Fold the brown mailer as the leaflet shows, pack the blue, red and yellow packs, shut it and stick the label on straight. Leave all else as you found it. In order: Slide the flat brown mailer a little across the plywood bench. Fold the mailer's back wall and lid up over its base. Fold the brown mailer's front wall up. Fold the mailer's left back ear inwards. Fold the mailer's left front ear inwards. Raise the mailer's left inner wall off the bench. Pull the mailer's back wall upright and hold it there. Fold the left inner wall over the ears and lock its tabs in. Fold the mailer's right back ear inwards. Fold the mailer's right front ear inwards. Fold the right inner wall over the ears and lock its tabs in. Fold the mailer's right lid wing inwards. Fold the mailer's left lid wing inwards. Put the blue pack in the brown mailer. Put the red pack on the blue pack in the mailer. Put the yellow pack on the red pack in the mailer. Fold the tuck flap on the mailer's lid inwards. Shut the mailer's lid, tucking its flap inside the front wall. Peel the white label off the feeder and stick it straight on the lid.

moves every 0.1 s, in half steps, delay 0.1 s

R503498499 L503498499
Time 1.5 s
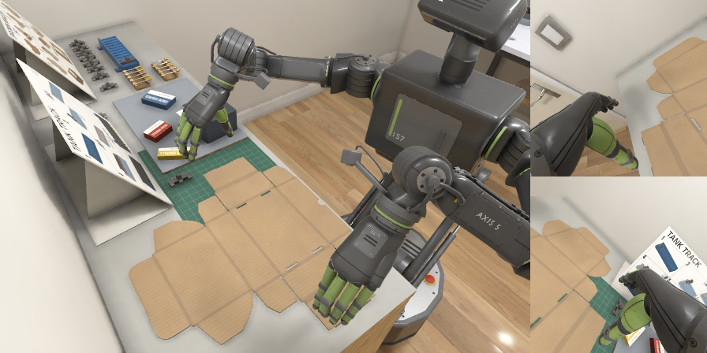C546 R471640410500600499428500430096t515488623i521606624m504606625r487607622l472604602e493635491 L535639322500600500571500570096t515512623i521394624m504394625r487393622l472396602e619625322

B498499494
B492496480
R502496504 B484493463
B477491448
B473490439
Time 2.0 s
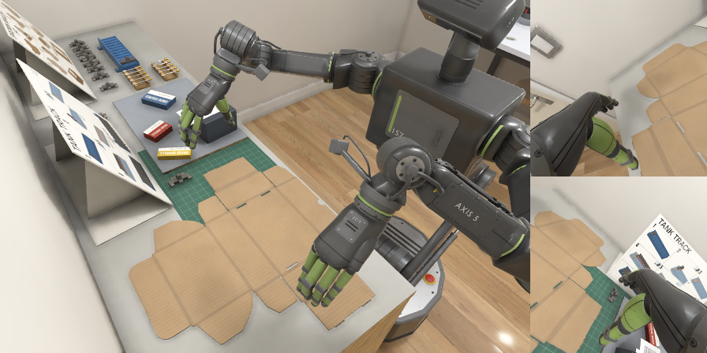C546 R471641430500600500422500438096t515488623i521606624m504606625r487607622l472604602e501635509 L526640336500600500578500562096t515512623i521394624m504394625r487393622l472396602e610625328

B473490439
B476490446
B482492457
B490496474
hold
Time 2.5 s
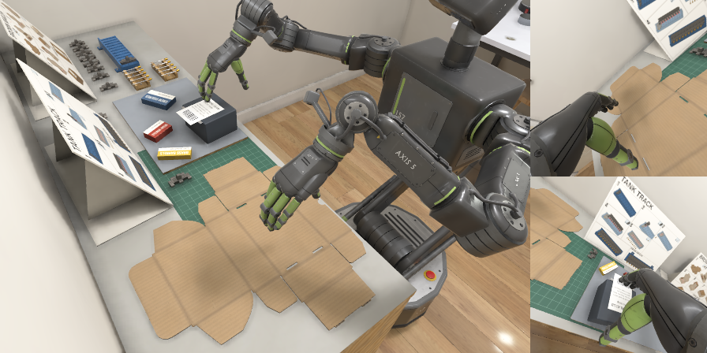C546 R477640468500600499412500453096t515488623i521606624m504606625r487607622l472604602e520635539 L515639365500600499588500548096t515512623i521394624m504394625r487393622l472396602e595625342

hold
hold
hold
hold
hold
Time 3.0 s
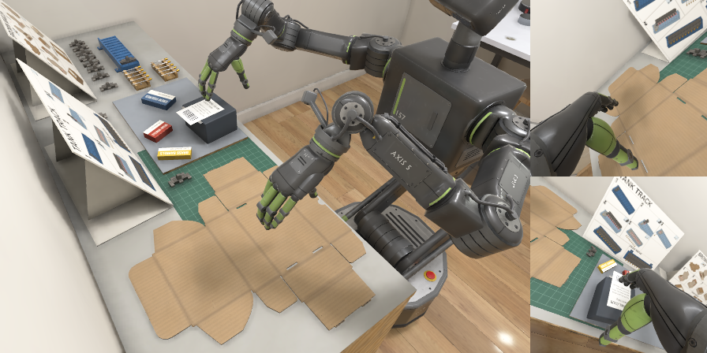C546 R477640467500600499412500453096t515488623i521606624m504606625r487607622l472604602e520635539 L514639365500600500588500548096t515512623i521394624m504394625r487393622l472396602e595625341

hold
hold
hold
hold
R503494499 L503494499
R503482499e500486500 L503482499e500486500
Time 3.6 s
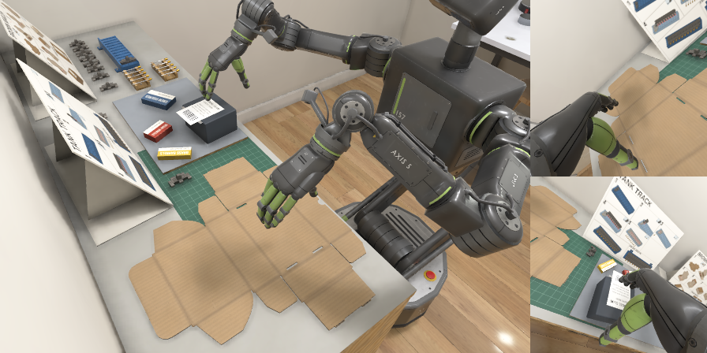C546 R477640467500600499412500453096t515488623i521606624m504606625r487607622l472604602e520635539 L514639364500600500588500548096t515512623i521394624m504394625r487393622l472396602e595625341

R503466499e500468500 L503466499e500468500
R503452499e498456499 L503452499e500456500
R503446499e498454496 L503446499e499452502
R503446499e498454496 L503448499e499454502
R503456499e499460497 L503458499e500462500
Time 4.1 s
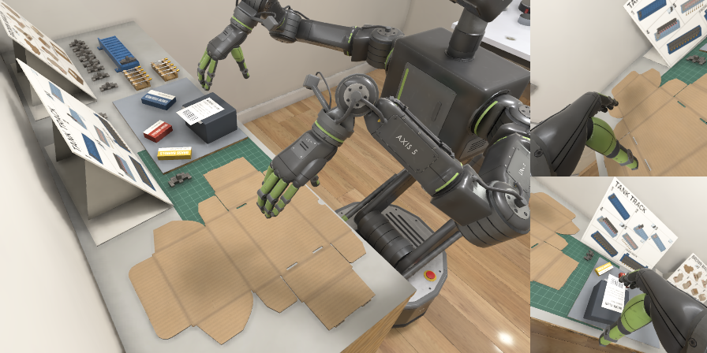C546 R477630467500600499412500453096t515488623i521606624m504606625r487607622l472604602e520624538 L514628364500600500588500548096t515512623i521394624m504394625r487393622l472396602e595614342

R503458499e500460500 L503460499e500462500
R503462499e500462500 L503462499e500464500
R503474499e502470504 L503474499e501472498
hold
hold
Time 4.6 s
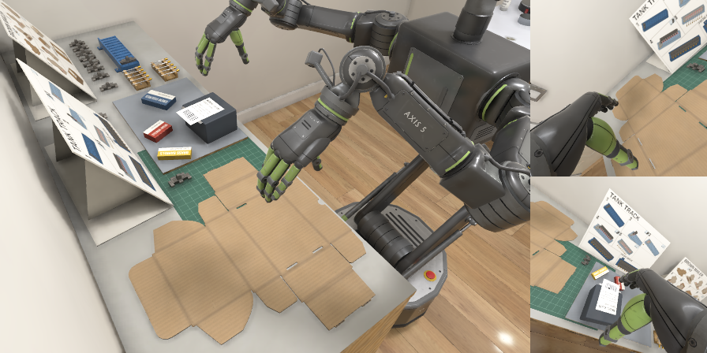C546 R477621467500600499412500453096t515488623i521606624m504606625r487607622l472604602e520615539 L514620364500600500588500548096t515512623i521394624m504394625r487393622l472396602e595606341

hold
hold
hold
R504520467501498498500 L520532475501498498500
R505542435501496498500 L539568449502494497500
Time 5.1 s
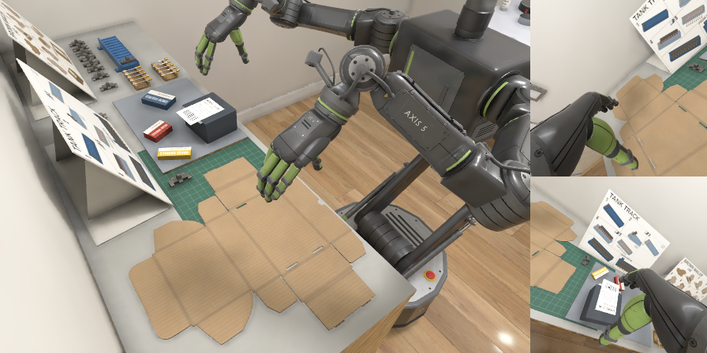C546 R477622467500600499412500453096t515488623i521606624m504606625r487607622l472604602e519616537 L514621364500600500588500548096t515512623i521394624m504394625r487393622l472396602e597608340

R507554417503496499500 L546586434504492498500
R508552420503496499500 L544584438504494498500
R507552424502494497500 L544582441502494497500
R506552426501494498500 L545582443502494497500e565534475
R505552425501496498500 L543582442502492497500
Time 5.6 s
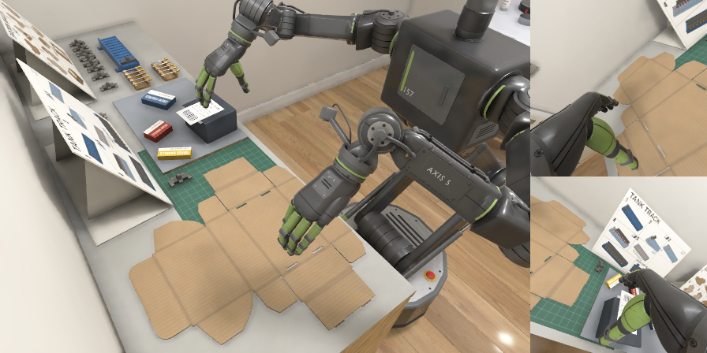C546 R478637446503600502414504449096t515488623i521606624m504606625r487607622l472604602e514622523 L526644348504600502585496553096t515512623i521394624m504394625r487393622l472396602e614621331

R506554423501496498500 L541578446502492497500
R504554422501496498500 L527548465502496497500
R505552425501496498500
R504552427501494498500
R505550432
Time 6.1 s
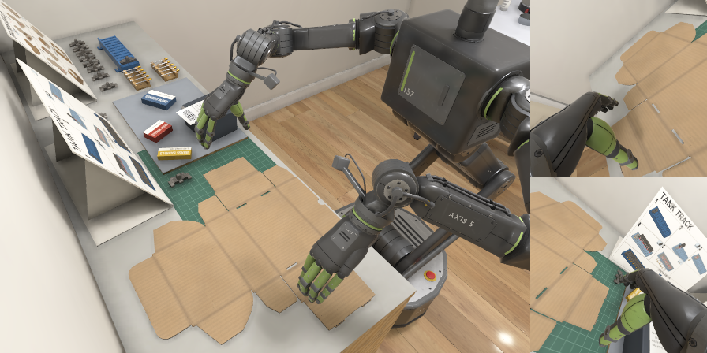C546 R479652425506600504417507445096t515488623i521606624m504606625r487607622l472604602e512628506 L533657338506600504582493556096t515512623i521394624m504394625r487393622l472396602e622625329

R503528457500498500500e501504465
R504508486e500498488
hold
hold
hold
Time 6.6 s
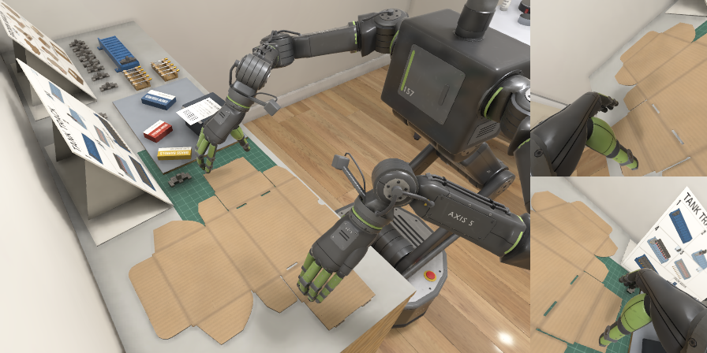C546 R479657417506600504417507444096t515488623i521606624m504606625r487607622l472604602e512629501 L533657338506600504582493556096t515512623i521394624m504394625r487393622l472396602e622625329

hold
R501496503
L501496503
hold
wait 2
R501530491500498500500 L503528488500498500500
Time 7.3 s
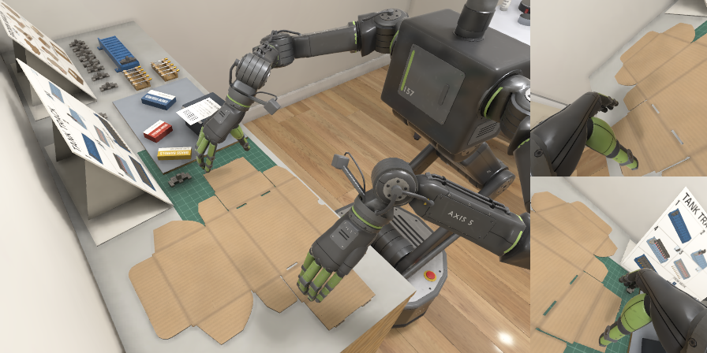C546 R479657417506600504417507444096t515488623i521606624m504606625r487607622l472604602e512629501 L533657338506600504582493556096t515512623i521394624m504394625r487393622l472396602e622625329

R502562482 L503560476
R502570482 L503570476500498500500
R501554491 L501556487
R502534497 L501534498
R502520501 L502516504
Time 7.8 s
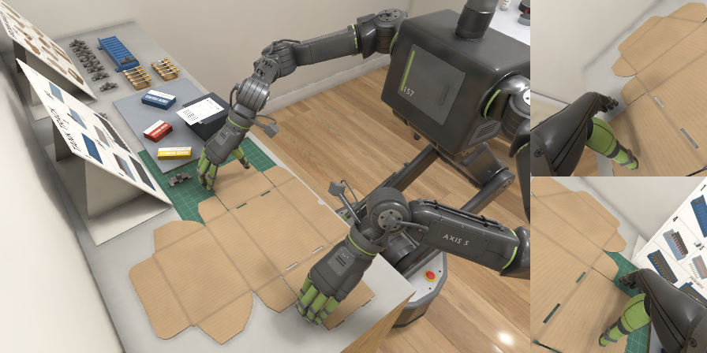C546 R479672413506600504418507443096t515488623i521606624m504606625r487607622l472604602e514636499 L533672334506600504582493557096t515512623i521394624m504394625r487393622l472396602e625631329

R501512503 L501510503
R501510503 L502510501
R501510503 L502506501
hold
hold
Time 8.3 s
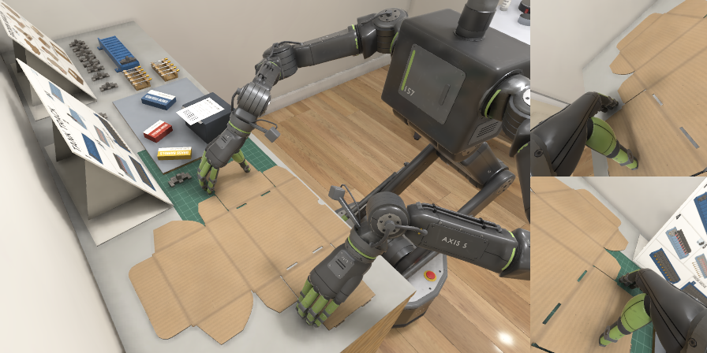C546 R479673413504600503418505443096t515488623i521606624m504606625r487607622l472604602e514637500 L533673334505600503582494557096t515512623i521394624m504393625r487393622l472396602e625631329

R507502507 L502500504
R516498512m500501501 L508498505501502498500
R530498516 L524498510
R543498518m500497501 L542498517
R549498519m500496501e500500519 L548498518m500502501
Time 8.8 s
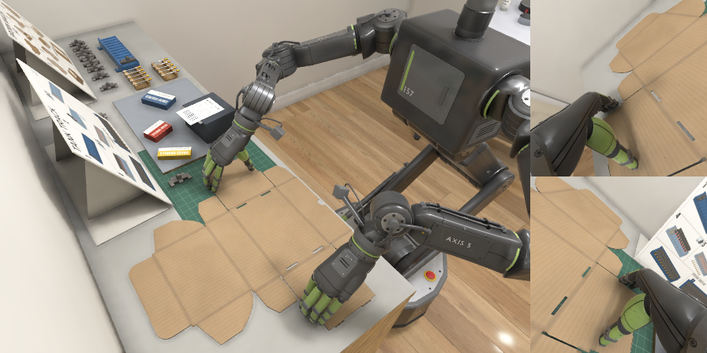C546 R484673416505600503418506443096t515488623i521606624m504609625r487607622l472604602e514638503 L537673336505600503582494556096t515512623i521394624m504392625r487393622l472396602e629631328

R550500518 L549498516
R548500518m500497501 L547498515m500502501
R546500517m500497500 L546498517
R546500517 L546500517m500503500
R544500516 L544500516e538484496
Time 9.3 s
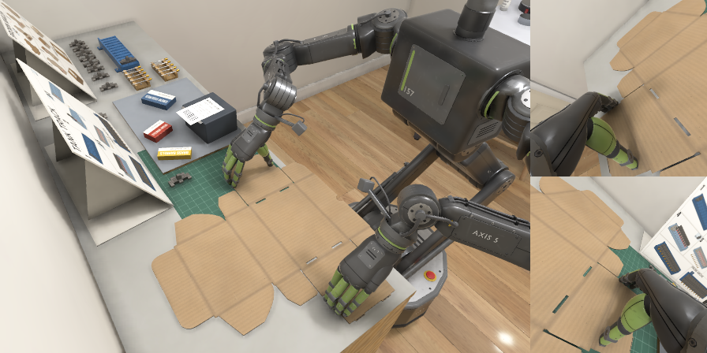C546 R498673420505600504418506443096t515488623i521606624m504606625r487607622l472604602e515639508 L551673340505600503582494556096t515512623i521394624m504393625r487393622l472396602e640630327

R529500511 L527500510e523490498
L510498504e506494499
Le497502501
hold
Rm501499501
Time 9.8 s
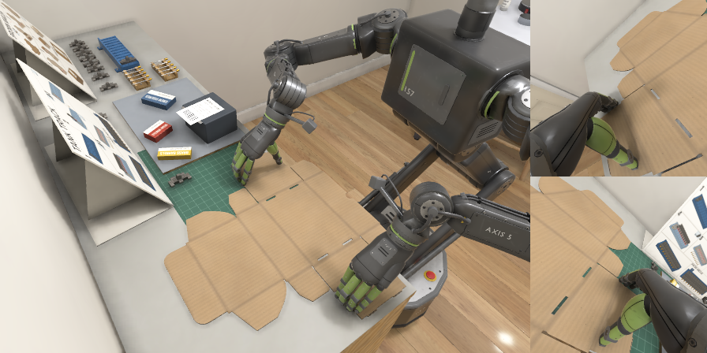C546 R500673421505600504418507443096t515488623i521606624m504605625r487607622l472604602e515640509 L553673341506600504582493556096t515512623i521394624m504395625r487393622l472396602e643628327

R500498500t500505501i500495501m500499500r500494500l500496502 L501496503
R497484498t500511501i500488501r500488500l500491505 L496484500
R499470494500500500500t500515501i500485501m500501500r500488500 L489470498500504500500m499500500
R531466481493498507500t500513500i500488500m500501500r500488500l501494503 L479468503502516501500m500499500
R570472471486496515500t500512500i500489500r500488500l501491503 L473474513501530503500
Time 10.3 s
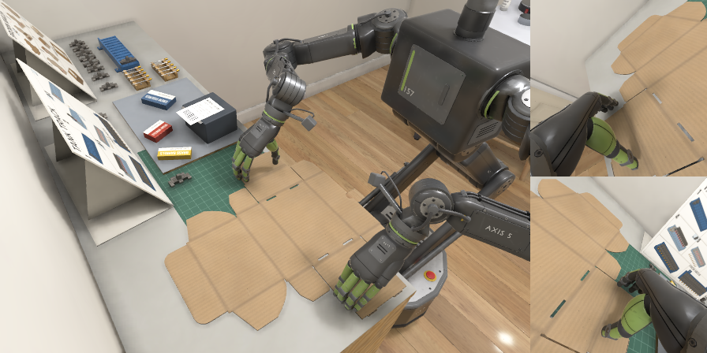C546 R504668418502600501418502442077t515505624i521589625m504605625r488590622l472595607e515638506 L550668341506600504587493549096t515512623i521394624m504395625r487393622l472396602e641628327

R590482469485496516500t500505500i500498500m500496500r500499500l500497501 L469480519501536503500
R595486470485496516500t501518499i500491500m500489500r500500499l500497501e504512460 L468482520503538502500m500499500
R595492470485498516500t500503500i500496500r500496500l500494501e506514449 L468488520503538502500
R594496471486500515500i500497500m500488500r500495500e511516438 L471492520501536503500
R595498472489502514500m500488500r500495500l500496500 L471494520501536503500
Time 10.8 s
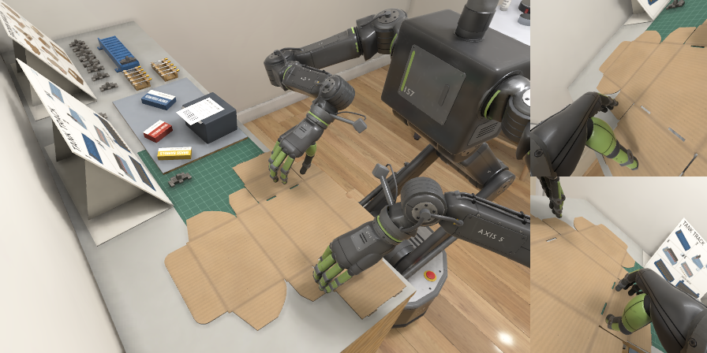C546 R529665408487598487420482442058t515513624i521581626m504591625r488584622l473584610e516642495 L541665346506600504598494517096t515512623i521394624m504394625r487393622l472396602e636628327

R596500471489504514500m500489500 L472494518503538502500
R596504468489506514500t501514498i500493499m500500499 L473496516503538502500
R592506466490506515500t500499500i500501500m500497500e534498396 L473498516501538503500e472500504
R590514462492506516500t500497500i500502500e522428382 L473498516501536503500
R581524461492504516500e522370375 L474498512502536501500
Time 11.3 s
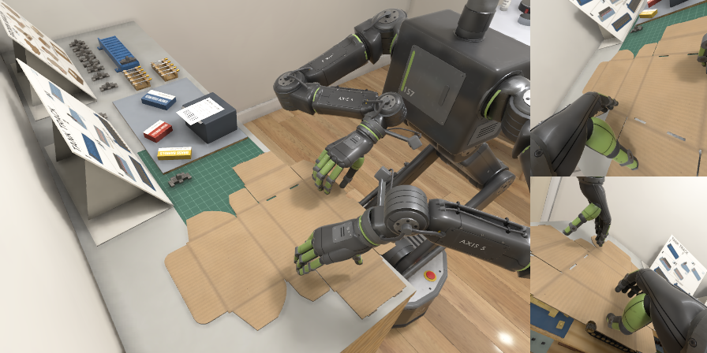C546 R551667399473594480421467448052t515515624i521581625m504583625r488582621l472585609e523640468 L535665349506600504599495485096t515512623i521394624m504394625r487393622l472396602e628629328

R569536461491502518500e548386379 L474500512503536502500
R565544461491500518500e567430393 L473500513503536502500
R541530476494500510500e552470436 L472502515502536501500
R516510493498500503500 L467500515501538503500
L466502516501538503500
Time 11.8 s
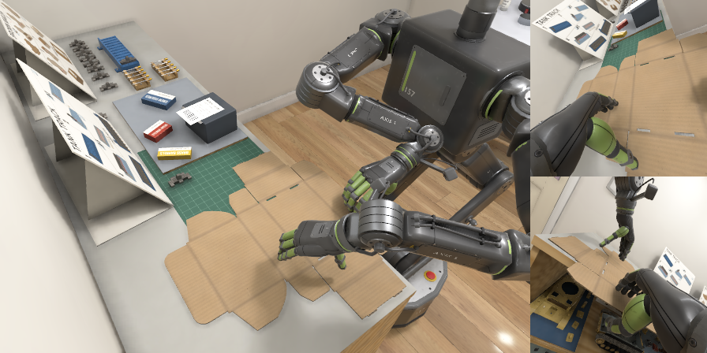C546 R564675391461589475426454452054t515512624i521582625m504582625r488582621l472585609e535623446 L527666352506600504588497452096t515512623i521394624m504394625r487393622l472396602e617630331

L465506518501538503500
R502498501 L467506519501538503500
L466506521502536501500
L465506523502536501500
L465508523501536503500
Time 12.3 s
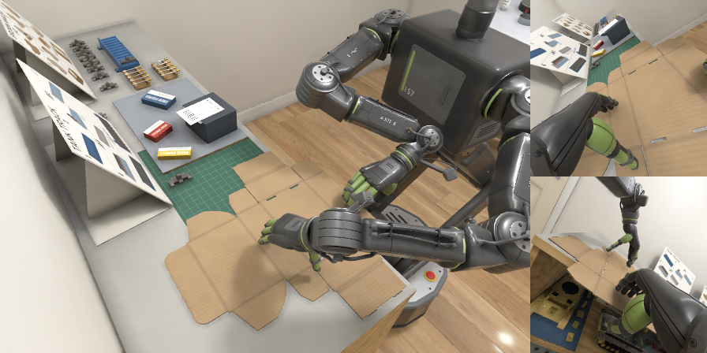C546 R564675391462589475425455451054t515512624i521582625m504582625r488582621l472585609e535623446 L517668357506600504566499425096t515512623i521394624m504394625r487393622l472396602e601631339

L476516516501524503500
L491524506
L502524501
L503520502
L501510503
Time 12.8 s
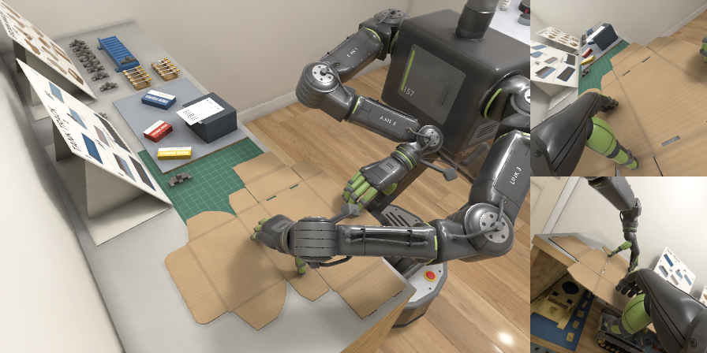C546 R564675391462589475425455451054t515512624i521582625m504582625r488582621l472585609e535623446 L514674359505600505557501418096t515512623i521394624m504394625r487393622l472396602e596633343

hold
hold
hold
R480498487e489516514
R461494476e477528528
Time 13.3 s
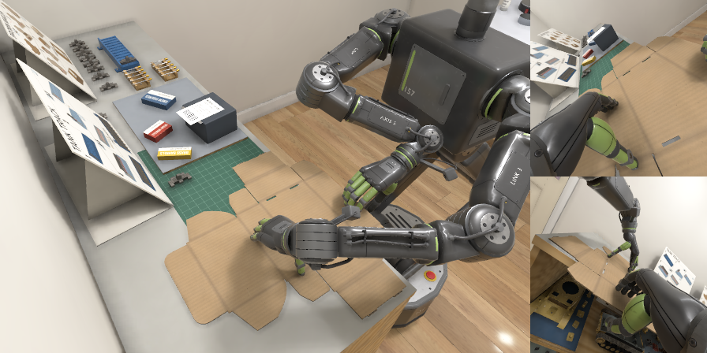C546 R562675390462589475426455451054t515512624i521582625m504582625r488582621l472585609e534624447 L514674359504600505557502418096t515512623i521394624m504394625r487393622l472396602e596633343

R467472481e480526528
R485446493e488518519
R490424496e489488510 Lm499499501
R488416493e488458504
R480412487t499502500e488440504
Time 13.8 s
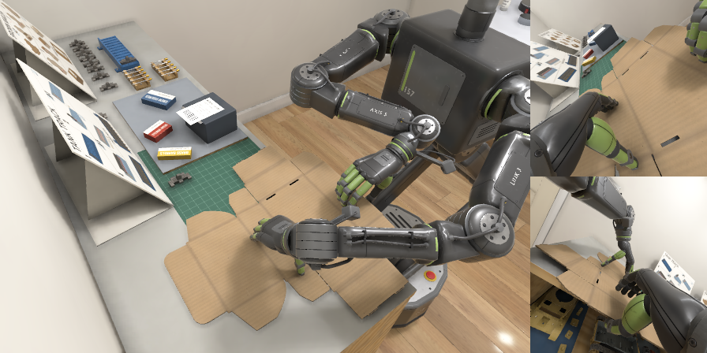C546 R557661386462589475425455451056t515510624i521582625m504582625r488582621l472585609e529624451 L513673359504600505557502418096t515512623i521394624m504394625r487393622l472396602e596633343

R472416485e489434507
R467420481e491442511
R463424477t500504500e491436514
R458432476e495424516
R457440475e498422518
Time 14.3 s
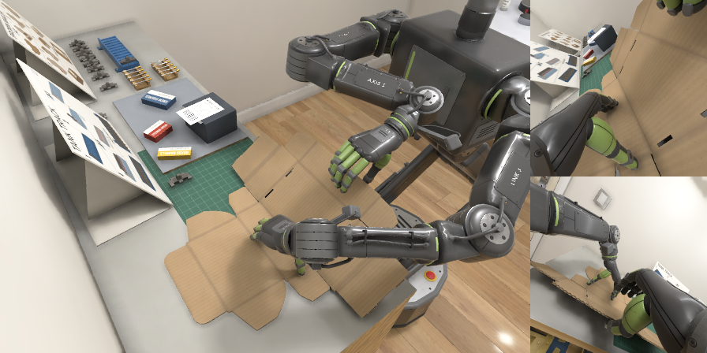C546 R548640380462589475426455451056t515510624i521582625m504582625r488582621l472585609e527606455 L513673359504600505557502418096t515512623i521394624m504394625r487393622l472396602e596633343

R457448475t500504501e499444516
R460454477e500466512
R475474487t500504500e498488506 Lm499500500
R490488496
hold
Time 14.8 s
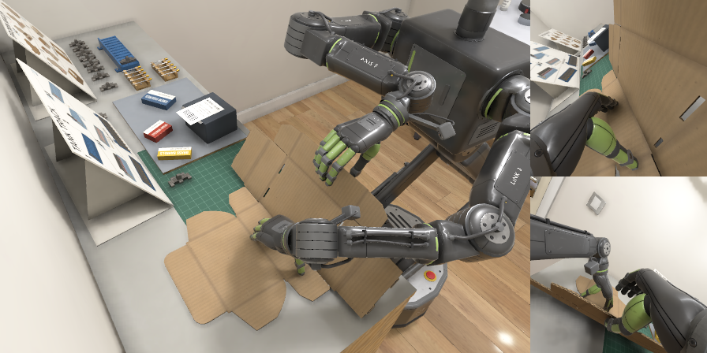C546 R540632375462589476425455451055t515512625i521582625m504582625r488582621l472585609e526597458 L513673359504600505557502418096t515512623i521394624m504394625r487393622l472396602e596633343

hold
R511514509501502498500t500497500i500506500m500506500r500506500l500505500
R521528516503502495500t500482500i500518500m500518500r500515500l500511497
R528534520504500493500t500474498i500522499m500523500r500523500l500515494 Lm499499501
R528534520504498493500t500475494i500516498l500512494
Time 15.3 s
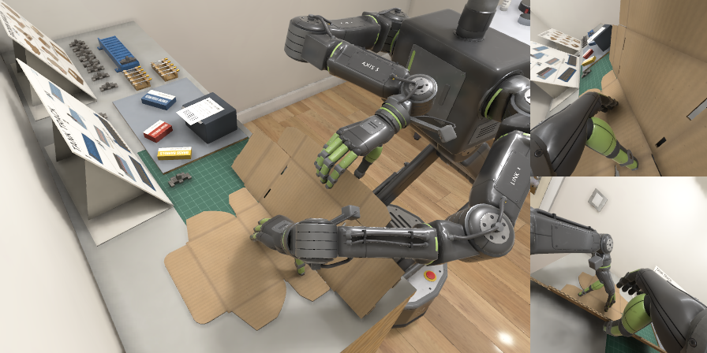C546 R544637378464591477424458451089t515495625i521599626m504599626r487598622l472595606e526600456 L513674359504600505557502418096t515512623i521394624m504394625r487393622l472396602e596633343

R526536519504498493500t500484494l500507497
R524538518504498493500t500492496
R522544509500496496500t500498499e502520494
R521550501497492498500t500506504l500502499 L502504501
R518552497494490498500t500509504 L500488500
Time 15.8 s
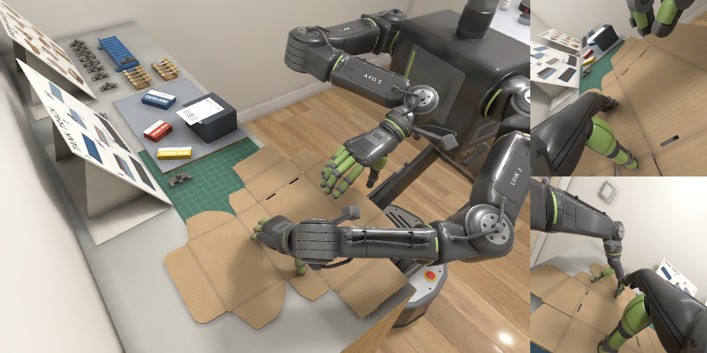C546 R550648380469592477424462447096t515481620i521602625m504606625r487607621l472603603e526606455 L514674359504600505557502418096t515512623i521394624m504393625r487393622l472396602e596634343

R518552497494490498500t500507503e496548500 L498466496
R518552497494490498500 L498440485m500501500
R520552498493490500500e497570505 L503430469
R521554501492490505500e500584507 L518454441500494504500
R518558505492494509500e507590507 L532488416501488510500
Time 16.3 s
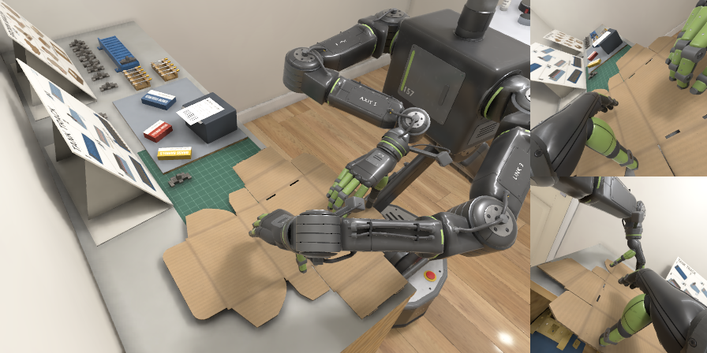C546 R555663379471591469429458443096t515488623i521602625m504606625r487607621l472605602e526623455 L514662351504600504559501419096t515512623i521394624m503393626r487393622l472396602e595627342

R519560507489496517500e516590505 L541506401499486513500
R517562511486498522500e523586505 L540506402499486513500
R511560512484500525500e525578506 L539504404501484513500
R505554508480500528500e526568507 L537506403501484513500
R501550503479500529500t501498500e526560507 L537508403499486513500m500501500
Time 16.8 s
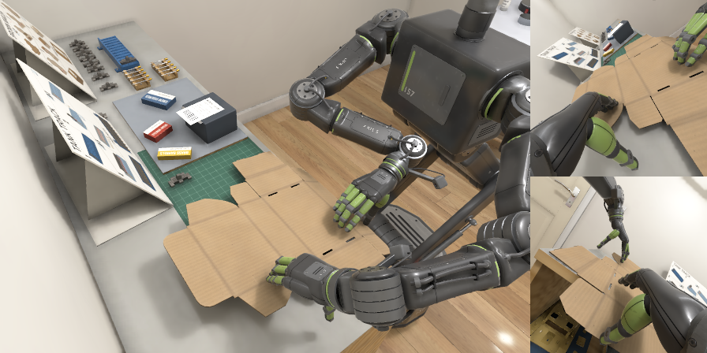C546 R558678380455579457441438449096t515489623i521602625m504606625r487607621l472605602e532644457 L524664324491599505569510428096t515512623i521394624m504393626r488393622l472396602e608628334

R499548502479500529500e524556510 L537506403499486513500
R499540502486500519500e522552514 L539506404500486512500
R501530503e514542518 L538504410500486512500
R500518504e508524514 L521500447499490509500
Re503510507 L507498485
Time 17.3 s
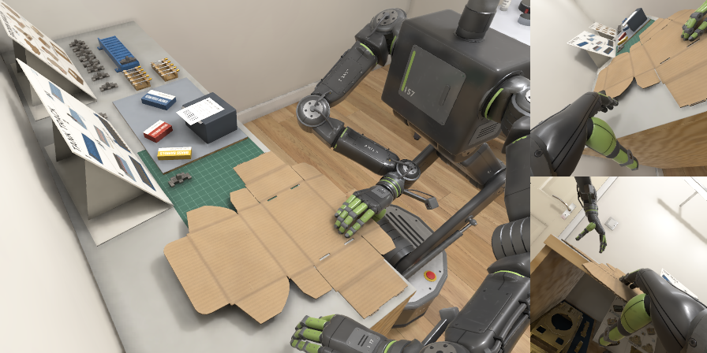C546 R558686379444566450451425456096t516487623i521608623m504610625r487607621l472605602e537656460 L533665301479598504575518437096t515512623i521394624m504394626r488393622l472396602e611627333

Rm500496501 L499498502498500499500
R499506502504500498500i501497501m500495501r500499501
Rm500494501
Ri501496501
Rm500493501 Lt517492502i501493497m500497499
Ri501496501m500493501r500498500 Lt548461497i502482491m500485497r499493498l499498499
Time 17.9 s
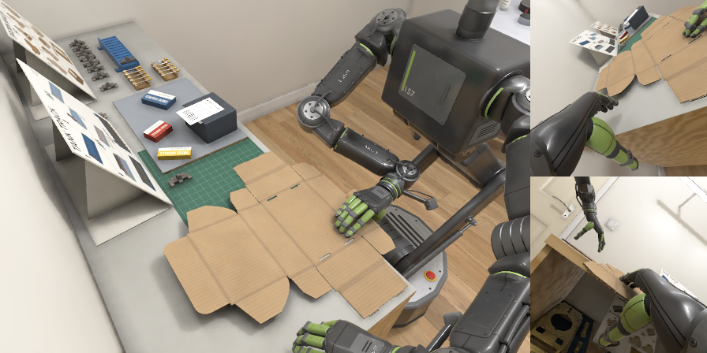C546 R557686379444566449451424456096t516487623i521608623m504609624r488608622l472605602e537656460 L533665301480598503575518437096t516512623i521394624m504394626r488393622l472396602e611626333

Ri501495502m500492502 Lt559431480i504469480m501473492r498479491l496494496
Lt536412460i505471477m501463482r496474486l492488490
Rm500492502 Lt494420455r496474481l491486488
Ri500494502m500491501 Lt477450471i502493493m500486489l492487487
Rr500499501 Li500496495m500493493r499490491
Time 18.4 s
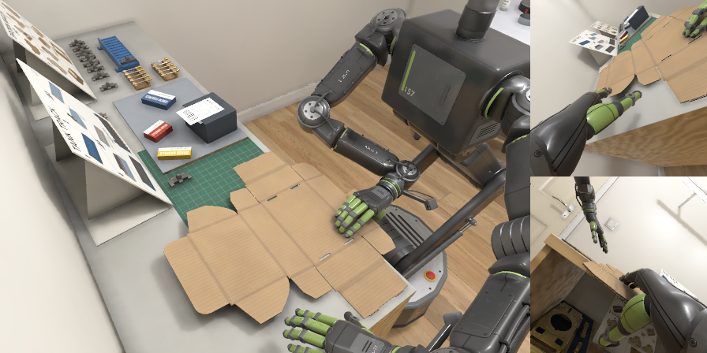C546 R557686379444565449451424456096t516487623i521608623m504609625r488607621l472605602e537656460 L533666301480598503575518437036t571408580i526361603m504353608r483362604l463383593e611626333

Rm500490501 Lt490494498m500495495r499495496
Ri501494502m500490502 L501502503t496498499i500497496l499498498
Ri501494502 L497524501
Ri501493502 L493546500500498500500i501497496r500498498
L490556501i501497496
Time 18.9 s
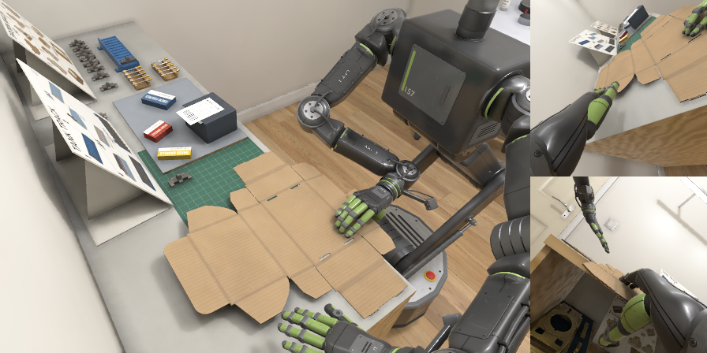C546 R557686379444565449451424457096t516487623i521606624m504608625r488607622l472605602e537656460 L532669300480598503575518437028t555396574i526360601m504347602r482355598l460377585e609628334

Rm500490502 L492552502l500500499
L494548506498500499500
Rm500490501r500500499 L496542510
L488526523502500501500
Ri500495501 L478510538503500502500
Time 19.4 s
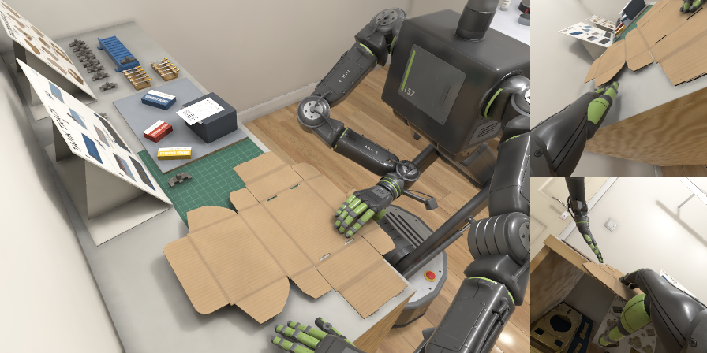C546 R557686379444565449451424457096t516487623i521605624m504607625r488606622l472605602e537656460 L530683301480598503576517437028t555396574i527360601m504347602r482354597l460377585e604632337

Ri500496501r500501500 L473502547503500502500l500500501
L476498546505500503500e518518497
Ri501497500 L486486553511496509500e546524487
L502474560516494515500e575532479
Ri501498500 L517464563519498512500m500499499l500500499
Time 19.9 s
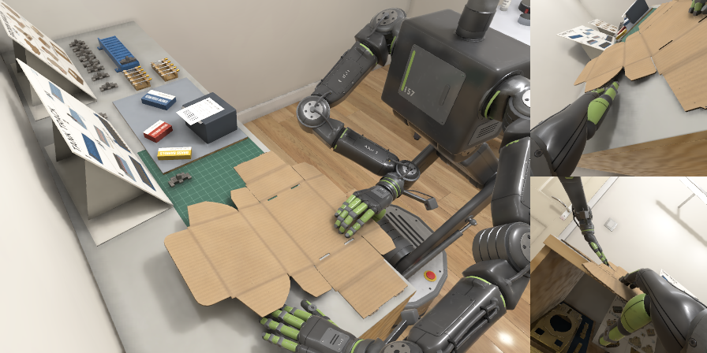C546 R557686379444565449451424457096t516487623i521606624m504607625r488607621l472605602e537656460 L524682314475597509576525440028t555396574i527360601m504347603r482354597l460377585e616639334

Rm499490501 L520460562519506503500l500500499
Ri501499500m500490501 L520468558520516491500m501499499
R498510503 L523478550516522482500i500497497
Ri501500499 L526486542511526479500
L529492533505528477500i502496495l500500501
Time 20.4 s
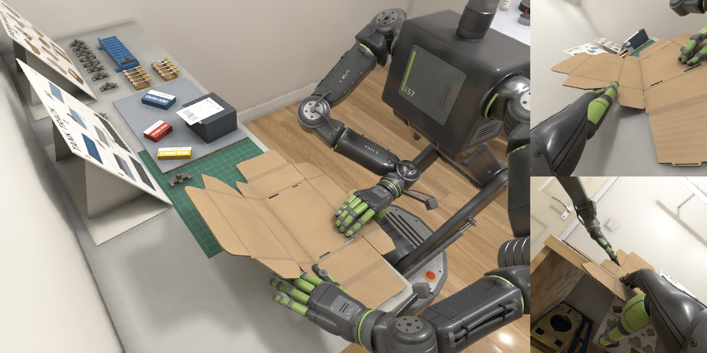C546 R558686379444565449452424457096t516487623i521606624m504607625r488607621l472605602e537656460 L530675329483595527572531437028t555396574i525360601m505346602r482354597l460377584e618639333

Rm500489502 L534490524497530479500i503497496
Ri501500499 L541486521489530484500i505497496
Rm500489502 L547496527486526491500i505497495
L551510532488522500500i506497496
Ri501501499 L539520524493516503500i506498496
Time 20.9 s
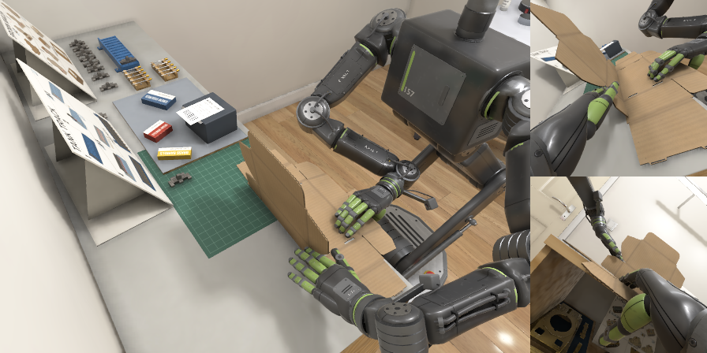C546 R558686380444565449452424457096t516487623i521606624m504607625r488607621l472605602e537656460 L542674336502597523557518420030t555396574i522356596m505346602r482354597l460377585e620637332

Rm501489503 L524518515i507499497
Ri501502499 L514518511498506499500i507499496
R497508501 L511516509i507499496
L508510505i507498495
Li506501499
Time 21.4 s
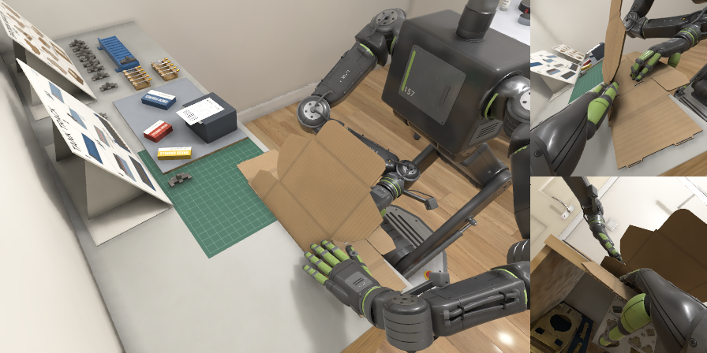C546 R558686380444565449452424457096t516487623i521607624m504607625r488607621l472605602e537656460 L546678339503597523554518418032t555396574i528353590m505346602r482354597l460377585e624639332

Ri501503498 Li505503502
Rm500488502 Li504504504
Ri501503498 Li503503505
Ri501503498 Li502503505
Ri501503498 L498498499i502504506
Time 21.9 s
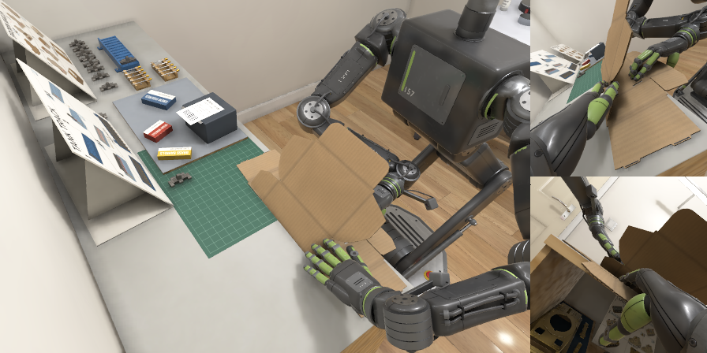C546 R558686380443565449452424457096t516487623i522607624m504607625r488607621l472605602e537656460 L546678339503597523554517418031t555396574i529353590m505346602r482354597l460377585e624639332

L482482491498500499500i502504506
L461468480501498498500i501504506
Rm501488501 L451476476506490499500i500503505e443478512
Ri500504498 L454496478512484500500i499502503e454488513
L469518471512480503500i499502502
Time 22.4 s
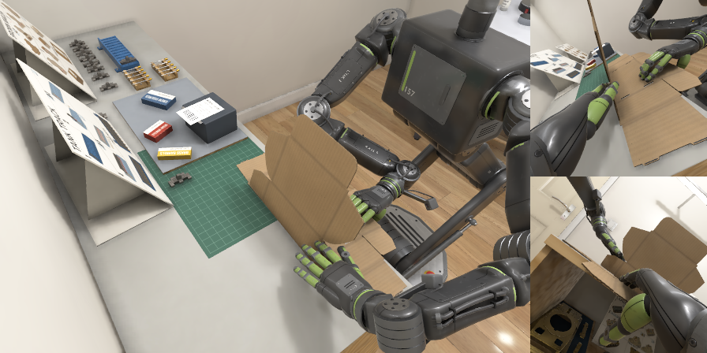C546 R557686379443565449452424457096t516487623i522607623m504607625r488607621l472605602e537656460 L537674334502596528560521423029t555396574i530357597m505346602r482354597l460377585e613636334

R499506502 L486530463513478506500i498501501
R510490504508502491500e502506504 L501502449507474507500i498499499
R519470507514504485500e507514507 L511466441500468507500
R529452514518494483500i500501500m501489502e502516515 L519444443496466507500i499499499
R532444520520482484500i500499500e493516526 L525446457496466507500
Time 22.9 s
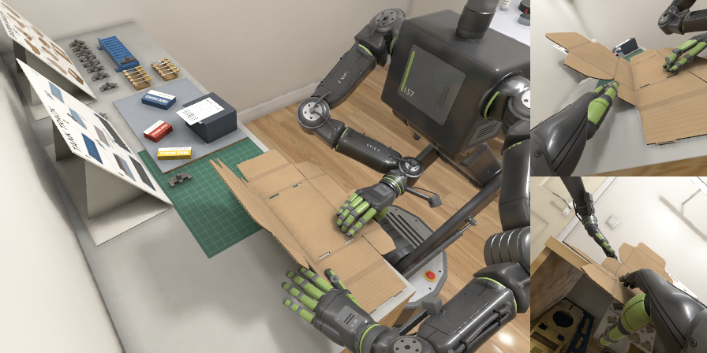C546 R560682380447572454446430452096t516487623i522607624m504598626r488607621l472605602e538659462 L536673322490594532574529439029t555396574i527357597m505346602r482354597l460377585e618635332

R524442522518478486500m500506499e486510529 L528454475495466508500
R512444522517476485500i499499501m499510499e480494525 L531462491496468510500
R499450521517476485500m499510498e468478525 L536466506495468511500
R487456520518478486500e461470528 L540470518495468511500
R477462521520478487500e458464533 L541466526495468511500
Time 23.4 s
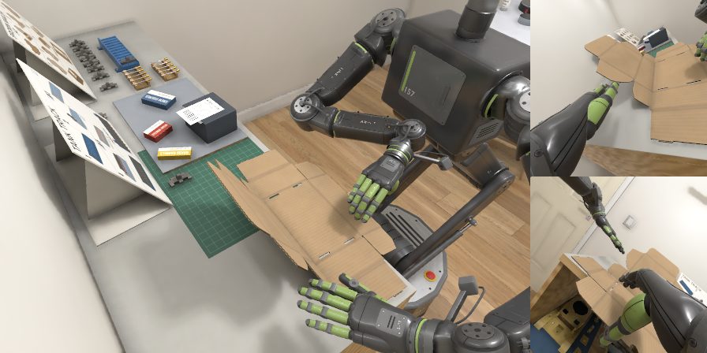C546 R564668386470587460451450429096t516487623i521605624m504606625r488607621l472605602e531656469 L545662317472594521588534466029t555396574i527357597m505346602r482354597l460377585e646633328

R468464520520478487500 L540464527496470514500
R456462517520478487500 L540460530494468513500
R450458511519476488500 L541460536495468508500
R445458508521476489500 L548460544495468504500
R450460509518478490500 L553464550498468499500
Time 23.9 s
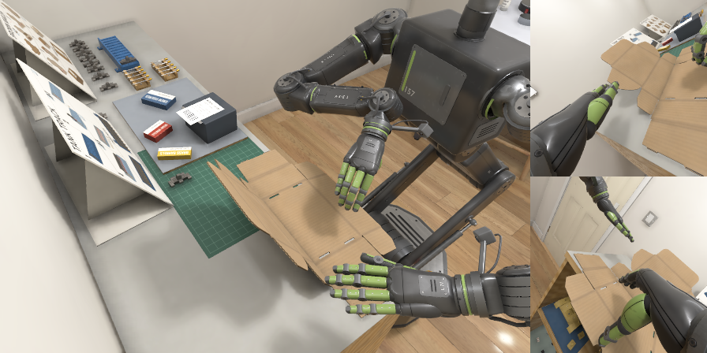C546 R555659390486595471463468413096t516487623i521604625m504606625r488607621l472605602e520644481 L555653324460591507591541489029t555396574i527357597m505346602r482354597l460377585e671618331

R468474506511486493500 L553464550499468494500
L548464544497468493500
R499498502 L528476527498478496500
R501498503500500500500 L510490511501492498500
hold
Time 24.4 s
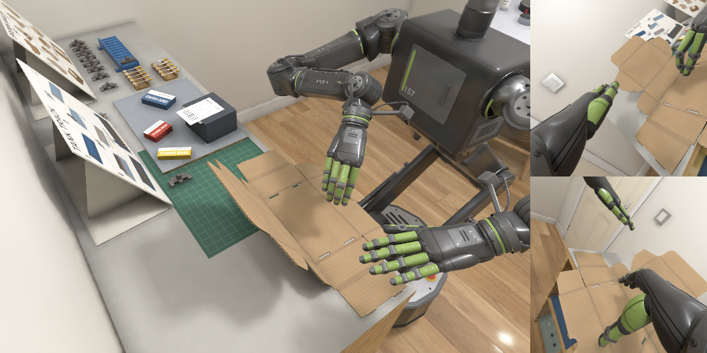C546 R549655391492597477469476408096t516487623i521604625m504606625r488607621l472605602e517640483 L566646333463593495592538511029t555396574i527357597m505346602r482354597l460377585e682606337

hold
Lr500498498
Lt509506503i499504504m500502502
Lt522530519i497512513m500510510r501502503l501500500
Lt516559537i495527522m499524518r503517515l503505506
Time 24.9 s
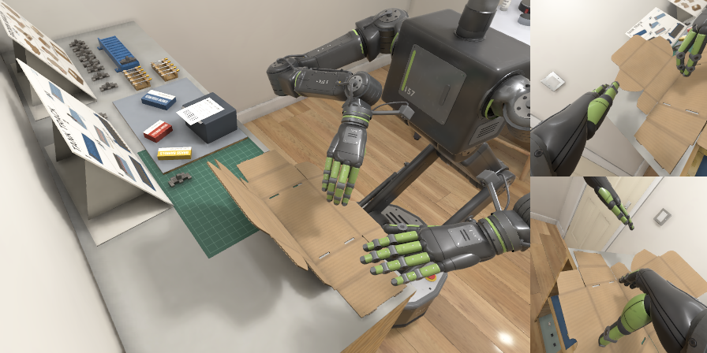C546 R549655391492597477469476408096t516487623i521604625m504606625r488607621l472605602e517640483 L566646333463593496592537511031t560400576i526359600m505348603r482353595l460377586e682606337

Lt484583545i496528520m499536519r504525520l507509510
Lt446585532m500534512r504526517l510515514
Lt449558513i499513506m500522505r502517509l508510509
Lt466529500r501516506
Lt486512497l502505503
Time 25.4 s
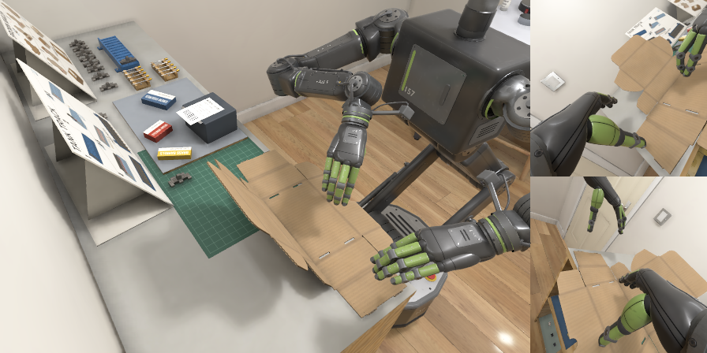C546 R549655391492597477469476408096t516487623i521604625m504606625r488607621l472605602e517640483 L566646333463593496592537510096t526505625i522392623m504392625r487385619l470392599e682606337

Lt492505498
B492501504
B478502512
B462503521
B452504527
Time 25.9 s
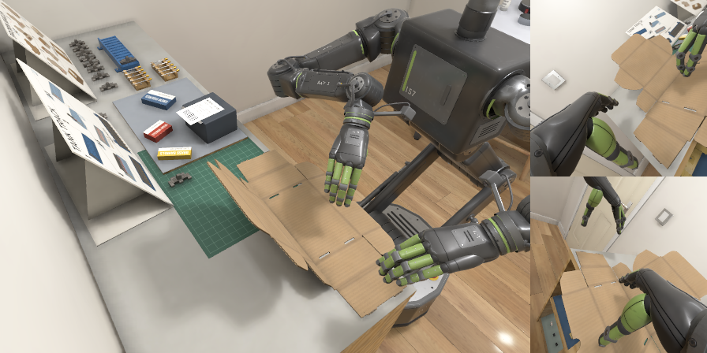C546 R555656391493597478471477407096t516487623i521604625m504606625r488607621l472605602e524640483 L573646333464593495592537513096t515512623i521394624m504393625r487393621l473399604e694605343

B449505528
B454504525
B465503519
B482502510
hold
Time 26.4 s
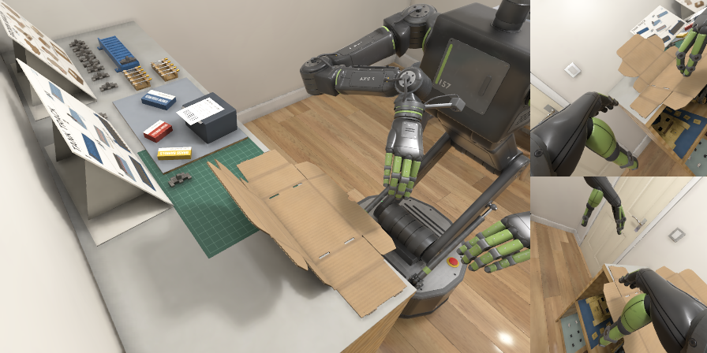C546 R585654396494597476480476405096t516487623i521604625m504606625r488607621l472605602e542640484 L608645340463592491590538521096t515512623i521394624m504393625r487393621l473399604e721607356

hold
hold
hold
hold
hold
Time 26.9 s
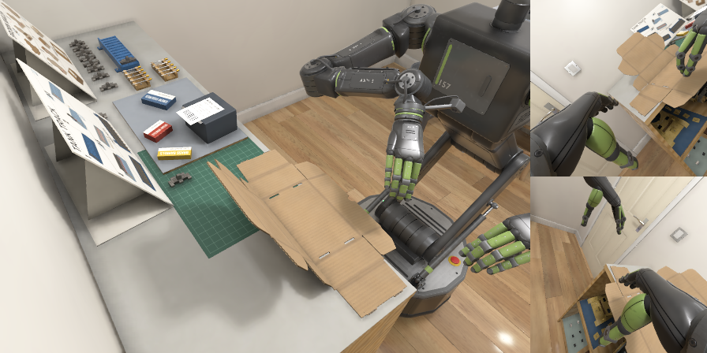C546 R583655395495597477480476405096t516487623i521604625m504606625r488607621l472605602e542640483 L606646339464593492590537521096t515512623i521394624m504393625r487393621l473399604e721606356

hold
hold
hold
hold
hold
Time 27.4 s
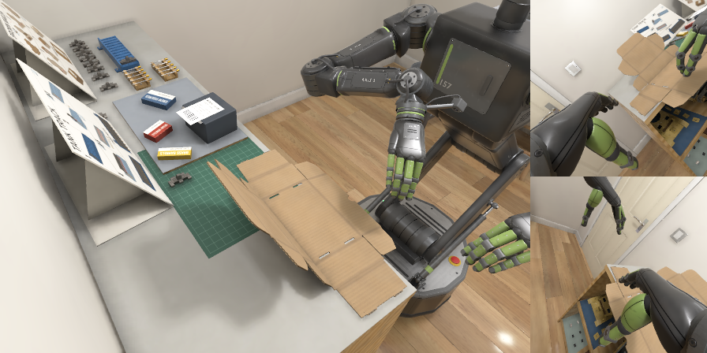C546 R584655395495597477480476405096t516487623i521604625m504606625r488607621l472605602e542640484 L607646339464593492590537521096t515512623i521394624m504393625r487393621l473398604e721606356

hold
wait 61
R463508503504486500500 L469516523501500503500t500489501i500505501m500507500r500507500l500505503
R425516500509474501500 L437534543504498505500t500484501i500512501m500513500r500513500l500510505
R406520500511468502500 L419546550504494505500t500491501i500514501m500513500r500513500l500510505
R406520500511468502500 L417550545503490502500t500493500i500510500m500506500r500506500l500504502
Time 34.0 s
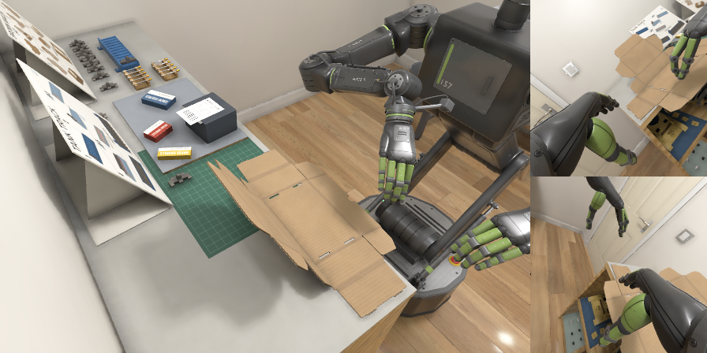C546 R571658395497598482495482402096t516487623i521604625m504606625r488607621l472605602e538638492 L596652346461592493589539523078t515499624i521406626m504405625r487405621l472406607e712618350

R408520499510468499500 L426556543503488499500t500487500i500504500m500503500r500505500l500502501
R410520500510468499500 L435560544500486496500t500497500m500504500
R409518502511468502500 L441560553499482494500t500489500i500506500m500506500
R412518501510468504500 L444556562497482498500t500505500i500501500m500502500
R413520500510468504500 L450546575493482503500i500499500
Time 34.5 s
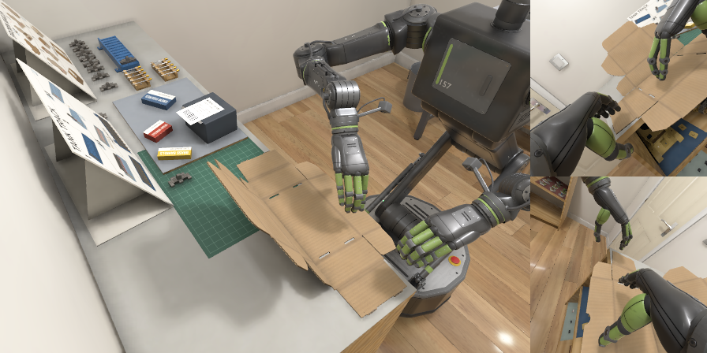C546 R549663395500600490522491403096t516487623i521604625m504606625r488607621l472605602e536634495 L579667357465593490586536535062t515489624i521413626m504411625r487410621l472408608e687644347

R413520500511468502500 L454534584487482509500m500499500e409590535
R410518500511468502500 L459520592485484516500e416586547
R417520500510470504500 L464510595483486523500e425584559
R451526502506480502500 L469504598485488528500e435580570
R485530502 L473500592486490526500e445568569
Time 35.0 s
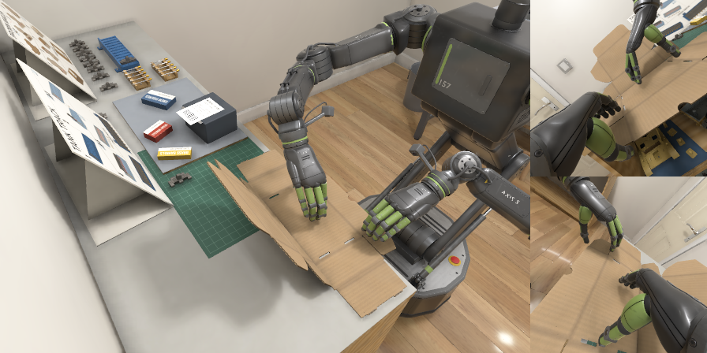C546 R527670395501600500548499412096t516487623i521604625m504606625r488607621l472605602e539631483 L567674380455586474575552542070t515496624i521411626m504411625r487410621l472408608e666667361

R498534503 L484498559491494518500
R501530503 L494496520496498507500
R501528503m500500501
hold
Rt500501500m500500502
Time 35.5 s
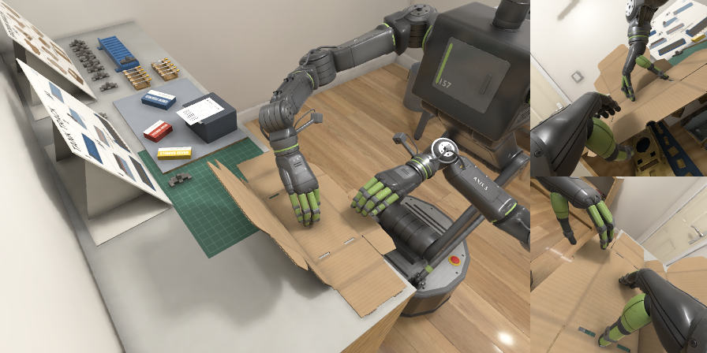C546 R526674395501600497549497413096t515486623i521604625m504606624r488607621l472605602e540633483 L564674391448579468567562541070t515496624i521411626m504411625r487410621l472408608e662673367

Rt499502501m499500503
hold
R501524503508500503500t499503501
R501526503 L499500497
L500502496
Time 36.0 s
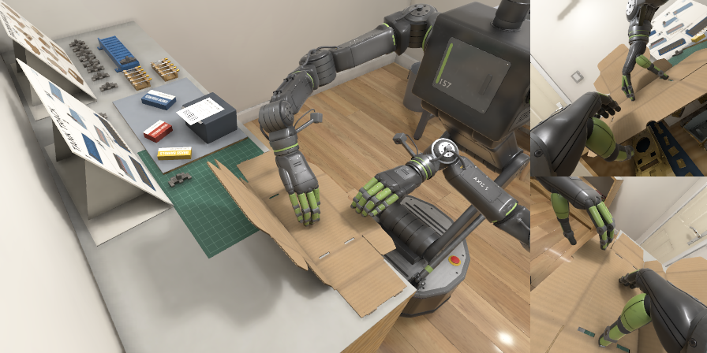C546 R526673395501600496550496413096t515487623i521604625m505606625r488607621l472605602e540634483 L564674390448579468567562541070t515496624i521411626m504411625r487410621l472408608e662673367

Rt499503501m499501502
hold
hold
L484498488
Rm498501501 L471496479
Rt499503501 L466496476
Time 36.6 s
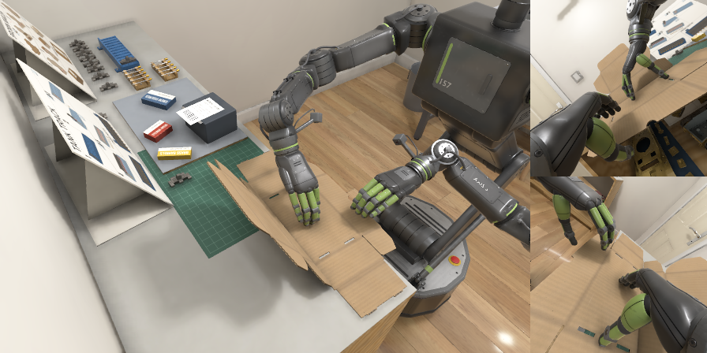C546 R526673395501600496550496413096t515487623i521604625m505606626r488607621l472605602e540634483 L561674388448579468567561541070t515496624i521411626m504411625r487410621l472408608e661672367

L467492477
Rm498502501 L472470480502500497500t500495501
Rm499501501 L477446481505500492500t500491501e457470482
L471440482510500485500t501490501e446460480
Rm501500501 L464444478511500483500t501489501e440458486
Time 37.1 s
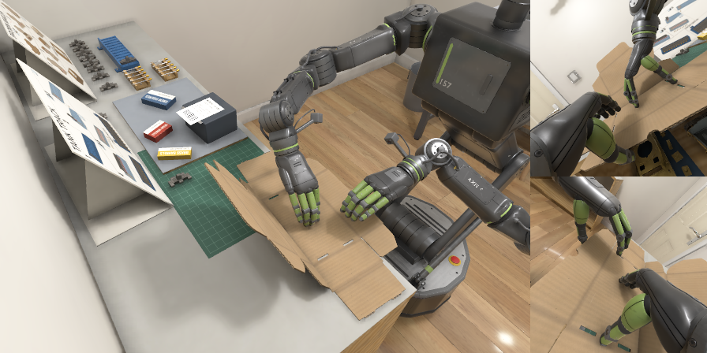C546 R526673394501600496549496413096t514489623i521604625m502608625r488607621l472605602e540634483 L556667384452583471571556543077t514502624i521411626m504411625r487410621l472408608e652666364

Rt501501500m502499501 L456454472509500486500t502488501
Rm503499501 L450466471505500492500t503487501
L446480466504500493500t503488501
Rm503498501 L446492466504500493500t503488501
Rt501501501 L451506469504500493500t503488501
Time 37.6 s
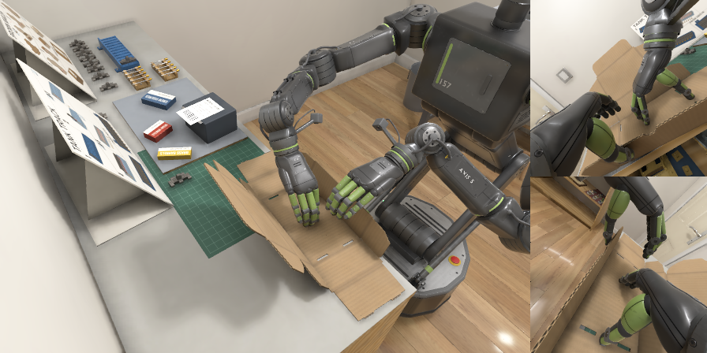C546 R525673394501600496549496413096t515488623i521604625m502608625r488607621l472605602e540633483 L544659377462589477576545547071t514497624i521411626m504411625r487410621l472408608e640658363

Rm504497502 L459512474504500493500
L471512482t502490500
Rt501501500 L481512488
Rm503496502 L486512491
L489512491t501494500
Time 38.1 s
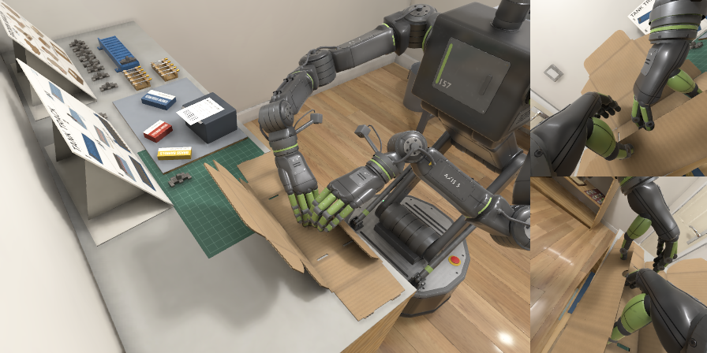C546 R525673394501600496549496413096t515489623i521604625m503608625r488607621l472605602e540633483 L537662373466592479578540548067t515493625i521411626m504411625r487410621l472408608e636657364

Rt501500500m503495502 L491512492t502494500
Rm504495502 Lt502493500
hold
Rt502501500m504495502
Rm504494502 Lt502491501
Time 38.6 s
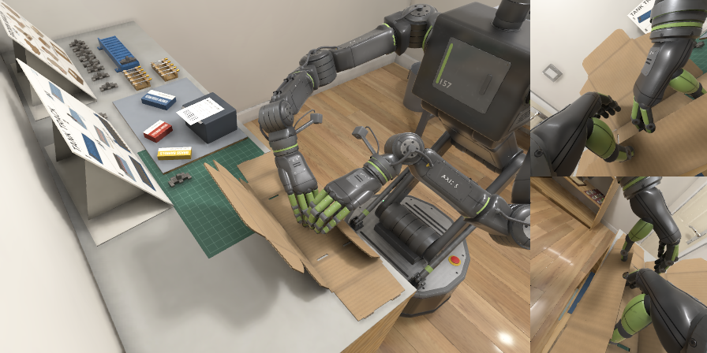C546 R525673394501600496549496413096t515488623i521604625m503608625r488607621l472605602e540633483 L536662372466592479578540548071t515496624i521411626m504411625r487410621l472408608e636657364

Rt502502500
Rt502503501
hold
Rt502504501m504493502
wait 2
Rm504492502 Lt502490501
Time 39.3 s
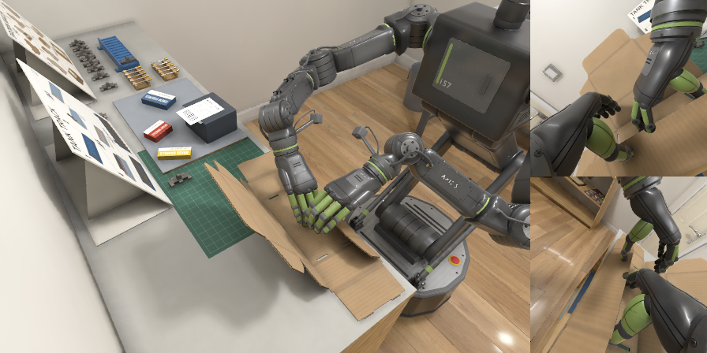C546 R525673394501600496549497413096t515489623i521604625m504608625r488607621l472605602e540633483 L536662372466592479578540548070t515496625i521411626m504411625r487410621l472408608e636657364

hold
Rm505491502
hold
Rm505490502
hold
Rm504489503 Lt502490500
hold
hold
Rt502502500
Rm504489502
hold
hold
Rt503502501
Rm503488503
Rt503503501
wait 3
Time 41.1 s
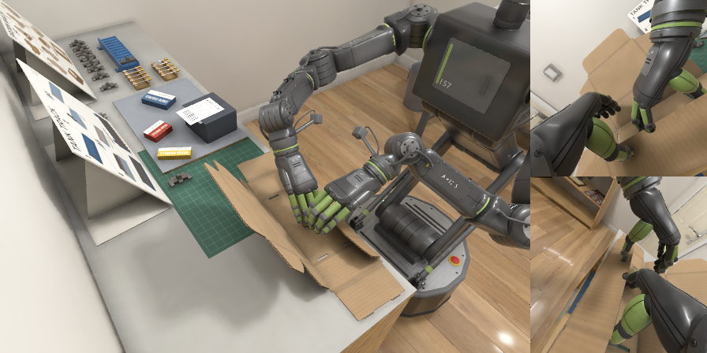C546 R525673394501600496549496413096t515489622i521604625m504607625r488607621l472605602e540633483 L536662372466592480578539548070t515496625i521411626m504411625r487410621l472408608e636657364

Rm503488502
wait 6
Lt501489501
hold
hold
hold
hold
Lt502489500
hold
hold
Rm503487501
hold
hold
Rt504503501m503488502 Lt501490500
hold
hold
hold
Rm502489503
Rt504503500
hold
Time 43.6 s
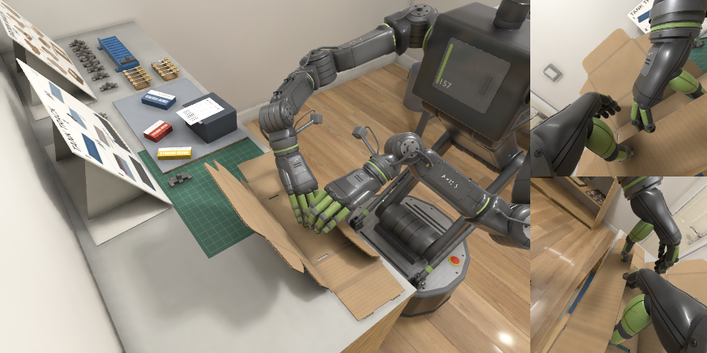C546 R525673394501600496549496413096t515489622i521604625m504606625r488607621l472605602e540633483 L536662372466592479578540548070t515496624i521411626m504411625r487410621l472408608e636657364

hold
hold
Rm502489503
hold
hold
hold
Lt502489500
hold
Rm502490502
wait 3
Rm502491502
hold
L498510496t501488500i500503500m500504500r500504500l500503501
L516498505497500505500t500485500i500511500m500512500r500513500l500512501e515502491
L538484519496502507500t500486500i500511500m500512500l500513501
L553482529496502507500t500488500i500511500m500512500r500512500l500510499
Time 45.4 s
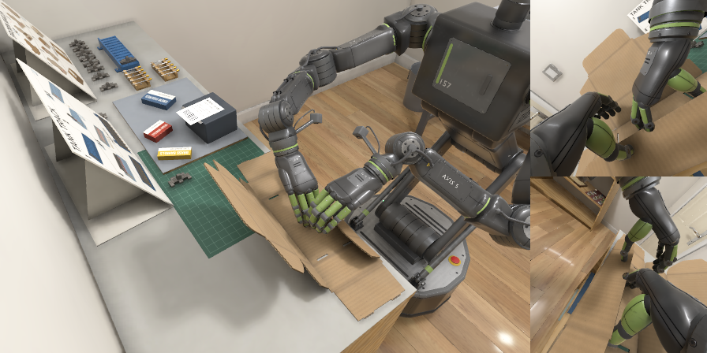C546 R525673394501600496550496413096t516490622i521604625m505605625r488607621l472605602e540633483 L539661374464591479578542547050t515486624i521420626m504421625r487421621l473420610e638657363

R504526509m501492502 L561488534497502505500t500490500i500511500m500510500r500505500l500509499
R504508509506502502500 L565500536500502500500t500496500i500502500m500499500l500502500
R506488506502502501500 L567506540503500495500
R529488495502502501500t500500501 L566506549503494495500t500493499i500505499m500503500r500504500l500502500
R561494482504504500500t497497501m499500500 L566504556500486496500t500499500i500504500m500502500r500502500l500502500e494516517
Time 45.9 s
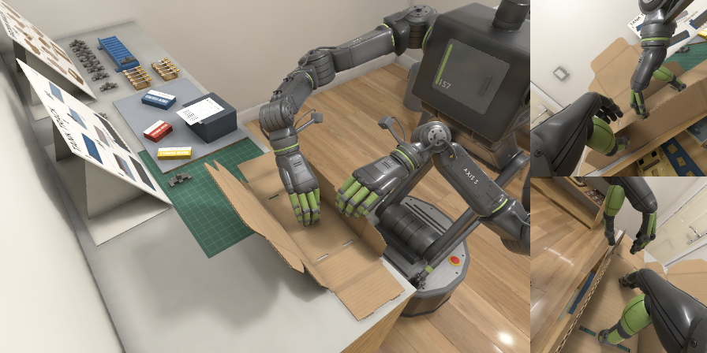C546 R526672394501600496548496413095t519491622i521604625m506599627r488607621l472605602e539634484 L554660382464591479578541547039t515478624i521426626m504424625r487426621l472425609e645662363

R576504484506504502500m499507498 L549480516505484489500t500499500i500504500m500505500r500503500l500503500
R573504494506504502500t498498500m499508498 L527452460512484477500t501493498i500504499m500502499r500504500l500504500
R558504508503500502500 L505450421519488474500t501489497i500506498m500503499r500501500l500501500
R542502519500494500500 L493470406520494475500t501489498i500505499
R534500529498492499500m499501500e493506526 L486498399521500478500t499504502i500499501m500500501r500499500
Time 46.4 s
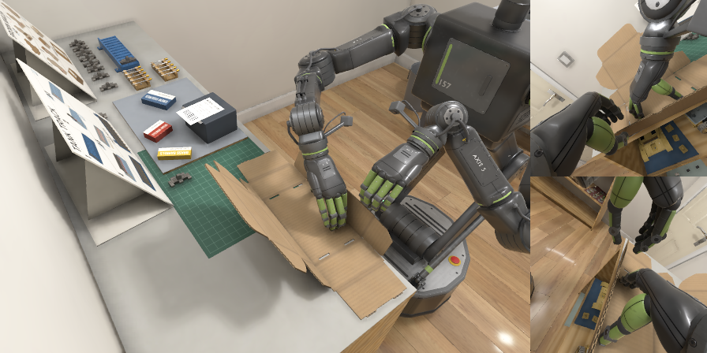C546 R543673392499600500547500412096t515488623i521604625m504606625r488607621l472605602e539636486 L562653376481597485576524560020t516467622i521435624m504430624r487431621l472429609e641655360

R530498531501490498500e494502525 L480520400522506483500t499510503i500495502m500500501
R498496515i501502499e498496503 L478536403521510489500i500496501
R453492496e502488482 L480544405520514491500
R420488499500498500500m500499500 L479550406519514493500
R415490515500496500500 L473550407518512495500
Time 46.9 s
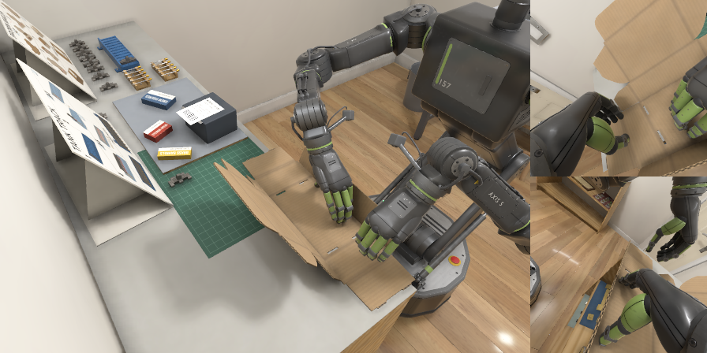C546 R541672396500600500552500415096t515488623i521603625m504607625r488607621l472605602e539634487 L557661350495600507583500555030t515476625i521431626m504430625r487430621l472428609e645652356

R442500518i500503499 L461548423517508492500
R478512509 L446546443518506490500
R498520503 L455538467513504491500
R501524503 L478520486505502496500
R502528504m500500501 L495504497
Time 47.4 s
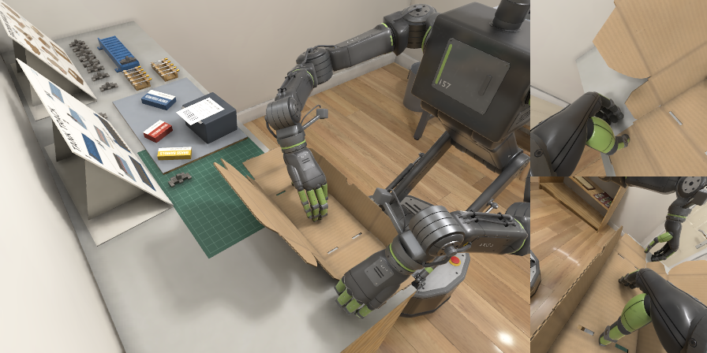C546 R530673398501600498553498416096t515488623i521604625m504607624r488607621l472605602e539635487 L547673335504597523586485548030t515476625i521431626m504430625r487430621l472428609e634645358

R502526504
Ri500503499
hold
Rm499500502
hold
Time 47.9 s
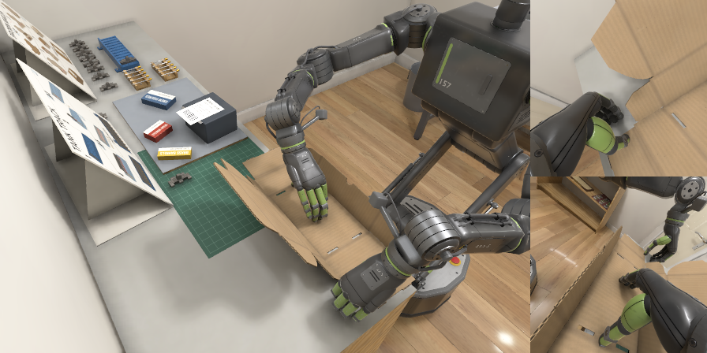C546 R530673398501600497553497415096t515487623i521606624m505606624r488607621l472605602e539635488 L547673335504597522586486549030t515476625i521431626m504430625r487430621l472428609e634645358

hold
Ri500499500m499500502 L502500501
hold
Rm499501502
Rt500501500 L500498500
Rm498501502
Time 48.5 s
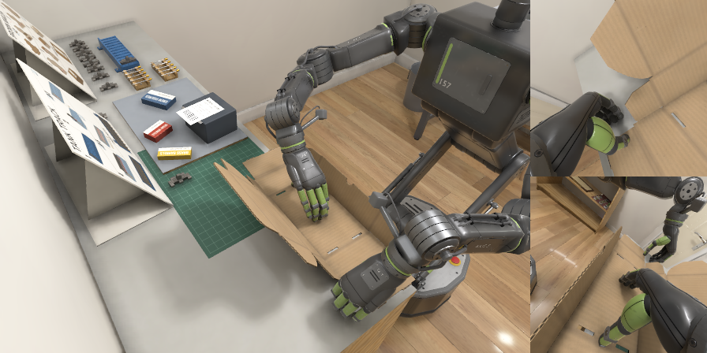C546 R530673398501600496553496416096t515487623i521605624m505606625r488607621l472605602e539635488 L547673335504597522586486549030t515476625i521431626m504430625r487430621l472428609e635646358

Rt499502500m498501502 L498498503
L487498513500502500500
L475500525500504500500
Rt500502501 L468500532500506500500
L474498531499506502500
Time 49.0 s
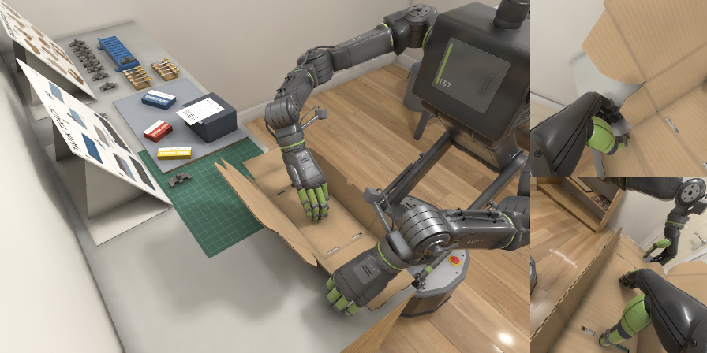C546 R530673398501600496553496416096t515487622i521605624m504606626r488607621l472605602e539635488 L542673339504597522587486546030t515476625i521431626m504430625r487430621l472428609e631645360

L504488528495502504500
L537478531492500505500
Rt500502500 L547472539489500507500
Rm498501501 L536474551486502508500
L517482560486502508500
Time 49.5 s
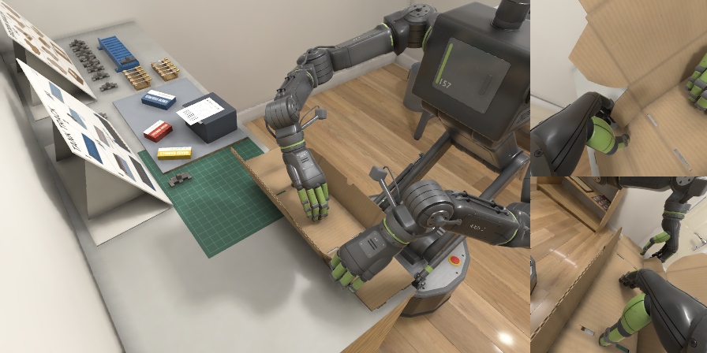C546 R530673398501600496553496416096t515488623i521605624m504606626r488607621l472605602e539635488 L548668349499599513589495546031t515476625i521430626m504430625r487430621l472428609e639651359

Rt500503501 L501486567486502508500
Rt500503501m497502501 L484496563486500508500
Rt500504501 L470504559485500509500
L462512545487500509500
L459518531487500509500e479506518
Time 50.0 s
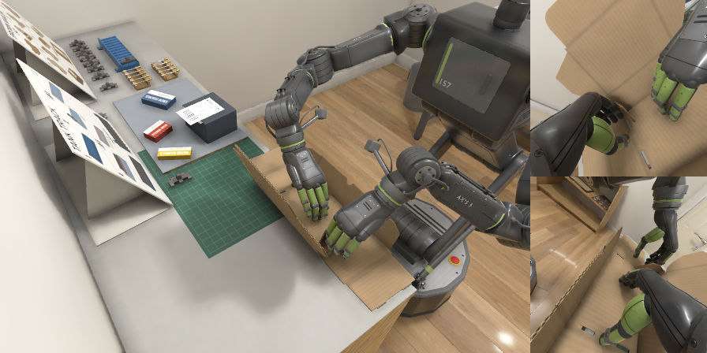C546 R530673398501600496554496416096t515489623i521605624m504607625r488607621l472605602e539635488 L542668365490600498588509546030t515476625i521431625m504430625r487430621l472428609e636656364

Rm498501501 L461522520489500507500
Rt501503500 L466522512490500505500
L481514504
L493506500499500502500
Rt501504501m498500501 L499500497
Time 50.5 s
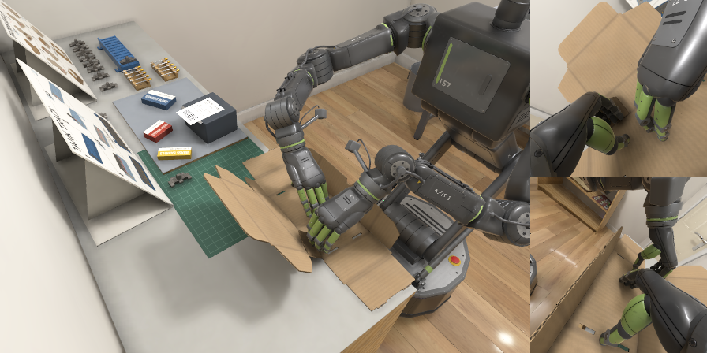C546 R530673398501600496554496416096t515489622i521605624m504608625r488607621l472605602e539635488 L536672367487599492588515545030t515476625i521431625m504431625r487430621l472428609e633657367

L505496496i500499500
Rm498500501 L516476493504500498500
Rm498500501 L528454489508500495500
L531436484510500495500
L532432482509502494500
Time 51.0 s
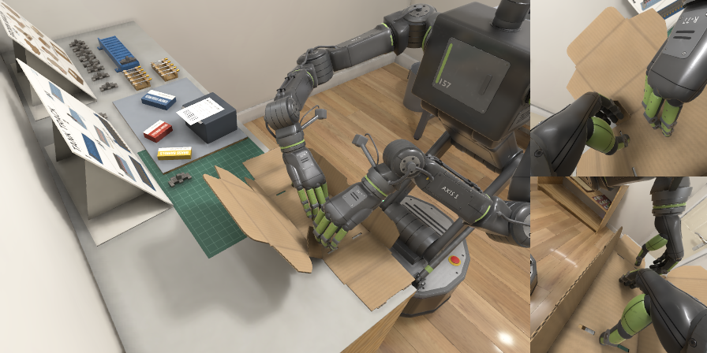C546 R530673398501600496554496416096t515489622i521605624m504607625r488607621l472605602e539635488 L541663366489599497588511546030t515476625i521431625m504431625r487430621l472428609e634654364

L529426480509502494500
L530434479508500495500
Rm498499501 L548474473503498495500
Rt501503501 L569522470499496494500
L578546462498496496500
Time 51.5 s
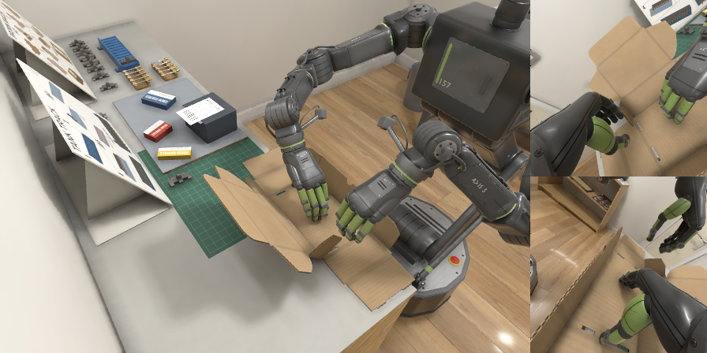C546 R530673398501600497554497416096t515489622i521605624m504607625r488607621l472605602e539635487 L553654360494600500588505547030t515476625i521431625m504431625r487430621l472428609e639650358

L576548458498498499500
L577548468497500501500
L577550487
L567556514497502501500e585526497
Rm499500502 L549556535496504500500
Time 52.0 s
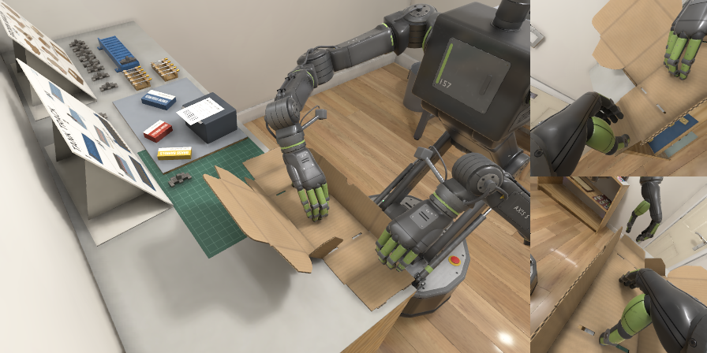C546 R530673398501600496554496416096t515489623i521605624m504606625r488607621l472605602e539635488 L573667355493600498588507547030t515476625i521431625m504431625r487430621l472428609e663659355

L526538530
L507512511
hold
hold
hold
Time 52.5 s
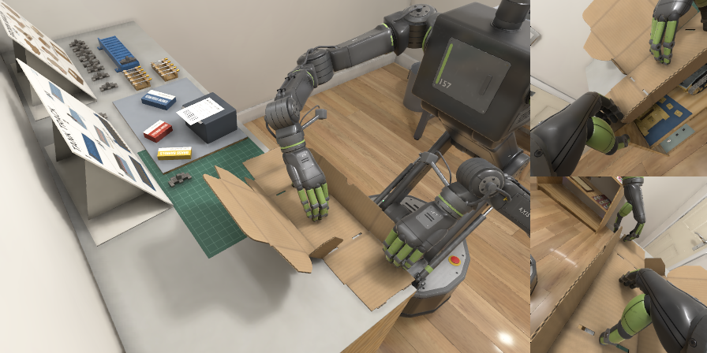C546 R530673398501600496554496416096t515489623i521605624m504607625r488607621l472605602e539635488 L576672358494600496589507546030t515476625i521431625m504431625r487430621l472428609e667661355

hold
L498502499
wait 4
Rt502503500
hold
hold
Rm498499502
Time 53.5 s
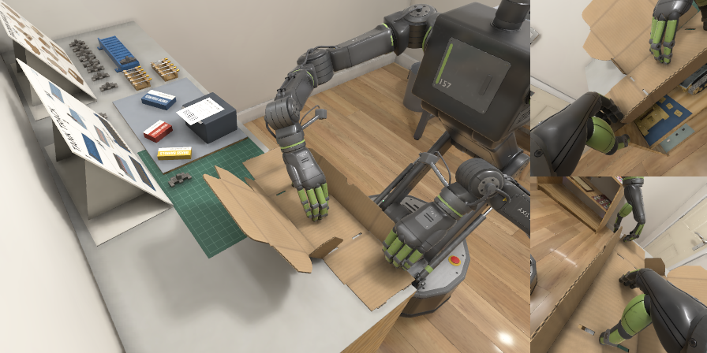C546 R530673398501600496554496416096t515490622i521605624m504607625r488607621l472605602e539635488 L576673358494600497589507546030t515476625i521431625m504431625r487430621l472428609e667661355

hold
hold
Rt501502501
hold
hold
hold
hold
hold
Rt501503501
Rm498500501
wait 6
Rm499500500
hold
hold
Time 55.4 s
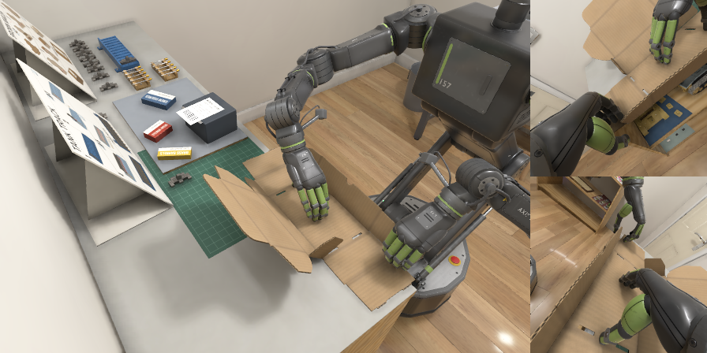C546 R530673398501600496554496416096t515489623i521605624m504606625r488607621l472605602e539635487 L576673358494600497589507546030t515476625i521431625m504431625r487430621l472428609e667661355

hold
hold
Rm498500502
hold
Rt500502500
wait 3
Rm499499502
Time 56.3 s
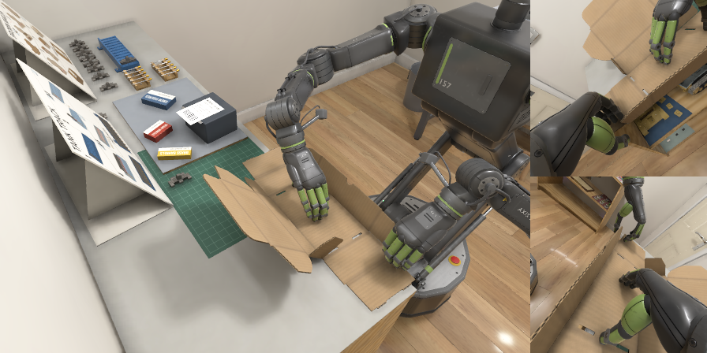C546 R530673398501600496554496416096t515489623i521605624m504606625r488607621l472605602e539635488 L576673358494600497589507546030t515476625i521431625m504431625r487430621l472428609e667661355

Rt501503501
hold
hold
Rm499500502
Rt500503500
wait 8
Rm498499501
hold
hold
hold
hold
hold
Rm499499501
hold
hold
Rt501502501
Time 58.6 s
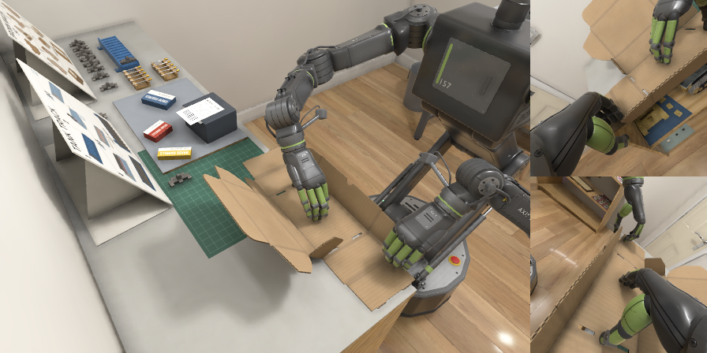C546 R530673398501600497553497416096t515489622i521605624m504606625r488607621l472605602e539635488 L576673358494600497589507546030t515476625i521431625m504431625r487430621l472428609e667661355

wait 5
Rt501503500
hold
Rt500503501m499500502
L496500507
L487502520
L480504532
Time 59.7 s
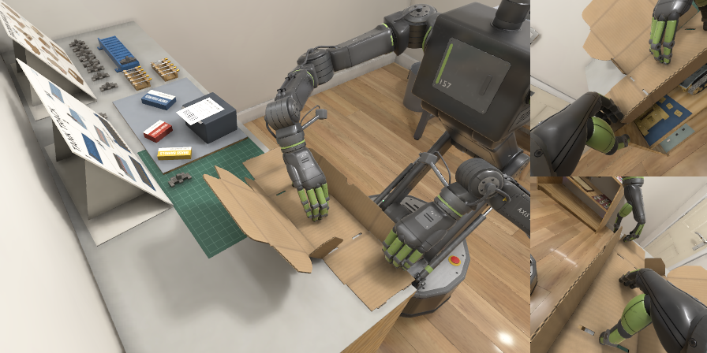C546 R530673398501600496553496416096t515490623i521605624m504606625r488607621l472605602e539635488 L576673359494600496589507546030t515476625i521431625m504431625r487430621l472428609e665661356

L478506536
L470500517501500498500
L460488482502500497500
L450482464503500495500
L439480469503500495500
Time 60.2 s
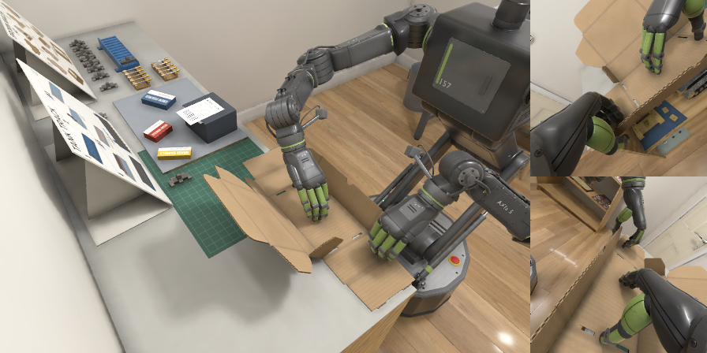C546 R530673398501600496553496416096t515490623i521605624m504606625r488607621l472605602e539635488 L566671361496600498589504546031t515477625i521431625m504431625r487430621l472428609e655660358

L434484489504500493500
L433486510503500492500t500498499
L439492530503500492500t500497499
Rm498501501 L450498546504500493500
L464504558505500492500
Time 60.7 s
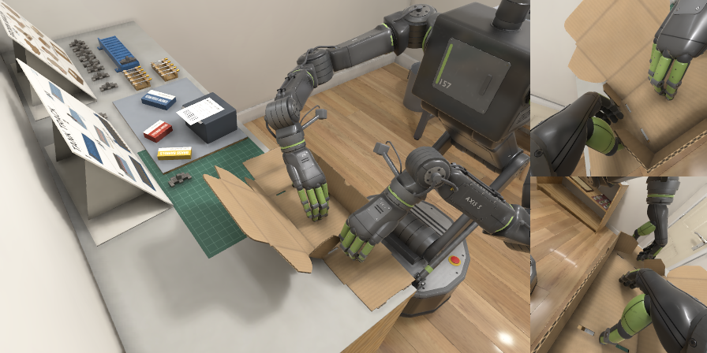C546 R530673398501600496553496416096t516490623i521605624m504606626r488607621l472605602e539635488 L550669365503600502589496546030t514476624i521431625m504431625r487430621l472428609e636655363

L481510561504500493500
L496514554503500492500t501499500
Rt500502500 L508516548
L509512534502500497500
L507506516
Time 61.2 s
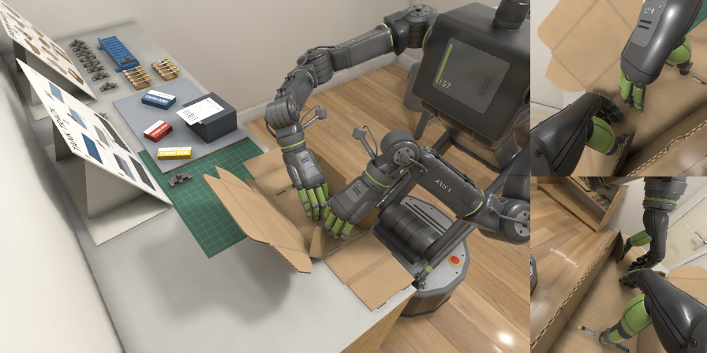C546 R530673398501600496554496416096t515490623i521605624m504607625r488607621l472605602e539635488 L548672378509600504588490546029t514474624i521431625m504431625r487430621l472428609e631657368

Lt501501500
Rt500503501m498500501
L497488489
L494468472499498502500t501502501
L493450462498500503500
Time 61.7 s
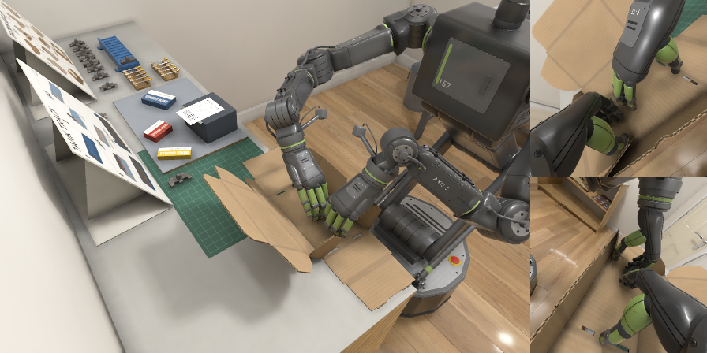C546 R530673398501600497554497416096t515490623i521605624m504607625r488607621l472605602e539635488 L548671378509599505588490546029t515474624i521431625m504431625r487430621l472428609e630655368

Rt500502500 L495440459497500505500
L498434461498500506500
L505432463498500506500t499500500
L506446471498500503500
L504472486
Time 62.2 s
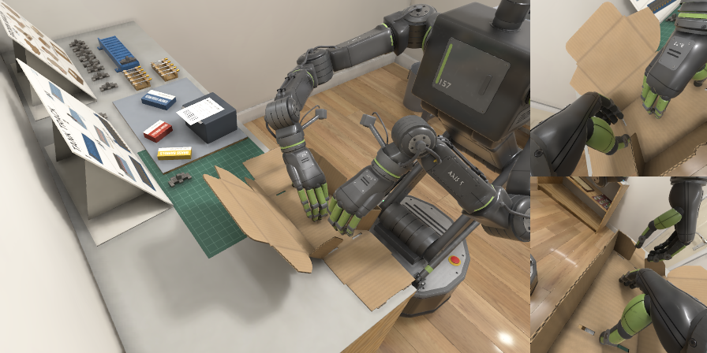C546 R530673398501600497554497416096t515490622i521605624m504607625r488607621l472605602e539635488 L548654368505600503589495546031t515476625i521431625m504431625r487430621l472428609e629647363

Rm499499501 L500494496
hold
hold
hold
hold
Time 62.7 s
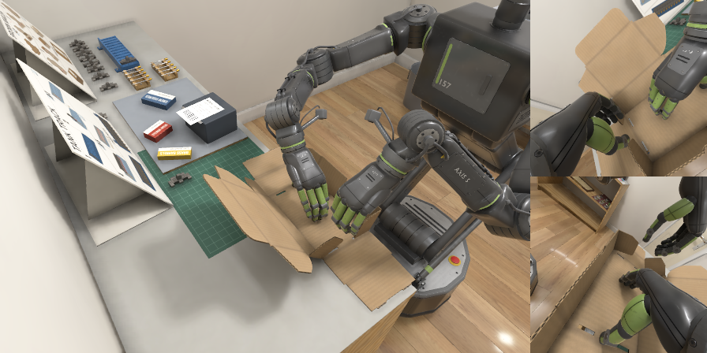C546 R530673398501600497554497416096t515490622i521605624m504607625r488607621l472605602e539635487 L548652367505600502589495546030t515476625i521431625m504431625r487430621l472428609e628646363

hold
hold
hold
hold
hold
hold
hold
Rm498499502
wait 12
Rm499498502
Lt500502500i500498500m500498500r500498500l500498500
L518500490498502511500t500508500i500492500m500492500r500492500l500492500
L540500478494504525500e570532471
L556506471490506531500
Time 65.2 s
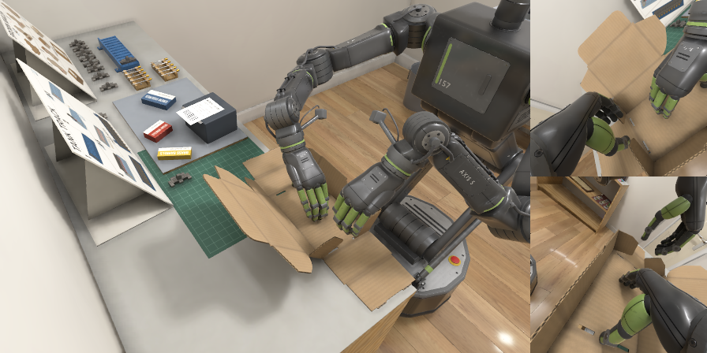C546 R530673398501600496554496416096t516490622i521605624m504607625r488607621l472605602e539635487 L551653365496600500589504545043t515482625i521424625m504424625r487424621l472422609e635650360

L559508473489506533500
L559516478489506533500
L558522480489506533500
L559532478487504532500
L557538477487504532500
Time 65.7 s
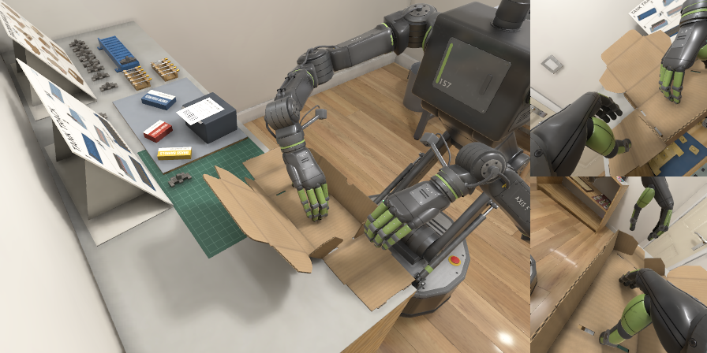C546 R530673398501600496553496416096t516490622i521605624m504606625r488607621l472605602e539635488 L566657358465593489585536538046t515484625i521423625m504423625r487422621l472421609e666662357

Rm498499501 L554542477485504531500
L548542476485504531500
L544546476485506531500
L540546478485506531500
L538548481486506534500
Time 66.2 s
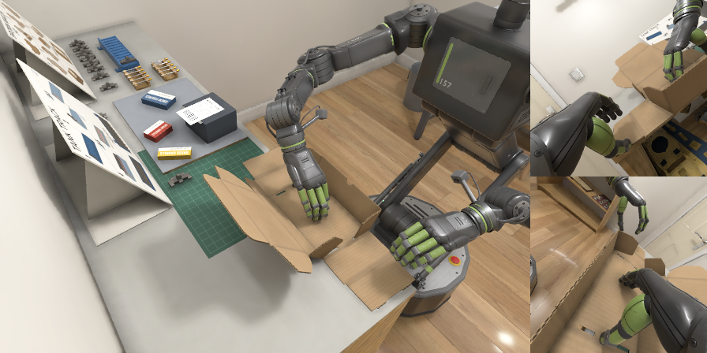C546 R530673398501600496553496416096t515490622i521605624m504606625r488607621l472605602e539635488 L578668352439577480572564526046t515484625i521423625m504423625r487422621l472421609e698667366

L537550483486506534500
L526538488491504522500
L510518495
hold
hold
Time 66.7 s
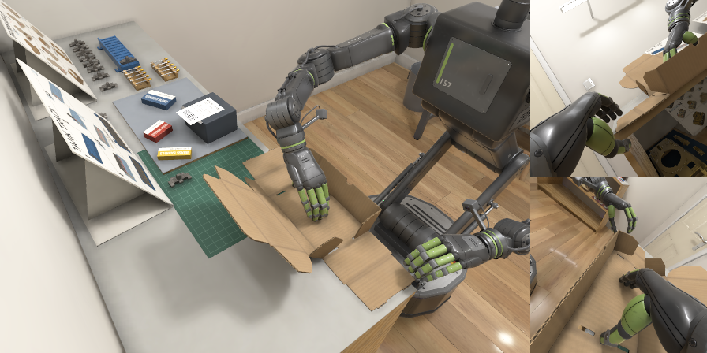C546 R530673398501600496553496416096t515490622i521605624m503606625r488607621l472605602e539635488 L584675350427564477562576519046t515484625i521423625m504423625r487422621l472421609e708672377

Rm499499501
hold
hold
Rt501502501m500499502 L496502500
hold
L498500499
Rt501502500
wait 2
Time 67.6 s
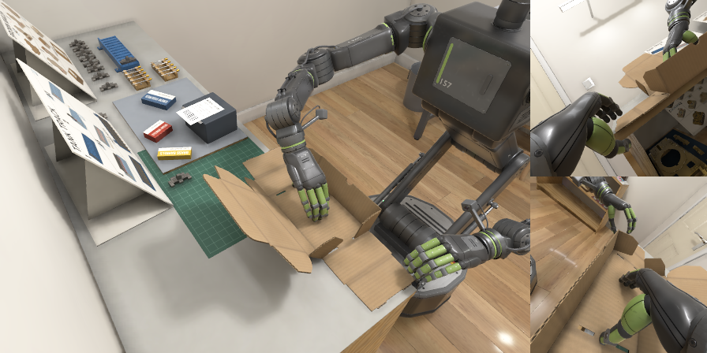C546 R530673398501600496553496415096t515490622i521605624m504606625r488607621l472605602e539635488 L583675350427565477562576519046t515484625i521423625m504423625r487422621l472421609e707672377

Rm499500501
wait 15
Rm499499502
hold
hold
Rt501502501
hold
hold
Rm499500501
hold
hold
hold
hold
hold
hold
Rm499501501
hold
hold
Rt502502500
hold
hold
Rt502503501
hold
hold
hold
hold
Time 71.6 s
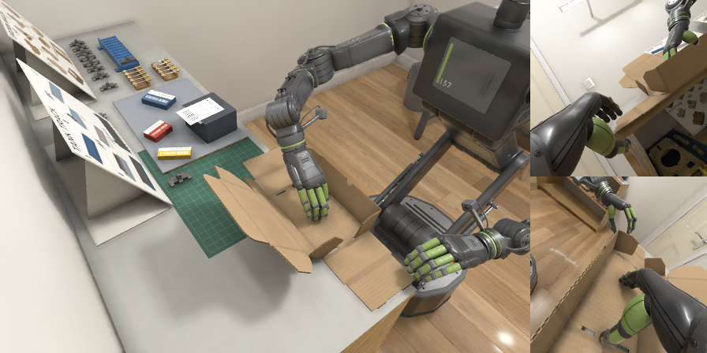C546 R530673398501600497553497416096t515490622i521605624m504607625r488607621l472605602e539635488 L583675350427565477562576519046t515484625i521423625m504423625r487422621l472421609e707672377

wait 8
Rt501502500
hold
hold
Rm499500501
hold
hold
hold
hold
hold
hold
hold
Rm499499501
hold
hold
Rm500499502 L495500497
L480500490t500512500i500488500m500488500r500488500l500488499
L465500480
L457496475
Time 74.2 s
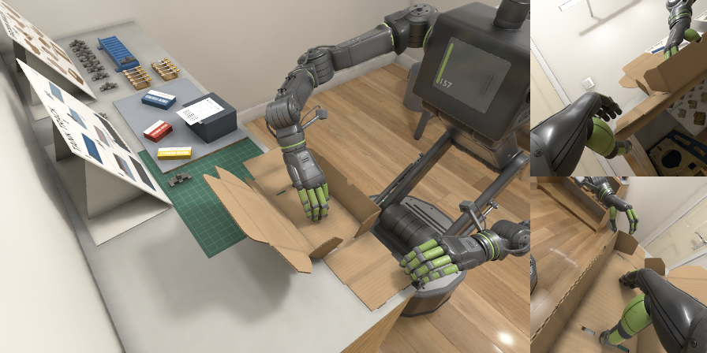C546 R530673398501600496553497415096t516490622i521605624m504607625r488607621l472605602e539635488 L580675348427565477562576519064t515492625i521413626m504413625r487413622l472410609e704672374

Rm499499502 L458488476500502500500
L472462485503506502500
L484436492510512504500
L484424499518520502500
L479428503523524500500
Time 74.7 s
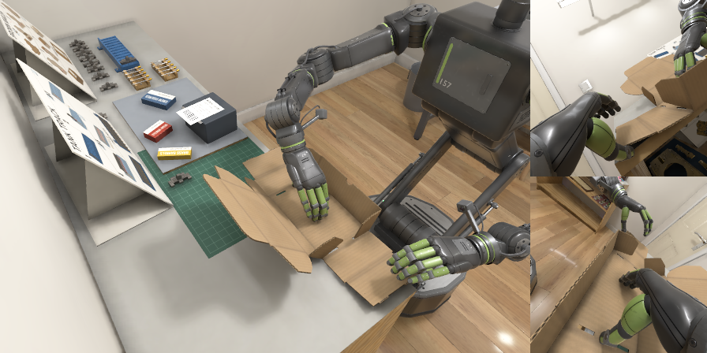C546 R530673398501600496553496416096t516490622i521605624m504606626r488607621l472605602e539635488 L572661345424565491563575519071t515497625i521411625m504411625r487410621l472409608e698661360

L477432507529524499500t501498500
L478436512532520499500
L478442517534506498500
L475450525534492495500t500497500
Rm499500501 L473462528529484492500
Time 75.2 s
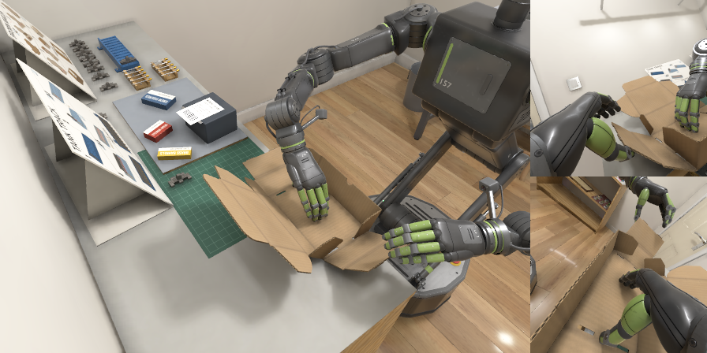C546 R530673398501600496553496416096t516490622i521605624m504606626r488607621l472605602e539635488 L566647350426565515566567534070t514496624i521411625m504411625r487410621l472409608e692646349

L476474523525478487500
L477482521523476482500
L475486522523480479500
L471490524523488474500t502499500
L470496526523494472500
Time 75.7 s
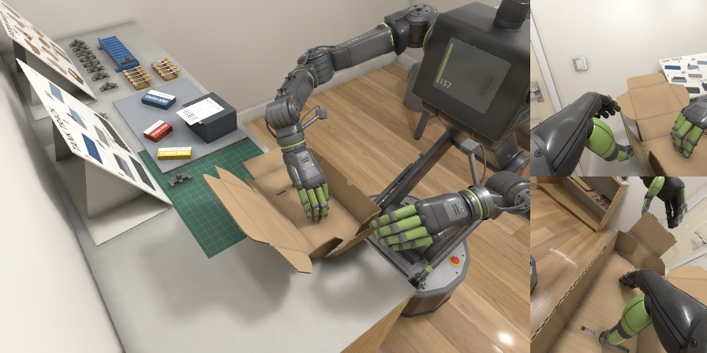C546 R530673398501600496553496416096t516490622i521605624m504606625r488607621l472605602e539635488 L559643357437575519568542560069t514495624i521411625m504411625r487410621l472409608e676653351

L466498531523496472500
L471502531523498474500
L496512495523498482500
Rm498500501 L526522450525496490500t502501500
L542534430525496494500e560492491
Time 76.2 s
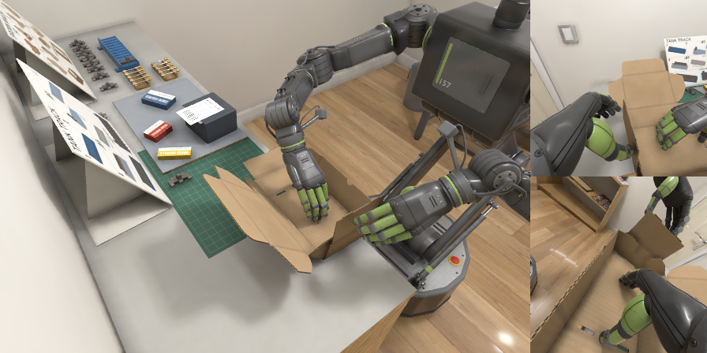C546 R530673398501600497553497416096t516490622i521605624m504607625r488607621l472605602e539635487 L558646357449579534571517568068t515494624i521411625m504411625r487410621l472409608e667651349

L543542432522496495500
L540544459515498498500
L537542490511502502500t500501500
L534538517503504507500t499501500
L531532529499504509500
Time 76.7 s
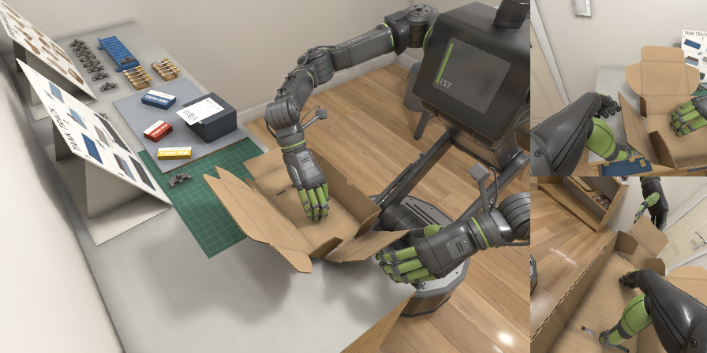C546 R530673398501600497554497416096t516490622i521605624m504606625r488607621l472605602e539635488 L569656350449574544572509569069t516495624i521411625m504411625r487410621l472409608e682651350

L518520523
hold
L499500502
hold
Rm499500501
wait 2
Ll500501500
Lt500501500i500499500m500502500
Lt500505500i498494500m500517494r500510499l501503501
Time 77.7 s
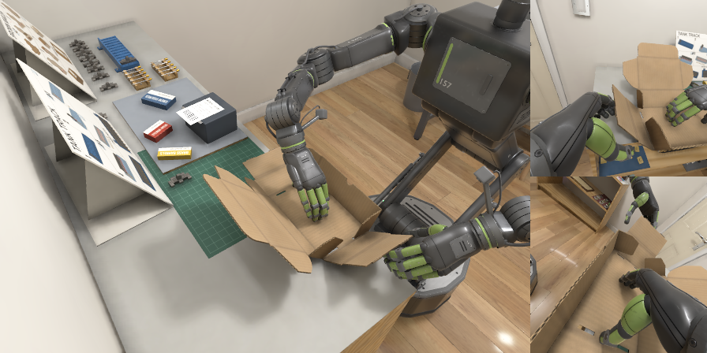C546 R530673398501600497553497416096t516490622i521605624m504606625r488607621l472605602e539635488 L571659353448573544572511568070t515496624i521410625m504412625r487411621l472410608e687652351

Rm499500502 Lt500511500i496488500m501534479r501532488l502519502
Lt500514499i495487499m502540458r502546464l506546487
Lt500511499i496491498m502525460r502536451l507549461
Lm501510476r502515460l504527454
Lr501502481l501505469
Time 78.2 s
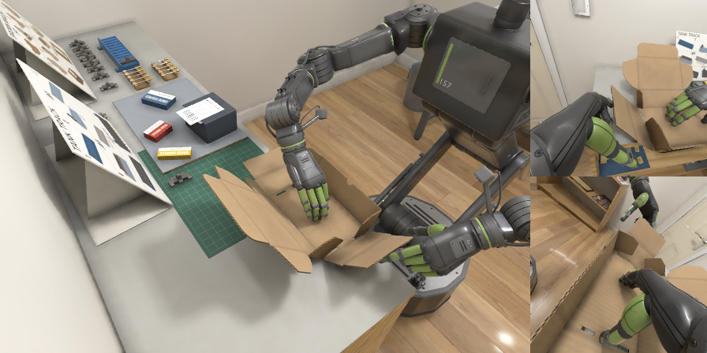C546 R530673398501600496553496416096t516490622i521605624m504606625r488607621l472605602e539635488 L571659353448573544572511568071t515512623i515395624m506456579r490460572l479464574e687652351

Lm500501495
Lr500500499
Rm499500501 Lr500500499l500500498
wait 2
Ll500499499
hold
Ll500499499
hold
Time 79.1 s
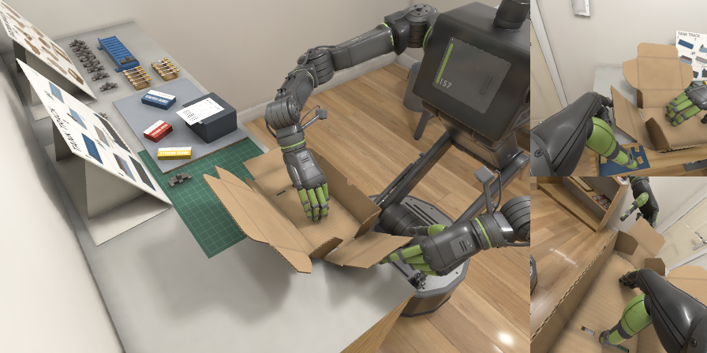C546 R530673398501600496553497416096t516490622i521605624m504606625r488607621l472605602e539635488 L571659353448573544572511568071t515512623i515394624m506457574r490460566l478461560e687652351

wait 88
Rm499501501
hold
R501516503506500502500t500518503i500486501m500491500r500490500l500493504
R499492502502500501500t499519502i500483501m500488500r500488500l500491505
R492472505499506497500i500486500r500488500l500491504
R478464509500518488500t500513500i500487500m500488500r500488500l500490504
R462466519503528483500t500508500i500486500m500488500r500488500l500492503
R458472521505532482500t500507500i500487500m500488500r500488500l500484502
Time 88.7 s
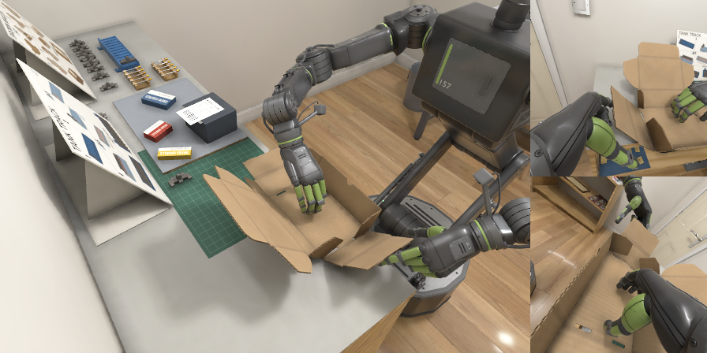C546 R526668399508600497543494410058t515512624i521581625m504589625r488587622l472590609e538633489 L571659352448573544572510568071t515512623i515394624m506457574r490460566l478461560e687652351

R460478522503532481500t500507500i500495500m500488500r500488500
R463480522502530482500t500508500i500496500m500488500r500488500l500491499
R463482522505532482500t500502500m500499500r500493500l500496499e493488515
R467482519505532482500t501518496i500487498m500497499r500496500l500497500e493486515
R466482521505530482500t500501500i500501500m500498500
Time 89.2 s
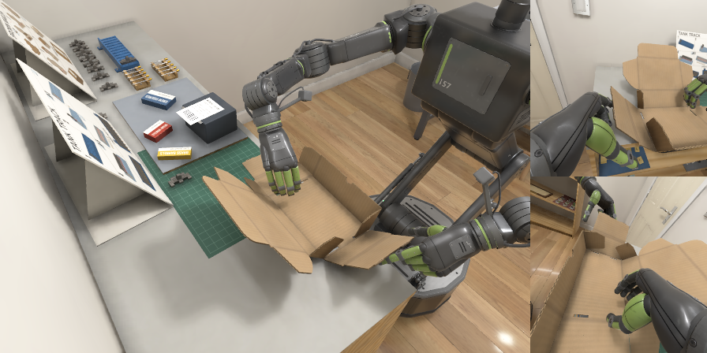C546 R517663404523597496517492402040t515520624i521572625m504577625r488573622l472575609e536630494 L571659352448573544572510568071t515512623i515394624m506457574r490460566l478461560e687652351

R468484520505530482500t501514497i500494499m500493499
R470484521505532482500t499494501i500504501m500499500
R471486520505532482500t500503500i500498500m500499500
R472486518505532482500t499492502i500504501m500499501
R473486516506530483500
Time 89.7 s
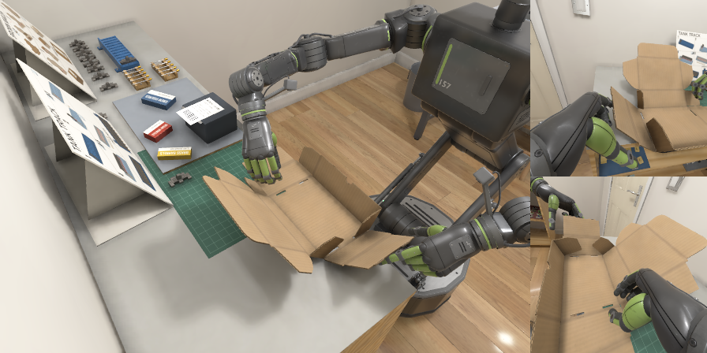C546 R508659409540591491484497401028t515527624i521569625m504572625r488572622l472574610e535629497 L571659352448573544572510568071t515512623i515394624m506457574r490460566l478461560e687652351

R473486516506530483500
R474490515506530483500
R474492512505532482500
R475494510505530482500
R474498512506530483500
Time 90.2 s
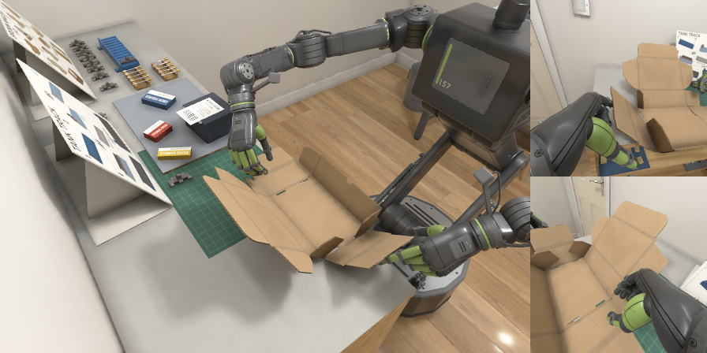C546 R502656412550585483459506409034t515522624i521571625m504571625r488572622l472574610e534627499 L571659352448573544572510568071t515512623i515394624m506457574r490460566l478461560e687652351

R473502509506532483500
R473504509506532483500
R474508507506532483500
R475510506506532483500
R478514505505532482500e498496499
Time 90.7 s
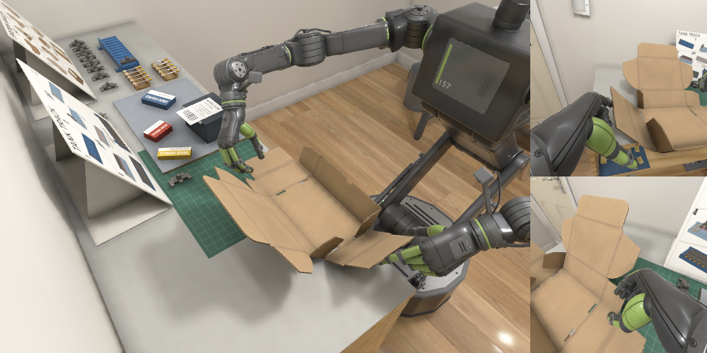C546 R495658413558577472437520425034t515522624i521571625m504571625r488572622l472574610e534627499 L571659352448573544572510568071t515512623i515394624m506457574r490460566l478461560e687652351

R478516505505530482500
R478516505506530483500
R482518503506530483500
R483520504506532483500
R488518500503530483500
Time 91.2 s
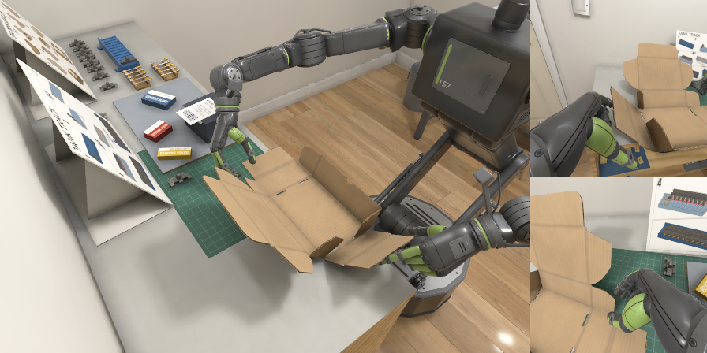C546 R488663413560567457422538450034t515522624i521571625m504571625r488572622l472574610e534627499 L571659352448573544572510568071t515512623i515394624m506457574r490460566l478461560e687652351

R504512490498522485500
R516506482491516485500
R521502478489512484500
R518500483491510487500
R511500490494506494500
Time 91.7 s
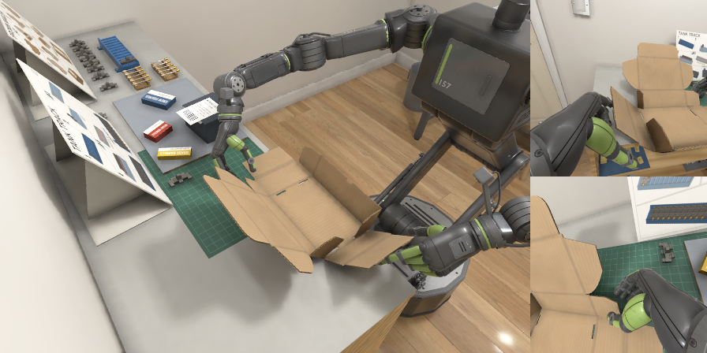C546 R491665409562556445422546459034t515522624i521571625m504571625r488572622l472574610e535631500 L571659352448573544572510568071t515512623i515394624m506457574r490460566l478461560e687652351

hold
hold
hold
R512498489498502496500
R521498473495504492500
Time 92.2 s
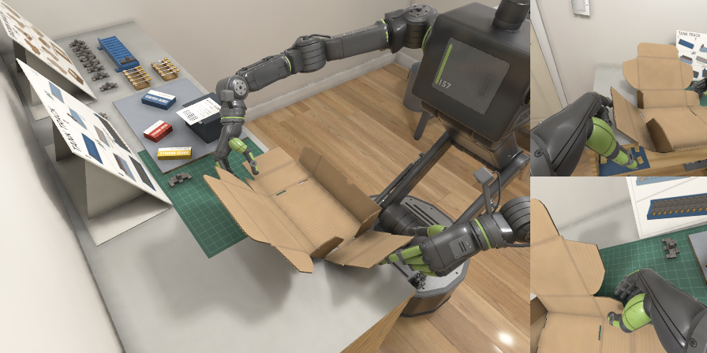C546 R491665408562554443421547460034t515522624i521571625m504571625r488572622l472574610e535632500 L571659352448573544572510568071t515512623i515394624m506457574r490460566l478461560e687652351

R527500465494506491500
R524500466494506491500
R525500468494504494500
R523498472497502498500
R523498472497502501500
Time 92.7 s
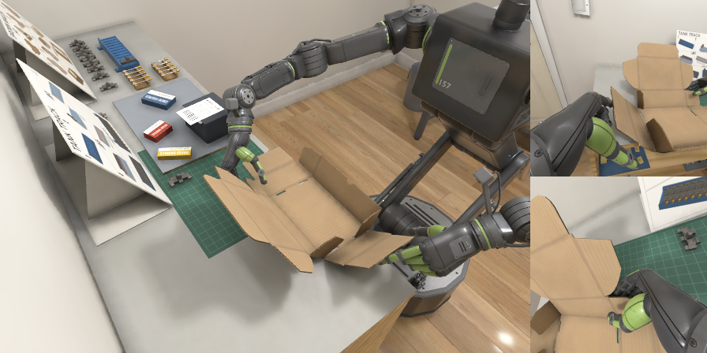C546 R498665398563547438423550460034t515522624i521571625m504571625r488572622l472574610e536635497 L571659352448573544572510568071t515512623i515394624m506457574r490460566l478461560e687652351

R521496473e500496486
R512498484498500499500
hold
R501498503
hold
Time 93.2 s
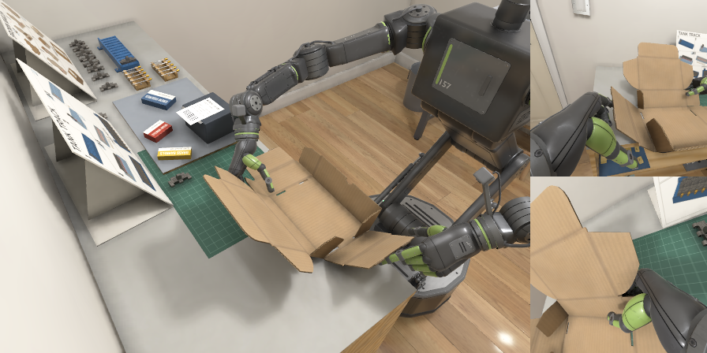C546 R501665393563546437423550460034t515522624i521571625m504571625r488572622l472574610e537634495 L571659352448573544572510568071t515512623i515394624m506457574r490460566l478461560e687652351

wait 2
Rt500506500i500495500m500495500r500495500l500495500
R501500503500498500500
Rt500506500i500495500m500494500r500495500l500495500
R502500501500498500500t500505500i500495500m500494500r500495500l500494500
R502500501500498500500t500504500i500495500m500494500r500495500l500494500
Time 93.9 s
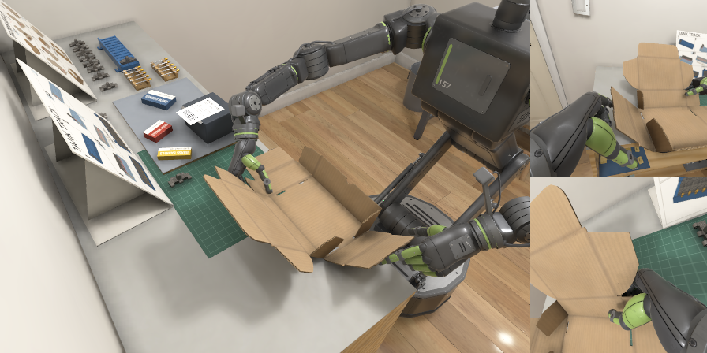C546 R501665394563546437424550460022t515529625i521566625m504565626r488566622l472568610e537634495 L571659352448573544572510568071t515512623i515394624m506457574r490460566l478461560e687652351

R500498500500496500500t500504500i500495500m500494500r500495500l501494500
R499498502t500505500i500494500m500494500r500495500l501494500
Rt500505500i500494500m500494500r500495500l500494500
R501500503500498500500t500505500i500494500m500494500r500495500l500494500
R501500503499496502500t500505500i500494500m500494500r500495500l500494500 L501498503
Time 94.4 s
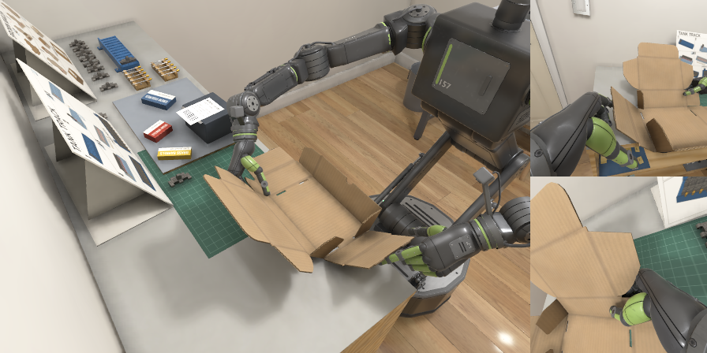C546 R501665393565546439424550458006t515536625i521557626m504555626r488558622l472558610e537634493 L571659352448573544572510568071t515512623i515394624m506457574r490460566l478461560e687652351

R505496503493496512500t500505500i500494500r500495500
R508494505485498524500t500503499i500498499m500499499r500494500l500496499
R511494509482498529500t502516494i499491496m500496497r500493500l500495499
R511494509480496528500t504530485i499483491m501492495
R512496507480496528500t505541476i499478488m501489494
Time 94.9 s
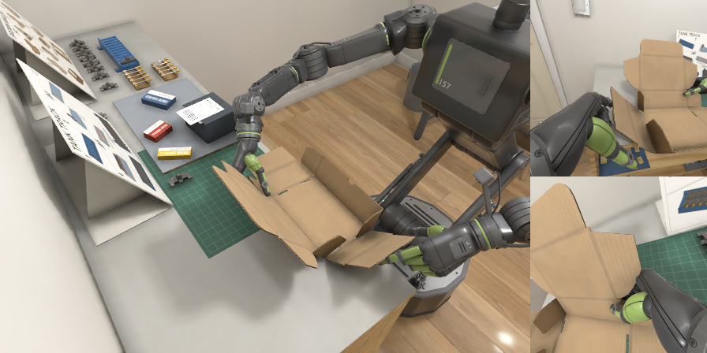C546 R502665394557550435418530450000t516539624i522552626m504550624r488548622l472550609e537639502 L571659353448573544572511568071t515512623i515394624m506457574r490460566l478461560e687652351

R510496506480498528500m501491495
R512496507481498526500t502538478i496476487m500489494
R512496507480496528500t502536479i498475487
R514498509480496528500e509520531
R515500510480498528500e510522530
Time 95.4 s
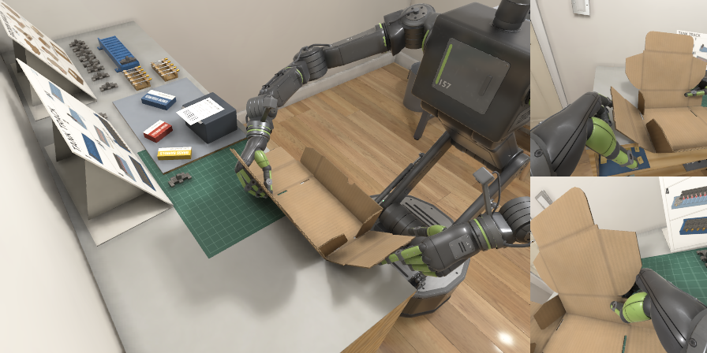C546 R504664395547551428416502446000t518542623i521554626m505550624r488547622l472549609e539645511 L571659353448573544572510568071t515512623i515394624m506457574r490460566l478461560e687652351

R515502510480500528500
R517504511481500526500
R518506509481498526500
R518506509482498524500
R513508506489500517500t500535480i497473487
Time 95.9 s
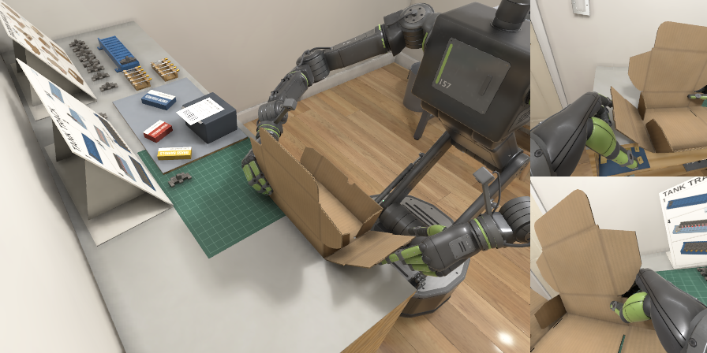C546 R507663398535548419419471448000t518542623i521555626m504550624r488547622l472549609e543653518 L571659353448573544572510568071t515512623i515394624m506457574r490460566l478461560e687652351

hold
hold
hold
L502496508503488495500
R504508500 L503492518505476492500
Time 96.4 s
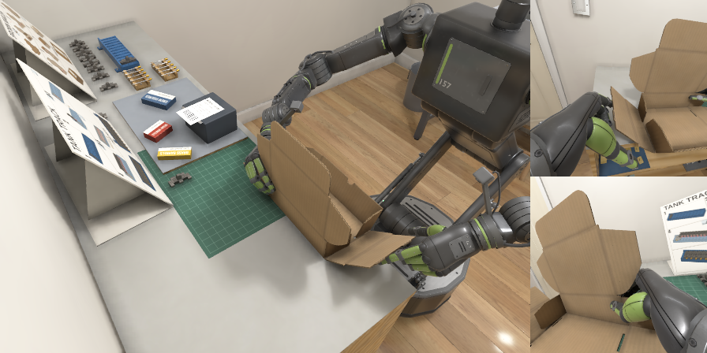C546 R508663398532546417421465450000t518542623i522555627m504550624r488547622l472549609e544655518 L571659353448573544571510569071t515512623i515394624m506457574r490460566l478461560e686653351

R506508502 L496484528497486501500
R506508502t499534480i497472485 L490480531485504509500
R506510502 L487480532477514514500
R506510502 L484480533476518516500
L481484533474520515500
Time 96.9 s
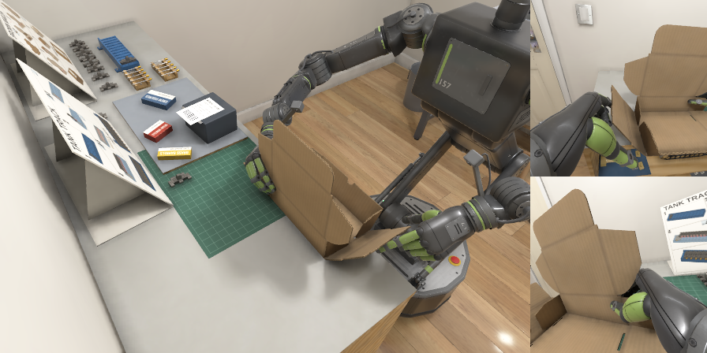C546 R508663398532546417421465450000t518542623i521555626m504550625r488547622l472549609e544655519 L569655359443574535569520570071t515512623i515394624m506457574r490460566l478461560e684655352

Rt498534481 L478486536472520511500
R504510500 L476488539471518505500
L473490542468514501500
L474496541468506494500i501500500
L479500537469500490500
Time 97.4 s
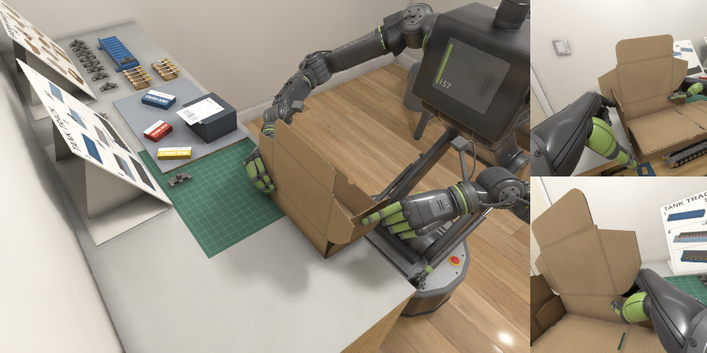C546 R508663399532546417421465450000t518542623i521555626m504550625r488547622l472549609e544655519 L562653369444579523577540550071t515512623i514394624m506457574r490460566l478461560e675657353

L481504533470498484500
L484508530473500479500i501500500
L486510526475502475500
Rt497533481m501488494 L489512521478504475500
L494508513487502483500i502499500
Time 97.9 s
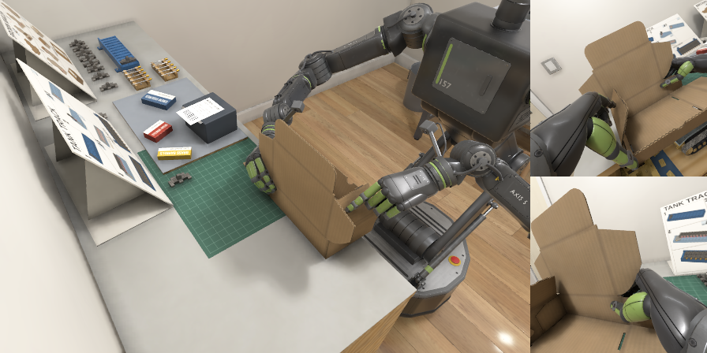C546 R508663399532546417421465450000t517542623i521555626m503550625r488547622l472549609e544655519 L558655376460592499585537539071t515512623i514395624m506457574r490460566l478461560e658655353

hold
Rt497533481m504487492r500499499 L502502501
hold
Rt496533481r501494497 Lt502490502i502501501
Lt503482502
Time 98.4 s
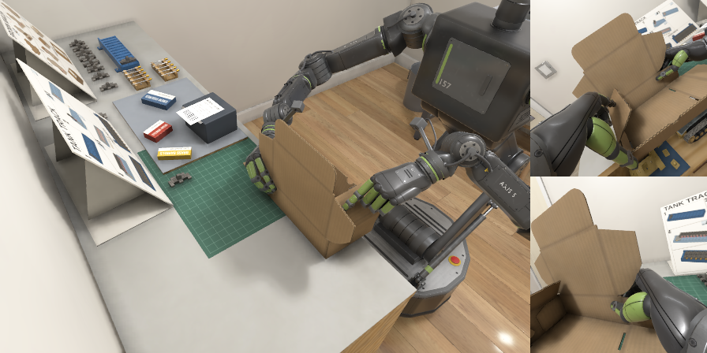C546 R508663398532546417421465450000t517542623i521555626m502550625r487546621l472549609e544655519 L558656376463593498586535538067t516507624i515393623m506457574r490460566l478461560e657655353

Lt503483501
Lt503482498
Lt503482496
Lt502484496
Lt501492499
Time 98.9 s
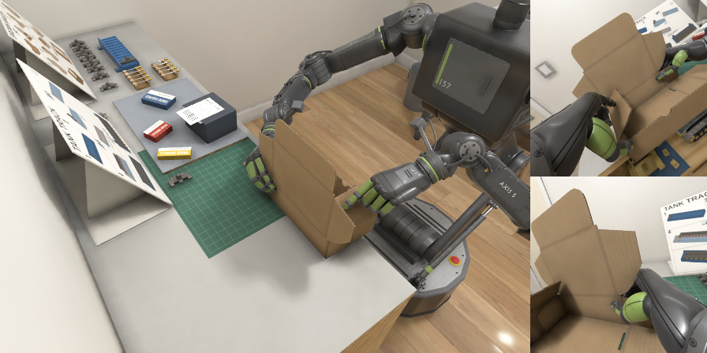C546 R508663398532546417421465450000t517542623i521555626m502550625r487546621l472549609e544655519 L558656376463593498586535538043t520482622i516393623m506457574r490460566l478461560e657655353

Rt495533481i498471485r501496498 Lt500500501
Lt500497501
hold
hold
Rt494533481m503486491
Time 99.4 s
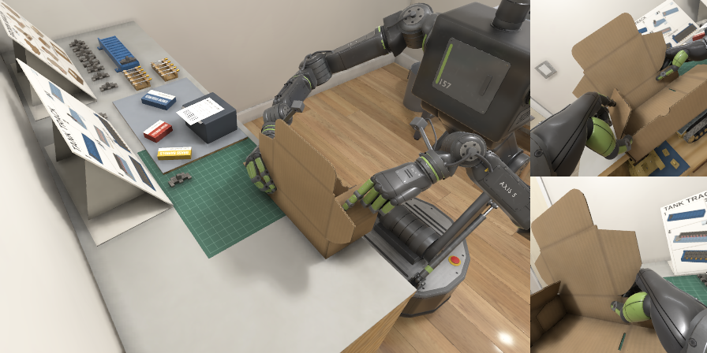C546 R508663399532546417421465450000t517542623i521555626m502550625r487546621l472549609e544655519 L558656376463593498586535538040t520480623i516393623m506457574r490460566l478461560e657655353

hold
Lt499509501i501500500
Rm501487492 Lt497521501i500499500
Lt496523500
Lt498512500i500501500
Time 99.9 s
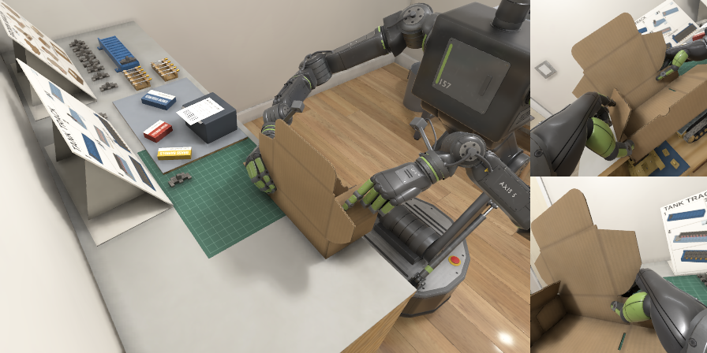C546 R508663399532546417421465450000t517542623i521555626m505550625r487546621l472549609e544655519 L558656376463593498586535538058t518497624i515392623m506457574r490460566l478461560e657655353

Ri498471484m500488493 Lt501498500
Lt502492500i501500500
Rm501487492 Lt501493500
Rm504485491
Lt500498500
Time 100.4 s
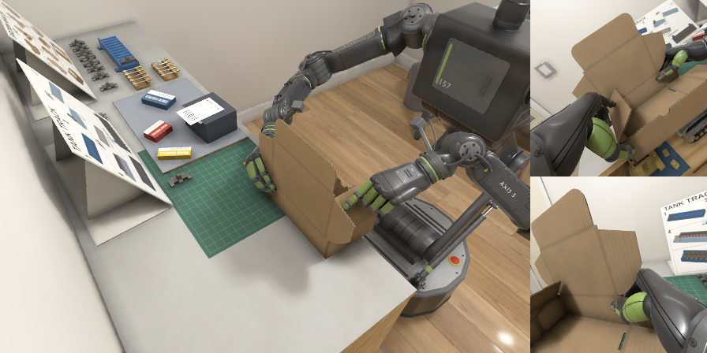C546 R508663398532546417421465450000t516542623i521555626m503550625r487546621l472549609e544655519 L558656376463593498586535538053t519493624i515394623m506457574r490460566l478461560e657655353

hold
Rm502486491
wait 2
Rm501487492 L506502499500502512500
L509502496500502526500e553520502
R503510499 L512502496503498533500e561528508
L512500496505492534500e556534516
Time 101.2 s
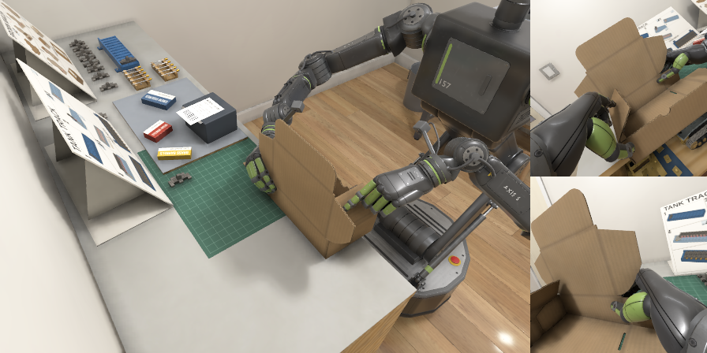C546 R508663398532546417421465450000t517542623i521555626m504550625r487546621l472549609e544655519 L558656375452588498581545538052t519492624i515394623m506457574r490460566l478461560e665658354

L513498494509488531500e544538523
L514496492511484528500
L513498491513480525500
L511498493515480521500
L508498495509488513500t501500500
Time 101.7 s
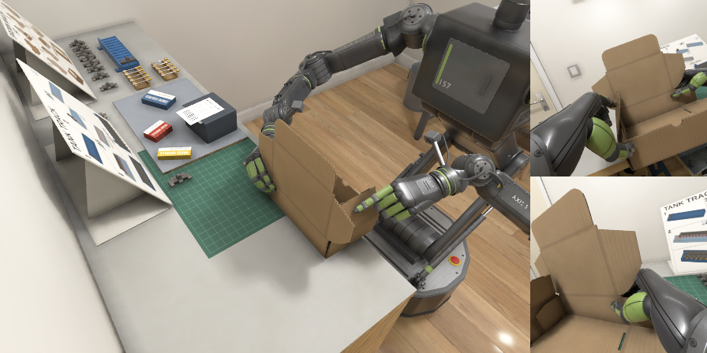C546 R508663398532546417421465450000t517542623i521555626m504550625r487546621l472549609e544655519 L561656374431573497561559553052t519492624i515395624m506457574r490460566l478461560e674669362

L503498499502496504500t503500500
L500498500t502500500
Lt504499500
Lt504499500
Lt505499500
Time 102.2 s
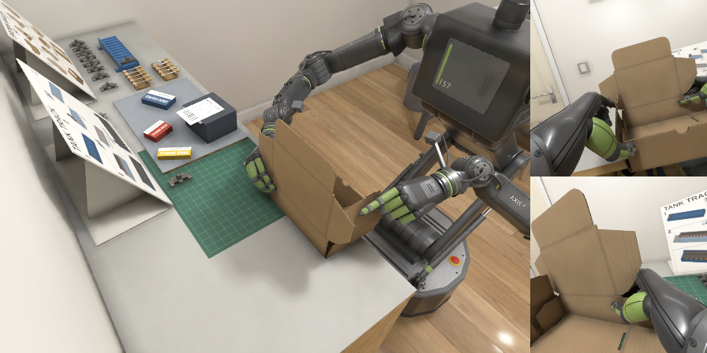C546 R508663398532546417421465450000t517542623i521555626m504550625r487546621l472549609e544655519 L561656373429570497557560556052t524493624i515395624m506457574r490460566l478461560e674670363

L502498501t505499500
L503496502t505498499
Lt499499500
Lt493500500
Lt492501501
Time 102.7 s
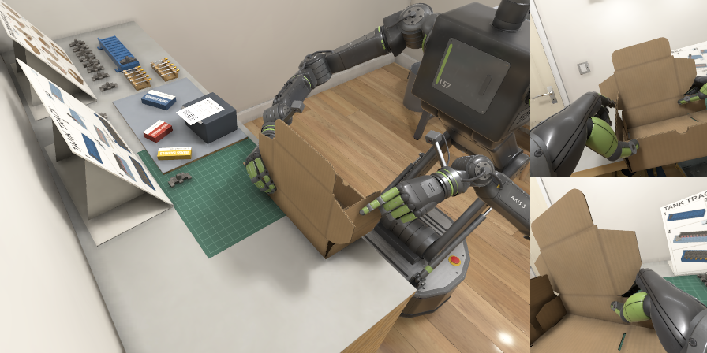C546 R508663398532546417421465450000t517542623i521555626m504550625r487546621l472549609e544655519 L562656373429570497557560556051t523492624i515395624m506457574r490460566l478461560e674670363

Lt494501500
L501498503495504497500t498501500
L498498503483512489500t499500500
L495498504476520485500
L494500506477522481500
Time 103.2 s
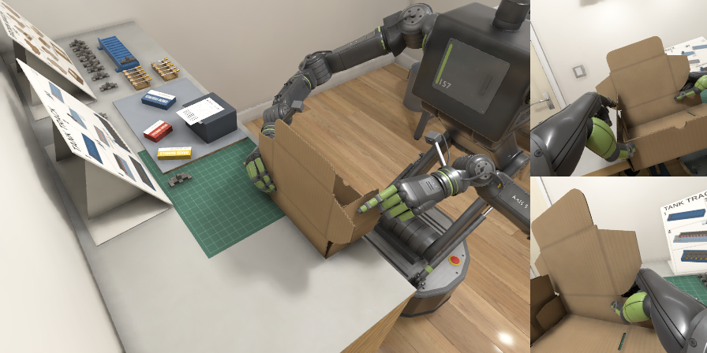C546 R508663398532546417421465450000t517542623i521555626m504550625r487546621l472549609e544655519 L561656374433574495565561545052t520493624i515394624m506457574r490460566l478461560e674666359

L491500506480522476500t501499500
L487500509485520472500t502499500
L487502509489518469500t501499500
L487504509488514466500t502499500
L489506510488512466500t504499500
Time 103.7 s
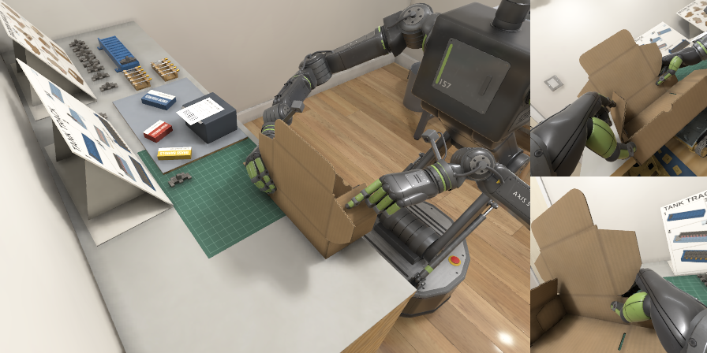C546 R508663398532546417421465450000t517542623i521555626m504550625r487546621l472549609e544655519 L559657375457590492587544523052t522492624i515394624m506457574r490460566l478461560e665654351

L487506509487508464500t506499500
L490508505487504464500t499500500
L490508505487502464500t495500500
L491510504489500465500t494500500
L492512502488498462500
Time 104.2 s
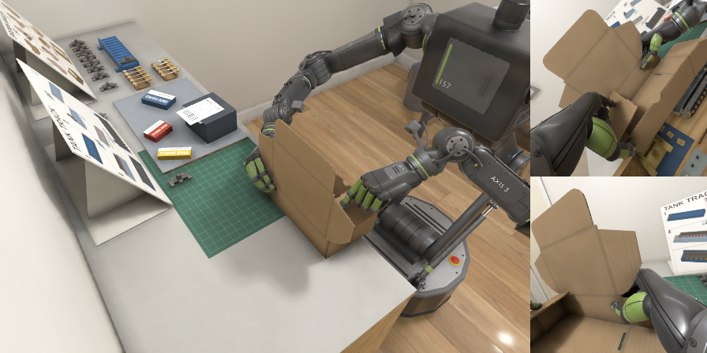C546 R508663398532546417421465450000t517542623i521555626m504550625r487546621l472549609e544655519 L557660376488598483597515518052t520492624i516394624m506457574r490460566l478461560e649646351

L494512498488496462500t499500500
Ri497470483m501486491 L495512497489492465500t502501500e442466513
L496512495491488466500t504501500
L497512493492486467500t505500500
L498512492494482468500t499500500
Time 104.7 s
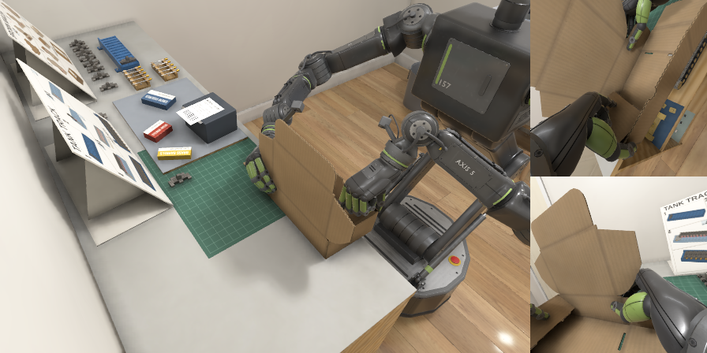C546 R508663398532546417421465450000t517542624i522555626m504550625r487546621l472549609e544655519 L557663375518595475596489525053t524493624i516394624m506457574r490460566l478461560e633638356

L501512491493478470500t496499500
L504508490494474472500t495499500e456474524
L505504489494472472500e459458519
L505500489496478481500t499500500e472460511
L506502490497488489500t502500500
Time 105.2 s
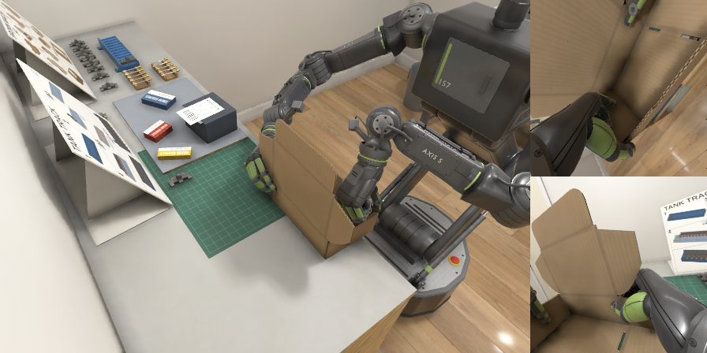C546 R508663398532546417421465450000t517542624i522555626m504550625r487546621l472549609e544655519 L557663374545586477584469545054t519492624i519391623m506457574r490460566l478461560e622630361

Lt504500500
Lt501500500
Lt498500500
L507504493
L506502494e498490499
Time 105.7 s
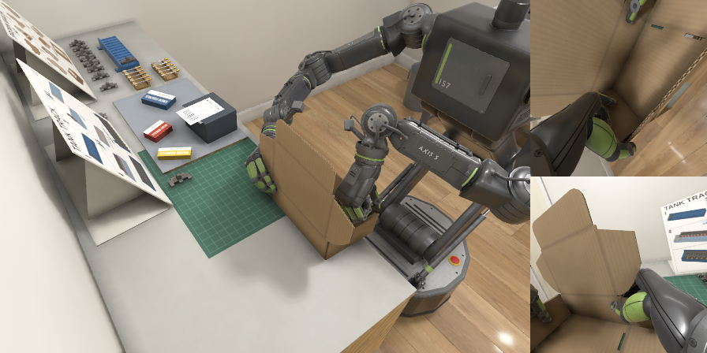C546 R509663398532546417421465450000t517542624i522555626m504550625r487545621l472549609e544655518 L558663374545586477583468545054t520492624i520391623m506457574r490460566l478461560e622629361

L506498494t499500500e499484497
L507494493e500482496
L507492493e499488497
Le501496498
hold
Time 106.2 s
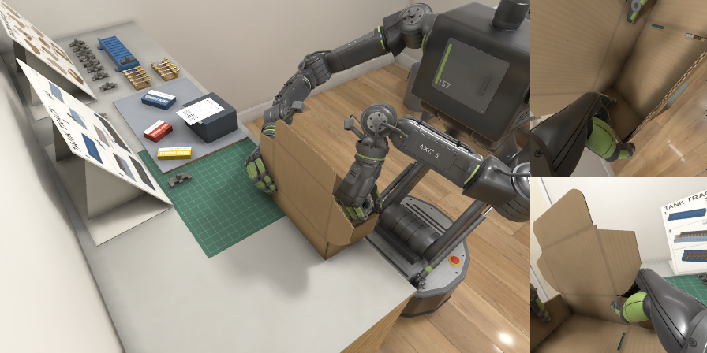C546 R509663398532546417421465450000t517542624i522555626m504550624r487545621l472549609e544655519 L558662374546586478583467546054t519492624i520390623m506457574r490460566l478461560e622626361

hold
hold
L502502501489502495500e492486505
L500506507479510492500e481470512
L498510511476512485500e474462519
L498514511478512479500e469468527
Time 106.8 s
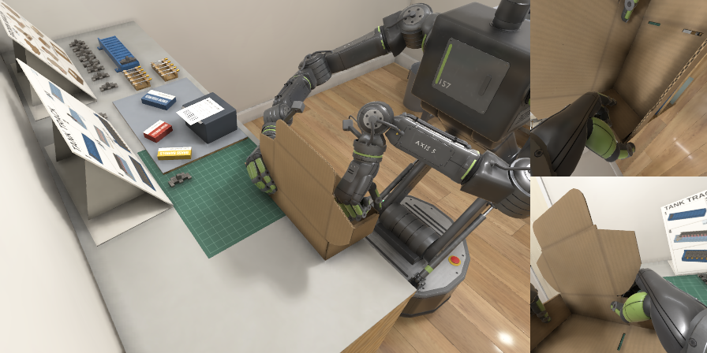C546 R509663398532546417421465450000t517542624i522555626m504550624r487545621l472549609e544655519 L558663374549581467584468545053t519492624i517391623m506457574r490460566l478461560e619621363

L498516511480514476500e469472530
L500514507482514477500e468472532
L501510503489506484500e478480524
L502504497496496491500e490486512
Ri497469483 L505504492499492497500
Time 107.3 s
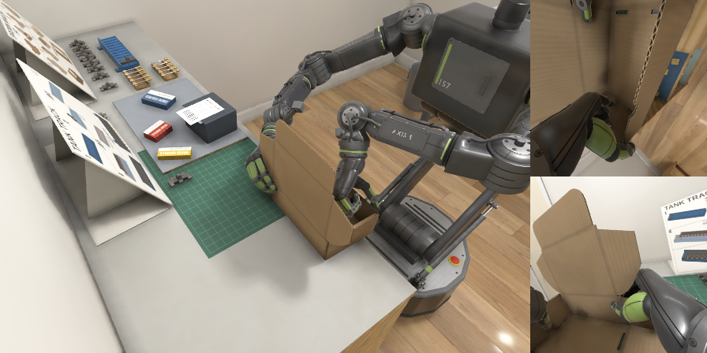C546 R509663398532546417421465450000t517542624i522555626m504550624r487545621l472549609e544654519 L557665376558565451581460543053t519492624i515393623m506457574r490460566l478461560e612614370

L506504490498488499500e500494504
L507504488498486499500e497492505
L509504486499486497500e498498503
L509504486499490497500
hold
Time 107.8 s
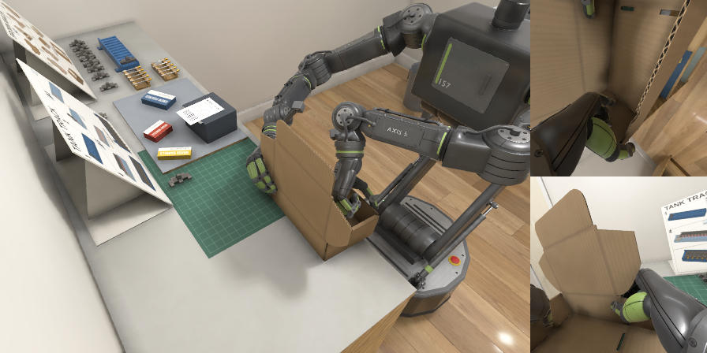C546 R509663398532546417421465450000t517542624i521555626m504550624r487545621l472549609e544655518 L557664376561565455578461549054t519492624i518390622m506457574r490460566l478461560e611612371

hold
L508504495500508496500
L507504500502518494500
L505504503503518495500
Ri498469482r501498499 L503504507503514495500
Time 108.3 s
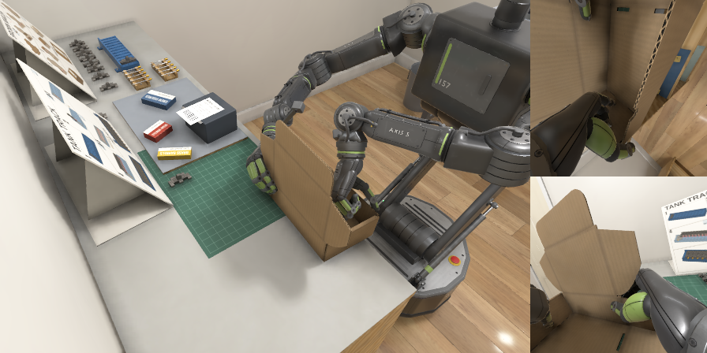C546 R509663398532546417421465450000t517542624i521555626m504550624r487545621l472549609e544654518 L557665375558564450581459542053t519492624i516392623m506457574r490460566l478461560e612612369

L500504507503510495500
L501502506503506495500
L502500501502502497500
hold
hold
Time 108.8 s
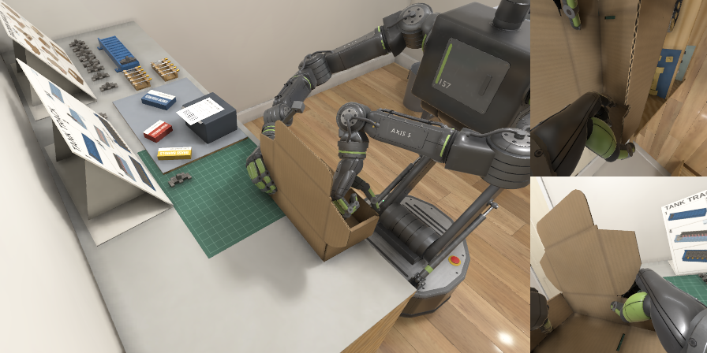C546 R509663398532546417421465450000t517542624i521555626m504550624r488545621l472549609e544654518 L557665376557563447582455535052t519492624i516394623m506457574r490460566l478461560e612612369

L501500498501498498500
L500500493501496498500
L501498491500492500500
L501498491497488501500
L503496492496486502500
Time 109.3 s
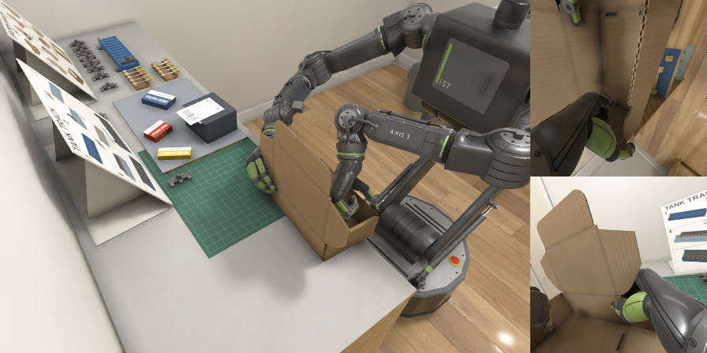C546 R509663398532546417421465450000t517542624i521555626m504550624r488545621l472549609e544654519 L557665375560563450580455539053t519492624i517393623m506457574r490460566l478461560e612613370

L505496489494486501500
Rr500499500 L506496490497490501500
hold
L506498494498496499500
hold
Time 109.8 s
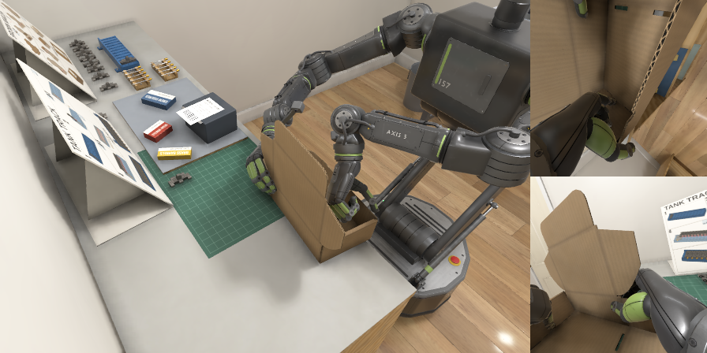C546 R509663398532546417421465450000t517542624i521555626m504549624r488545621l472549609e544654519 L556665374561563453579457544054t519492624i519390622m506457574r490460566l478461560e611613371

hold
Lt496513501i497512504
Lt497516500i497507502
Li497507502
L507500493t499509498i496506502
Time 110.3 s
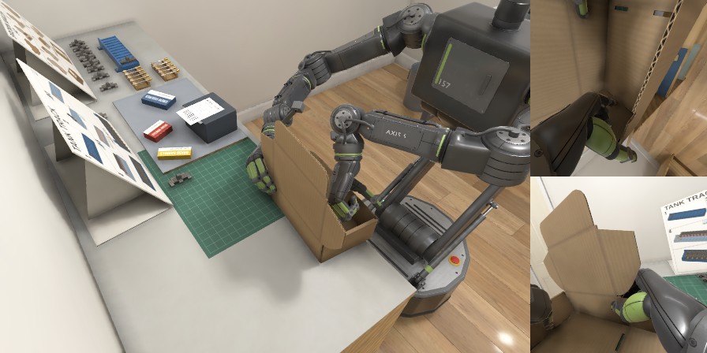C546 R509663398532546417421465450000t517542624i521555626m504549624r488545621l472549609e544654519 L556665375561563452579457544067t516507624i518394624m506457574r490460566l478461560e611613371

hold
Li495505501
Li495506501
Li495507502
Li495508502
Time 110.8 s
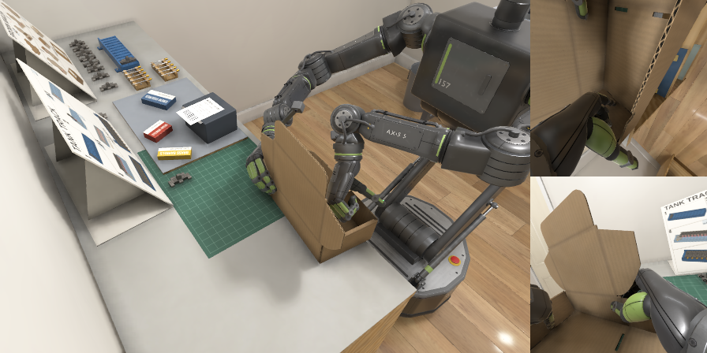C546 R509663398532546417421465450000t517542624i521555626m504549624r488545621l472549609e544654519 L556665375561563452579457544073t515512623i516392623m506457574r490460566l478461560e611613371

Li495509502
L507498493498498499500t500490501i497512503
L500498493501502498500t500483502i499515503
L494496494507506497500t500484501i500519502
L496494495509506496500t500493500i500517501
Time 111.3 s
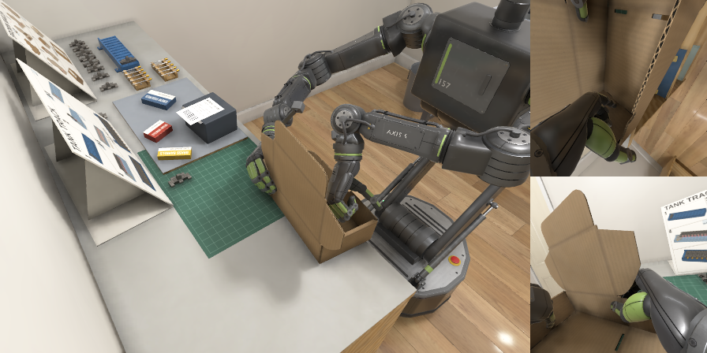C546 R509663398532546417421465450000t517542624i521555626m504549624r488545621l472549609e544654519 L555665374560564452580455540052t515497625i515404625m506457574r490460566l478461560e611613371

L499494494510504499500t500496500i500506501
L500490493513500499500t500497500i500502500
L501488491517496496500t500491500i500507500m500500499r500500499l500500499
L501486491519494496500t500483499i500516499m500500497r500500497l501500497
L503486492519494496500t501474496i501526497m500500497
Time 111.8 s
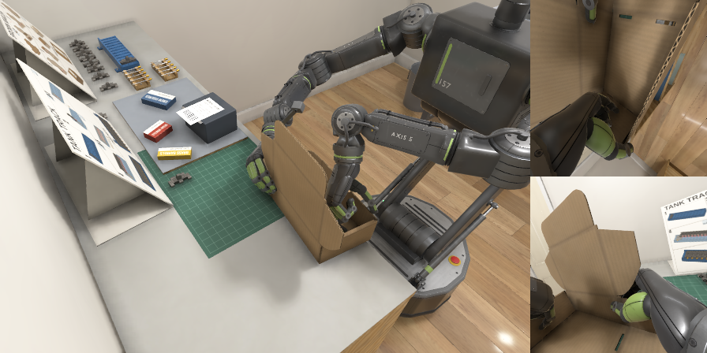C546 R509663398532546417421465450000t517542624i521555626m504549624r488545621l472549609e544654519 L555663373562568461579448533035t515487624i516418625m506457573r490460565l479461559e613612369

L503486492519494496500t499506500i499496500m500500501r500500501l500500501
L500488493519494493500t500515501i499485501m500500503l500500502
Ri498470483m501488493r501497498 L500490493519494493500t500519501i499479501m500500502
R502510501503498499500 L500492493519494493500t500506500i499486500m500500501r500500501
Ri498469483r500500499 L500494493516498493500t500500499i499491499
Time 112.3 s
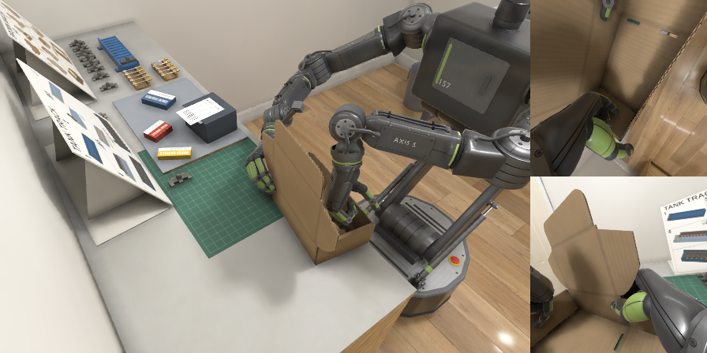C546 R508663398532546417421465450000t517542624i521555626m505549624r488544620l472549609e544654519 L555660372568570478573437526046t515494625i515410626m506457574r490460566l479461560e613612369

L499498494510504495500t500498500i499495499
L499500494509506496500i499498499
Ri497470483m500489494r501498499 L500500493511508497500i499500500
L503498492513518499500i500501500
Rr500499500 L504498490516528501500i500502500
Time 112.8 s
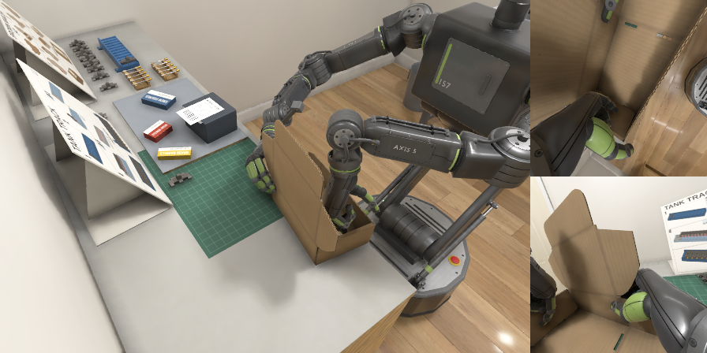C546 R508663398532546417421465450000t518542624i522555626m506549625r489544620l472549609e544655518 L554660370568570479573433514044t515492625i515409625m506457574r490460566l479461560e612613369

L505498489518532502500i500503500
Rm499490494 L507500488518532505500i500503500
L507500488516532508500i500503501e526500474
L506500487514532511500i500503501
Rm501488492 L505500489515532514500i500503500
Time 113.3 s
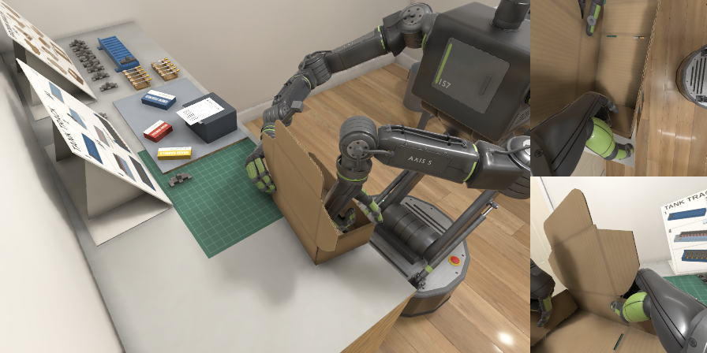C546 R508663398532546417421465450000t517542624i522555626m504549624r488544620l472549609e544654519 L554660367556577471576438481043t515492625i515412626m506457574r490460566l479461560e618613363

L505502489516530515500i500503500
L505502489516530515500
Rm501489493 L505502489516530512500
L503502488516530512500
L501504487518530513500i499501500
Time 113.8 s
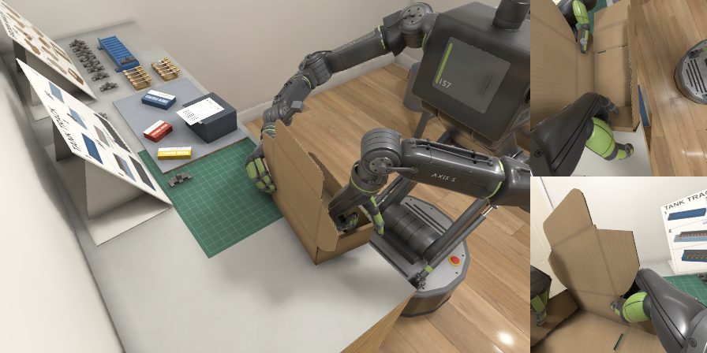C546 R508663398532546417421465450000t517541624i522555626m502548624r488544620l472549609e544654518 L554661364537588470573453450042t515492625i515415626m506457574r490460566l479461560e625617357

Rm503486491r501499499 L501504487518528513500
L500504488519528514500
Rm503487492 L500504488519528514500
Rm501489494 L500506488519528514500
L499506490521528516500
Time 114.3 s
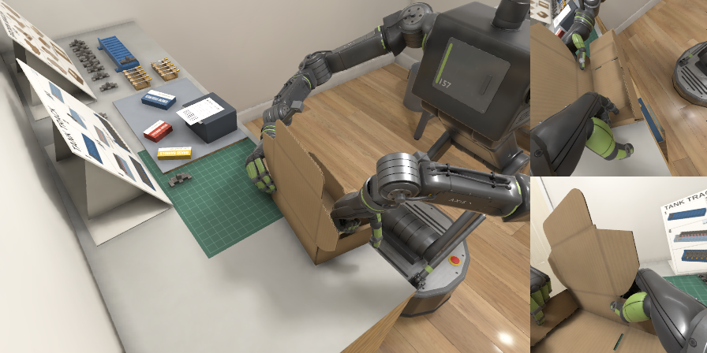C546 R508663398532546417421465450000t518541624i522555626m504549624r489544620l472549609e544654518 L553663361518596479561473425042t515492625i515415626m506457574r490460566l479461560e630622354

L499506490519524514500
Rm500491494 L500504493511514509500
hold
Rm499492495 L502500501500502500500
L502500501500500500500i501501499
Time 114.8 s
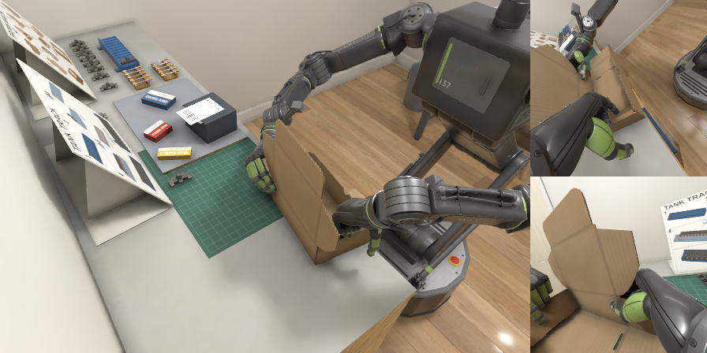C546 R508663398532546417421465450000t518541624i522555626m505549624r489544620l472549609e544654519 L553664360508599487552484416042t515492625i514414625m506457574r490460566l479461560e631625354

Lt500496500i501500500
Rm501489494 L498500499500500500500t500490500i501499500
L497500498502502501500t500490500
L496500500502504501500t500490500
Rm502488493 L494502501502504501500t500491500
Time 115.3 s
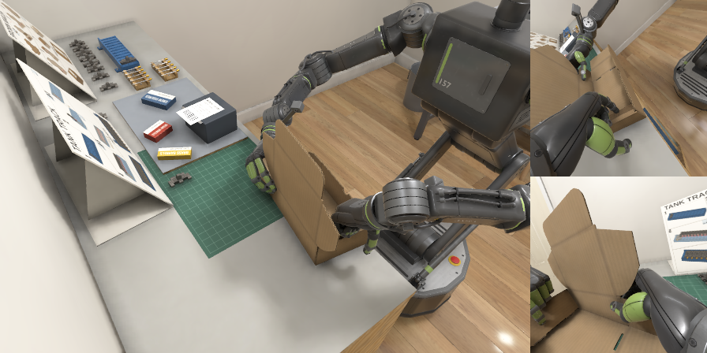C546 R508663398532546417421465450000t518541624i522555626m503548624r489544620l472549609e544654518 L552665360508599488551485415032t515482625i516412625m506457574r490460566l479461560e630625355

L493502503502504501500t500495500i500502500
L493502503503504502500t500499499i500509500m500500499r500500499l500500499
Rm501490494 L493502503503504502500m500500498r500500498l500500498
L495502504502504501500t500497499i500511500
L496500502502504501500r500499498
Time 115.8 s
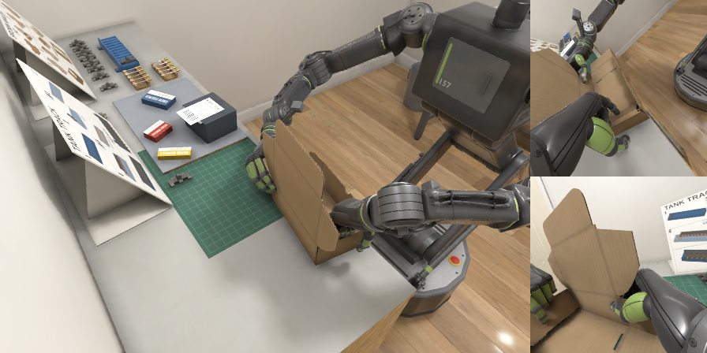C546 R508663398532546417421465450000t518541624i522555626m502548624r489544620l472549609e544654518 L550665361506599490548488413024t515477624i516419625m506457572r490460564l479461558e627625356

Rm503487492 L496500502502504501500t501495500i500507500m500500499
L496500502t500496499i500507499
Rm502488493 L498500503t500496499i500507499l500500499
Rm501490494 L500500504t500496499i500506499
Rm500491495 L498500506t500497500
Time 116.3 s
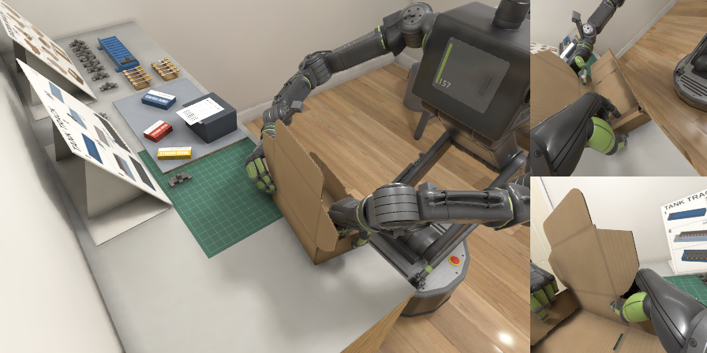C546 R508663398532546417421465450000t518541624i522555626m506549624r489544620l472549609e544654519 L548666362505599491547489412013t516470623i516427625m506457571r490459563l478461557e626625357

Rm499493497 Li500504499
Rm500492496 Lt500497500i500504500
Rm502488493 Lt500495499i500505500
Rm500490494 Lt500493499i500507500m500500499r500500499
Rm499492495 Lt501492498i501508498
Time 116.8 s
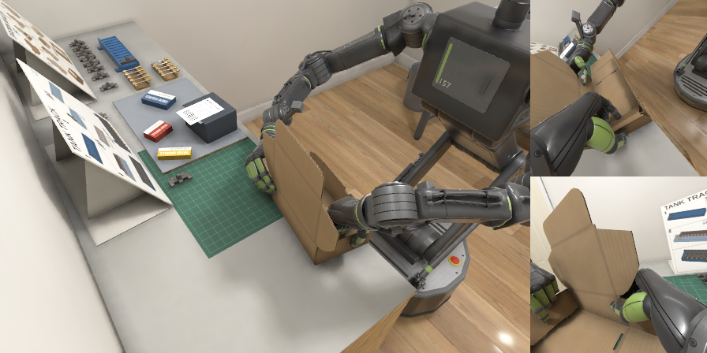C546 R508663398532546417421465450000t518541624i522555626m507549625r489544620l472549609e544654519 L548666362505599491547489412010t516469623i515430625m506457570r490459562l478461557e626625358

Rm498494496 Lt501490498i501509498m500499499l501499499
Lt501488497i501510498m500499499r500500499
Rm501490494 Lt501487496m500499498r500500498l500499498
Li501509498
Lt500487496i501510497m500500497r500499498l500500498
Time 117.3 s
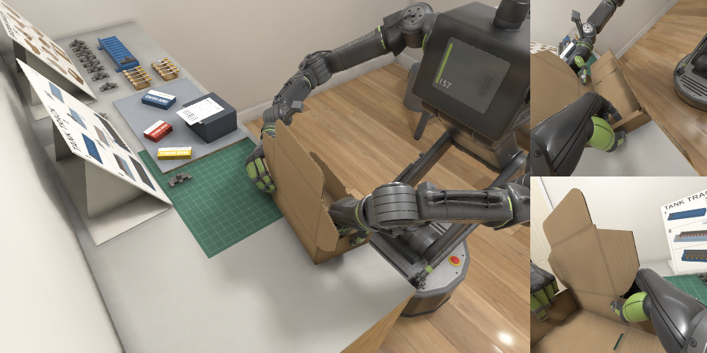C546 R508663398532546417421465450000t518541624i522555626m504549624r489544620l472549609e544654519 L548666362505599491547489412005t516465623i516435624m506456568r490459560l478460555e626625357

Lt500490497i501508498m500500497r500499497l500499498
L501498503t500484495i501512497
Rm500491495r500498499 L502498501t501482494i502513496m501500500r499500499
L501498498t501481493i502515495m500500501r499500501l501501501
Rm501490494 L501498498t501480493i502517495
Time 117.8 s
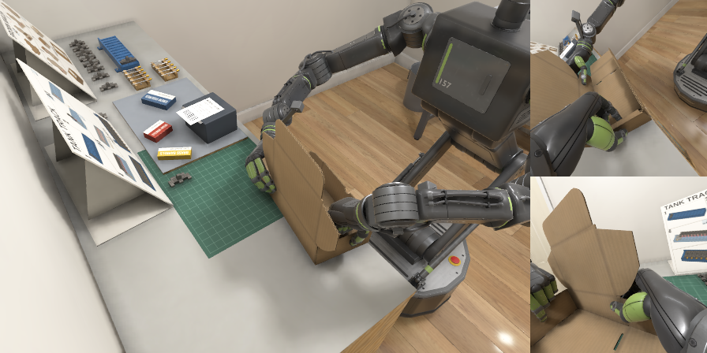C546 R508663398532546417421465450000t518541624i522555626m502548624r488544620l472549609e544654519 L549666362505599491547489412004t516464623i516435624m507456566r490458558l478459553e626625357

Rm503487492 L503498499t501480492i502518494r500500501
Rm502489494 L503498499t502479492i503519494
Rt493535480m499493497 L502498497t502478491i503520493
Rm501491495 Lt502476490i503522492r500500499
Rm502489494 L504498498i503524491l500499499
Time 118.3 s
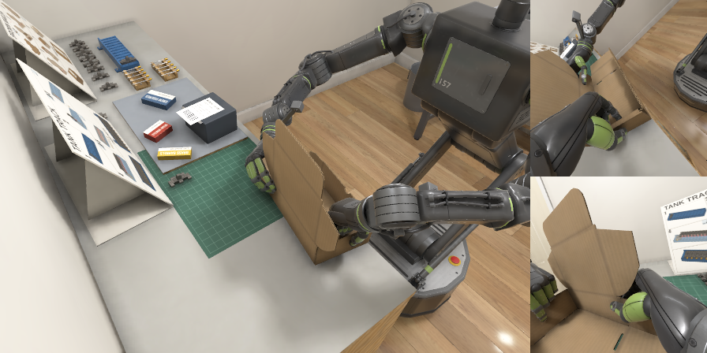C546 R508663398532546417421465450000t518541624i522555626m507549625r488543620l472549609e544654519 L549666361505599491547490412003t515463623i515435625m506456566r490458559l479460554e626625357

Rm499492496 L505498496t503475489i504525491m500500499
Rm498494497
Rm501490494 Lt504474488i505527489
Lt503473487i505529488r500499499
Rm500491495
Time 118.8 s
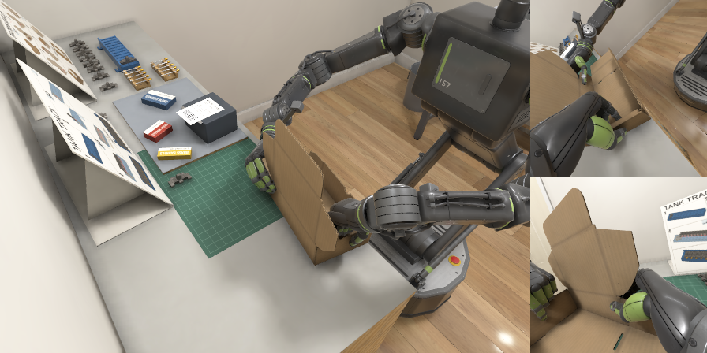C546 R508663398532546417421465450000t518541624i522554626m508549625r488543620l472549609e544654519 L549665361505599491547490412002t516462623i517434625m506456565r490458558l478459553e626625357

Rm497495498r500498499 Lt503472486i504531487m500500499l500500499
Lt502471485i502532485
Rm500491495 Lt502470485r500500499
Rm501490494 Lt502469483i503533484m500499499
hold
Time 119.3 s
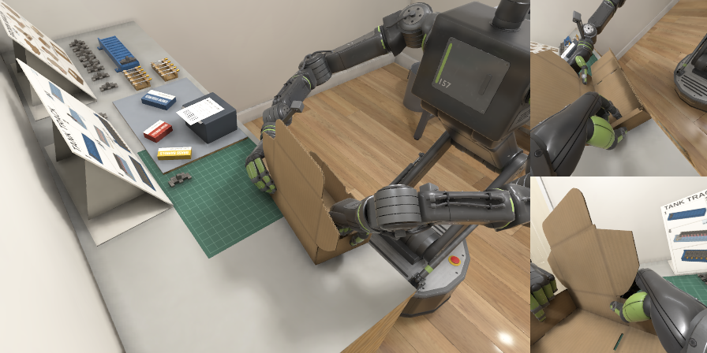C546 R508663398532546417421465450000t518541624i522555626m507549625r488543620l472549609e544654519 L549665361505599491547490412000t517461623i518436624m506456564r490458557l478459552e626625357

Rm498493496r501497499 Lt503468482i504533484
R504508500m496495498 Lt504467482i505533484r500499499l500499499
Rm497494497
Rm500490494 L500498500t505468481m500500499
L500502500
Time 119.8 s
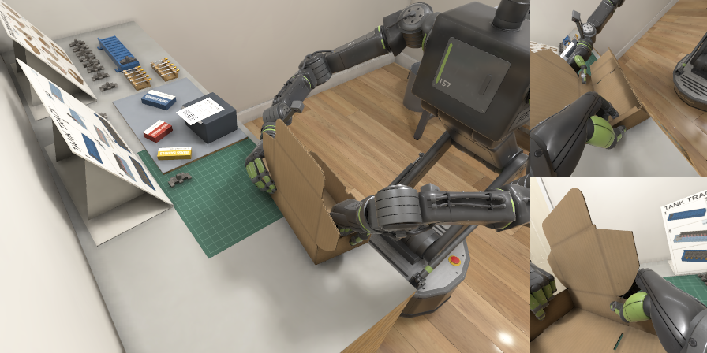C546 R508663398532546417421465450000t518541624i522555626m502548624r488543620l472549609e544654519 L549666361505599491547489412000t516458622i516440623m506455563r490457556l478458551e626625357

Rm502488493 L502508501
Rm503488492 L502512501
L502516501
Rm501491495 L502520501
L502524501
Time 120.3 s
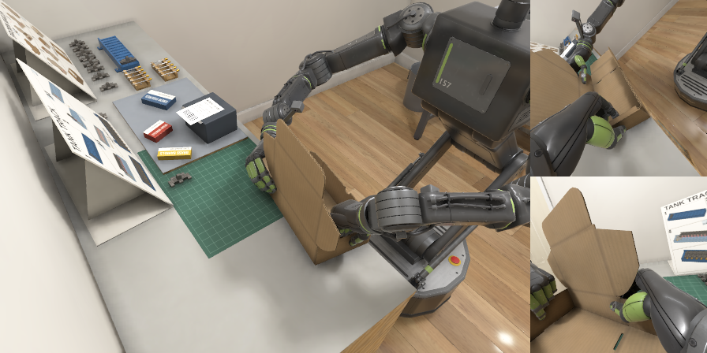C546 R508663398532546417421465450000t518541624i522554626m507549625r488543620l472549609e544655518 L549666361504599491547490412000t516458622i516441623m506455562r490457556l478458551e626626357

Rm499493496r501497498 Lt504469482i506531483
Rm496495498
Rm497494497
Rm500490495
Rm501489494 L502520501t504472485i505527487
L502510501t502478490i503521491r500500499
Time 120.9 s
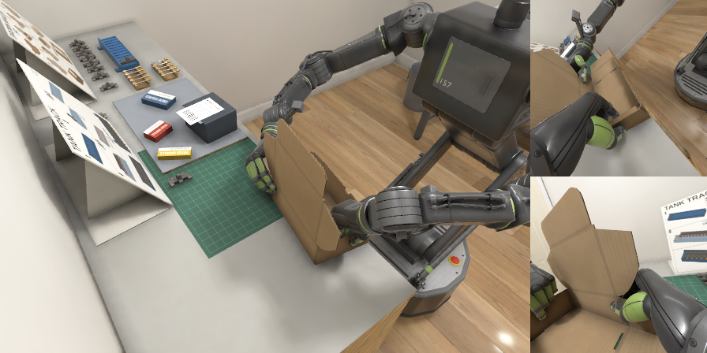C546 R508663398532546417421465450000t518541624i522555626m504549625r488543620l472549609e544655518 L549666361504599491547490412000t516459622i516441623m506455562r490457556l478458551e626626357

L502502501t502482493i503517494
L502500501t501486494i500514495
Li498513495
Lt500488495i500512496
L502502501t501490496i501510496
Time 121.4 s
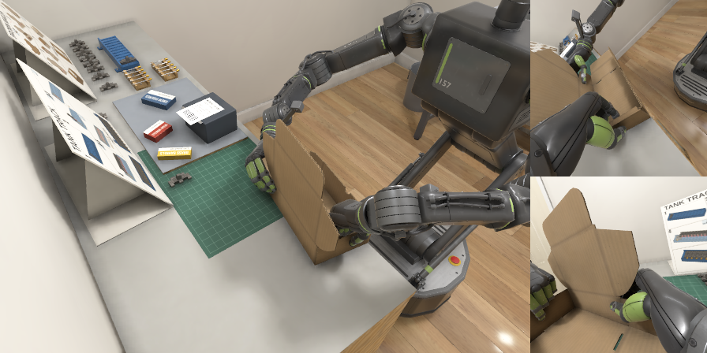C546 R508663398532546417421465450000t518541624i522555626m504549625r488543620l472549609e544655519 L549666361505599491547489412000t516459622i517440624m506455562r490457556l478458551e626625357

L502508501t501490497i500509497
L502514501t502491497i501508497
L502518501t502489496i501508497e501502498
L503520499
L503524499t502486495i501508498
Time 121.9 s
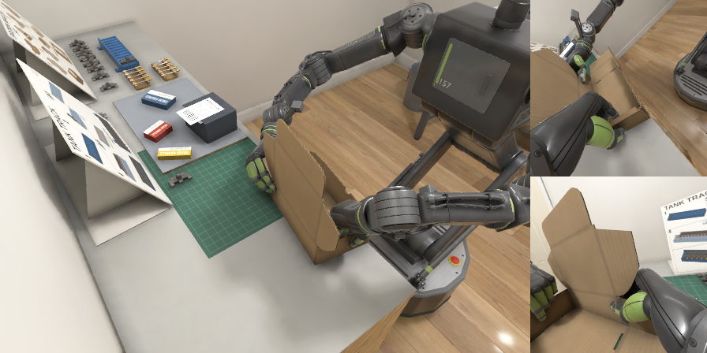C546 R508663398532546417421465450000t518541624i522555626m504549625r488543620l472549609e544655518 L549667361504599491547490412000t516461623i516441623m506455561r490457556l478458551e626625357

L503528499t502484494i501510497
Li502512496
Li502511496
Lt501485494i502510497
Lt501486495i501509497
L504522498i501508497
R501508498 L504510498t501487495
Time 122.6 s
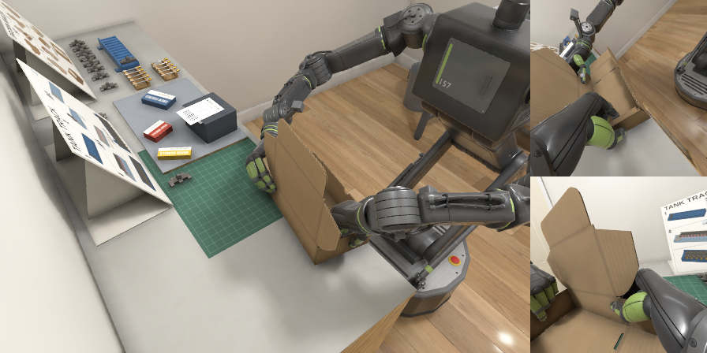C546 R508663398532546417421465450000t518541624i522554626m504549625r488543620l472549609e544655518 L549667361504599490547490412000t516462623i516442623m506454560r490457556l478458551e626626357

R501506498 L506500499i501507498
L508498505501494498500t501488496
L515500514500488500500t502486495i502510497
R500506500 L521500523500484500500
L522500525500484500500t501488496i501508497
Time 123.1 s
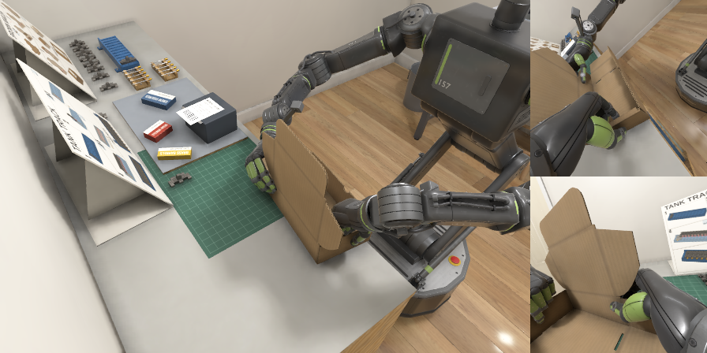C546 R508663398533546418421465449000t518541624i522554626m504549625r488543620l472549609e544655518 L551667364505599491553489416000t515461623i517442624m506455562r490457556l478458551e631627354

R498506499 L518500523501484498500t501490497i500507498
L514500518501486498500t501491497i500506498
L509500513t502492498i501505499
Lt501494498i500503499
Lt501495499i500502500
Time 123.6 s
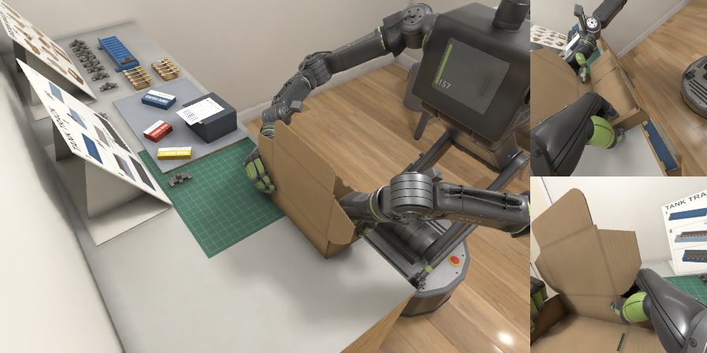C546 R508663398533546418421465449000t517541624i522554626m504549625r488545620l472549609e544655518 L554667367507599491560489421000t515462624i516441624m506455562r490457556l478458551e636629351

Ri497471484r502494497 Lt501497499i500501500m500500502r500500501l501501501
Lt501498499i500499500
Lt500499500i500501500m500500501l500499500
Rr500496497 Lt500501500i500499500m500500499r500500499l500499499
Lt500503500i500498500
Lt500506500i500495500m500500501l500501500
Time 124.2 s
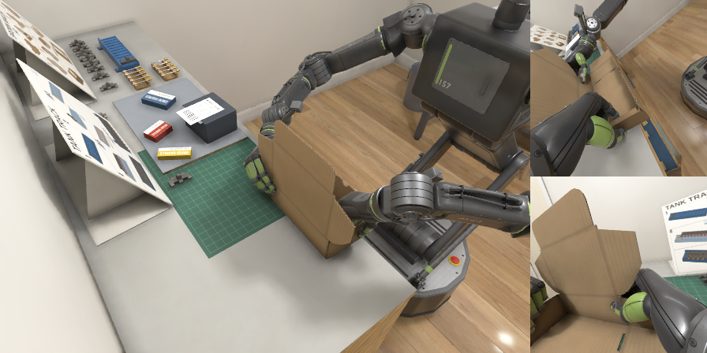C546 R508663398533546418421465449000t517541624i521554626m504549625r489545621l472549609e544655518 L554667367507599491560489421001t515463624i516439624m506455562r490457556l478458551e636629352

Lt500516500i499488501m500500505r500502504l500502503
Lt500513500i499492501m500503508r500501504l501503504
Li500495500m500501509r500502507l501502505
Li500499500m500502510
Li500499500m499499513r500500504
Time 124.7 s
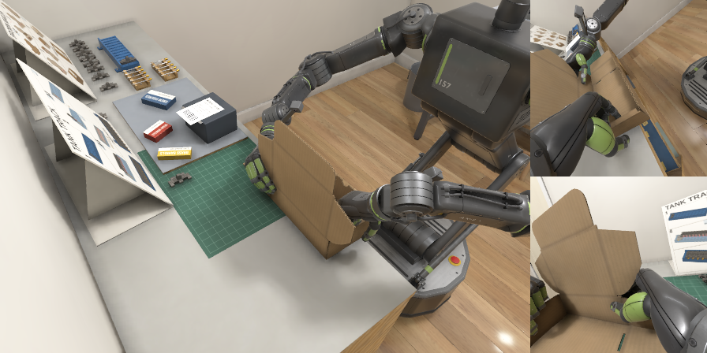C546 R508663398533546418421465449000t517541624i521554626m504549625r488545620l472549609e544655518 L554666368506599491560489421020t515478624i515429625m507457567r490459562l478461556e636628351

Lm499498512r500500502l500500502
Lm499496512r500500502
Lm500497510
Lm500496510r500500501l501500502
L500506500
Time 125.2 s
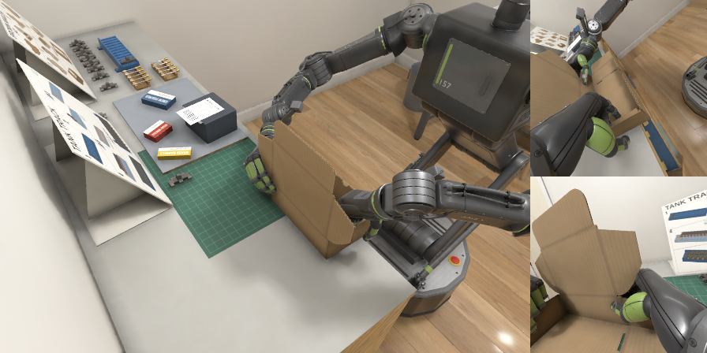C546 R508663398533546418421465449000t517541624i521554626m504549625r488545620l472549609e544655518 L554665367506599492560490421020t514478624i515428625m507458574r490460565l478461559e636628351

L500484500501500498500m499495509
L497458501503502499500
L491430504507504504500m499497503
L488420504509506508500m500501497
L493450503m500502495
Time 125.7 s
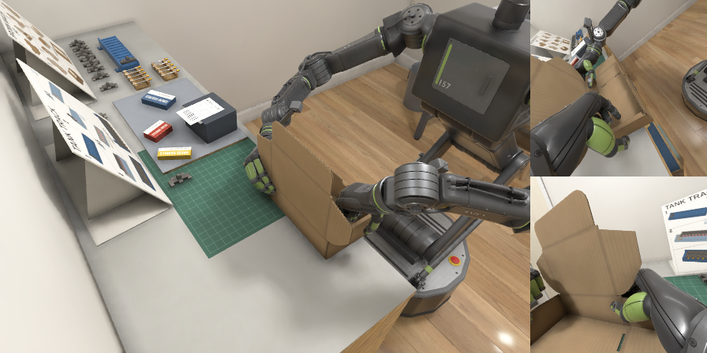C546 R508663398533546418421465449000t517541624i521554626m504549625r488545620l472549609e544655518 L552655368504600495559494420023t514478624i515428625m505453582r490460566l479461560e633623352

L499482502503502502500
Lm500501497
L500500500500500500500m500501498
Lm500500498e500494500
Lm500501498
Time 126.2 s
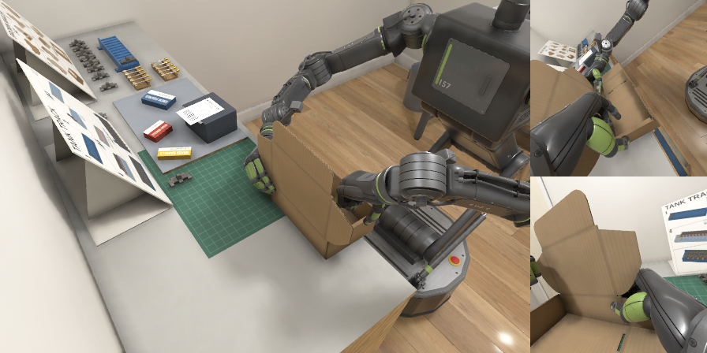C546 R508663398533546418421465449000t517541624i521554626m504549625r488545620l472549609e544655518 L551651368502600497558496419021t514478624i515428625m506456576r490460566l479461560e633622352

hold
L502498501i500499501
Lt500505501i500494501m500500504r500501502
Ri498472484m501489492r501495497 Lt500515502i501486501m499497521r499502515l501502506
Lt500526501i502477501m498475543r498486542l500498528
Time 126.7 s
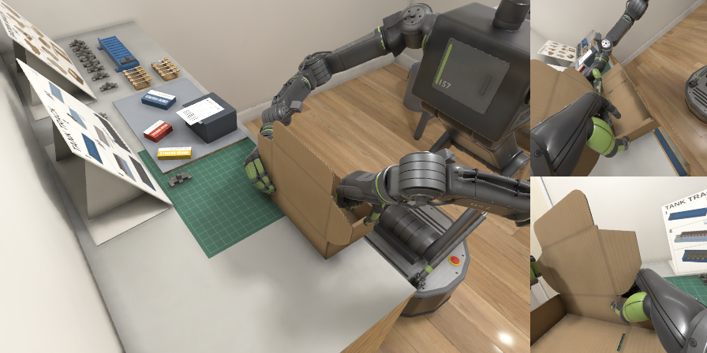C546 R508663398533546418421465449000t517541624i521554626m503549625r488545620l472549609e544655518 L552651368502600497558496419037t514488626i516417627m505456590r490462576l480463564e633622352

Rm502488492 Lt501527498i503477499m499443543r494451552l496473546
Rm503487491 Lt501519497i504485498m499442526r498435536l492438535
Li504491498m500469506r499450511l491441513
Rm502488492 Lm500487499r502480499l497466496
Rm500489494 Li501497499r501492499l501490496
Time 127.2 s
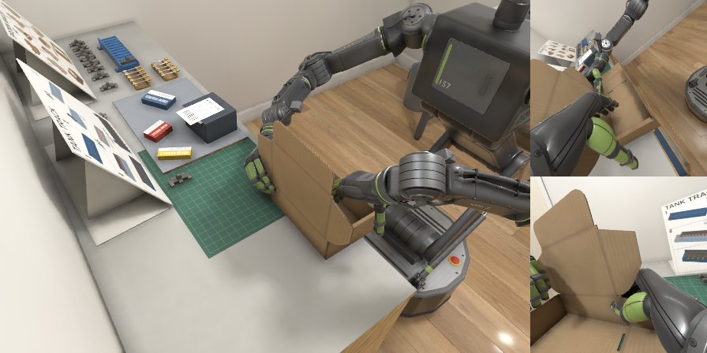C546 R508663398533546418421465449000t517541624i521554626m505549625r489545620l472549609e544655518 L552651368502600497558496419096t515512623i521396625m504396626r488397622l471400605e633622352

Rt496525488i498479491m500492496r501497498 L496498510t500493501i500506500m500506499r500506500l502507503
Rt498508497i500494498m499497498r500499499 L476498539503500499500t500488502i500511501m500512500r500511500
Rt499499500i499501500m498500500r500501500l500501500 L457504568506502499500t500485501i500513500m500512500l500509504
Rt499497500i499503499m500503499r500503500l500504500 L459526576503502502500t500488500i500511500m500512500r500511500l500510502
Rt498495500i500505500m500506500r500507500l499506500 L474552564502500504500t500490500i500510500m500511500r500511500l500503501
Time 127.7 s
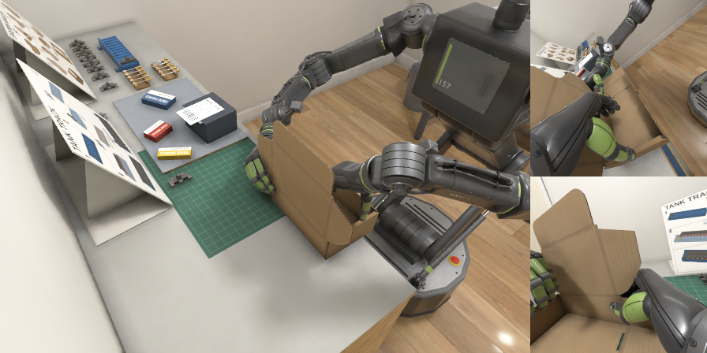C546 R508663398533547418421466449000t518539624i521556626m506551625r489547620l472550609e544655518 L544653380502600499557498418071t515496625i521411626m504410625r488408622l473411609e626624357

Rt497483500i500514499m499516500r500519501l500517501 L492574524501500506500t500496500i500504500m500505500r500504500l500504500e505538503
Rt498483500m499515500r499516501l499515501 L504582490t500495500i500504500m500504500r500504500
Rt499491500i500508499m499511500l501513500 L506570483
R502496501502500497500i500502500r499508501l501508499 L504552493t500490500i500505500m500503500
R494496510510500488500 L502540501t499500500i500501500m500501500
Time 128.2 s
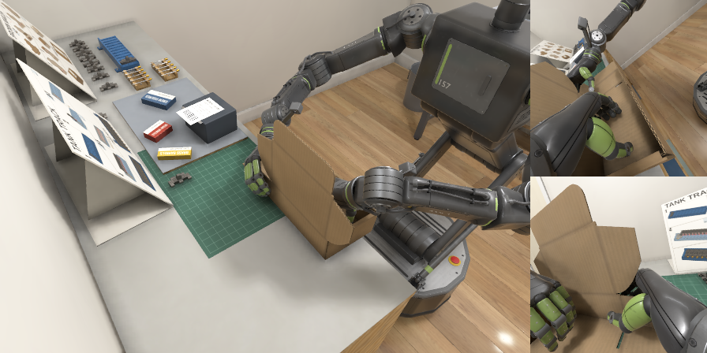C546 R508664398533547418421467449030t515524624i521570625m504569625r488566621l472570609e544654518 L543672381500600500557500418055t515488625i521418626m504418625r488416622l473415609e628633358

R486494519520502479500l500502500 L502530501t500501500
R481492523525502475500 L503522499
R480496525524502477500 Li500498500
R479500527522504491500 Lt499501500m500499500
R480504528521504508500e488464516
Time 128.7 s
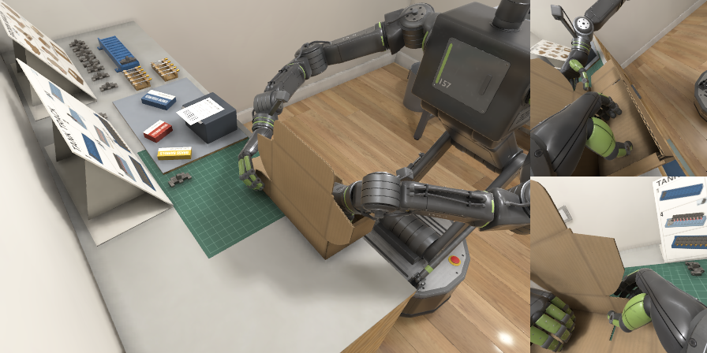C546 R503664405541556427416491446030t516524624i521570625m504569625r487570622l472572609e539645520 L543674382499600500557500418054t516488624i521419625m504418625r488417622l473415609e628634358

R486502526518502523500 Li500497500
R490502524513502527500
R494502513507502519500
R498500503503500507500 Li500496500
R501498498 Lm499498500
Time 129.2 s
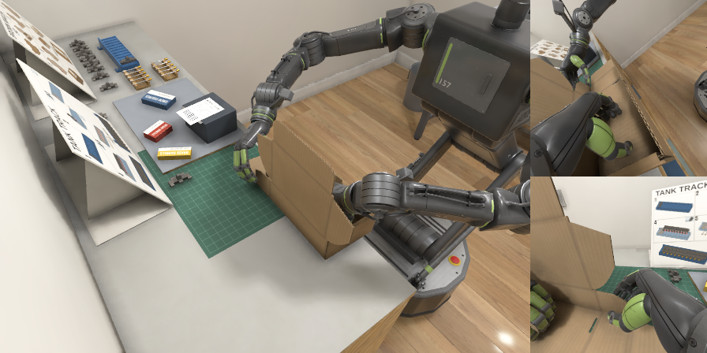C546 R500665410529568433417484447030t516524624i521570625m504569625r487570622l472572609e538640524 L543674381500600500557500418055t516488624i521419625m504418625r488417622l473415609e627634358

Lm499498501
Lt498502500i500496500
hold
R502500497 Li500496500
R503500495 Lt498501501
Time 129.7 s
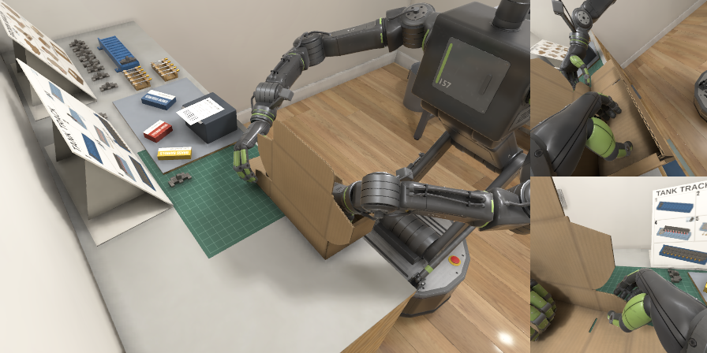C546 R500665410530568433417484446030t516524624i521570625m504569625r487570622l472572609e538640524 L543674382499600500557500418057t516489624i521416625m504419625r488417622l473415609e628634358

R502500497
Li500501500
Li500503500m500497501
Lt497501500
R507500504508504503500
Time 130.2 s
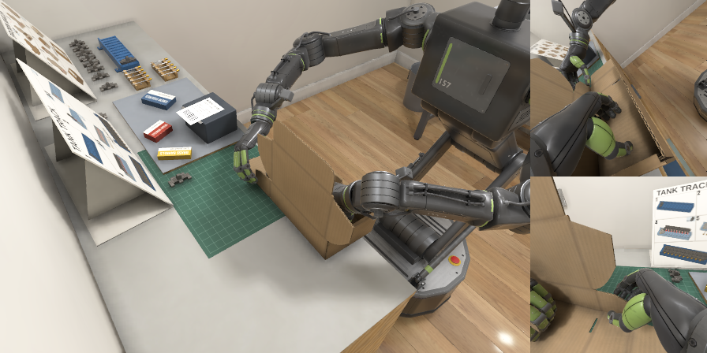C546 R500665409530568433417484447030t516524624i521570625m504569625r487570622l472572609e538640524 L543674382500600499557499418056t516489625i521417625m504418625r488417622l473415609e627634358

R518504513518508509500
R523504519526512514500
R524504522529516514500 Li500501500m500496501
R527502517529516514500
R532502513528514515500
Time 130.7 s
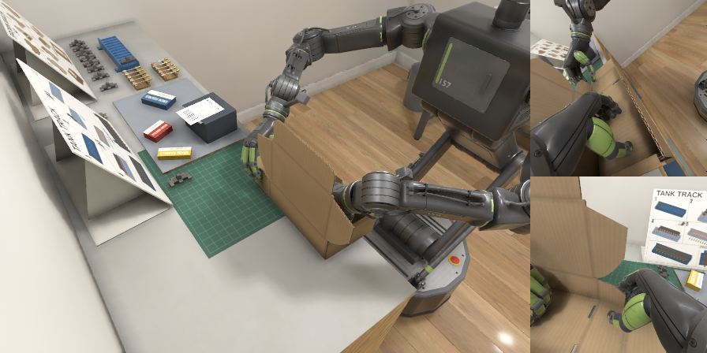C546 R505667415515584448413486453031t516524624i521571626m504569625r487570622l472572609e538637526 L543674382500600499557500418056t516489624i521417625m504418625r488417622l473415609e627634358

R543498506526514519500i500498500 Lt496501500
R556496497524512522500i499497499
R560494483522510525500i499496499e492498452 Li500501501
R557496470521508527500e491496435 Lm500495502
R548496457520508529500i500496500
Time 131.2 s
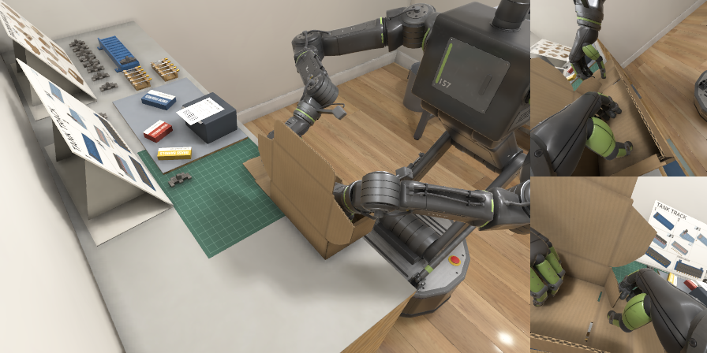C546 R517667414490594466412477460030t516524624i520570625m504569625r487570622l472572609e536637516 L543673382499600500557500418056t515489624i521418626m504418625r488417622l473415609e628634358

R539498446518510528500 Li500501500
R527500439516512527500i501498500
R513502435516512527500
R498502440511512524500
R488504448507510519500i501501500
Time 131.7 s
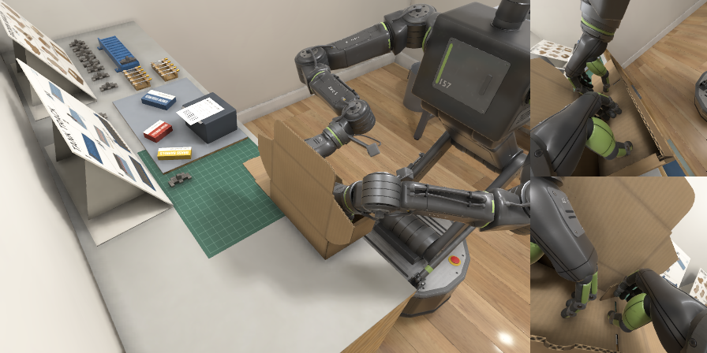C546 R522667399465592482415461465029t516524624i521567625m504569625r487570622l472572609e539638491 L543673382499600500557500418055t515488624i521418626m504418626r488417622l473415609e628634358

R487502468503508511500 Lm500496501
R494500487i500502500 Lt496502500
R504488509498496496500m500502501 Li500499500
R514470535497488489500i500504501m500503501e480482547 L506522499t495502500
R513446546497488482500m500501500e475470558
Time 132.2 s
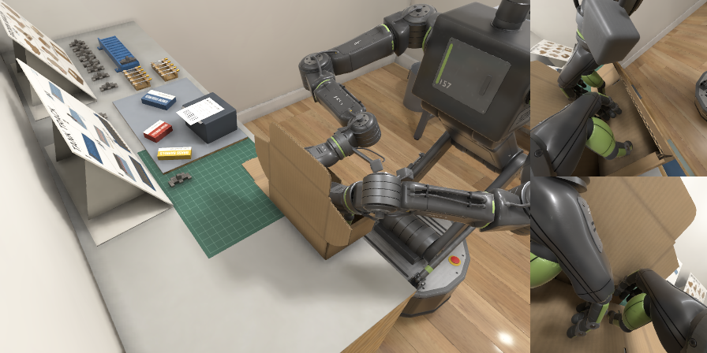C546 R521665399463591482415460465030t516524624i521568625m504569625r487570622l472572609e539637490 L543673381499600500558500418055t515488624i521418626m504417626r488417622l473415609e628634358

R508428543497490479500e479464548
R505440527498492485500
R501470510
Ri500499499 Li500500499m501496500
hold
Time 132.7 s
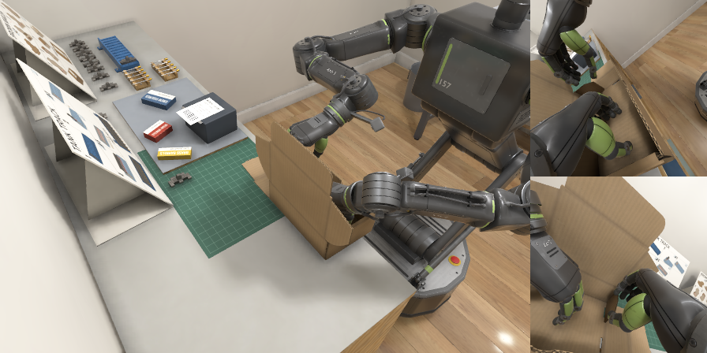C546 R523654404474594479414468461030t516524624i521570626m504569625r487570622l472572609e535631497 L543673381499600500558500418056t515488624i521418625m504417625r488417622l473415609e628634358

Lt495503500
Lt496503500m500498501
Li500500501
hold
R505498508501500498500t499492500i500508500m500508500r500508500l500508500 Lm500499501
R522492537503500492500t499487500i500513500m500513500r500512500l500513500
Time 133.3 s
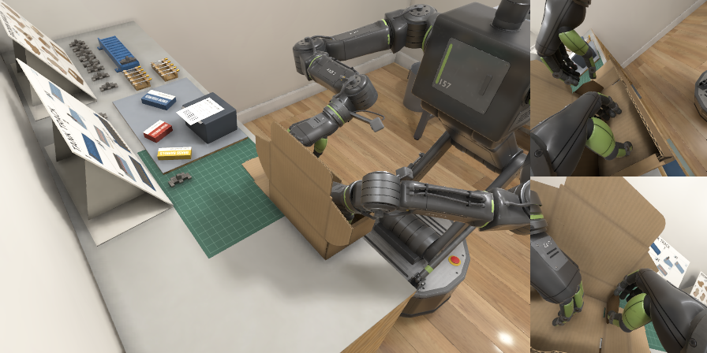C546 R523654405474594479414468461030t515524624i521569625m504570625r487570622l472572609e535631497 L543674382499600500557500418056t515489624i521418625m504417625r488417622l473415609e628634358

R538488567505498489500t500489500r500511500
R550488579507498488500e493492552
R553494578508498491500e495492549 Li500499500
R555506575507496493500e499496547 Lm500499501
R555520575507498493500
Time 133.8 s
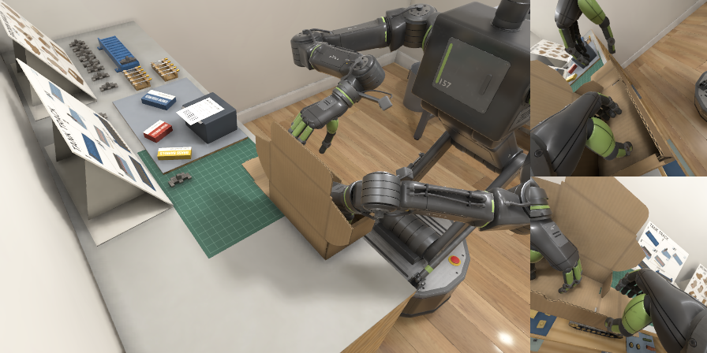C546 R536653425483597483412477458055t515512624i521582625m504582625r487583622l472585609e534630510 L543674382499600500557500418056t515489624i521418626m504417625r488417622l473415609e628634358

R547530575504500490500
R540532568501502491500 Lt497502500
R522522540502502494500
R509508513 Lm500500501
R501500498
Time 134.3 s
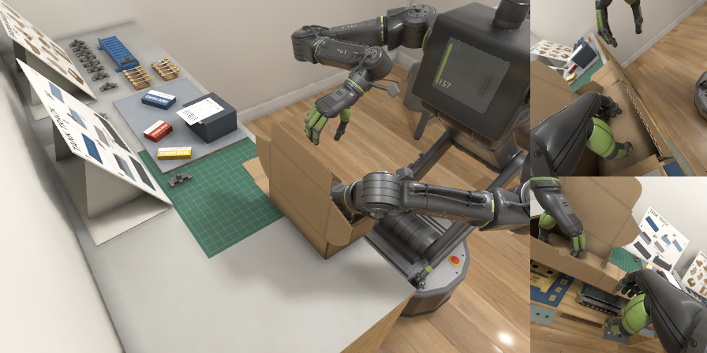C546 R544659438488598485411483458055t515512624i521582625m504582625r487583622l472585609e536634521 L543674382499600500557500418057t514489624i521418626m504417625r488417622l473415609e628634358

hold
Li500499499
Lt497501499m501500500
R498512496 Lt498501500
R493532493 Lt498500500i500500501
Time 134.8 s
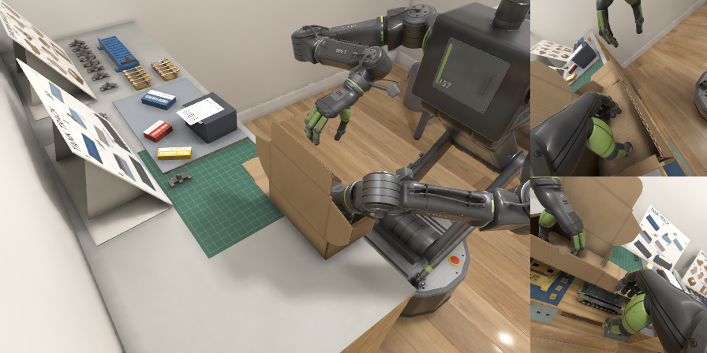C546 R544660438488598485411483458055t515512624i521582625m504582625r487583622l472585609e536634521 L543674382499600500557500418058t515490624i521417625m504417625r488417622l473415609e628634358

R489544491
R488548490500498500500
R475534484 Li500501500m500500501
R454512476e499494502
R447498460499496502500e495488490
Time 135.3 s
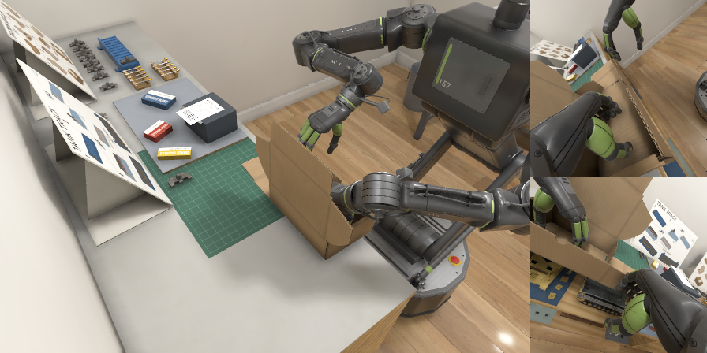C546 R537669434488598485411483457055t515512624i521582625m504582625r487583622l472585609e537638523 L543674382499600500557500418057t515489624i521417625m504417625r488417622l473415609e628634358

R454494445499488502500e494490480 Lt498499501
R477492436500480500500i500502501
R500492432503474499500
R528492437506474502500 Lt498499500
R550492451512476503500i500502500
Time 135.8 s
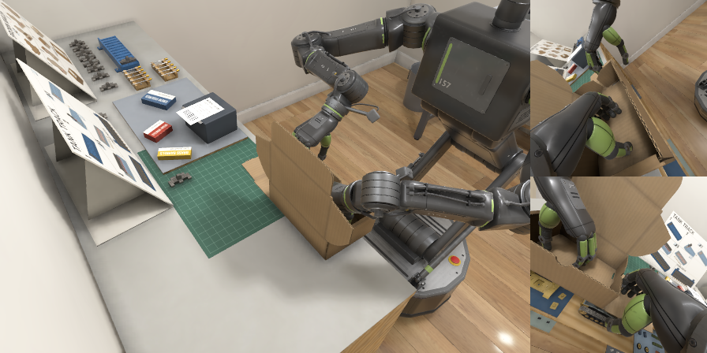C546 R534667418491599486420484442056t515511624i521582626m504582625r487583622l472585609e536636513 L542673382499600499557500418057t515489625i521418625m504417625r488417622l473415609e628634358

R559492471512480503500
R556494490510484499500 Lm500501501
R539496501507490497500
Ri500499500
R491488499498502499500i500498500
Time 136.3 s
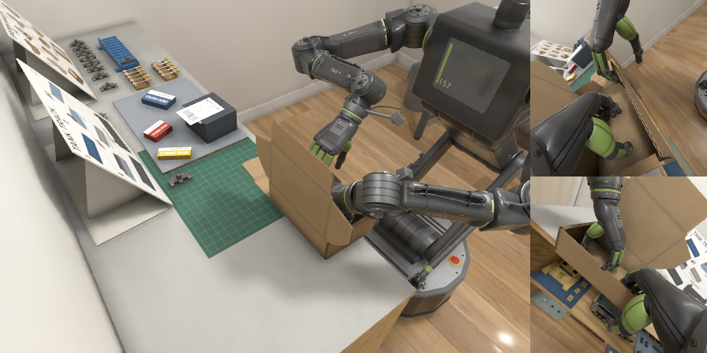C546 R545666415492599492428489432057t515511624i521585626m504582625r487583622l472585609e535635505 L543674382499600500557500418057t515489624i521418625m504417625r488417622l473415609e628634358

R471472498496508502500e495482504
R466452502493510503500i501497499e493472507 Lm499501500
R476438508494508498500e493470512 Lt498498500
R475450517489502503500
R467482529483496513500
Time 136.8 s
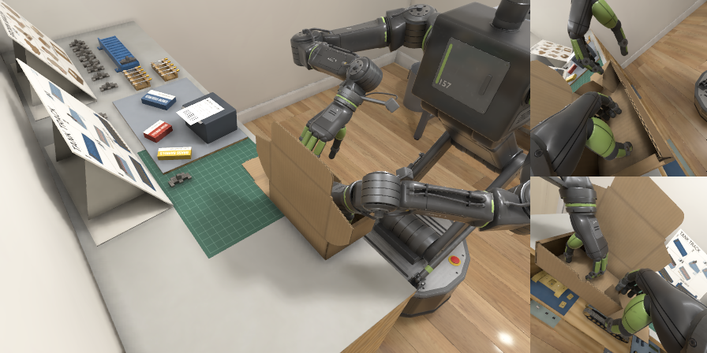C546 R537654417489598485425482436055t515511624i522581625m504582625r487583622l472585609e534629509 L543674382499600500557500418057t515489624i521418625m504417625r488417622l473415609e628634358

R459508538478492519500i499501501
R456518543476492523500
R452522546476492523500 Lt499498500
R449524551476492523500 Lm500502501
R455530557476492523500
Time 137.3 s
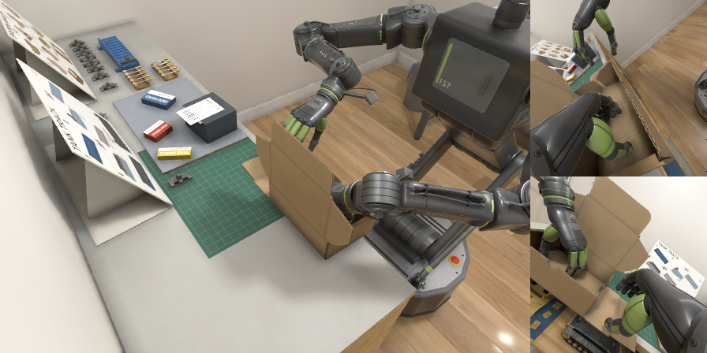C546 R524659428473590465435456438056t515511624i521582626m504582625r487583622l472585609e540635536 L543674382499600500557500418057t515489624i521418625m504417625r488417622l473415609e628634358

R466542561478494524500
R483550560480496525500
R499554554480498525500e547516565
R512556545479498527500
R516552538479498527500 Lt500497500i501499500
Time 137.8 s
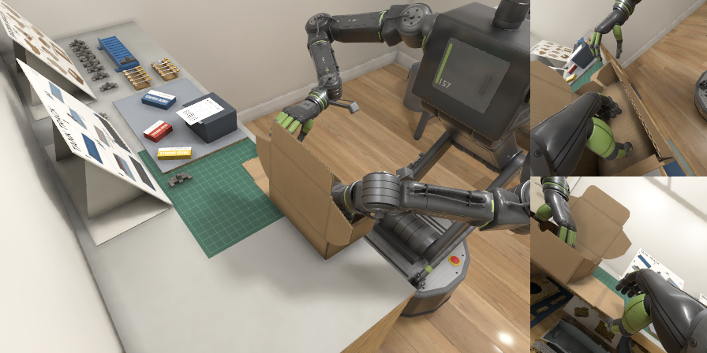C546 R520671443455572448451431447056t515511624i521582626m504582625r487583622l472585609e553639557 L543674382499600500557500418057t514489624i521418625m504418625r488417622l473415609e628634358

R515536526486498519500
R508516510 Lm501502500
R501502498498500503500
Li499500500
hold
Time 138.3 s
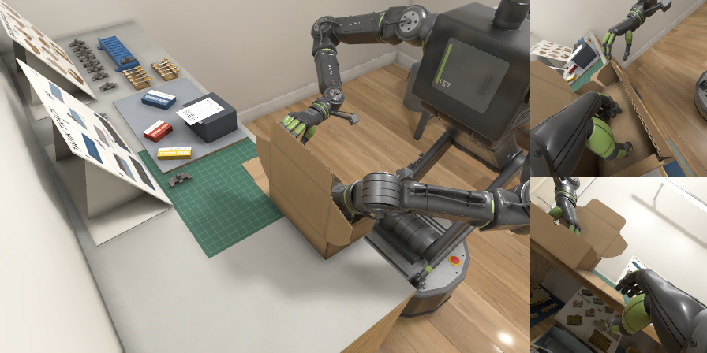C546 R522676447449564442458423452056t515511624i521582626m504582625r487583622l472585609e557642559 L543674382499600500557500418057t515489624i521417625m504417625r488417622l473415609e628634358

Lt500496501i499501500
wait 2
R499498497
hold
Lm500501501
Lt500497500m499501501
hold
R494498494t500493500i500507500m500507500r500507500l500507499
R476492482
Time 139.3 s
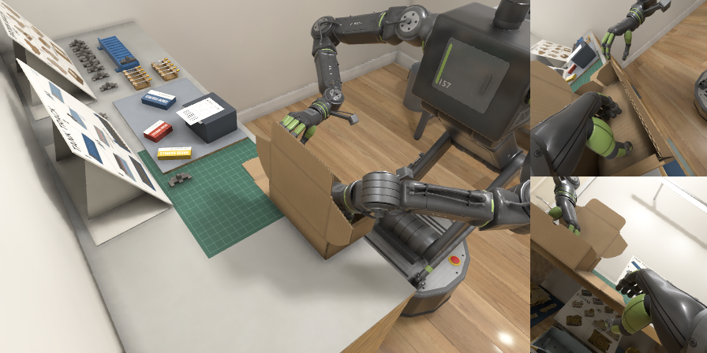C546 R521676446449564442458423452056t515511624i521583626m504583625r487583622l472585609e556643559 L543673382499600499557500418056t515489625i521418625m504418625r488417622l473415609e628634358

R458486469
R451484462
R454480464l501499500
R471458479496494495500
R489436491493486489500l500499501e489458510 Lt501497499
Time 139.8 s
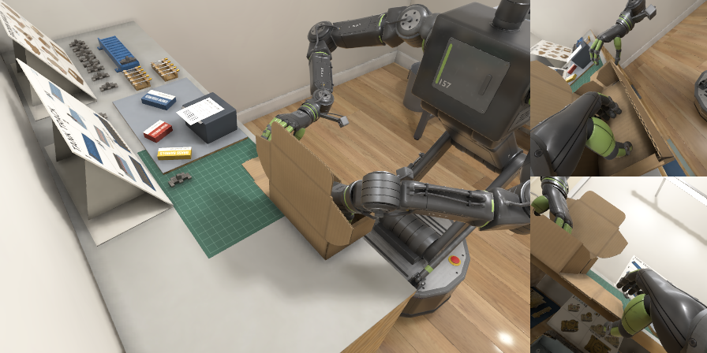C546 R511671439450564442457423452069t515505624i521589626m504589625r487589622l473591608e552644553 L543673382499600499557500418056t515489625i521418625m504418625r488417622l473415609e628634358

R498428492492480483500l500499501e490450515
R501430487492476479500e491454511
R506434480488478474500l500501500e490462505 Lt501496500m500500501
R509440475487484473500e486468496 Li500499500
R510446469489496469500 Lm500499500
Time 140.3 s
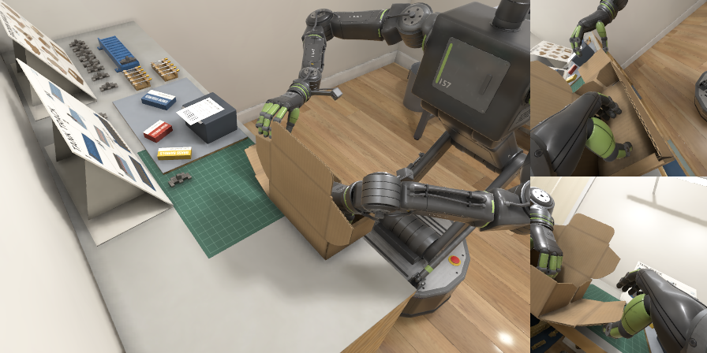C546 R512652434477565427451428451071t515503624i521589626m504589625r487589622l473590609e549632555 L543674382499600500557501418056t515489624i521418625m504418625r488417622l473415609e628634358

R512452465491510469500t500502500
R514464466498520470500 Lt501495501
R513474468504524472500
R513482468508522472500
R512488465512518470500
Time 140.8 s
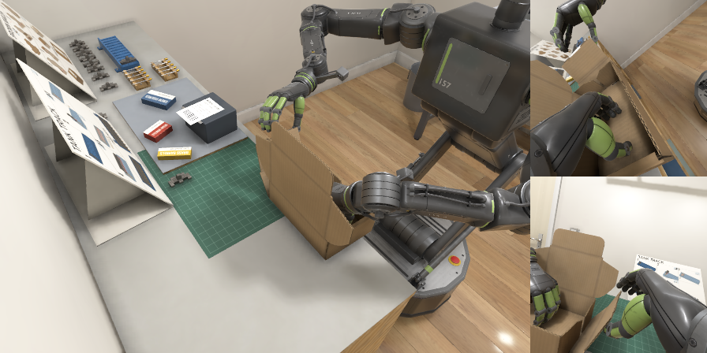C546 R515644427484568428428442461070t514504624i521589626m504589625r487589622l473590609e542628546 L543674382499600499557500418056t515488624i521417625m504417625r488417622l473415609e628634358

R513494464515512469500 Lm499500501
R513496461516506467500t502501501
R516498456516504467500
R522502454516500470500e479478440 Lt501497501i501501501
R517512468519490477500t502501500e486476458
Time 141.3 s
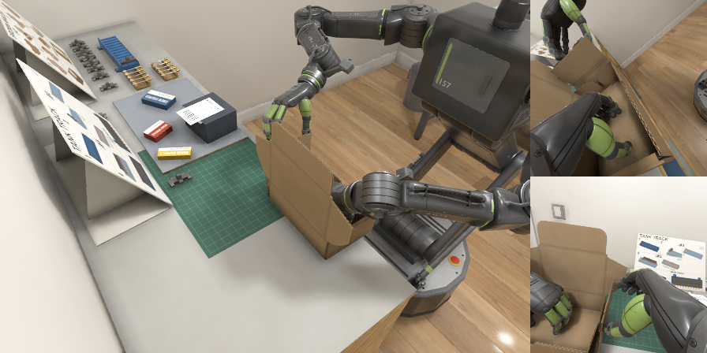C546 R520643417501579439412471462069t514505625i521589626m504589625r487589622l473590609e536623530 L543674382499600499557500418056t515488624i521417625m504418625r488417622l473415609e628634358

R511520486520480484500t502500500e493478477
R508520491521474489500 Lt501497500
R509514489521472497500 Li500501500
R510508485521472504500t501498500
R511504483521472508500 Lt501497499i500500499
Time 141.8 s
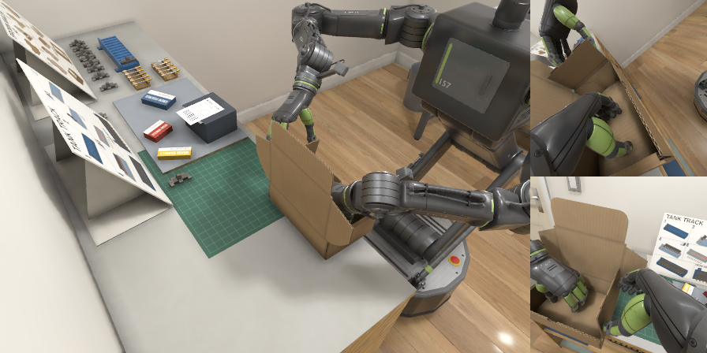C546 R523648414520588458420489441069t516506625i520590626m504589625r487589622l473590609e534618524 L543673382499600499557500418055t515488625i521418626m504418626r488417622l473415609e627634358

R509504482520470510500t499499499
R509506486517470511500i502498500
R507506488517470511500t499500500 Li499500500m500499501
R507508488519470512500
R506508490519470512500i502498500
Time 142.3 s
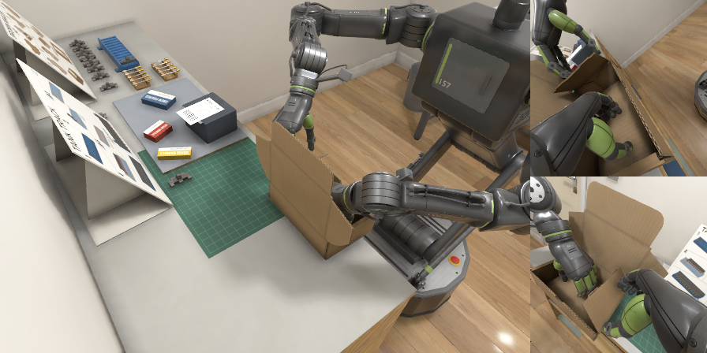C546 R525649411519596479440494420070t515504624i521590625m504589625r487589622l473590609e533615516 L543674382499600500557500418056t515489624i521418625m504418625r488417622l473415609e628634358

R505508492519470512500 Li500501500
R504508493517468511500 Lt500497501m501499501
R504510493517468511500e501488472
R503510495517470511500i500499500
R502508497517470511500
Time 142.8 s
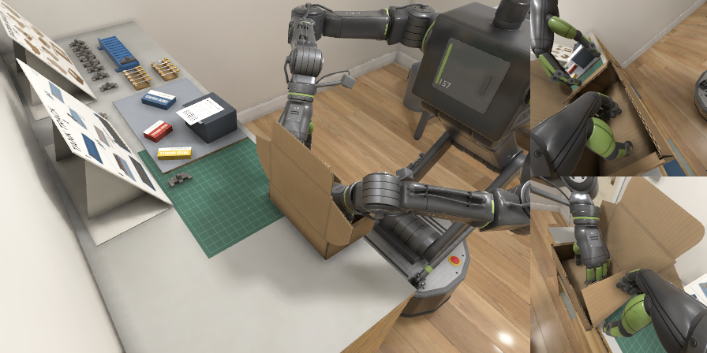C546 R525652410512599499465503406069t515504625i522589625m504589625r487589622l473590609e533612508 L542674381499600499557500418055t516488624i521418625m504417625r488417622l473415609e628634358

R502508497517468511500 Li500499500
R502508497517468511500
R501508498515468510500 Lt499498500m500500501
R499508497515468510500
R499510497514468509500i499500501
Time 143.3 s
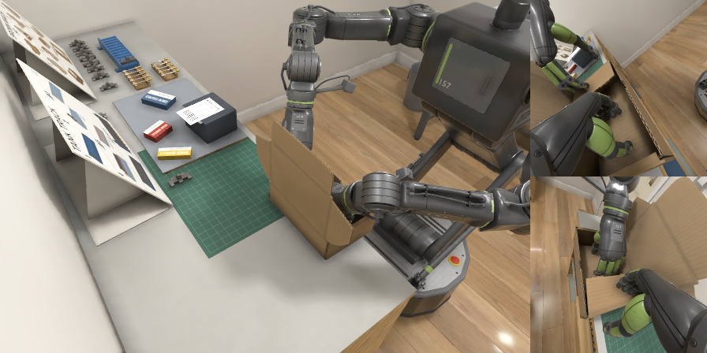C546 R525654410500599515493515401069t515504625i522588625m504589625r487589622l473590609e533611500 L542674381499600499557500418056t516488624i521418625m504417625r488417622l473415609e628634358

R501510498515470507500i499501500
R500508500510482504500m500501501 Lt499498500
hold
Rm500502501 Lt498498500
Lm499500500
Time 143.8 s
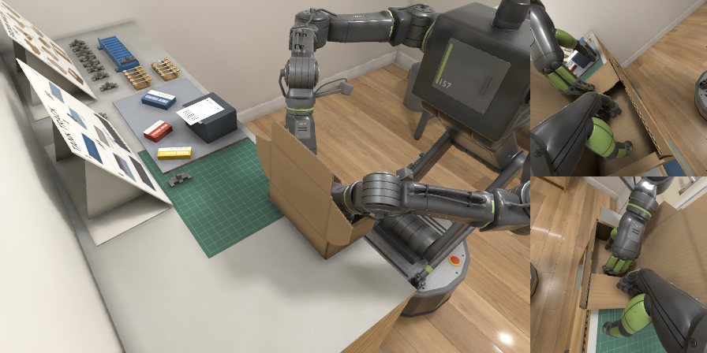C546 R525656410493597522509523403069t515504625i521589625m504588625r487589622l473590609e534611496 L543674381499600499557500418056t516488624i521418625m504417625r488417622l473415609e628634358

R500504500498498499500t500506500i500492500m500493500r500493500l500493500
R500516500495486497500t500511500i500487500m500488500r500489500l500488500
R499528502492476495500t500510500i500488500m500488500r500489500 Lm500500501
R498530503488472493500t500509500i500495500m501495500r500495500
R496530507488470490500t500502500i500498500m501496500r500496500l500499500 Lt499499500
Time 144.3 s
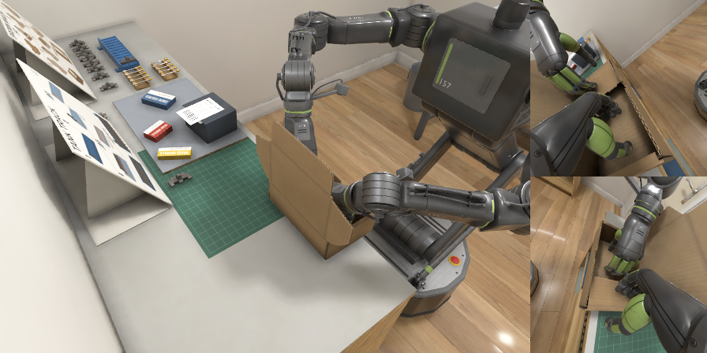C546 R525659409493598516522517404048t515514625i521576625m503578625r487578622l473579609e534616497 L543674381499600499557500418056t515488624i521417625m504417625r488417622l473415609e628634358

R496528507488470490500t500503499
R497526505488470490500t500502499i500497500m500499500r500494500l500495500e501524506 Lt499499501
R497528505486472491500t500506499i500496499m500499500
R495532504488476493500i500497500r500498499 Lm501500501
R496536502494484494500t500499500i500502500r500502500l500503500
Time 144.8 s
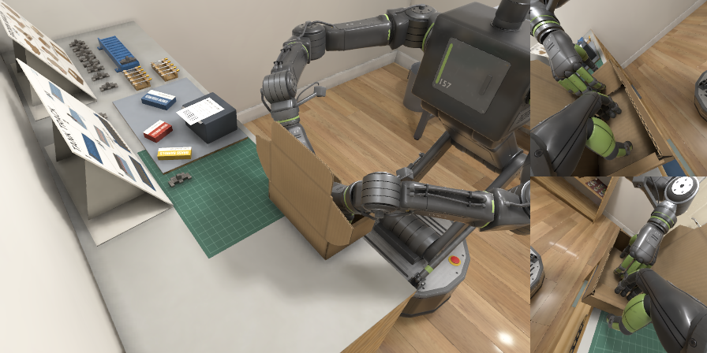C546 R524667410499600501550501413038t515521624i521573625m504576625r487573622l473574609e534624498 L543673382499600499557500418056t515488625i521417625m504418625r488417622l473415609e627634358

R499532502t500497501r500503500
R499518502r500503500 Lt498499500
R499506502500500500500i500501500
Rm500499501
Rr500499500
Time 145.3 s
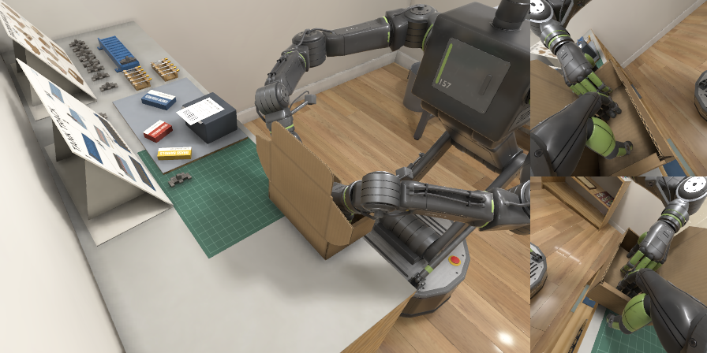C546 R524671410500600500553500415043t515518625i521576625m504576625r487577622l473577609e534626498 L542673381499600499557500418056t515488625i521417625m504418625r488417622l473415609e628634358

Rt500506500m500500501r500495500l500494500
Lt498500499
Rt500506499m500500499r501500500l500494500
Rt500505499m500500499r500501500l500495500 Lm500500501
Rt500504500l500495500 Lt497499500
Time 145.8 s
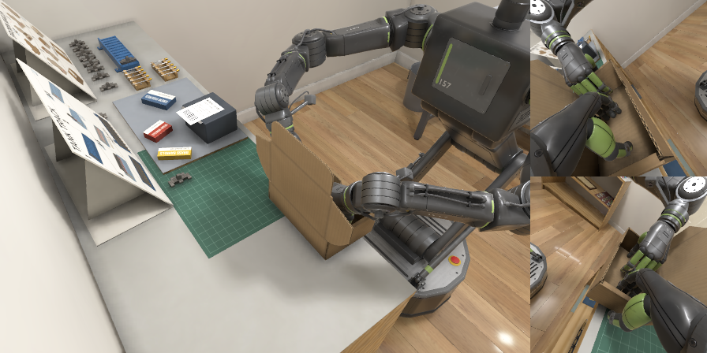C546 R524671410500600500553500415036t515526624i521577625m504577625r487576622l472569609e534626498 L542674382499600500557500418056t515489624i521417625m504418625r488417622l473415609e628634358

Rl500495500
Rt500502500l500501500
Rt500503500 Lt497499501
Rt500503500
Rt500503500
Rt500499500l500504500
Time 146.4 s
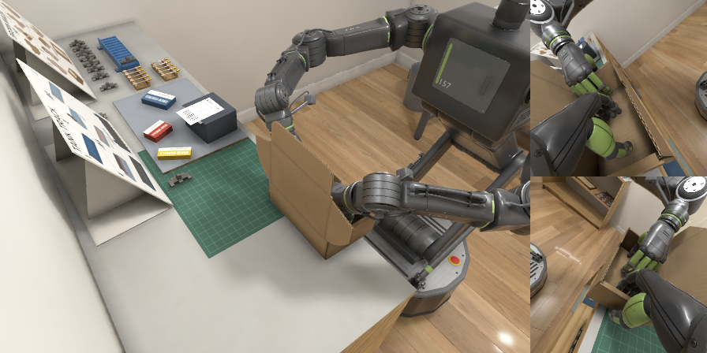C546 R524671410500600500553500415032t515530624i521577625m504577625r487576622l472570609e534626498 L543673382499600499557500418056t515489625i521417625m504418625r488417622l473415609e628634358

Rt501515495i500491499m500495499r501497499
Rt503530488i500483497m500491498r501495499 Lm500499500
Rt504537481i500479495m500489497r500494499l500499500 Lt498499500
Rt504533483
Rt504534483i499481495m500490498r500495499l500497500
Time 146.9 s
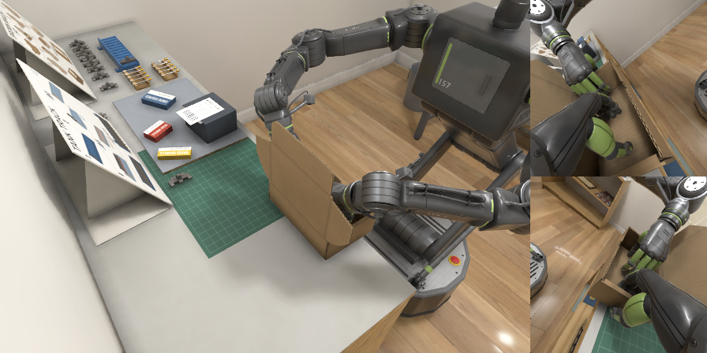C546 R523672411500600500553500415017t516537622i521569624m504571623r487571621l472573609e534626498 L542674382500600499557499418056t515489624i521418625m504418625r488417622l473415609e628634358

Ri499482495r500495499
R507494493t504532483i499483495m500493498l500498500 Lm500498501
R507494493t504530484i499484495m500493499r500497500l500498500 Li500499501
R507492493t504528485l500498500
R506492494i500486496m500495499r500498500l500498500 Lt499495500i500498501m500497501
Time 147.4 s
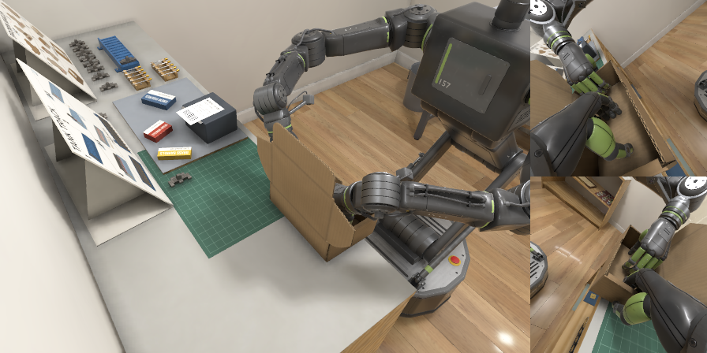C546 R523672411500600501553501415004t516544621i520562623m504564623r488566620l473570609e534626499 L543674381499600500557500418058t515492624i521420625m504419625r488417622l473415609e628634358

Rt504529484i500485495m501494498r500498500l500498500 Lt499494500i501497500m500496501
R506494494i500484494m501493497l500498500 Lt499493500
Rt504529483r500497500l500498500 Li501497500
R505494496l500498500 Lt499493500i500497500
Rl500498500 Lt499492500
Rt504529484m500493497r501496499l500498500 Lt500492500
hold
R504494498 Lt500492500
Rm500492497l500498500 Lt500491500
hold
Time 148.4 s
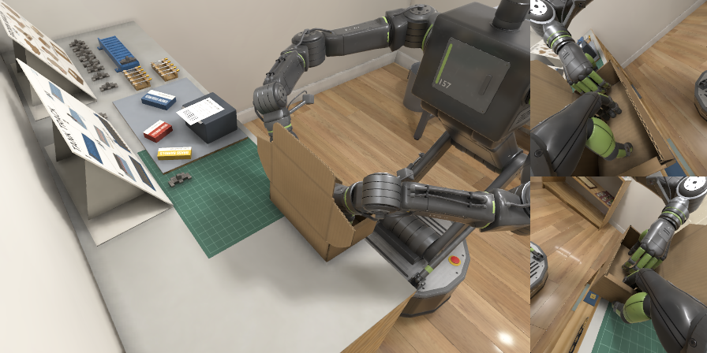C546 R523672411500600501553500415004t516544622i521562624m504564623r488565621l472565609e534626499 L543674381499600499557500418058t515490625i521417625m504417625r488417622l473415609e628634358

hold
Lt500491500
Li500498501
Lt500490500
Lt501490499
hold
R504496498 Lm500499501
R504502498 Li500499500
R504508498t504528484r500496499l501499500
R504514498 Lt501494500
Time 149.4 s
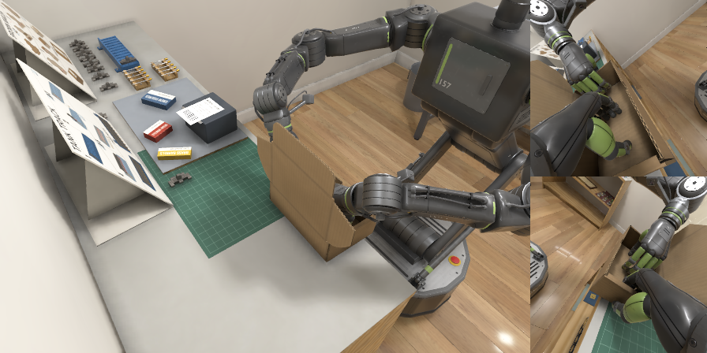C546 R523672411500600500553500415003t516544622i521562624m504564623r488564621l472565609e534627499 L543674381499600500557501418054t515486624i521418626m504417626r488417622l473415609e628634358

R504518498 Lt501495500i500498499
R504518498
Lt501496501
Li500501500
Rt504527485i499485495m500492496r500496499l500498499 Lt501496501
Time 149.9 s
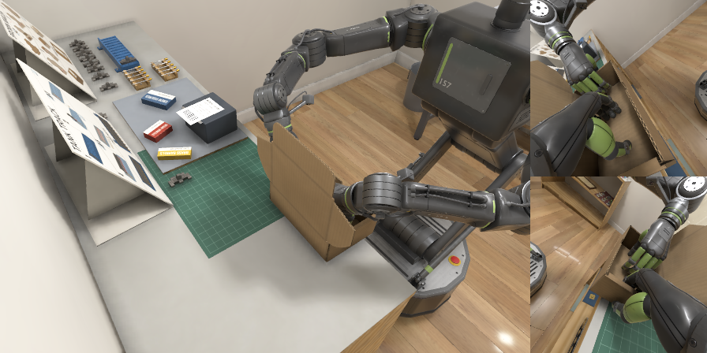C546 R523672411500600499553499415003t516544622i521562624m504563623r488564621l473565609e534627499 L543673381499600499557500418054t515487625i521416625m504418625r488417622l473415609e628634358

R504516498 L504518500t501497500
R504508498 L504508498501498498500
R504502498 L504494498
R504500498 L504484498503498499500t502499500
L504478500t500503500
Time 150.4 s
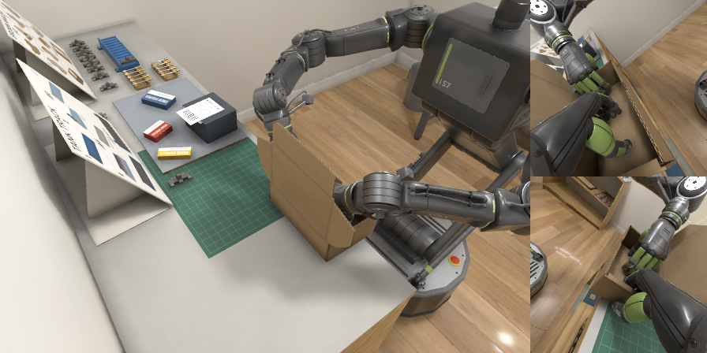C546 R523672411501600500553500415003t516544622i520563624m504563623r488564621l473564609e534627499 L543673381500600500558500419053t516484625i521417625m504416626r488417622l473415609e628633358

Rt504526486r500495498 L503482502t500504500m500501499
Rt504527486i500483494m501491496 L503490502
Lt499502500m500501499
hold
B501499501
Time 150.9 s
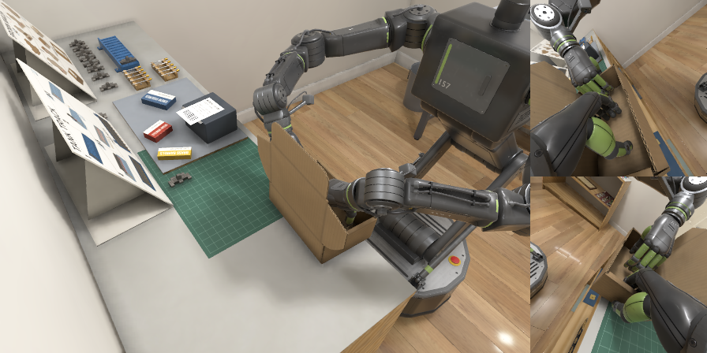C546 R523672411501600500553500415003t516545622i521563624m504563623r487563620l473563609e534627499 L543670381500600500559500419056t515488625i521417625m504417625r488417622l473415609e628633357

B504493505
B511482513
B519470522
Rt502526486i499482493m500490496 B526461529
B531454534
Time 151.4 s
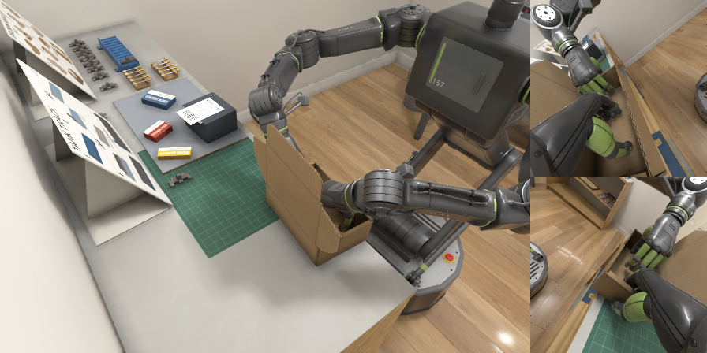C546 R517672408500600500557500418003t517545622i521563625m504563623r487562620l473563608e520627497 L538670380499600500562501422056t515488625i521417625m504417625r488417622l473415609e622633361

R496502502 B533450536
B534449538
B532451537
B529456533
Rt501526486i501481493 B523464526
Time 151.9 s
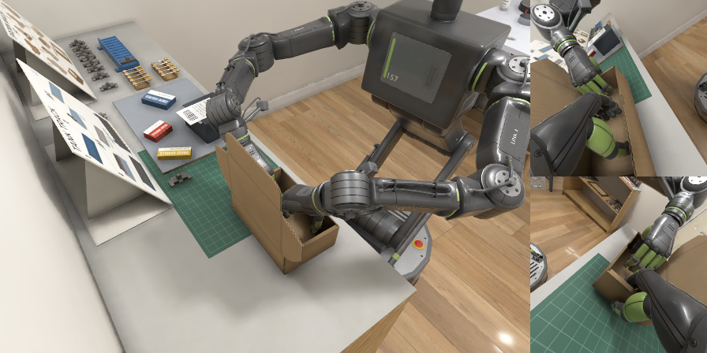C546 R494672401501600500568499427003t517545622i519564624m504562623r487561619l473563608e488627490 L519671376500600500573500432056t515488625i521417625m504417625r488417622l473415609e608633369

B516474519
B509486510
hold
hold
hold
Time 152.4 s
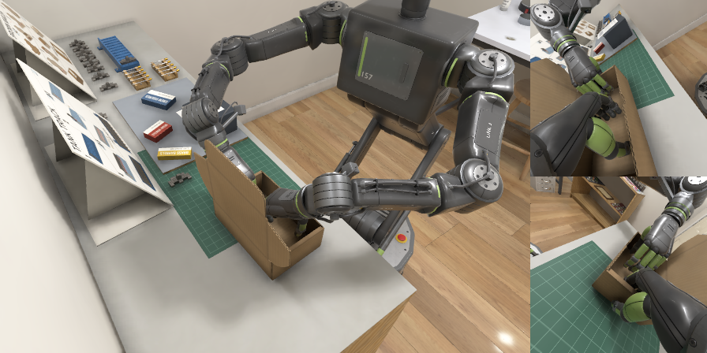C546 R489672399501600500571500429003t517545622i521563625m504562623r487561619l473563608e480627487 L515670374500600500576500434056t515488625i521417625m504417625r488417622l473415609e604633371

Rt500527486m501490495
hold
hold
hold
R502498501500500500500t499520490i499485495m500492496
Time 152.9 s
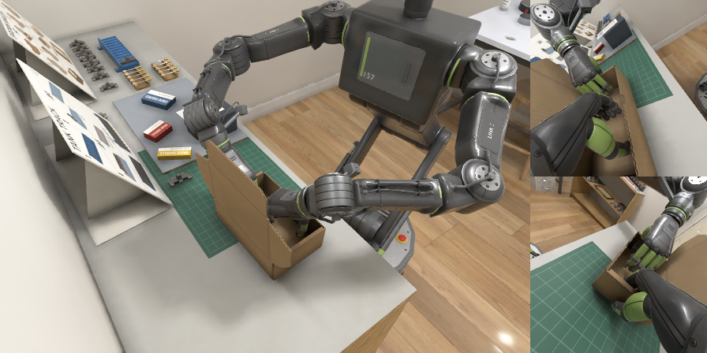C546 R489672399501600500571500429003t517545623i521564625m504562623r487561620l473563608e480627487 L516670374500600500576500434056t515488625i521417625m504417625r488417622l473415609e604633371

Rt499507497i500495499m500497499r500499500
Rt500499500i500501500m500501500r500501500l500501500
Rt500497500i500503500m500503500r500503500l500504500
Rt500496500i500504500m500505500r500505500l500505500
Rl500503500
Ri500502500m500501500r500499500
Rt499491501i500499500m500498501r500499501
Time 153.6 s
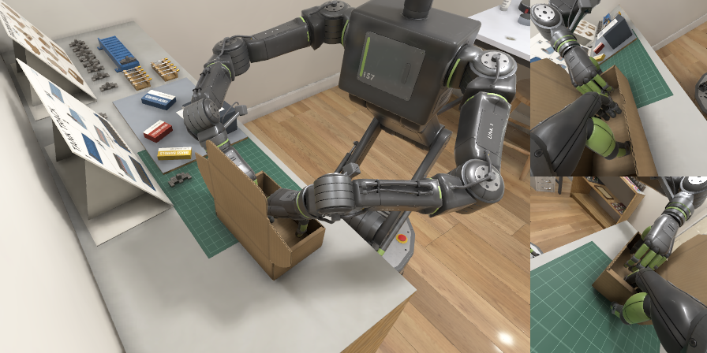C546 R489672399501600500571500429013t517540623i521568625m504568623r487566620l473568609e480627487 L515670374500600500576500434056t515488625i521417625m504417625r488417622l473415609e604633371

Rt499489501i500497500r500500501l499501500
Rt499490501m500499501r500502501
Rt499495501m500500501
Rl500500501
R502496501500502500500
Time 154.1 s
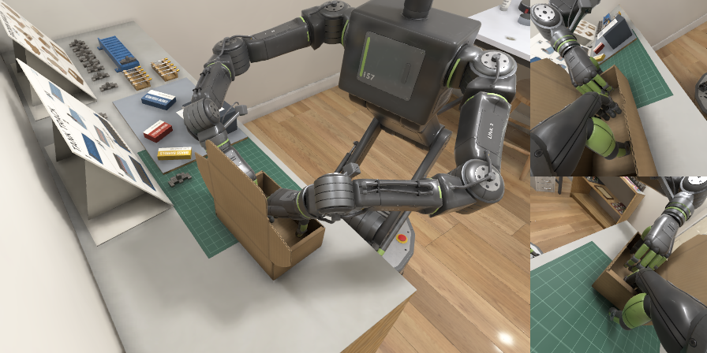C546 R489672399501600500571500429023t515528624i521566625m504566625r487566621l472569609e480627487 L515670374500600500576500434056t515488625i521417625m504417625r488417622l473415609e604633371

R508486498499514502500
R512472496499526502500
R511442497500524500500t500499500
R506418502500514500500
R495418511
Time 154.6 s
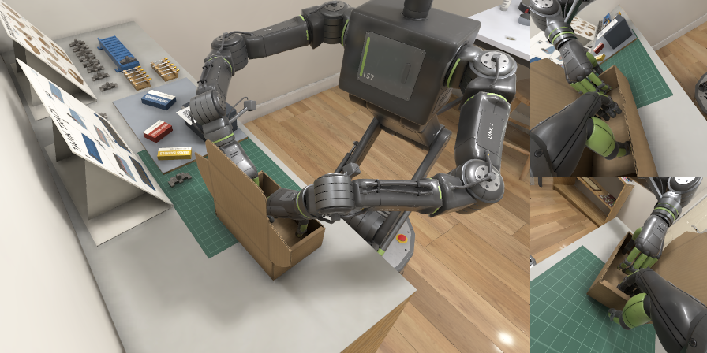C546 R491661398500600500559500419023t515528625i521566625m504566625r487566621l473568610e478622490 L515670374500600500576500434056t515488625i521417625m504417625r488417622l473415609e604633371

R486436522r500501501
R488474519e495486511
R496508510e498498503
R502522501
R503518499
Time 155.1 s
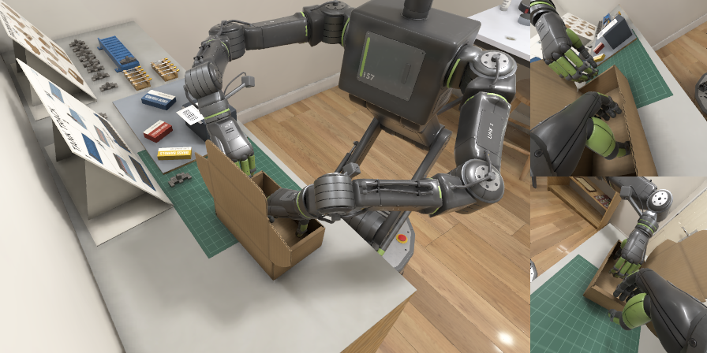C546 R488655401500600500559500419023t515527625i521566625m504566625r487567622l473568610e477619493 L515670374500600500576500434056t515488625i521417625m504417625r488417622l473415609e604633371

R502518501m500501501
R501522503
R500522504i500501501m500504503
Rm500506504
Rm500508505
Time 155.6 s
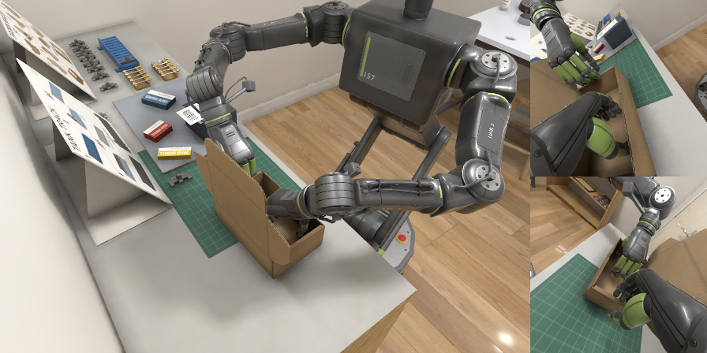C546 R489656400500600498559498419021t515527625i521566626m504561622r487567622l473568610e477620493 L516670374500600500576500434056t515488625i521417625m504417625r488417622l473415609e604633371

Rm500509506
Rm500510506
R500524504i500500499m499511506
R500528504m499511506
R498528506m499512507
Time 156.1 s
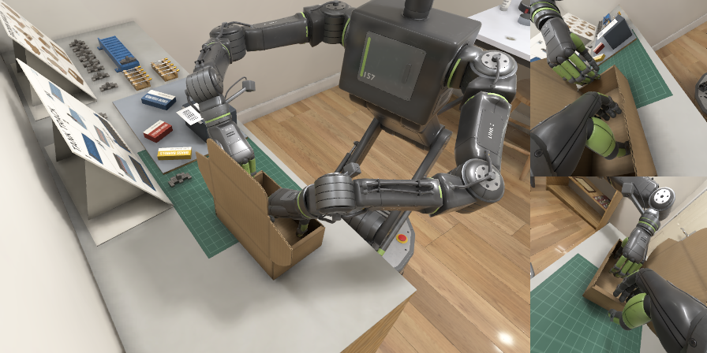C546 R489656400500600498559498419022t515527625i521566625m504562623r487567622l473568610e477620493 L516670374500600500576500434056t515488625i521417625m504417625r488417622l473415609e604633371

R498528506m499513507
Rm499514507
Rm499515507
Rm499516508
Rm499517508
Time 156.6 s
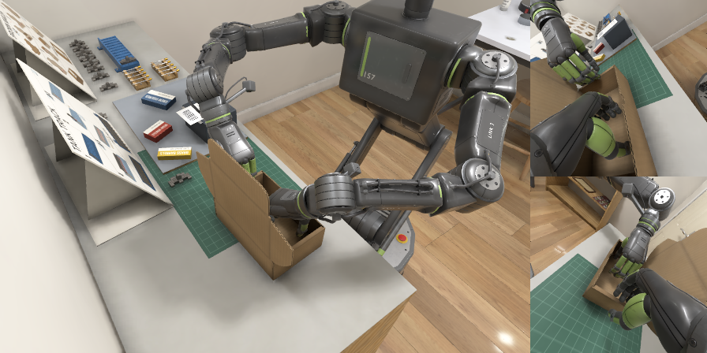C546 R489656400500600497559497419022t515527625i521567625m504563623r487567622l473568610e477620493 L516670374500600500576500434056t515488625i521417625m504417625r488417622l473415609e604633371

Rm499518508
Rm499518507
Rm499518507
R500526504t500492500i500508500m499528505r500508500l500509500 L499500497500502500500
R501512503504500500500t500484500i500516500m499538503r500515500l500516500 L495502492500510500500
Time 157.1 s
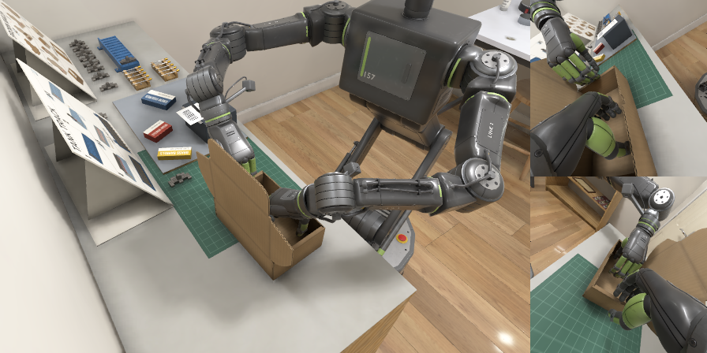C546 R489656401500600497559497419023t515527625i521567625m504564624r487567622l473569610e477620493 L516670375500600500575500434056t515488625i521417625m504417625r488417622l473415609e603633371

R502498501m499540502r500514500 L492506486500518500500
R504482498500500500500m500517498 L492506483500522500500
R502466501497504498500m501489498 L495504485500518500500
R496474514495516490500m501483499 L497508486497510501500
R487486525496526481500m500487499 L496516488
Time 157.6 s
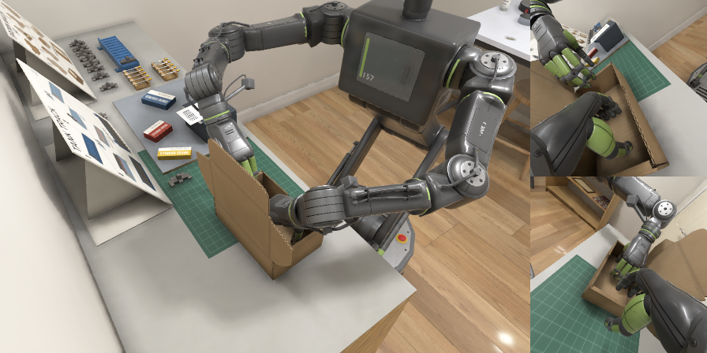C546 R489653400502600497557496418060t515512625i521582625m504591626r487583622l473584610e476619495 L513672370500600501565500424056t515488625i521417625m504417625r488417622l473415609e596631374

R483492527496530476500 L497520493
R480492525494530475500 L499522497500500500500
R479492522494530475500e493508545
R481492519495530478500e495504546
R482492517497530479500e496502547
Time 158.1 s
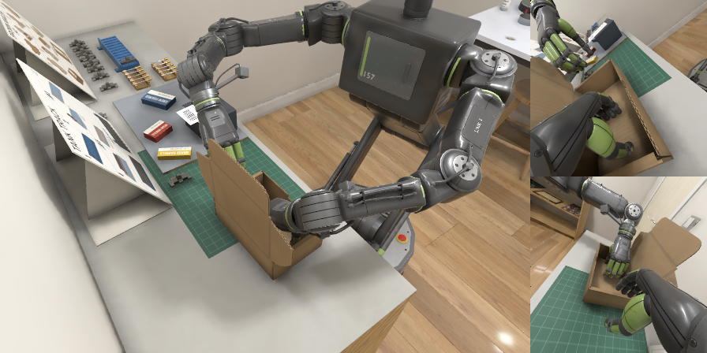C546 R484650408523596488526481405056t515511625i521582625m504583625r487583622l473584610e474622508 L512674369500600499564500423057t517490624i521418625m504418625r488417622l473415609e594631375

R484492518496530476500e498510544 Lt497498500
R483490515495530478500e499508542
R484492511495530478500e501506540 L504522498t496497500i500500501
R486494508495532478500e501504536 Lm499499501
R487496506495532478500e502504534 Lt495497500
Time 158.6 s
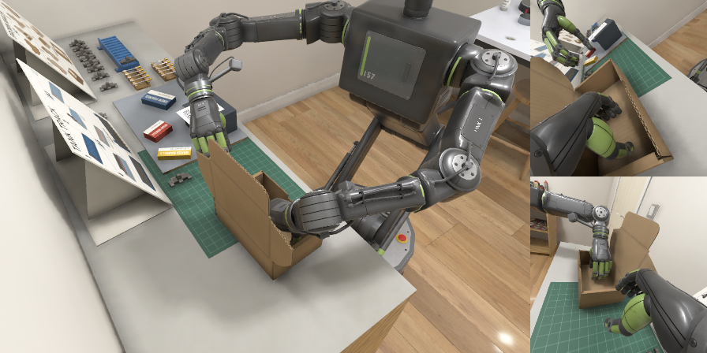C546 R480648411537590476497475403056t515511625i521582625m504583625r487583622l473584610e474624520 L512674369500600500564500423057t517490624i521418625m504418625r488417622l473415609e594631375

R486496503495530478500e502502530 Lt495496500
R485498502497530479500 Li499499500
R483500501497530479500 Lt495496500
R482500498495530478500 Lt494496500
R479498496493532477500 Lt494495500
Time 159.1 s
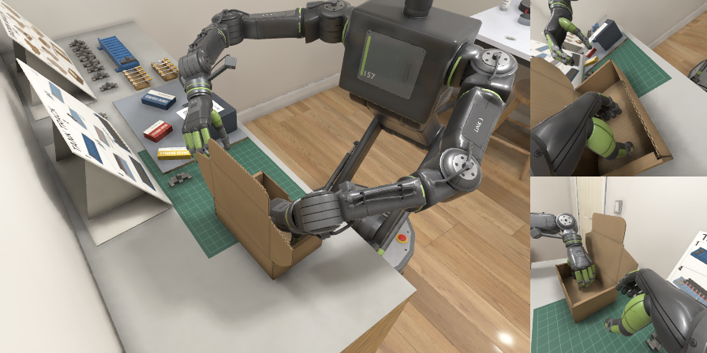C546 R476647412545580461465475410056t515511625i521582625m504583625r487583622l473584610e475624527 L512673369499600500564500424057t516490624i521418626m503418625r488417622l473415609e594631375

R477496495495530478500
R476496492496530476500 Lm501499501
R478496491494530475500 Lt494495499
R480494487494528475500
R481494481494528475500 Lt493495499
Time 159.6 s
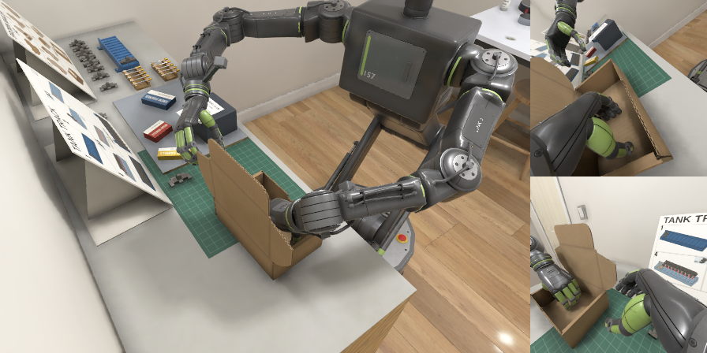C546 R470646410548567443436482425056t515511625i521582625m504583625r487583622l473584610e475624530 L512673369499600500565500424056t515489624i521418626m504418625r488417622l473415609e594631375

R487492473494528475500
R491494466495528473500e495488478 Lm500499500
R495494459495526473500e495494473 Lt496496500
R498492461496524476500 L504522498i500499499
R500496477
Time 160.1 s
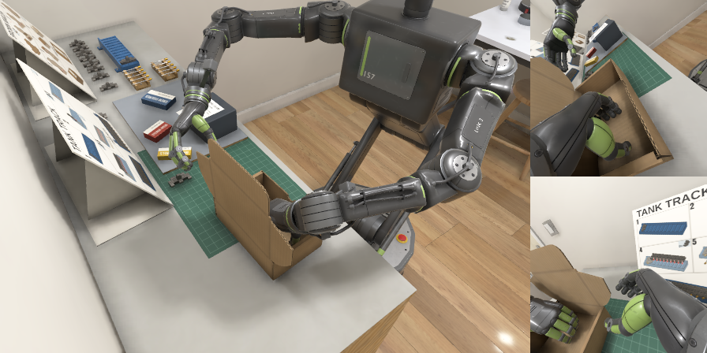C546 R467644401547552429418497443056t515511625i521582625m504583625r487583622l473584610e474623524 L512674369499600500565500424055t513488624i521417626m504417625r488417622l473415609e594631375

R501498491500506496500 Lt497497500
Lm500500501
Lt498498500i500501501
R507502493 Lm500500501
R521512473
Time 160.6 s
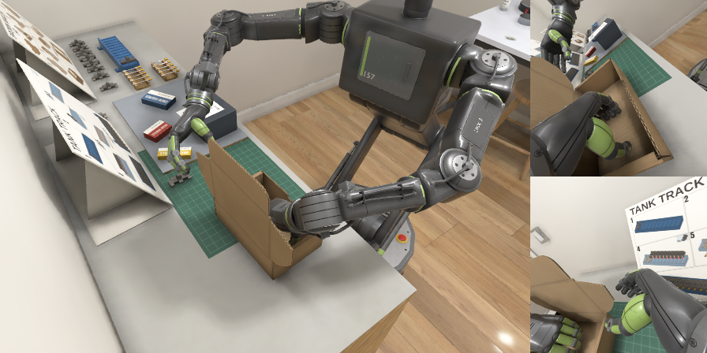C546 R466643399546550426415500447056t515511625i521582625m504583625r487583622l473584610e474623523 L512674369499600499564500424056t514488624i521417625m504418625r488417622l473415609e594631375

R536520469
R546514498500504500500 Lt499498501
R550502529500508500500
R555498537502510501500 Li500501500m499500501
R561498519505514503500
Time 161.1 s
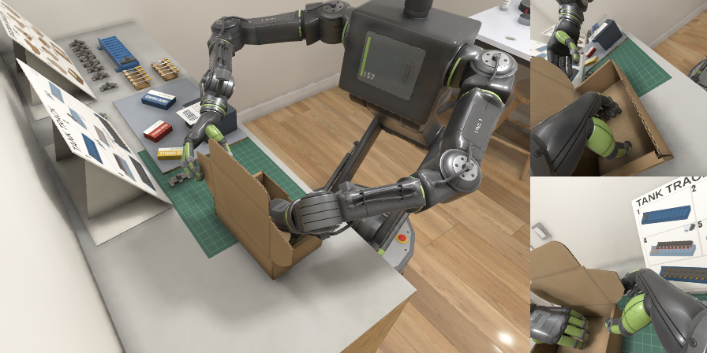C546 R477646399543550425413500451057t515511625i521583625m504584625r487583622l473584610e475629524 L512673369499600499564500423055t514488625i521418626m504418625r488417622l473415609e594631375

R566494497507518504500
R565492475508522503500i500497501m501497500e501514439 Lt499498500
R558492456506522502500i500495501e503514417 Lt500498500
R548494443503522502500e509516404
R532496435502522501500i501494500e515514401 Lm499498501
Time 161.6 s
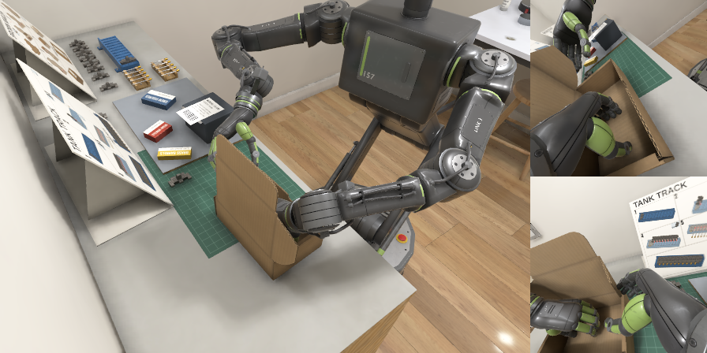C546 R491646394524556420404500471057t515511625i520585626m504582625r487583622l473584610e476634509 L512673369499600499564500423055t514488625i521418626m504419625r488417622l473415609e594631375

R518498431500522500500m500501500e519510406 Lm499498500
R500502432500522500500i502497500 Lt500499499
R493504448502516501500 Lt501499499i501500499
R506502494502502501500i501501500
R522500540500490500500i500502500
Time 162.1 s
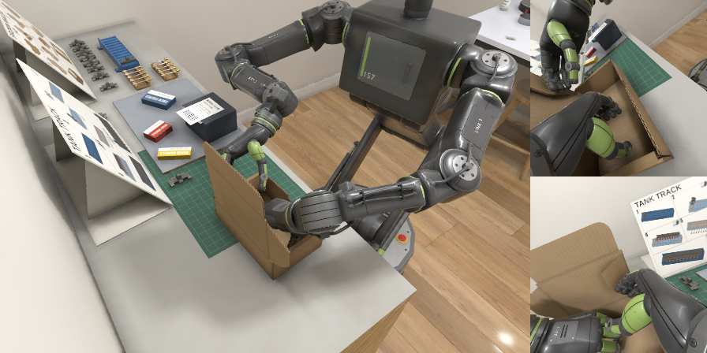C546 R492646380512556418401500486054t515511625i522578626m504582625r487583622l473584610e480636492 L512674369499600500564500423056t514488624i521417625m504417625r488417622l473415609e594631375

R529500563500486500500i500503500e483498560 Lt501500501
R530500569500484500500i500504500e485494566 Li499500501
R531500571500486500500e485492569 Lm500499501
R527500566500488500500e491498563
R516500538i499500500e495498537 Lm500499501
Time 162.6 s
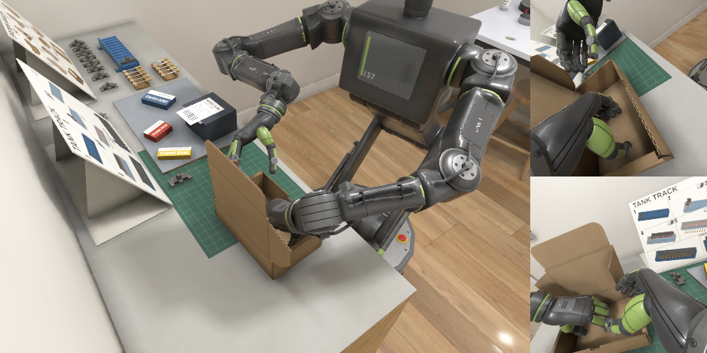C546 R500646399522555420404500474056t515511625i522582626m504583625r487583622l473584610e477635509 L512674369499600499564500423055t514488624i521418625m504417625r488417622l473415609e594631375

Re499496509 Lt502500501
R501498498
Lt502500501i499499500
hold
Lt502501501
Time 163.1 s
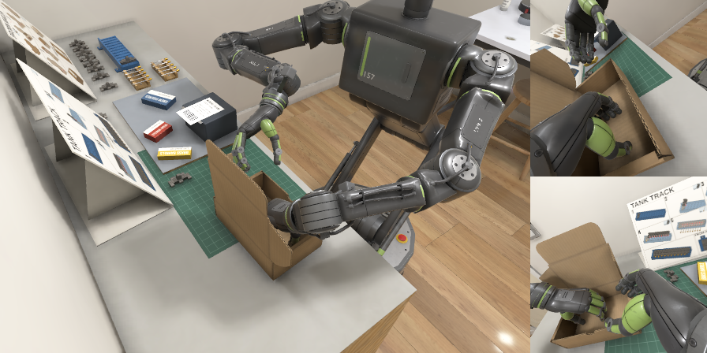C546 R501646401523556420404500473056t515511625i521582626m504583625r487583622l473584610e476635510 L512673369499600499564500423055t515488625i521418625m504418625r488417622l473415609e594631375

R493500489 Li500499500
R464498459 Lt502501500
R448496429500504500500
R465496417500514500500
R485498415502520501500e521502407 Lt502501500m500498501
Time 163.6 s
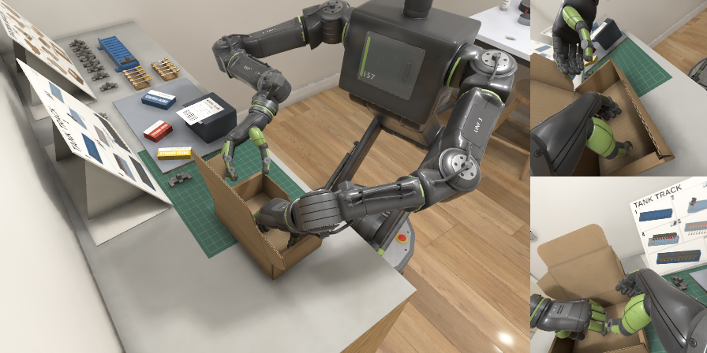C546 R492645386518556419402501479055t515511625i521581626m504581625r487583622l473584610e478635501 L512673369499600499564500423056t515488624i520417625m503418625r488417622l473415609e594631376

R485500429503520502500e521494418 Lt502501500i501499500
R479502447503516502500 Lm501498501
R484502473m500504500 Li501500500
hold
Rm500506500 Lt503503501
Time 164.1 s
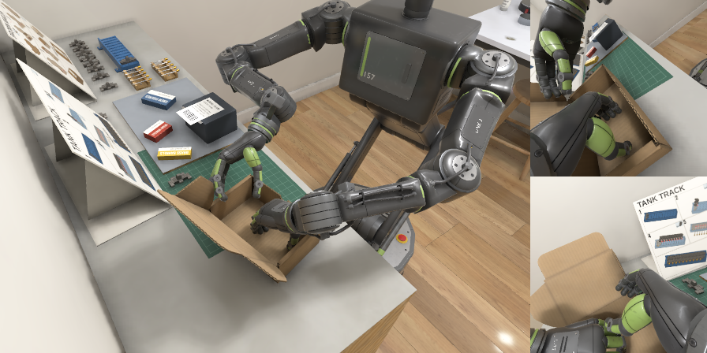C546 R489646377510557419401500488054t515511625i521582626m504579625r487583622l473584610e481635488 L512673369499600499564500423056t514488624i521417625m504417625r488417622l473415609e594631376

R500502500 Li500501500
Rm500506501 Lm501499501
Rm500506501 Lm501499500
R500502507500496500500 Lt504503500
R504502528498484499500m500506500 Lm501499500
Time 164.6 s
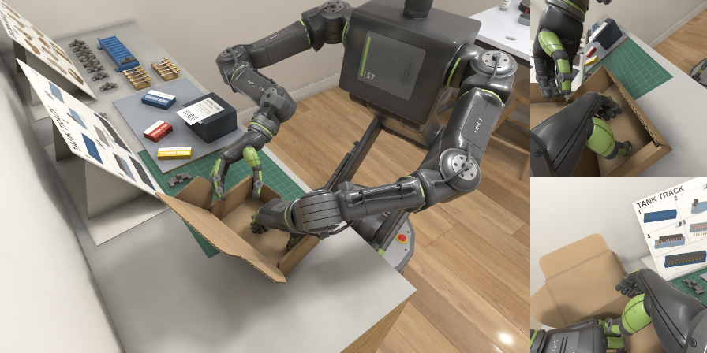C546 R489646378510557419401500488056t515511625i521582626m504582626r487583622l473584610e481635489 L512673369499600499564500423056t514488624i521417625m504417625r488417622l473415609e594631376

R507502549497474498500
R509500560497470498500
R508500562497468498500m501501500 Lt504504501
R500500564497468498500m501499500e483482598 Li499500500m500500501
R489500562498468499500m500497500e487474600 Lt505504501
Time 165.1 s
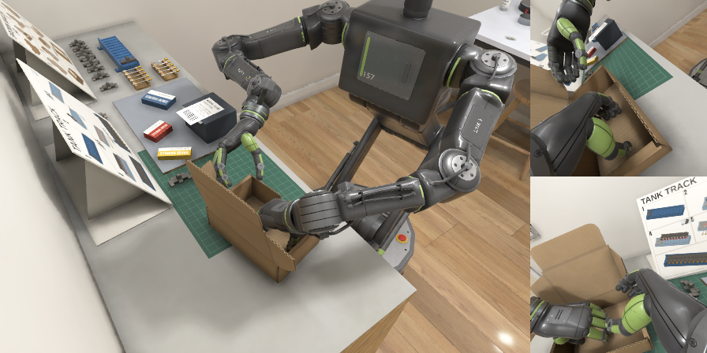C546 R490646394534554423408500460057t515511625i521582626m504586625r487583622l473584610e476634511 L512673369499600499564500423056t514488625i521418625m505417625r488417622l473415609e594631376

R479500563498468499500m500496500e493464595 Li499500500
R478500554498474499500
R487498532498486499500 Lt505503500
Li501500500
R503498499500498500500
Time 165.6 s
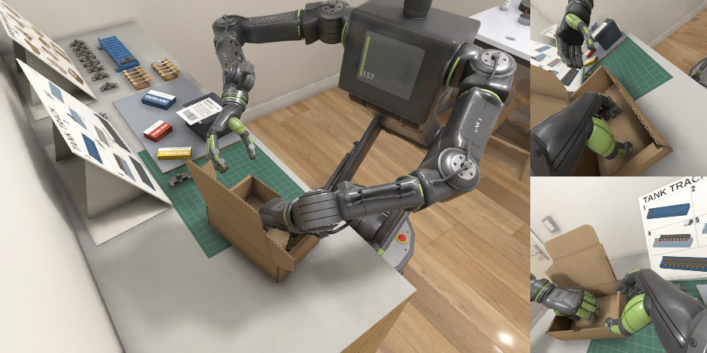C546 R487646403545553428415500447056t515511625i521582626m504583625r487583622l473584610e475628526 L512673369499600499564500423056t514489624i521418625m505418625r488417622l473415609e594631376

Lt506502500
Lm499499500
hold
hold
R504498500
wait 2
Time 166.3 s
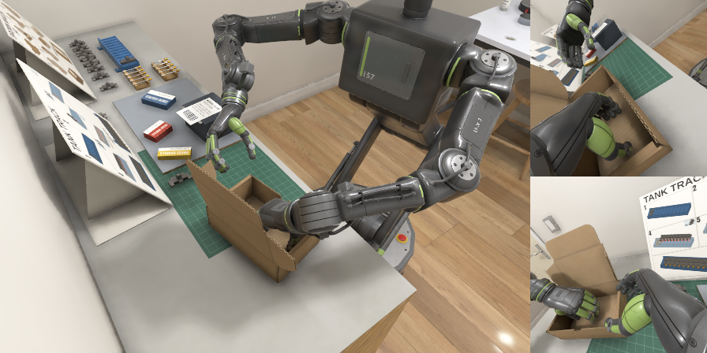C546 R487646404545553428416500446056t515511625i521582626m504583625r487583622l473584610e475628527 L512674369499600499564500423056t514489624i521417625m504418625r488417622l473415609e594631376

R478496479504496498500 Lt506503501
R451494457506492494500
R440490448506490494500 Lt507503501
R448488451508492495500 Lm500499501
R494488465507504500500
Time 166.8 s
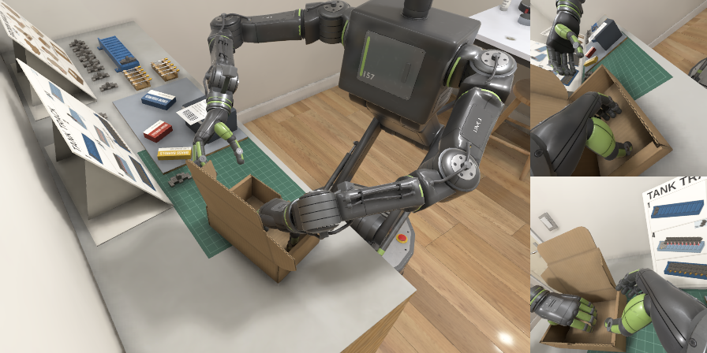C546 R477645395551554433419505442056t515511625i521582626m504582625r487583622l473584610e474623517 L512673369499600499564500423056t515489624i521417625m504418625r488417622l473415609e594631376

R538490477508516503500 Li499501501
R555490476505524503500e502500463 Lt506502501
R550490465506524502500e503496450
R540492455508522498500
R527496446511522493500 Lt506502500
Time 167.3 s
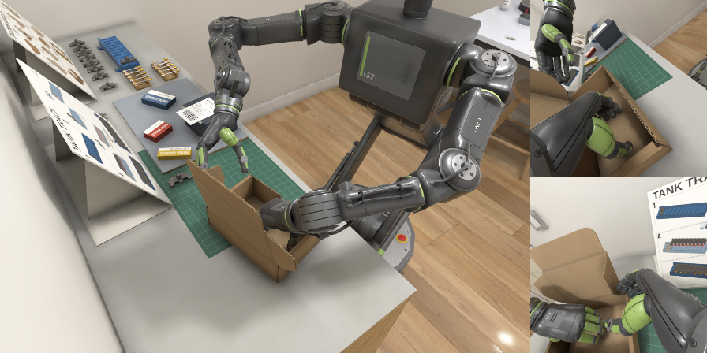C546 R485643387541558430411509456056t515511625i520583626m504582625r487583622l473584610e475622505 L512673369499600499564500423056t515489625i521418626m504417626r488417622l473415609e594631376

R514500440514522490500i501500500 Lt502498499i500502499m500501499
R504502441518520490500 Lt501491499i500505499m500503499
R494500446522514488500 Lt501485498i500508499m500505499
R489500458523508486500 Lt501488500i500507500m500503500
R492498476515504491500 Lt501492500i500504500m501500500
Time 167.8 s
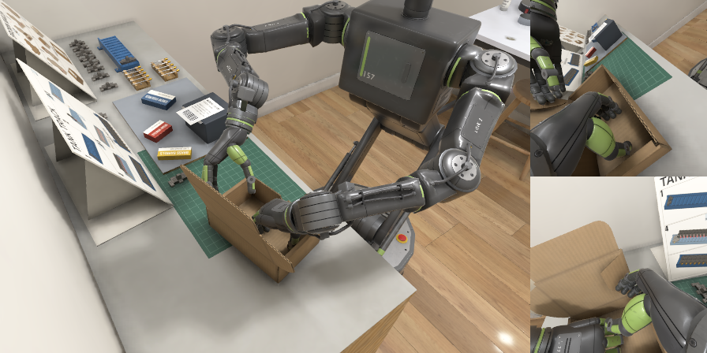C546 R486644373536566433407524474055t515511625i521581625m504582625r487583622l473584610e480618485 L512674369499600499564500423051t514486624i521418625m504421625r488417622l473415609e594631375

Lt501496500i500502500m500498500
Lt501498500
Ri501503500 Lt501499500i501500500m500498500
R502500504499500502500t500494500i501509500m500506500r500506500l500505499 Lt501500500i500499500
R510500525489494507500t500486500i501520499m500517500r500514500l500510498 Lt501500500
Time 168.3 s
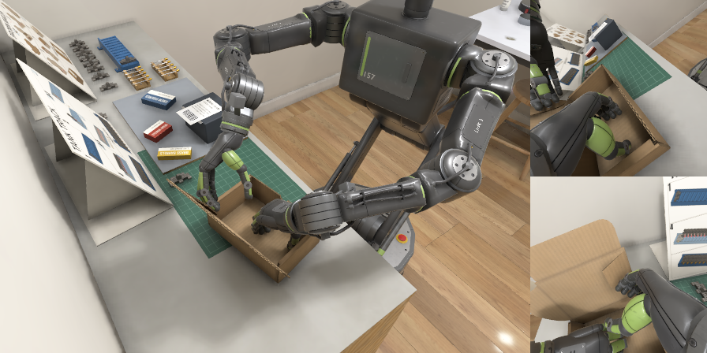C546 R486644371537568436407527476055t515511625i521581625m504582625r487583622l473585610e481618483 L512674369499600499564500423051t514486624i521420625m504419625r488417622l473415609e594631375

R519498549481488512500i500522498m500514500l500509498e475514567 Lt501501500
R525498565477486514500i500518498m500507500l500505498e473518585
R529498570477486514500i499510498l500504498e478520588 L503516502t501501501
R531502579481486512500 L504494500i500498501
R533502582486486510500i499500500 L504468500500498500500
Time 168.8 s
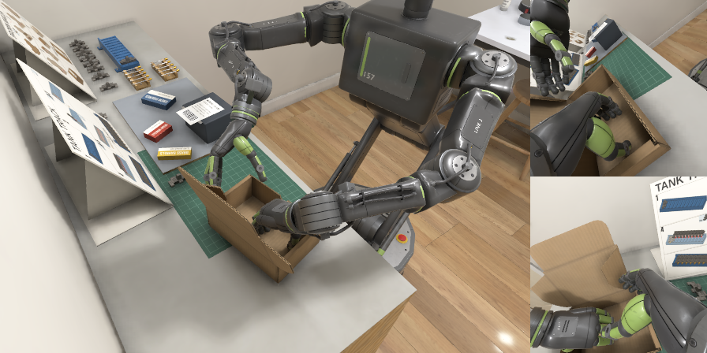C546 R491643385536560428408511463088t515498625i521606624m504597626r487597622l473594607e475623504 L512674369500600499564500423052t514487624i521421625m504419625r488417622l473415609e594631375

R540496556499484516500i500493502 L502448504506486502500
R548486521509480522500i500491502l499503499 L505442508513474501500t500502500i500499500m500499501
R548484495515476526500 L508450505516468501500
R541486483516476524500i500497500 L512454500516468501500t500501500e532494482
R530486479516476524500 L512456496519468500500e537490483
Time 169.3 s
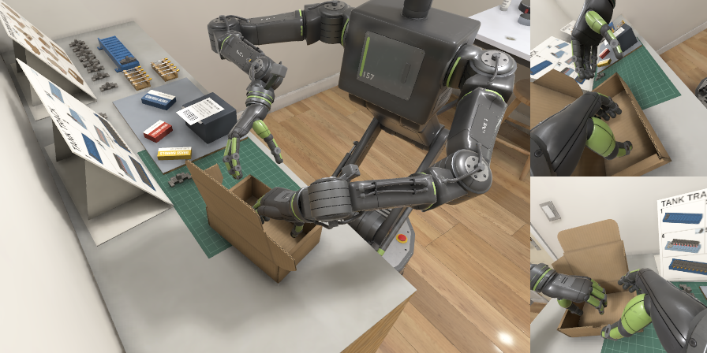C546 R503642393536571439416496446084t515497625i521597625m504596626r487597622l472597606e474619506 L513660370498600510579507440056t515489624i521418626m504418626r488417622l473415609e600628371

R523484474516476524500 L515456491519468500500e536494485
R515482472514474523500 L520460484519468500500
R508484472514474523500 L523462479518470502500
R499486476514474523500e507466474 L522468476518470502500
R494484480513472520500e509466475 L523470474521470501500
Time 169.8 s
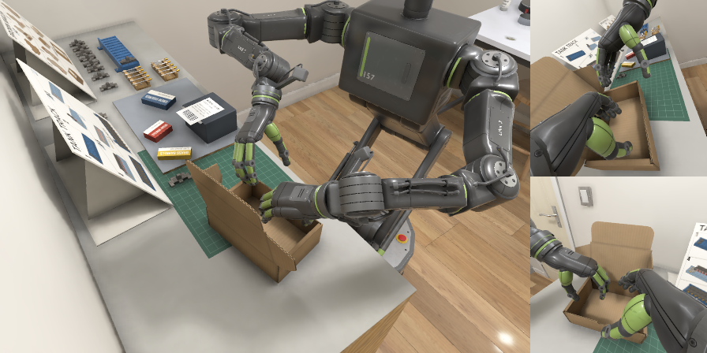C546 R506639387532584456431489428084t515497625i521597625m504596626r487597622l472597606e476610496 L517651367493597524592515464056t515488624i521418626m504418626r488417622l473415609e611628367

R487484483513472520500e508470479 L523474472521470501500
R485488483513472520500 L523478472521470501500
R483500482513474520500 L521482471522472499500
R483514482514474523500 L519486470522472499500
R485534483516474524500 L519490470522472502500
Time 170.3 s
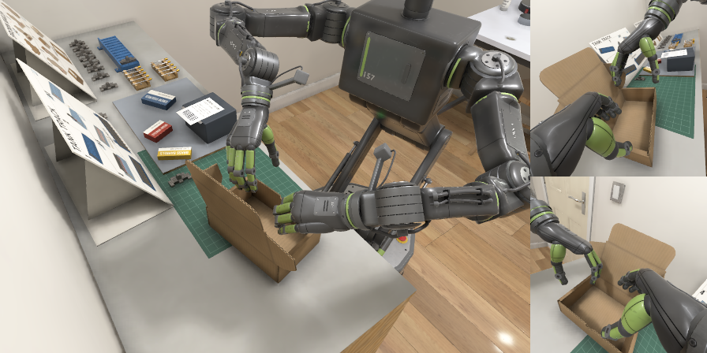C546 R501638383524594475454489412084t515497625i521597625m504596626r487597622l472597606e479604489 L522645359484590540598520495056t515488624i521418626m504418626r488417622l473415609e620629365

R489550484515476521500 L519492470522472502500
R496572488517476522500 L519494467522472499500
R502586494517476522500 L517496466522472499500
R503598499517478522500e513530468 L518496464523472500500
R505598503513480520500e512526474 L517498461522472502500
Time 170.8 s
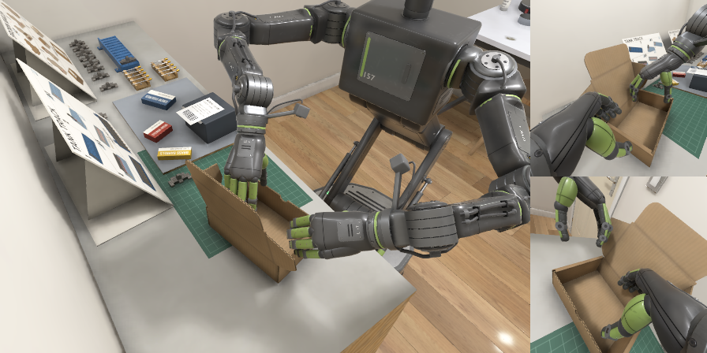C546 R499657380507600495478496403084t515497625i521597625m504596626r487597622l472597606e482610480 L527644350471581552595518525056t515488624i521418626m504418626r488417622l473415609e627631365

R507574504509488513500 L518498457522472502500
R506544506 L516500456523472500500
R504518505 L514500455523472500500
L510500454522474499500
L503498457521472501500e502492497
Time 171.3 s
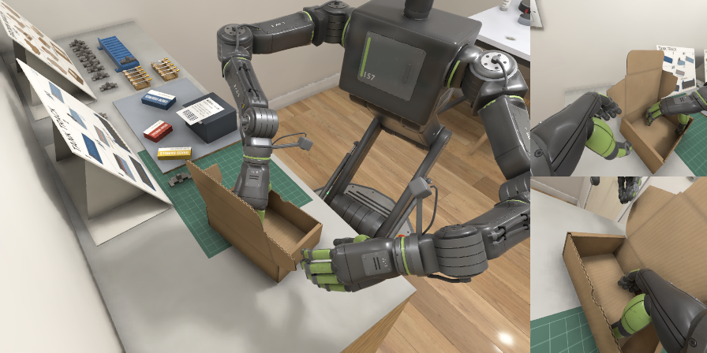C546 R500671380500600500485500401084t515497625i521597625m504596626r487597622l472597606e483614478 L530644338456568558585511552056t515488624i521418626m504418626r488417622l473415609e631632365

L496498462522472502500e500496500
L485502472522472502500
L473504483521472501500
L460506496521472501500
L456504506519474503500
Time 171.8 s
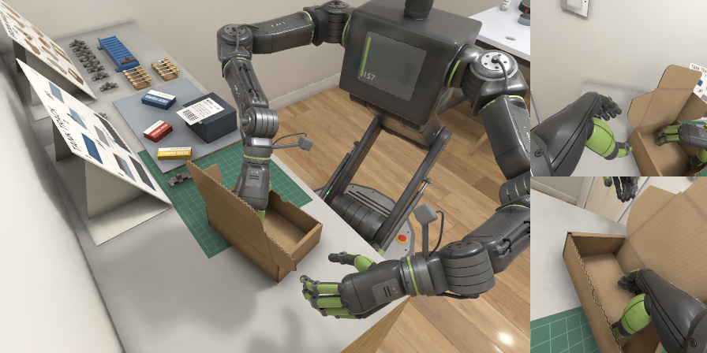C546 R500671380500600500485500401084t515497625i521597625m504596626r487597622l472597606e483614478 L526644329440555558569499573056t515488624i521418626m504418626r488417622l473415609e630633365

L470504510513482501500
hold
hold
hold
hold
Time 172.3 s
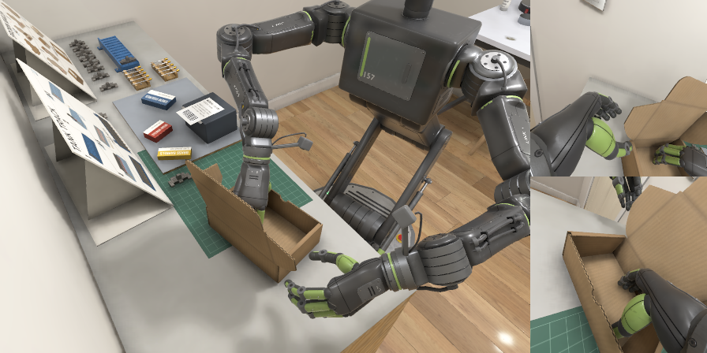C546 R500671380500600500485500401084t515497625i521597625m504596626r487597622l472597606e483614478 L521645329433550555561493579056t515488624i521418626m504418626r488417622l473415609e630633365

hold
R498498503
R497498505 L500496504
hold
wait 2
R513498517
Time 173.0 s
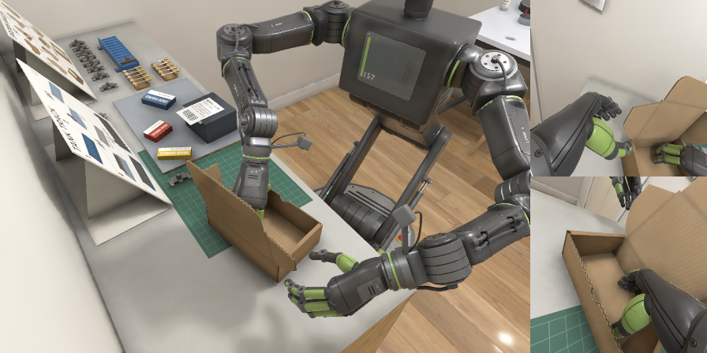C546 R499671380500600500485500401084t515497625i521597625m504596626r487597622l472597606e483614478 L520645330433550555561494579056t515488624i521418626m504418626r488417622l473415609e630633365

R523500531
R521506530
R513514520
R506522509
R501524503
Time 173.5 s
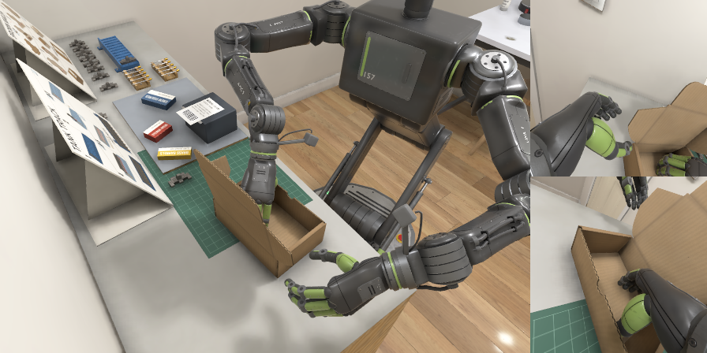C546 R504673385500600499485499401084t515498625i521597625m504596625r487597622l472597606e481615482 L520645330433550555561494579056t515488624i521418626m504418626r488417622l473415609e630633365

R501524503
R500524504
Rm500502501
hold
Rm500503501 L498500503
Rt500502500m500504501 L488504516500506500500
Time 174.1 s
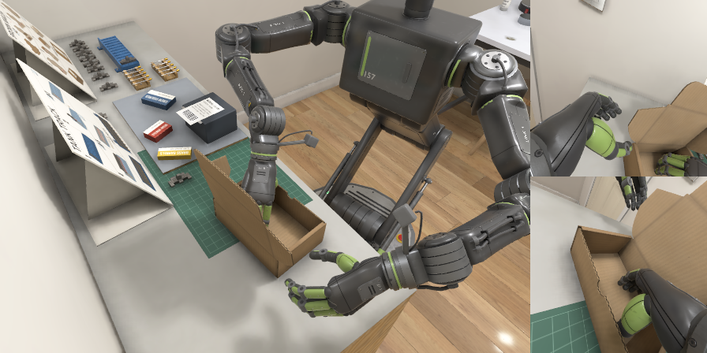C546 R503673385500600499484498401084t515496624i521597625m504594624r487597622l472597606e481615481 L520645330433550555561494579056t515488624i521418626m504418626r488417622l473415609e629633365

L479508529500510500500
L474510538500512500500
Rm501505502 L481510538497510501500
Rt500503501 L507504538495504504500
Rm501506502 L536496537494498506500e568504498
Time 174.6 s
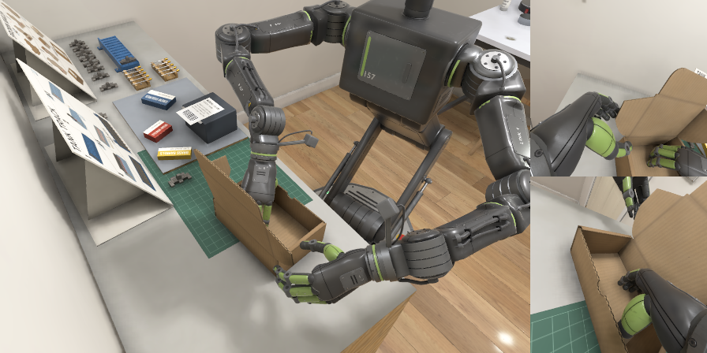C546 R503673385500600498484498401084t515496624i521597625m504594625r487597622l472597606e481615481 L517647339437551559567496574056t515488624i521418626m504418626r488417622l473415609e628636366

L545490540495492504500
Rt500504500 L536488548496488500500
Rm500507501 L514486556497484493500
L497484562499482487500m500502499
Rt500504501 L478488562501482487500i501504500
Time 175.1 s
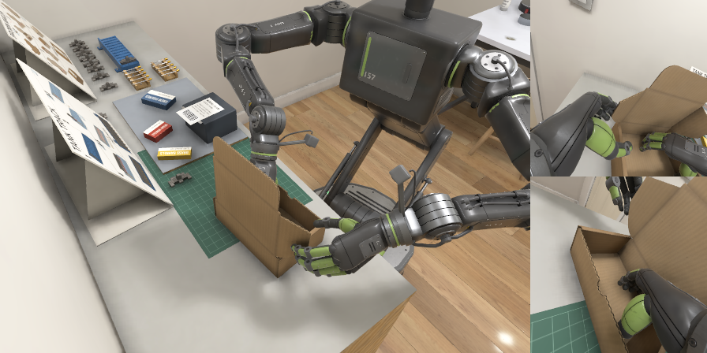C546 R503673385499600498484498401084t515496624i521597625m504595625r487597622l472597606e481616482 L524644353432556547555496583058t515489624i520414625m504417625r488417622l473415609e644631365

Rm500508501 L463490555503480488500
L451492545506478487500i501505500
Rm501509501 L441494534507480488500i501506500
Rt501504501 L435498521510482485500
L435502506512482481500i501503500
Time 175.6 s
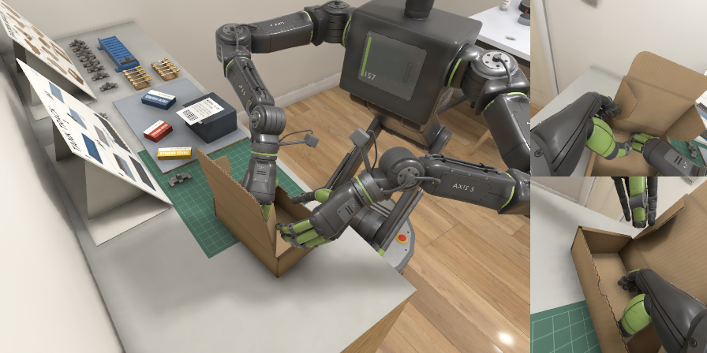C546 R504673385499600498484498401084t515497624i521597625m504596625r487597622l472597606e481616482 L512643361430560538539487591054t515489624i521420625m504418625r488417622l473415609e630629364

Rm501509501 L442504494511484479500
L454504487512488477500
L473500490508494484500i501498500
Rm500509501 L494500498503500495500i501497500m500499501
L525500506495508508500i500497500m500498501
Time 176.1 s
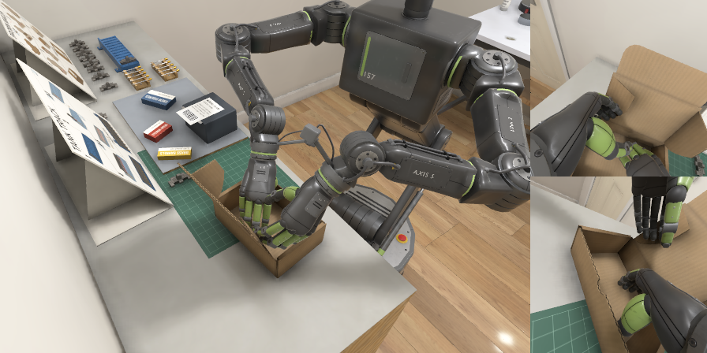C546 R503673385500600498484498401083t515498625i521597625m504596625r487597622l472597606e481616482 L503644359436567537528474593054t515489625i522421625m504419625r488417622l473415609e615625365

Rt500502500 L551498513488512519500i500497500
L568498519487514525500i500497500e600522492
L573500522488516523500i500497500
L579502524489514517500i499498500
Rt500502500 L580504520491512511500
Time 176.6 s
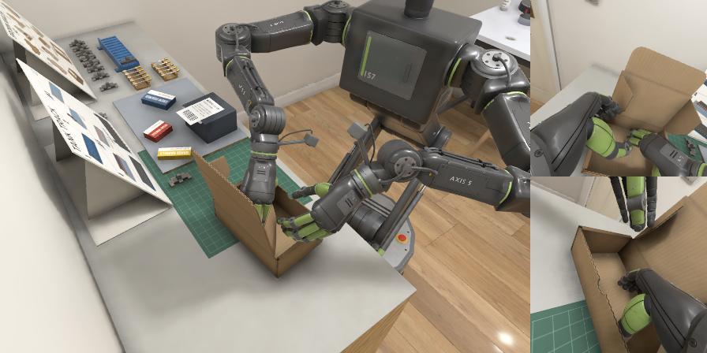C546 R503673385499600498484498401083t515498624i521597625m504596626r487597622l472597606e481616482 L521643365429559538542492590056t515489625i521417625m504417626r488417622l473415609e639630364

L555504492490512496500i499500500
Rm500510500 L526504462491514480500i500501500
L510502447489514472500
Rt500501500 L508504446489514472500
L510504447489514472500
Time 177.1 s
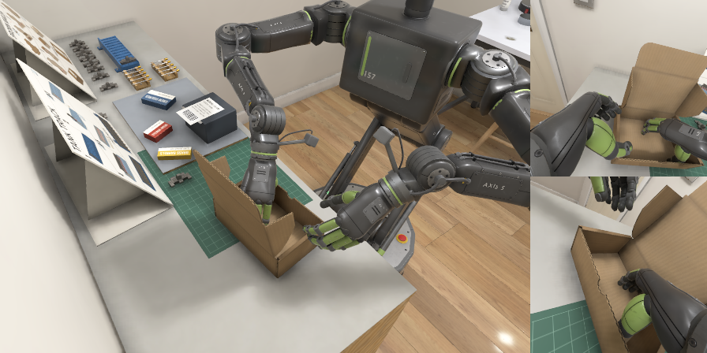C546 R503673385499600498484498401083t515498624i521597625m504596625r487597622l472597606e481616482 L530645355446574540552492585056t515488624i521418625m504417626r488417622l473415609e644625364

L511504448488514471500
L510502450488514471500
L510502447488512471500
Rm500510500 L510504447488512471500e460472496
L510504454488512474500e462474497
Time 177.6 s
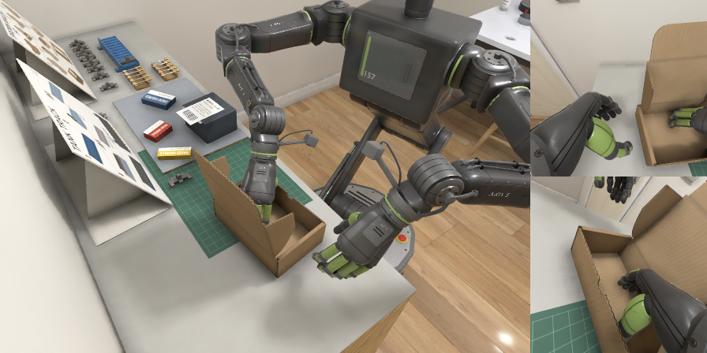C546 R503673385500600498484498401084t515497624i521597625m504597625r487597622l472597606e481616482 L534647342470588537559486580056t515488624i521418625m504417626r488417622l473415609e635618363

L505502473492508486500e479482499
L502500489496502495500e491494499
hold
Rt500502501m500507501
L499498502500500500500
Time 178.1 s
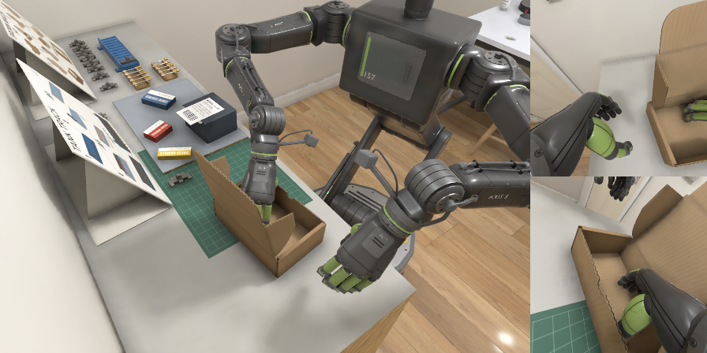C546 R504673385500600498484498401086t515497624i521597625m504599625r487597622l472597606e481616482 L535647338478591535560485578056t515488624i521418625m504417626r488417622l473415609e632616362

Rm500505501
R498500503 Lt500512500i500488500m500489500r500489500l500489498
R494456501503500499500i500499500m500504500e500470500 Lt500514500i500486500m500486500r500487500l500488497e500502500
R493412500500500500500t500505501i500496501m500498500e498452506 Ll500491497
R497388505497500501500t501512501i500493501m500492500e499442509
R503402533t500498499i500501500m500496500
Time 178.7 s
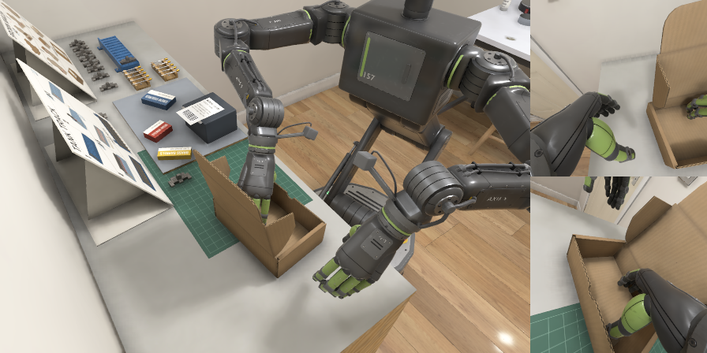C546 R502662385500600499484499401081t515501625i521594626m504601625r487597622l472597606e481607483 L535647338478591535560485578083t515502625i521404625m504404626r488404622l472404606e633617362

R510426567t500499500i500501500
R504452592t500492499i500504500m500499500
R487468600500502500500i500502500
R464478598501504498500
R447488592501506498500e485500599
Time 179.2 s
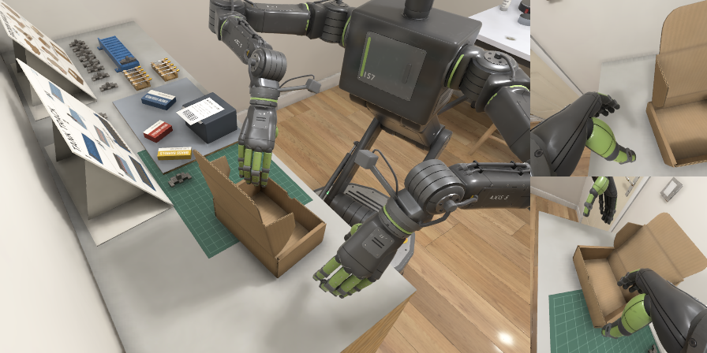C546 R502646405499600498484498401083t515498625i521596626m504596625r487597622l472597606e475602503 L535647338478591535560485578084t515503624i521404625m504403626r488404622l472403606e633616363

R435494589501506498500
R431496587503506499500
R431496587503506499500
R432496585
R432496585500504500500
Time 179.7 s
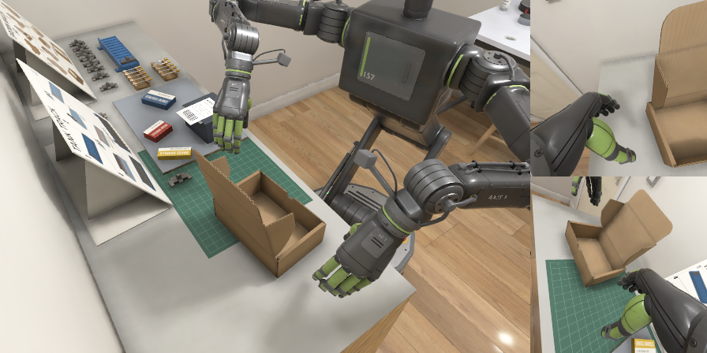C546 R484645428500600499478499402083t515498625i521596626m504596626r487597622l472597606e475605530 L535647338478591535560485578084t515503624i521404625m504403626r488404622l472403606e633617362

R433494583500506500500
R432494585502506501500
R431494584503506499500
R433494583501506498500
R433496583500506500500
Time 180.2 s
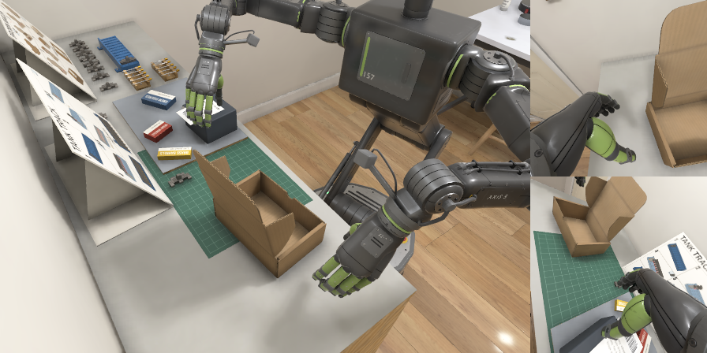C546 R465644451500600499473499404083t515498625i521596626m504596626r487597622l472597606e482610550 L535647338478591535560485578084t515503624i521404625m504403626r488404622l472403606e633617363

R433496583502506501500
R433496583502506501500
R432500582500506500500
R432506582500506500500
R433514581503506499500
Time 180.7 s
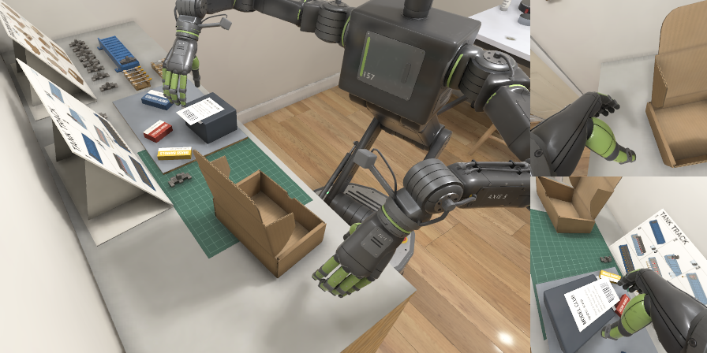C546 R446644473500600499468499405083t515498625i521596626m504596626r487597622l472597606e489613562 L535647338478591535560485578084t515503624i521404625m504403626r488404622l472403606e633617363

R433520576503506499500
R432528575502508501500
R431534572501508503500
R434540572502506501500
R435540570500506500500
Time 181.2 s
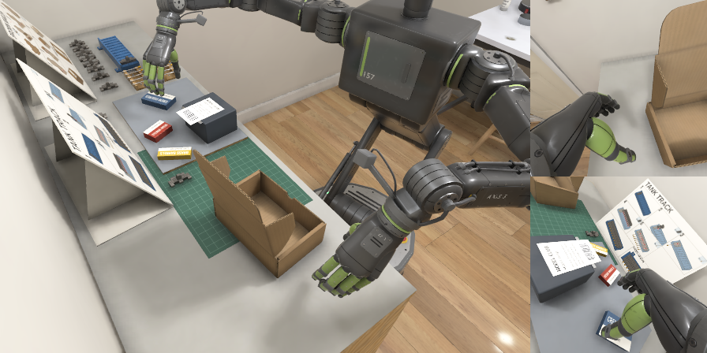C546 R425653496500600500462500408083t515498625i521596626m504596626r487597622l472597606e491614565 L535647338478591535560485578084t515503624i521404625m504403626r488404622l472403606e633617363

R450530553500506500500
R476514527
hold
hold
hold
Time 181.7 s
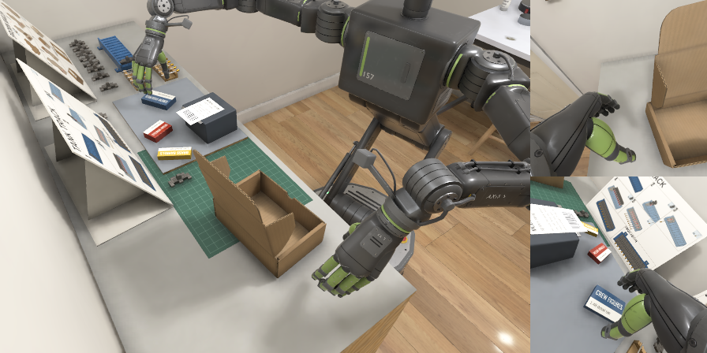C546 R418658503501600500459500409083t515498625i521596626m504596626r487597622l472597606e490614564 L535647338478591535560485578084t515503624i521404625m504403626r488404622l472403606e633617363

hold
hold
R504496498 L503498499
L504498498
R504496498
hold
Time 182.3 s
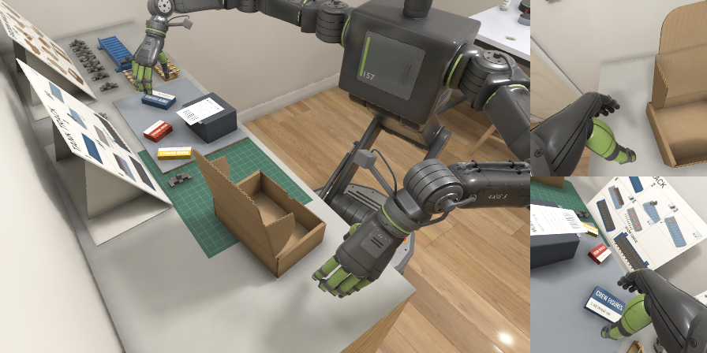C546 R419657503500600500459500409083t515498625i521596626m504596626r487597622l472597606e490614564 L535647338478591535560485578084t515503624i521404625m504403626r488404622l472403606e633617363

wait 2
Rt500498500i501502500m500501500r500499500
Rt500496500i501505500m501503500r500481497l501492503
Rt500493499i502507499m501507500r501456483l503466502
Rt500493499i502506499m502508500r502449458l507444481
Rt500494499i502504499m501507500r503468452l506454456
Rr501488468l503479457
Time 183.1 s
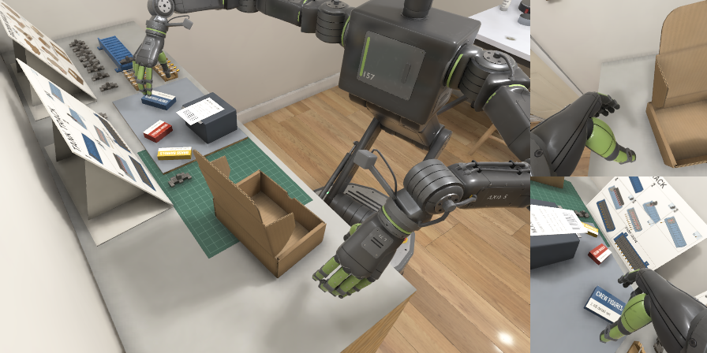C546 R419657503500600500459500409096t515489624i523604625m506604626r489544591l478547598e490614564 L535647338478591535560485578084t515503624i521404625m504403626r488404622l472403606e633617362

Rr501498489l500499476
Rr500500498l499503492
R503498499t500505501i500495501m500494499r500500495l500501495
R498514496500498500500t500507502i500493502m500498500
R494532494t500520504i499490502m500489500l501500497
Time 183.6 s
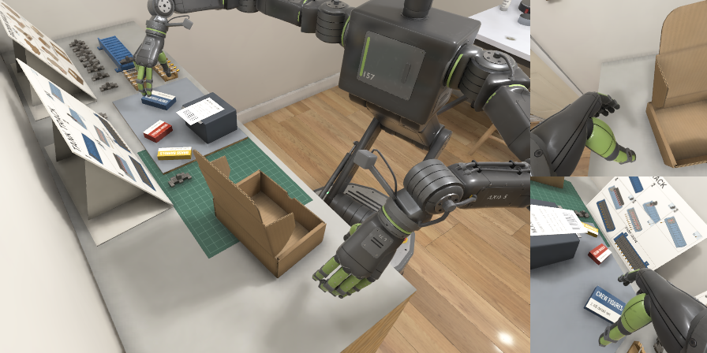C546 R418658502500600500459500409096t515490624i524602625m506603625r490540568l478539560e490614564 L535647338478591535560485578084t515503624i521404625m504403626r488404622l472403606e633617362

R494542494501496503500t500506500i500495500m500495500l501500500
R496542495t500501499i500498499m500496500
R498536499t500496498i500500499m500497500
R502528501t500507501i500497501m500493500l500500499
R503516502500500500500t501525500i499488501m500485499r500500497l500500497
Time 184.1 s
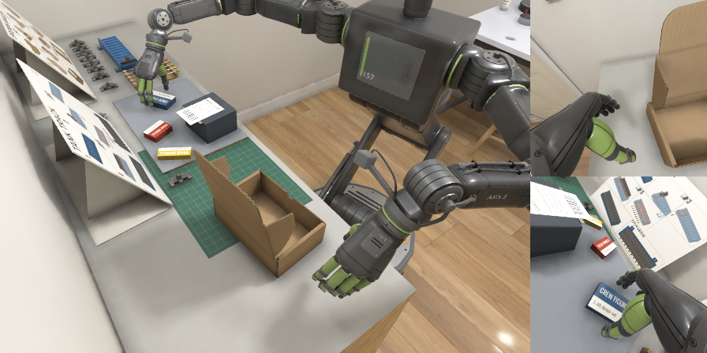C546 R417669501500600500461500408081t515499624i524595626m506595625r490540566l479539560e488615562 L535647338478591535560485578084t515503624i521404625m504403626r488404622l472403606e633617362

Rt500506500i500497500m500498500r500501500l500499500
Rt500491499i500503499m501505500l500500501
Rl500500502
Rm500504500r500500501
Rt500504499i500496499m500493500
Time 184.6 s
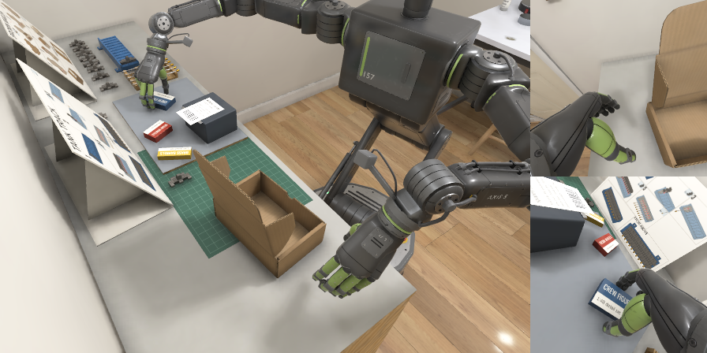C546 R417670501500600500461500408077t515501625i523593626m507593625r490541566l478539559e488615562 L535647338478591535560485578084t515503624i521404625m504403626r488404622l472403606e633617363

R503500499t500510500i500489500m500488500
R503502499t500511500i500488500m500488500
Rt500511500i500488500m500488500
Rt500509500i500495500m500495500
Rt500498500i501500500m500499500
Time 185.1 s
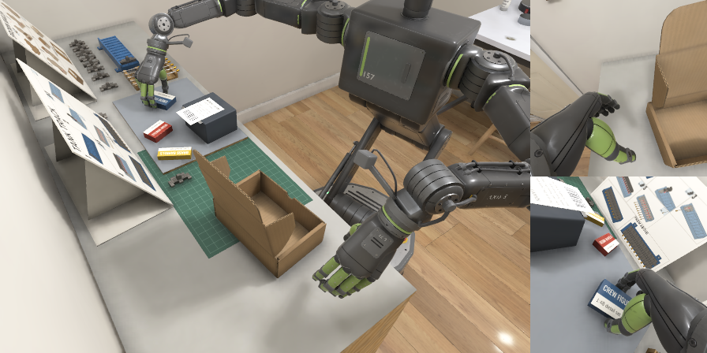C546 R417671501500600500461500408053t515512625i523580625m506579626r490540566l478539560e488615562 L535647338478591535560485578084t515503624i521404625m504403626r488404622l472403606e633617363

Rt500506499i500497500m500497499r500500499l500500499
Rt501515498i499493499m500493498r500500497l501500497
Rt501522497i499490499m500490498
Ri499490499r500500497l501501497
Rt501522496i499487498m499487497r500500497l501501497
Rr500500497
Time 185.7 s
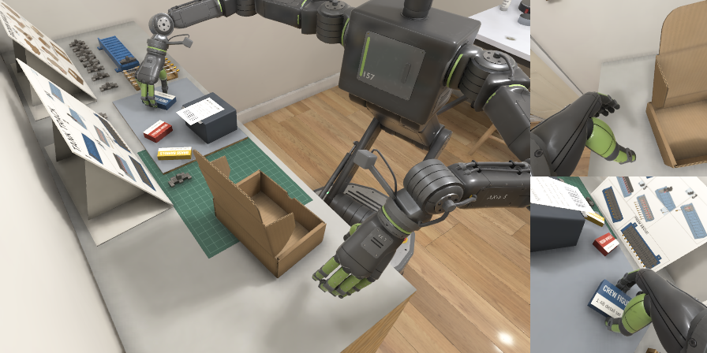C546 R417671501500600500461500408050t515513624i523579625m507578625r490540562l479540556e488615562 L535647338478591535560485578084t515503624i521404625m504403626r488404622l472403606e633617362

Rr500500497l500500498
Rr500500497l500500498
hold
Rm500489497r500501498l500501498
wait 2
R503488499r500501499l500501499
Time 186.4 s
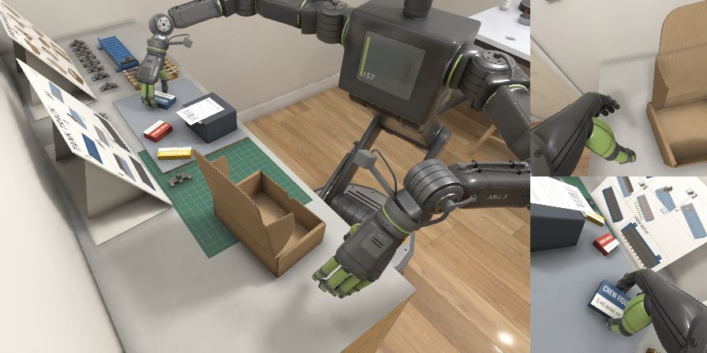C546 R417671501500600500461500408050t515513624i523578625m506578625r490541558l478541552e488615562 L535647338478591535560485578084t515503624i521404625m504403626r488404622l472403606e633617363

R504474498
R511442490500502500500
R521414478500504500500r499501499
R536410459500506500500
R550420444500510500500
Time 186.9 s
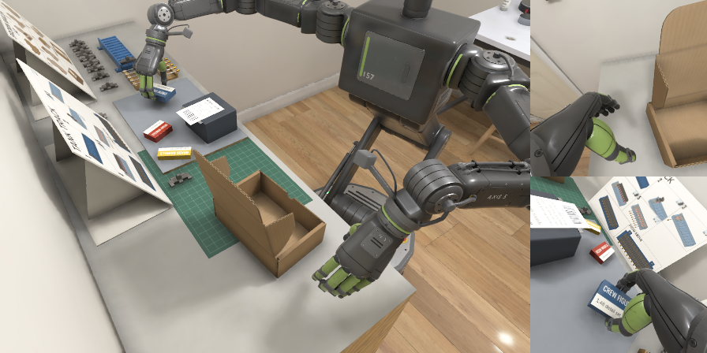C546 R421656496500600500459500409050t515513624i523578625m506578625r490542556l478542551e489614563 L535647338478591535560485578084t515503624i521404625m504403626r488404622l472403606e633617363

R557436432500512500500
R563448426500510500500
R568466422500510500500
R570480419500510500500
R572490415500510500500
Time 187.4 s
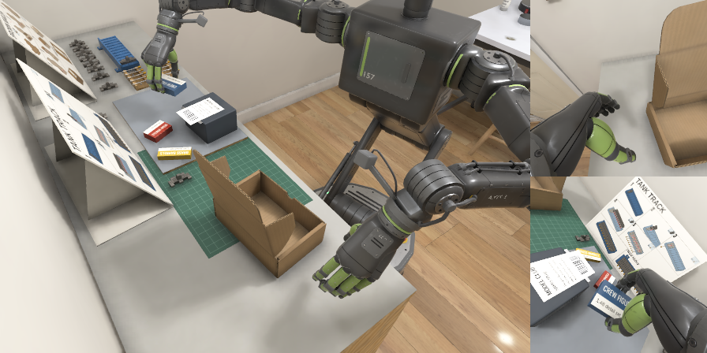C546 R437644476500600500450500413050t515513624i523578625m506578625r490542556l478542551e487613560 L535647338478591535560485578084t515503624i521404625m504403626r488404622l472403606e633617363

R572496415498508499500
R574498416498508499500e476490459 Le501500498
R573498418500510500500
R570498419499510502500
R572500415498508499500
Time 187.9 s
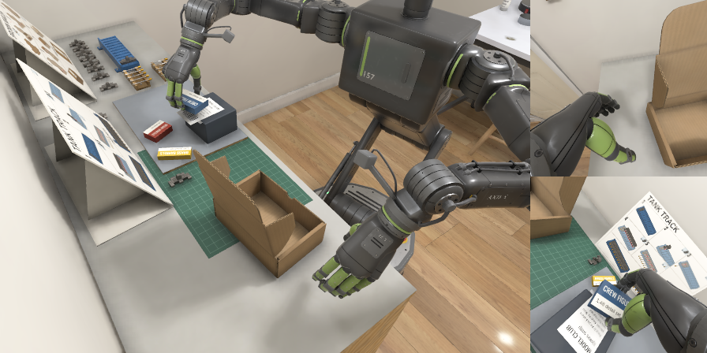C546 R456644454499600500443500418050t515513624i523578625m506578625r490542556l478542551e481611548 L535647338478591535560485578084t515503624i521404625m504403626r488404622l472403606e633616362

R571498417498508499500
R573498418500510500500e475482411
R574498416500510500500
R571498417499510502500
R573500418500508500500
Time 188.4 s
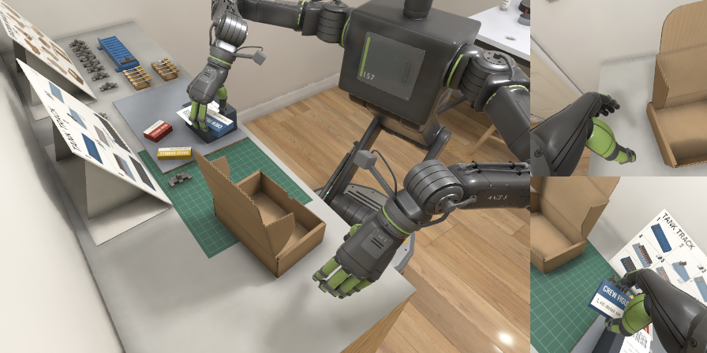C546 R475645431500600500436500423050t515513624i523578625m506578625r490542556l478542551e474608525 L535647338478591535560485578084t515503624i521404625m504403626r488404622l472403606e633617363

R571500417500508500500
R570498419499510502500
R573498418499510502500e516482387
R573498418500508500500
R568498418498508499500
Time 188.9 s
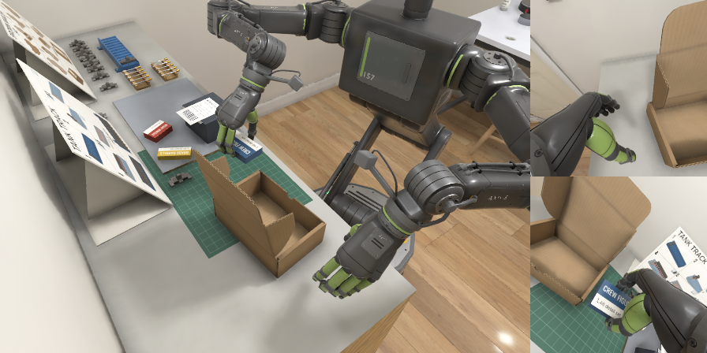C546 R492645410499600500430500428050t515513624i523578625m506578625r490542556l478542551e477604495 L535647338478591535560485578084t515503624i521404625m504403626r488404622l472403606e633617362

R560502415497508501500
R549506410499508502500
R534514405500506500500e551502407
R519524406e552506421
R508550427497502501500
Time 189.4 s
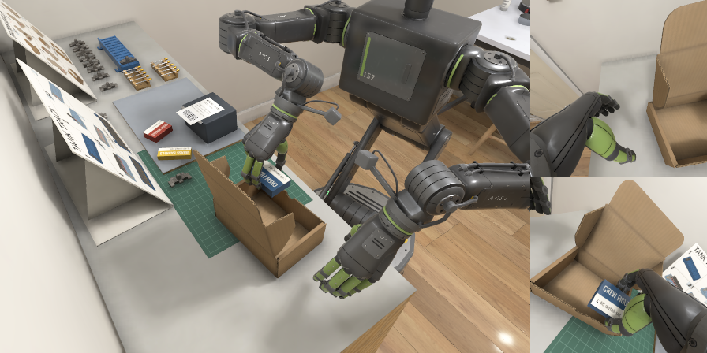C546 R505648385500600501426501433050t515513624i523578625m506578625r490542556l478542551e490605469 L536647338478591535560485578084t515503624i521404625m504403626r488404622l472403606e633617362

R499574457
R494586480
R494590494
R497568501
R499540502e504518498
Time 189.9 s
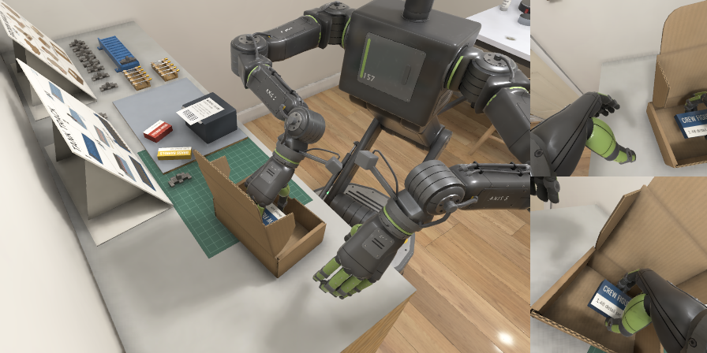C546 R505670376500600500425500434050t515513624i523578625m506578625r490542556l478542551e493617464 L535647338478591535560485578084t515503624i521404625m504403626r488404622l472403606e633617362

R499518502
R501508503
hold
hold
hold
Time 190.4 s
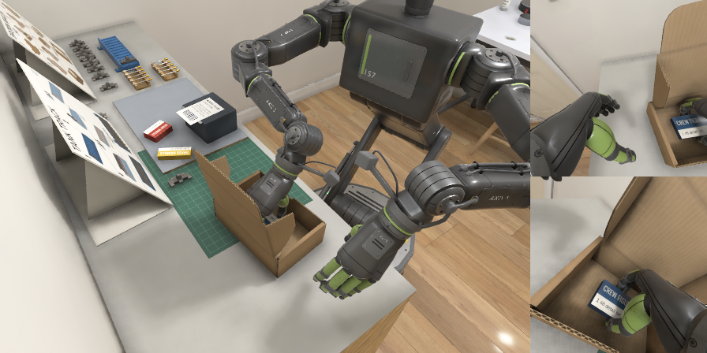C546 R505673376500600500425500434050t515513624i523578625m506578625r490542556l478542551e493618464 L536647338478591535560485578084t515503624i521404625m504403626r488404622l472403606e633616363

hold
R499500502t501511499i500494499m500494499
R499502502t500501500i500499500m500499500
Rt500498500i500502500m500502500
R500500504t500497500i500504500m500504500
R501492506t500491500i500511500m500511500r500499502l500499501
R501476506t500487500i500514500m500516500r501497503l501497503
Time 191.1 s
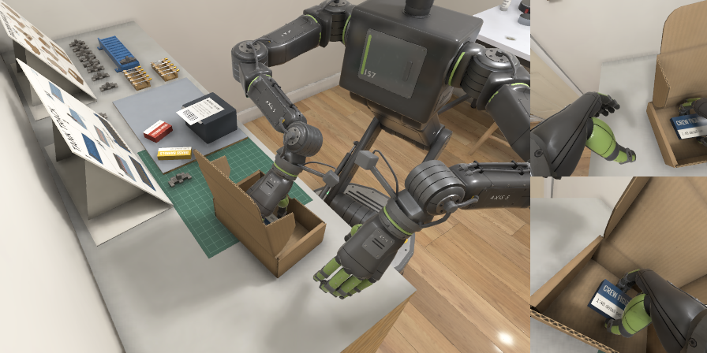C546 R505673376500600500425500434057t515510624i523582625m506581625r490542556l478542551e493618464 L536647338478591535560485578084t515503624i521404625m504403626r488404622l472403606e633616363

R504442505t500492500i500509500m500511500r500499506l500499504
R504410509m500504500r500499504l500499503
R500398519500502500500t500501500m500499500r500500503l500501504e495446504
R498404534500506500500r500500502l501499504e488444519
R498430563500510500500r500500502l501499504e477464533
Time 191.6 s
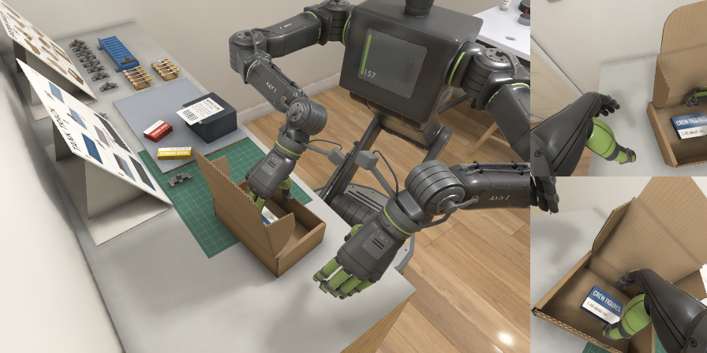C546 R506654379500600500424500435078t515500624i524593625m506593625r490540562l478540557e491606466 L536647338478591535561485578084t515503624i521404625m504403626r488404622l472403606e633615363

R496460592503514499500r500500502e465480551
R477474601500520500500r500500502
R455488594500526500500r500500502
R433492581501530498500
R419496569501532498500
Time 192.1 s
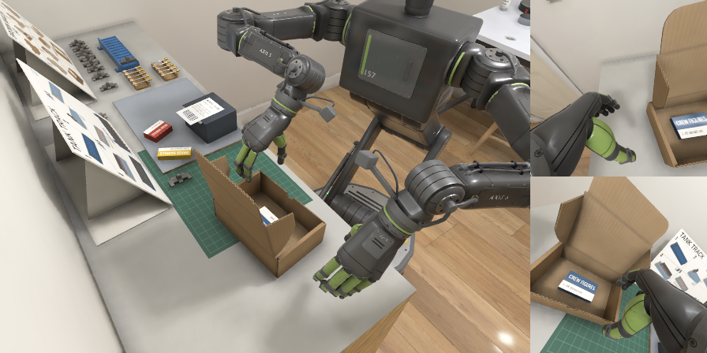C546 R497645403499600499412499452077t515501624i524593625m506593625r490540566l479539560e481604483 L535647338478591535560485578084t515503624i521404625m504403626r488404622l472403606e633616363

R416498565503532499500e477500556
R417498568502534501500e480494558 L501498503
R418498567500534500500
R418498567500532500500
R418496567500532500500
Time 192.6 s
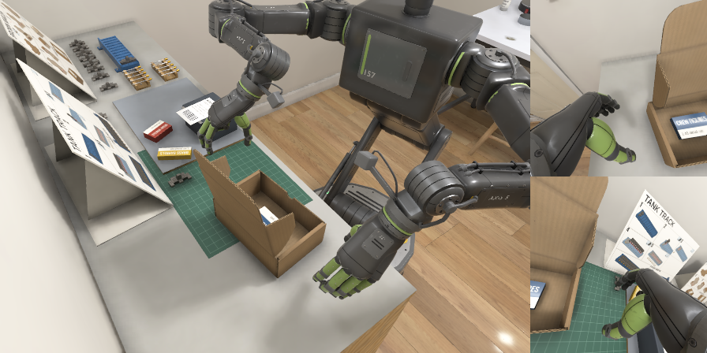C546 R475645420500600500402500480077t515501624i524593625m506593625r490540566l479539560e476604499 L535647338478591535560485578084t515503624i521404625m504403626r488404622l472403606e633616363

R418496567502532501500
R420496568502532501500
R420496568500532500500e496496545
R420498568499534502500
R418496567499534502500
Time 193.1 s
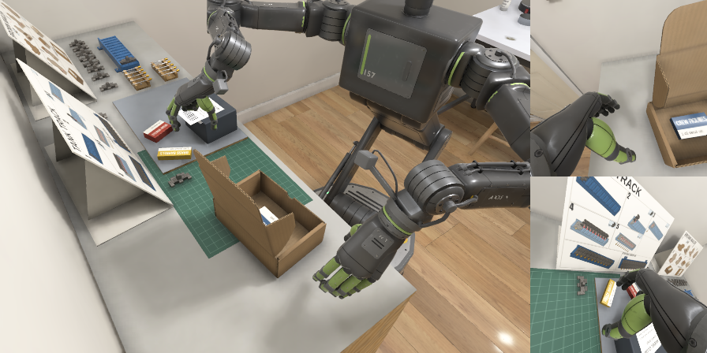C546 R454645437500600500400500508077t515501624i524593625m506593625r490540566l479539560e474605513 L535647338478591535560485578084t515503624i521404625m504403626r488404622l472403606e633616363

R419498565502532501500
R419498565502532501500
R424510565500534500500
R428524561499536502500e500504514
R440550550501534503500
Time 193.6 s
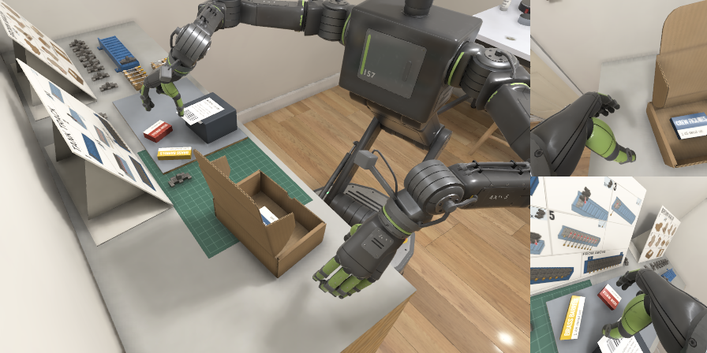C546 R431648456500600500409500542077t515501624i524593625m506593625r490540566l479539560e474607519 L535647338478591535560485578084t515503624i521404625m504403626r488404622l472403606e633616363

R454566540501530503500
R475548522500518500500
R493514507500508500500
hold
hold
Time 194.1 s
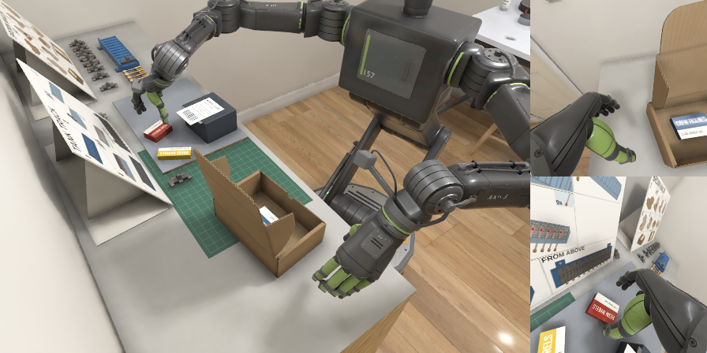C546 R424657461500600500416500555077t515501624i524593625m506593625r490540566l479539560e474610519 L535647338478591535560485578084t515503624i521404625m504403626r488404622l472403606e633616363

hold
R502498501
hold
R502500501
hold
hold
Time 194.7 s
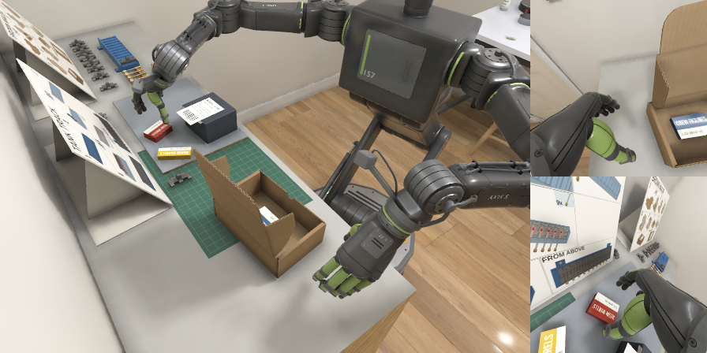C546 R424657461500600500416500555077t515501624i524593625m506593625r490540566l479539560e474610519 L535647338478591535560485578084t515503624i521404625m504403626r488404622l472403606e633616363

hold
R505514503499498502500t500504500i500498500m500498500
R508534503t500511501i500495501m500495500r500501498l500500498
R508544503500498500500t500505500i500497500m500498500r500501500l500500499
R505542503t500498500i501500500r500500501l500500501
R503538502i500502500l500500501
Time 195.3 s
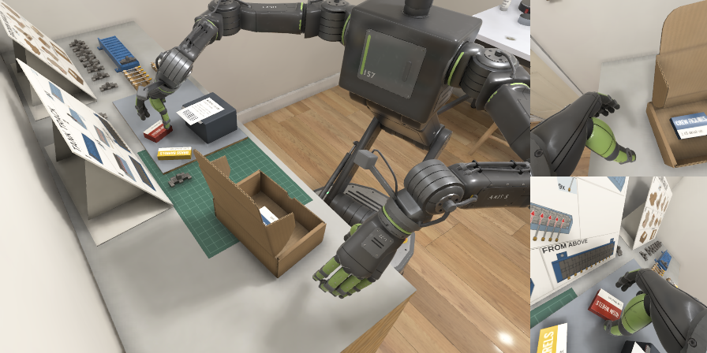C546 R425665461500600500416500554067t515508625i523589626m506590625r490541565l479539559e474614520 L535647338478591535560485578084t515503624i521404625m504403626r488404622l472403606e633616363

R502530501m500501500
R502516501
hold
hold
hold
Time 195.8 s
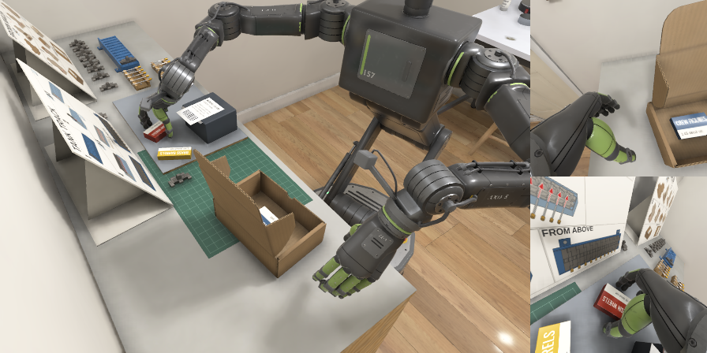C546 R425670461500600500416500554073t515503625i524591626m506591625r490540566l478539560e474616520 L535647338478591535560485578084t515503624i521404625m504403626r488404622l472403606e633616363

hold
R503500499t500505500i500496500m500494500
R503502499t500511500i500490500m500488500
Rt500511500i500490500m500488500
Rt500510500i500490500m500488500
Rt500509500i500489500m500495500
Rt500503500i500494500m500495500
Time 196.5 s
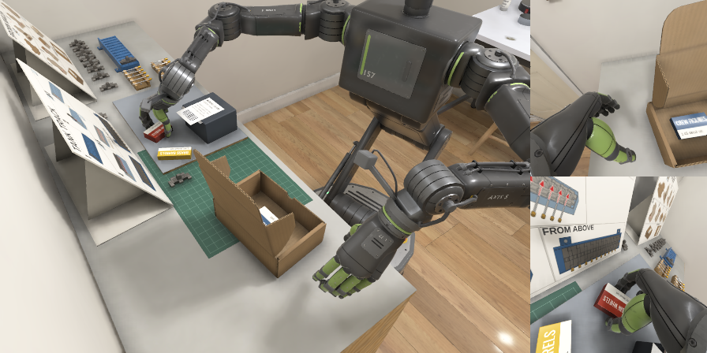C546 R425671461500600500416500554045t515516625i524577626m506576626r490540566l478539560e474616520 L535647338478591535560485578084t515503624i521404625m504403626r488404622l472403606e633616363

Rt500499499i500499499m500498499
R502498501t501508499i500496499m500494499r500500498l501500499
Rt501517497i499492499m500492498r500500497l501500497
Rt501523496i499490498m500490497r500500497
Rr500500497l501500497
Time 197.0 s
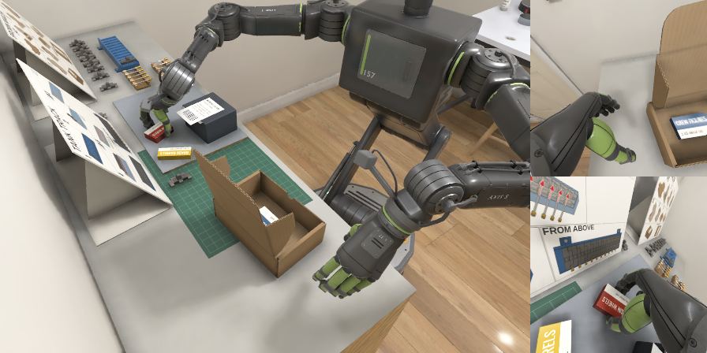C546 R425671461500600500416500554043t515516624i524575626m507574625r490540564l479539558e474616520 L535647338478591535560485578084t515503624i521404625m504403626r488404622l472403606e633616363

Rt501523496i499488498m499488497r500500497
Rt502523495r500500497l501501498
Rr500500497l500500498
R502496501
R502488501r500501497l500500498
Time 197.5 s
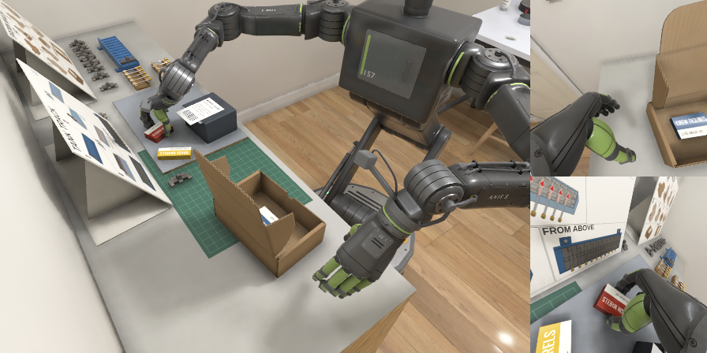C546 R425671461500600500416500554042t515517624i524574626m506574626r490540560l479539554e474616520 L535647338478591535560485578084t515503624i521404625m504403626r488404622l472403606e633616363

R502474501
R501438498500496500500
R503406492500490500500t502522495r499501498l500501499e501460498
R509390482500482500500
R523400472500476500500
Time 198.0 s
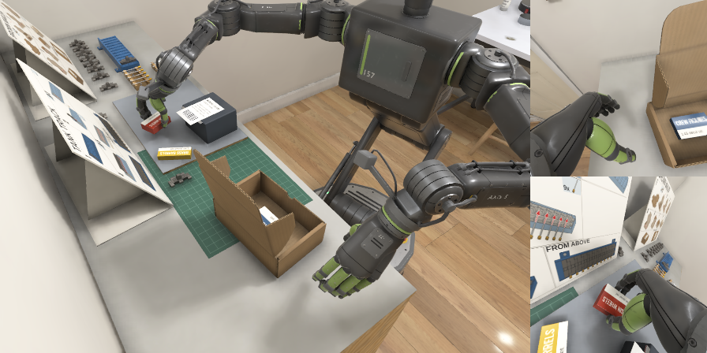C546 R425656460500600500413500549042t515517624i524574626m506574626r490541557l479540552e474609520 L535647338478591535560485578084t515503624i521404625m504403626r488404622l472403606e633616363

R548432454500470500500r500502499l500501499
R571466440500466500500
R585488433500464500500e500490474
R588496432500464500500e500492469
R589500433500464500500e501496465
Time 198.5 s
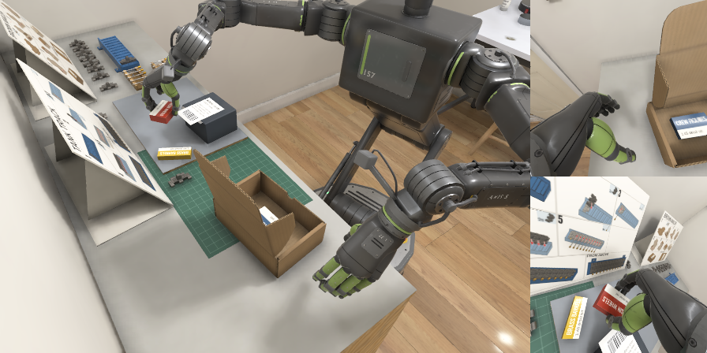C546 R441644445499600500402499521042t515517624i524574626m506574626r490543556l478541551e474605516 L535647338478591535560485578084t515503624i521404625m504403626r488404622l472403606e633616363

R589500433501466498500e501500461
R589500433501466498500e503500454
R588500435498466499500e504496455
R589500433498466499500
R589498433500466500500
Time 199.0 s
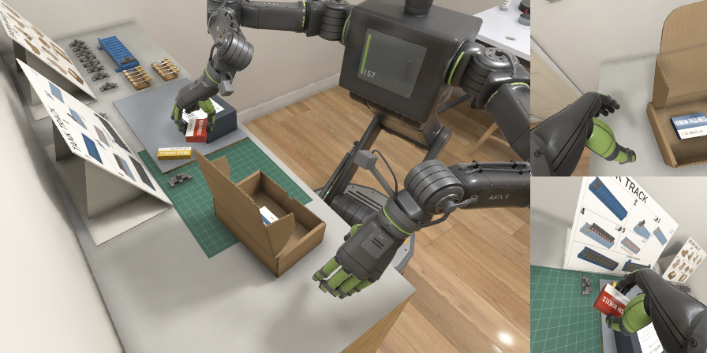C546 R465645427499600500401499489042t515517624i524574626m506574626r490543556l478541551e475604504 L535647338478591535560485578084t515503624i521404625m504403626r488404622l472403606e633615363

R589498433500464500500
R586498434498464499500e516496441
R586500434498466499500e519494439
R586498434500466500500e522494438
R586498434501466498500e527496434
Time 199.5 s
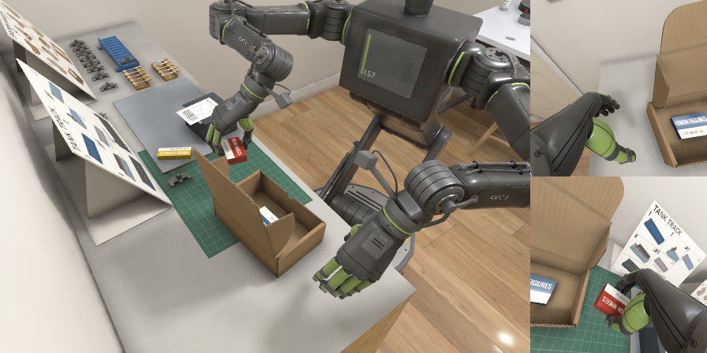C546 R488645408499600500409499457042t515517624i524574626m506574626r490543556l478541551e479603487 L535647338478591535560485578084t515503624i521404625m504403626r488404622l472403606e633616363

R582500429500466500500
R563508419498474499500
R541516408498480499500
R521530410498486499500
R510550421499490502500
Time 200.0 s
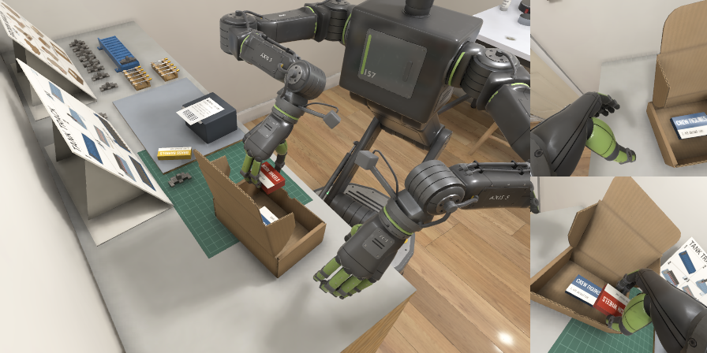C546 R505648386500600501423500436042t515517624i524574626m506574626r490543556l478541551e489606468 L536647338478591535560485578084t515503624i521404625m504403626r488404622l472403606e633616363

R499572450t500522495m500488496l500501500e525534468
R494584480
R494566498498500499500
R496538502
R498520503
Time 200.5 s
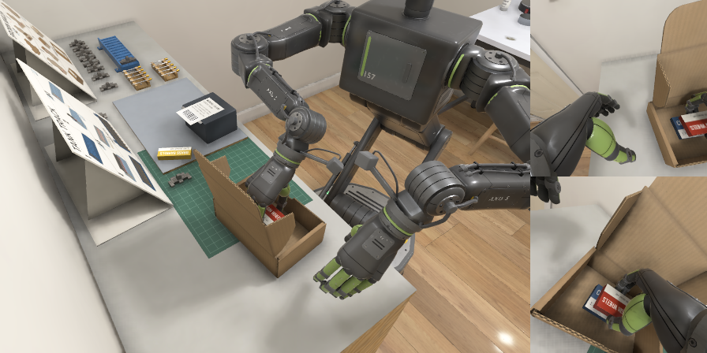C546 R506665376500600501425500434042t514516624i524574626m507573625r490543556l478542551e493615464 L535647338478591535560485578084t515503624i521404625m504403626r488404622l472403606e633616363

R499510502
hold
Rt503523496
hold
hold
Rt501512498i500495499m500494498
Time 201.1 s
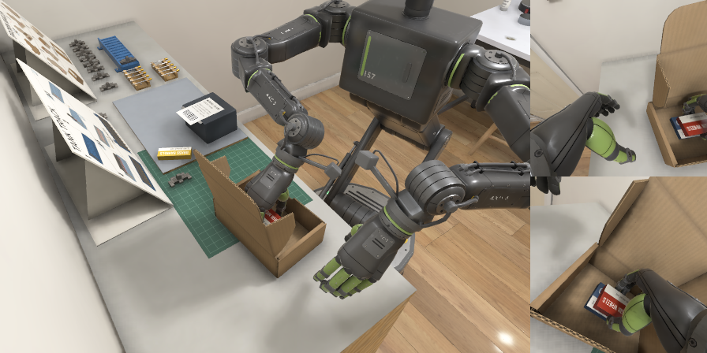C546 R505667376500600500425500434044t514515624i524574626m507574625r490543556l478542551e493615464 L536647338478591535560485578084t515503624i521404625m504403626r488404622l472403606e633616363

Rt499500500i500500501m500500501
Rt500498500i500502500m500502500
Rt500496500i500504500m500504500
Rt500491499i500512499m500512499r500499502l500499501
R500498504t501491500m500512500r500496504l501497503
Rt501496500m500507500r500499505l501498506
Ri500502500r500499503l501498505
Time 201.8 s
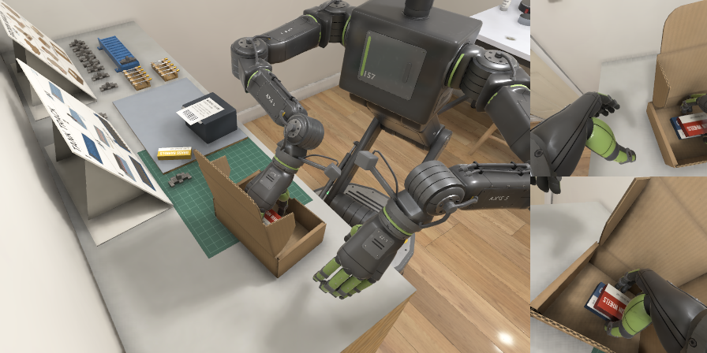C546 R505668376500600501425500434066t515506624i524586625m507586625r490541560l478540555e493615464 L536647338478591535560485578084t515503624i521404625m504403626r488404622l472403606e633616363

Rt500502500r500501504l500500502
Rr500501503l500500502
R501494503r500501503
R501488503r500500502
R501462503l501500502
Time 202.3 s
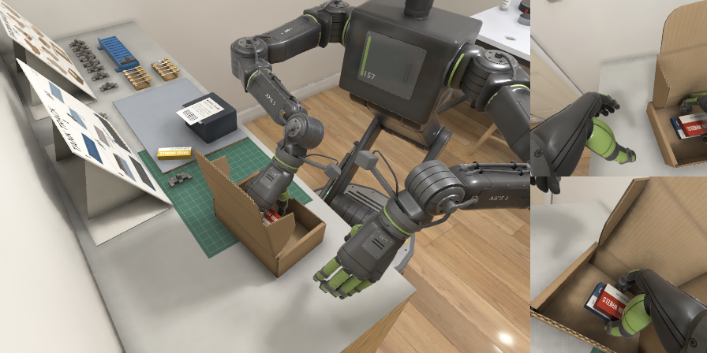C546 R505667376500600500425500434064t515507624i524586625m507586625r490542564l478539558e493615464 L536647338478591535560485578084t515503624i521404625m504403626r488404622l472403606e633616363

R500426507r500499501
R500410526r500499501
R499420554500496500500r500499501
R494444581500490500500e456470562
R486468597500486500500e449484581
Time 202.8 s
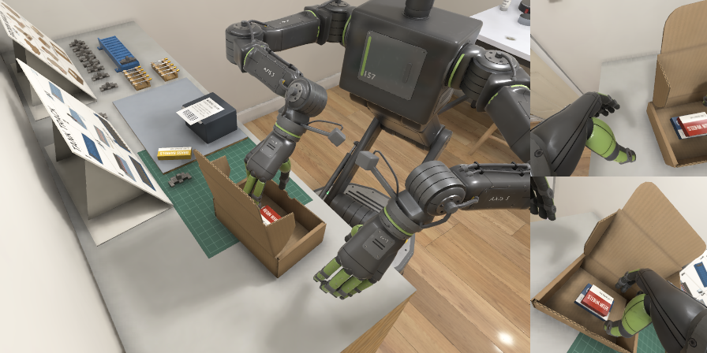C546 R505649386499600500428499431064t515507624i524586625m507586625r490540566l479539560e487606472 L536647338478591535561485578084t515503624i521404625m504403626r488404622l472403606e633616363

R469484601501482498500e446492601
R448496590501474498500
R430496574501470498500
R416498563501468498500
R407498557501468498500
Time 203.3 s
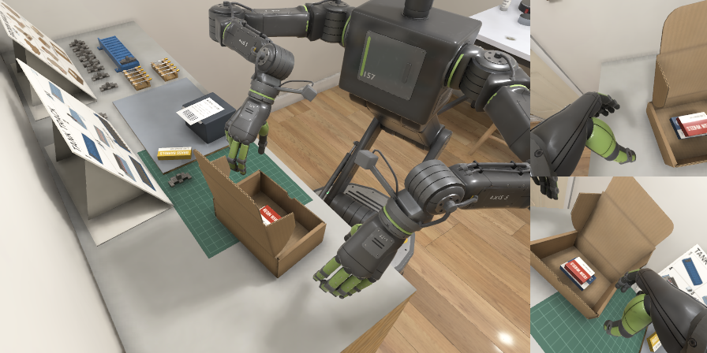C546 R490646408500600500446500416064t515507624i524586625m507586625r490540566l479539560e475608500 L535647338478591535560485578084t515503624i521404625m504403626r488404622l472403606e633616362

R405498554503468499500
R405496554500468500500
R405496554500468500500e498506567
R407496555500468500500
R410496557500468500500
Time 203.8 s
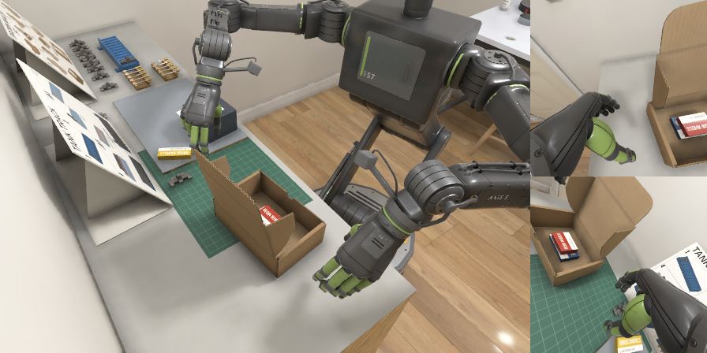C546 R464646422500600500473500404064t515507624i524586625m507586625r490540566l479539560e474611520 L535647338478591535560485578084t515503624i521404625m504403626r488404622l472403606e633616363

R414504557500468500500
R414512557499466502500
R424534549501468503500
R437558543502472501500
R458558530502478501500
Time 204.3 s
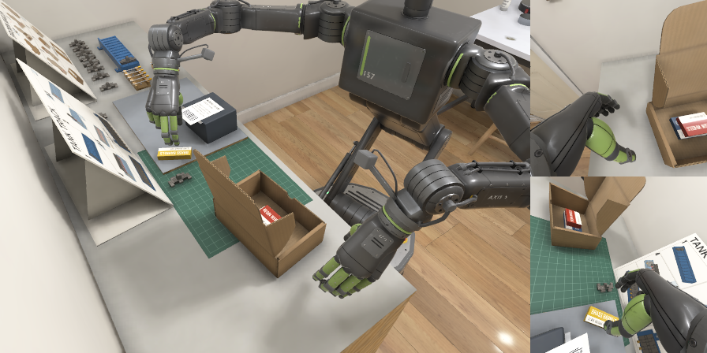C546 R442655437500600500503500400064t515507624i524586625m507586625r490540566l479539560e474616526 L535647338478591535560485578084t515503624i521404625m504403626r488404622l472403606e633616363

R482530514
hold
hold
hold
hold
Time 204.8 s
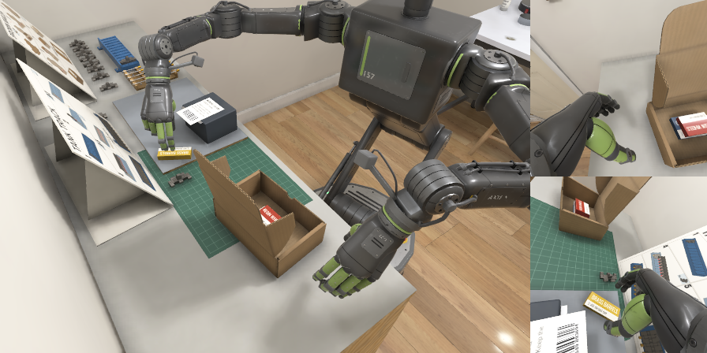C546 R440657437499600500506500400064t515507624i524586625m507586625r490540566l479539560e474618525 L535647338478591535560485578084t515503624i521404625m504403626r488404622l472403606e633616363

R503516499t500502500
R504534500500498500500t500507500i500497500m500497500r500500499l500500499
R504544500t500501500i500499500m499500500r499500500l500499500e502510501
R502542501500498500500i500499500m500499500r500500501l500499500
R502538501t500498500r500500501l500500501
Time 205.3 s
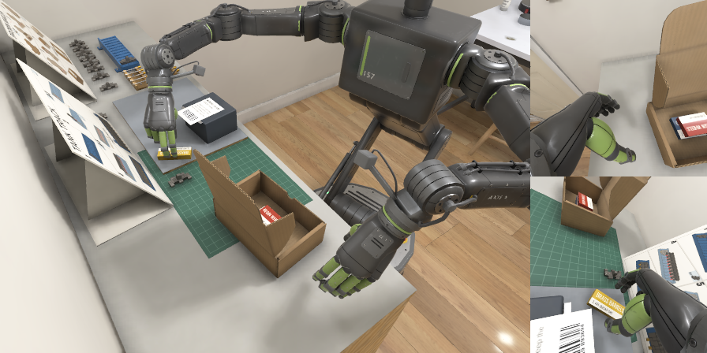C546 R440667437500600501507501400060t515509624i524585625m506585625r490540566l479538560e474620525 L535647338478591535560485578084t515503624i521404625m504403626r488404622l472403606e633616363

R504530500m500499500
R503516502
hold
R502496501
hold
hold
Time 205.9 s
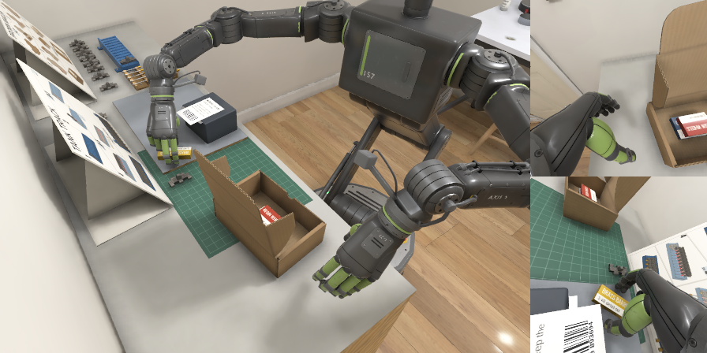C546 R441670437500600500507501400060t515509624i524585625m506584625r490540566l479539560e475622526 L535647338478591535560485578084t515503624i521404625m504403626r488404622l472403606e633616363

hold
R502500501t500512500i500488500m500488500
R502502501
Rt500511500i500488500m500488500
R503500499t500510500i500492500
Rt500508500m500495500
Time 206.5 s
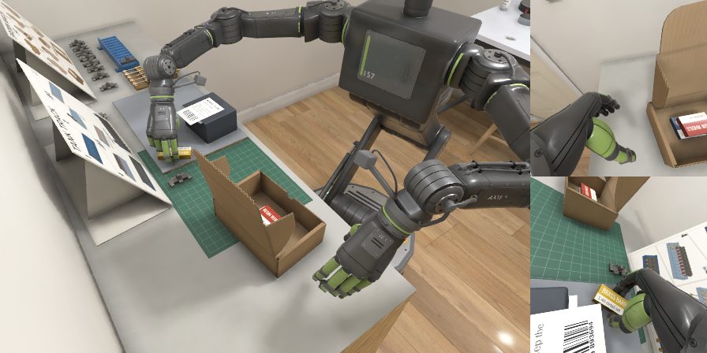C546 R441671437500600500507500400033t515523624i524570626m506571625r490540566l479539560e475622525 L535647338478591535560485578084t515503624i521404625m504403626r488404622l472403606e633616363

Rt500498500m500498500
Rt501505499i499496499m500496499r500500499l500500499
R502498501t502514496i499492498m500493497r500500497l501500497
Rt502521494i499491497m500491496
Rr500500497l501501497
Rt502521494i499489497m499489497r500500497l501500497
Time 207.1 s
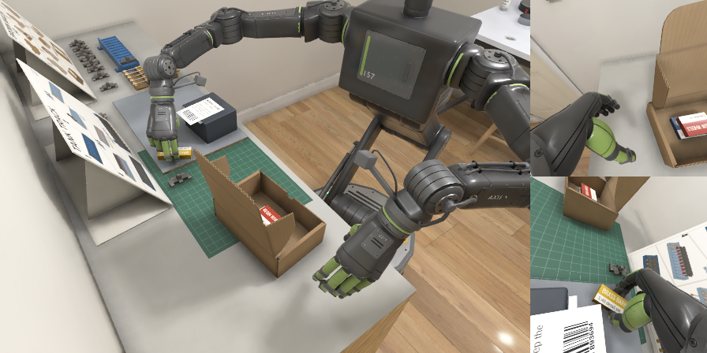C546 R441671437500600501507501400028t515525624i524568625m507568625r490540563l479540556e475622525 L535647338478591535560485578084t515503624i521404625m504403626r488404622l472403606e633616363

Rr500500497l501500498
Rr500500497l500500498
hold
Rr500501497l500500498
hold
Rt501521494r500501498l500501498
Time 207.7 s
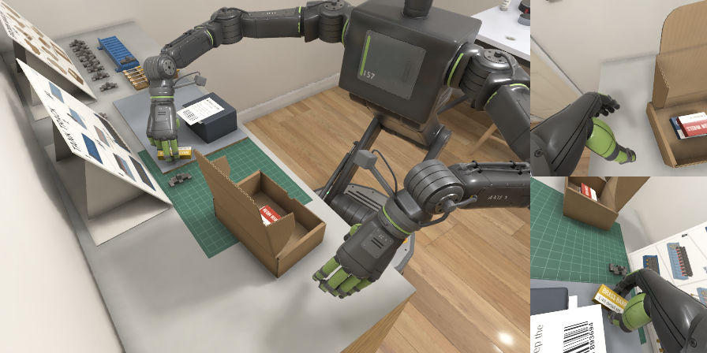C546 R441671437500600500507500400028t515525624i524568625m506568625r490540559l479539553e475622525 L535647338478591535560485578084t515503624i521404625m504403626r488404622l472403606e633616363

hold
hold
R502488501r499501499l500501499
R503474499
R508440495500504500500
R516410486500512500500r500501499
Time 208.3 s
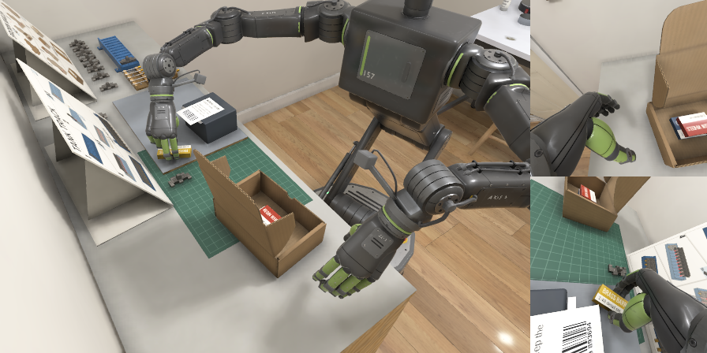C546 R441665437500600501506501400028t515525624i524568625m506568625r490542557l478541551e474620525 L535647338478591535560485578084t515503624i521404625m504403626r488404622l472403606e633616363

R530400474499522502500
R548412462499530502500e496462491
R566438452500534500500e498468485
R583462443500534500500e498472473
R593486443500534500500
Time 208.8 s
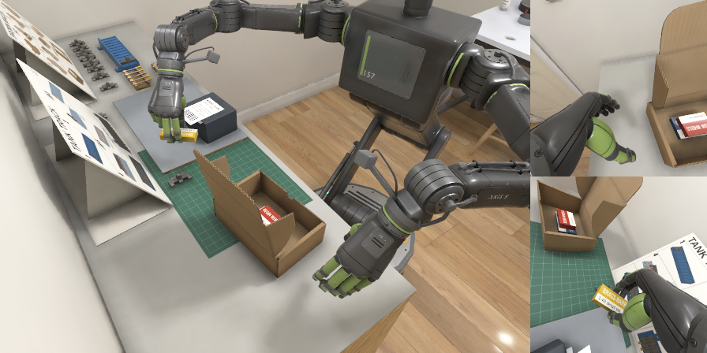C546 R453647427499600500483500402028t515525624i524568625m506568625r490542556l478541551e474611523 L535647338478591535560485578084t515503624i521404625m504403626r488404622l472403606e633616363

R594494444498534499500
R594496444498534499500
R593500445500532500500
R598500446500532500500
R601498448498532499500e514480410
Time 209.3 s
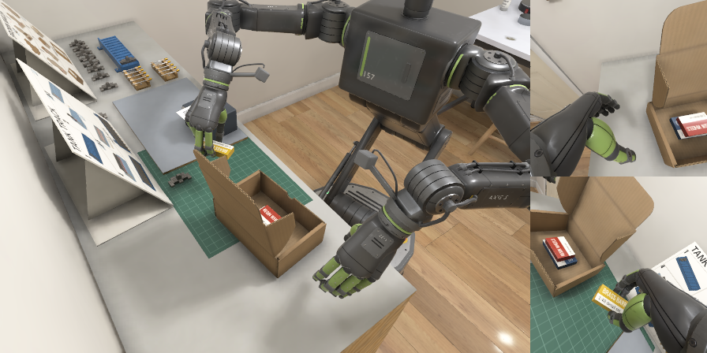C546 R478646412500600501454500411028t515525624i524568625m506568625r490542556l478541551e474608506 L535647338478591535560485578084t515503624i521404625m504403626r488404622l472403606e633616362

R599498449497534501500
R595500446499534502500
R582502433500530500500
R566504418500524500500
R540510407500518500500e558498397
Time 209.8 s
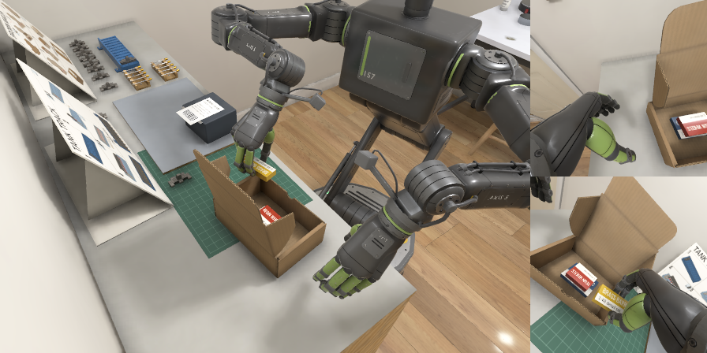C546 R502647395500600500430500428028t515525624i524568625m506568625r490542556l478541551e484605478 L536647338478591535560485578084t515503624i521404625m504403626r488404622l472403606e633616363

R520520404500510500500e557506413
R505546428498506499500e542520441
R499570457e524540466
R495560482e511538483
R497538498e502522497
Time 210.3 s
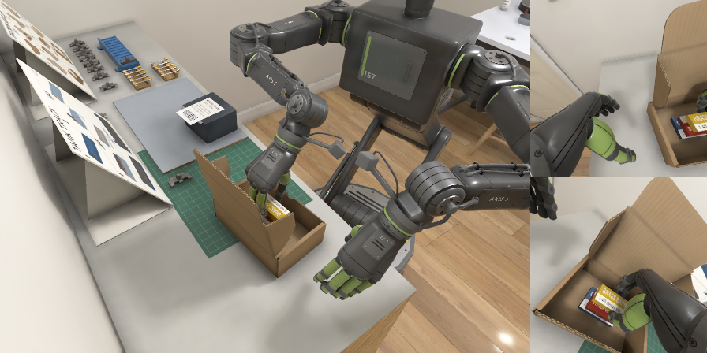C546 R506659376500600501425501434028t515525624i524568625m506568625r490542556l478541551e493611463 L536647338478591535560485578084t515503624i521404625m504403626r488404622l472403606e633616363

R498520503
R500508504
R500502504499500502500
hold
hold
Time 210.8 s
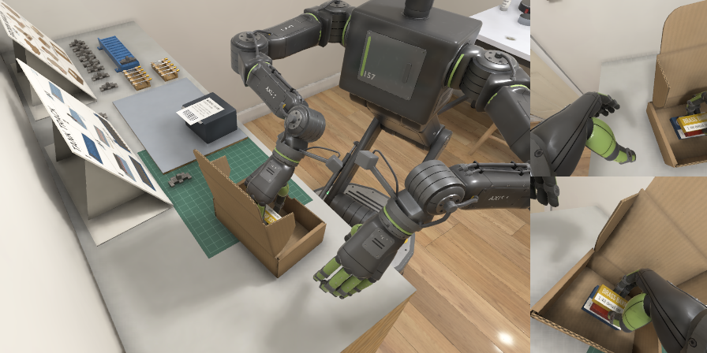C546 R505663376499600500425500434028t515525624i524568625m506568625r490542556l478541551e493612464 L536647338478591535560485578084t515503624i521404625m504403626r488404622l472403606e633616363

R499500502t501516496i499492498m500492497
R499502502t500505499i500497499m500497499
Rt500499500i500501500m500501500
R501500503t500497500i500503500m500503500
R501492503t500496500i500505500m500505500
R501478503t500495500i500506500m500507500r500500503l500500503
R497440501t500497500i500504500r500499504l500499503
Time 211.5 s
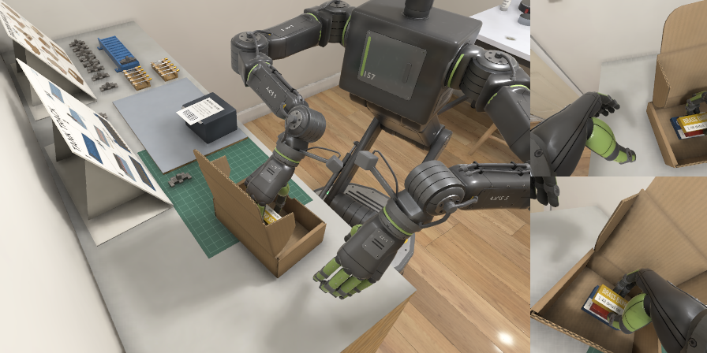C546 R505660376499600500425500434041t515519624i524574625m506575625r490542558l478541553e493611464 L535647338478591535560485578084t515503624i521404625m504403626r488404622l472403606e633616363

R494408498m500502500r500498507l501498506 L497498508
R490390494497500501500r500500504 L480508525
R486392489496500502500r500500503l500500503e515442495 L461518544
R479392484497502505500r500500502l500500502 L450524553
R480392483496502507500r500500502 L452526555
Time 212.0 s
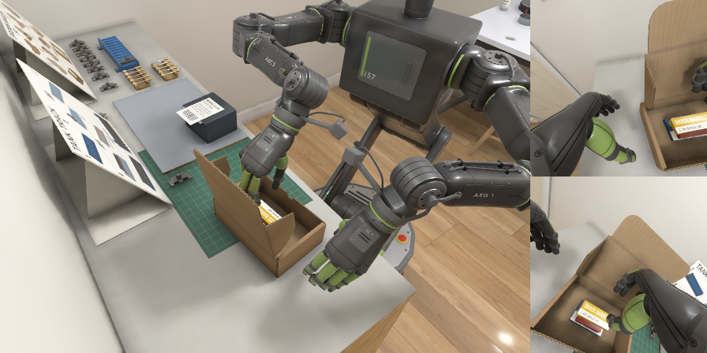C546 R501632372497600498425496434042t515518624i524575625m506576625r490541564l478539558e496598463 L527652346478591535561485578084t515503624i521404625m504403626r488404622l472403606e628618363

R482392484495500504500r500500502 L464530541
R480394483495500504500l501500501 L480532525
R477396481494500506500r500499501 L491528514
R473406476496500507500 L498520506
R455444460493500507500 L501514503
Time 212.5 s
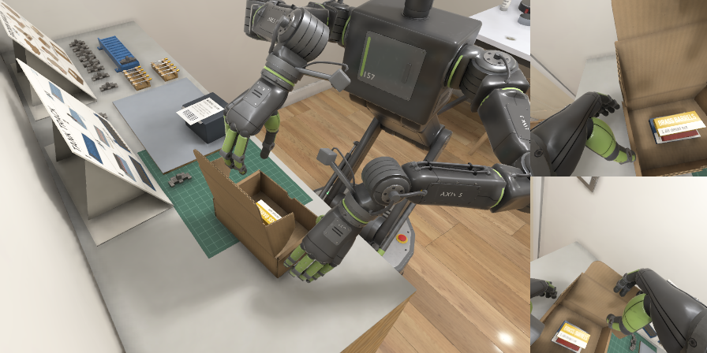C546 R496608367493600495425491434042t515518624i524575625m506576625r490540566l479539559e505586458 L523659351478591535561485578084t515503624i521404625m504403626r488404622l472403606e624622363

R441484447492500509500 L500512500
R455504462
L500510504
R496500502
Lt497496500
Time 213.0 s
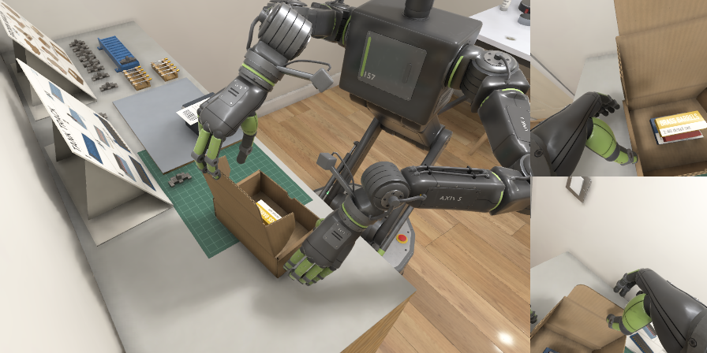C546 R487606359489599491426486435042t515518624i524575625m506576625r490540566l479539559e514587452 L523659350478591536560484578086t517505624i521404625m504403626r488404622l472403606e624622363

R498504503t500505500i500496500m500495500
R500522500 Lt497496500
R498540499i500496500m500495500e483516504 Lt497496501
R496542500t500504500i500496500m500495500 Lt496496501
R496532500i500496500m500495500 Lt496495501
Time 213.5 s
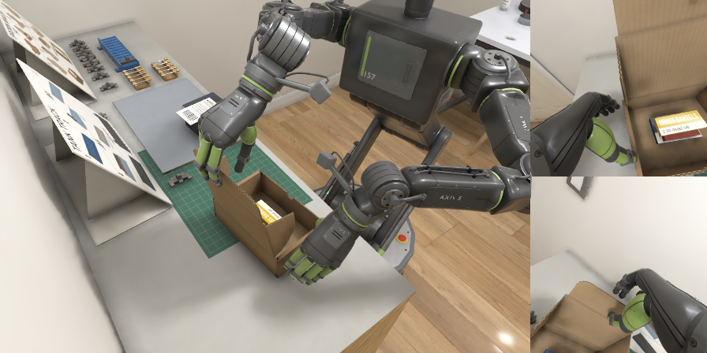C546 R487613358489599491425486435031t515523624i524570625m506569625r490540566l479539559e510589453 L523659351478591536560484578086t516505624i521404625m504403626r488404622l472403606e624622364

R499518502t500503500i500496500m500495500
R501508503t500504500i500496500m500495500
Ri500496500m500495500 Lt496494501
Rt500504500i500496500m500495500
Rt500504500i500496500m500495500
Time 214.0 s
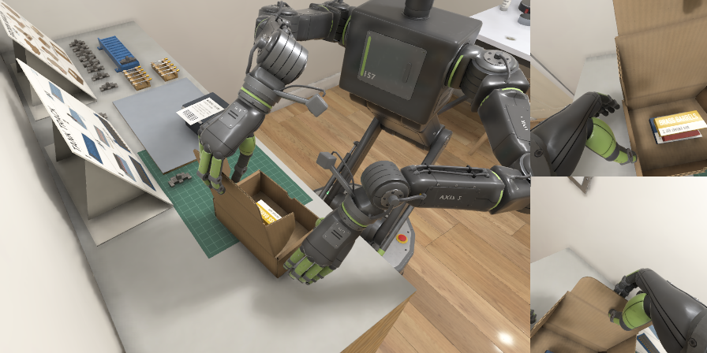C546 R487616358489599491425486435019t515528624i524564625m506561625r490540566l479539559e509591453 L523659351478591536560484578085t516504624i521404625m504403626r488404622l472403606e624622364

Rt500504500i500496500m500495500 Lt495494500
Rt500504500i500496500m500495500
Rt500504500i500496500m500495500
Rt500504500i500496500m500495500 Lt495493501
R500498504499500502500t500504500i500495500m500496500 L501508503
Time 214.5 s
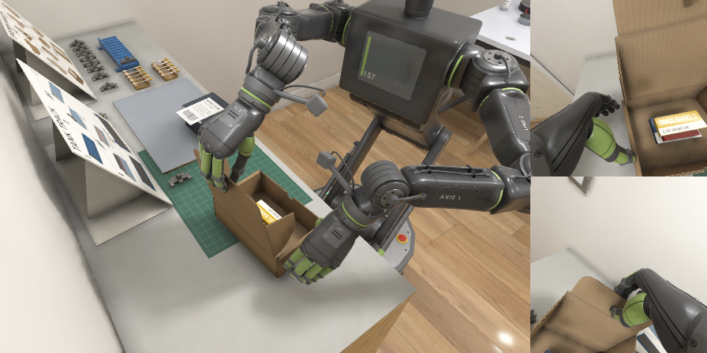C546 R487616358489599491425486435006t515535624i524557625m506553626r490540566l479539559e509591453 L523659351478591536560484578085t515504624i521404625m504403626r488404622l472403606e624622364

R503498507490502512500t500504500i500495500
R509500513479502522500t500499500i499495500m500499499
R512502515477500526500t501507498i499497499m500495497 Lt496492501
R512504515477498526500t502522491i497491496m499488493r500500498l500500498
R513506513476498527500t504536482i496485492m498482490r500500497
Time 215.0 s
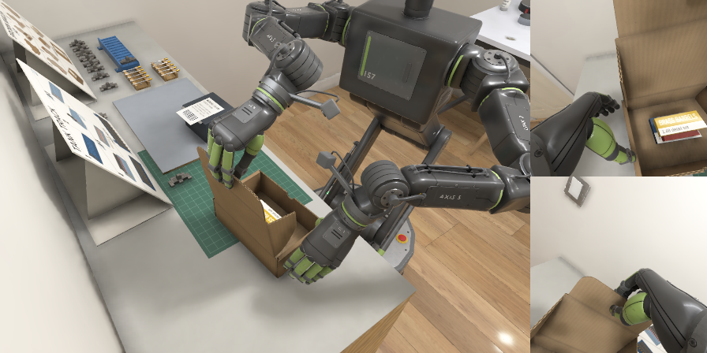C546 R489616360469591473431459440000t515538624i523552625m507551625r490540565l479539558e500592461 L523659351478591536560484578085t515503625i521404625m504403626r488404622l472403606e624622364

R511508512476500527500t505539479i496483491m497480488r500500497l500500497e478504519
R511512512476500527500r500500497e484504514
R510514511476500527500t506536480m497479487r500500497l501501498
R510518511476500527500i497482491r500500497l501501498
R508522510477500528500m497479486r500500497l500501498 Lt497493500
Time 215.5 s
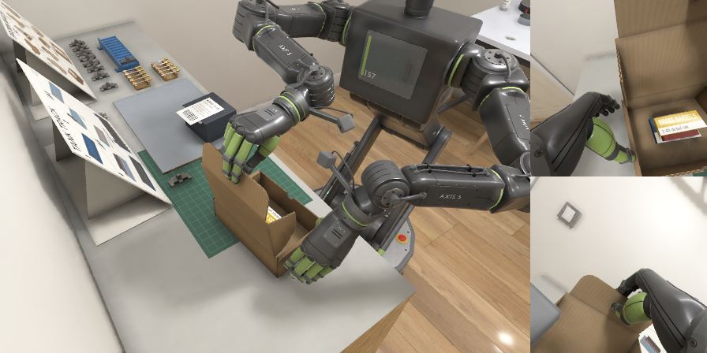C546 R491616362449574456444433452000t515540623i522553625m507552626r490540561l479540555e495594465 L523659351478591536560484578084t515503625i521404625m504403626r488404622l472403606e624622364

R507526507479500527500
R506528506479500527500m497478486r500501497l500500498
R506532506477500528500e501530491
R504534505476500527500t505533481m497477485l500501498e506528487
R502534504477500526500 Lt497492501
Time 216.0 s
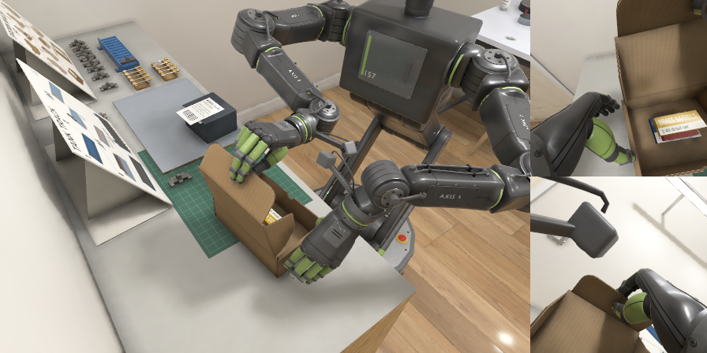C546 R493620363432544441466410471000t515541623i521553625m507552626r490541557l478541552e495600463 L523659351478591536560484578085t515503624i521404625m504403626r488404622l472403606e624622364

R502534504479500527500r499501499l500501499
R502532504479500527500
R502532501477500526500
R500532500477500526500e512562481
R498530499480500525500e512568489 Le504506500
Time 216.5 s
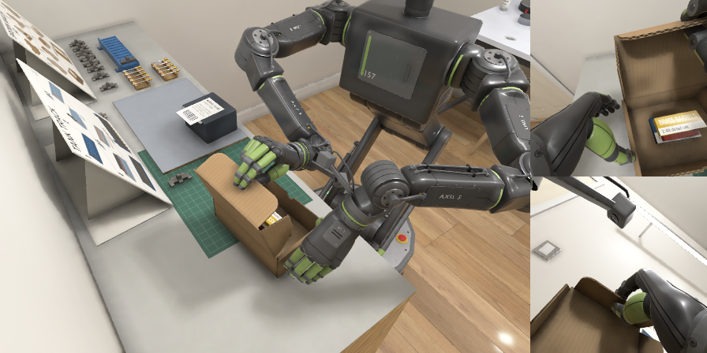C546 R493626363425513435490401492000t514540623i521552624m507552625r490542556l478542551e497612459 L523659351478591536560484578085t515503624i521404625m504403626r488404622l472403606e624622364

R500522500488500516500e510546492
Rt505534481r500501499e505518496 Lt497491501
Le506500499
R500506500 Lt498491501
hold
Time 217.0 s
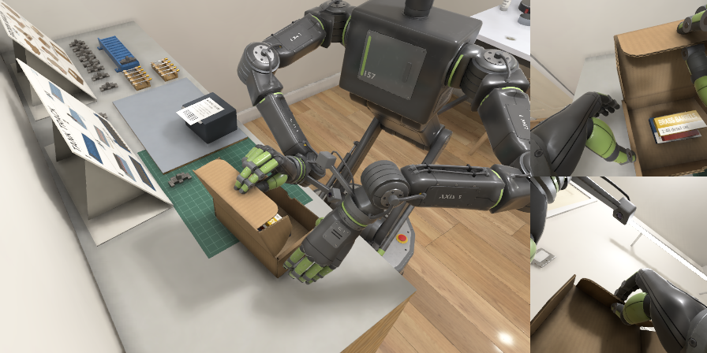C546 R493627363425506434495400496000t514540623i521551624m507551625r490543556l478542551e498617458 L523659351478591536561484578084t515503624i521404625m504403626r488404622l472403606e624621363

hold
R503502502t504527487i499487494m498483490
R506498506505502496500t501510496i500496498m499494497e492508509
R507490507514502485500t500499500i500501500m500501500e481504519
R506482506520500475500t500497500i500503500m500503500e481486519
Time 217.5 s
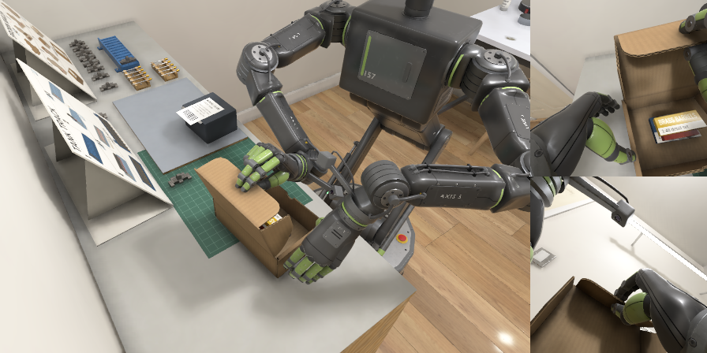C546 R494626365426516435488401490000t514538624i521553625m506553626r490543556l478542551e496618460 L523659351478591536561484578085t515503624i521404625m504403626r488404622l472403606e624622363

R506478506522500476500t500496500i500505500m500505500
R506478506517500480500t500483500i500518500m500517499r500500503l501498502
R505486508516502482500t501474501i500529500m500533498r500499504l500499503
R503478507515502484500t501473500i501537498m499533497r500498507l501498506 Lt498492501
R503476507516500482500i502520500m500520499r500500504
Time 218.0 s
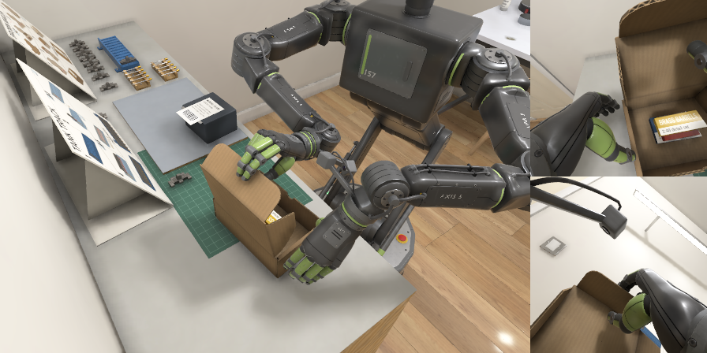C546 R496622366430537439472407475056t515513625i521584625m506585624r490541560l478540555e493612463 L523659351478591536561484578084t515502624i521404625m504403626r488404622l472403606e624621363

R503476507517500480500t500492500i502505501m500505501r500500504l500500503e496472507
R503474507517502480500i501496501m500498502r500500502l500500502e500468504
R503472507517500480500m500497501r500500502l500500502 Lt497493501
R506458509519500477500r500500502
R505450510523500474500 Lt497493501
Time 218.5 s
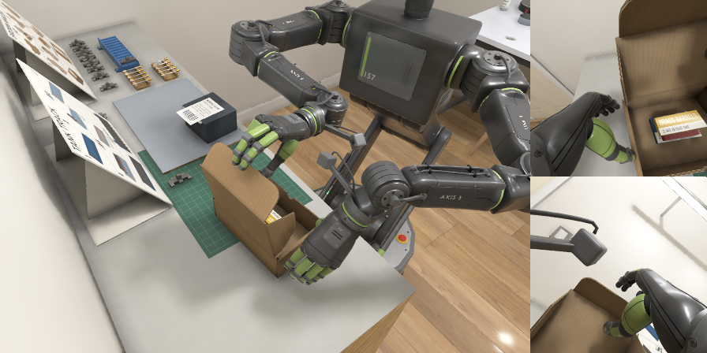C546 R498615368441562448453422459068t515505624i523588625m506589625r490541565l478539559e492604465 L523659351478591536561484578084t515502625i521404625m504403626r488404622l472403606e624621363

R498460503526500474500r500499501
R486476491525498475500
R482484484527494477500e507476497
R481482486527492477500e509462501 Lt497494501
R479480489527490477500
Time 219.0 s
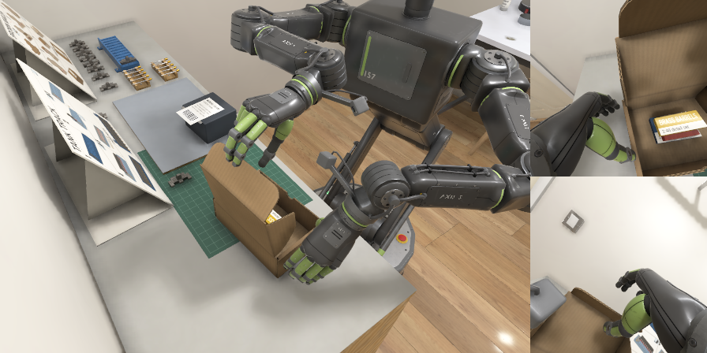C546 R496610365458583463441444442068t515505624i523588625m506589625r490540566l478539559e494596465 L523659351478591536561484578084t515503625i521404625m504403626r488404622l472403606e624621363

R476484490527490477500
R474482488525490475500
R471484486525492475500 Lt498494500
R472490485525492475500
R473498483525494475500
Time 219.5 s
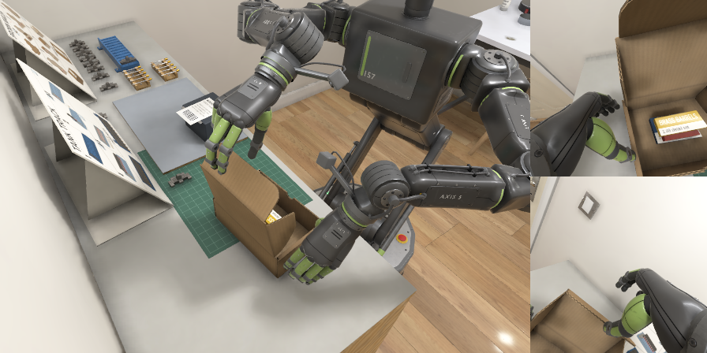C546 R490607362481597483437475426068t515505624i523588625m506589625r490540566l478539559e500591461 L523659351478591536561484578084t515502625i521404625m504403626r488404622l472403606e624621363

R477506483520496479500 Lt498494500
R481508486515498484500e558484461
R483510489514498485500e574484457
R488506497509500489500
Lt497494501
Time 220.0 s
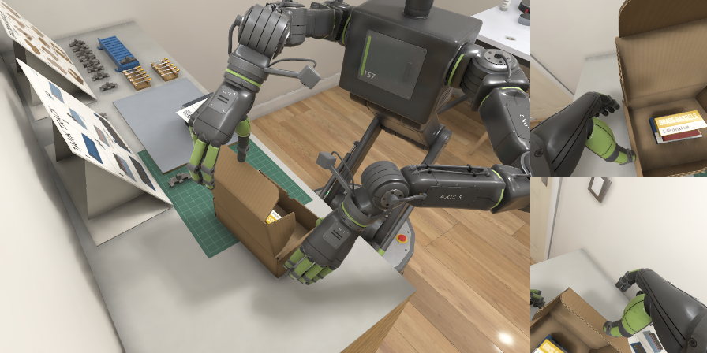C546 R486610358498600498438497422068t515505624i523588625m506589625r490540566l478539559e517588450 L523659351478591536561484578084t516503624i521404625m504403626r488404622l472403606e624621363

R495500504
hold
hold
hold
hold
R498498506
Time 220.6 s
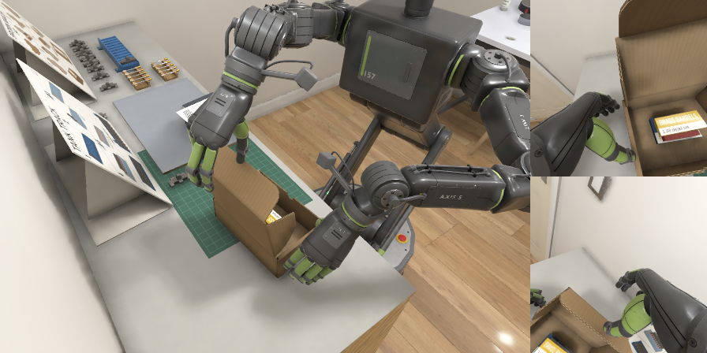C546 R486610358498600497437497422068t515505624i523588625m506589625r490540566l478539559e517588450 L523659351478591536561484578084t515503624i521404625m504403626r488404622l472403606e624621363

R497500508
hold
hold
hold
R504506505494500506500t500504500i500494500m500495500 L502490501t497503500i500492499m500492499r500491500l500494497
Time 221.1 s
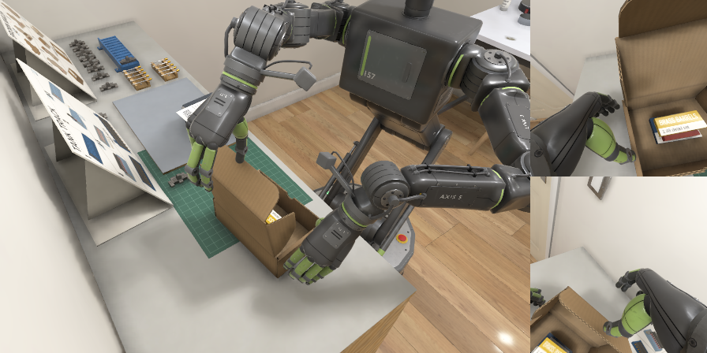C546 R485610359498600497437496422068t515505624i523588625m506589625r490540566l478539559e516588450 L523659351478591536561484578084t515503624i521404625m504403626r488404622l472403606e624621363

R513518513489498510500 L500476500497502501500t497506499i500490499m500490500l500492496
R525526532493498503500t500504500m500495500 L494474498495510504500t500509498r500492499
R539524543502500497500t500503500i500498500m500498500 L489482498497518505500t502507499m500497500
R549520545507500493500t501513499i500493500m500494499r500500498l501500499 L489488495497522505500
R552522542511500490500t501523497i500488499m500489498r500500497l501500497e483504513 L490492494497522505500t502502500
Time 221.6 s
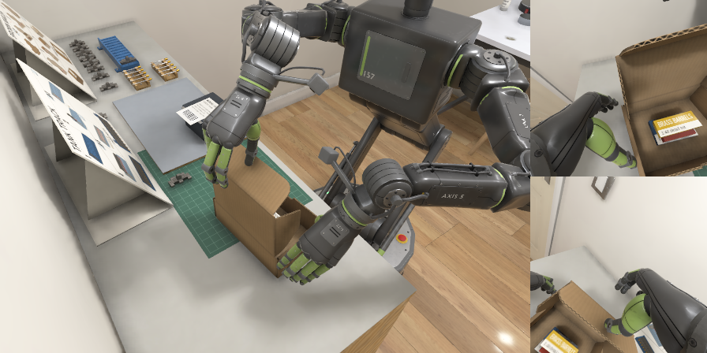C546 R494617367497600496437495422046t515518624i523579625m506580625r490540565l479539559e500593460 L521655349480591536571488569096t514512623i521394624m504394625r488393621l472396602e623620364

R545524538514500490500t500497500i500502500m500501500r500500501l500500501e489502514 L487492494496522507500
R537526535511498490500t500487501m500505501 L486492496497520505500
R534526533t500481501l500500502 L488498504498512503500
R529524530504500498500t500488500 L487502513
R525520525t500492500 L491506518
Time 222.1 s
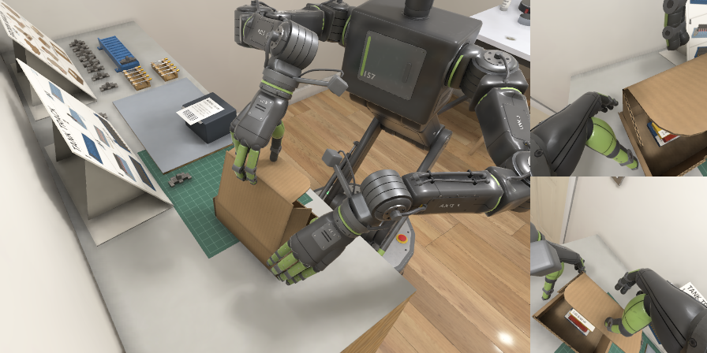C546 R503623375502600502437503422058t515509624i523582625m506582625r490540566l478539560e495595464 L518655349482591537579491561096t515512623i521394624m504394625r488393621l472396602e620621364

R524522522 L495508516500500500500
R521522520t500499500 L500510512
R519524519t500502500i500498500m500499500 L502512508
R521526520t501517500i500492500m500493499r500500498l500500498 L503512507
R519526519t501530497i499486499m500487498r500500497l501500497 L504510505
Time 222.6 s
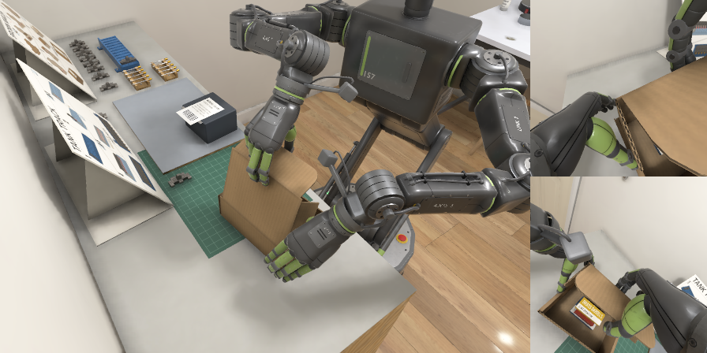C546 R509629379502600503437503422059t515508624i523583625m506581625r490540566l478539559e493598466 L518658352482591537579491561096t515512623i521394624m504394625r488393621l472396602e620623364

R512518515t502532495i499483498m500485497r500500497 L504510505
Rt500518498i499487499m500489498r500500497l501501497 L504512505
Rt499504500i500488499m500489498r500500497
Rt499496501i500490499m500492499r500500497l500500498 Lt498501500
Rt499495501i500492499m500494499r500500497l500500498
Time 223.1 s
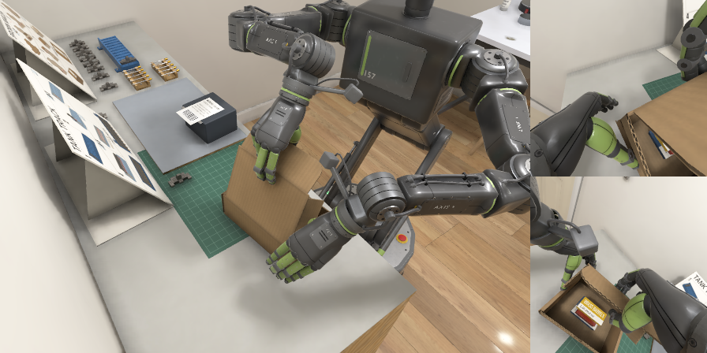C546 R510630381501600501437501422040t516523623i523579625m506577625r490540561l479540555e492599467 L518659352482591538579490561096t517512623i521394624m504394625r488393621l472396602e620624364

Rt499496501i500494500m500495500l500500498
Rt499497501i500495500m500497500r500501498l500501498 Lt497500500
Rt499498501i500496500m500498500l500501499
Ri500497500r500501501l500500501 Lt496500500
R499506502502498497500t500499500r500500502l500499502 L502506504t497496501i500508501m500505500r500506500l500504502
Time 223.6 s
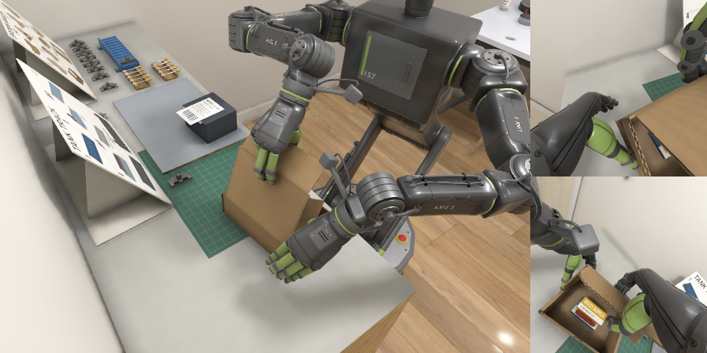C546 R510631381501600502437502422049t515514624i524579625m506577625r490541559l478541553e492599467 L518659352482591538579490561096t516512623i521394624m504394625r488394621l473396603e620624364

R492496497502494497500m500499500r500500503l501499503 L508490498t498496501
R488484493504488498500i500497500r500500503l501499503 L520472491t499493501i500507501m500505500r500506500l500504502
R485470490r500500503 L543466492498496503500t500493501m500505500r500505500l499501501
R488460490i500498500l500500502 L564474500497492505500m500505500
R489464491 L567492525493484507500t500497501i500503500m500501500e588494496
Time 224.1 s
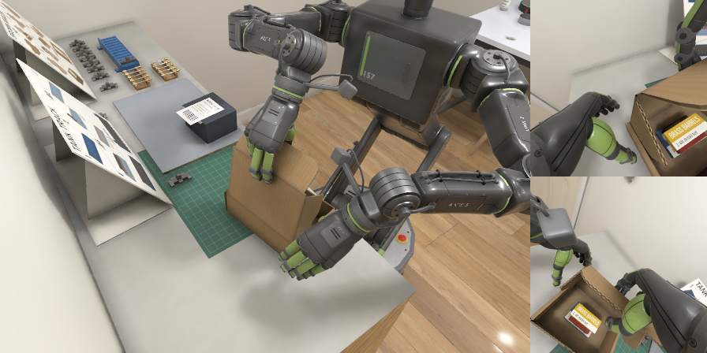C546 R507625378502600504442504419048t515514624i524577625m506576625r490541563l479540557e493597466 L528654350478591535576493565085t515503625i521403626m504402625r488403621l472403606e630622363

R493476493t500498500i500505500m500506500r500500502l500500502 L554502553488478511500t500488501i500507500m500502500e580496501
R494488498 L534504562491484511500t500496500i500501500e559506504
Rr500500502 L515502555495496508500t500490501i500503501m500504500
Rl500500501 L498502537497506505500t500507499i500496500m500501500
R499500502r500499501 L490500520497512501500m500499500
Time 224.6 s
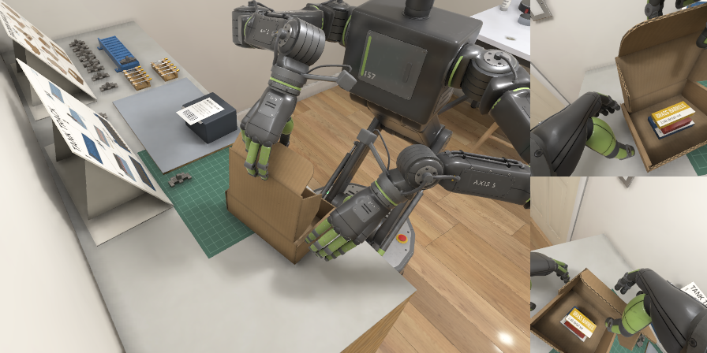C546 R506623377502600504442504419055t515512624i524582625m506582625r490541566l479539559e494596465 L534655362469591527572504569077t515498626i521406626m504405625r488403621l472403606e643623364

R506504509 L491498511
R514510516 Lm500499500
R518516521e490502512
R519520522e490504512
R519520522
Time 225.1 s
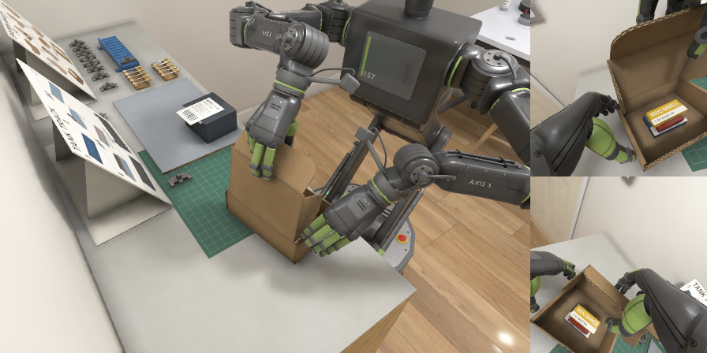C546 R509626380502600503441503419055t515512624i524583625m506582625r490540566l479539560e492597467 L533655363470591528574503568084t515503625i521404626m504404625r488403621l472403606e642623363

R519522522
R518524521
R514524518
R510516514
hold
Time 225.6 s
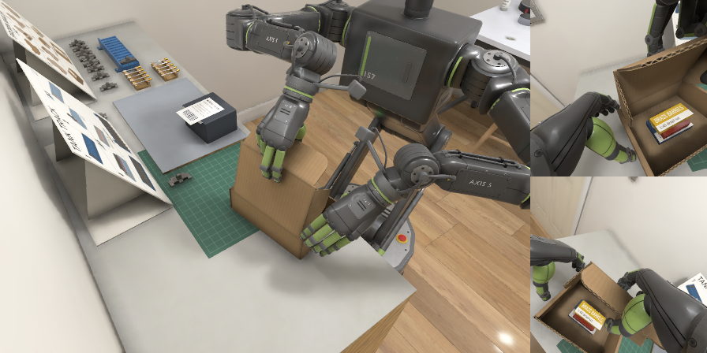C546 R514631384501600503441503419058t515510624i524584625m506583625r490540565l479539560e490599469 L533655363470591528574503568084t515503625i521404626m504404625r488403621l472403606e642623363

Ri500497500
Rr499501502
Ri500496500
Rt500502501
Rr500500503 L498498503
Ri500495500
Rt500504500
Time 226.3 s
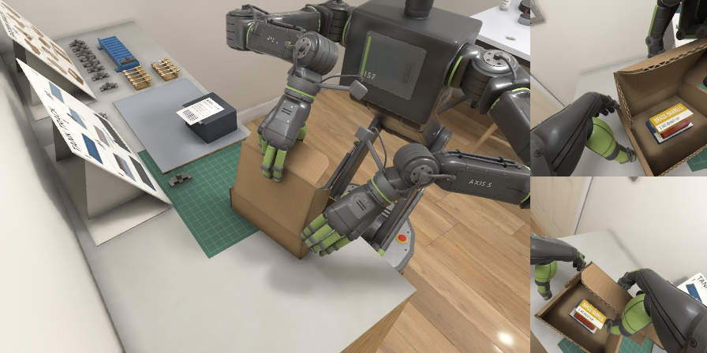C546 R514631384501600503441503419058t515510624i524584625m506583625r490540565l478539560e490599469 L533655363470591528574503568084t515503625i521404626m504404625r488403621l472403606e642623363

Rm500498500
Ri500494500
Rt500504500
R499500502501500498500t500497500i500501500m500505500r500500503 L504494505500498500500t500497500m500501500r500504500l500503501
R497490498500500500500t500495500m500506500 L515484507499490502500t500483501i500508501m500505500
R493476496t500495500i500502500m500506500 L521482508497482505500t500496500i500501500m500501500
R493462493t500497500m500502500 L519488514496474507500t500482500i500510501m500506500
R493450496500498500500i500502500r500500499 L513494520496470507500t500506499i500499499m500501500
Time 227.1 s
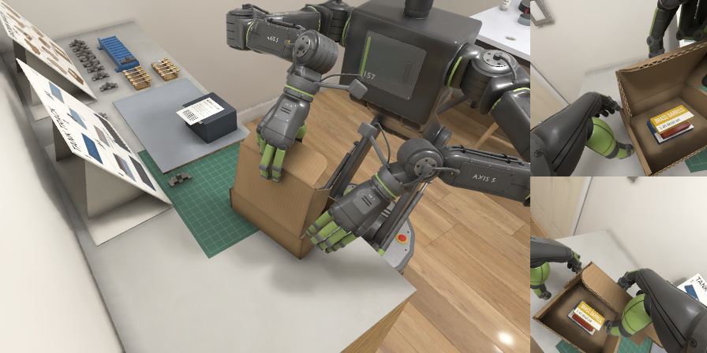C546 R512627383501600503441503419067t515506624i524587625m506589625r490540568l479539560e491597468 L536653364464591522564507576069t515492625i521409626m504407625r488407621l472406607e645623364

R494442498500494500500r500500498 L512496519494470506500t500496500i500502500m500503500
R489434495498494499500 L510500518494474506500t500511499i500496499m500499500l501502501
R485432490499492497500 L507508516497476505500
R475442480501492498500 L505514510498484503500l500501501
R466464464 L503516507l500499500
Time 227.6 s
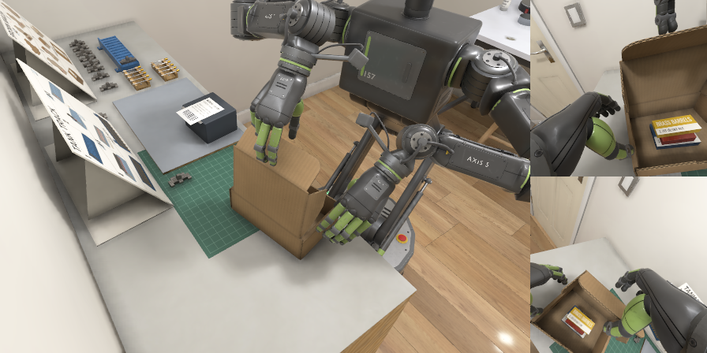C546 R510613381502600503446503416068t515505624i524588625m506589625r490540566l479539560e495590466 L538654367456589510546513588074t515497625i521408626m504408625r488407621l473407608e644626364

R466488460500498500500 L501514503500498500500
R473504469 L498518503e500502500
R478508482 L497520505t498500500
hold
R496502500 Lt497500500
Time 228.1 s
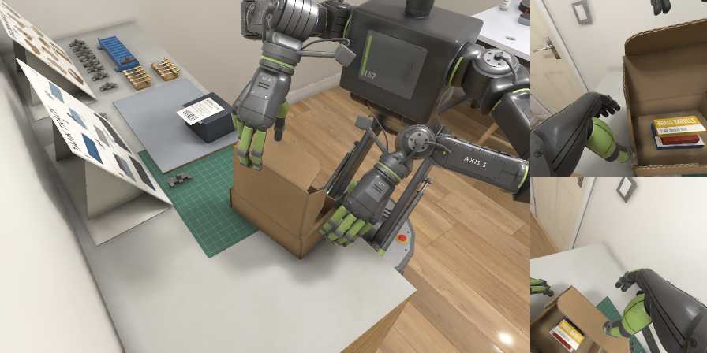C546 R503611372502600504448504415068t515505624i524588625m506589625r490540566l479539560e500590462 L539655367455589510544512589076t517499624i521408626m504408625r488407621l473406607e644625364

L497518505t496500500
hold
Lt496500500
Lt495500500
R499496502
hold
Lt495500500
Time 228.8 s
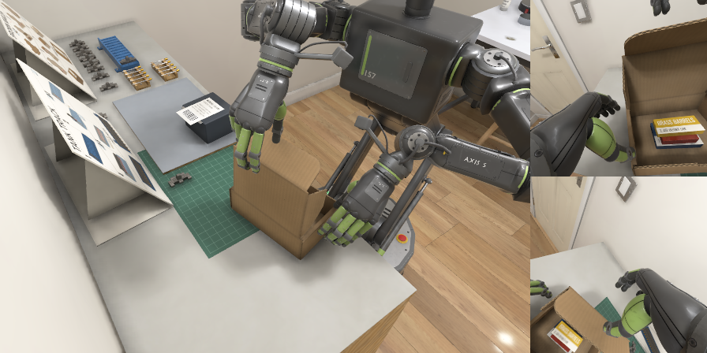C546 R503611372502600503447504415068t515505624i524588625m506589625r490540566l479539560e500590461 L539655367455589511544512589076t516499624i521408626m504408625r488407621l473406607e644625364

Lt494500500
hold
R500502504t500505500i500495500m500495500
R508520514
R517536525500502500500t500505500m500495500e475516522 Lt494501500
R520536532t500504500i500498500 L497518505496506500500
R523528531t501514499i499493500m500493499r500500497l500500498 L496518507496510500500t493500500
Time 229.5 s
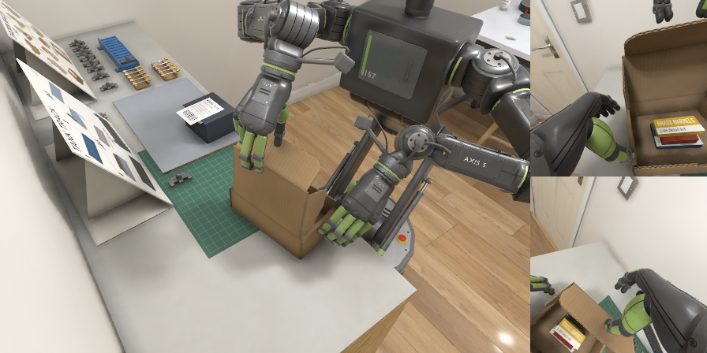C546 R505616375501600503447503415058t515510624i524583625m506583625r490540566l479539560e495593465 L538655367455589511545512589076t516499624i521408626m504408625r488407621l473406607e645625364

R522520528t500504500i500497500m500497500r500500499l501500500 L494520506496514500500t493501500
R520516524t500497500i500501500m500501500 L492520505496518500500
R518514521t500491500r500500501l500500501 L493520507496518500500
R515514521t500492500r500500501 L493520507496518500500
R515514521t500494500i500501500 L494520506496516500500t493501499
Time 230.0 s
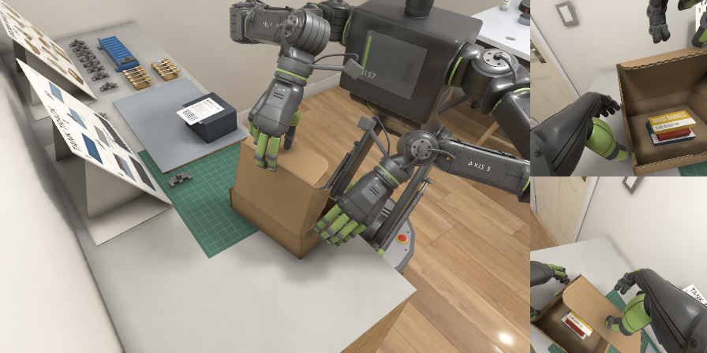C546 R511622382501600503447504416055t515512624i524582625m506582625r490540566l478539559e492595468 L537655368458589518558512580076t516499625i521408626m504408625r488407621l473406607e646625364

R515516521 L496520507496512500500
R517518522 L498518506496508502500
R518520523 L500518504
R519524522t500499500
R517526522t500501500 L500518504496500500500t492500499
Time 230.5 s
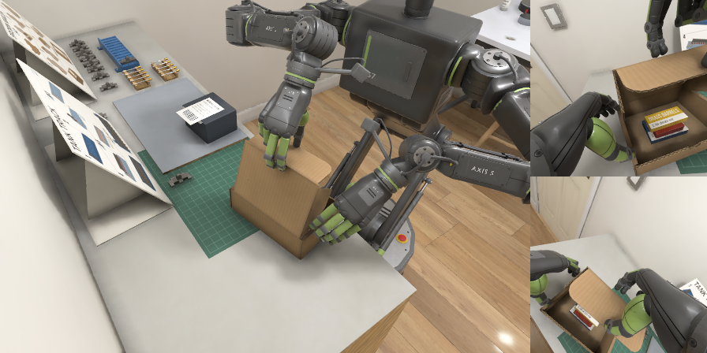C546 R516626387501600503447504416059t515508624i524582625m506582625r490540566l478539560e489598470 L536655368458589520563512577076t516499625i521408625m504408625r488407621l473406607e647624364

R517528522e491508511
R516528520t500502500 Li501500500
R510520514t500507500i500496500m500497500r500500499l501500499
Rt501509500i500495500r500500497l501500498
Rt501508500m500497500l501500497 Lt491500500
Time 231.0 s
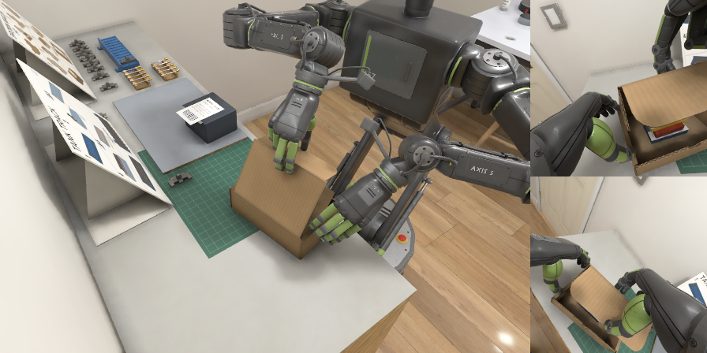C546 R519633391501600503447503416053t515513624i524582625m506580625r490540565l479539559e488600472 L536655368459589520563512577076t516499624i521408626m504408625r488407621l473406607e647624364

Rt500507500i499495500m500496500r500500497
Rt500506500i499495500r500500497l500500498
Rl500500498 L501516503t491507499i500493500m500493500r500494500l500495498
Rt500503500i500496500m500498500r500501498l500501498 L505500496498500499500t491516496i500486499m500486500r500489500l500491496
Rt500502500 L507486485502502497500t491518495i500489499m500487500l500491496
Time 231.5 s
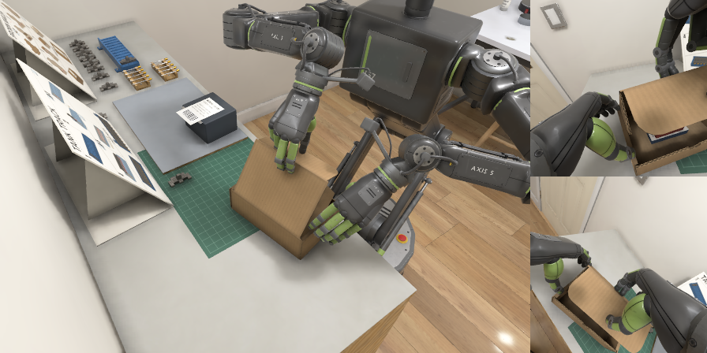C546 R519633391502600504447504416046t515517624i523579625m506577625r490540561l479540555e488600472 L536655368459589520563511577082t514501625i521403626m504404626r488403621l472403606e647624364

Rt500501500r500501500l500500501 L494482472509508489500t498513496i500494499r500494500l499494497
Rr500500501 L479490466514514481500t506502501r500496500
Rt500500499i500498500r500500502l500499502 L466502476514514478500t507497502
Rm500501500r500500502 L463510491511510483500t506496502
Ri500499500r500500502l501500501 L474520507506506490500e463500498
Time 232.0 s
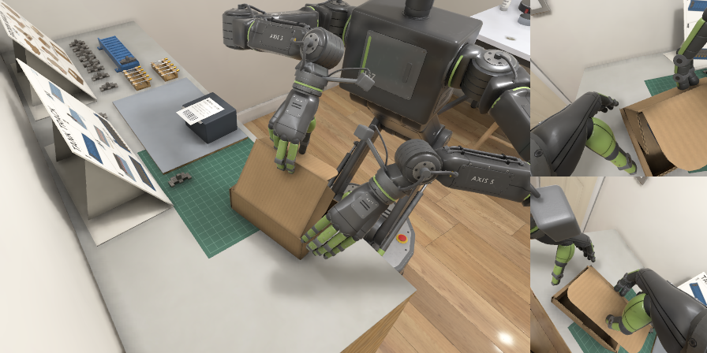C546 R519633391502600504447504416046t515516624i524578626m506576625r490541562l478539556e488600472 L531655362476591534570492571096t514514622i521395624m504394626r488393621l472396602e636621363

Rl501500501 L489526514e486506500
Rt500500501r500500501 L499520513e497506501
Rl500500501 L502514508
Rr500500501 L501508506
hold
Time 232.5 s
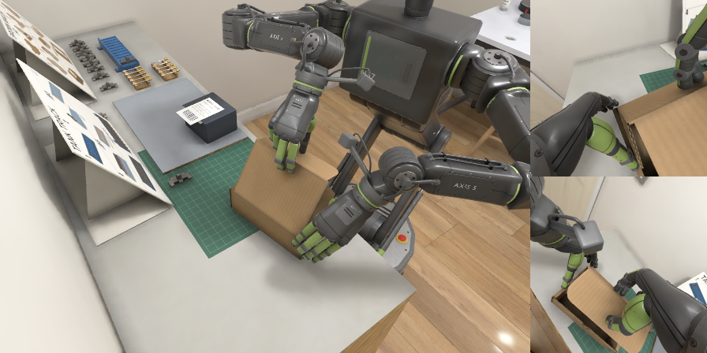C546 R519633391501600504447504416046t515516625i524578626m506577625r490541564l479539558e488600472 L530659363478591535571490570096t516513623i521395624m504394626r488393621l472396602e635622363

L501506506t499499501
Rt500501500i500498500m500499500
R500502504497500501500t500504499i500497499m500497499 Lt498498501
R502510508487500509500t500508499i500495499m500496499
R503520514477500514500r500500499
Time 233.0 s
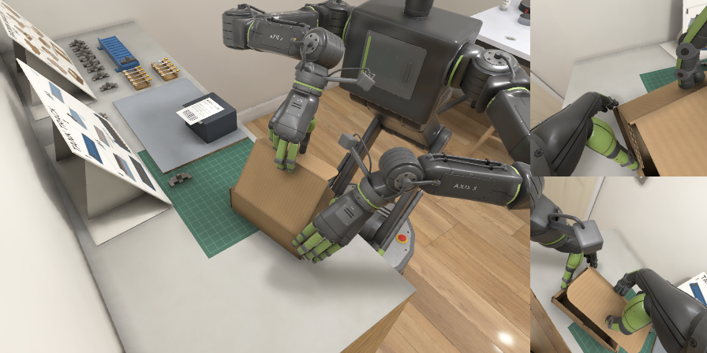C546 R519633391501600502446502416044t515517624i524577625m506575625r490541564l479539558e487601473 L530659364478591536571490570096t516513623i521395624m504394626r488393621l472396602e635622363

R503524514470500517500m500498500l500500499
R503522511468500520500t500506499i499496500m500498500
R505522510468500520500m500498500
R506522509469498519500t500506499i500496500m500498500
R505524508473498516500m500498500e496520507
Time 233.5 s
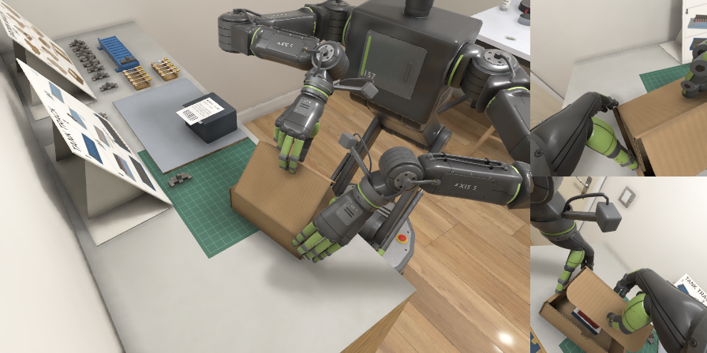C546 R520638393484595475449470420037t515521624i523573625m506572624r490540563l478539557e484607478 L530659364478591536571490570096t516513623i521395624m504394626r488393621l472396602e635622363

R505524508477500514500 Lt498498501
R503522507484500511500r500500499
R502518504491500506500
R499516502496500502500t501505500
R499514502
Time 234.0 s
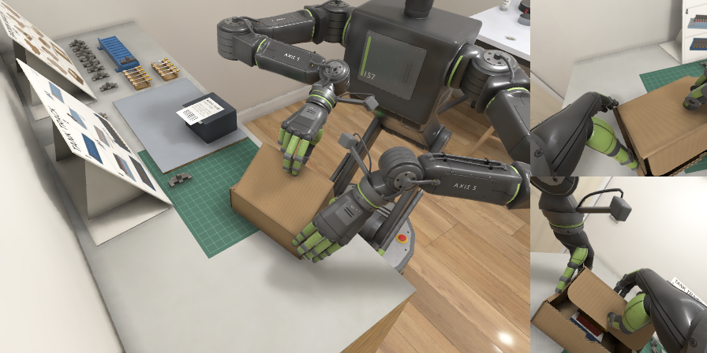C546 R521643394475589461453454425034t515521624i524572625m506570624r490540563l478539557e483611478 L530659364478591536571490570096t516512623i521395624m504394626r488393621l472396602e635622363

R496512502 Lt497498501
R494510501l501500499
R494508501t501505499
Rr500501499
hold
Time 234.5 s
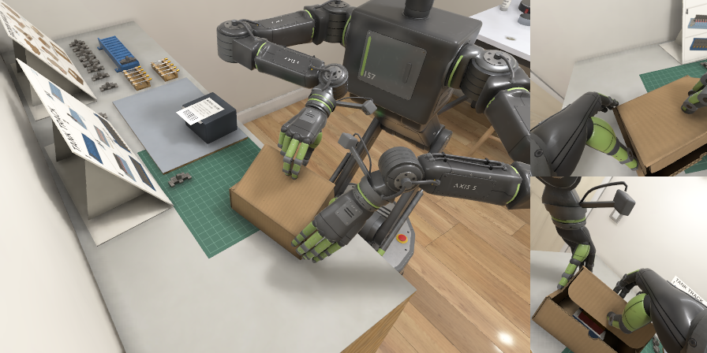C546 R521645394475588461453453425034t516522624i524572625m506570624r490541562l479539556e483612479 L530659364478591536571490570096t515512623i521395624m504394626r488393621l472396602e635622363

hold
R492508497507500497500 Lt497499500
R490512494511500493500l500501499 Lt497500500
R492514497 Lt497501499
R497514501 Lt497502499
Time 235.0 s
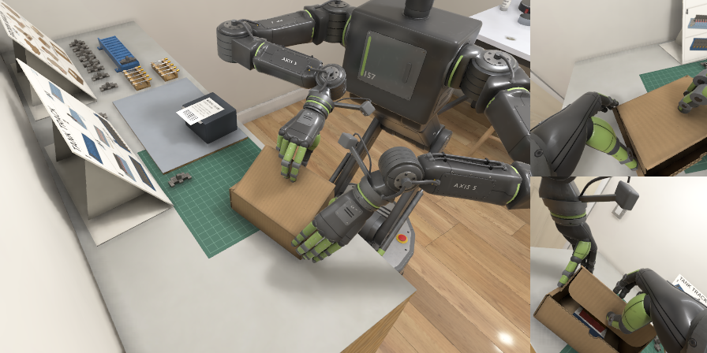C546 R520647393478591465452458423035t517521624i524572625m506571624r490541562l479540555e483612479 L530659364478591536571490570096t515513622i521395624m504394626r488393621l472396602e635622363

R500516504499500502500 Lt497502499
R501518506496500502500t498506499 Lt497502499
R502518508492500505500 Lt498503498
R502518508491500506500e501510498 Le502504501
R502518508491500506500
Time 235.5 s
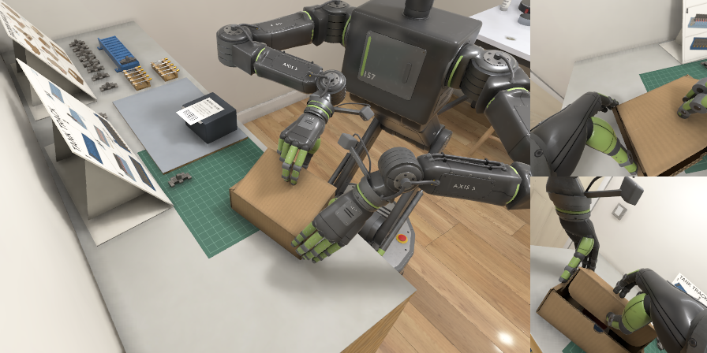C546 R520650394475588460453453425037t516520624i524572625m506572625r490541562l479540555e483615479 L530660364478591536571490570096t513518620i521395624m504394626r488393621l472396602e635622363

R505514508492500505500l500499501 Lt500499500
R503510507 Lt501498501
Rm500496499
hold
hold
R499502502508498495500t500503500i500499500m500498500 L505478492t502489504i500505501m500505500r500506500l501503502
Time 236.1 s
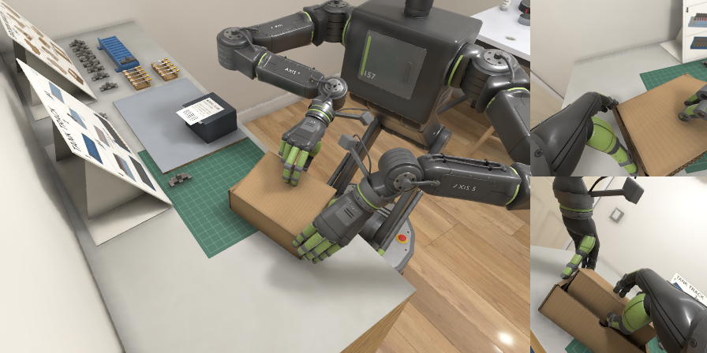C546 R521652395473586457454449427037t516520624i524573625m506573625r490541562l479539556e483617479 L530660364478591535571490570096t513517620i521395624m504394626r488393621l472396602e635622363

R498502503515498491500t500501500i500500501m500500501 L514456481
R500500504519498488500t500498500i500502500m500502500 L520452475493510500500t501489503i500504500m500504500r500505500l500503502
R501502506522500488500t500497500i500504500m500504500 L523462479487520499500i500499499m500504500r500505500l500503501
R503506507522500488500t500491500i500510499m500509499r500500501l500500501 L516474486483526497500t500497501m500504500l500503502
R505506508523500486500t499488500i500515499m500515499r500500502l500500502e500486496 L509480494482530495500i500496498m500504500l500503501
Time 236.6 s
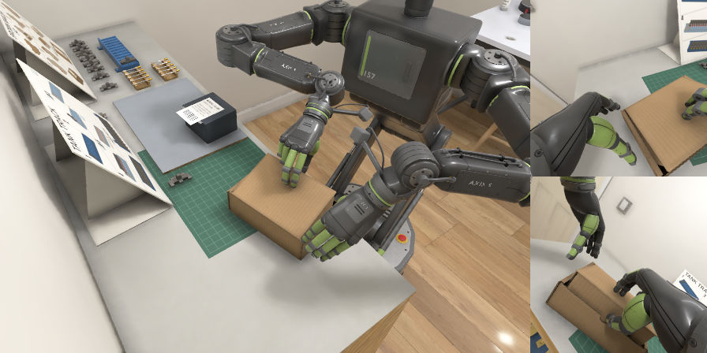C546 R522653396482594472451467420049t516515624i524579625m506579625r490541562l479539556e482614479 L535651358483594530579494561086t515504625i521405627m504401625r488402621l472402606e638618363

R504508509523500486500i499515499m500514499r500499503e500488496 L504486500480532494500i500496498m500503500
R504508509520500487500i499510500m500510500r500499503l500500502e502492497 L503486502479532496500t500500499i500496498e496496500
R505514510516500489500t500498500i499504500 L505488503481530497500t500497501i500495499l500499500e498490499
R505516510514500492500i500498500 L506488502482530495500t501483502i500502500m500505500
R505516508510500495500i500495500m500499500 L506488499480532494500t500500499i500496498m500500499
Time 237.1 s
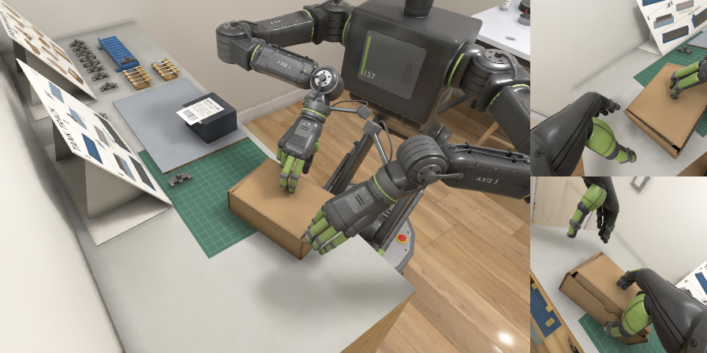C546 R523656399492599487448485416074t515505624i523594625m506595625r491540565l478539559e483613478 L537648357493598517592500539083t515501625i521403627m504404625r488403621l472402606e637615363

R503516507i501495501m500496501 L504488500480532494500i500499499m500499500
R503514507m500494501 L504488500480532494500t500507499m500498500
R501512506i501497501m500494501 L505488503481532497500t500504499i500501499m500499500
Ri500496500m500492501 L505490503481532497500
Rm500491501 L506490502482530495500t500501500
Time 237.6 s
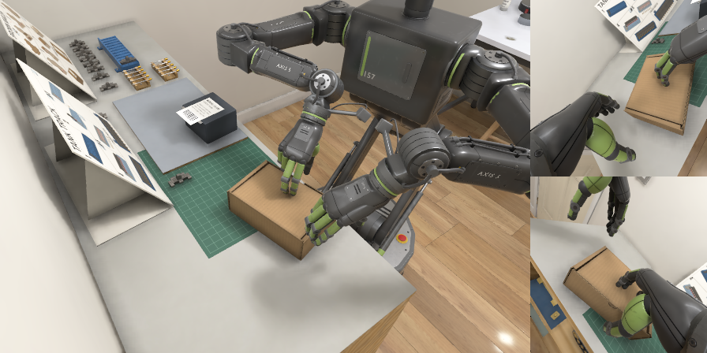C546 R523658399493599489448487416072t515505624i524590626m507595625r491540566l478539559e483614478 L539646356500600500600500510083t515502624i521404626m504404625r488403621l472402606e636614362

Ri500496500m500490501 L504488500480530494500
R503512507m500489500 L506488502480532494500
Ri500497500m500488500 L506490502482532495500
Rm500487500 L506490502483528497500
Rm499487500 L504492500488518497500
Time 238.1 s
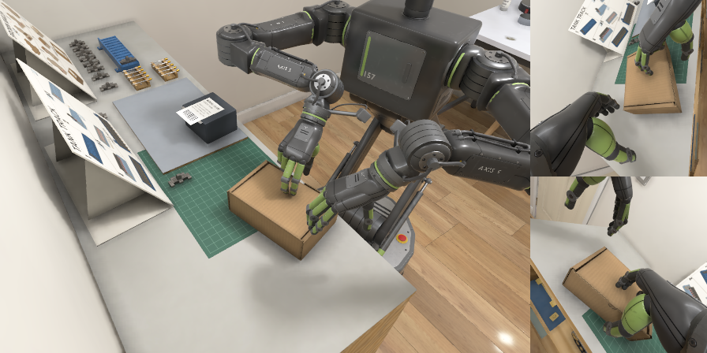C546 R523658399493599489448486416070t515505624i524589625m507592625r491540566l478539559e483614478 L540644355502598482598495481084t515503625i521404625m504404625r488403621l472402606e635613362

hold
Rm499487500
Rm500487500
R503508507t500506500i500492500m500488500
R501490506504500498500t500512500i500489500m500486500
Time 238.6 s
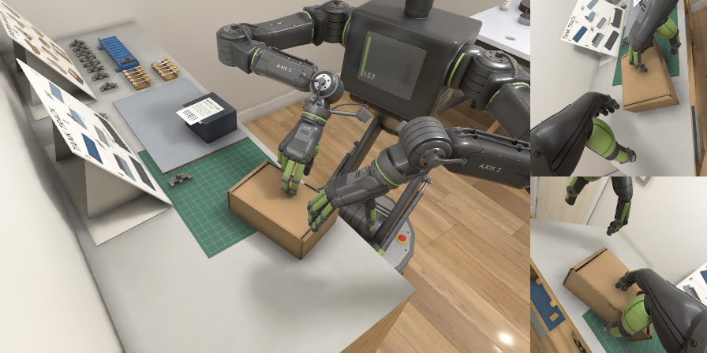C546 R524658399493599489448487416065t515506624i524586625m506588625r491540566l478539559e483614478 L541643355502598478597493476084t515503625i521404625m504404625r488403621l472402606e634613362

R495468508501500498500i500495500
R468456525507504493500t500504500i500495500m500495500
R440460550517508485500t500502500e474470560
R426466562522510481500t500506499i500495499m500497499l501500500
R423468563522508481500t500502500i500499500m501500500l501500501
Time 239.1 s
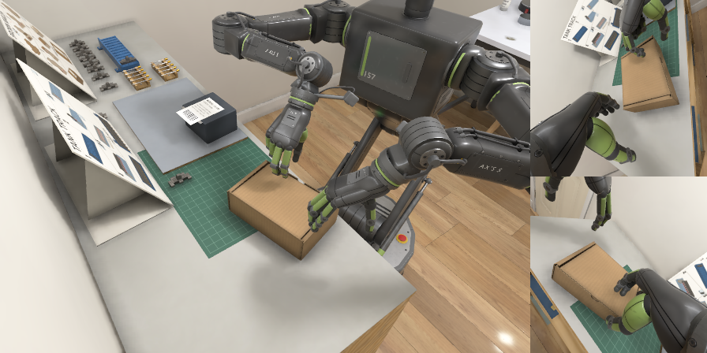C546 R514650408502600499444500417043t515517624i524576625m506576625r491540566l478539559e478608489 L540643355502598478597493476084t515503625i521404625m504404625r488403621l472402606e634612362

R423470563524508480500t500508499i500496500m500496500r500500499l501500500
R426470562523508482500t500498501i500501501m500501501r500500501
R424470561523510482500t500497500
R422474560523510482500
R421482559524508480500
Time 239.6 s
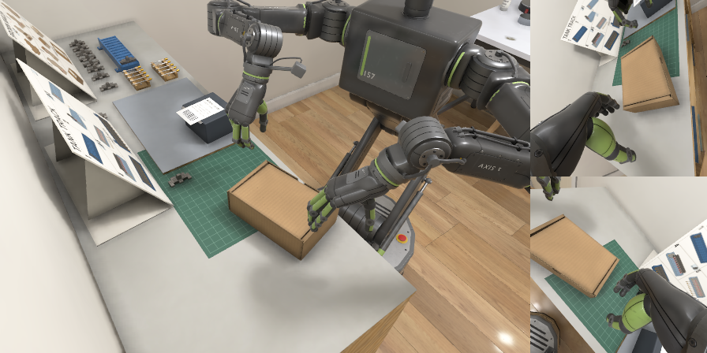C546 R491642427523595522440531426043t515517624i524576626m506576625r491540566l479539559e474606506 L540643355502598478597493476084t515503625i521404625m504404625r488403621l472402606e635612362

R417490557524508480500e498492534
R415498553523510482500
R413502552523510482500
R411508551523508482500
R411512551523508482500
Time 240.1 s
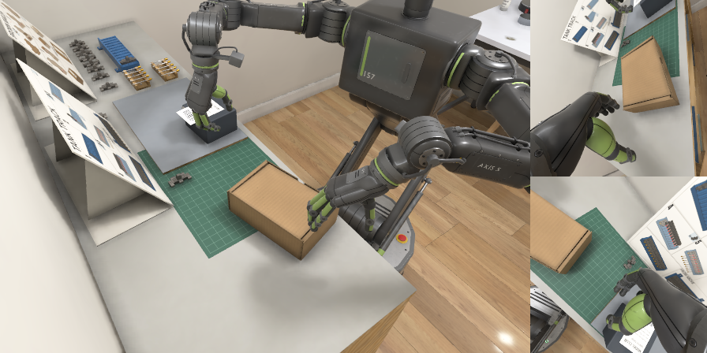C546 R468642442542582538443557440044t515517624i524576626m506576625r491540566l479539559e474606511 L540643355502598478597493476084t515503625i521404625m504404625r488403621l472402606e634612362

R413512549523510482500
R414512547522510483500
R417512545521508485500
R424510542520506487500
R449506529514504490500
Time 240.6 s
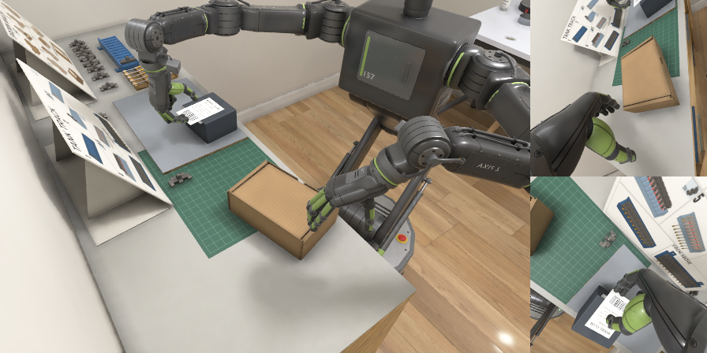C546 R448645453557567548450574456044t515517624i524576626m506576625r491540566l479539559e475607502 L540643355502598478597493476084t515503625i521404625m504404625r488403621l472402606e634612362

R480502513507502497500
R498498503
hold
hold
R502498501500500500500
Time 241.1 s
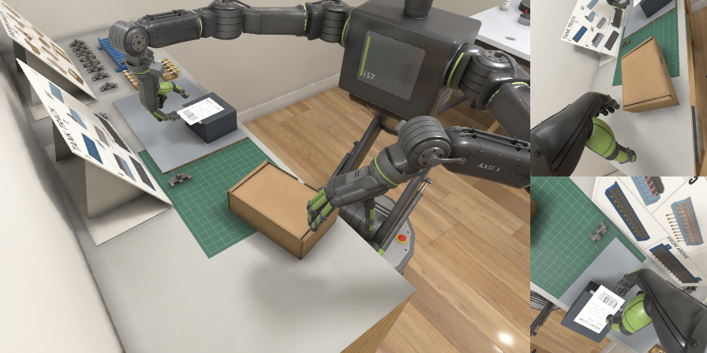C546 R445645455558565549450576459044t515517624i524576626m506576625r491540566l479539559e476606499 L540643355502598478597493476084t515503625i521404625m504404625r488403621l472402606e635612362

R502504501t500505500i500494500m500495500
R504524500
R504542500t500505500i500494500m500495500e496516502
R503546502500498500500t500504500i500494500m500495500e498516506
R506536506t500503500i500494500m500495500
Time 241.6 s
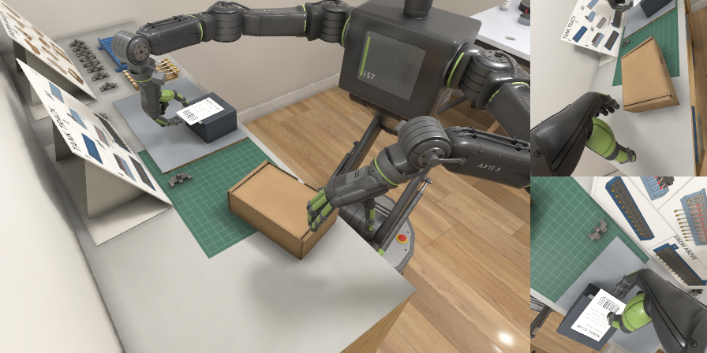C546 R445653455558564550451577459031t515523624i524568626m506570625r491540566l479539559e475609500 L540643355502598478597493476084t515503625i521404625m504404625r488403621l472402606e635612362

R512520510t500504500i500493500m500495500
R516506512t500504500i500493500m500495500
R514500511t500504500i500493500m500495500
R511498509t500504500i500493499m500495500
R507498504t500504500i500493499m500495500
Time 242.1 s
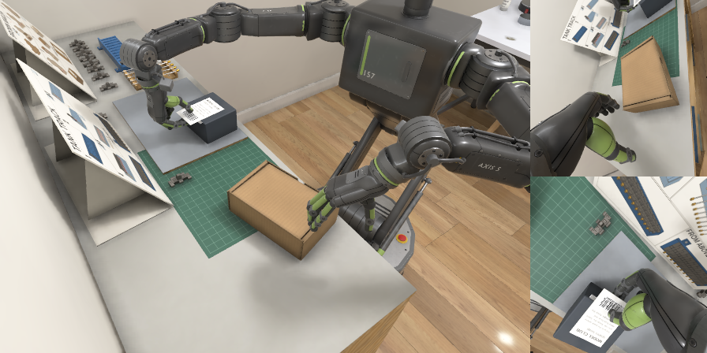C546 R448656457558564550451577458014t515529624i524556625m506561626r491540566l479539559e474611506 L540643355502598478597493476084t515503625i521404625m504404625r488403621l472402606e635612362

Rt500504500i500494500m500495500
Rt500504500i500495500m500495500
Rt500505500m500494500
Rt500505500m500494500
Rt500502499m500499499
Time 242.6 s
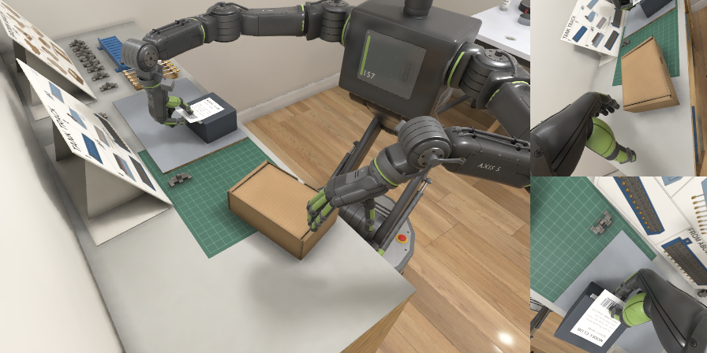C546 R448656457558564550451577458003t515533625i524551626m506553626r491540566l479539559e474611506 L540643355502598478597493476084t515503625i521404625m504404625r488403621l472402606e635612362

Rt500506498i499497499m500499498r499500498l500500499
Rt500510497i498495498m500498498r500500497l500500497
Rr500500497
Rt501510497i499495498m500498499r500500497l500500497
Rr500500497
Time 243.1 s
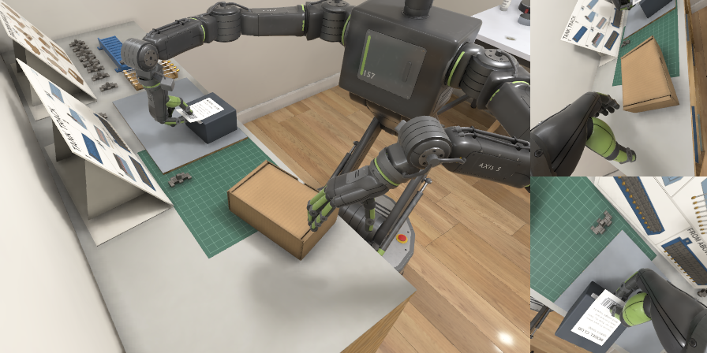C546 R448656457558564550451577458000t515535624i523549625m506550623r490540563l479540556e474611506 L540643355502598478597493476084t515503625i521404625m504404625r488403621l472402606e635612362

Rr500500497l501501498
Ri499497499m500499500r500500497l501501498
Rr500500497l500501498
Rl500500498
Ri499496499r500501498l500500498
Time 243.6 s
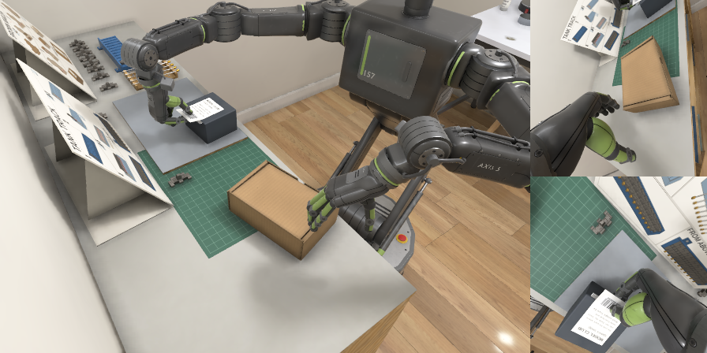C546 R448656457558564550451577458000t515535624i523549625m506550623r491540558l479541552e474611506 L540643355502598478597493476084t515503625i521404625m504404625r488403621l472402606e635612362

Rl500501498
Rr499501499
Rr499501499
R502498501
R500492500r500501499
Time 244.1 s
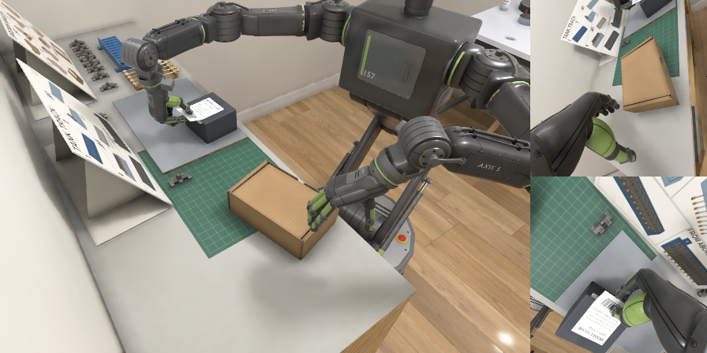C546 R448655457558564550451577459000t515535624i523548625m506549623r490542557l478542551e474611506 L540643355502598478597493476084t515503625i521404625m504404625r488403621l472402606e635612362

R497482498r500502499
R492468495t501510498i499496499m500499500
R491452492
R492438490i499496498m499496498
R494428491i499495498m499495498
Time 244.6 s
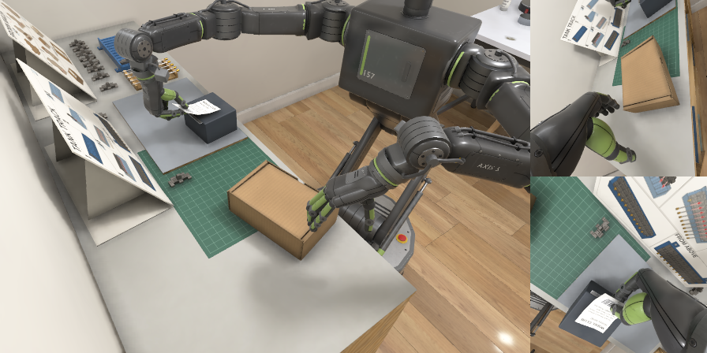C546 R446646455558564550451577458000t515538624i524548625m506551624r490543556l478542551e475607501 L540643355502598478597493476084t515503625i521404625m504404625r488403621l472402606e635612362

R494420491e518452460
R496428495e519446462
R498456499
hold
hold
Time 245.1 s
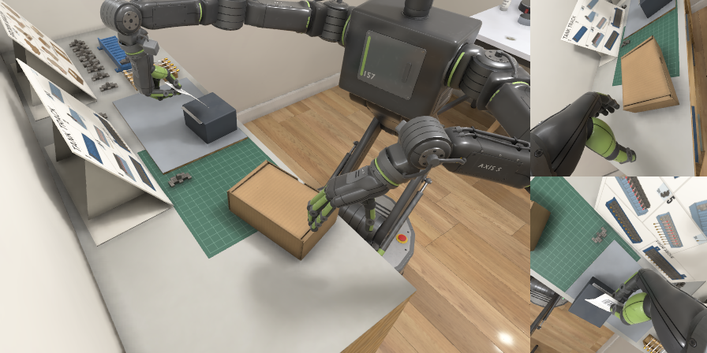C546 R445633454558564550451577458000t515537624i524548625m506550624r490543556l478542551e478597494 L540643355502598478597493476084t515503625i521404625m504404625r488403621l472402606e635612362

hold
hold
hold
R506498502
R507498500
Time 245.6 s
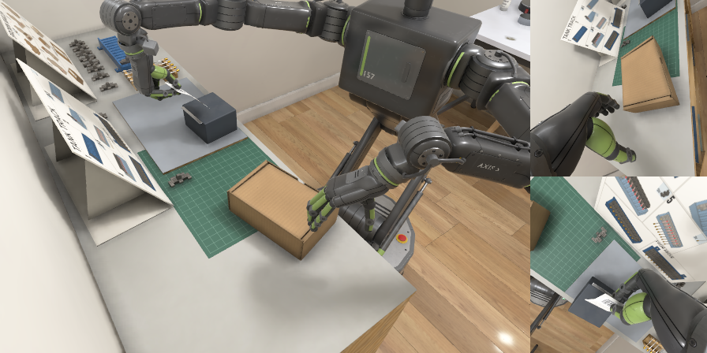C546 R445633454558564550451577458000t515537624i524548625m506550624r490543556l478542551e478597495 L540643355502598478597493476084t515503625i521404625m504404625r488403621l472402606e635612362

hold
hold
hold
R519498493500484500500t501509497m500495497
R533496481500468500500
R539496475502462501500e505492492
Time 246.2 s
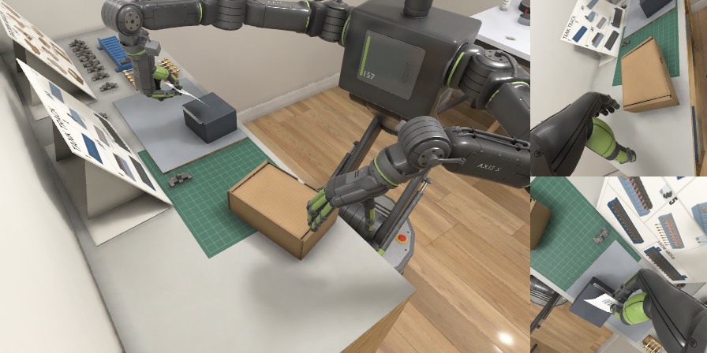C546 R447633453554564554455577454000t515537624i524548625m506549624r490543556l478542551e478597495 L540643355502598478597493476084t515503625i521404625m504404625r488403621l472402606e635612362

R541496476502460501500e505484489
R540496478500460500500e507478493
R540498478500462500500e507476488
R538498477500462500500e510478488
R540496478500460500500e508482484
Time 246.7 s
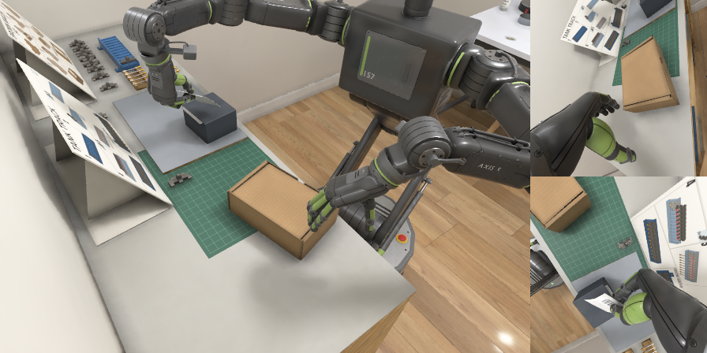C546 R456633447530564571473577442000t515537624i524548625m506549624r490543556l478542551e480592493 L540643355502598478597493476084t515503625i521404625m504404625r488403621l472402606e635612362

R539496480500460500500e507488488
R539498480502462501500e507492485
R539498480502462501500e511484483
R537498478500462500500e512480484
R536498480500462500500
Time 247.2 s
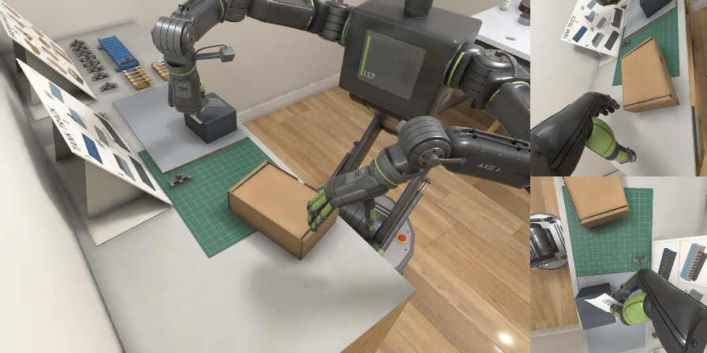C546 R465632441502563578495578437000t515537624i524548625m506549624r490543556l478542551e482588490 L540643355502598478597493476084t515503625i521404625m504404625r488403621l472402606e635612362

R538498481500462500500
R539498480500460500500
R536498480500462500500t502509497m499495497
R536500480500462500500
R538500481500462500500
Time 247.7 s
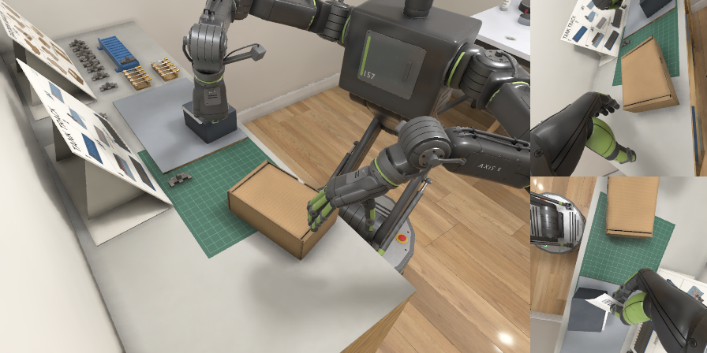C546 R475632434471563572520578440000t515537624i524548625m506549624r490543556l478542551e484586487 L540643355502598478597493476084t515503625i521404625m504404625r488403621l472402606e635612362

R538500481500460500500e510492485
R536500480500460500500e512490484
R533500481500462500500
R535500482500462500500
R535500482500460500500
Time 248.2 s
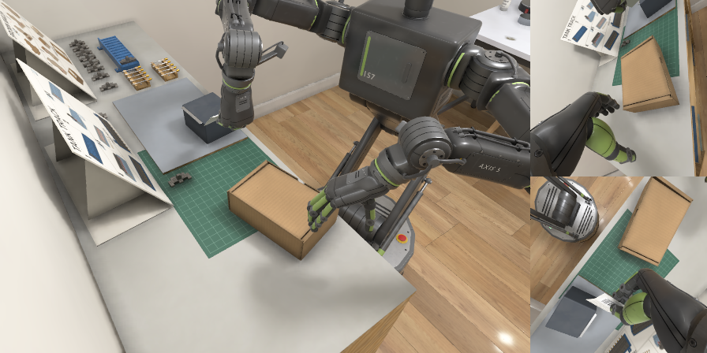C546 R483633428449562559538578451000t515537624i524548625m506549624r490543556l478542551e487585483 L541643355502598478597493476084t515503625i521404625m504404625r488403621l472402606e634612362

R532502482499462502500
R532502482499462502500
R532502482500462500500
R531502481500462500500
R531502481500460500500e509494486
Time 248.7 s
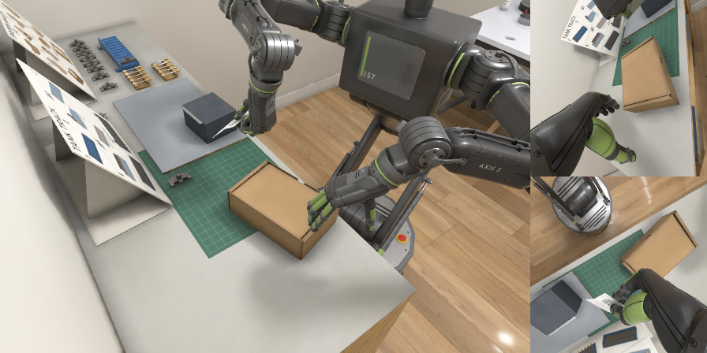C546 R491634422430562536552579467000t515537624i524548625m506549624r490543556l478542551e488585480 L540643355502598478597493476084t515503625i521404625m504404625r488403621l472402606e634612362

R531502481500460500500
R531502481500462500500
R531504481498462499500
R529502480497460501500
R528504482499460502500
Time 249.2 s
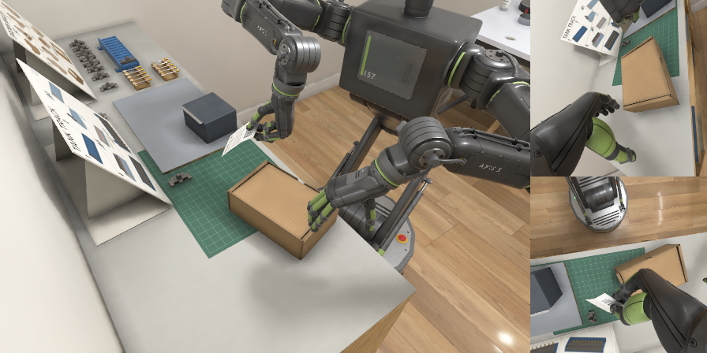C546 R499635415422561508560579488000t515537624i524548625m506549623r490543556l478542551e490585477 L541643355502598478597493476084t515503625i521404625m504404625r488403621l472402606e635612362

R528504482500462500500
R526504481500462500500
R527504479500460500500e505500492
R527504479498460499500
R524502480497462501500e500514493
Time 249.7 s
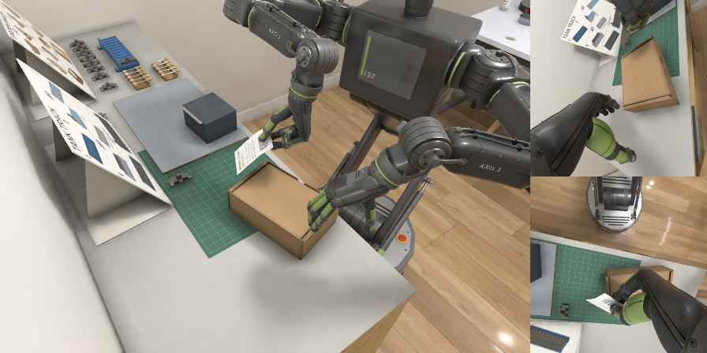C546 R506636407423561479560579511000t515537624i524548625m506549623r490543556l478542551e491585475 L541643355502598478597493476084t515503625i521404625m504404625r488403621l472402606e635612362

R523504482499462502500e498520492
R524506480500460500500
R525504478498460499500
R524504480498460499500
R523504479498460499500
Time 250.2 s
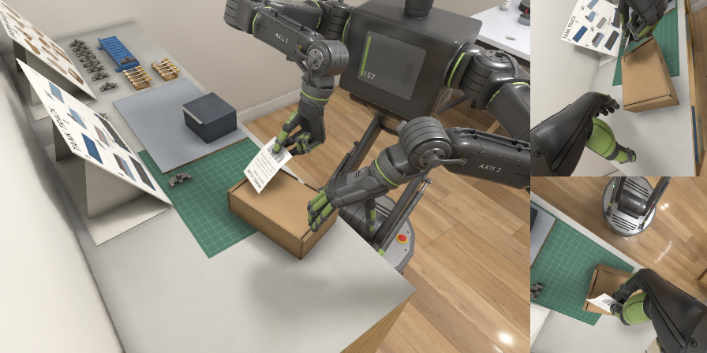C546 R513638400436560452552580530000t515537624i524548625m505549623r490543556l478542551e490589473 L541643355502598478597493476084t515503625i521404625m504404625r488403621l472402606e634612362

R523506479500462500500
R524506477500462500500
R521508478498464499500
R512522489498476499500
R503536499
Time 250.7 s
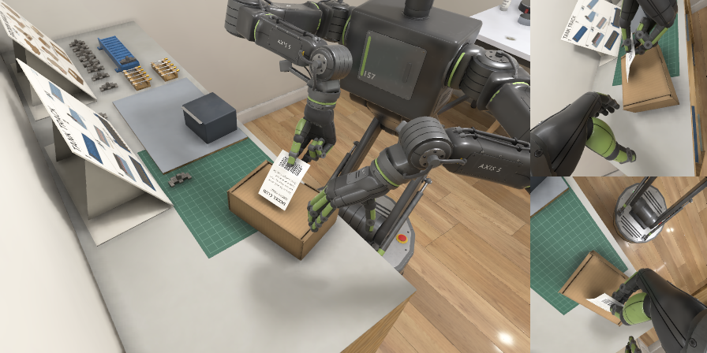C546 R520642393457560432539580546000t515537624i524548625m505549623r490543556l478542551e490594471 L541643355502598478597493476084t515503625i521404625m504404625r488403621l472402606e634612362

R500540504e497514498
R500536504
R502518504
R501506506
hold
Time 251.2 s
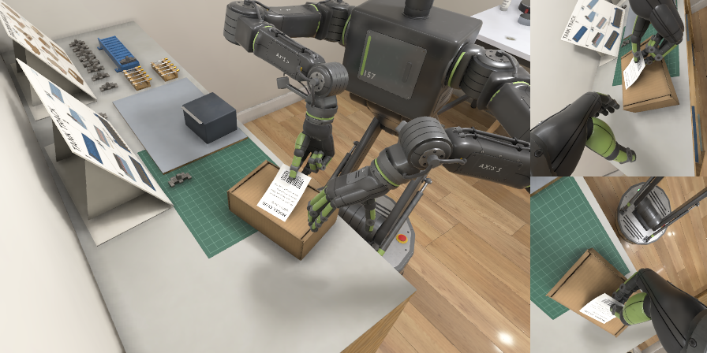C546 R520649393457560432539580546000t515537624i524548625m505549623r490543556l478542551e490596471 L541643355502598478597493476084t515503625i521404625m504404625r488403621l472402606e635612362

hold
hold
R499498502
R499492502500502500500
R499480502500504500500
R499478502499508502500
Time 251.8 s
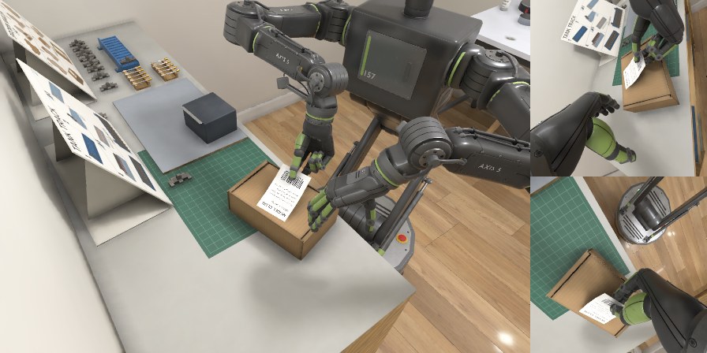C546 R520648393457560433539580546000t515537624i524548625m505549623r490543556l478542551e490596471 L541643355502598478597493476084t515503625i521404625m504404625r488403621l472402606e635612362

R499490502499512502500
R501504503500510500500
R501514503
R498514503
R498508503
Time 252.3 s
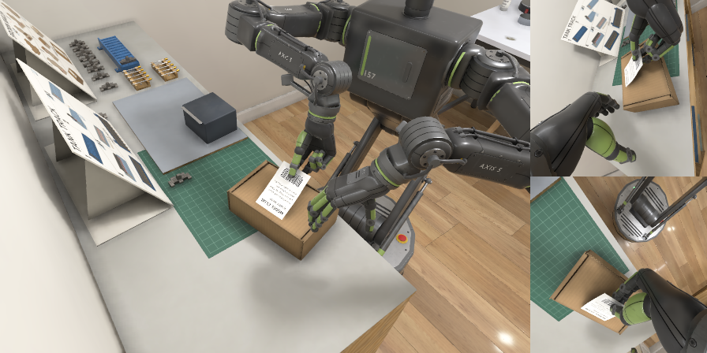C546 R520648393452560436542580543000t515537624i524548625m505549623r490543556l478542551e491596470 L541643355502598478597493476084t515503625i521404625m504404625r488403621l472402606e634612362

hold
hold
hold
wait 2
R498496503
hold
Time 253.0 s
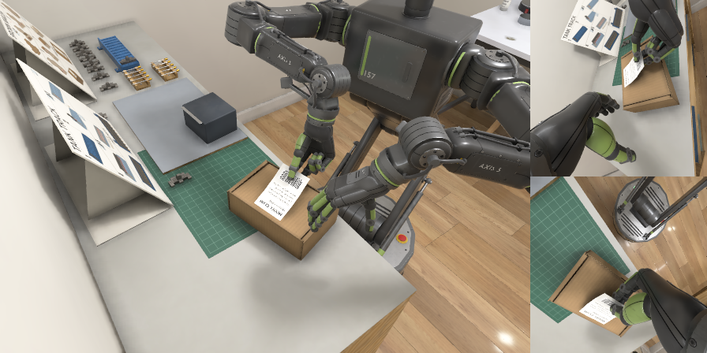C546 R520649393452560436542580543000t515537624i524548625m505549623r490543556l478542551e490596470 L541643355502598478597493476084t515503625i521404625m504404625r488403621l472402606e635612362

hold
hold
L471504520500510500500
L443512538500520500500
R498500503 L428516547500526500500
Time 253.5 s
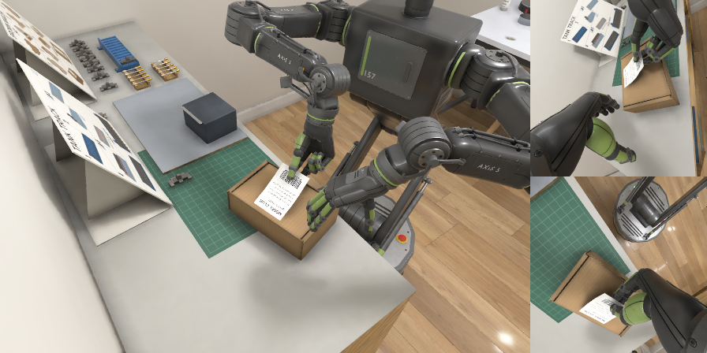C546 R520649393452560436542580543000t515537624i524548625m505549623r490543556l478542551e490596470 L537644357501598478596493472084t515503625i521404625m504404625r488403621l472402606e629613363

L432518545500524500500e435504506
L443520542500518500500
L453522537499510502500
Ri497494498m500496498 L461528532499504502500
L469530527
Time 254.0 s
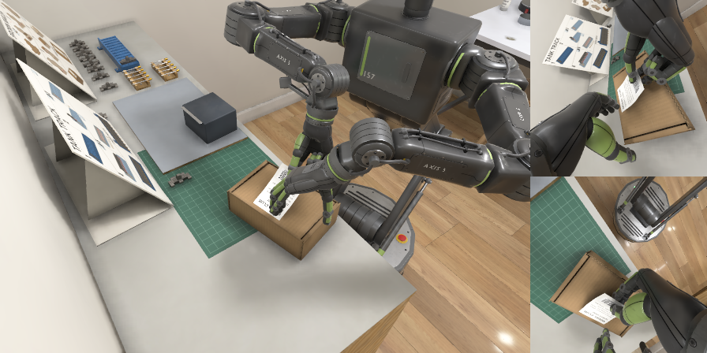C546 R519649393452560436542580543000t515537624i524548625m506549623r490543556l478542551e490596470 L520650368497598478590493457084t515503625i521404625m504404625r488403621l472402606e615615365

L482526517
L495522508
R498504499i499496498 L502522504
R498508499 L504524500
L503522499i501500501
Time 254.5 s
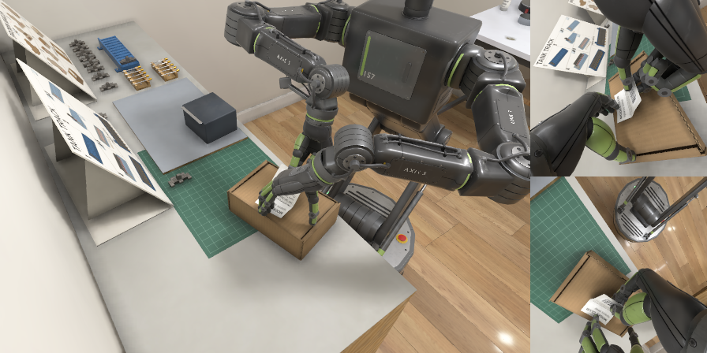C546 R519650393452560436542580543000t515536624i523547624m506548623r490543556l478542551e490597470 L517656371495598479590495456084t515503625i520404625m504404625r488403621l472402606e613618365

R498502499
Li502500501
hold
Li503499500
Rt501508498i499498499m500498499 L502520501
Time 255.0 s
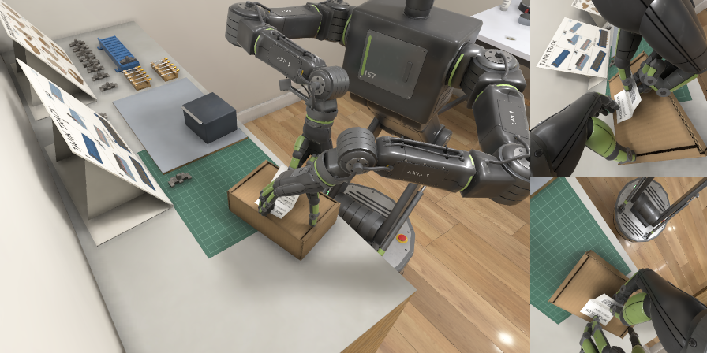C546 R519650393452560436542580543000t515536624i523546624m506548623r490543556l478542551e490597470 L517656371494598479590497456084t515503625i520404626m504404625r488403621l472402606e614619365

Rt500503500i500499500m500499500
Rt500499500i500501501m500501500 Li503499500
Rt500497500i500503501m500503500
Rt500495499i500505501m500505499 Li503499500
Rt500489500i500519501m500516501r500498503l500499504
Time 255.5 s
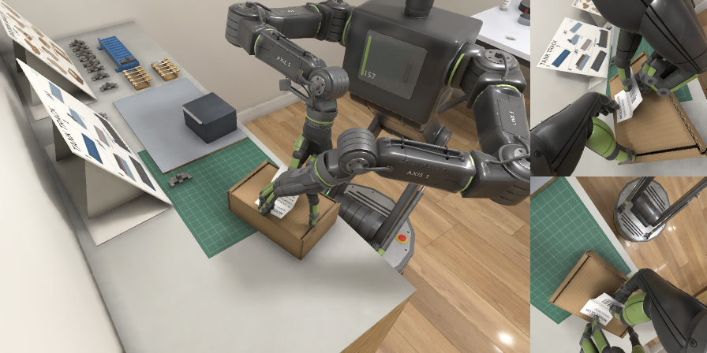C546 R519650393452560436542580543002t515533624i523549625m506551623r490543556l478542551e490597470 L517656370493598479590497456084t515503625i521404625m504404625r488403621l472402606e614619365

Rt500494500i500521500m500514502l500499503 Li503499500
Rt500498500i499520498r500498507l501498506
Rt500502500i499513497m500503501r500500504l500499503
Ri501500500r500500503l500500503 Li503499500
Ri501494501r500500502l500500502
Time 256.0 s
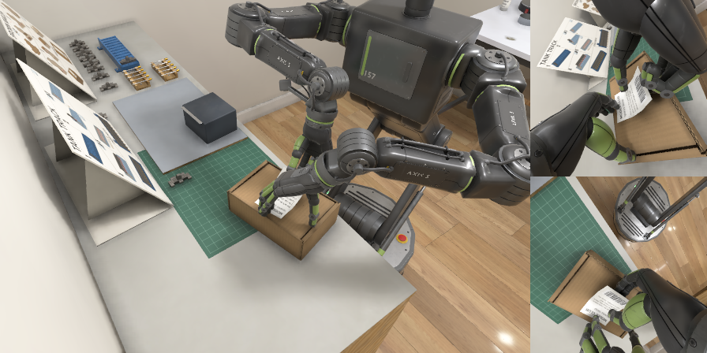C546 R519650393452560436542580543027t515528624i523573623m506566625r490541562l478540557e490597470 L517656370493598479590497457084t515503625i521404625m504404625r488403621l472402606e614619365

Ri501493502r500500502
R499498502501500498500i500496501m501501500r500500502
R497498501511500490500r500500502l501500501
R497500501523500482500i500499500
R497500501528500478500m500499500r500499501
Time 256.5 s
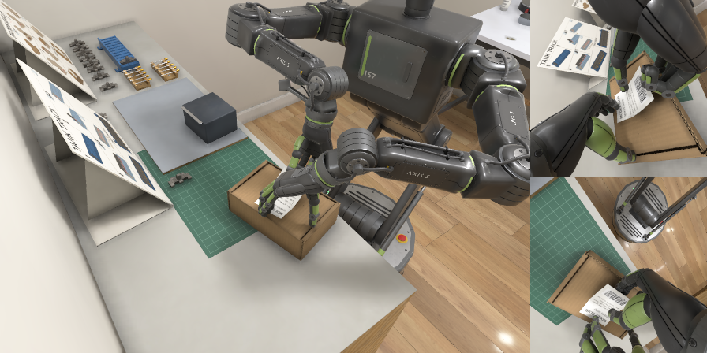C546 R519651393457568441547573550023t515528624i524566626m507567626r490541566l479539559e491598468 L517656370493598479590497457084t515503625i521404625m504404625r488403621l472402606e614619365

R497500501529500476500 L502520504
R498500503529500476500
R501500506528500478500e518506478
R503500507528500478500
R503498507528502475500m500501499
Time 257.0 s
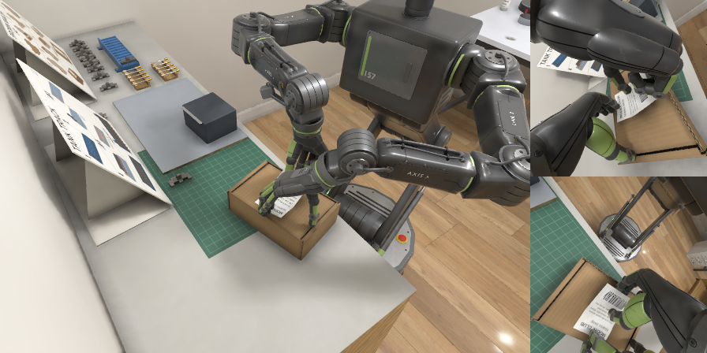C546 R519652393472587460559548565021t515528624i524566626m507564626r490540566l479539559e496601462 L517656370493598480590497456084t515503625i522404625m504404625r488403621l472402606e614619365

R508500510527500477500
R505500510524500480500m500501500
R509502515520500484500
R511500516514500490500 Li502499500
R507500511
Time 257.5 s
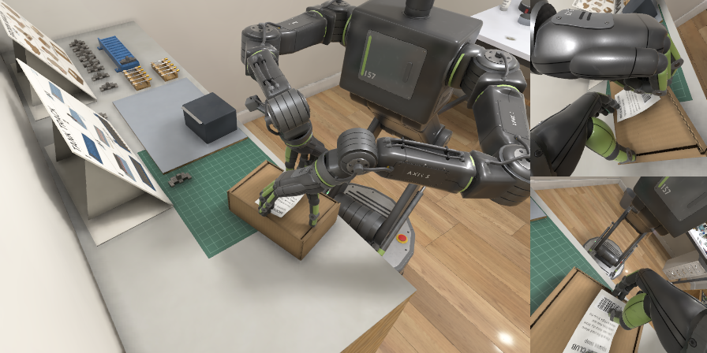C546 R522653397490598480566521572022t515528624i524566626m507566625r490540566l479539559e500606457 L517656370493598480590497457084t515503625i522403625m504404625r488403621l472402606e614619365

Li501499501
hold
R498498503
Li502499500
hold
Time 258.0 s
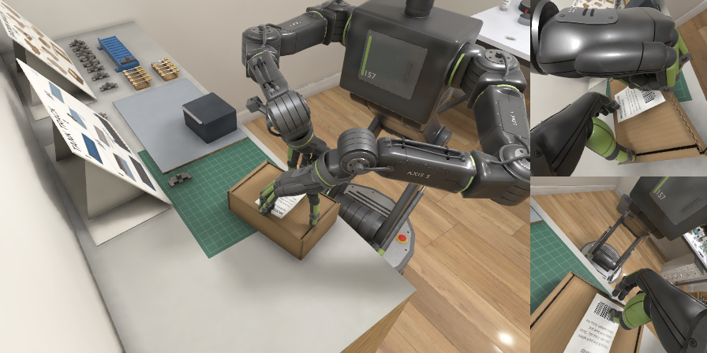C546 R523653398491598482566519573022t515528624i524566626m507566625r490540566l479539559e500606457 L517656370493598480590497456084t515503625i521404626m504404625r488403621l472402606e614619365

Li502499499
hold
R499500502
R499502502
hold
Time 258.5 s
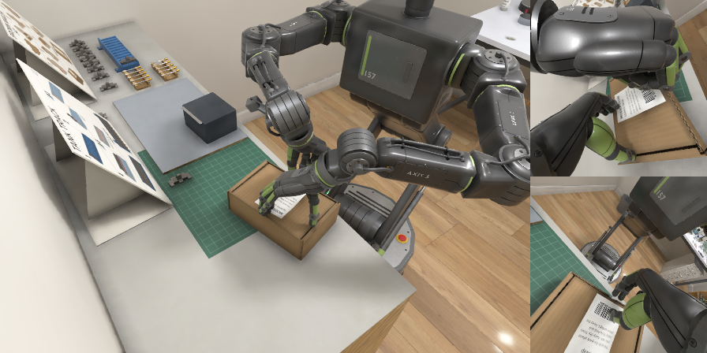C546 R523653398491598482566520572022t515528624i524566626m507566625r490540566l479539559e500606457 L517656370493598480590497456084t515503625i521403625m504404625r488403621l472402606e614619365

hold
hold
R491476522497500501500t500488500i500512500m500512500 L502510501t500489500i500513500m500512500r500513500l500510503
R480454547495500504500t500476500i500523500m500523500e461470544 L502498501
R460446564489502510500i500521500m500521500e445462569 L500488504498502492500t500490499i500514500m500512500r500512500l500509502
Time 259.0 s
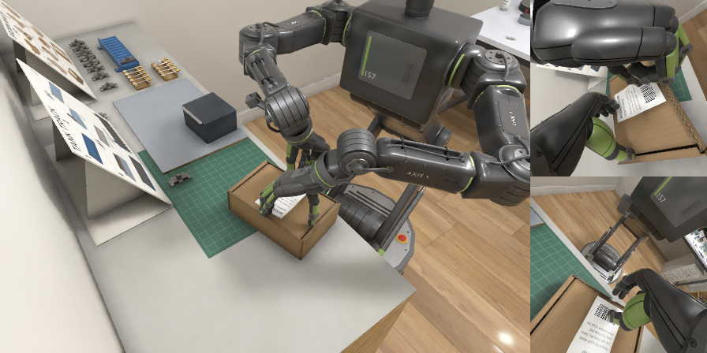C546 R520647404489597479566523572055t515512625i524582626m507582626r490540566l479539559e495603462 L517655370496598479590495456065t515493625i521413625m504414625r488415621l472412609e613618365

R446452570483500513500e440468585 L498480506t500491499i500514500m500512500r500511500l500507501
R440458573482500514500e443476591 L491480511505506496500t500490500i500506500m500505500r500505500l500506500
R433462573480500516500e450478594 L484486514509512496500t500496500i500505500m500505500r500505500l500505500
R429472568483500515500 L479494515514514497500t500497500i500504500l500504500
R424476565484500514500 L479496515514512497500t500498500i500501500m500501500l500503500
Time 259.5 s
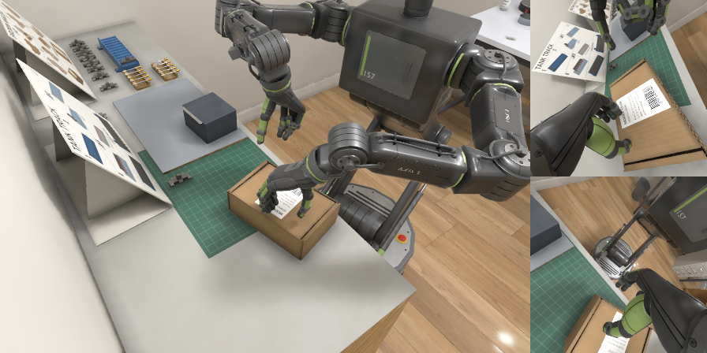C546 R501637422475589463561544566070t515504624i524589626m507589625r490540566l479539559e481596487 L513653373498599488585496448045t515484624i521424625m504424625r488423622l472420609e607617367

R424478565484500514500 L479496515514512497500t501485498i500507499m500504499
R429480560484500514500 L479496515514512497500t500495500i500502500m500502500
R458488537 L479496515514512497500t501486497i500509499m500505499
R487494513498500503500 L482498514511512497500t499507501i500498501m500499501
L491512506507508500500
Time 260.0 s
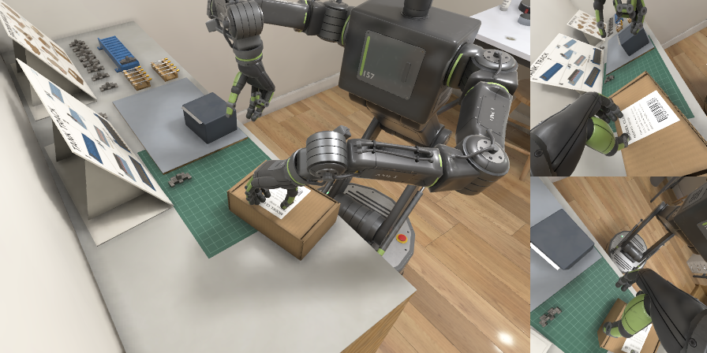C546 R489634432469583455557555561070t515504624i524589626m507589625r490540566l479539559e476597504 L508652378500600499579499439029t516472623i521430625m504427625r488424622l472422609e597618372

R504498498 L500526500i500495501
L503526499500500500500m500499500
L503520502e500504500
L503520502
L503526499
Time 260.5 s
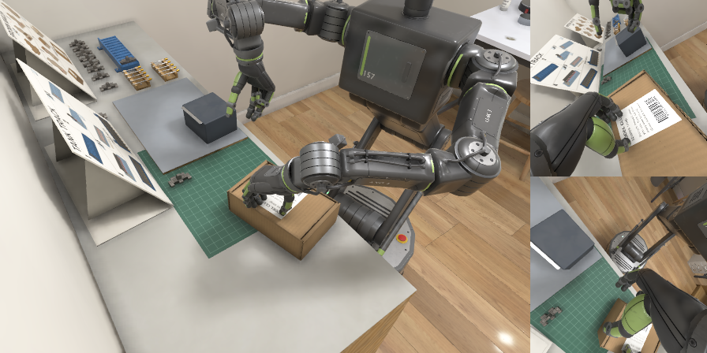C546 R489634431468583455557555561070t515504624i524589626m507589625r490540566l479539559e476597504 L507656378499600500579500438042t514482624i521425626m504426625r488424622l472422609e597620372

L503528499t501499500m500498500
L503526499
L506510502t502498501i500499500m500497501
R500500500 L511494505
L521486520
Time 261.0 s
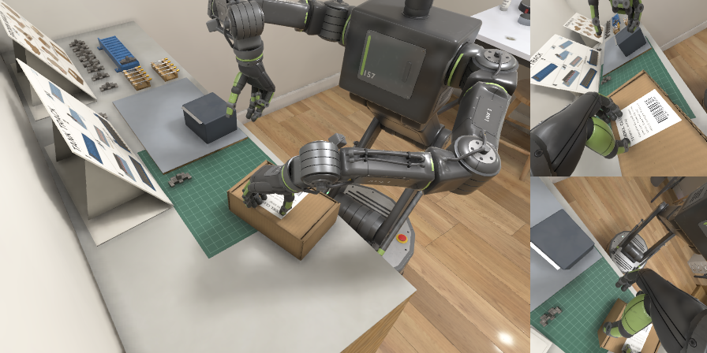C546 R488635431469584455557554562070t515504624i524589626m507589625r490540566l479539559e476597504 L508656378500600500579500438042t515481625i521425625m504424625r488424622l472422609e597620372

L533484535
L534494536m500501500
L527508529t499501500
L514518516
L504520505
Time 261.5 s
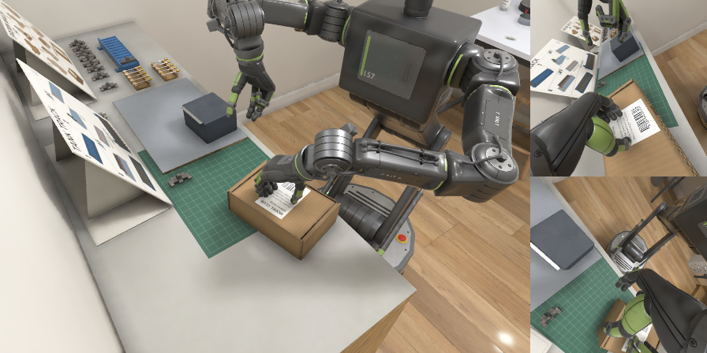C546 R489634431468583455557555561070t515504624i524589626m507589625r490540566l479539559e476597504 L514657385499600500579500438042t515482625i521425625m504425625r488424622l472422609e604622369

L502522501t500500499
L503528499
L503530499
L503526499
L504510500e501496498
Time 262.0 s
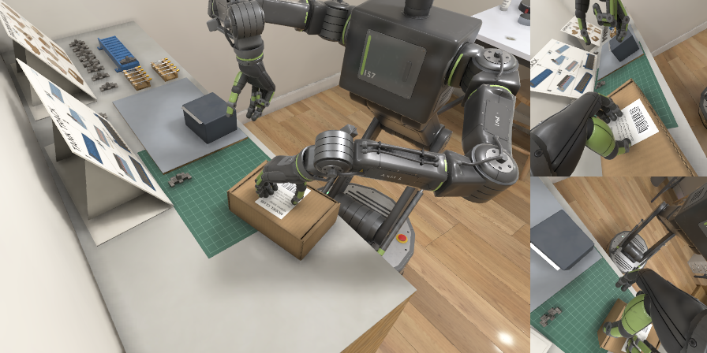C546 R489634432468583455557555561070t515504624i524589626m507589625r490540566l479539559e476597504 L513657386499600499579500439043t515483624i521425625m504426625r488424622l472422609e604622369

L510492504t500494500i500503500m500501500
L521486520t501490499i500505499m500502500
L531484536t500500501i500499500m500499500
L534494536t500504501
L527508529
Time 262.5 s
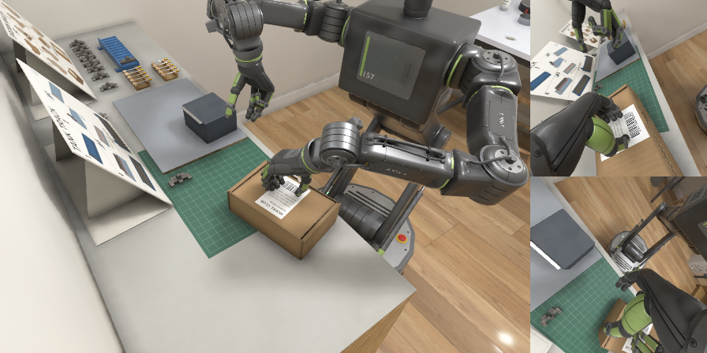C546 R489634431468584455557555561070t515504624i524589626m507589625r490540566l479539559e476597504 L519655391500600499579500438039t515480624i521425625m504425625r488424622l472422609e609621367

L515514517i500499500
hold
hold
R503496499 L503506499
L503512499
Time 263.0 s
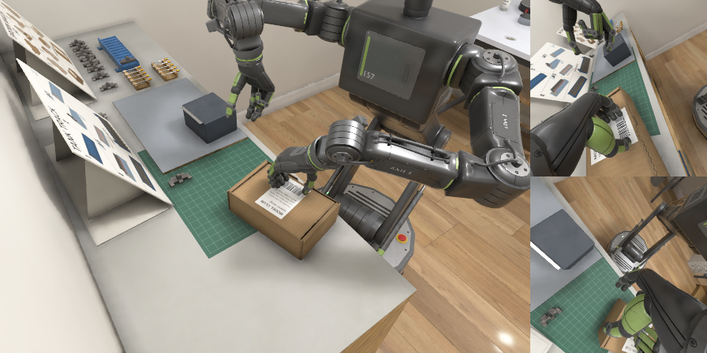C546 R489634431468584455557555562070t515504624i524589626m507589625r490540566l479539559e476597504 L520657393500600500579500438042t515482625i521424625m504424625r488424622l472422609e611622367

R503496499 L503522499
R501498498 L503530499t499500500m500501501
hold
L504530498
hold
Lm501499501
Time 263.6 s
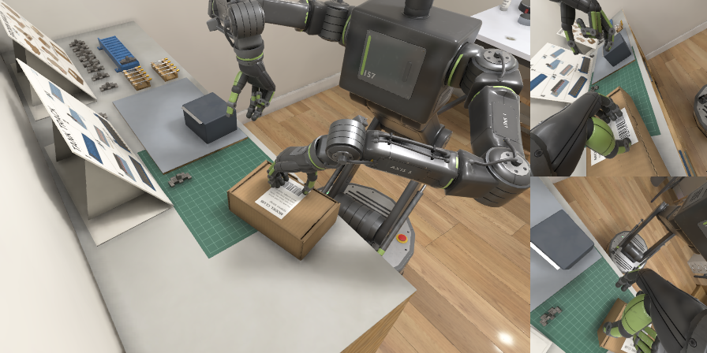C546 R489634431468583455557555561070t515504624i524589626m507589625r490540566l479539559e476597504 L520657393499600499579500439043t516483624i521425625m504425625r488424622l472422609e610623367

hold
Lt499498500
R502498497
Lt498498500
Li500500501m500499502
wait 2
Lt498497500m500498501
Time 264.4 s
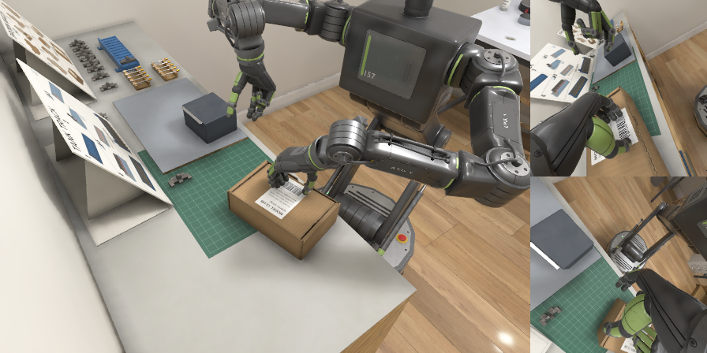C546 R489634431468583455557555561070t515504624i524589626m507589625r490540566l479539559e476597503 L520657393498600499579501439043t516483624i521425626m504425625r488424622l472422609e610623367

L504520498t498510501i500486500m500484501r500488500l500489500
L504502498t497523500i500474499m500472500r500482500l500481497
L503490499t497528499i500471497m500470499r500482500
L501484498t500517498i500487498m500476498
R503496502 L509472489t502502499i500501500m500497499
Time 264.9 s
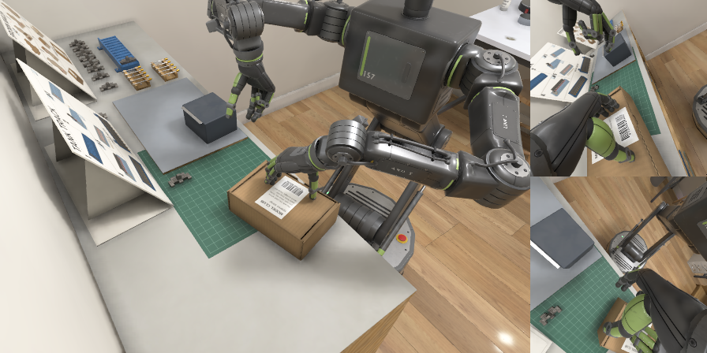C546 R489634430469584455557554562070t515504624i524589626m507589625r490540566l479539559e476597503 L520655392500600500579500438096t513507624i521398624m504393624r488403622l472403606e610622367

L528460470t502496501i500506502m500507501
L545454448t501496501i500505501m500509501
L556462434m500506500
L560468427m500503500e550484489
L561468425e549480490
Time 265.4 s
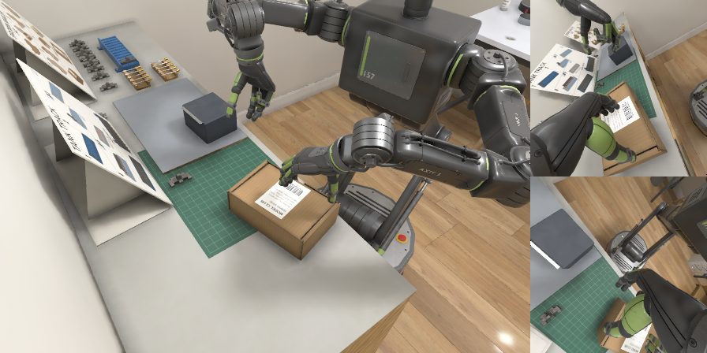C546 R489634431468584455557555561070t515504624i524589626m507589625r490540566l479539559e476597503 L531646378500600500579500438084t515503625i521404625m504403625r488403622l472403606e620618364

L563466426
L563468426
L547476444
L523488474
hold
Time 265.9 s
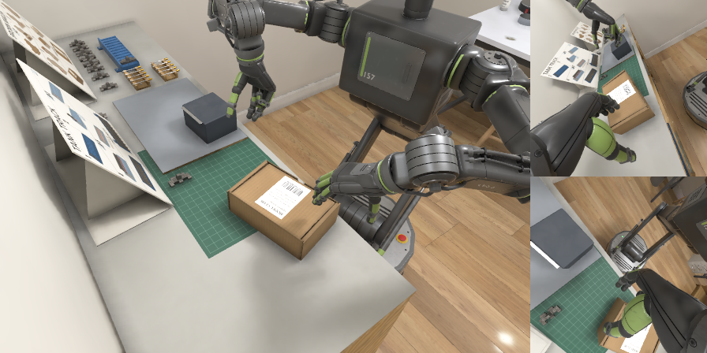C546 R489634430468584455557555562070t515504624i524589626m507589625r490540566l479539559e476597503 L544640362499600500579501438084t515503625i521404625m504404625r488403622l472403606e629616363

hold
hold
hold
hold
hold
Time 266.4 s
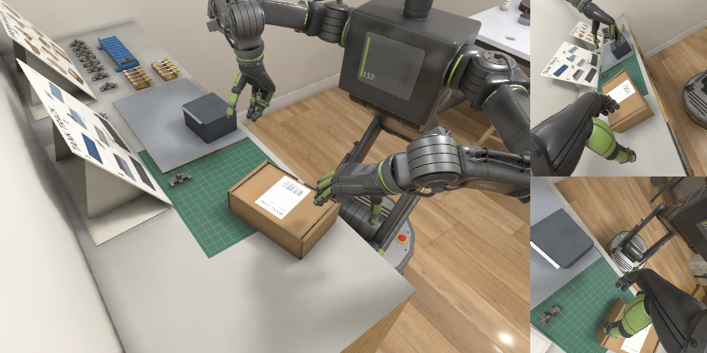C546 R489634430468584455557555562070t515504624i524589626m507589625r490540566l479539559e476598503 L544640363500600500579500438084t515503625i521404625m504404625r488403622l472403606e629615363

hold
hold
hold
hold
hold
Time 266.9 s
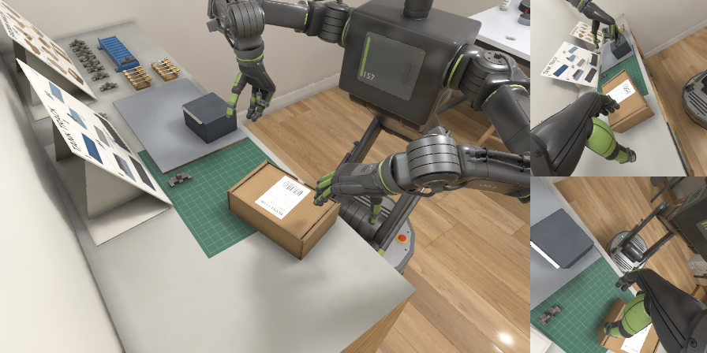C546 R489634430468584455557555562070t515504624i524589626m507589625r490540566l479539559e476598503 L544640363500600500579500438084t515503625i521404625m504404625r488403622l472403606e629615363

done
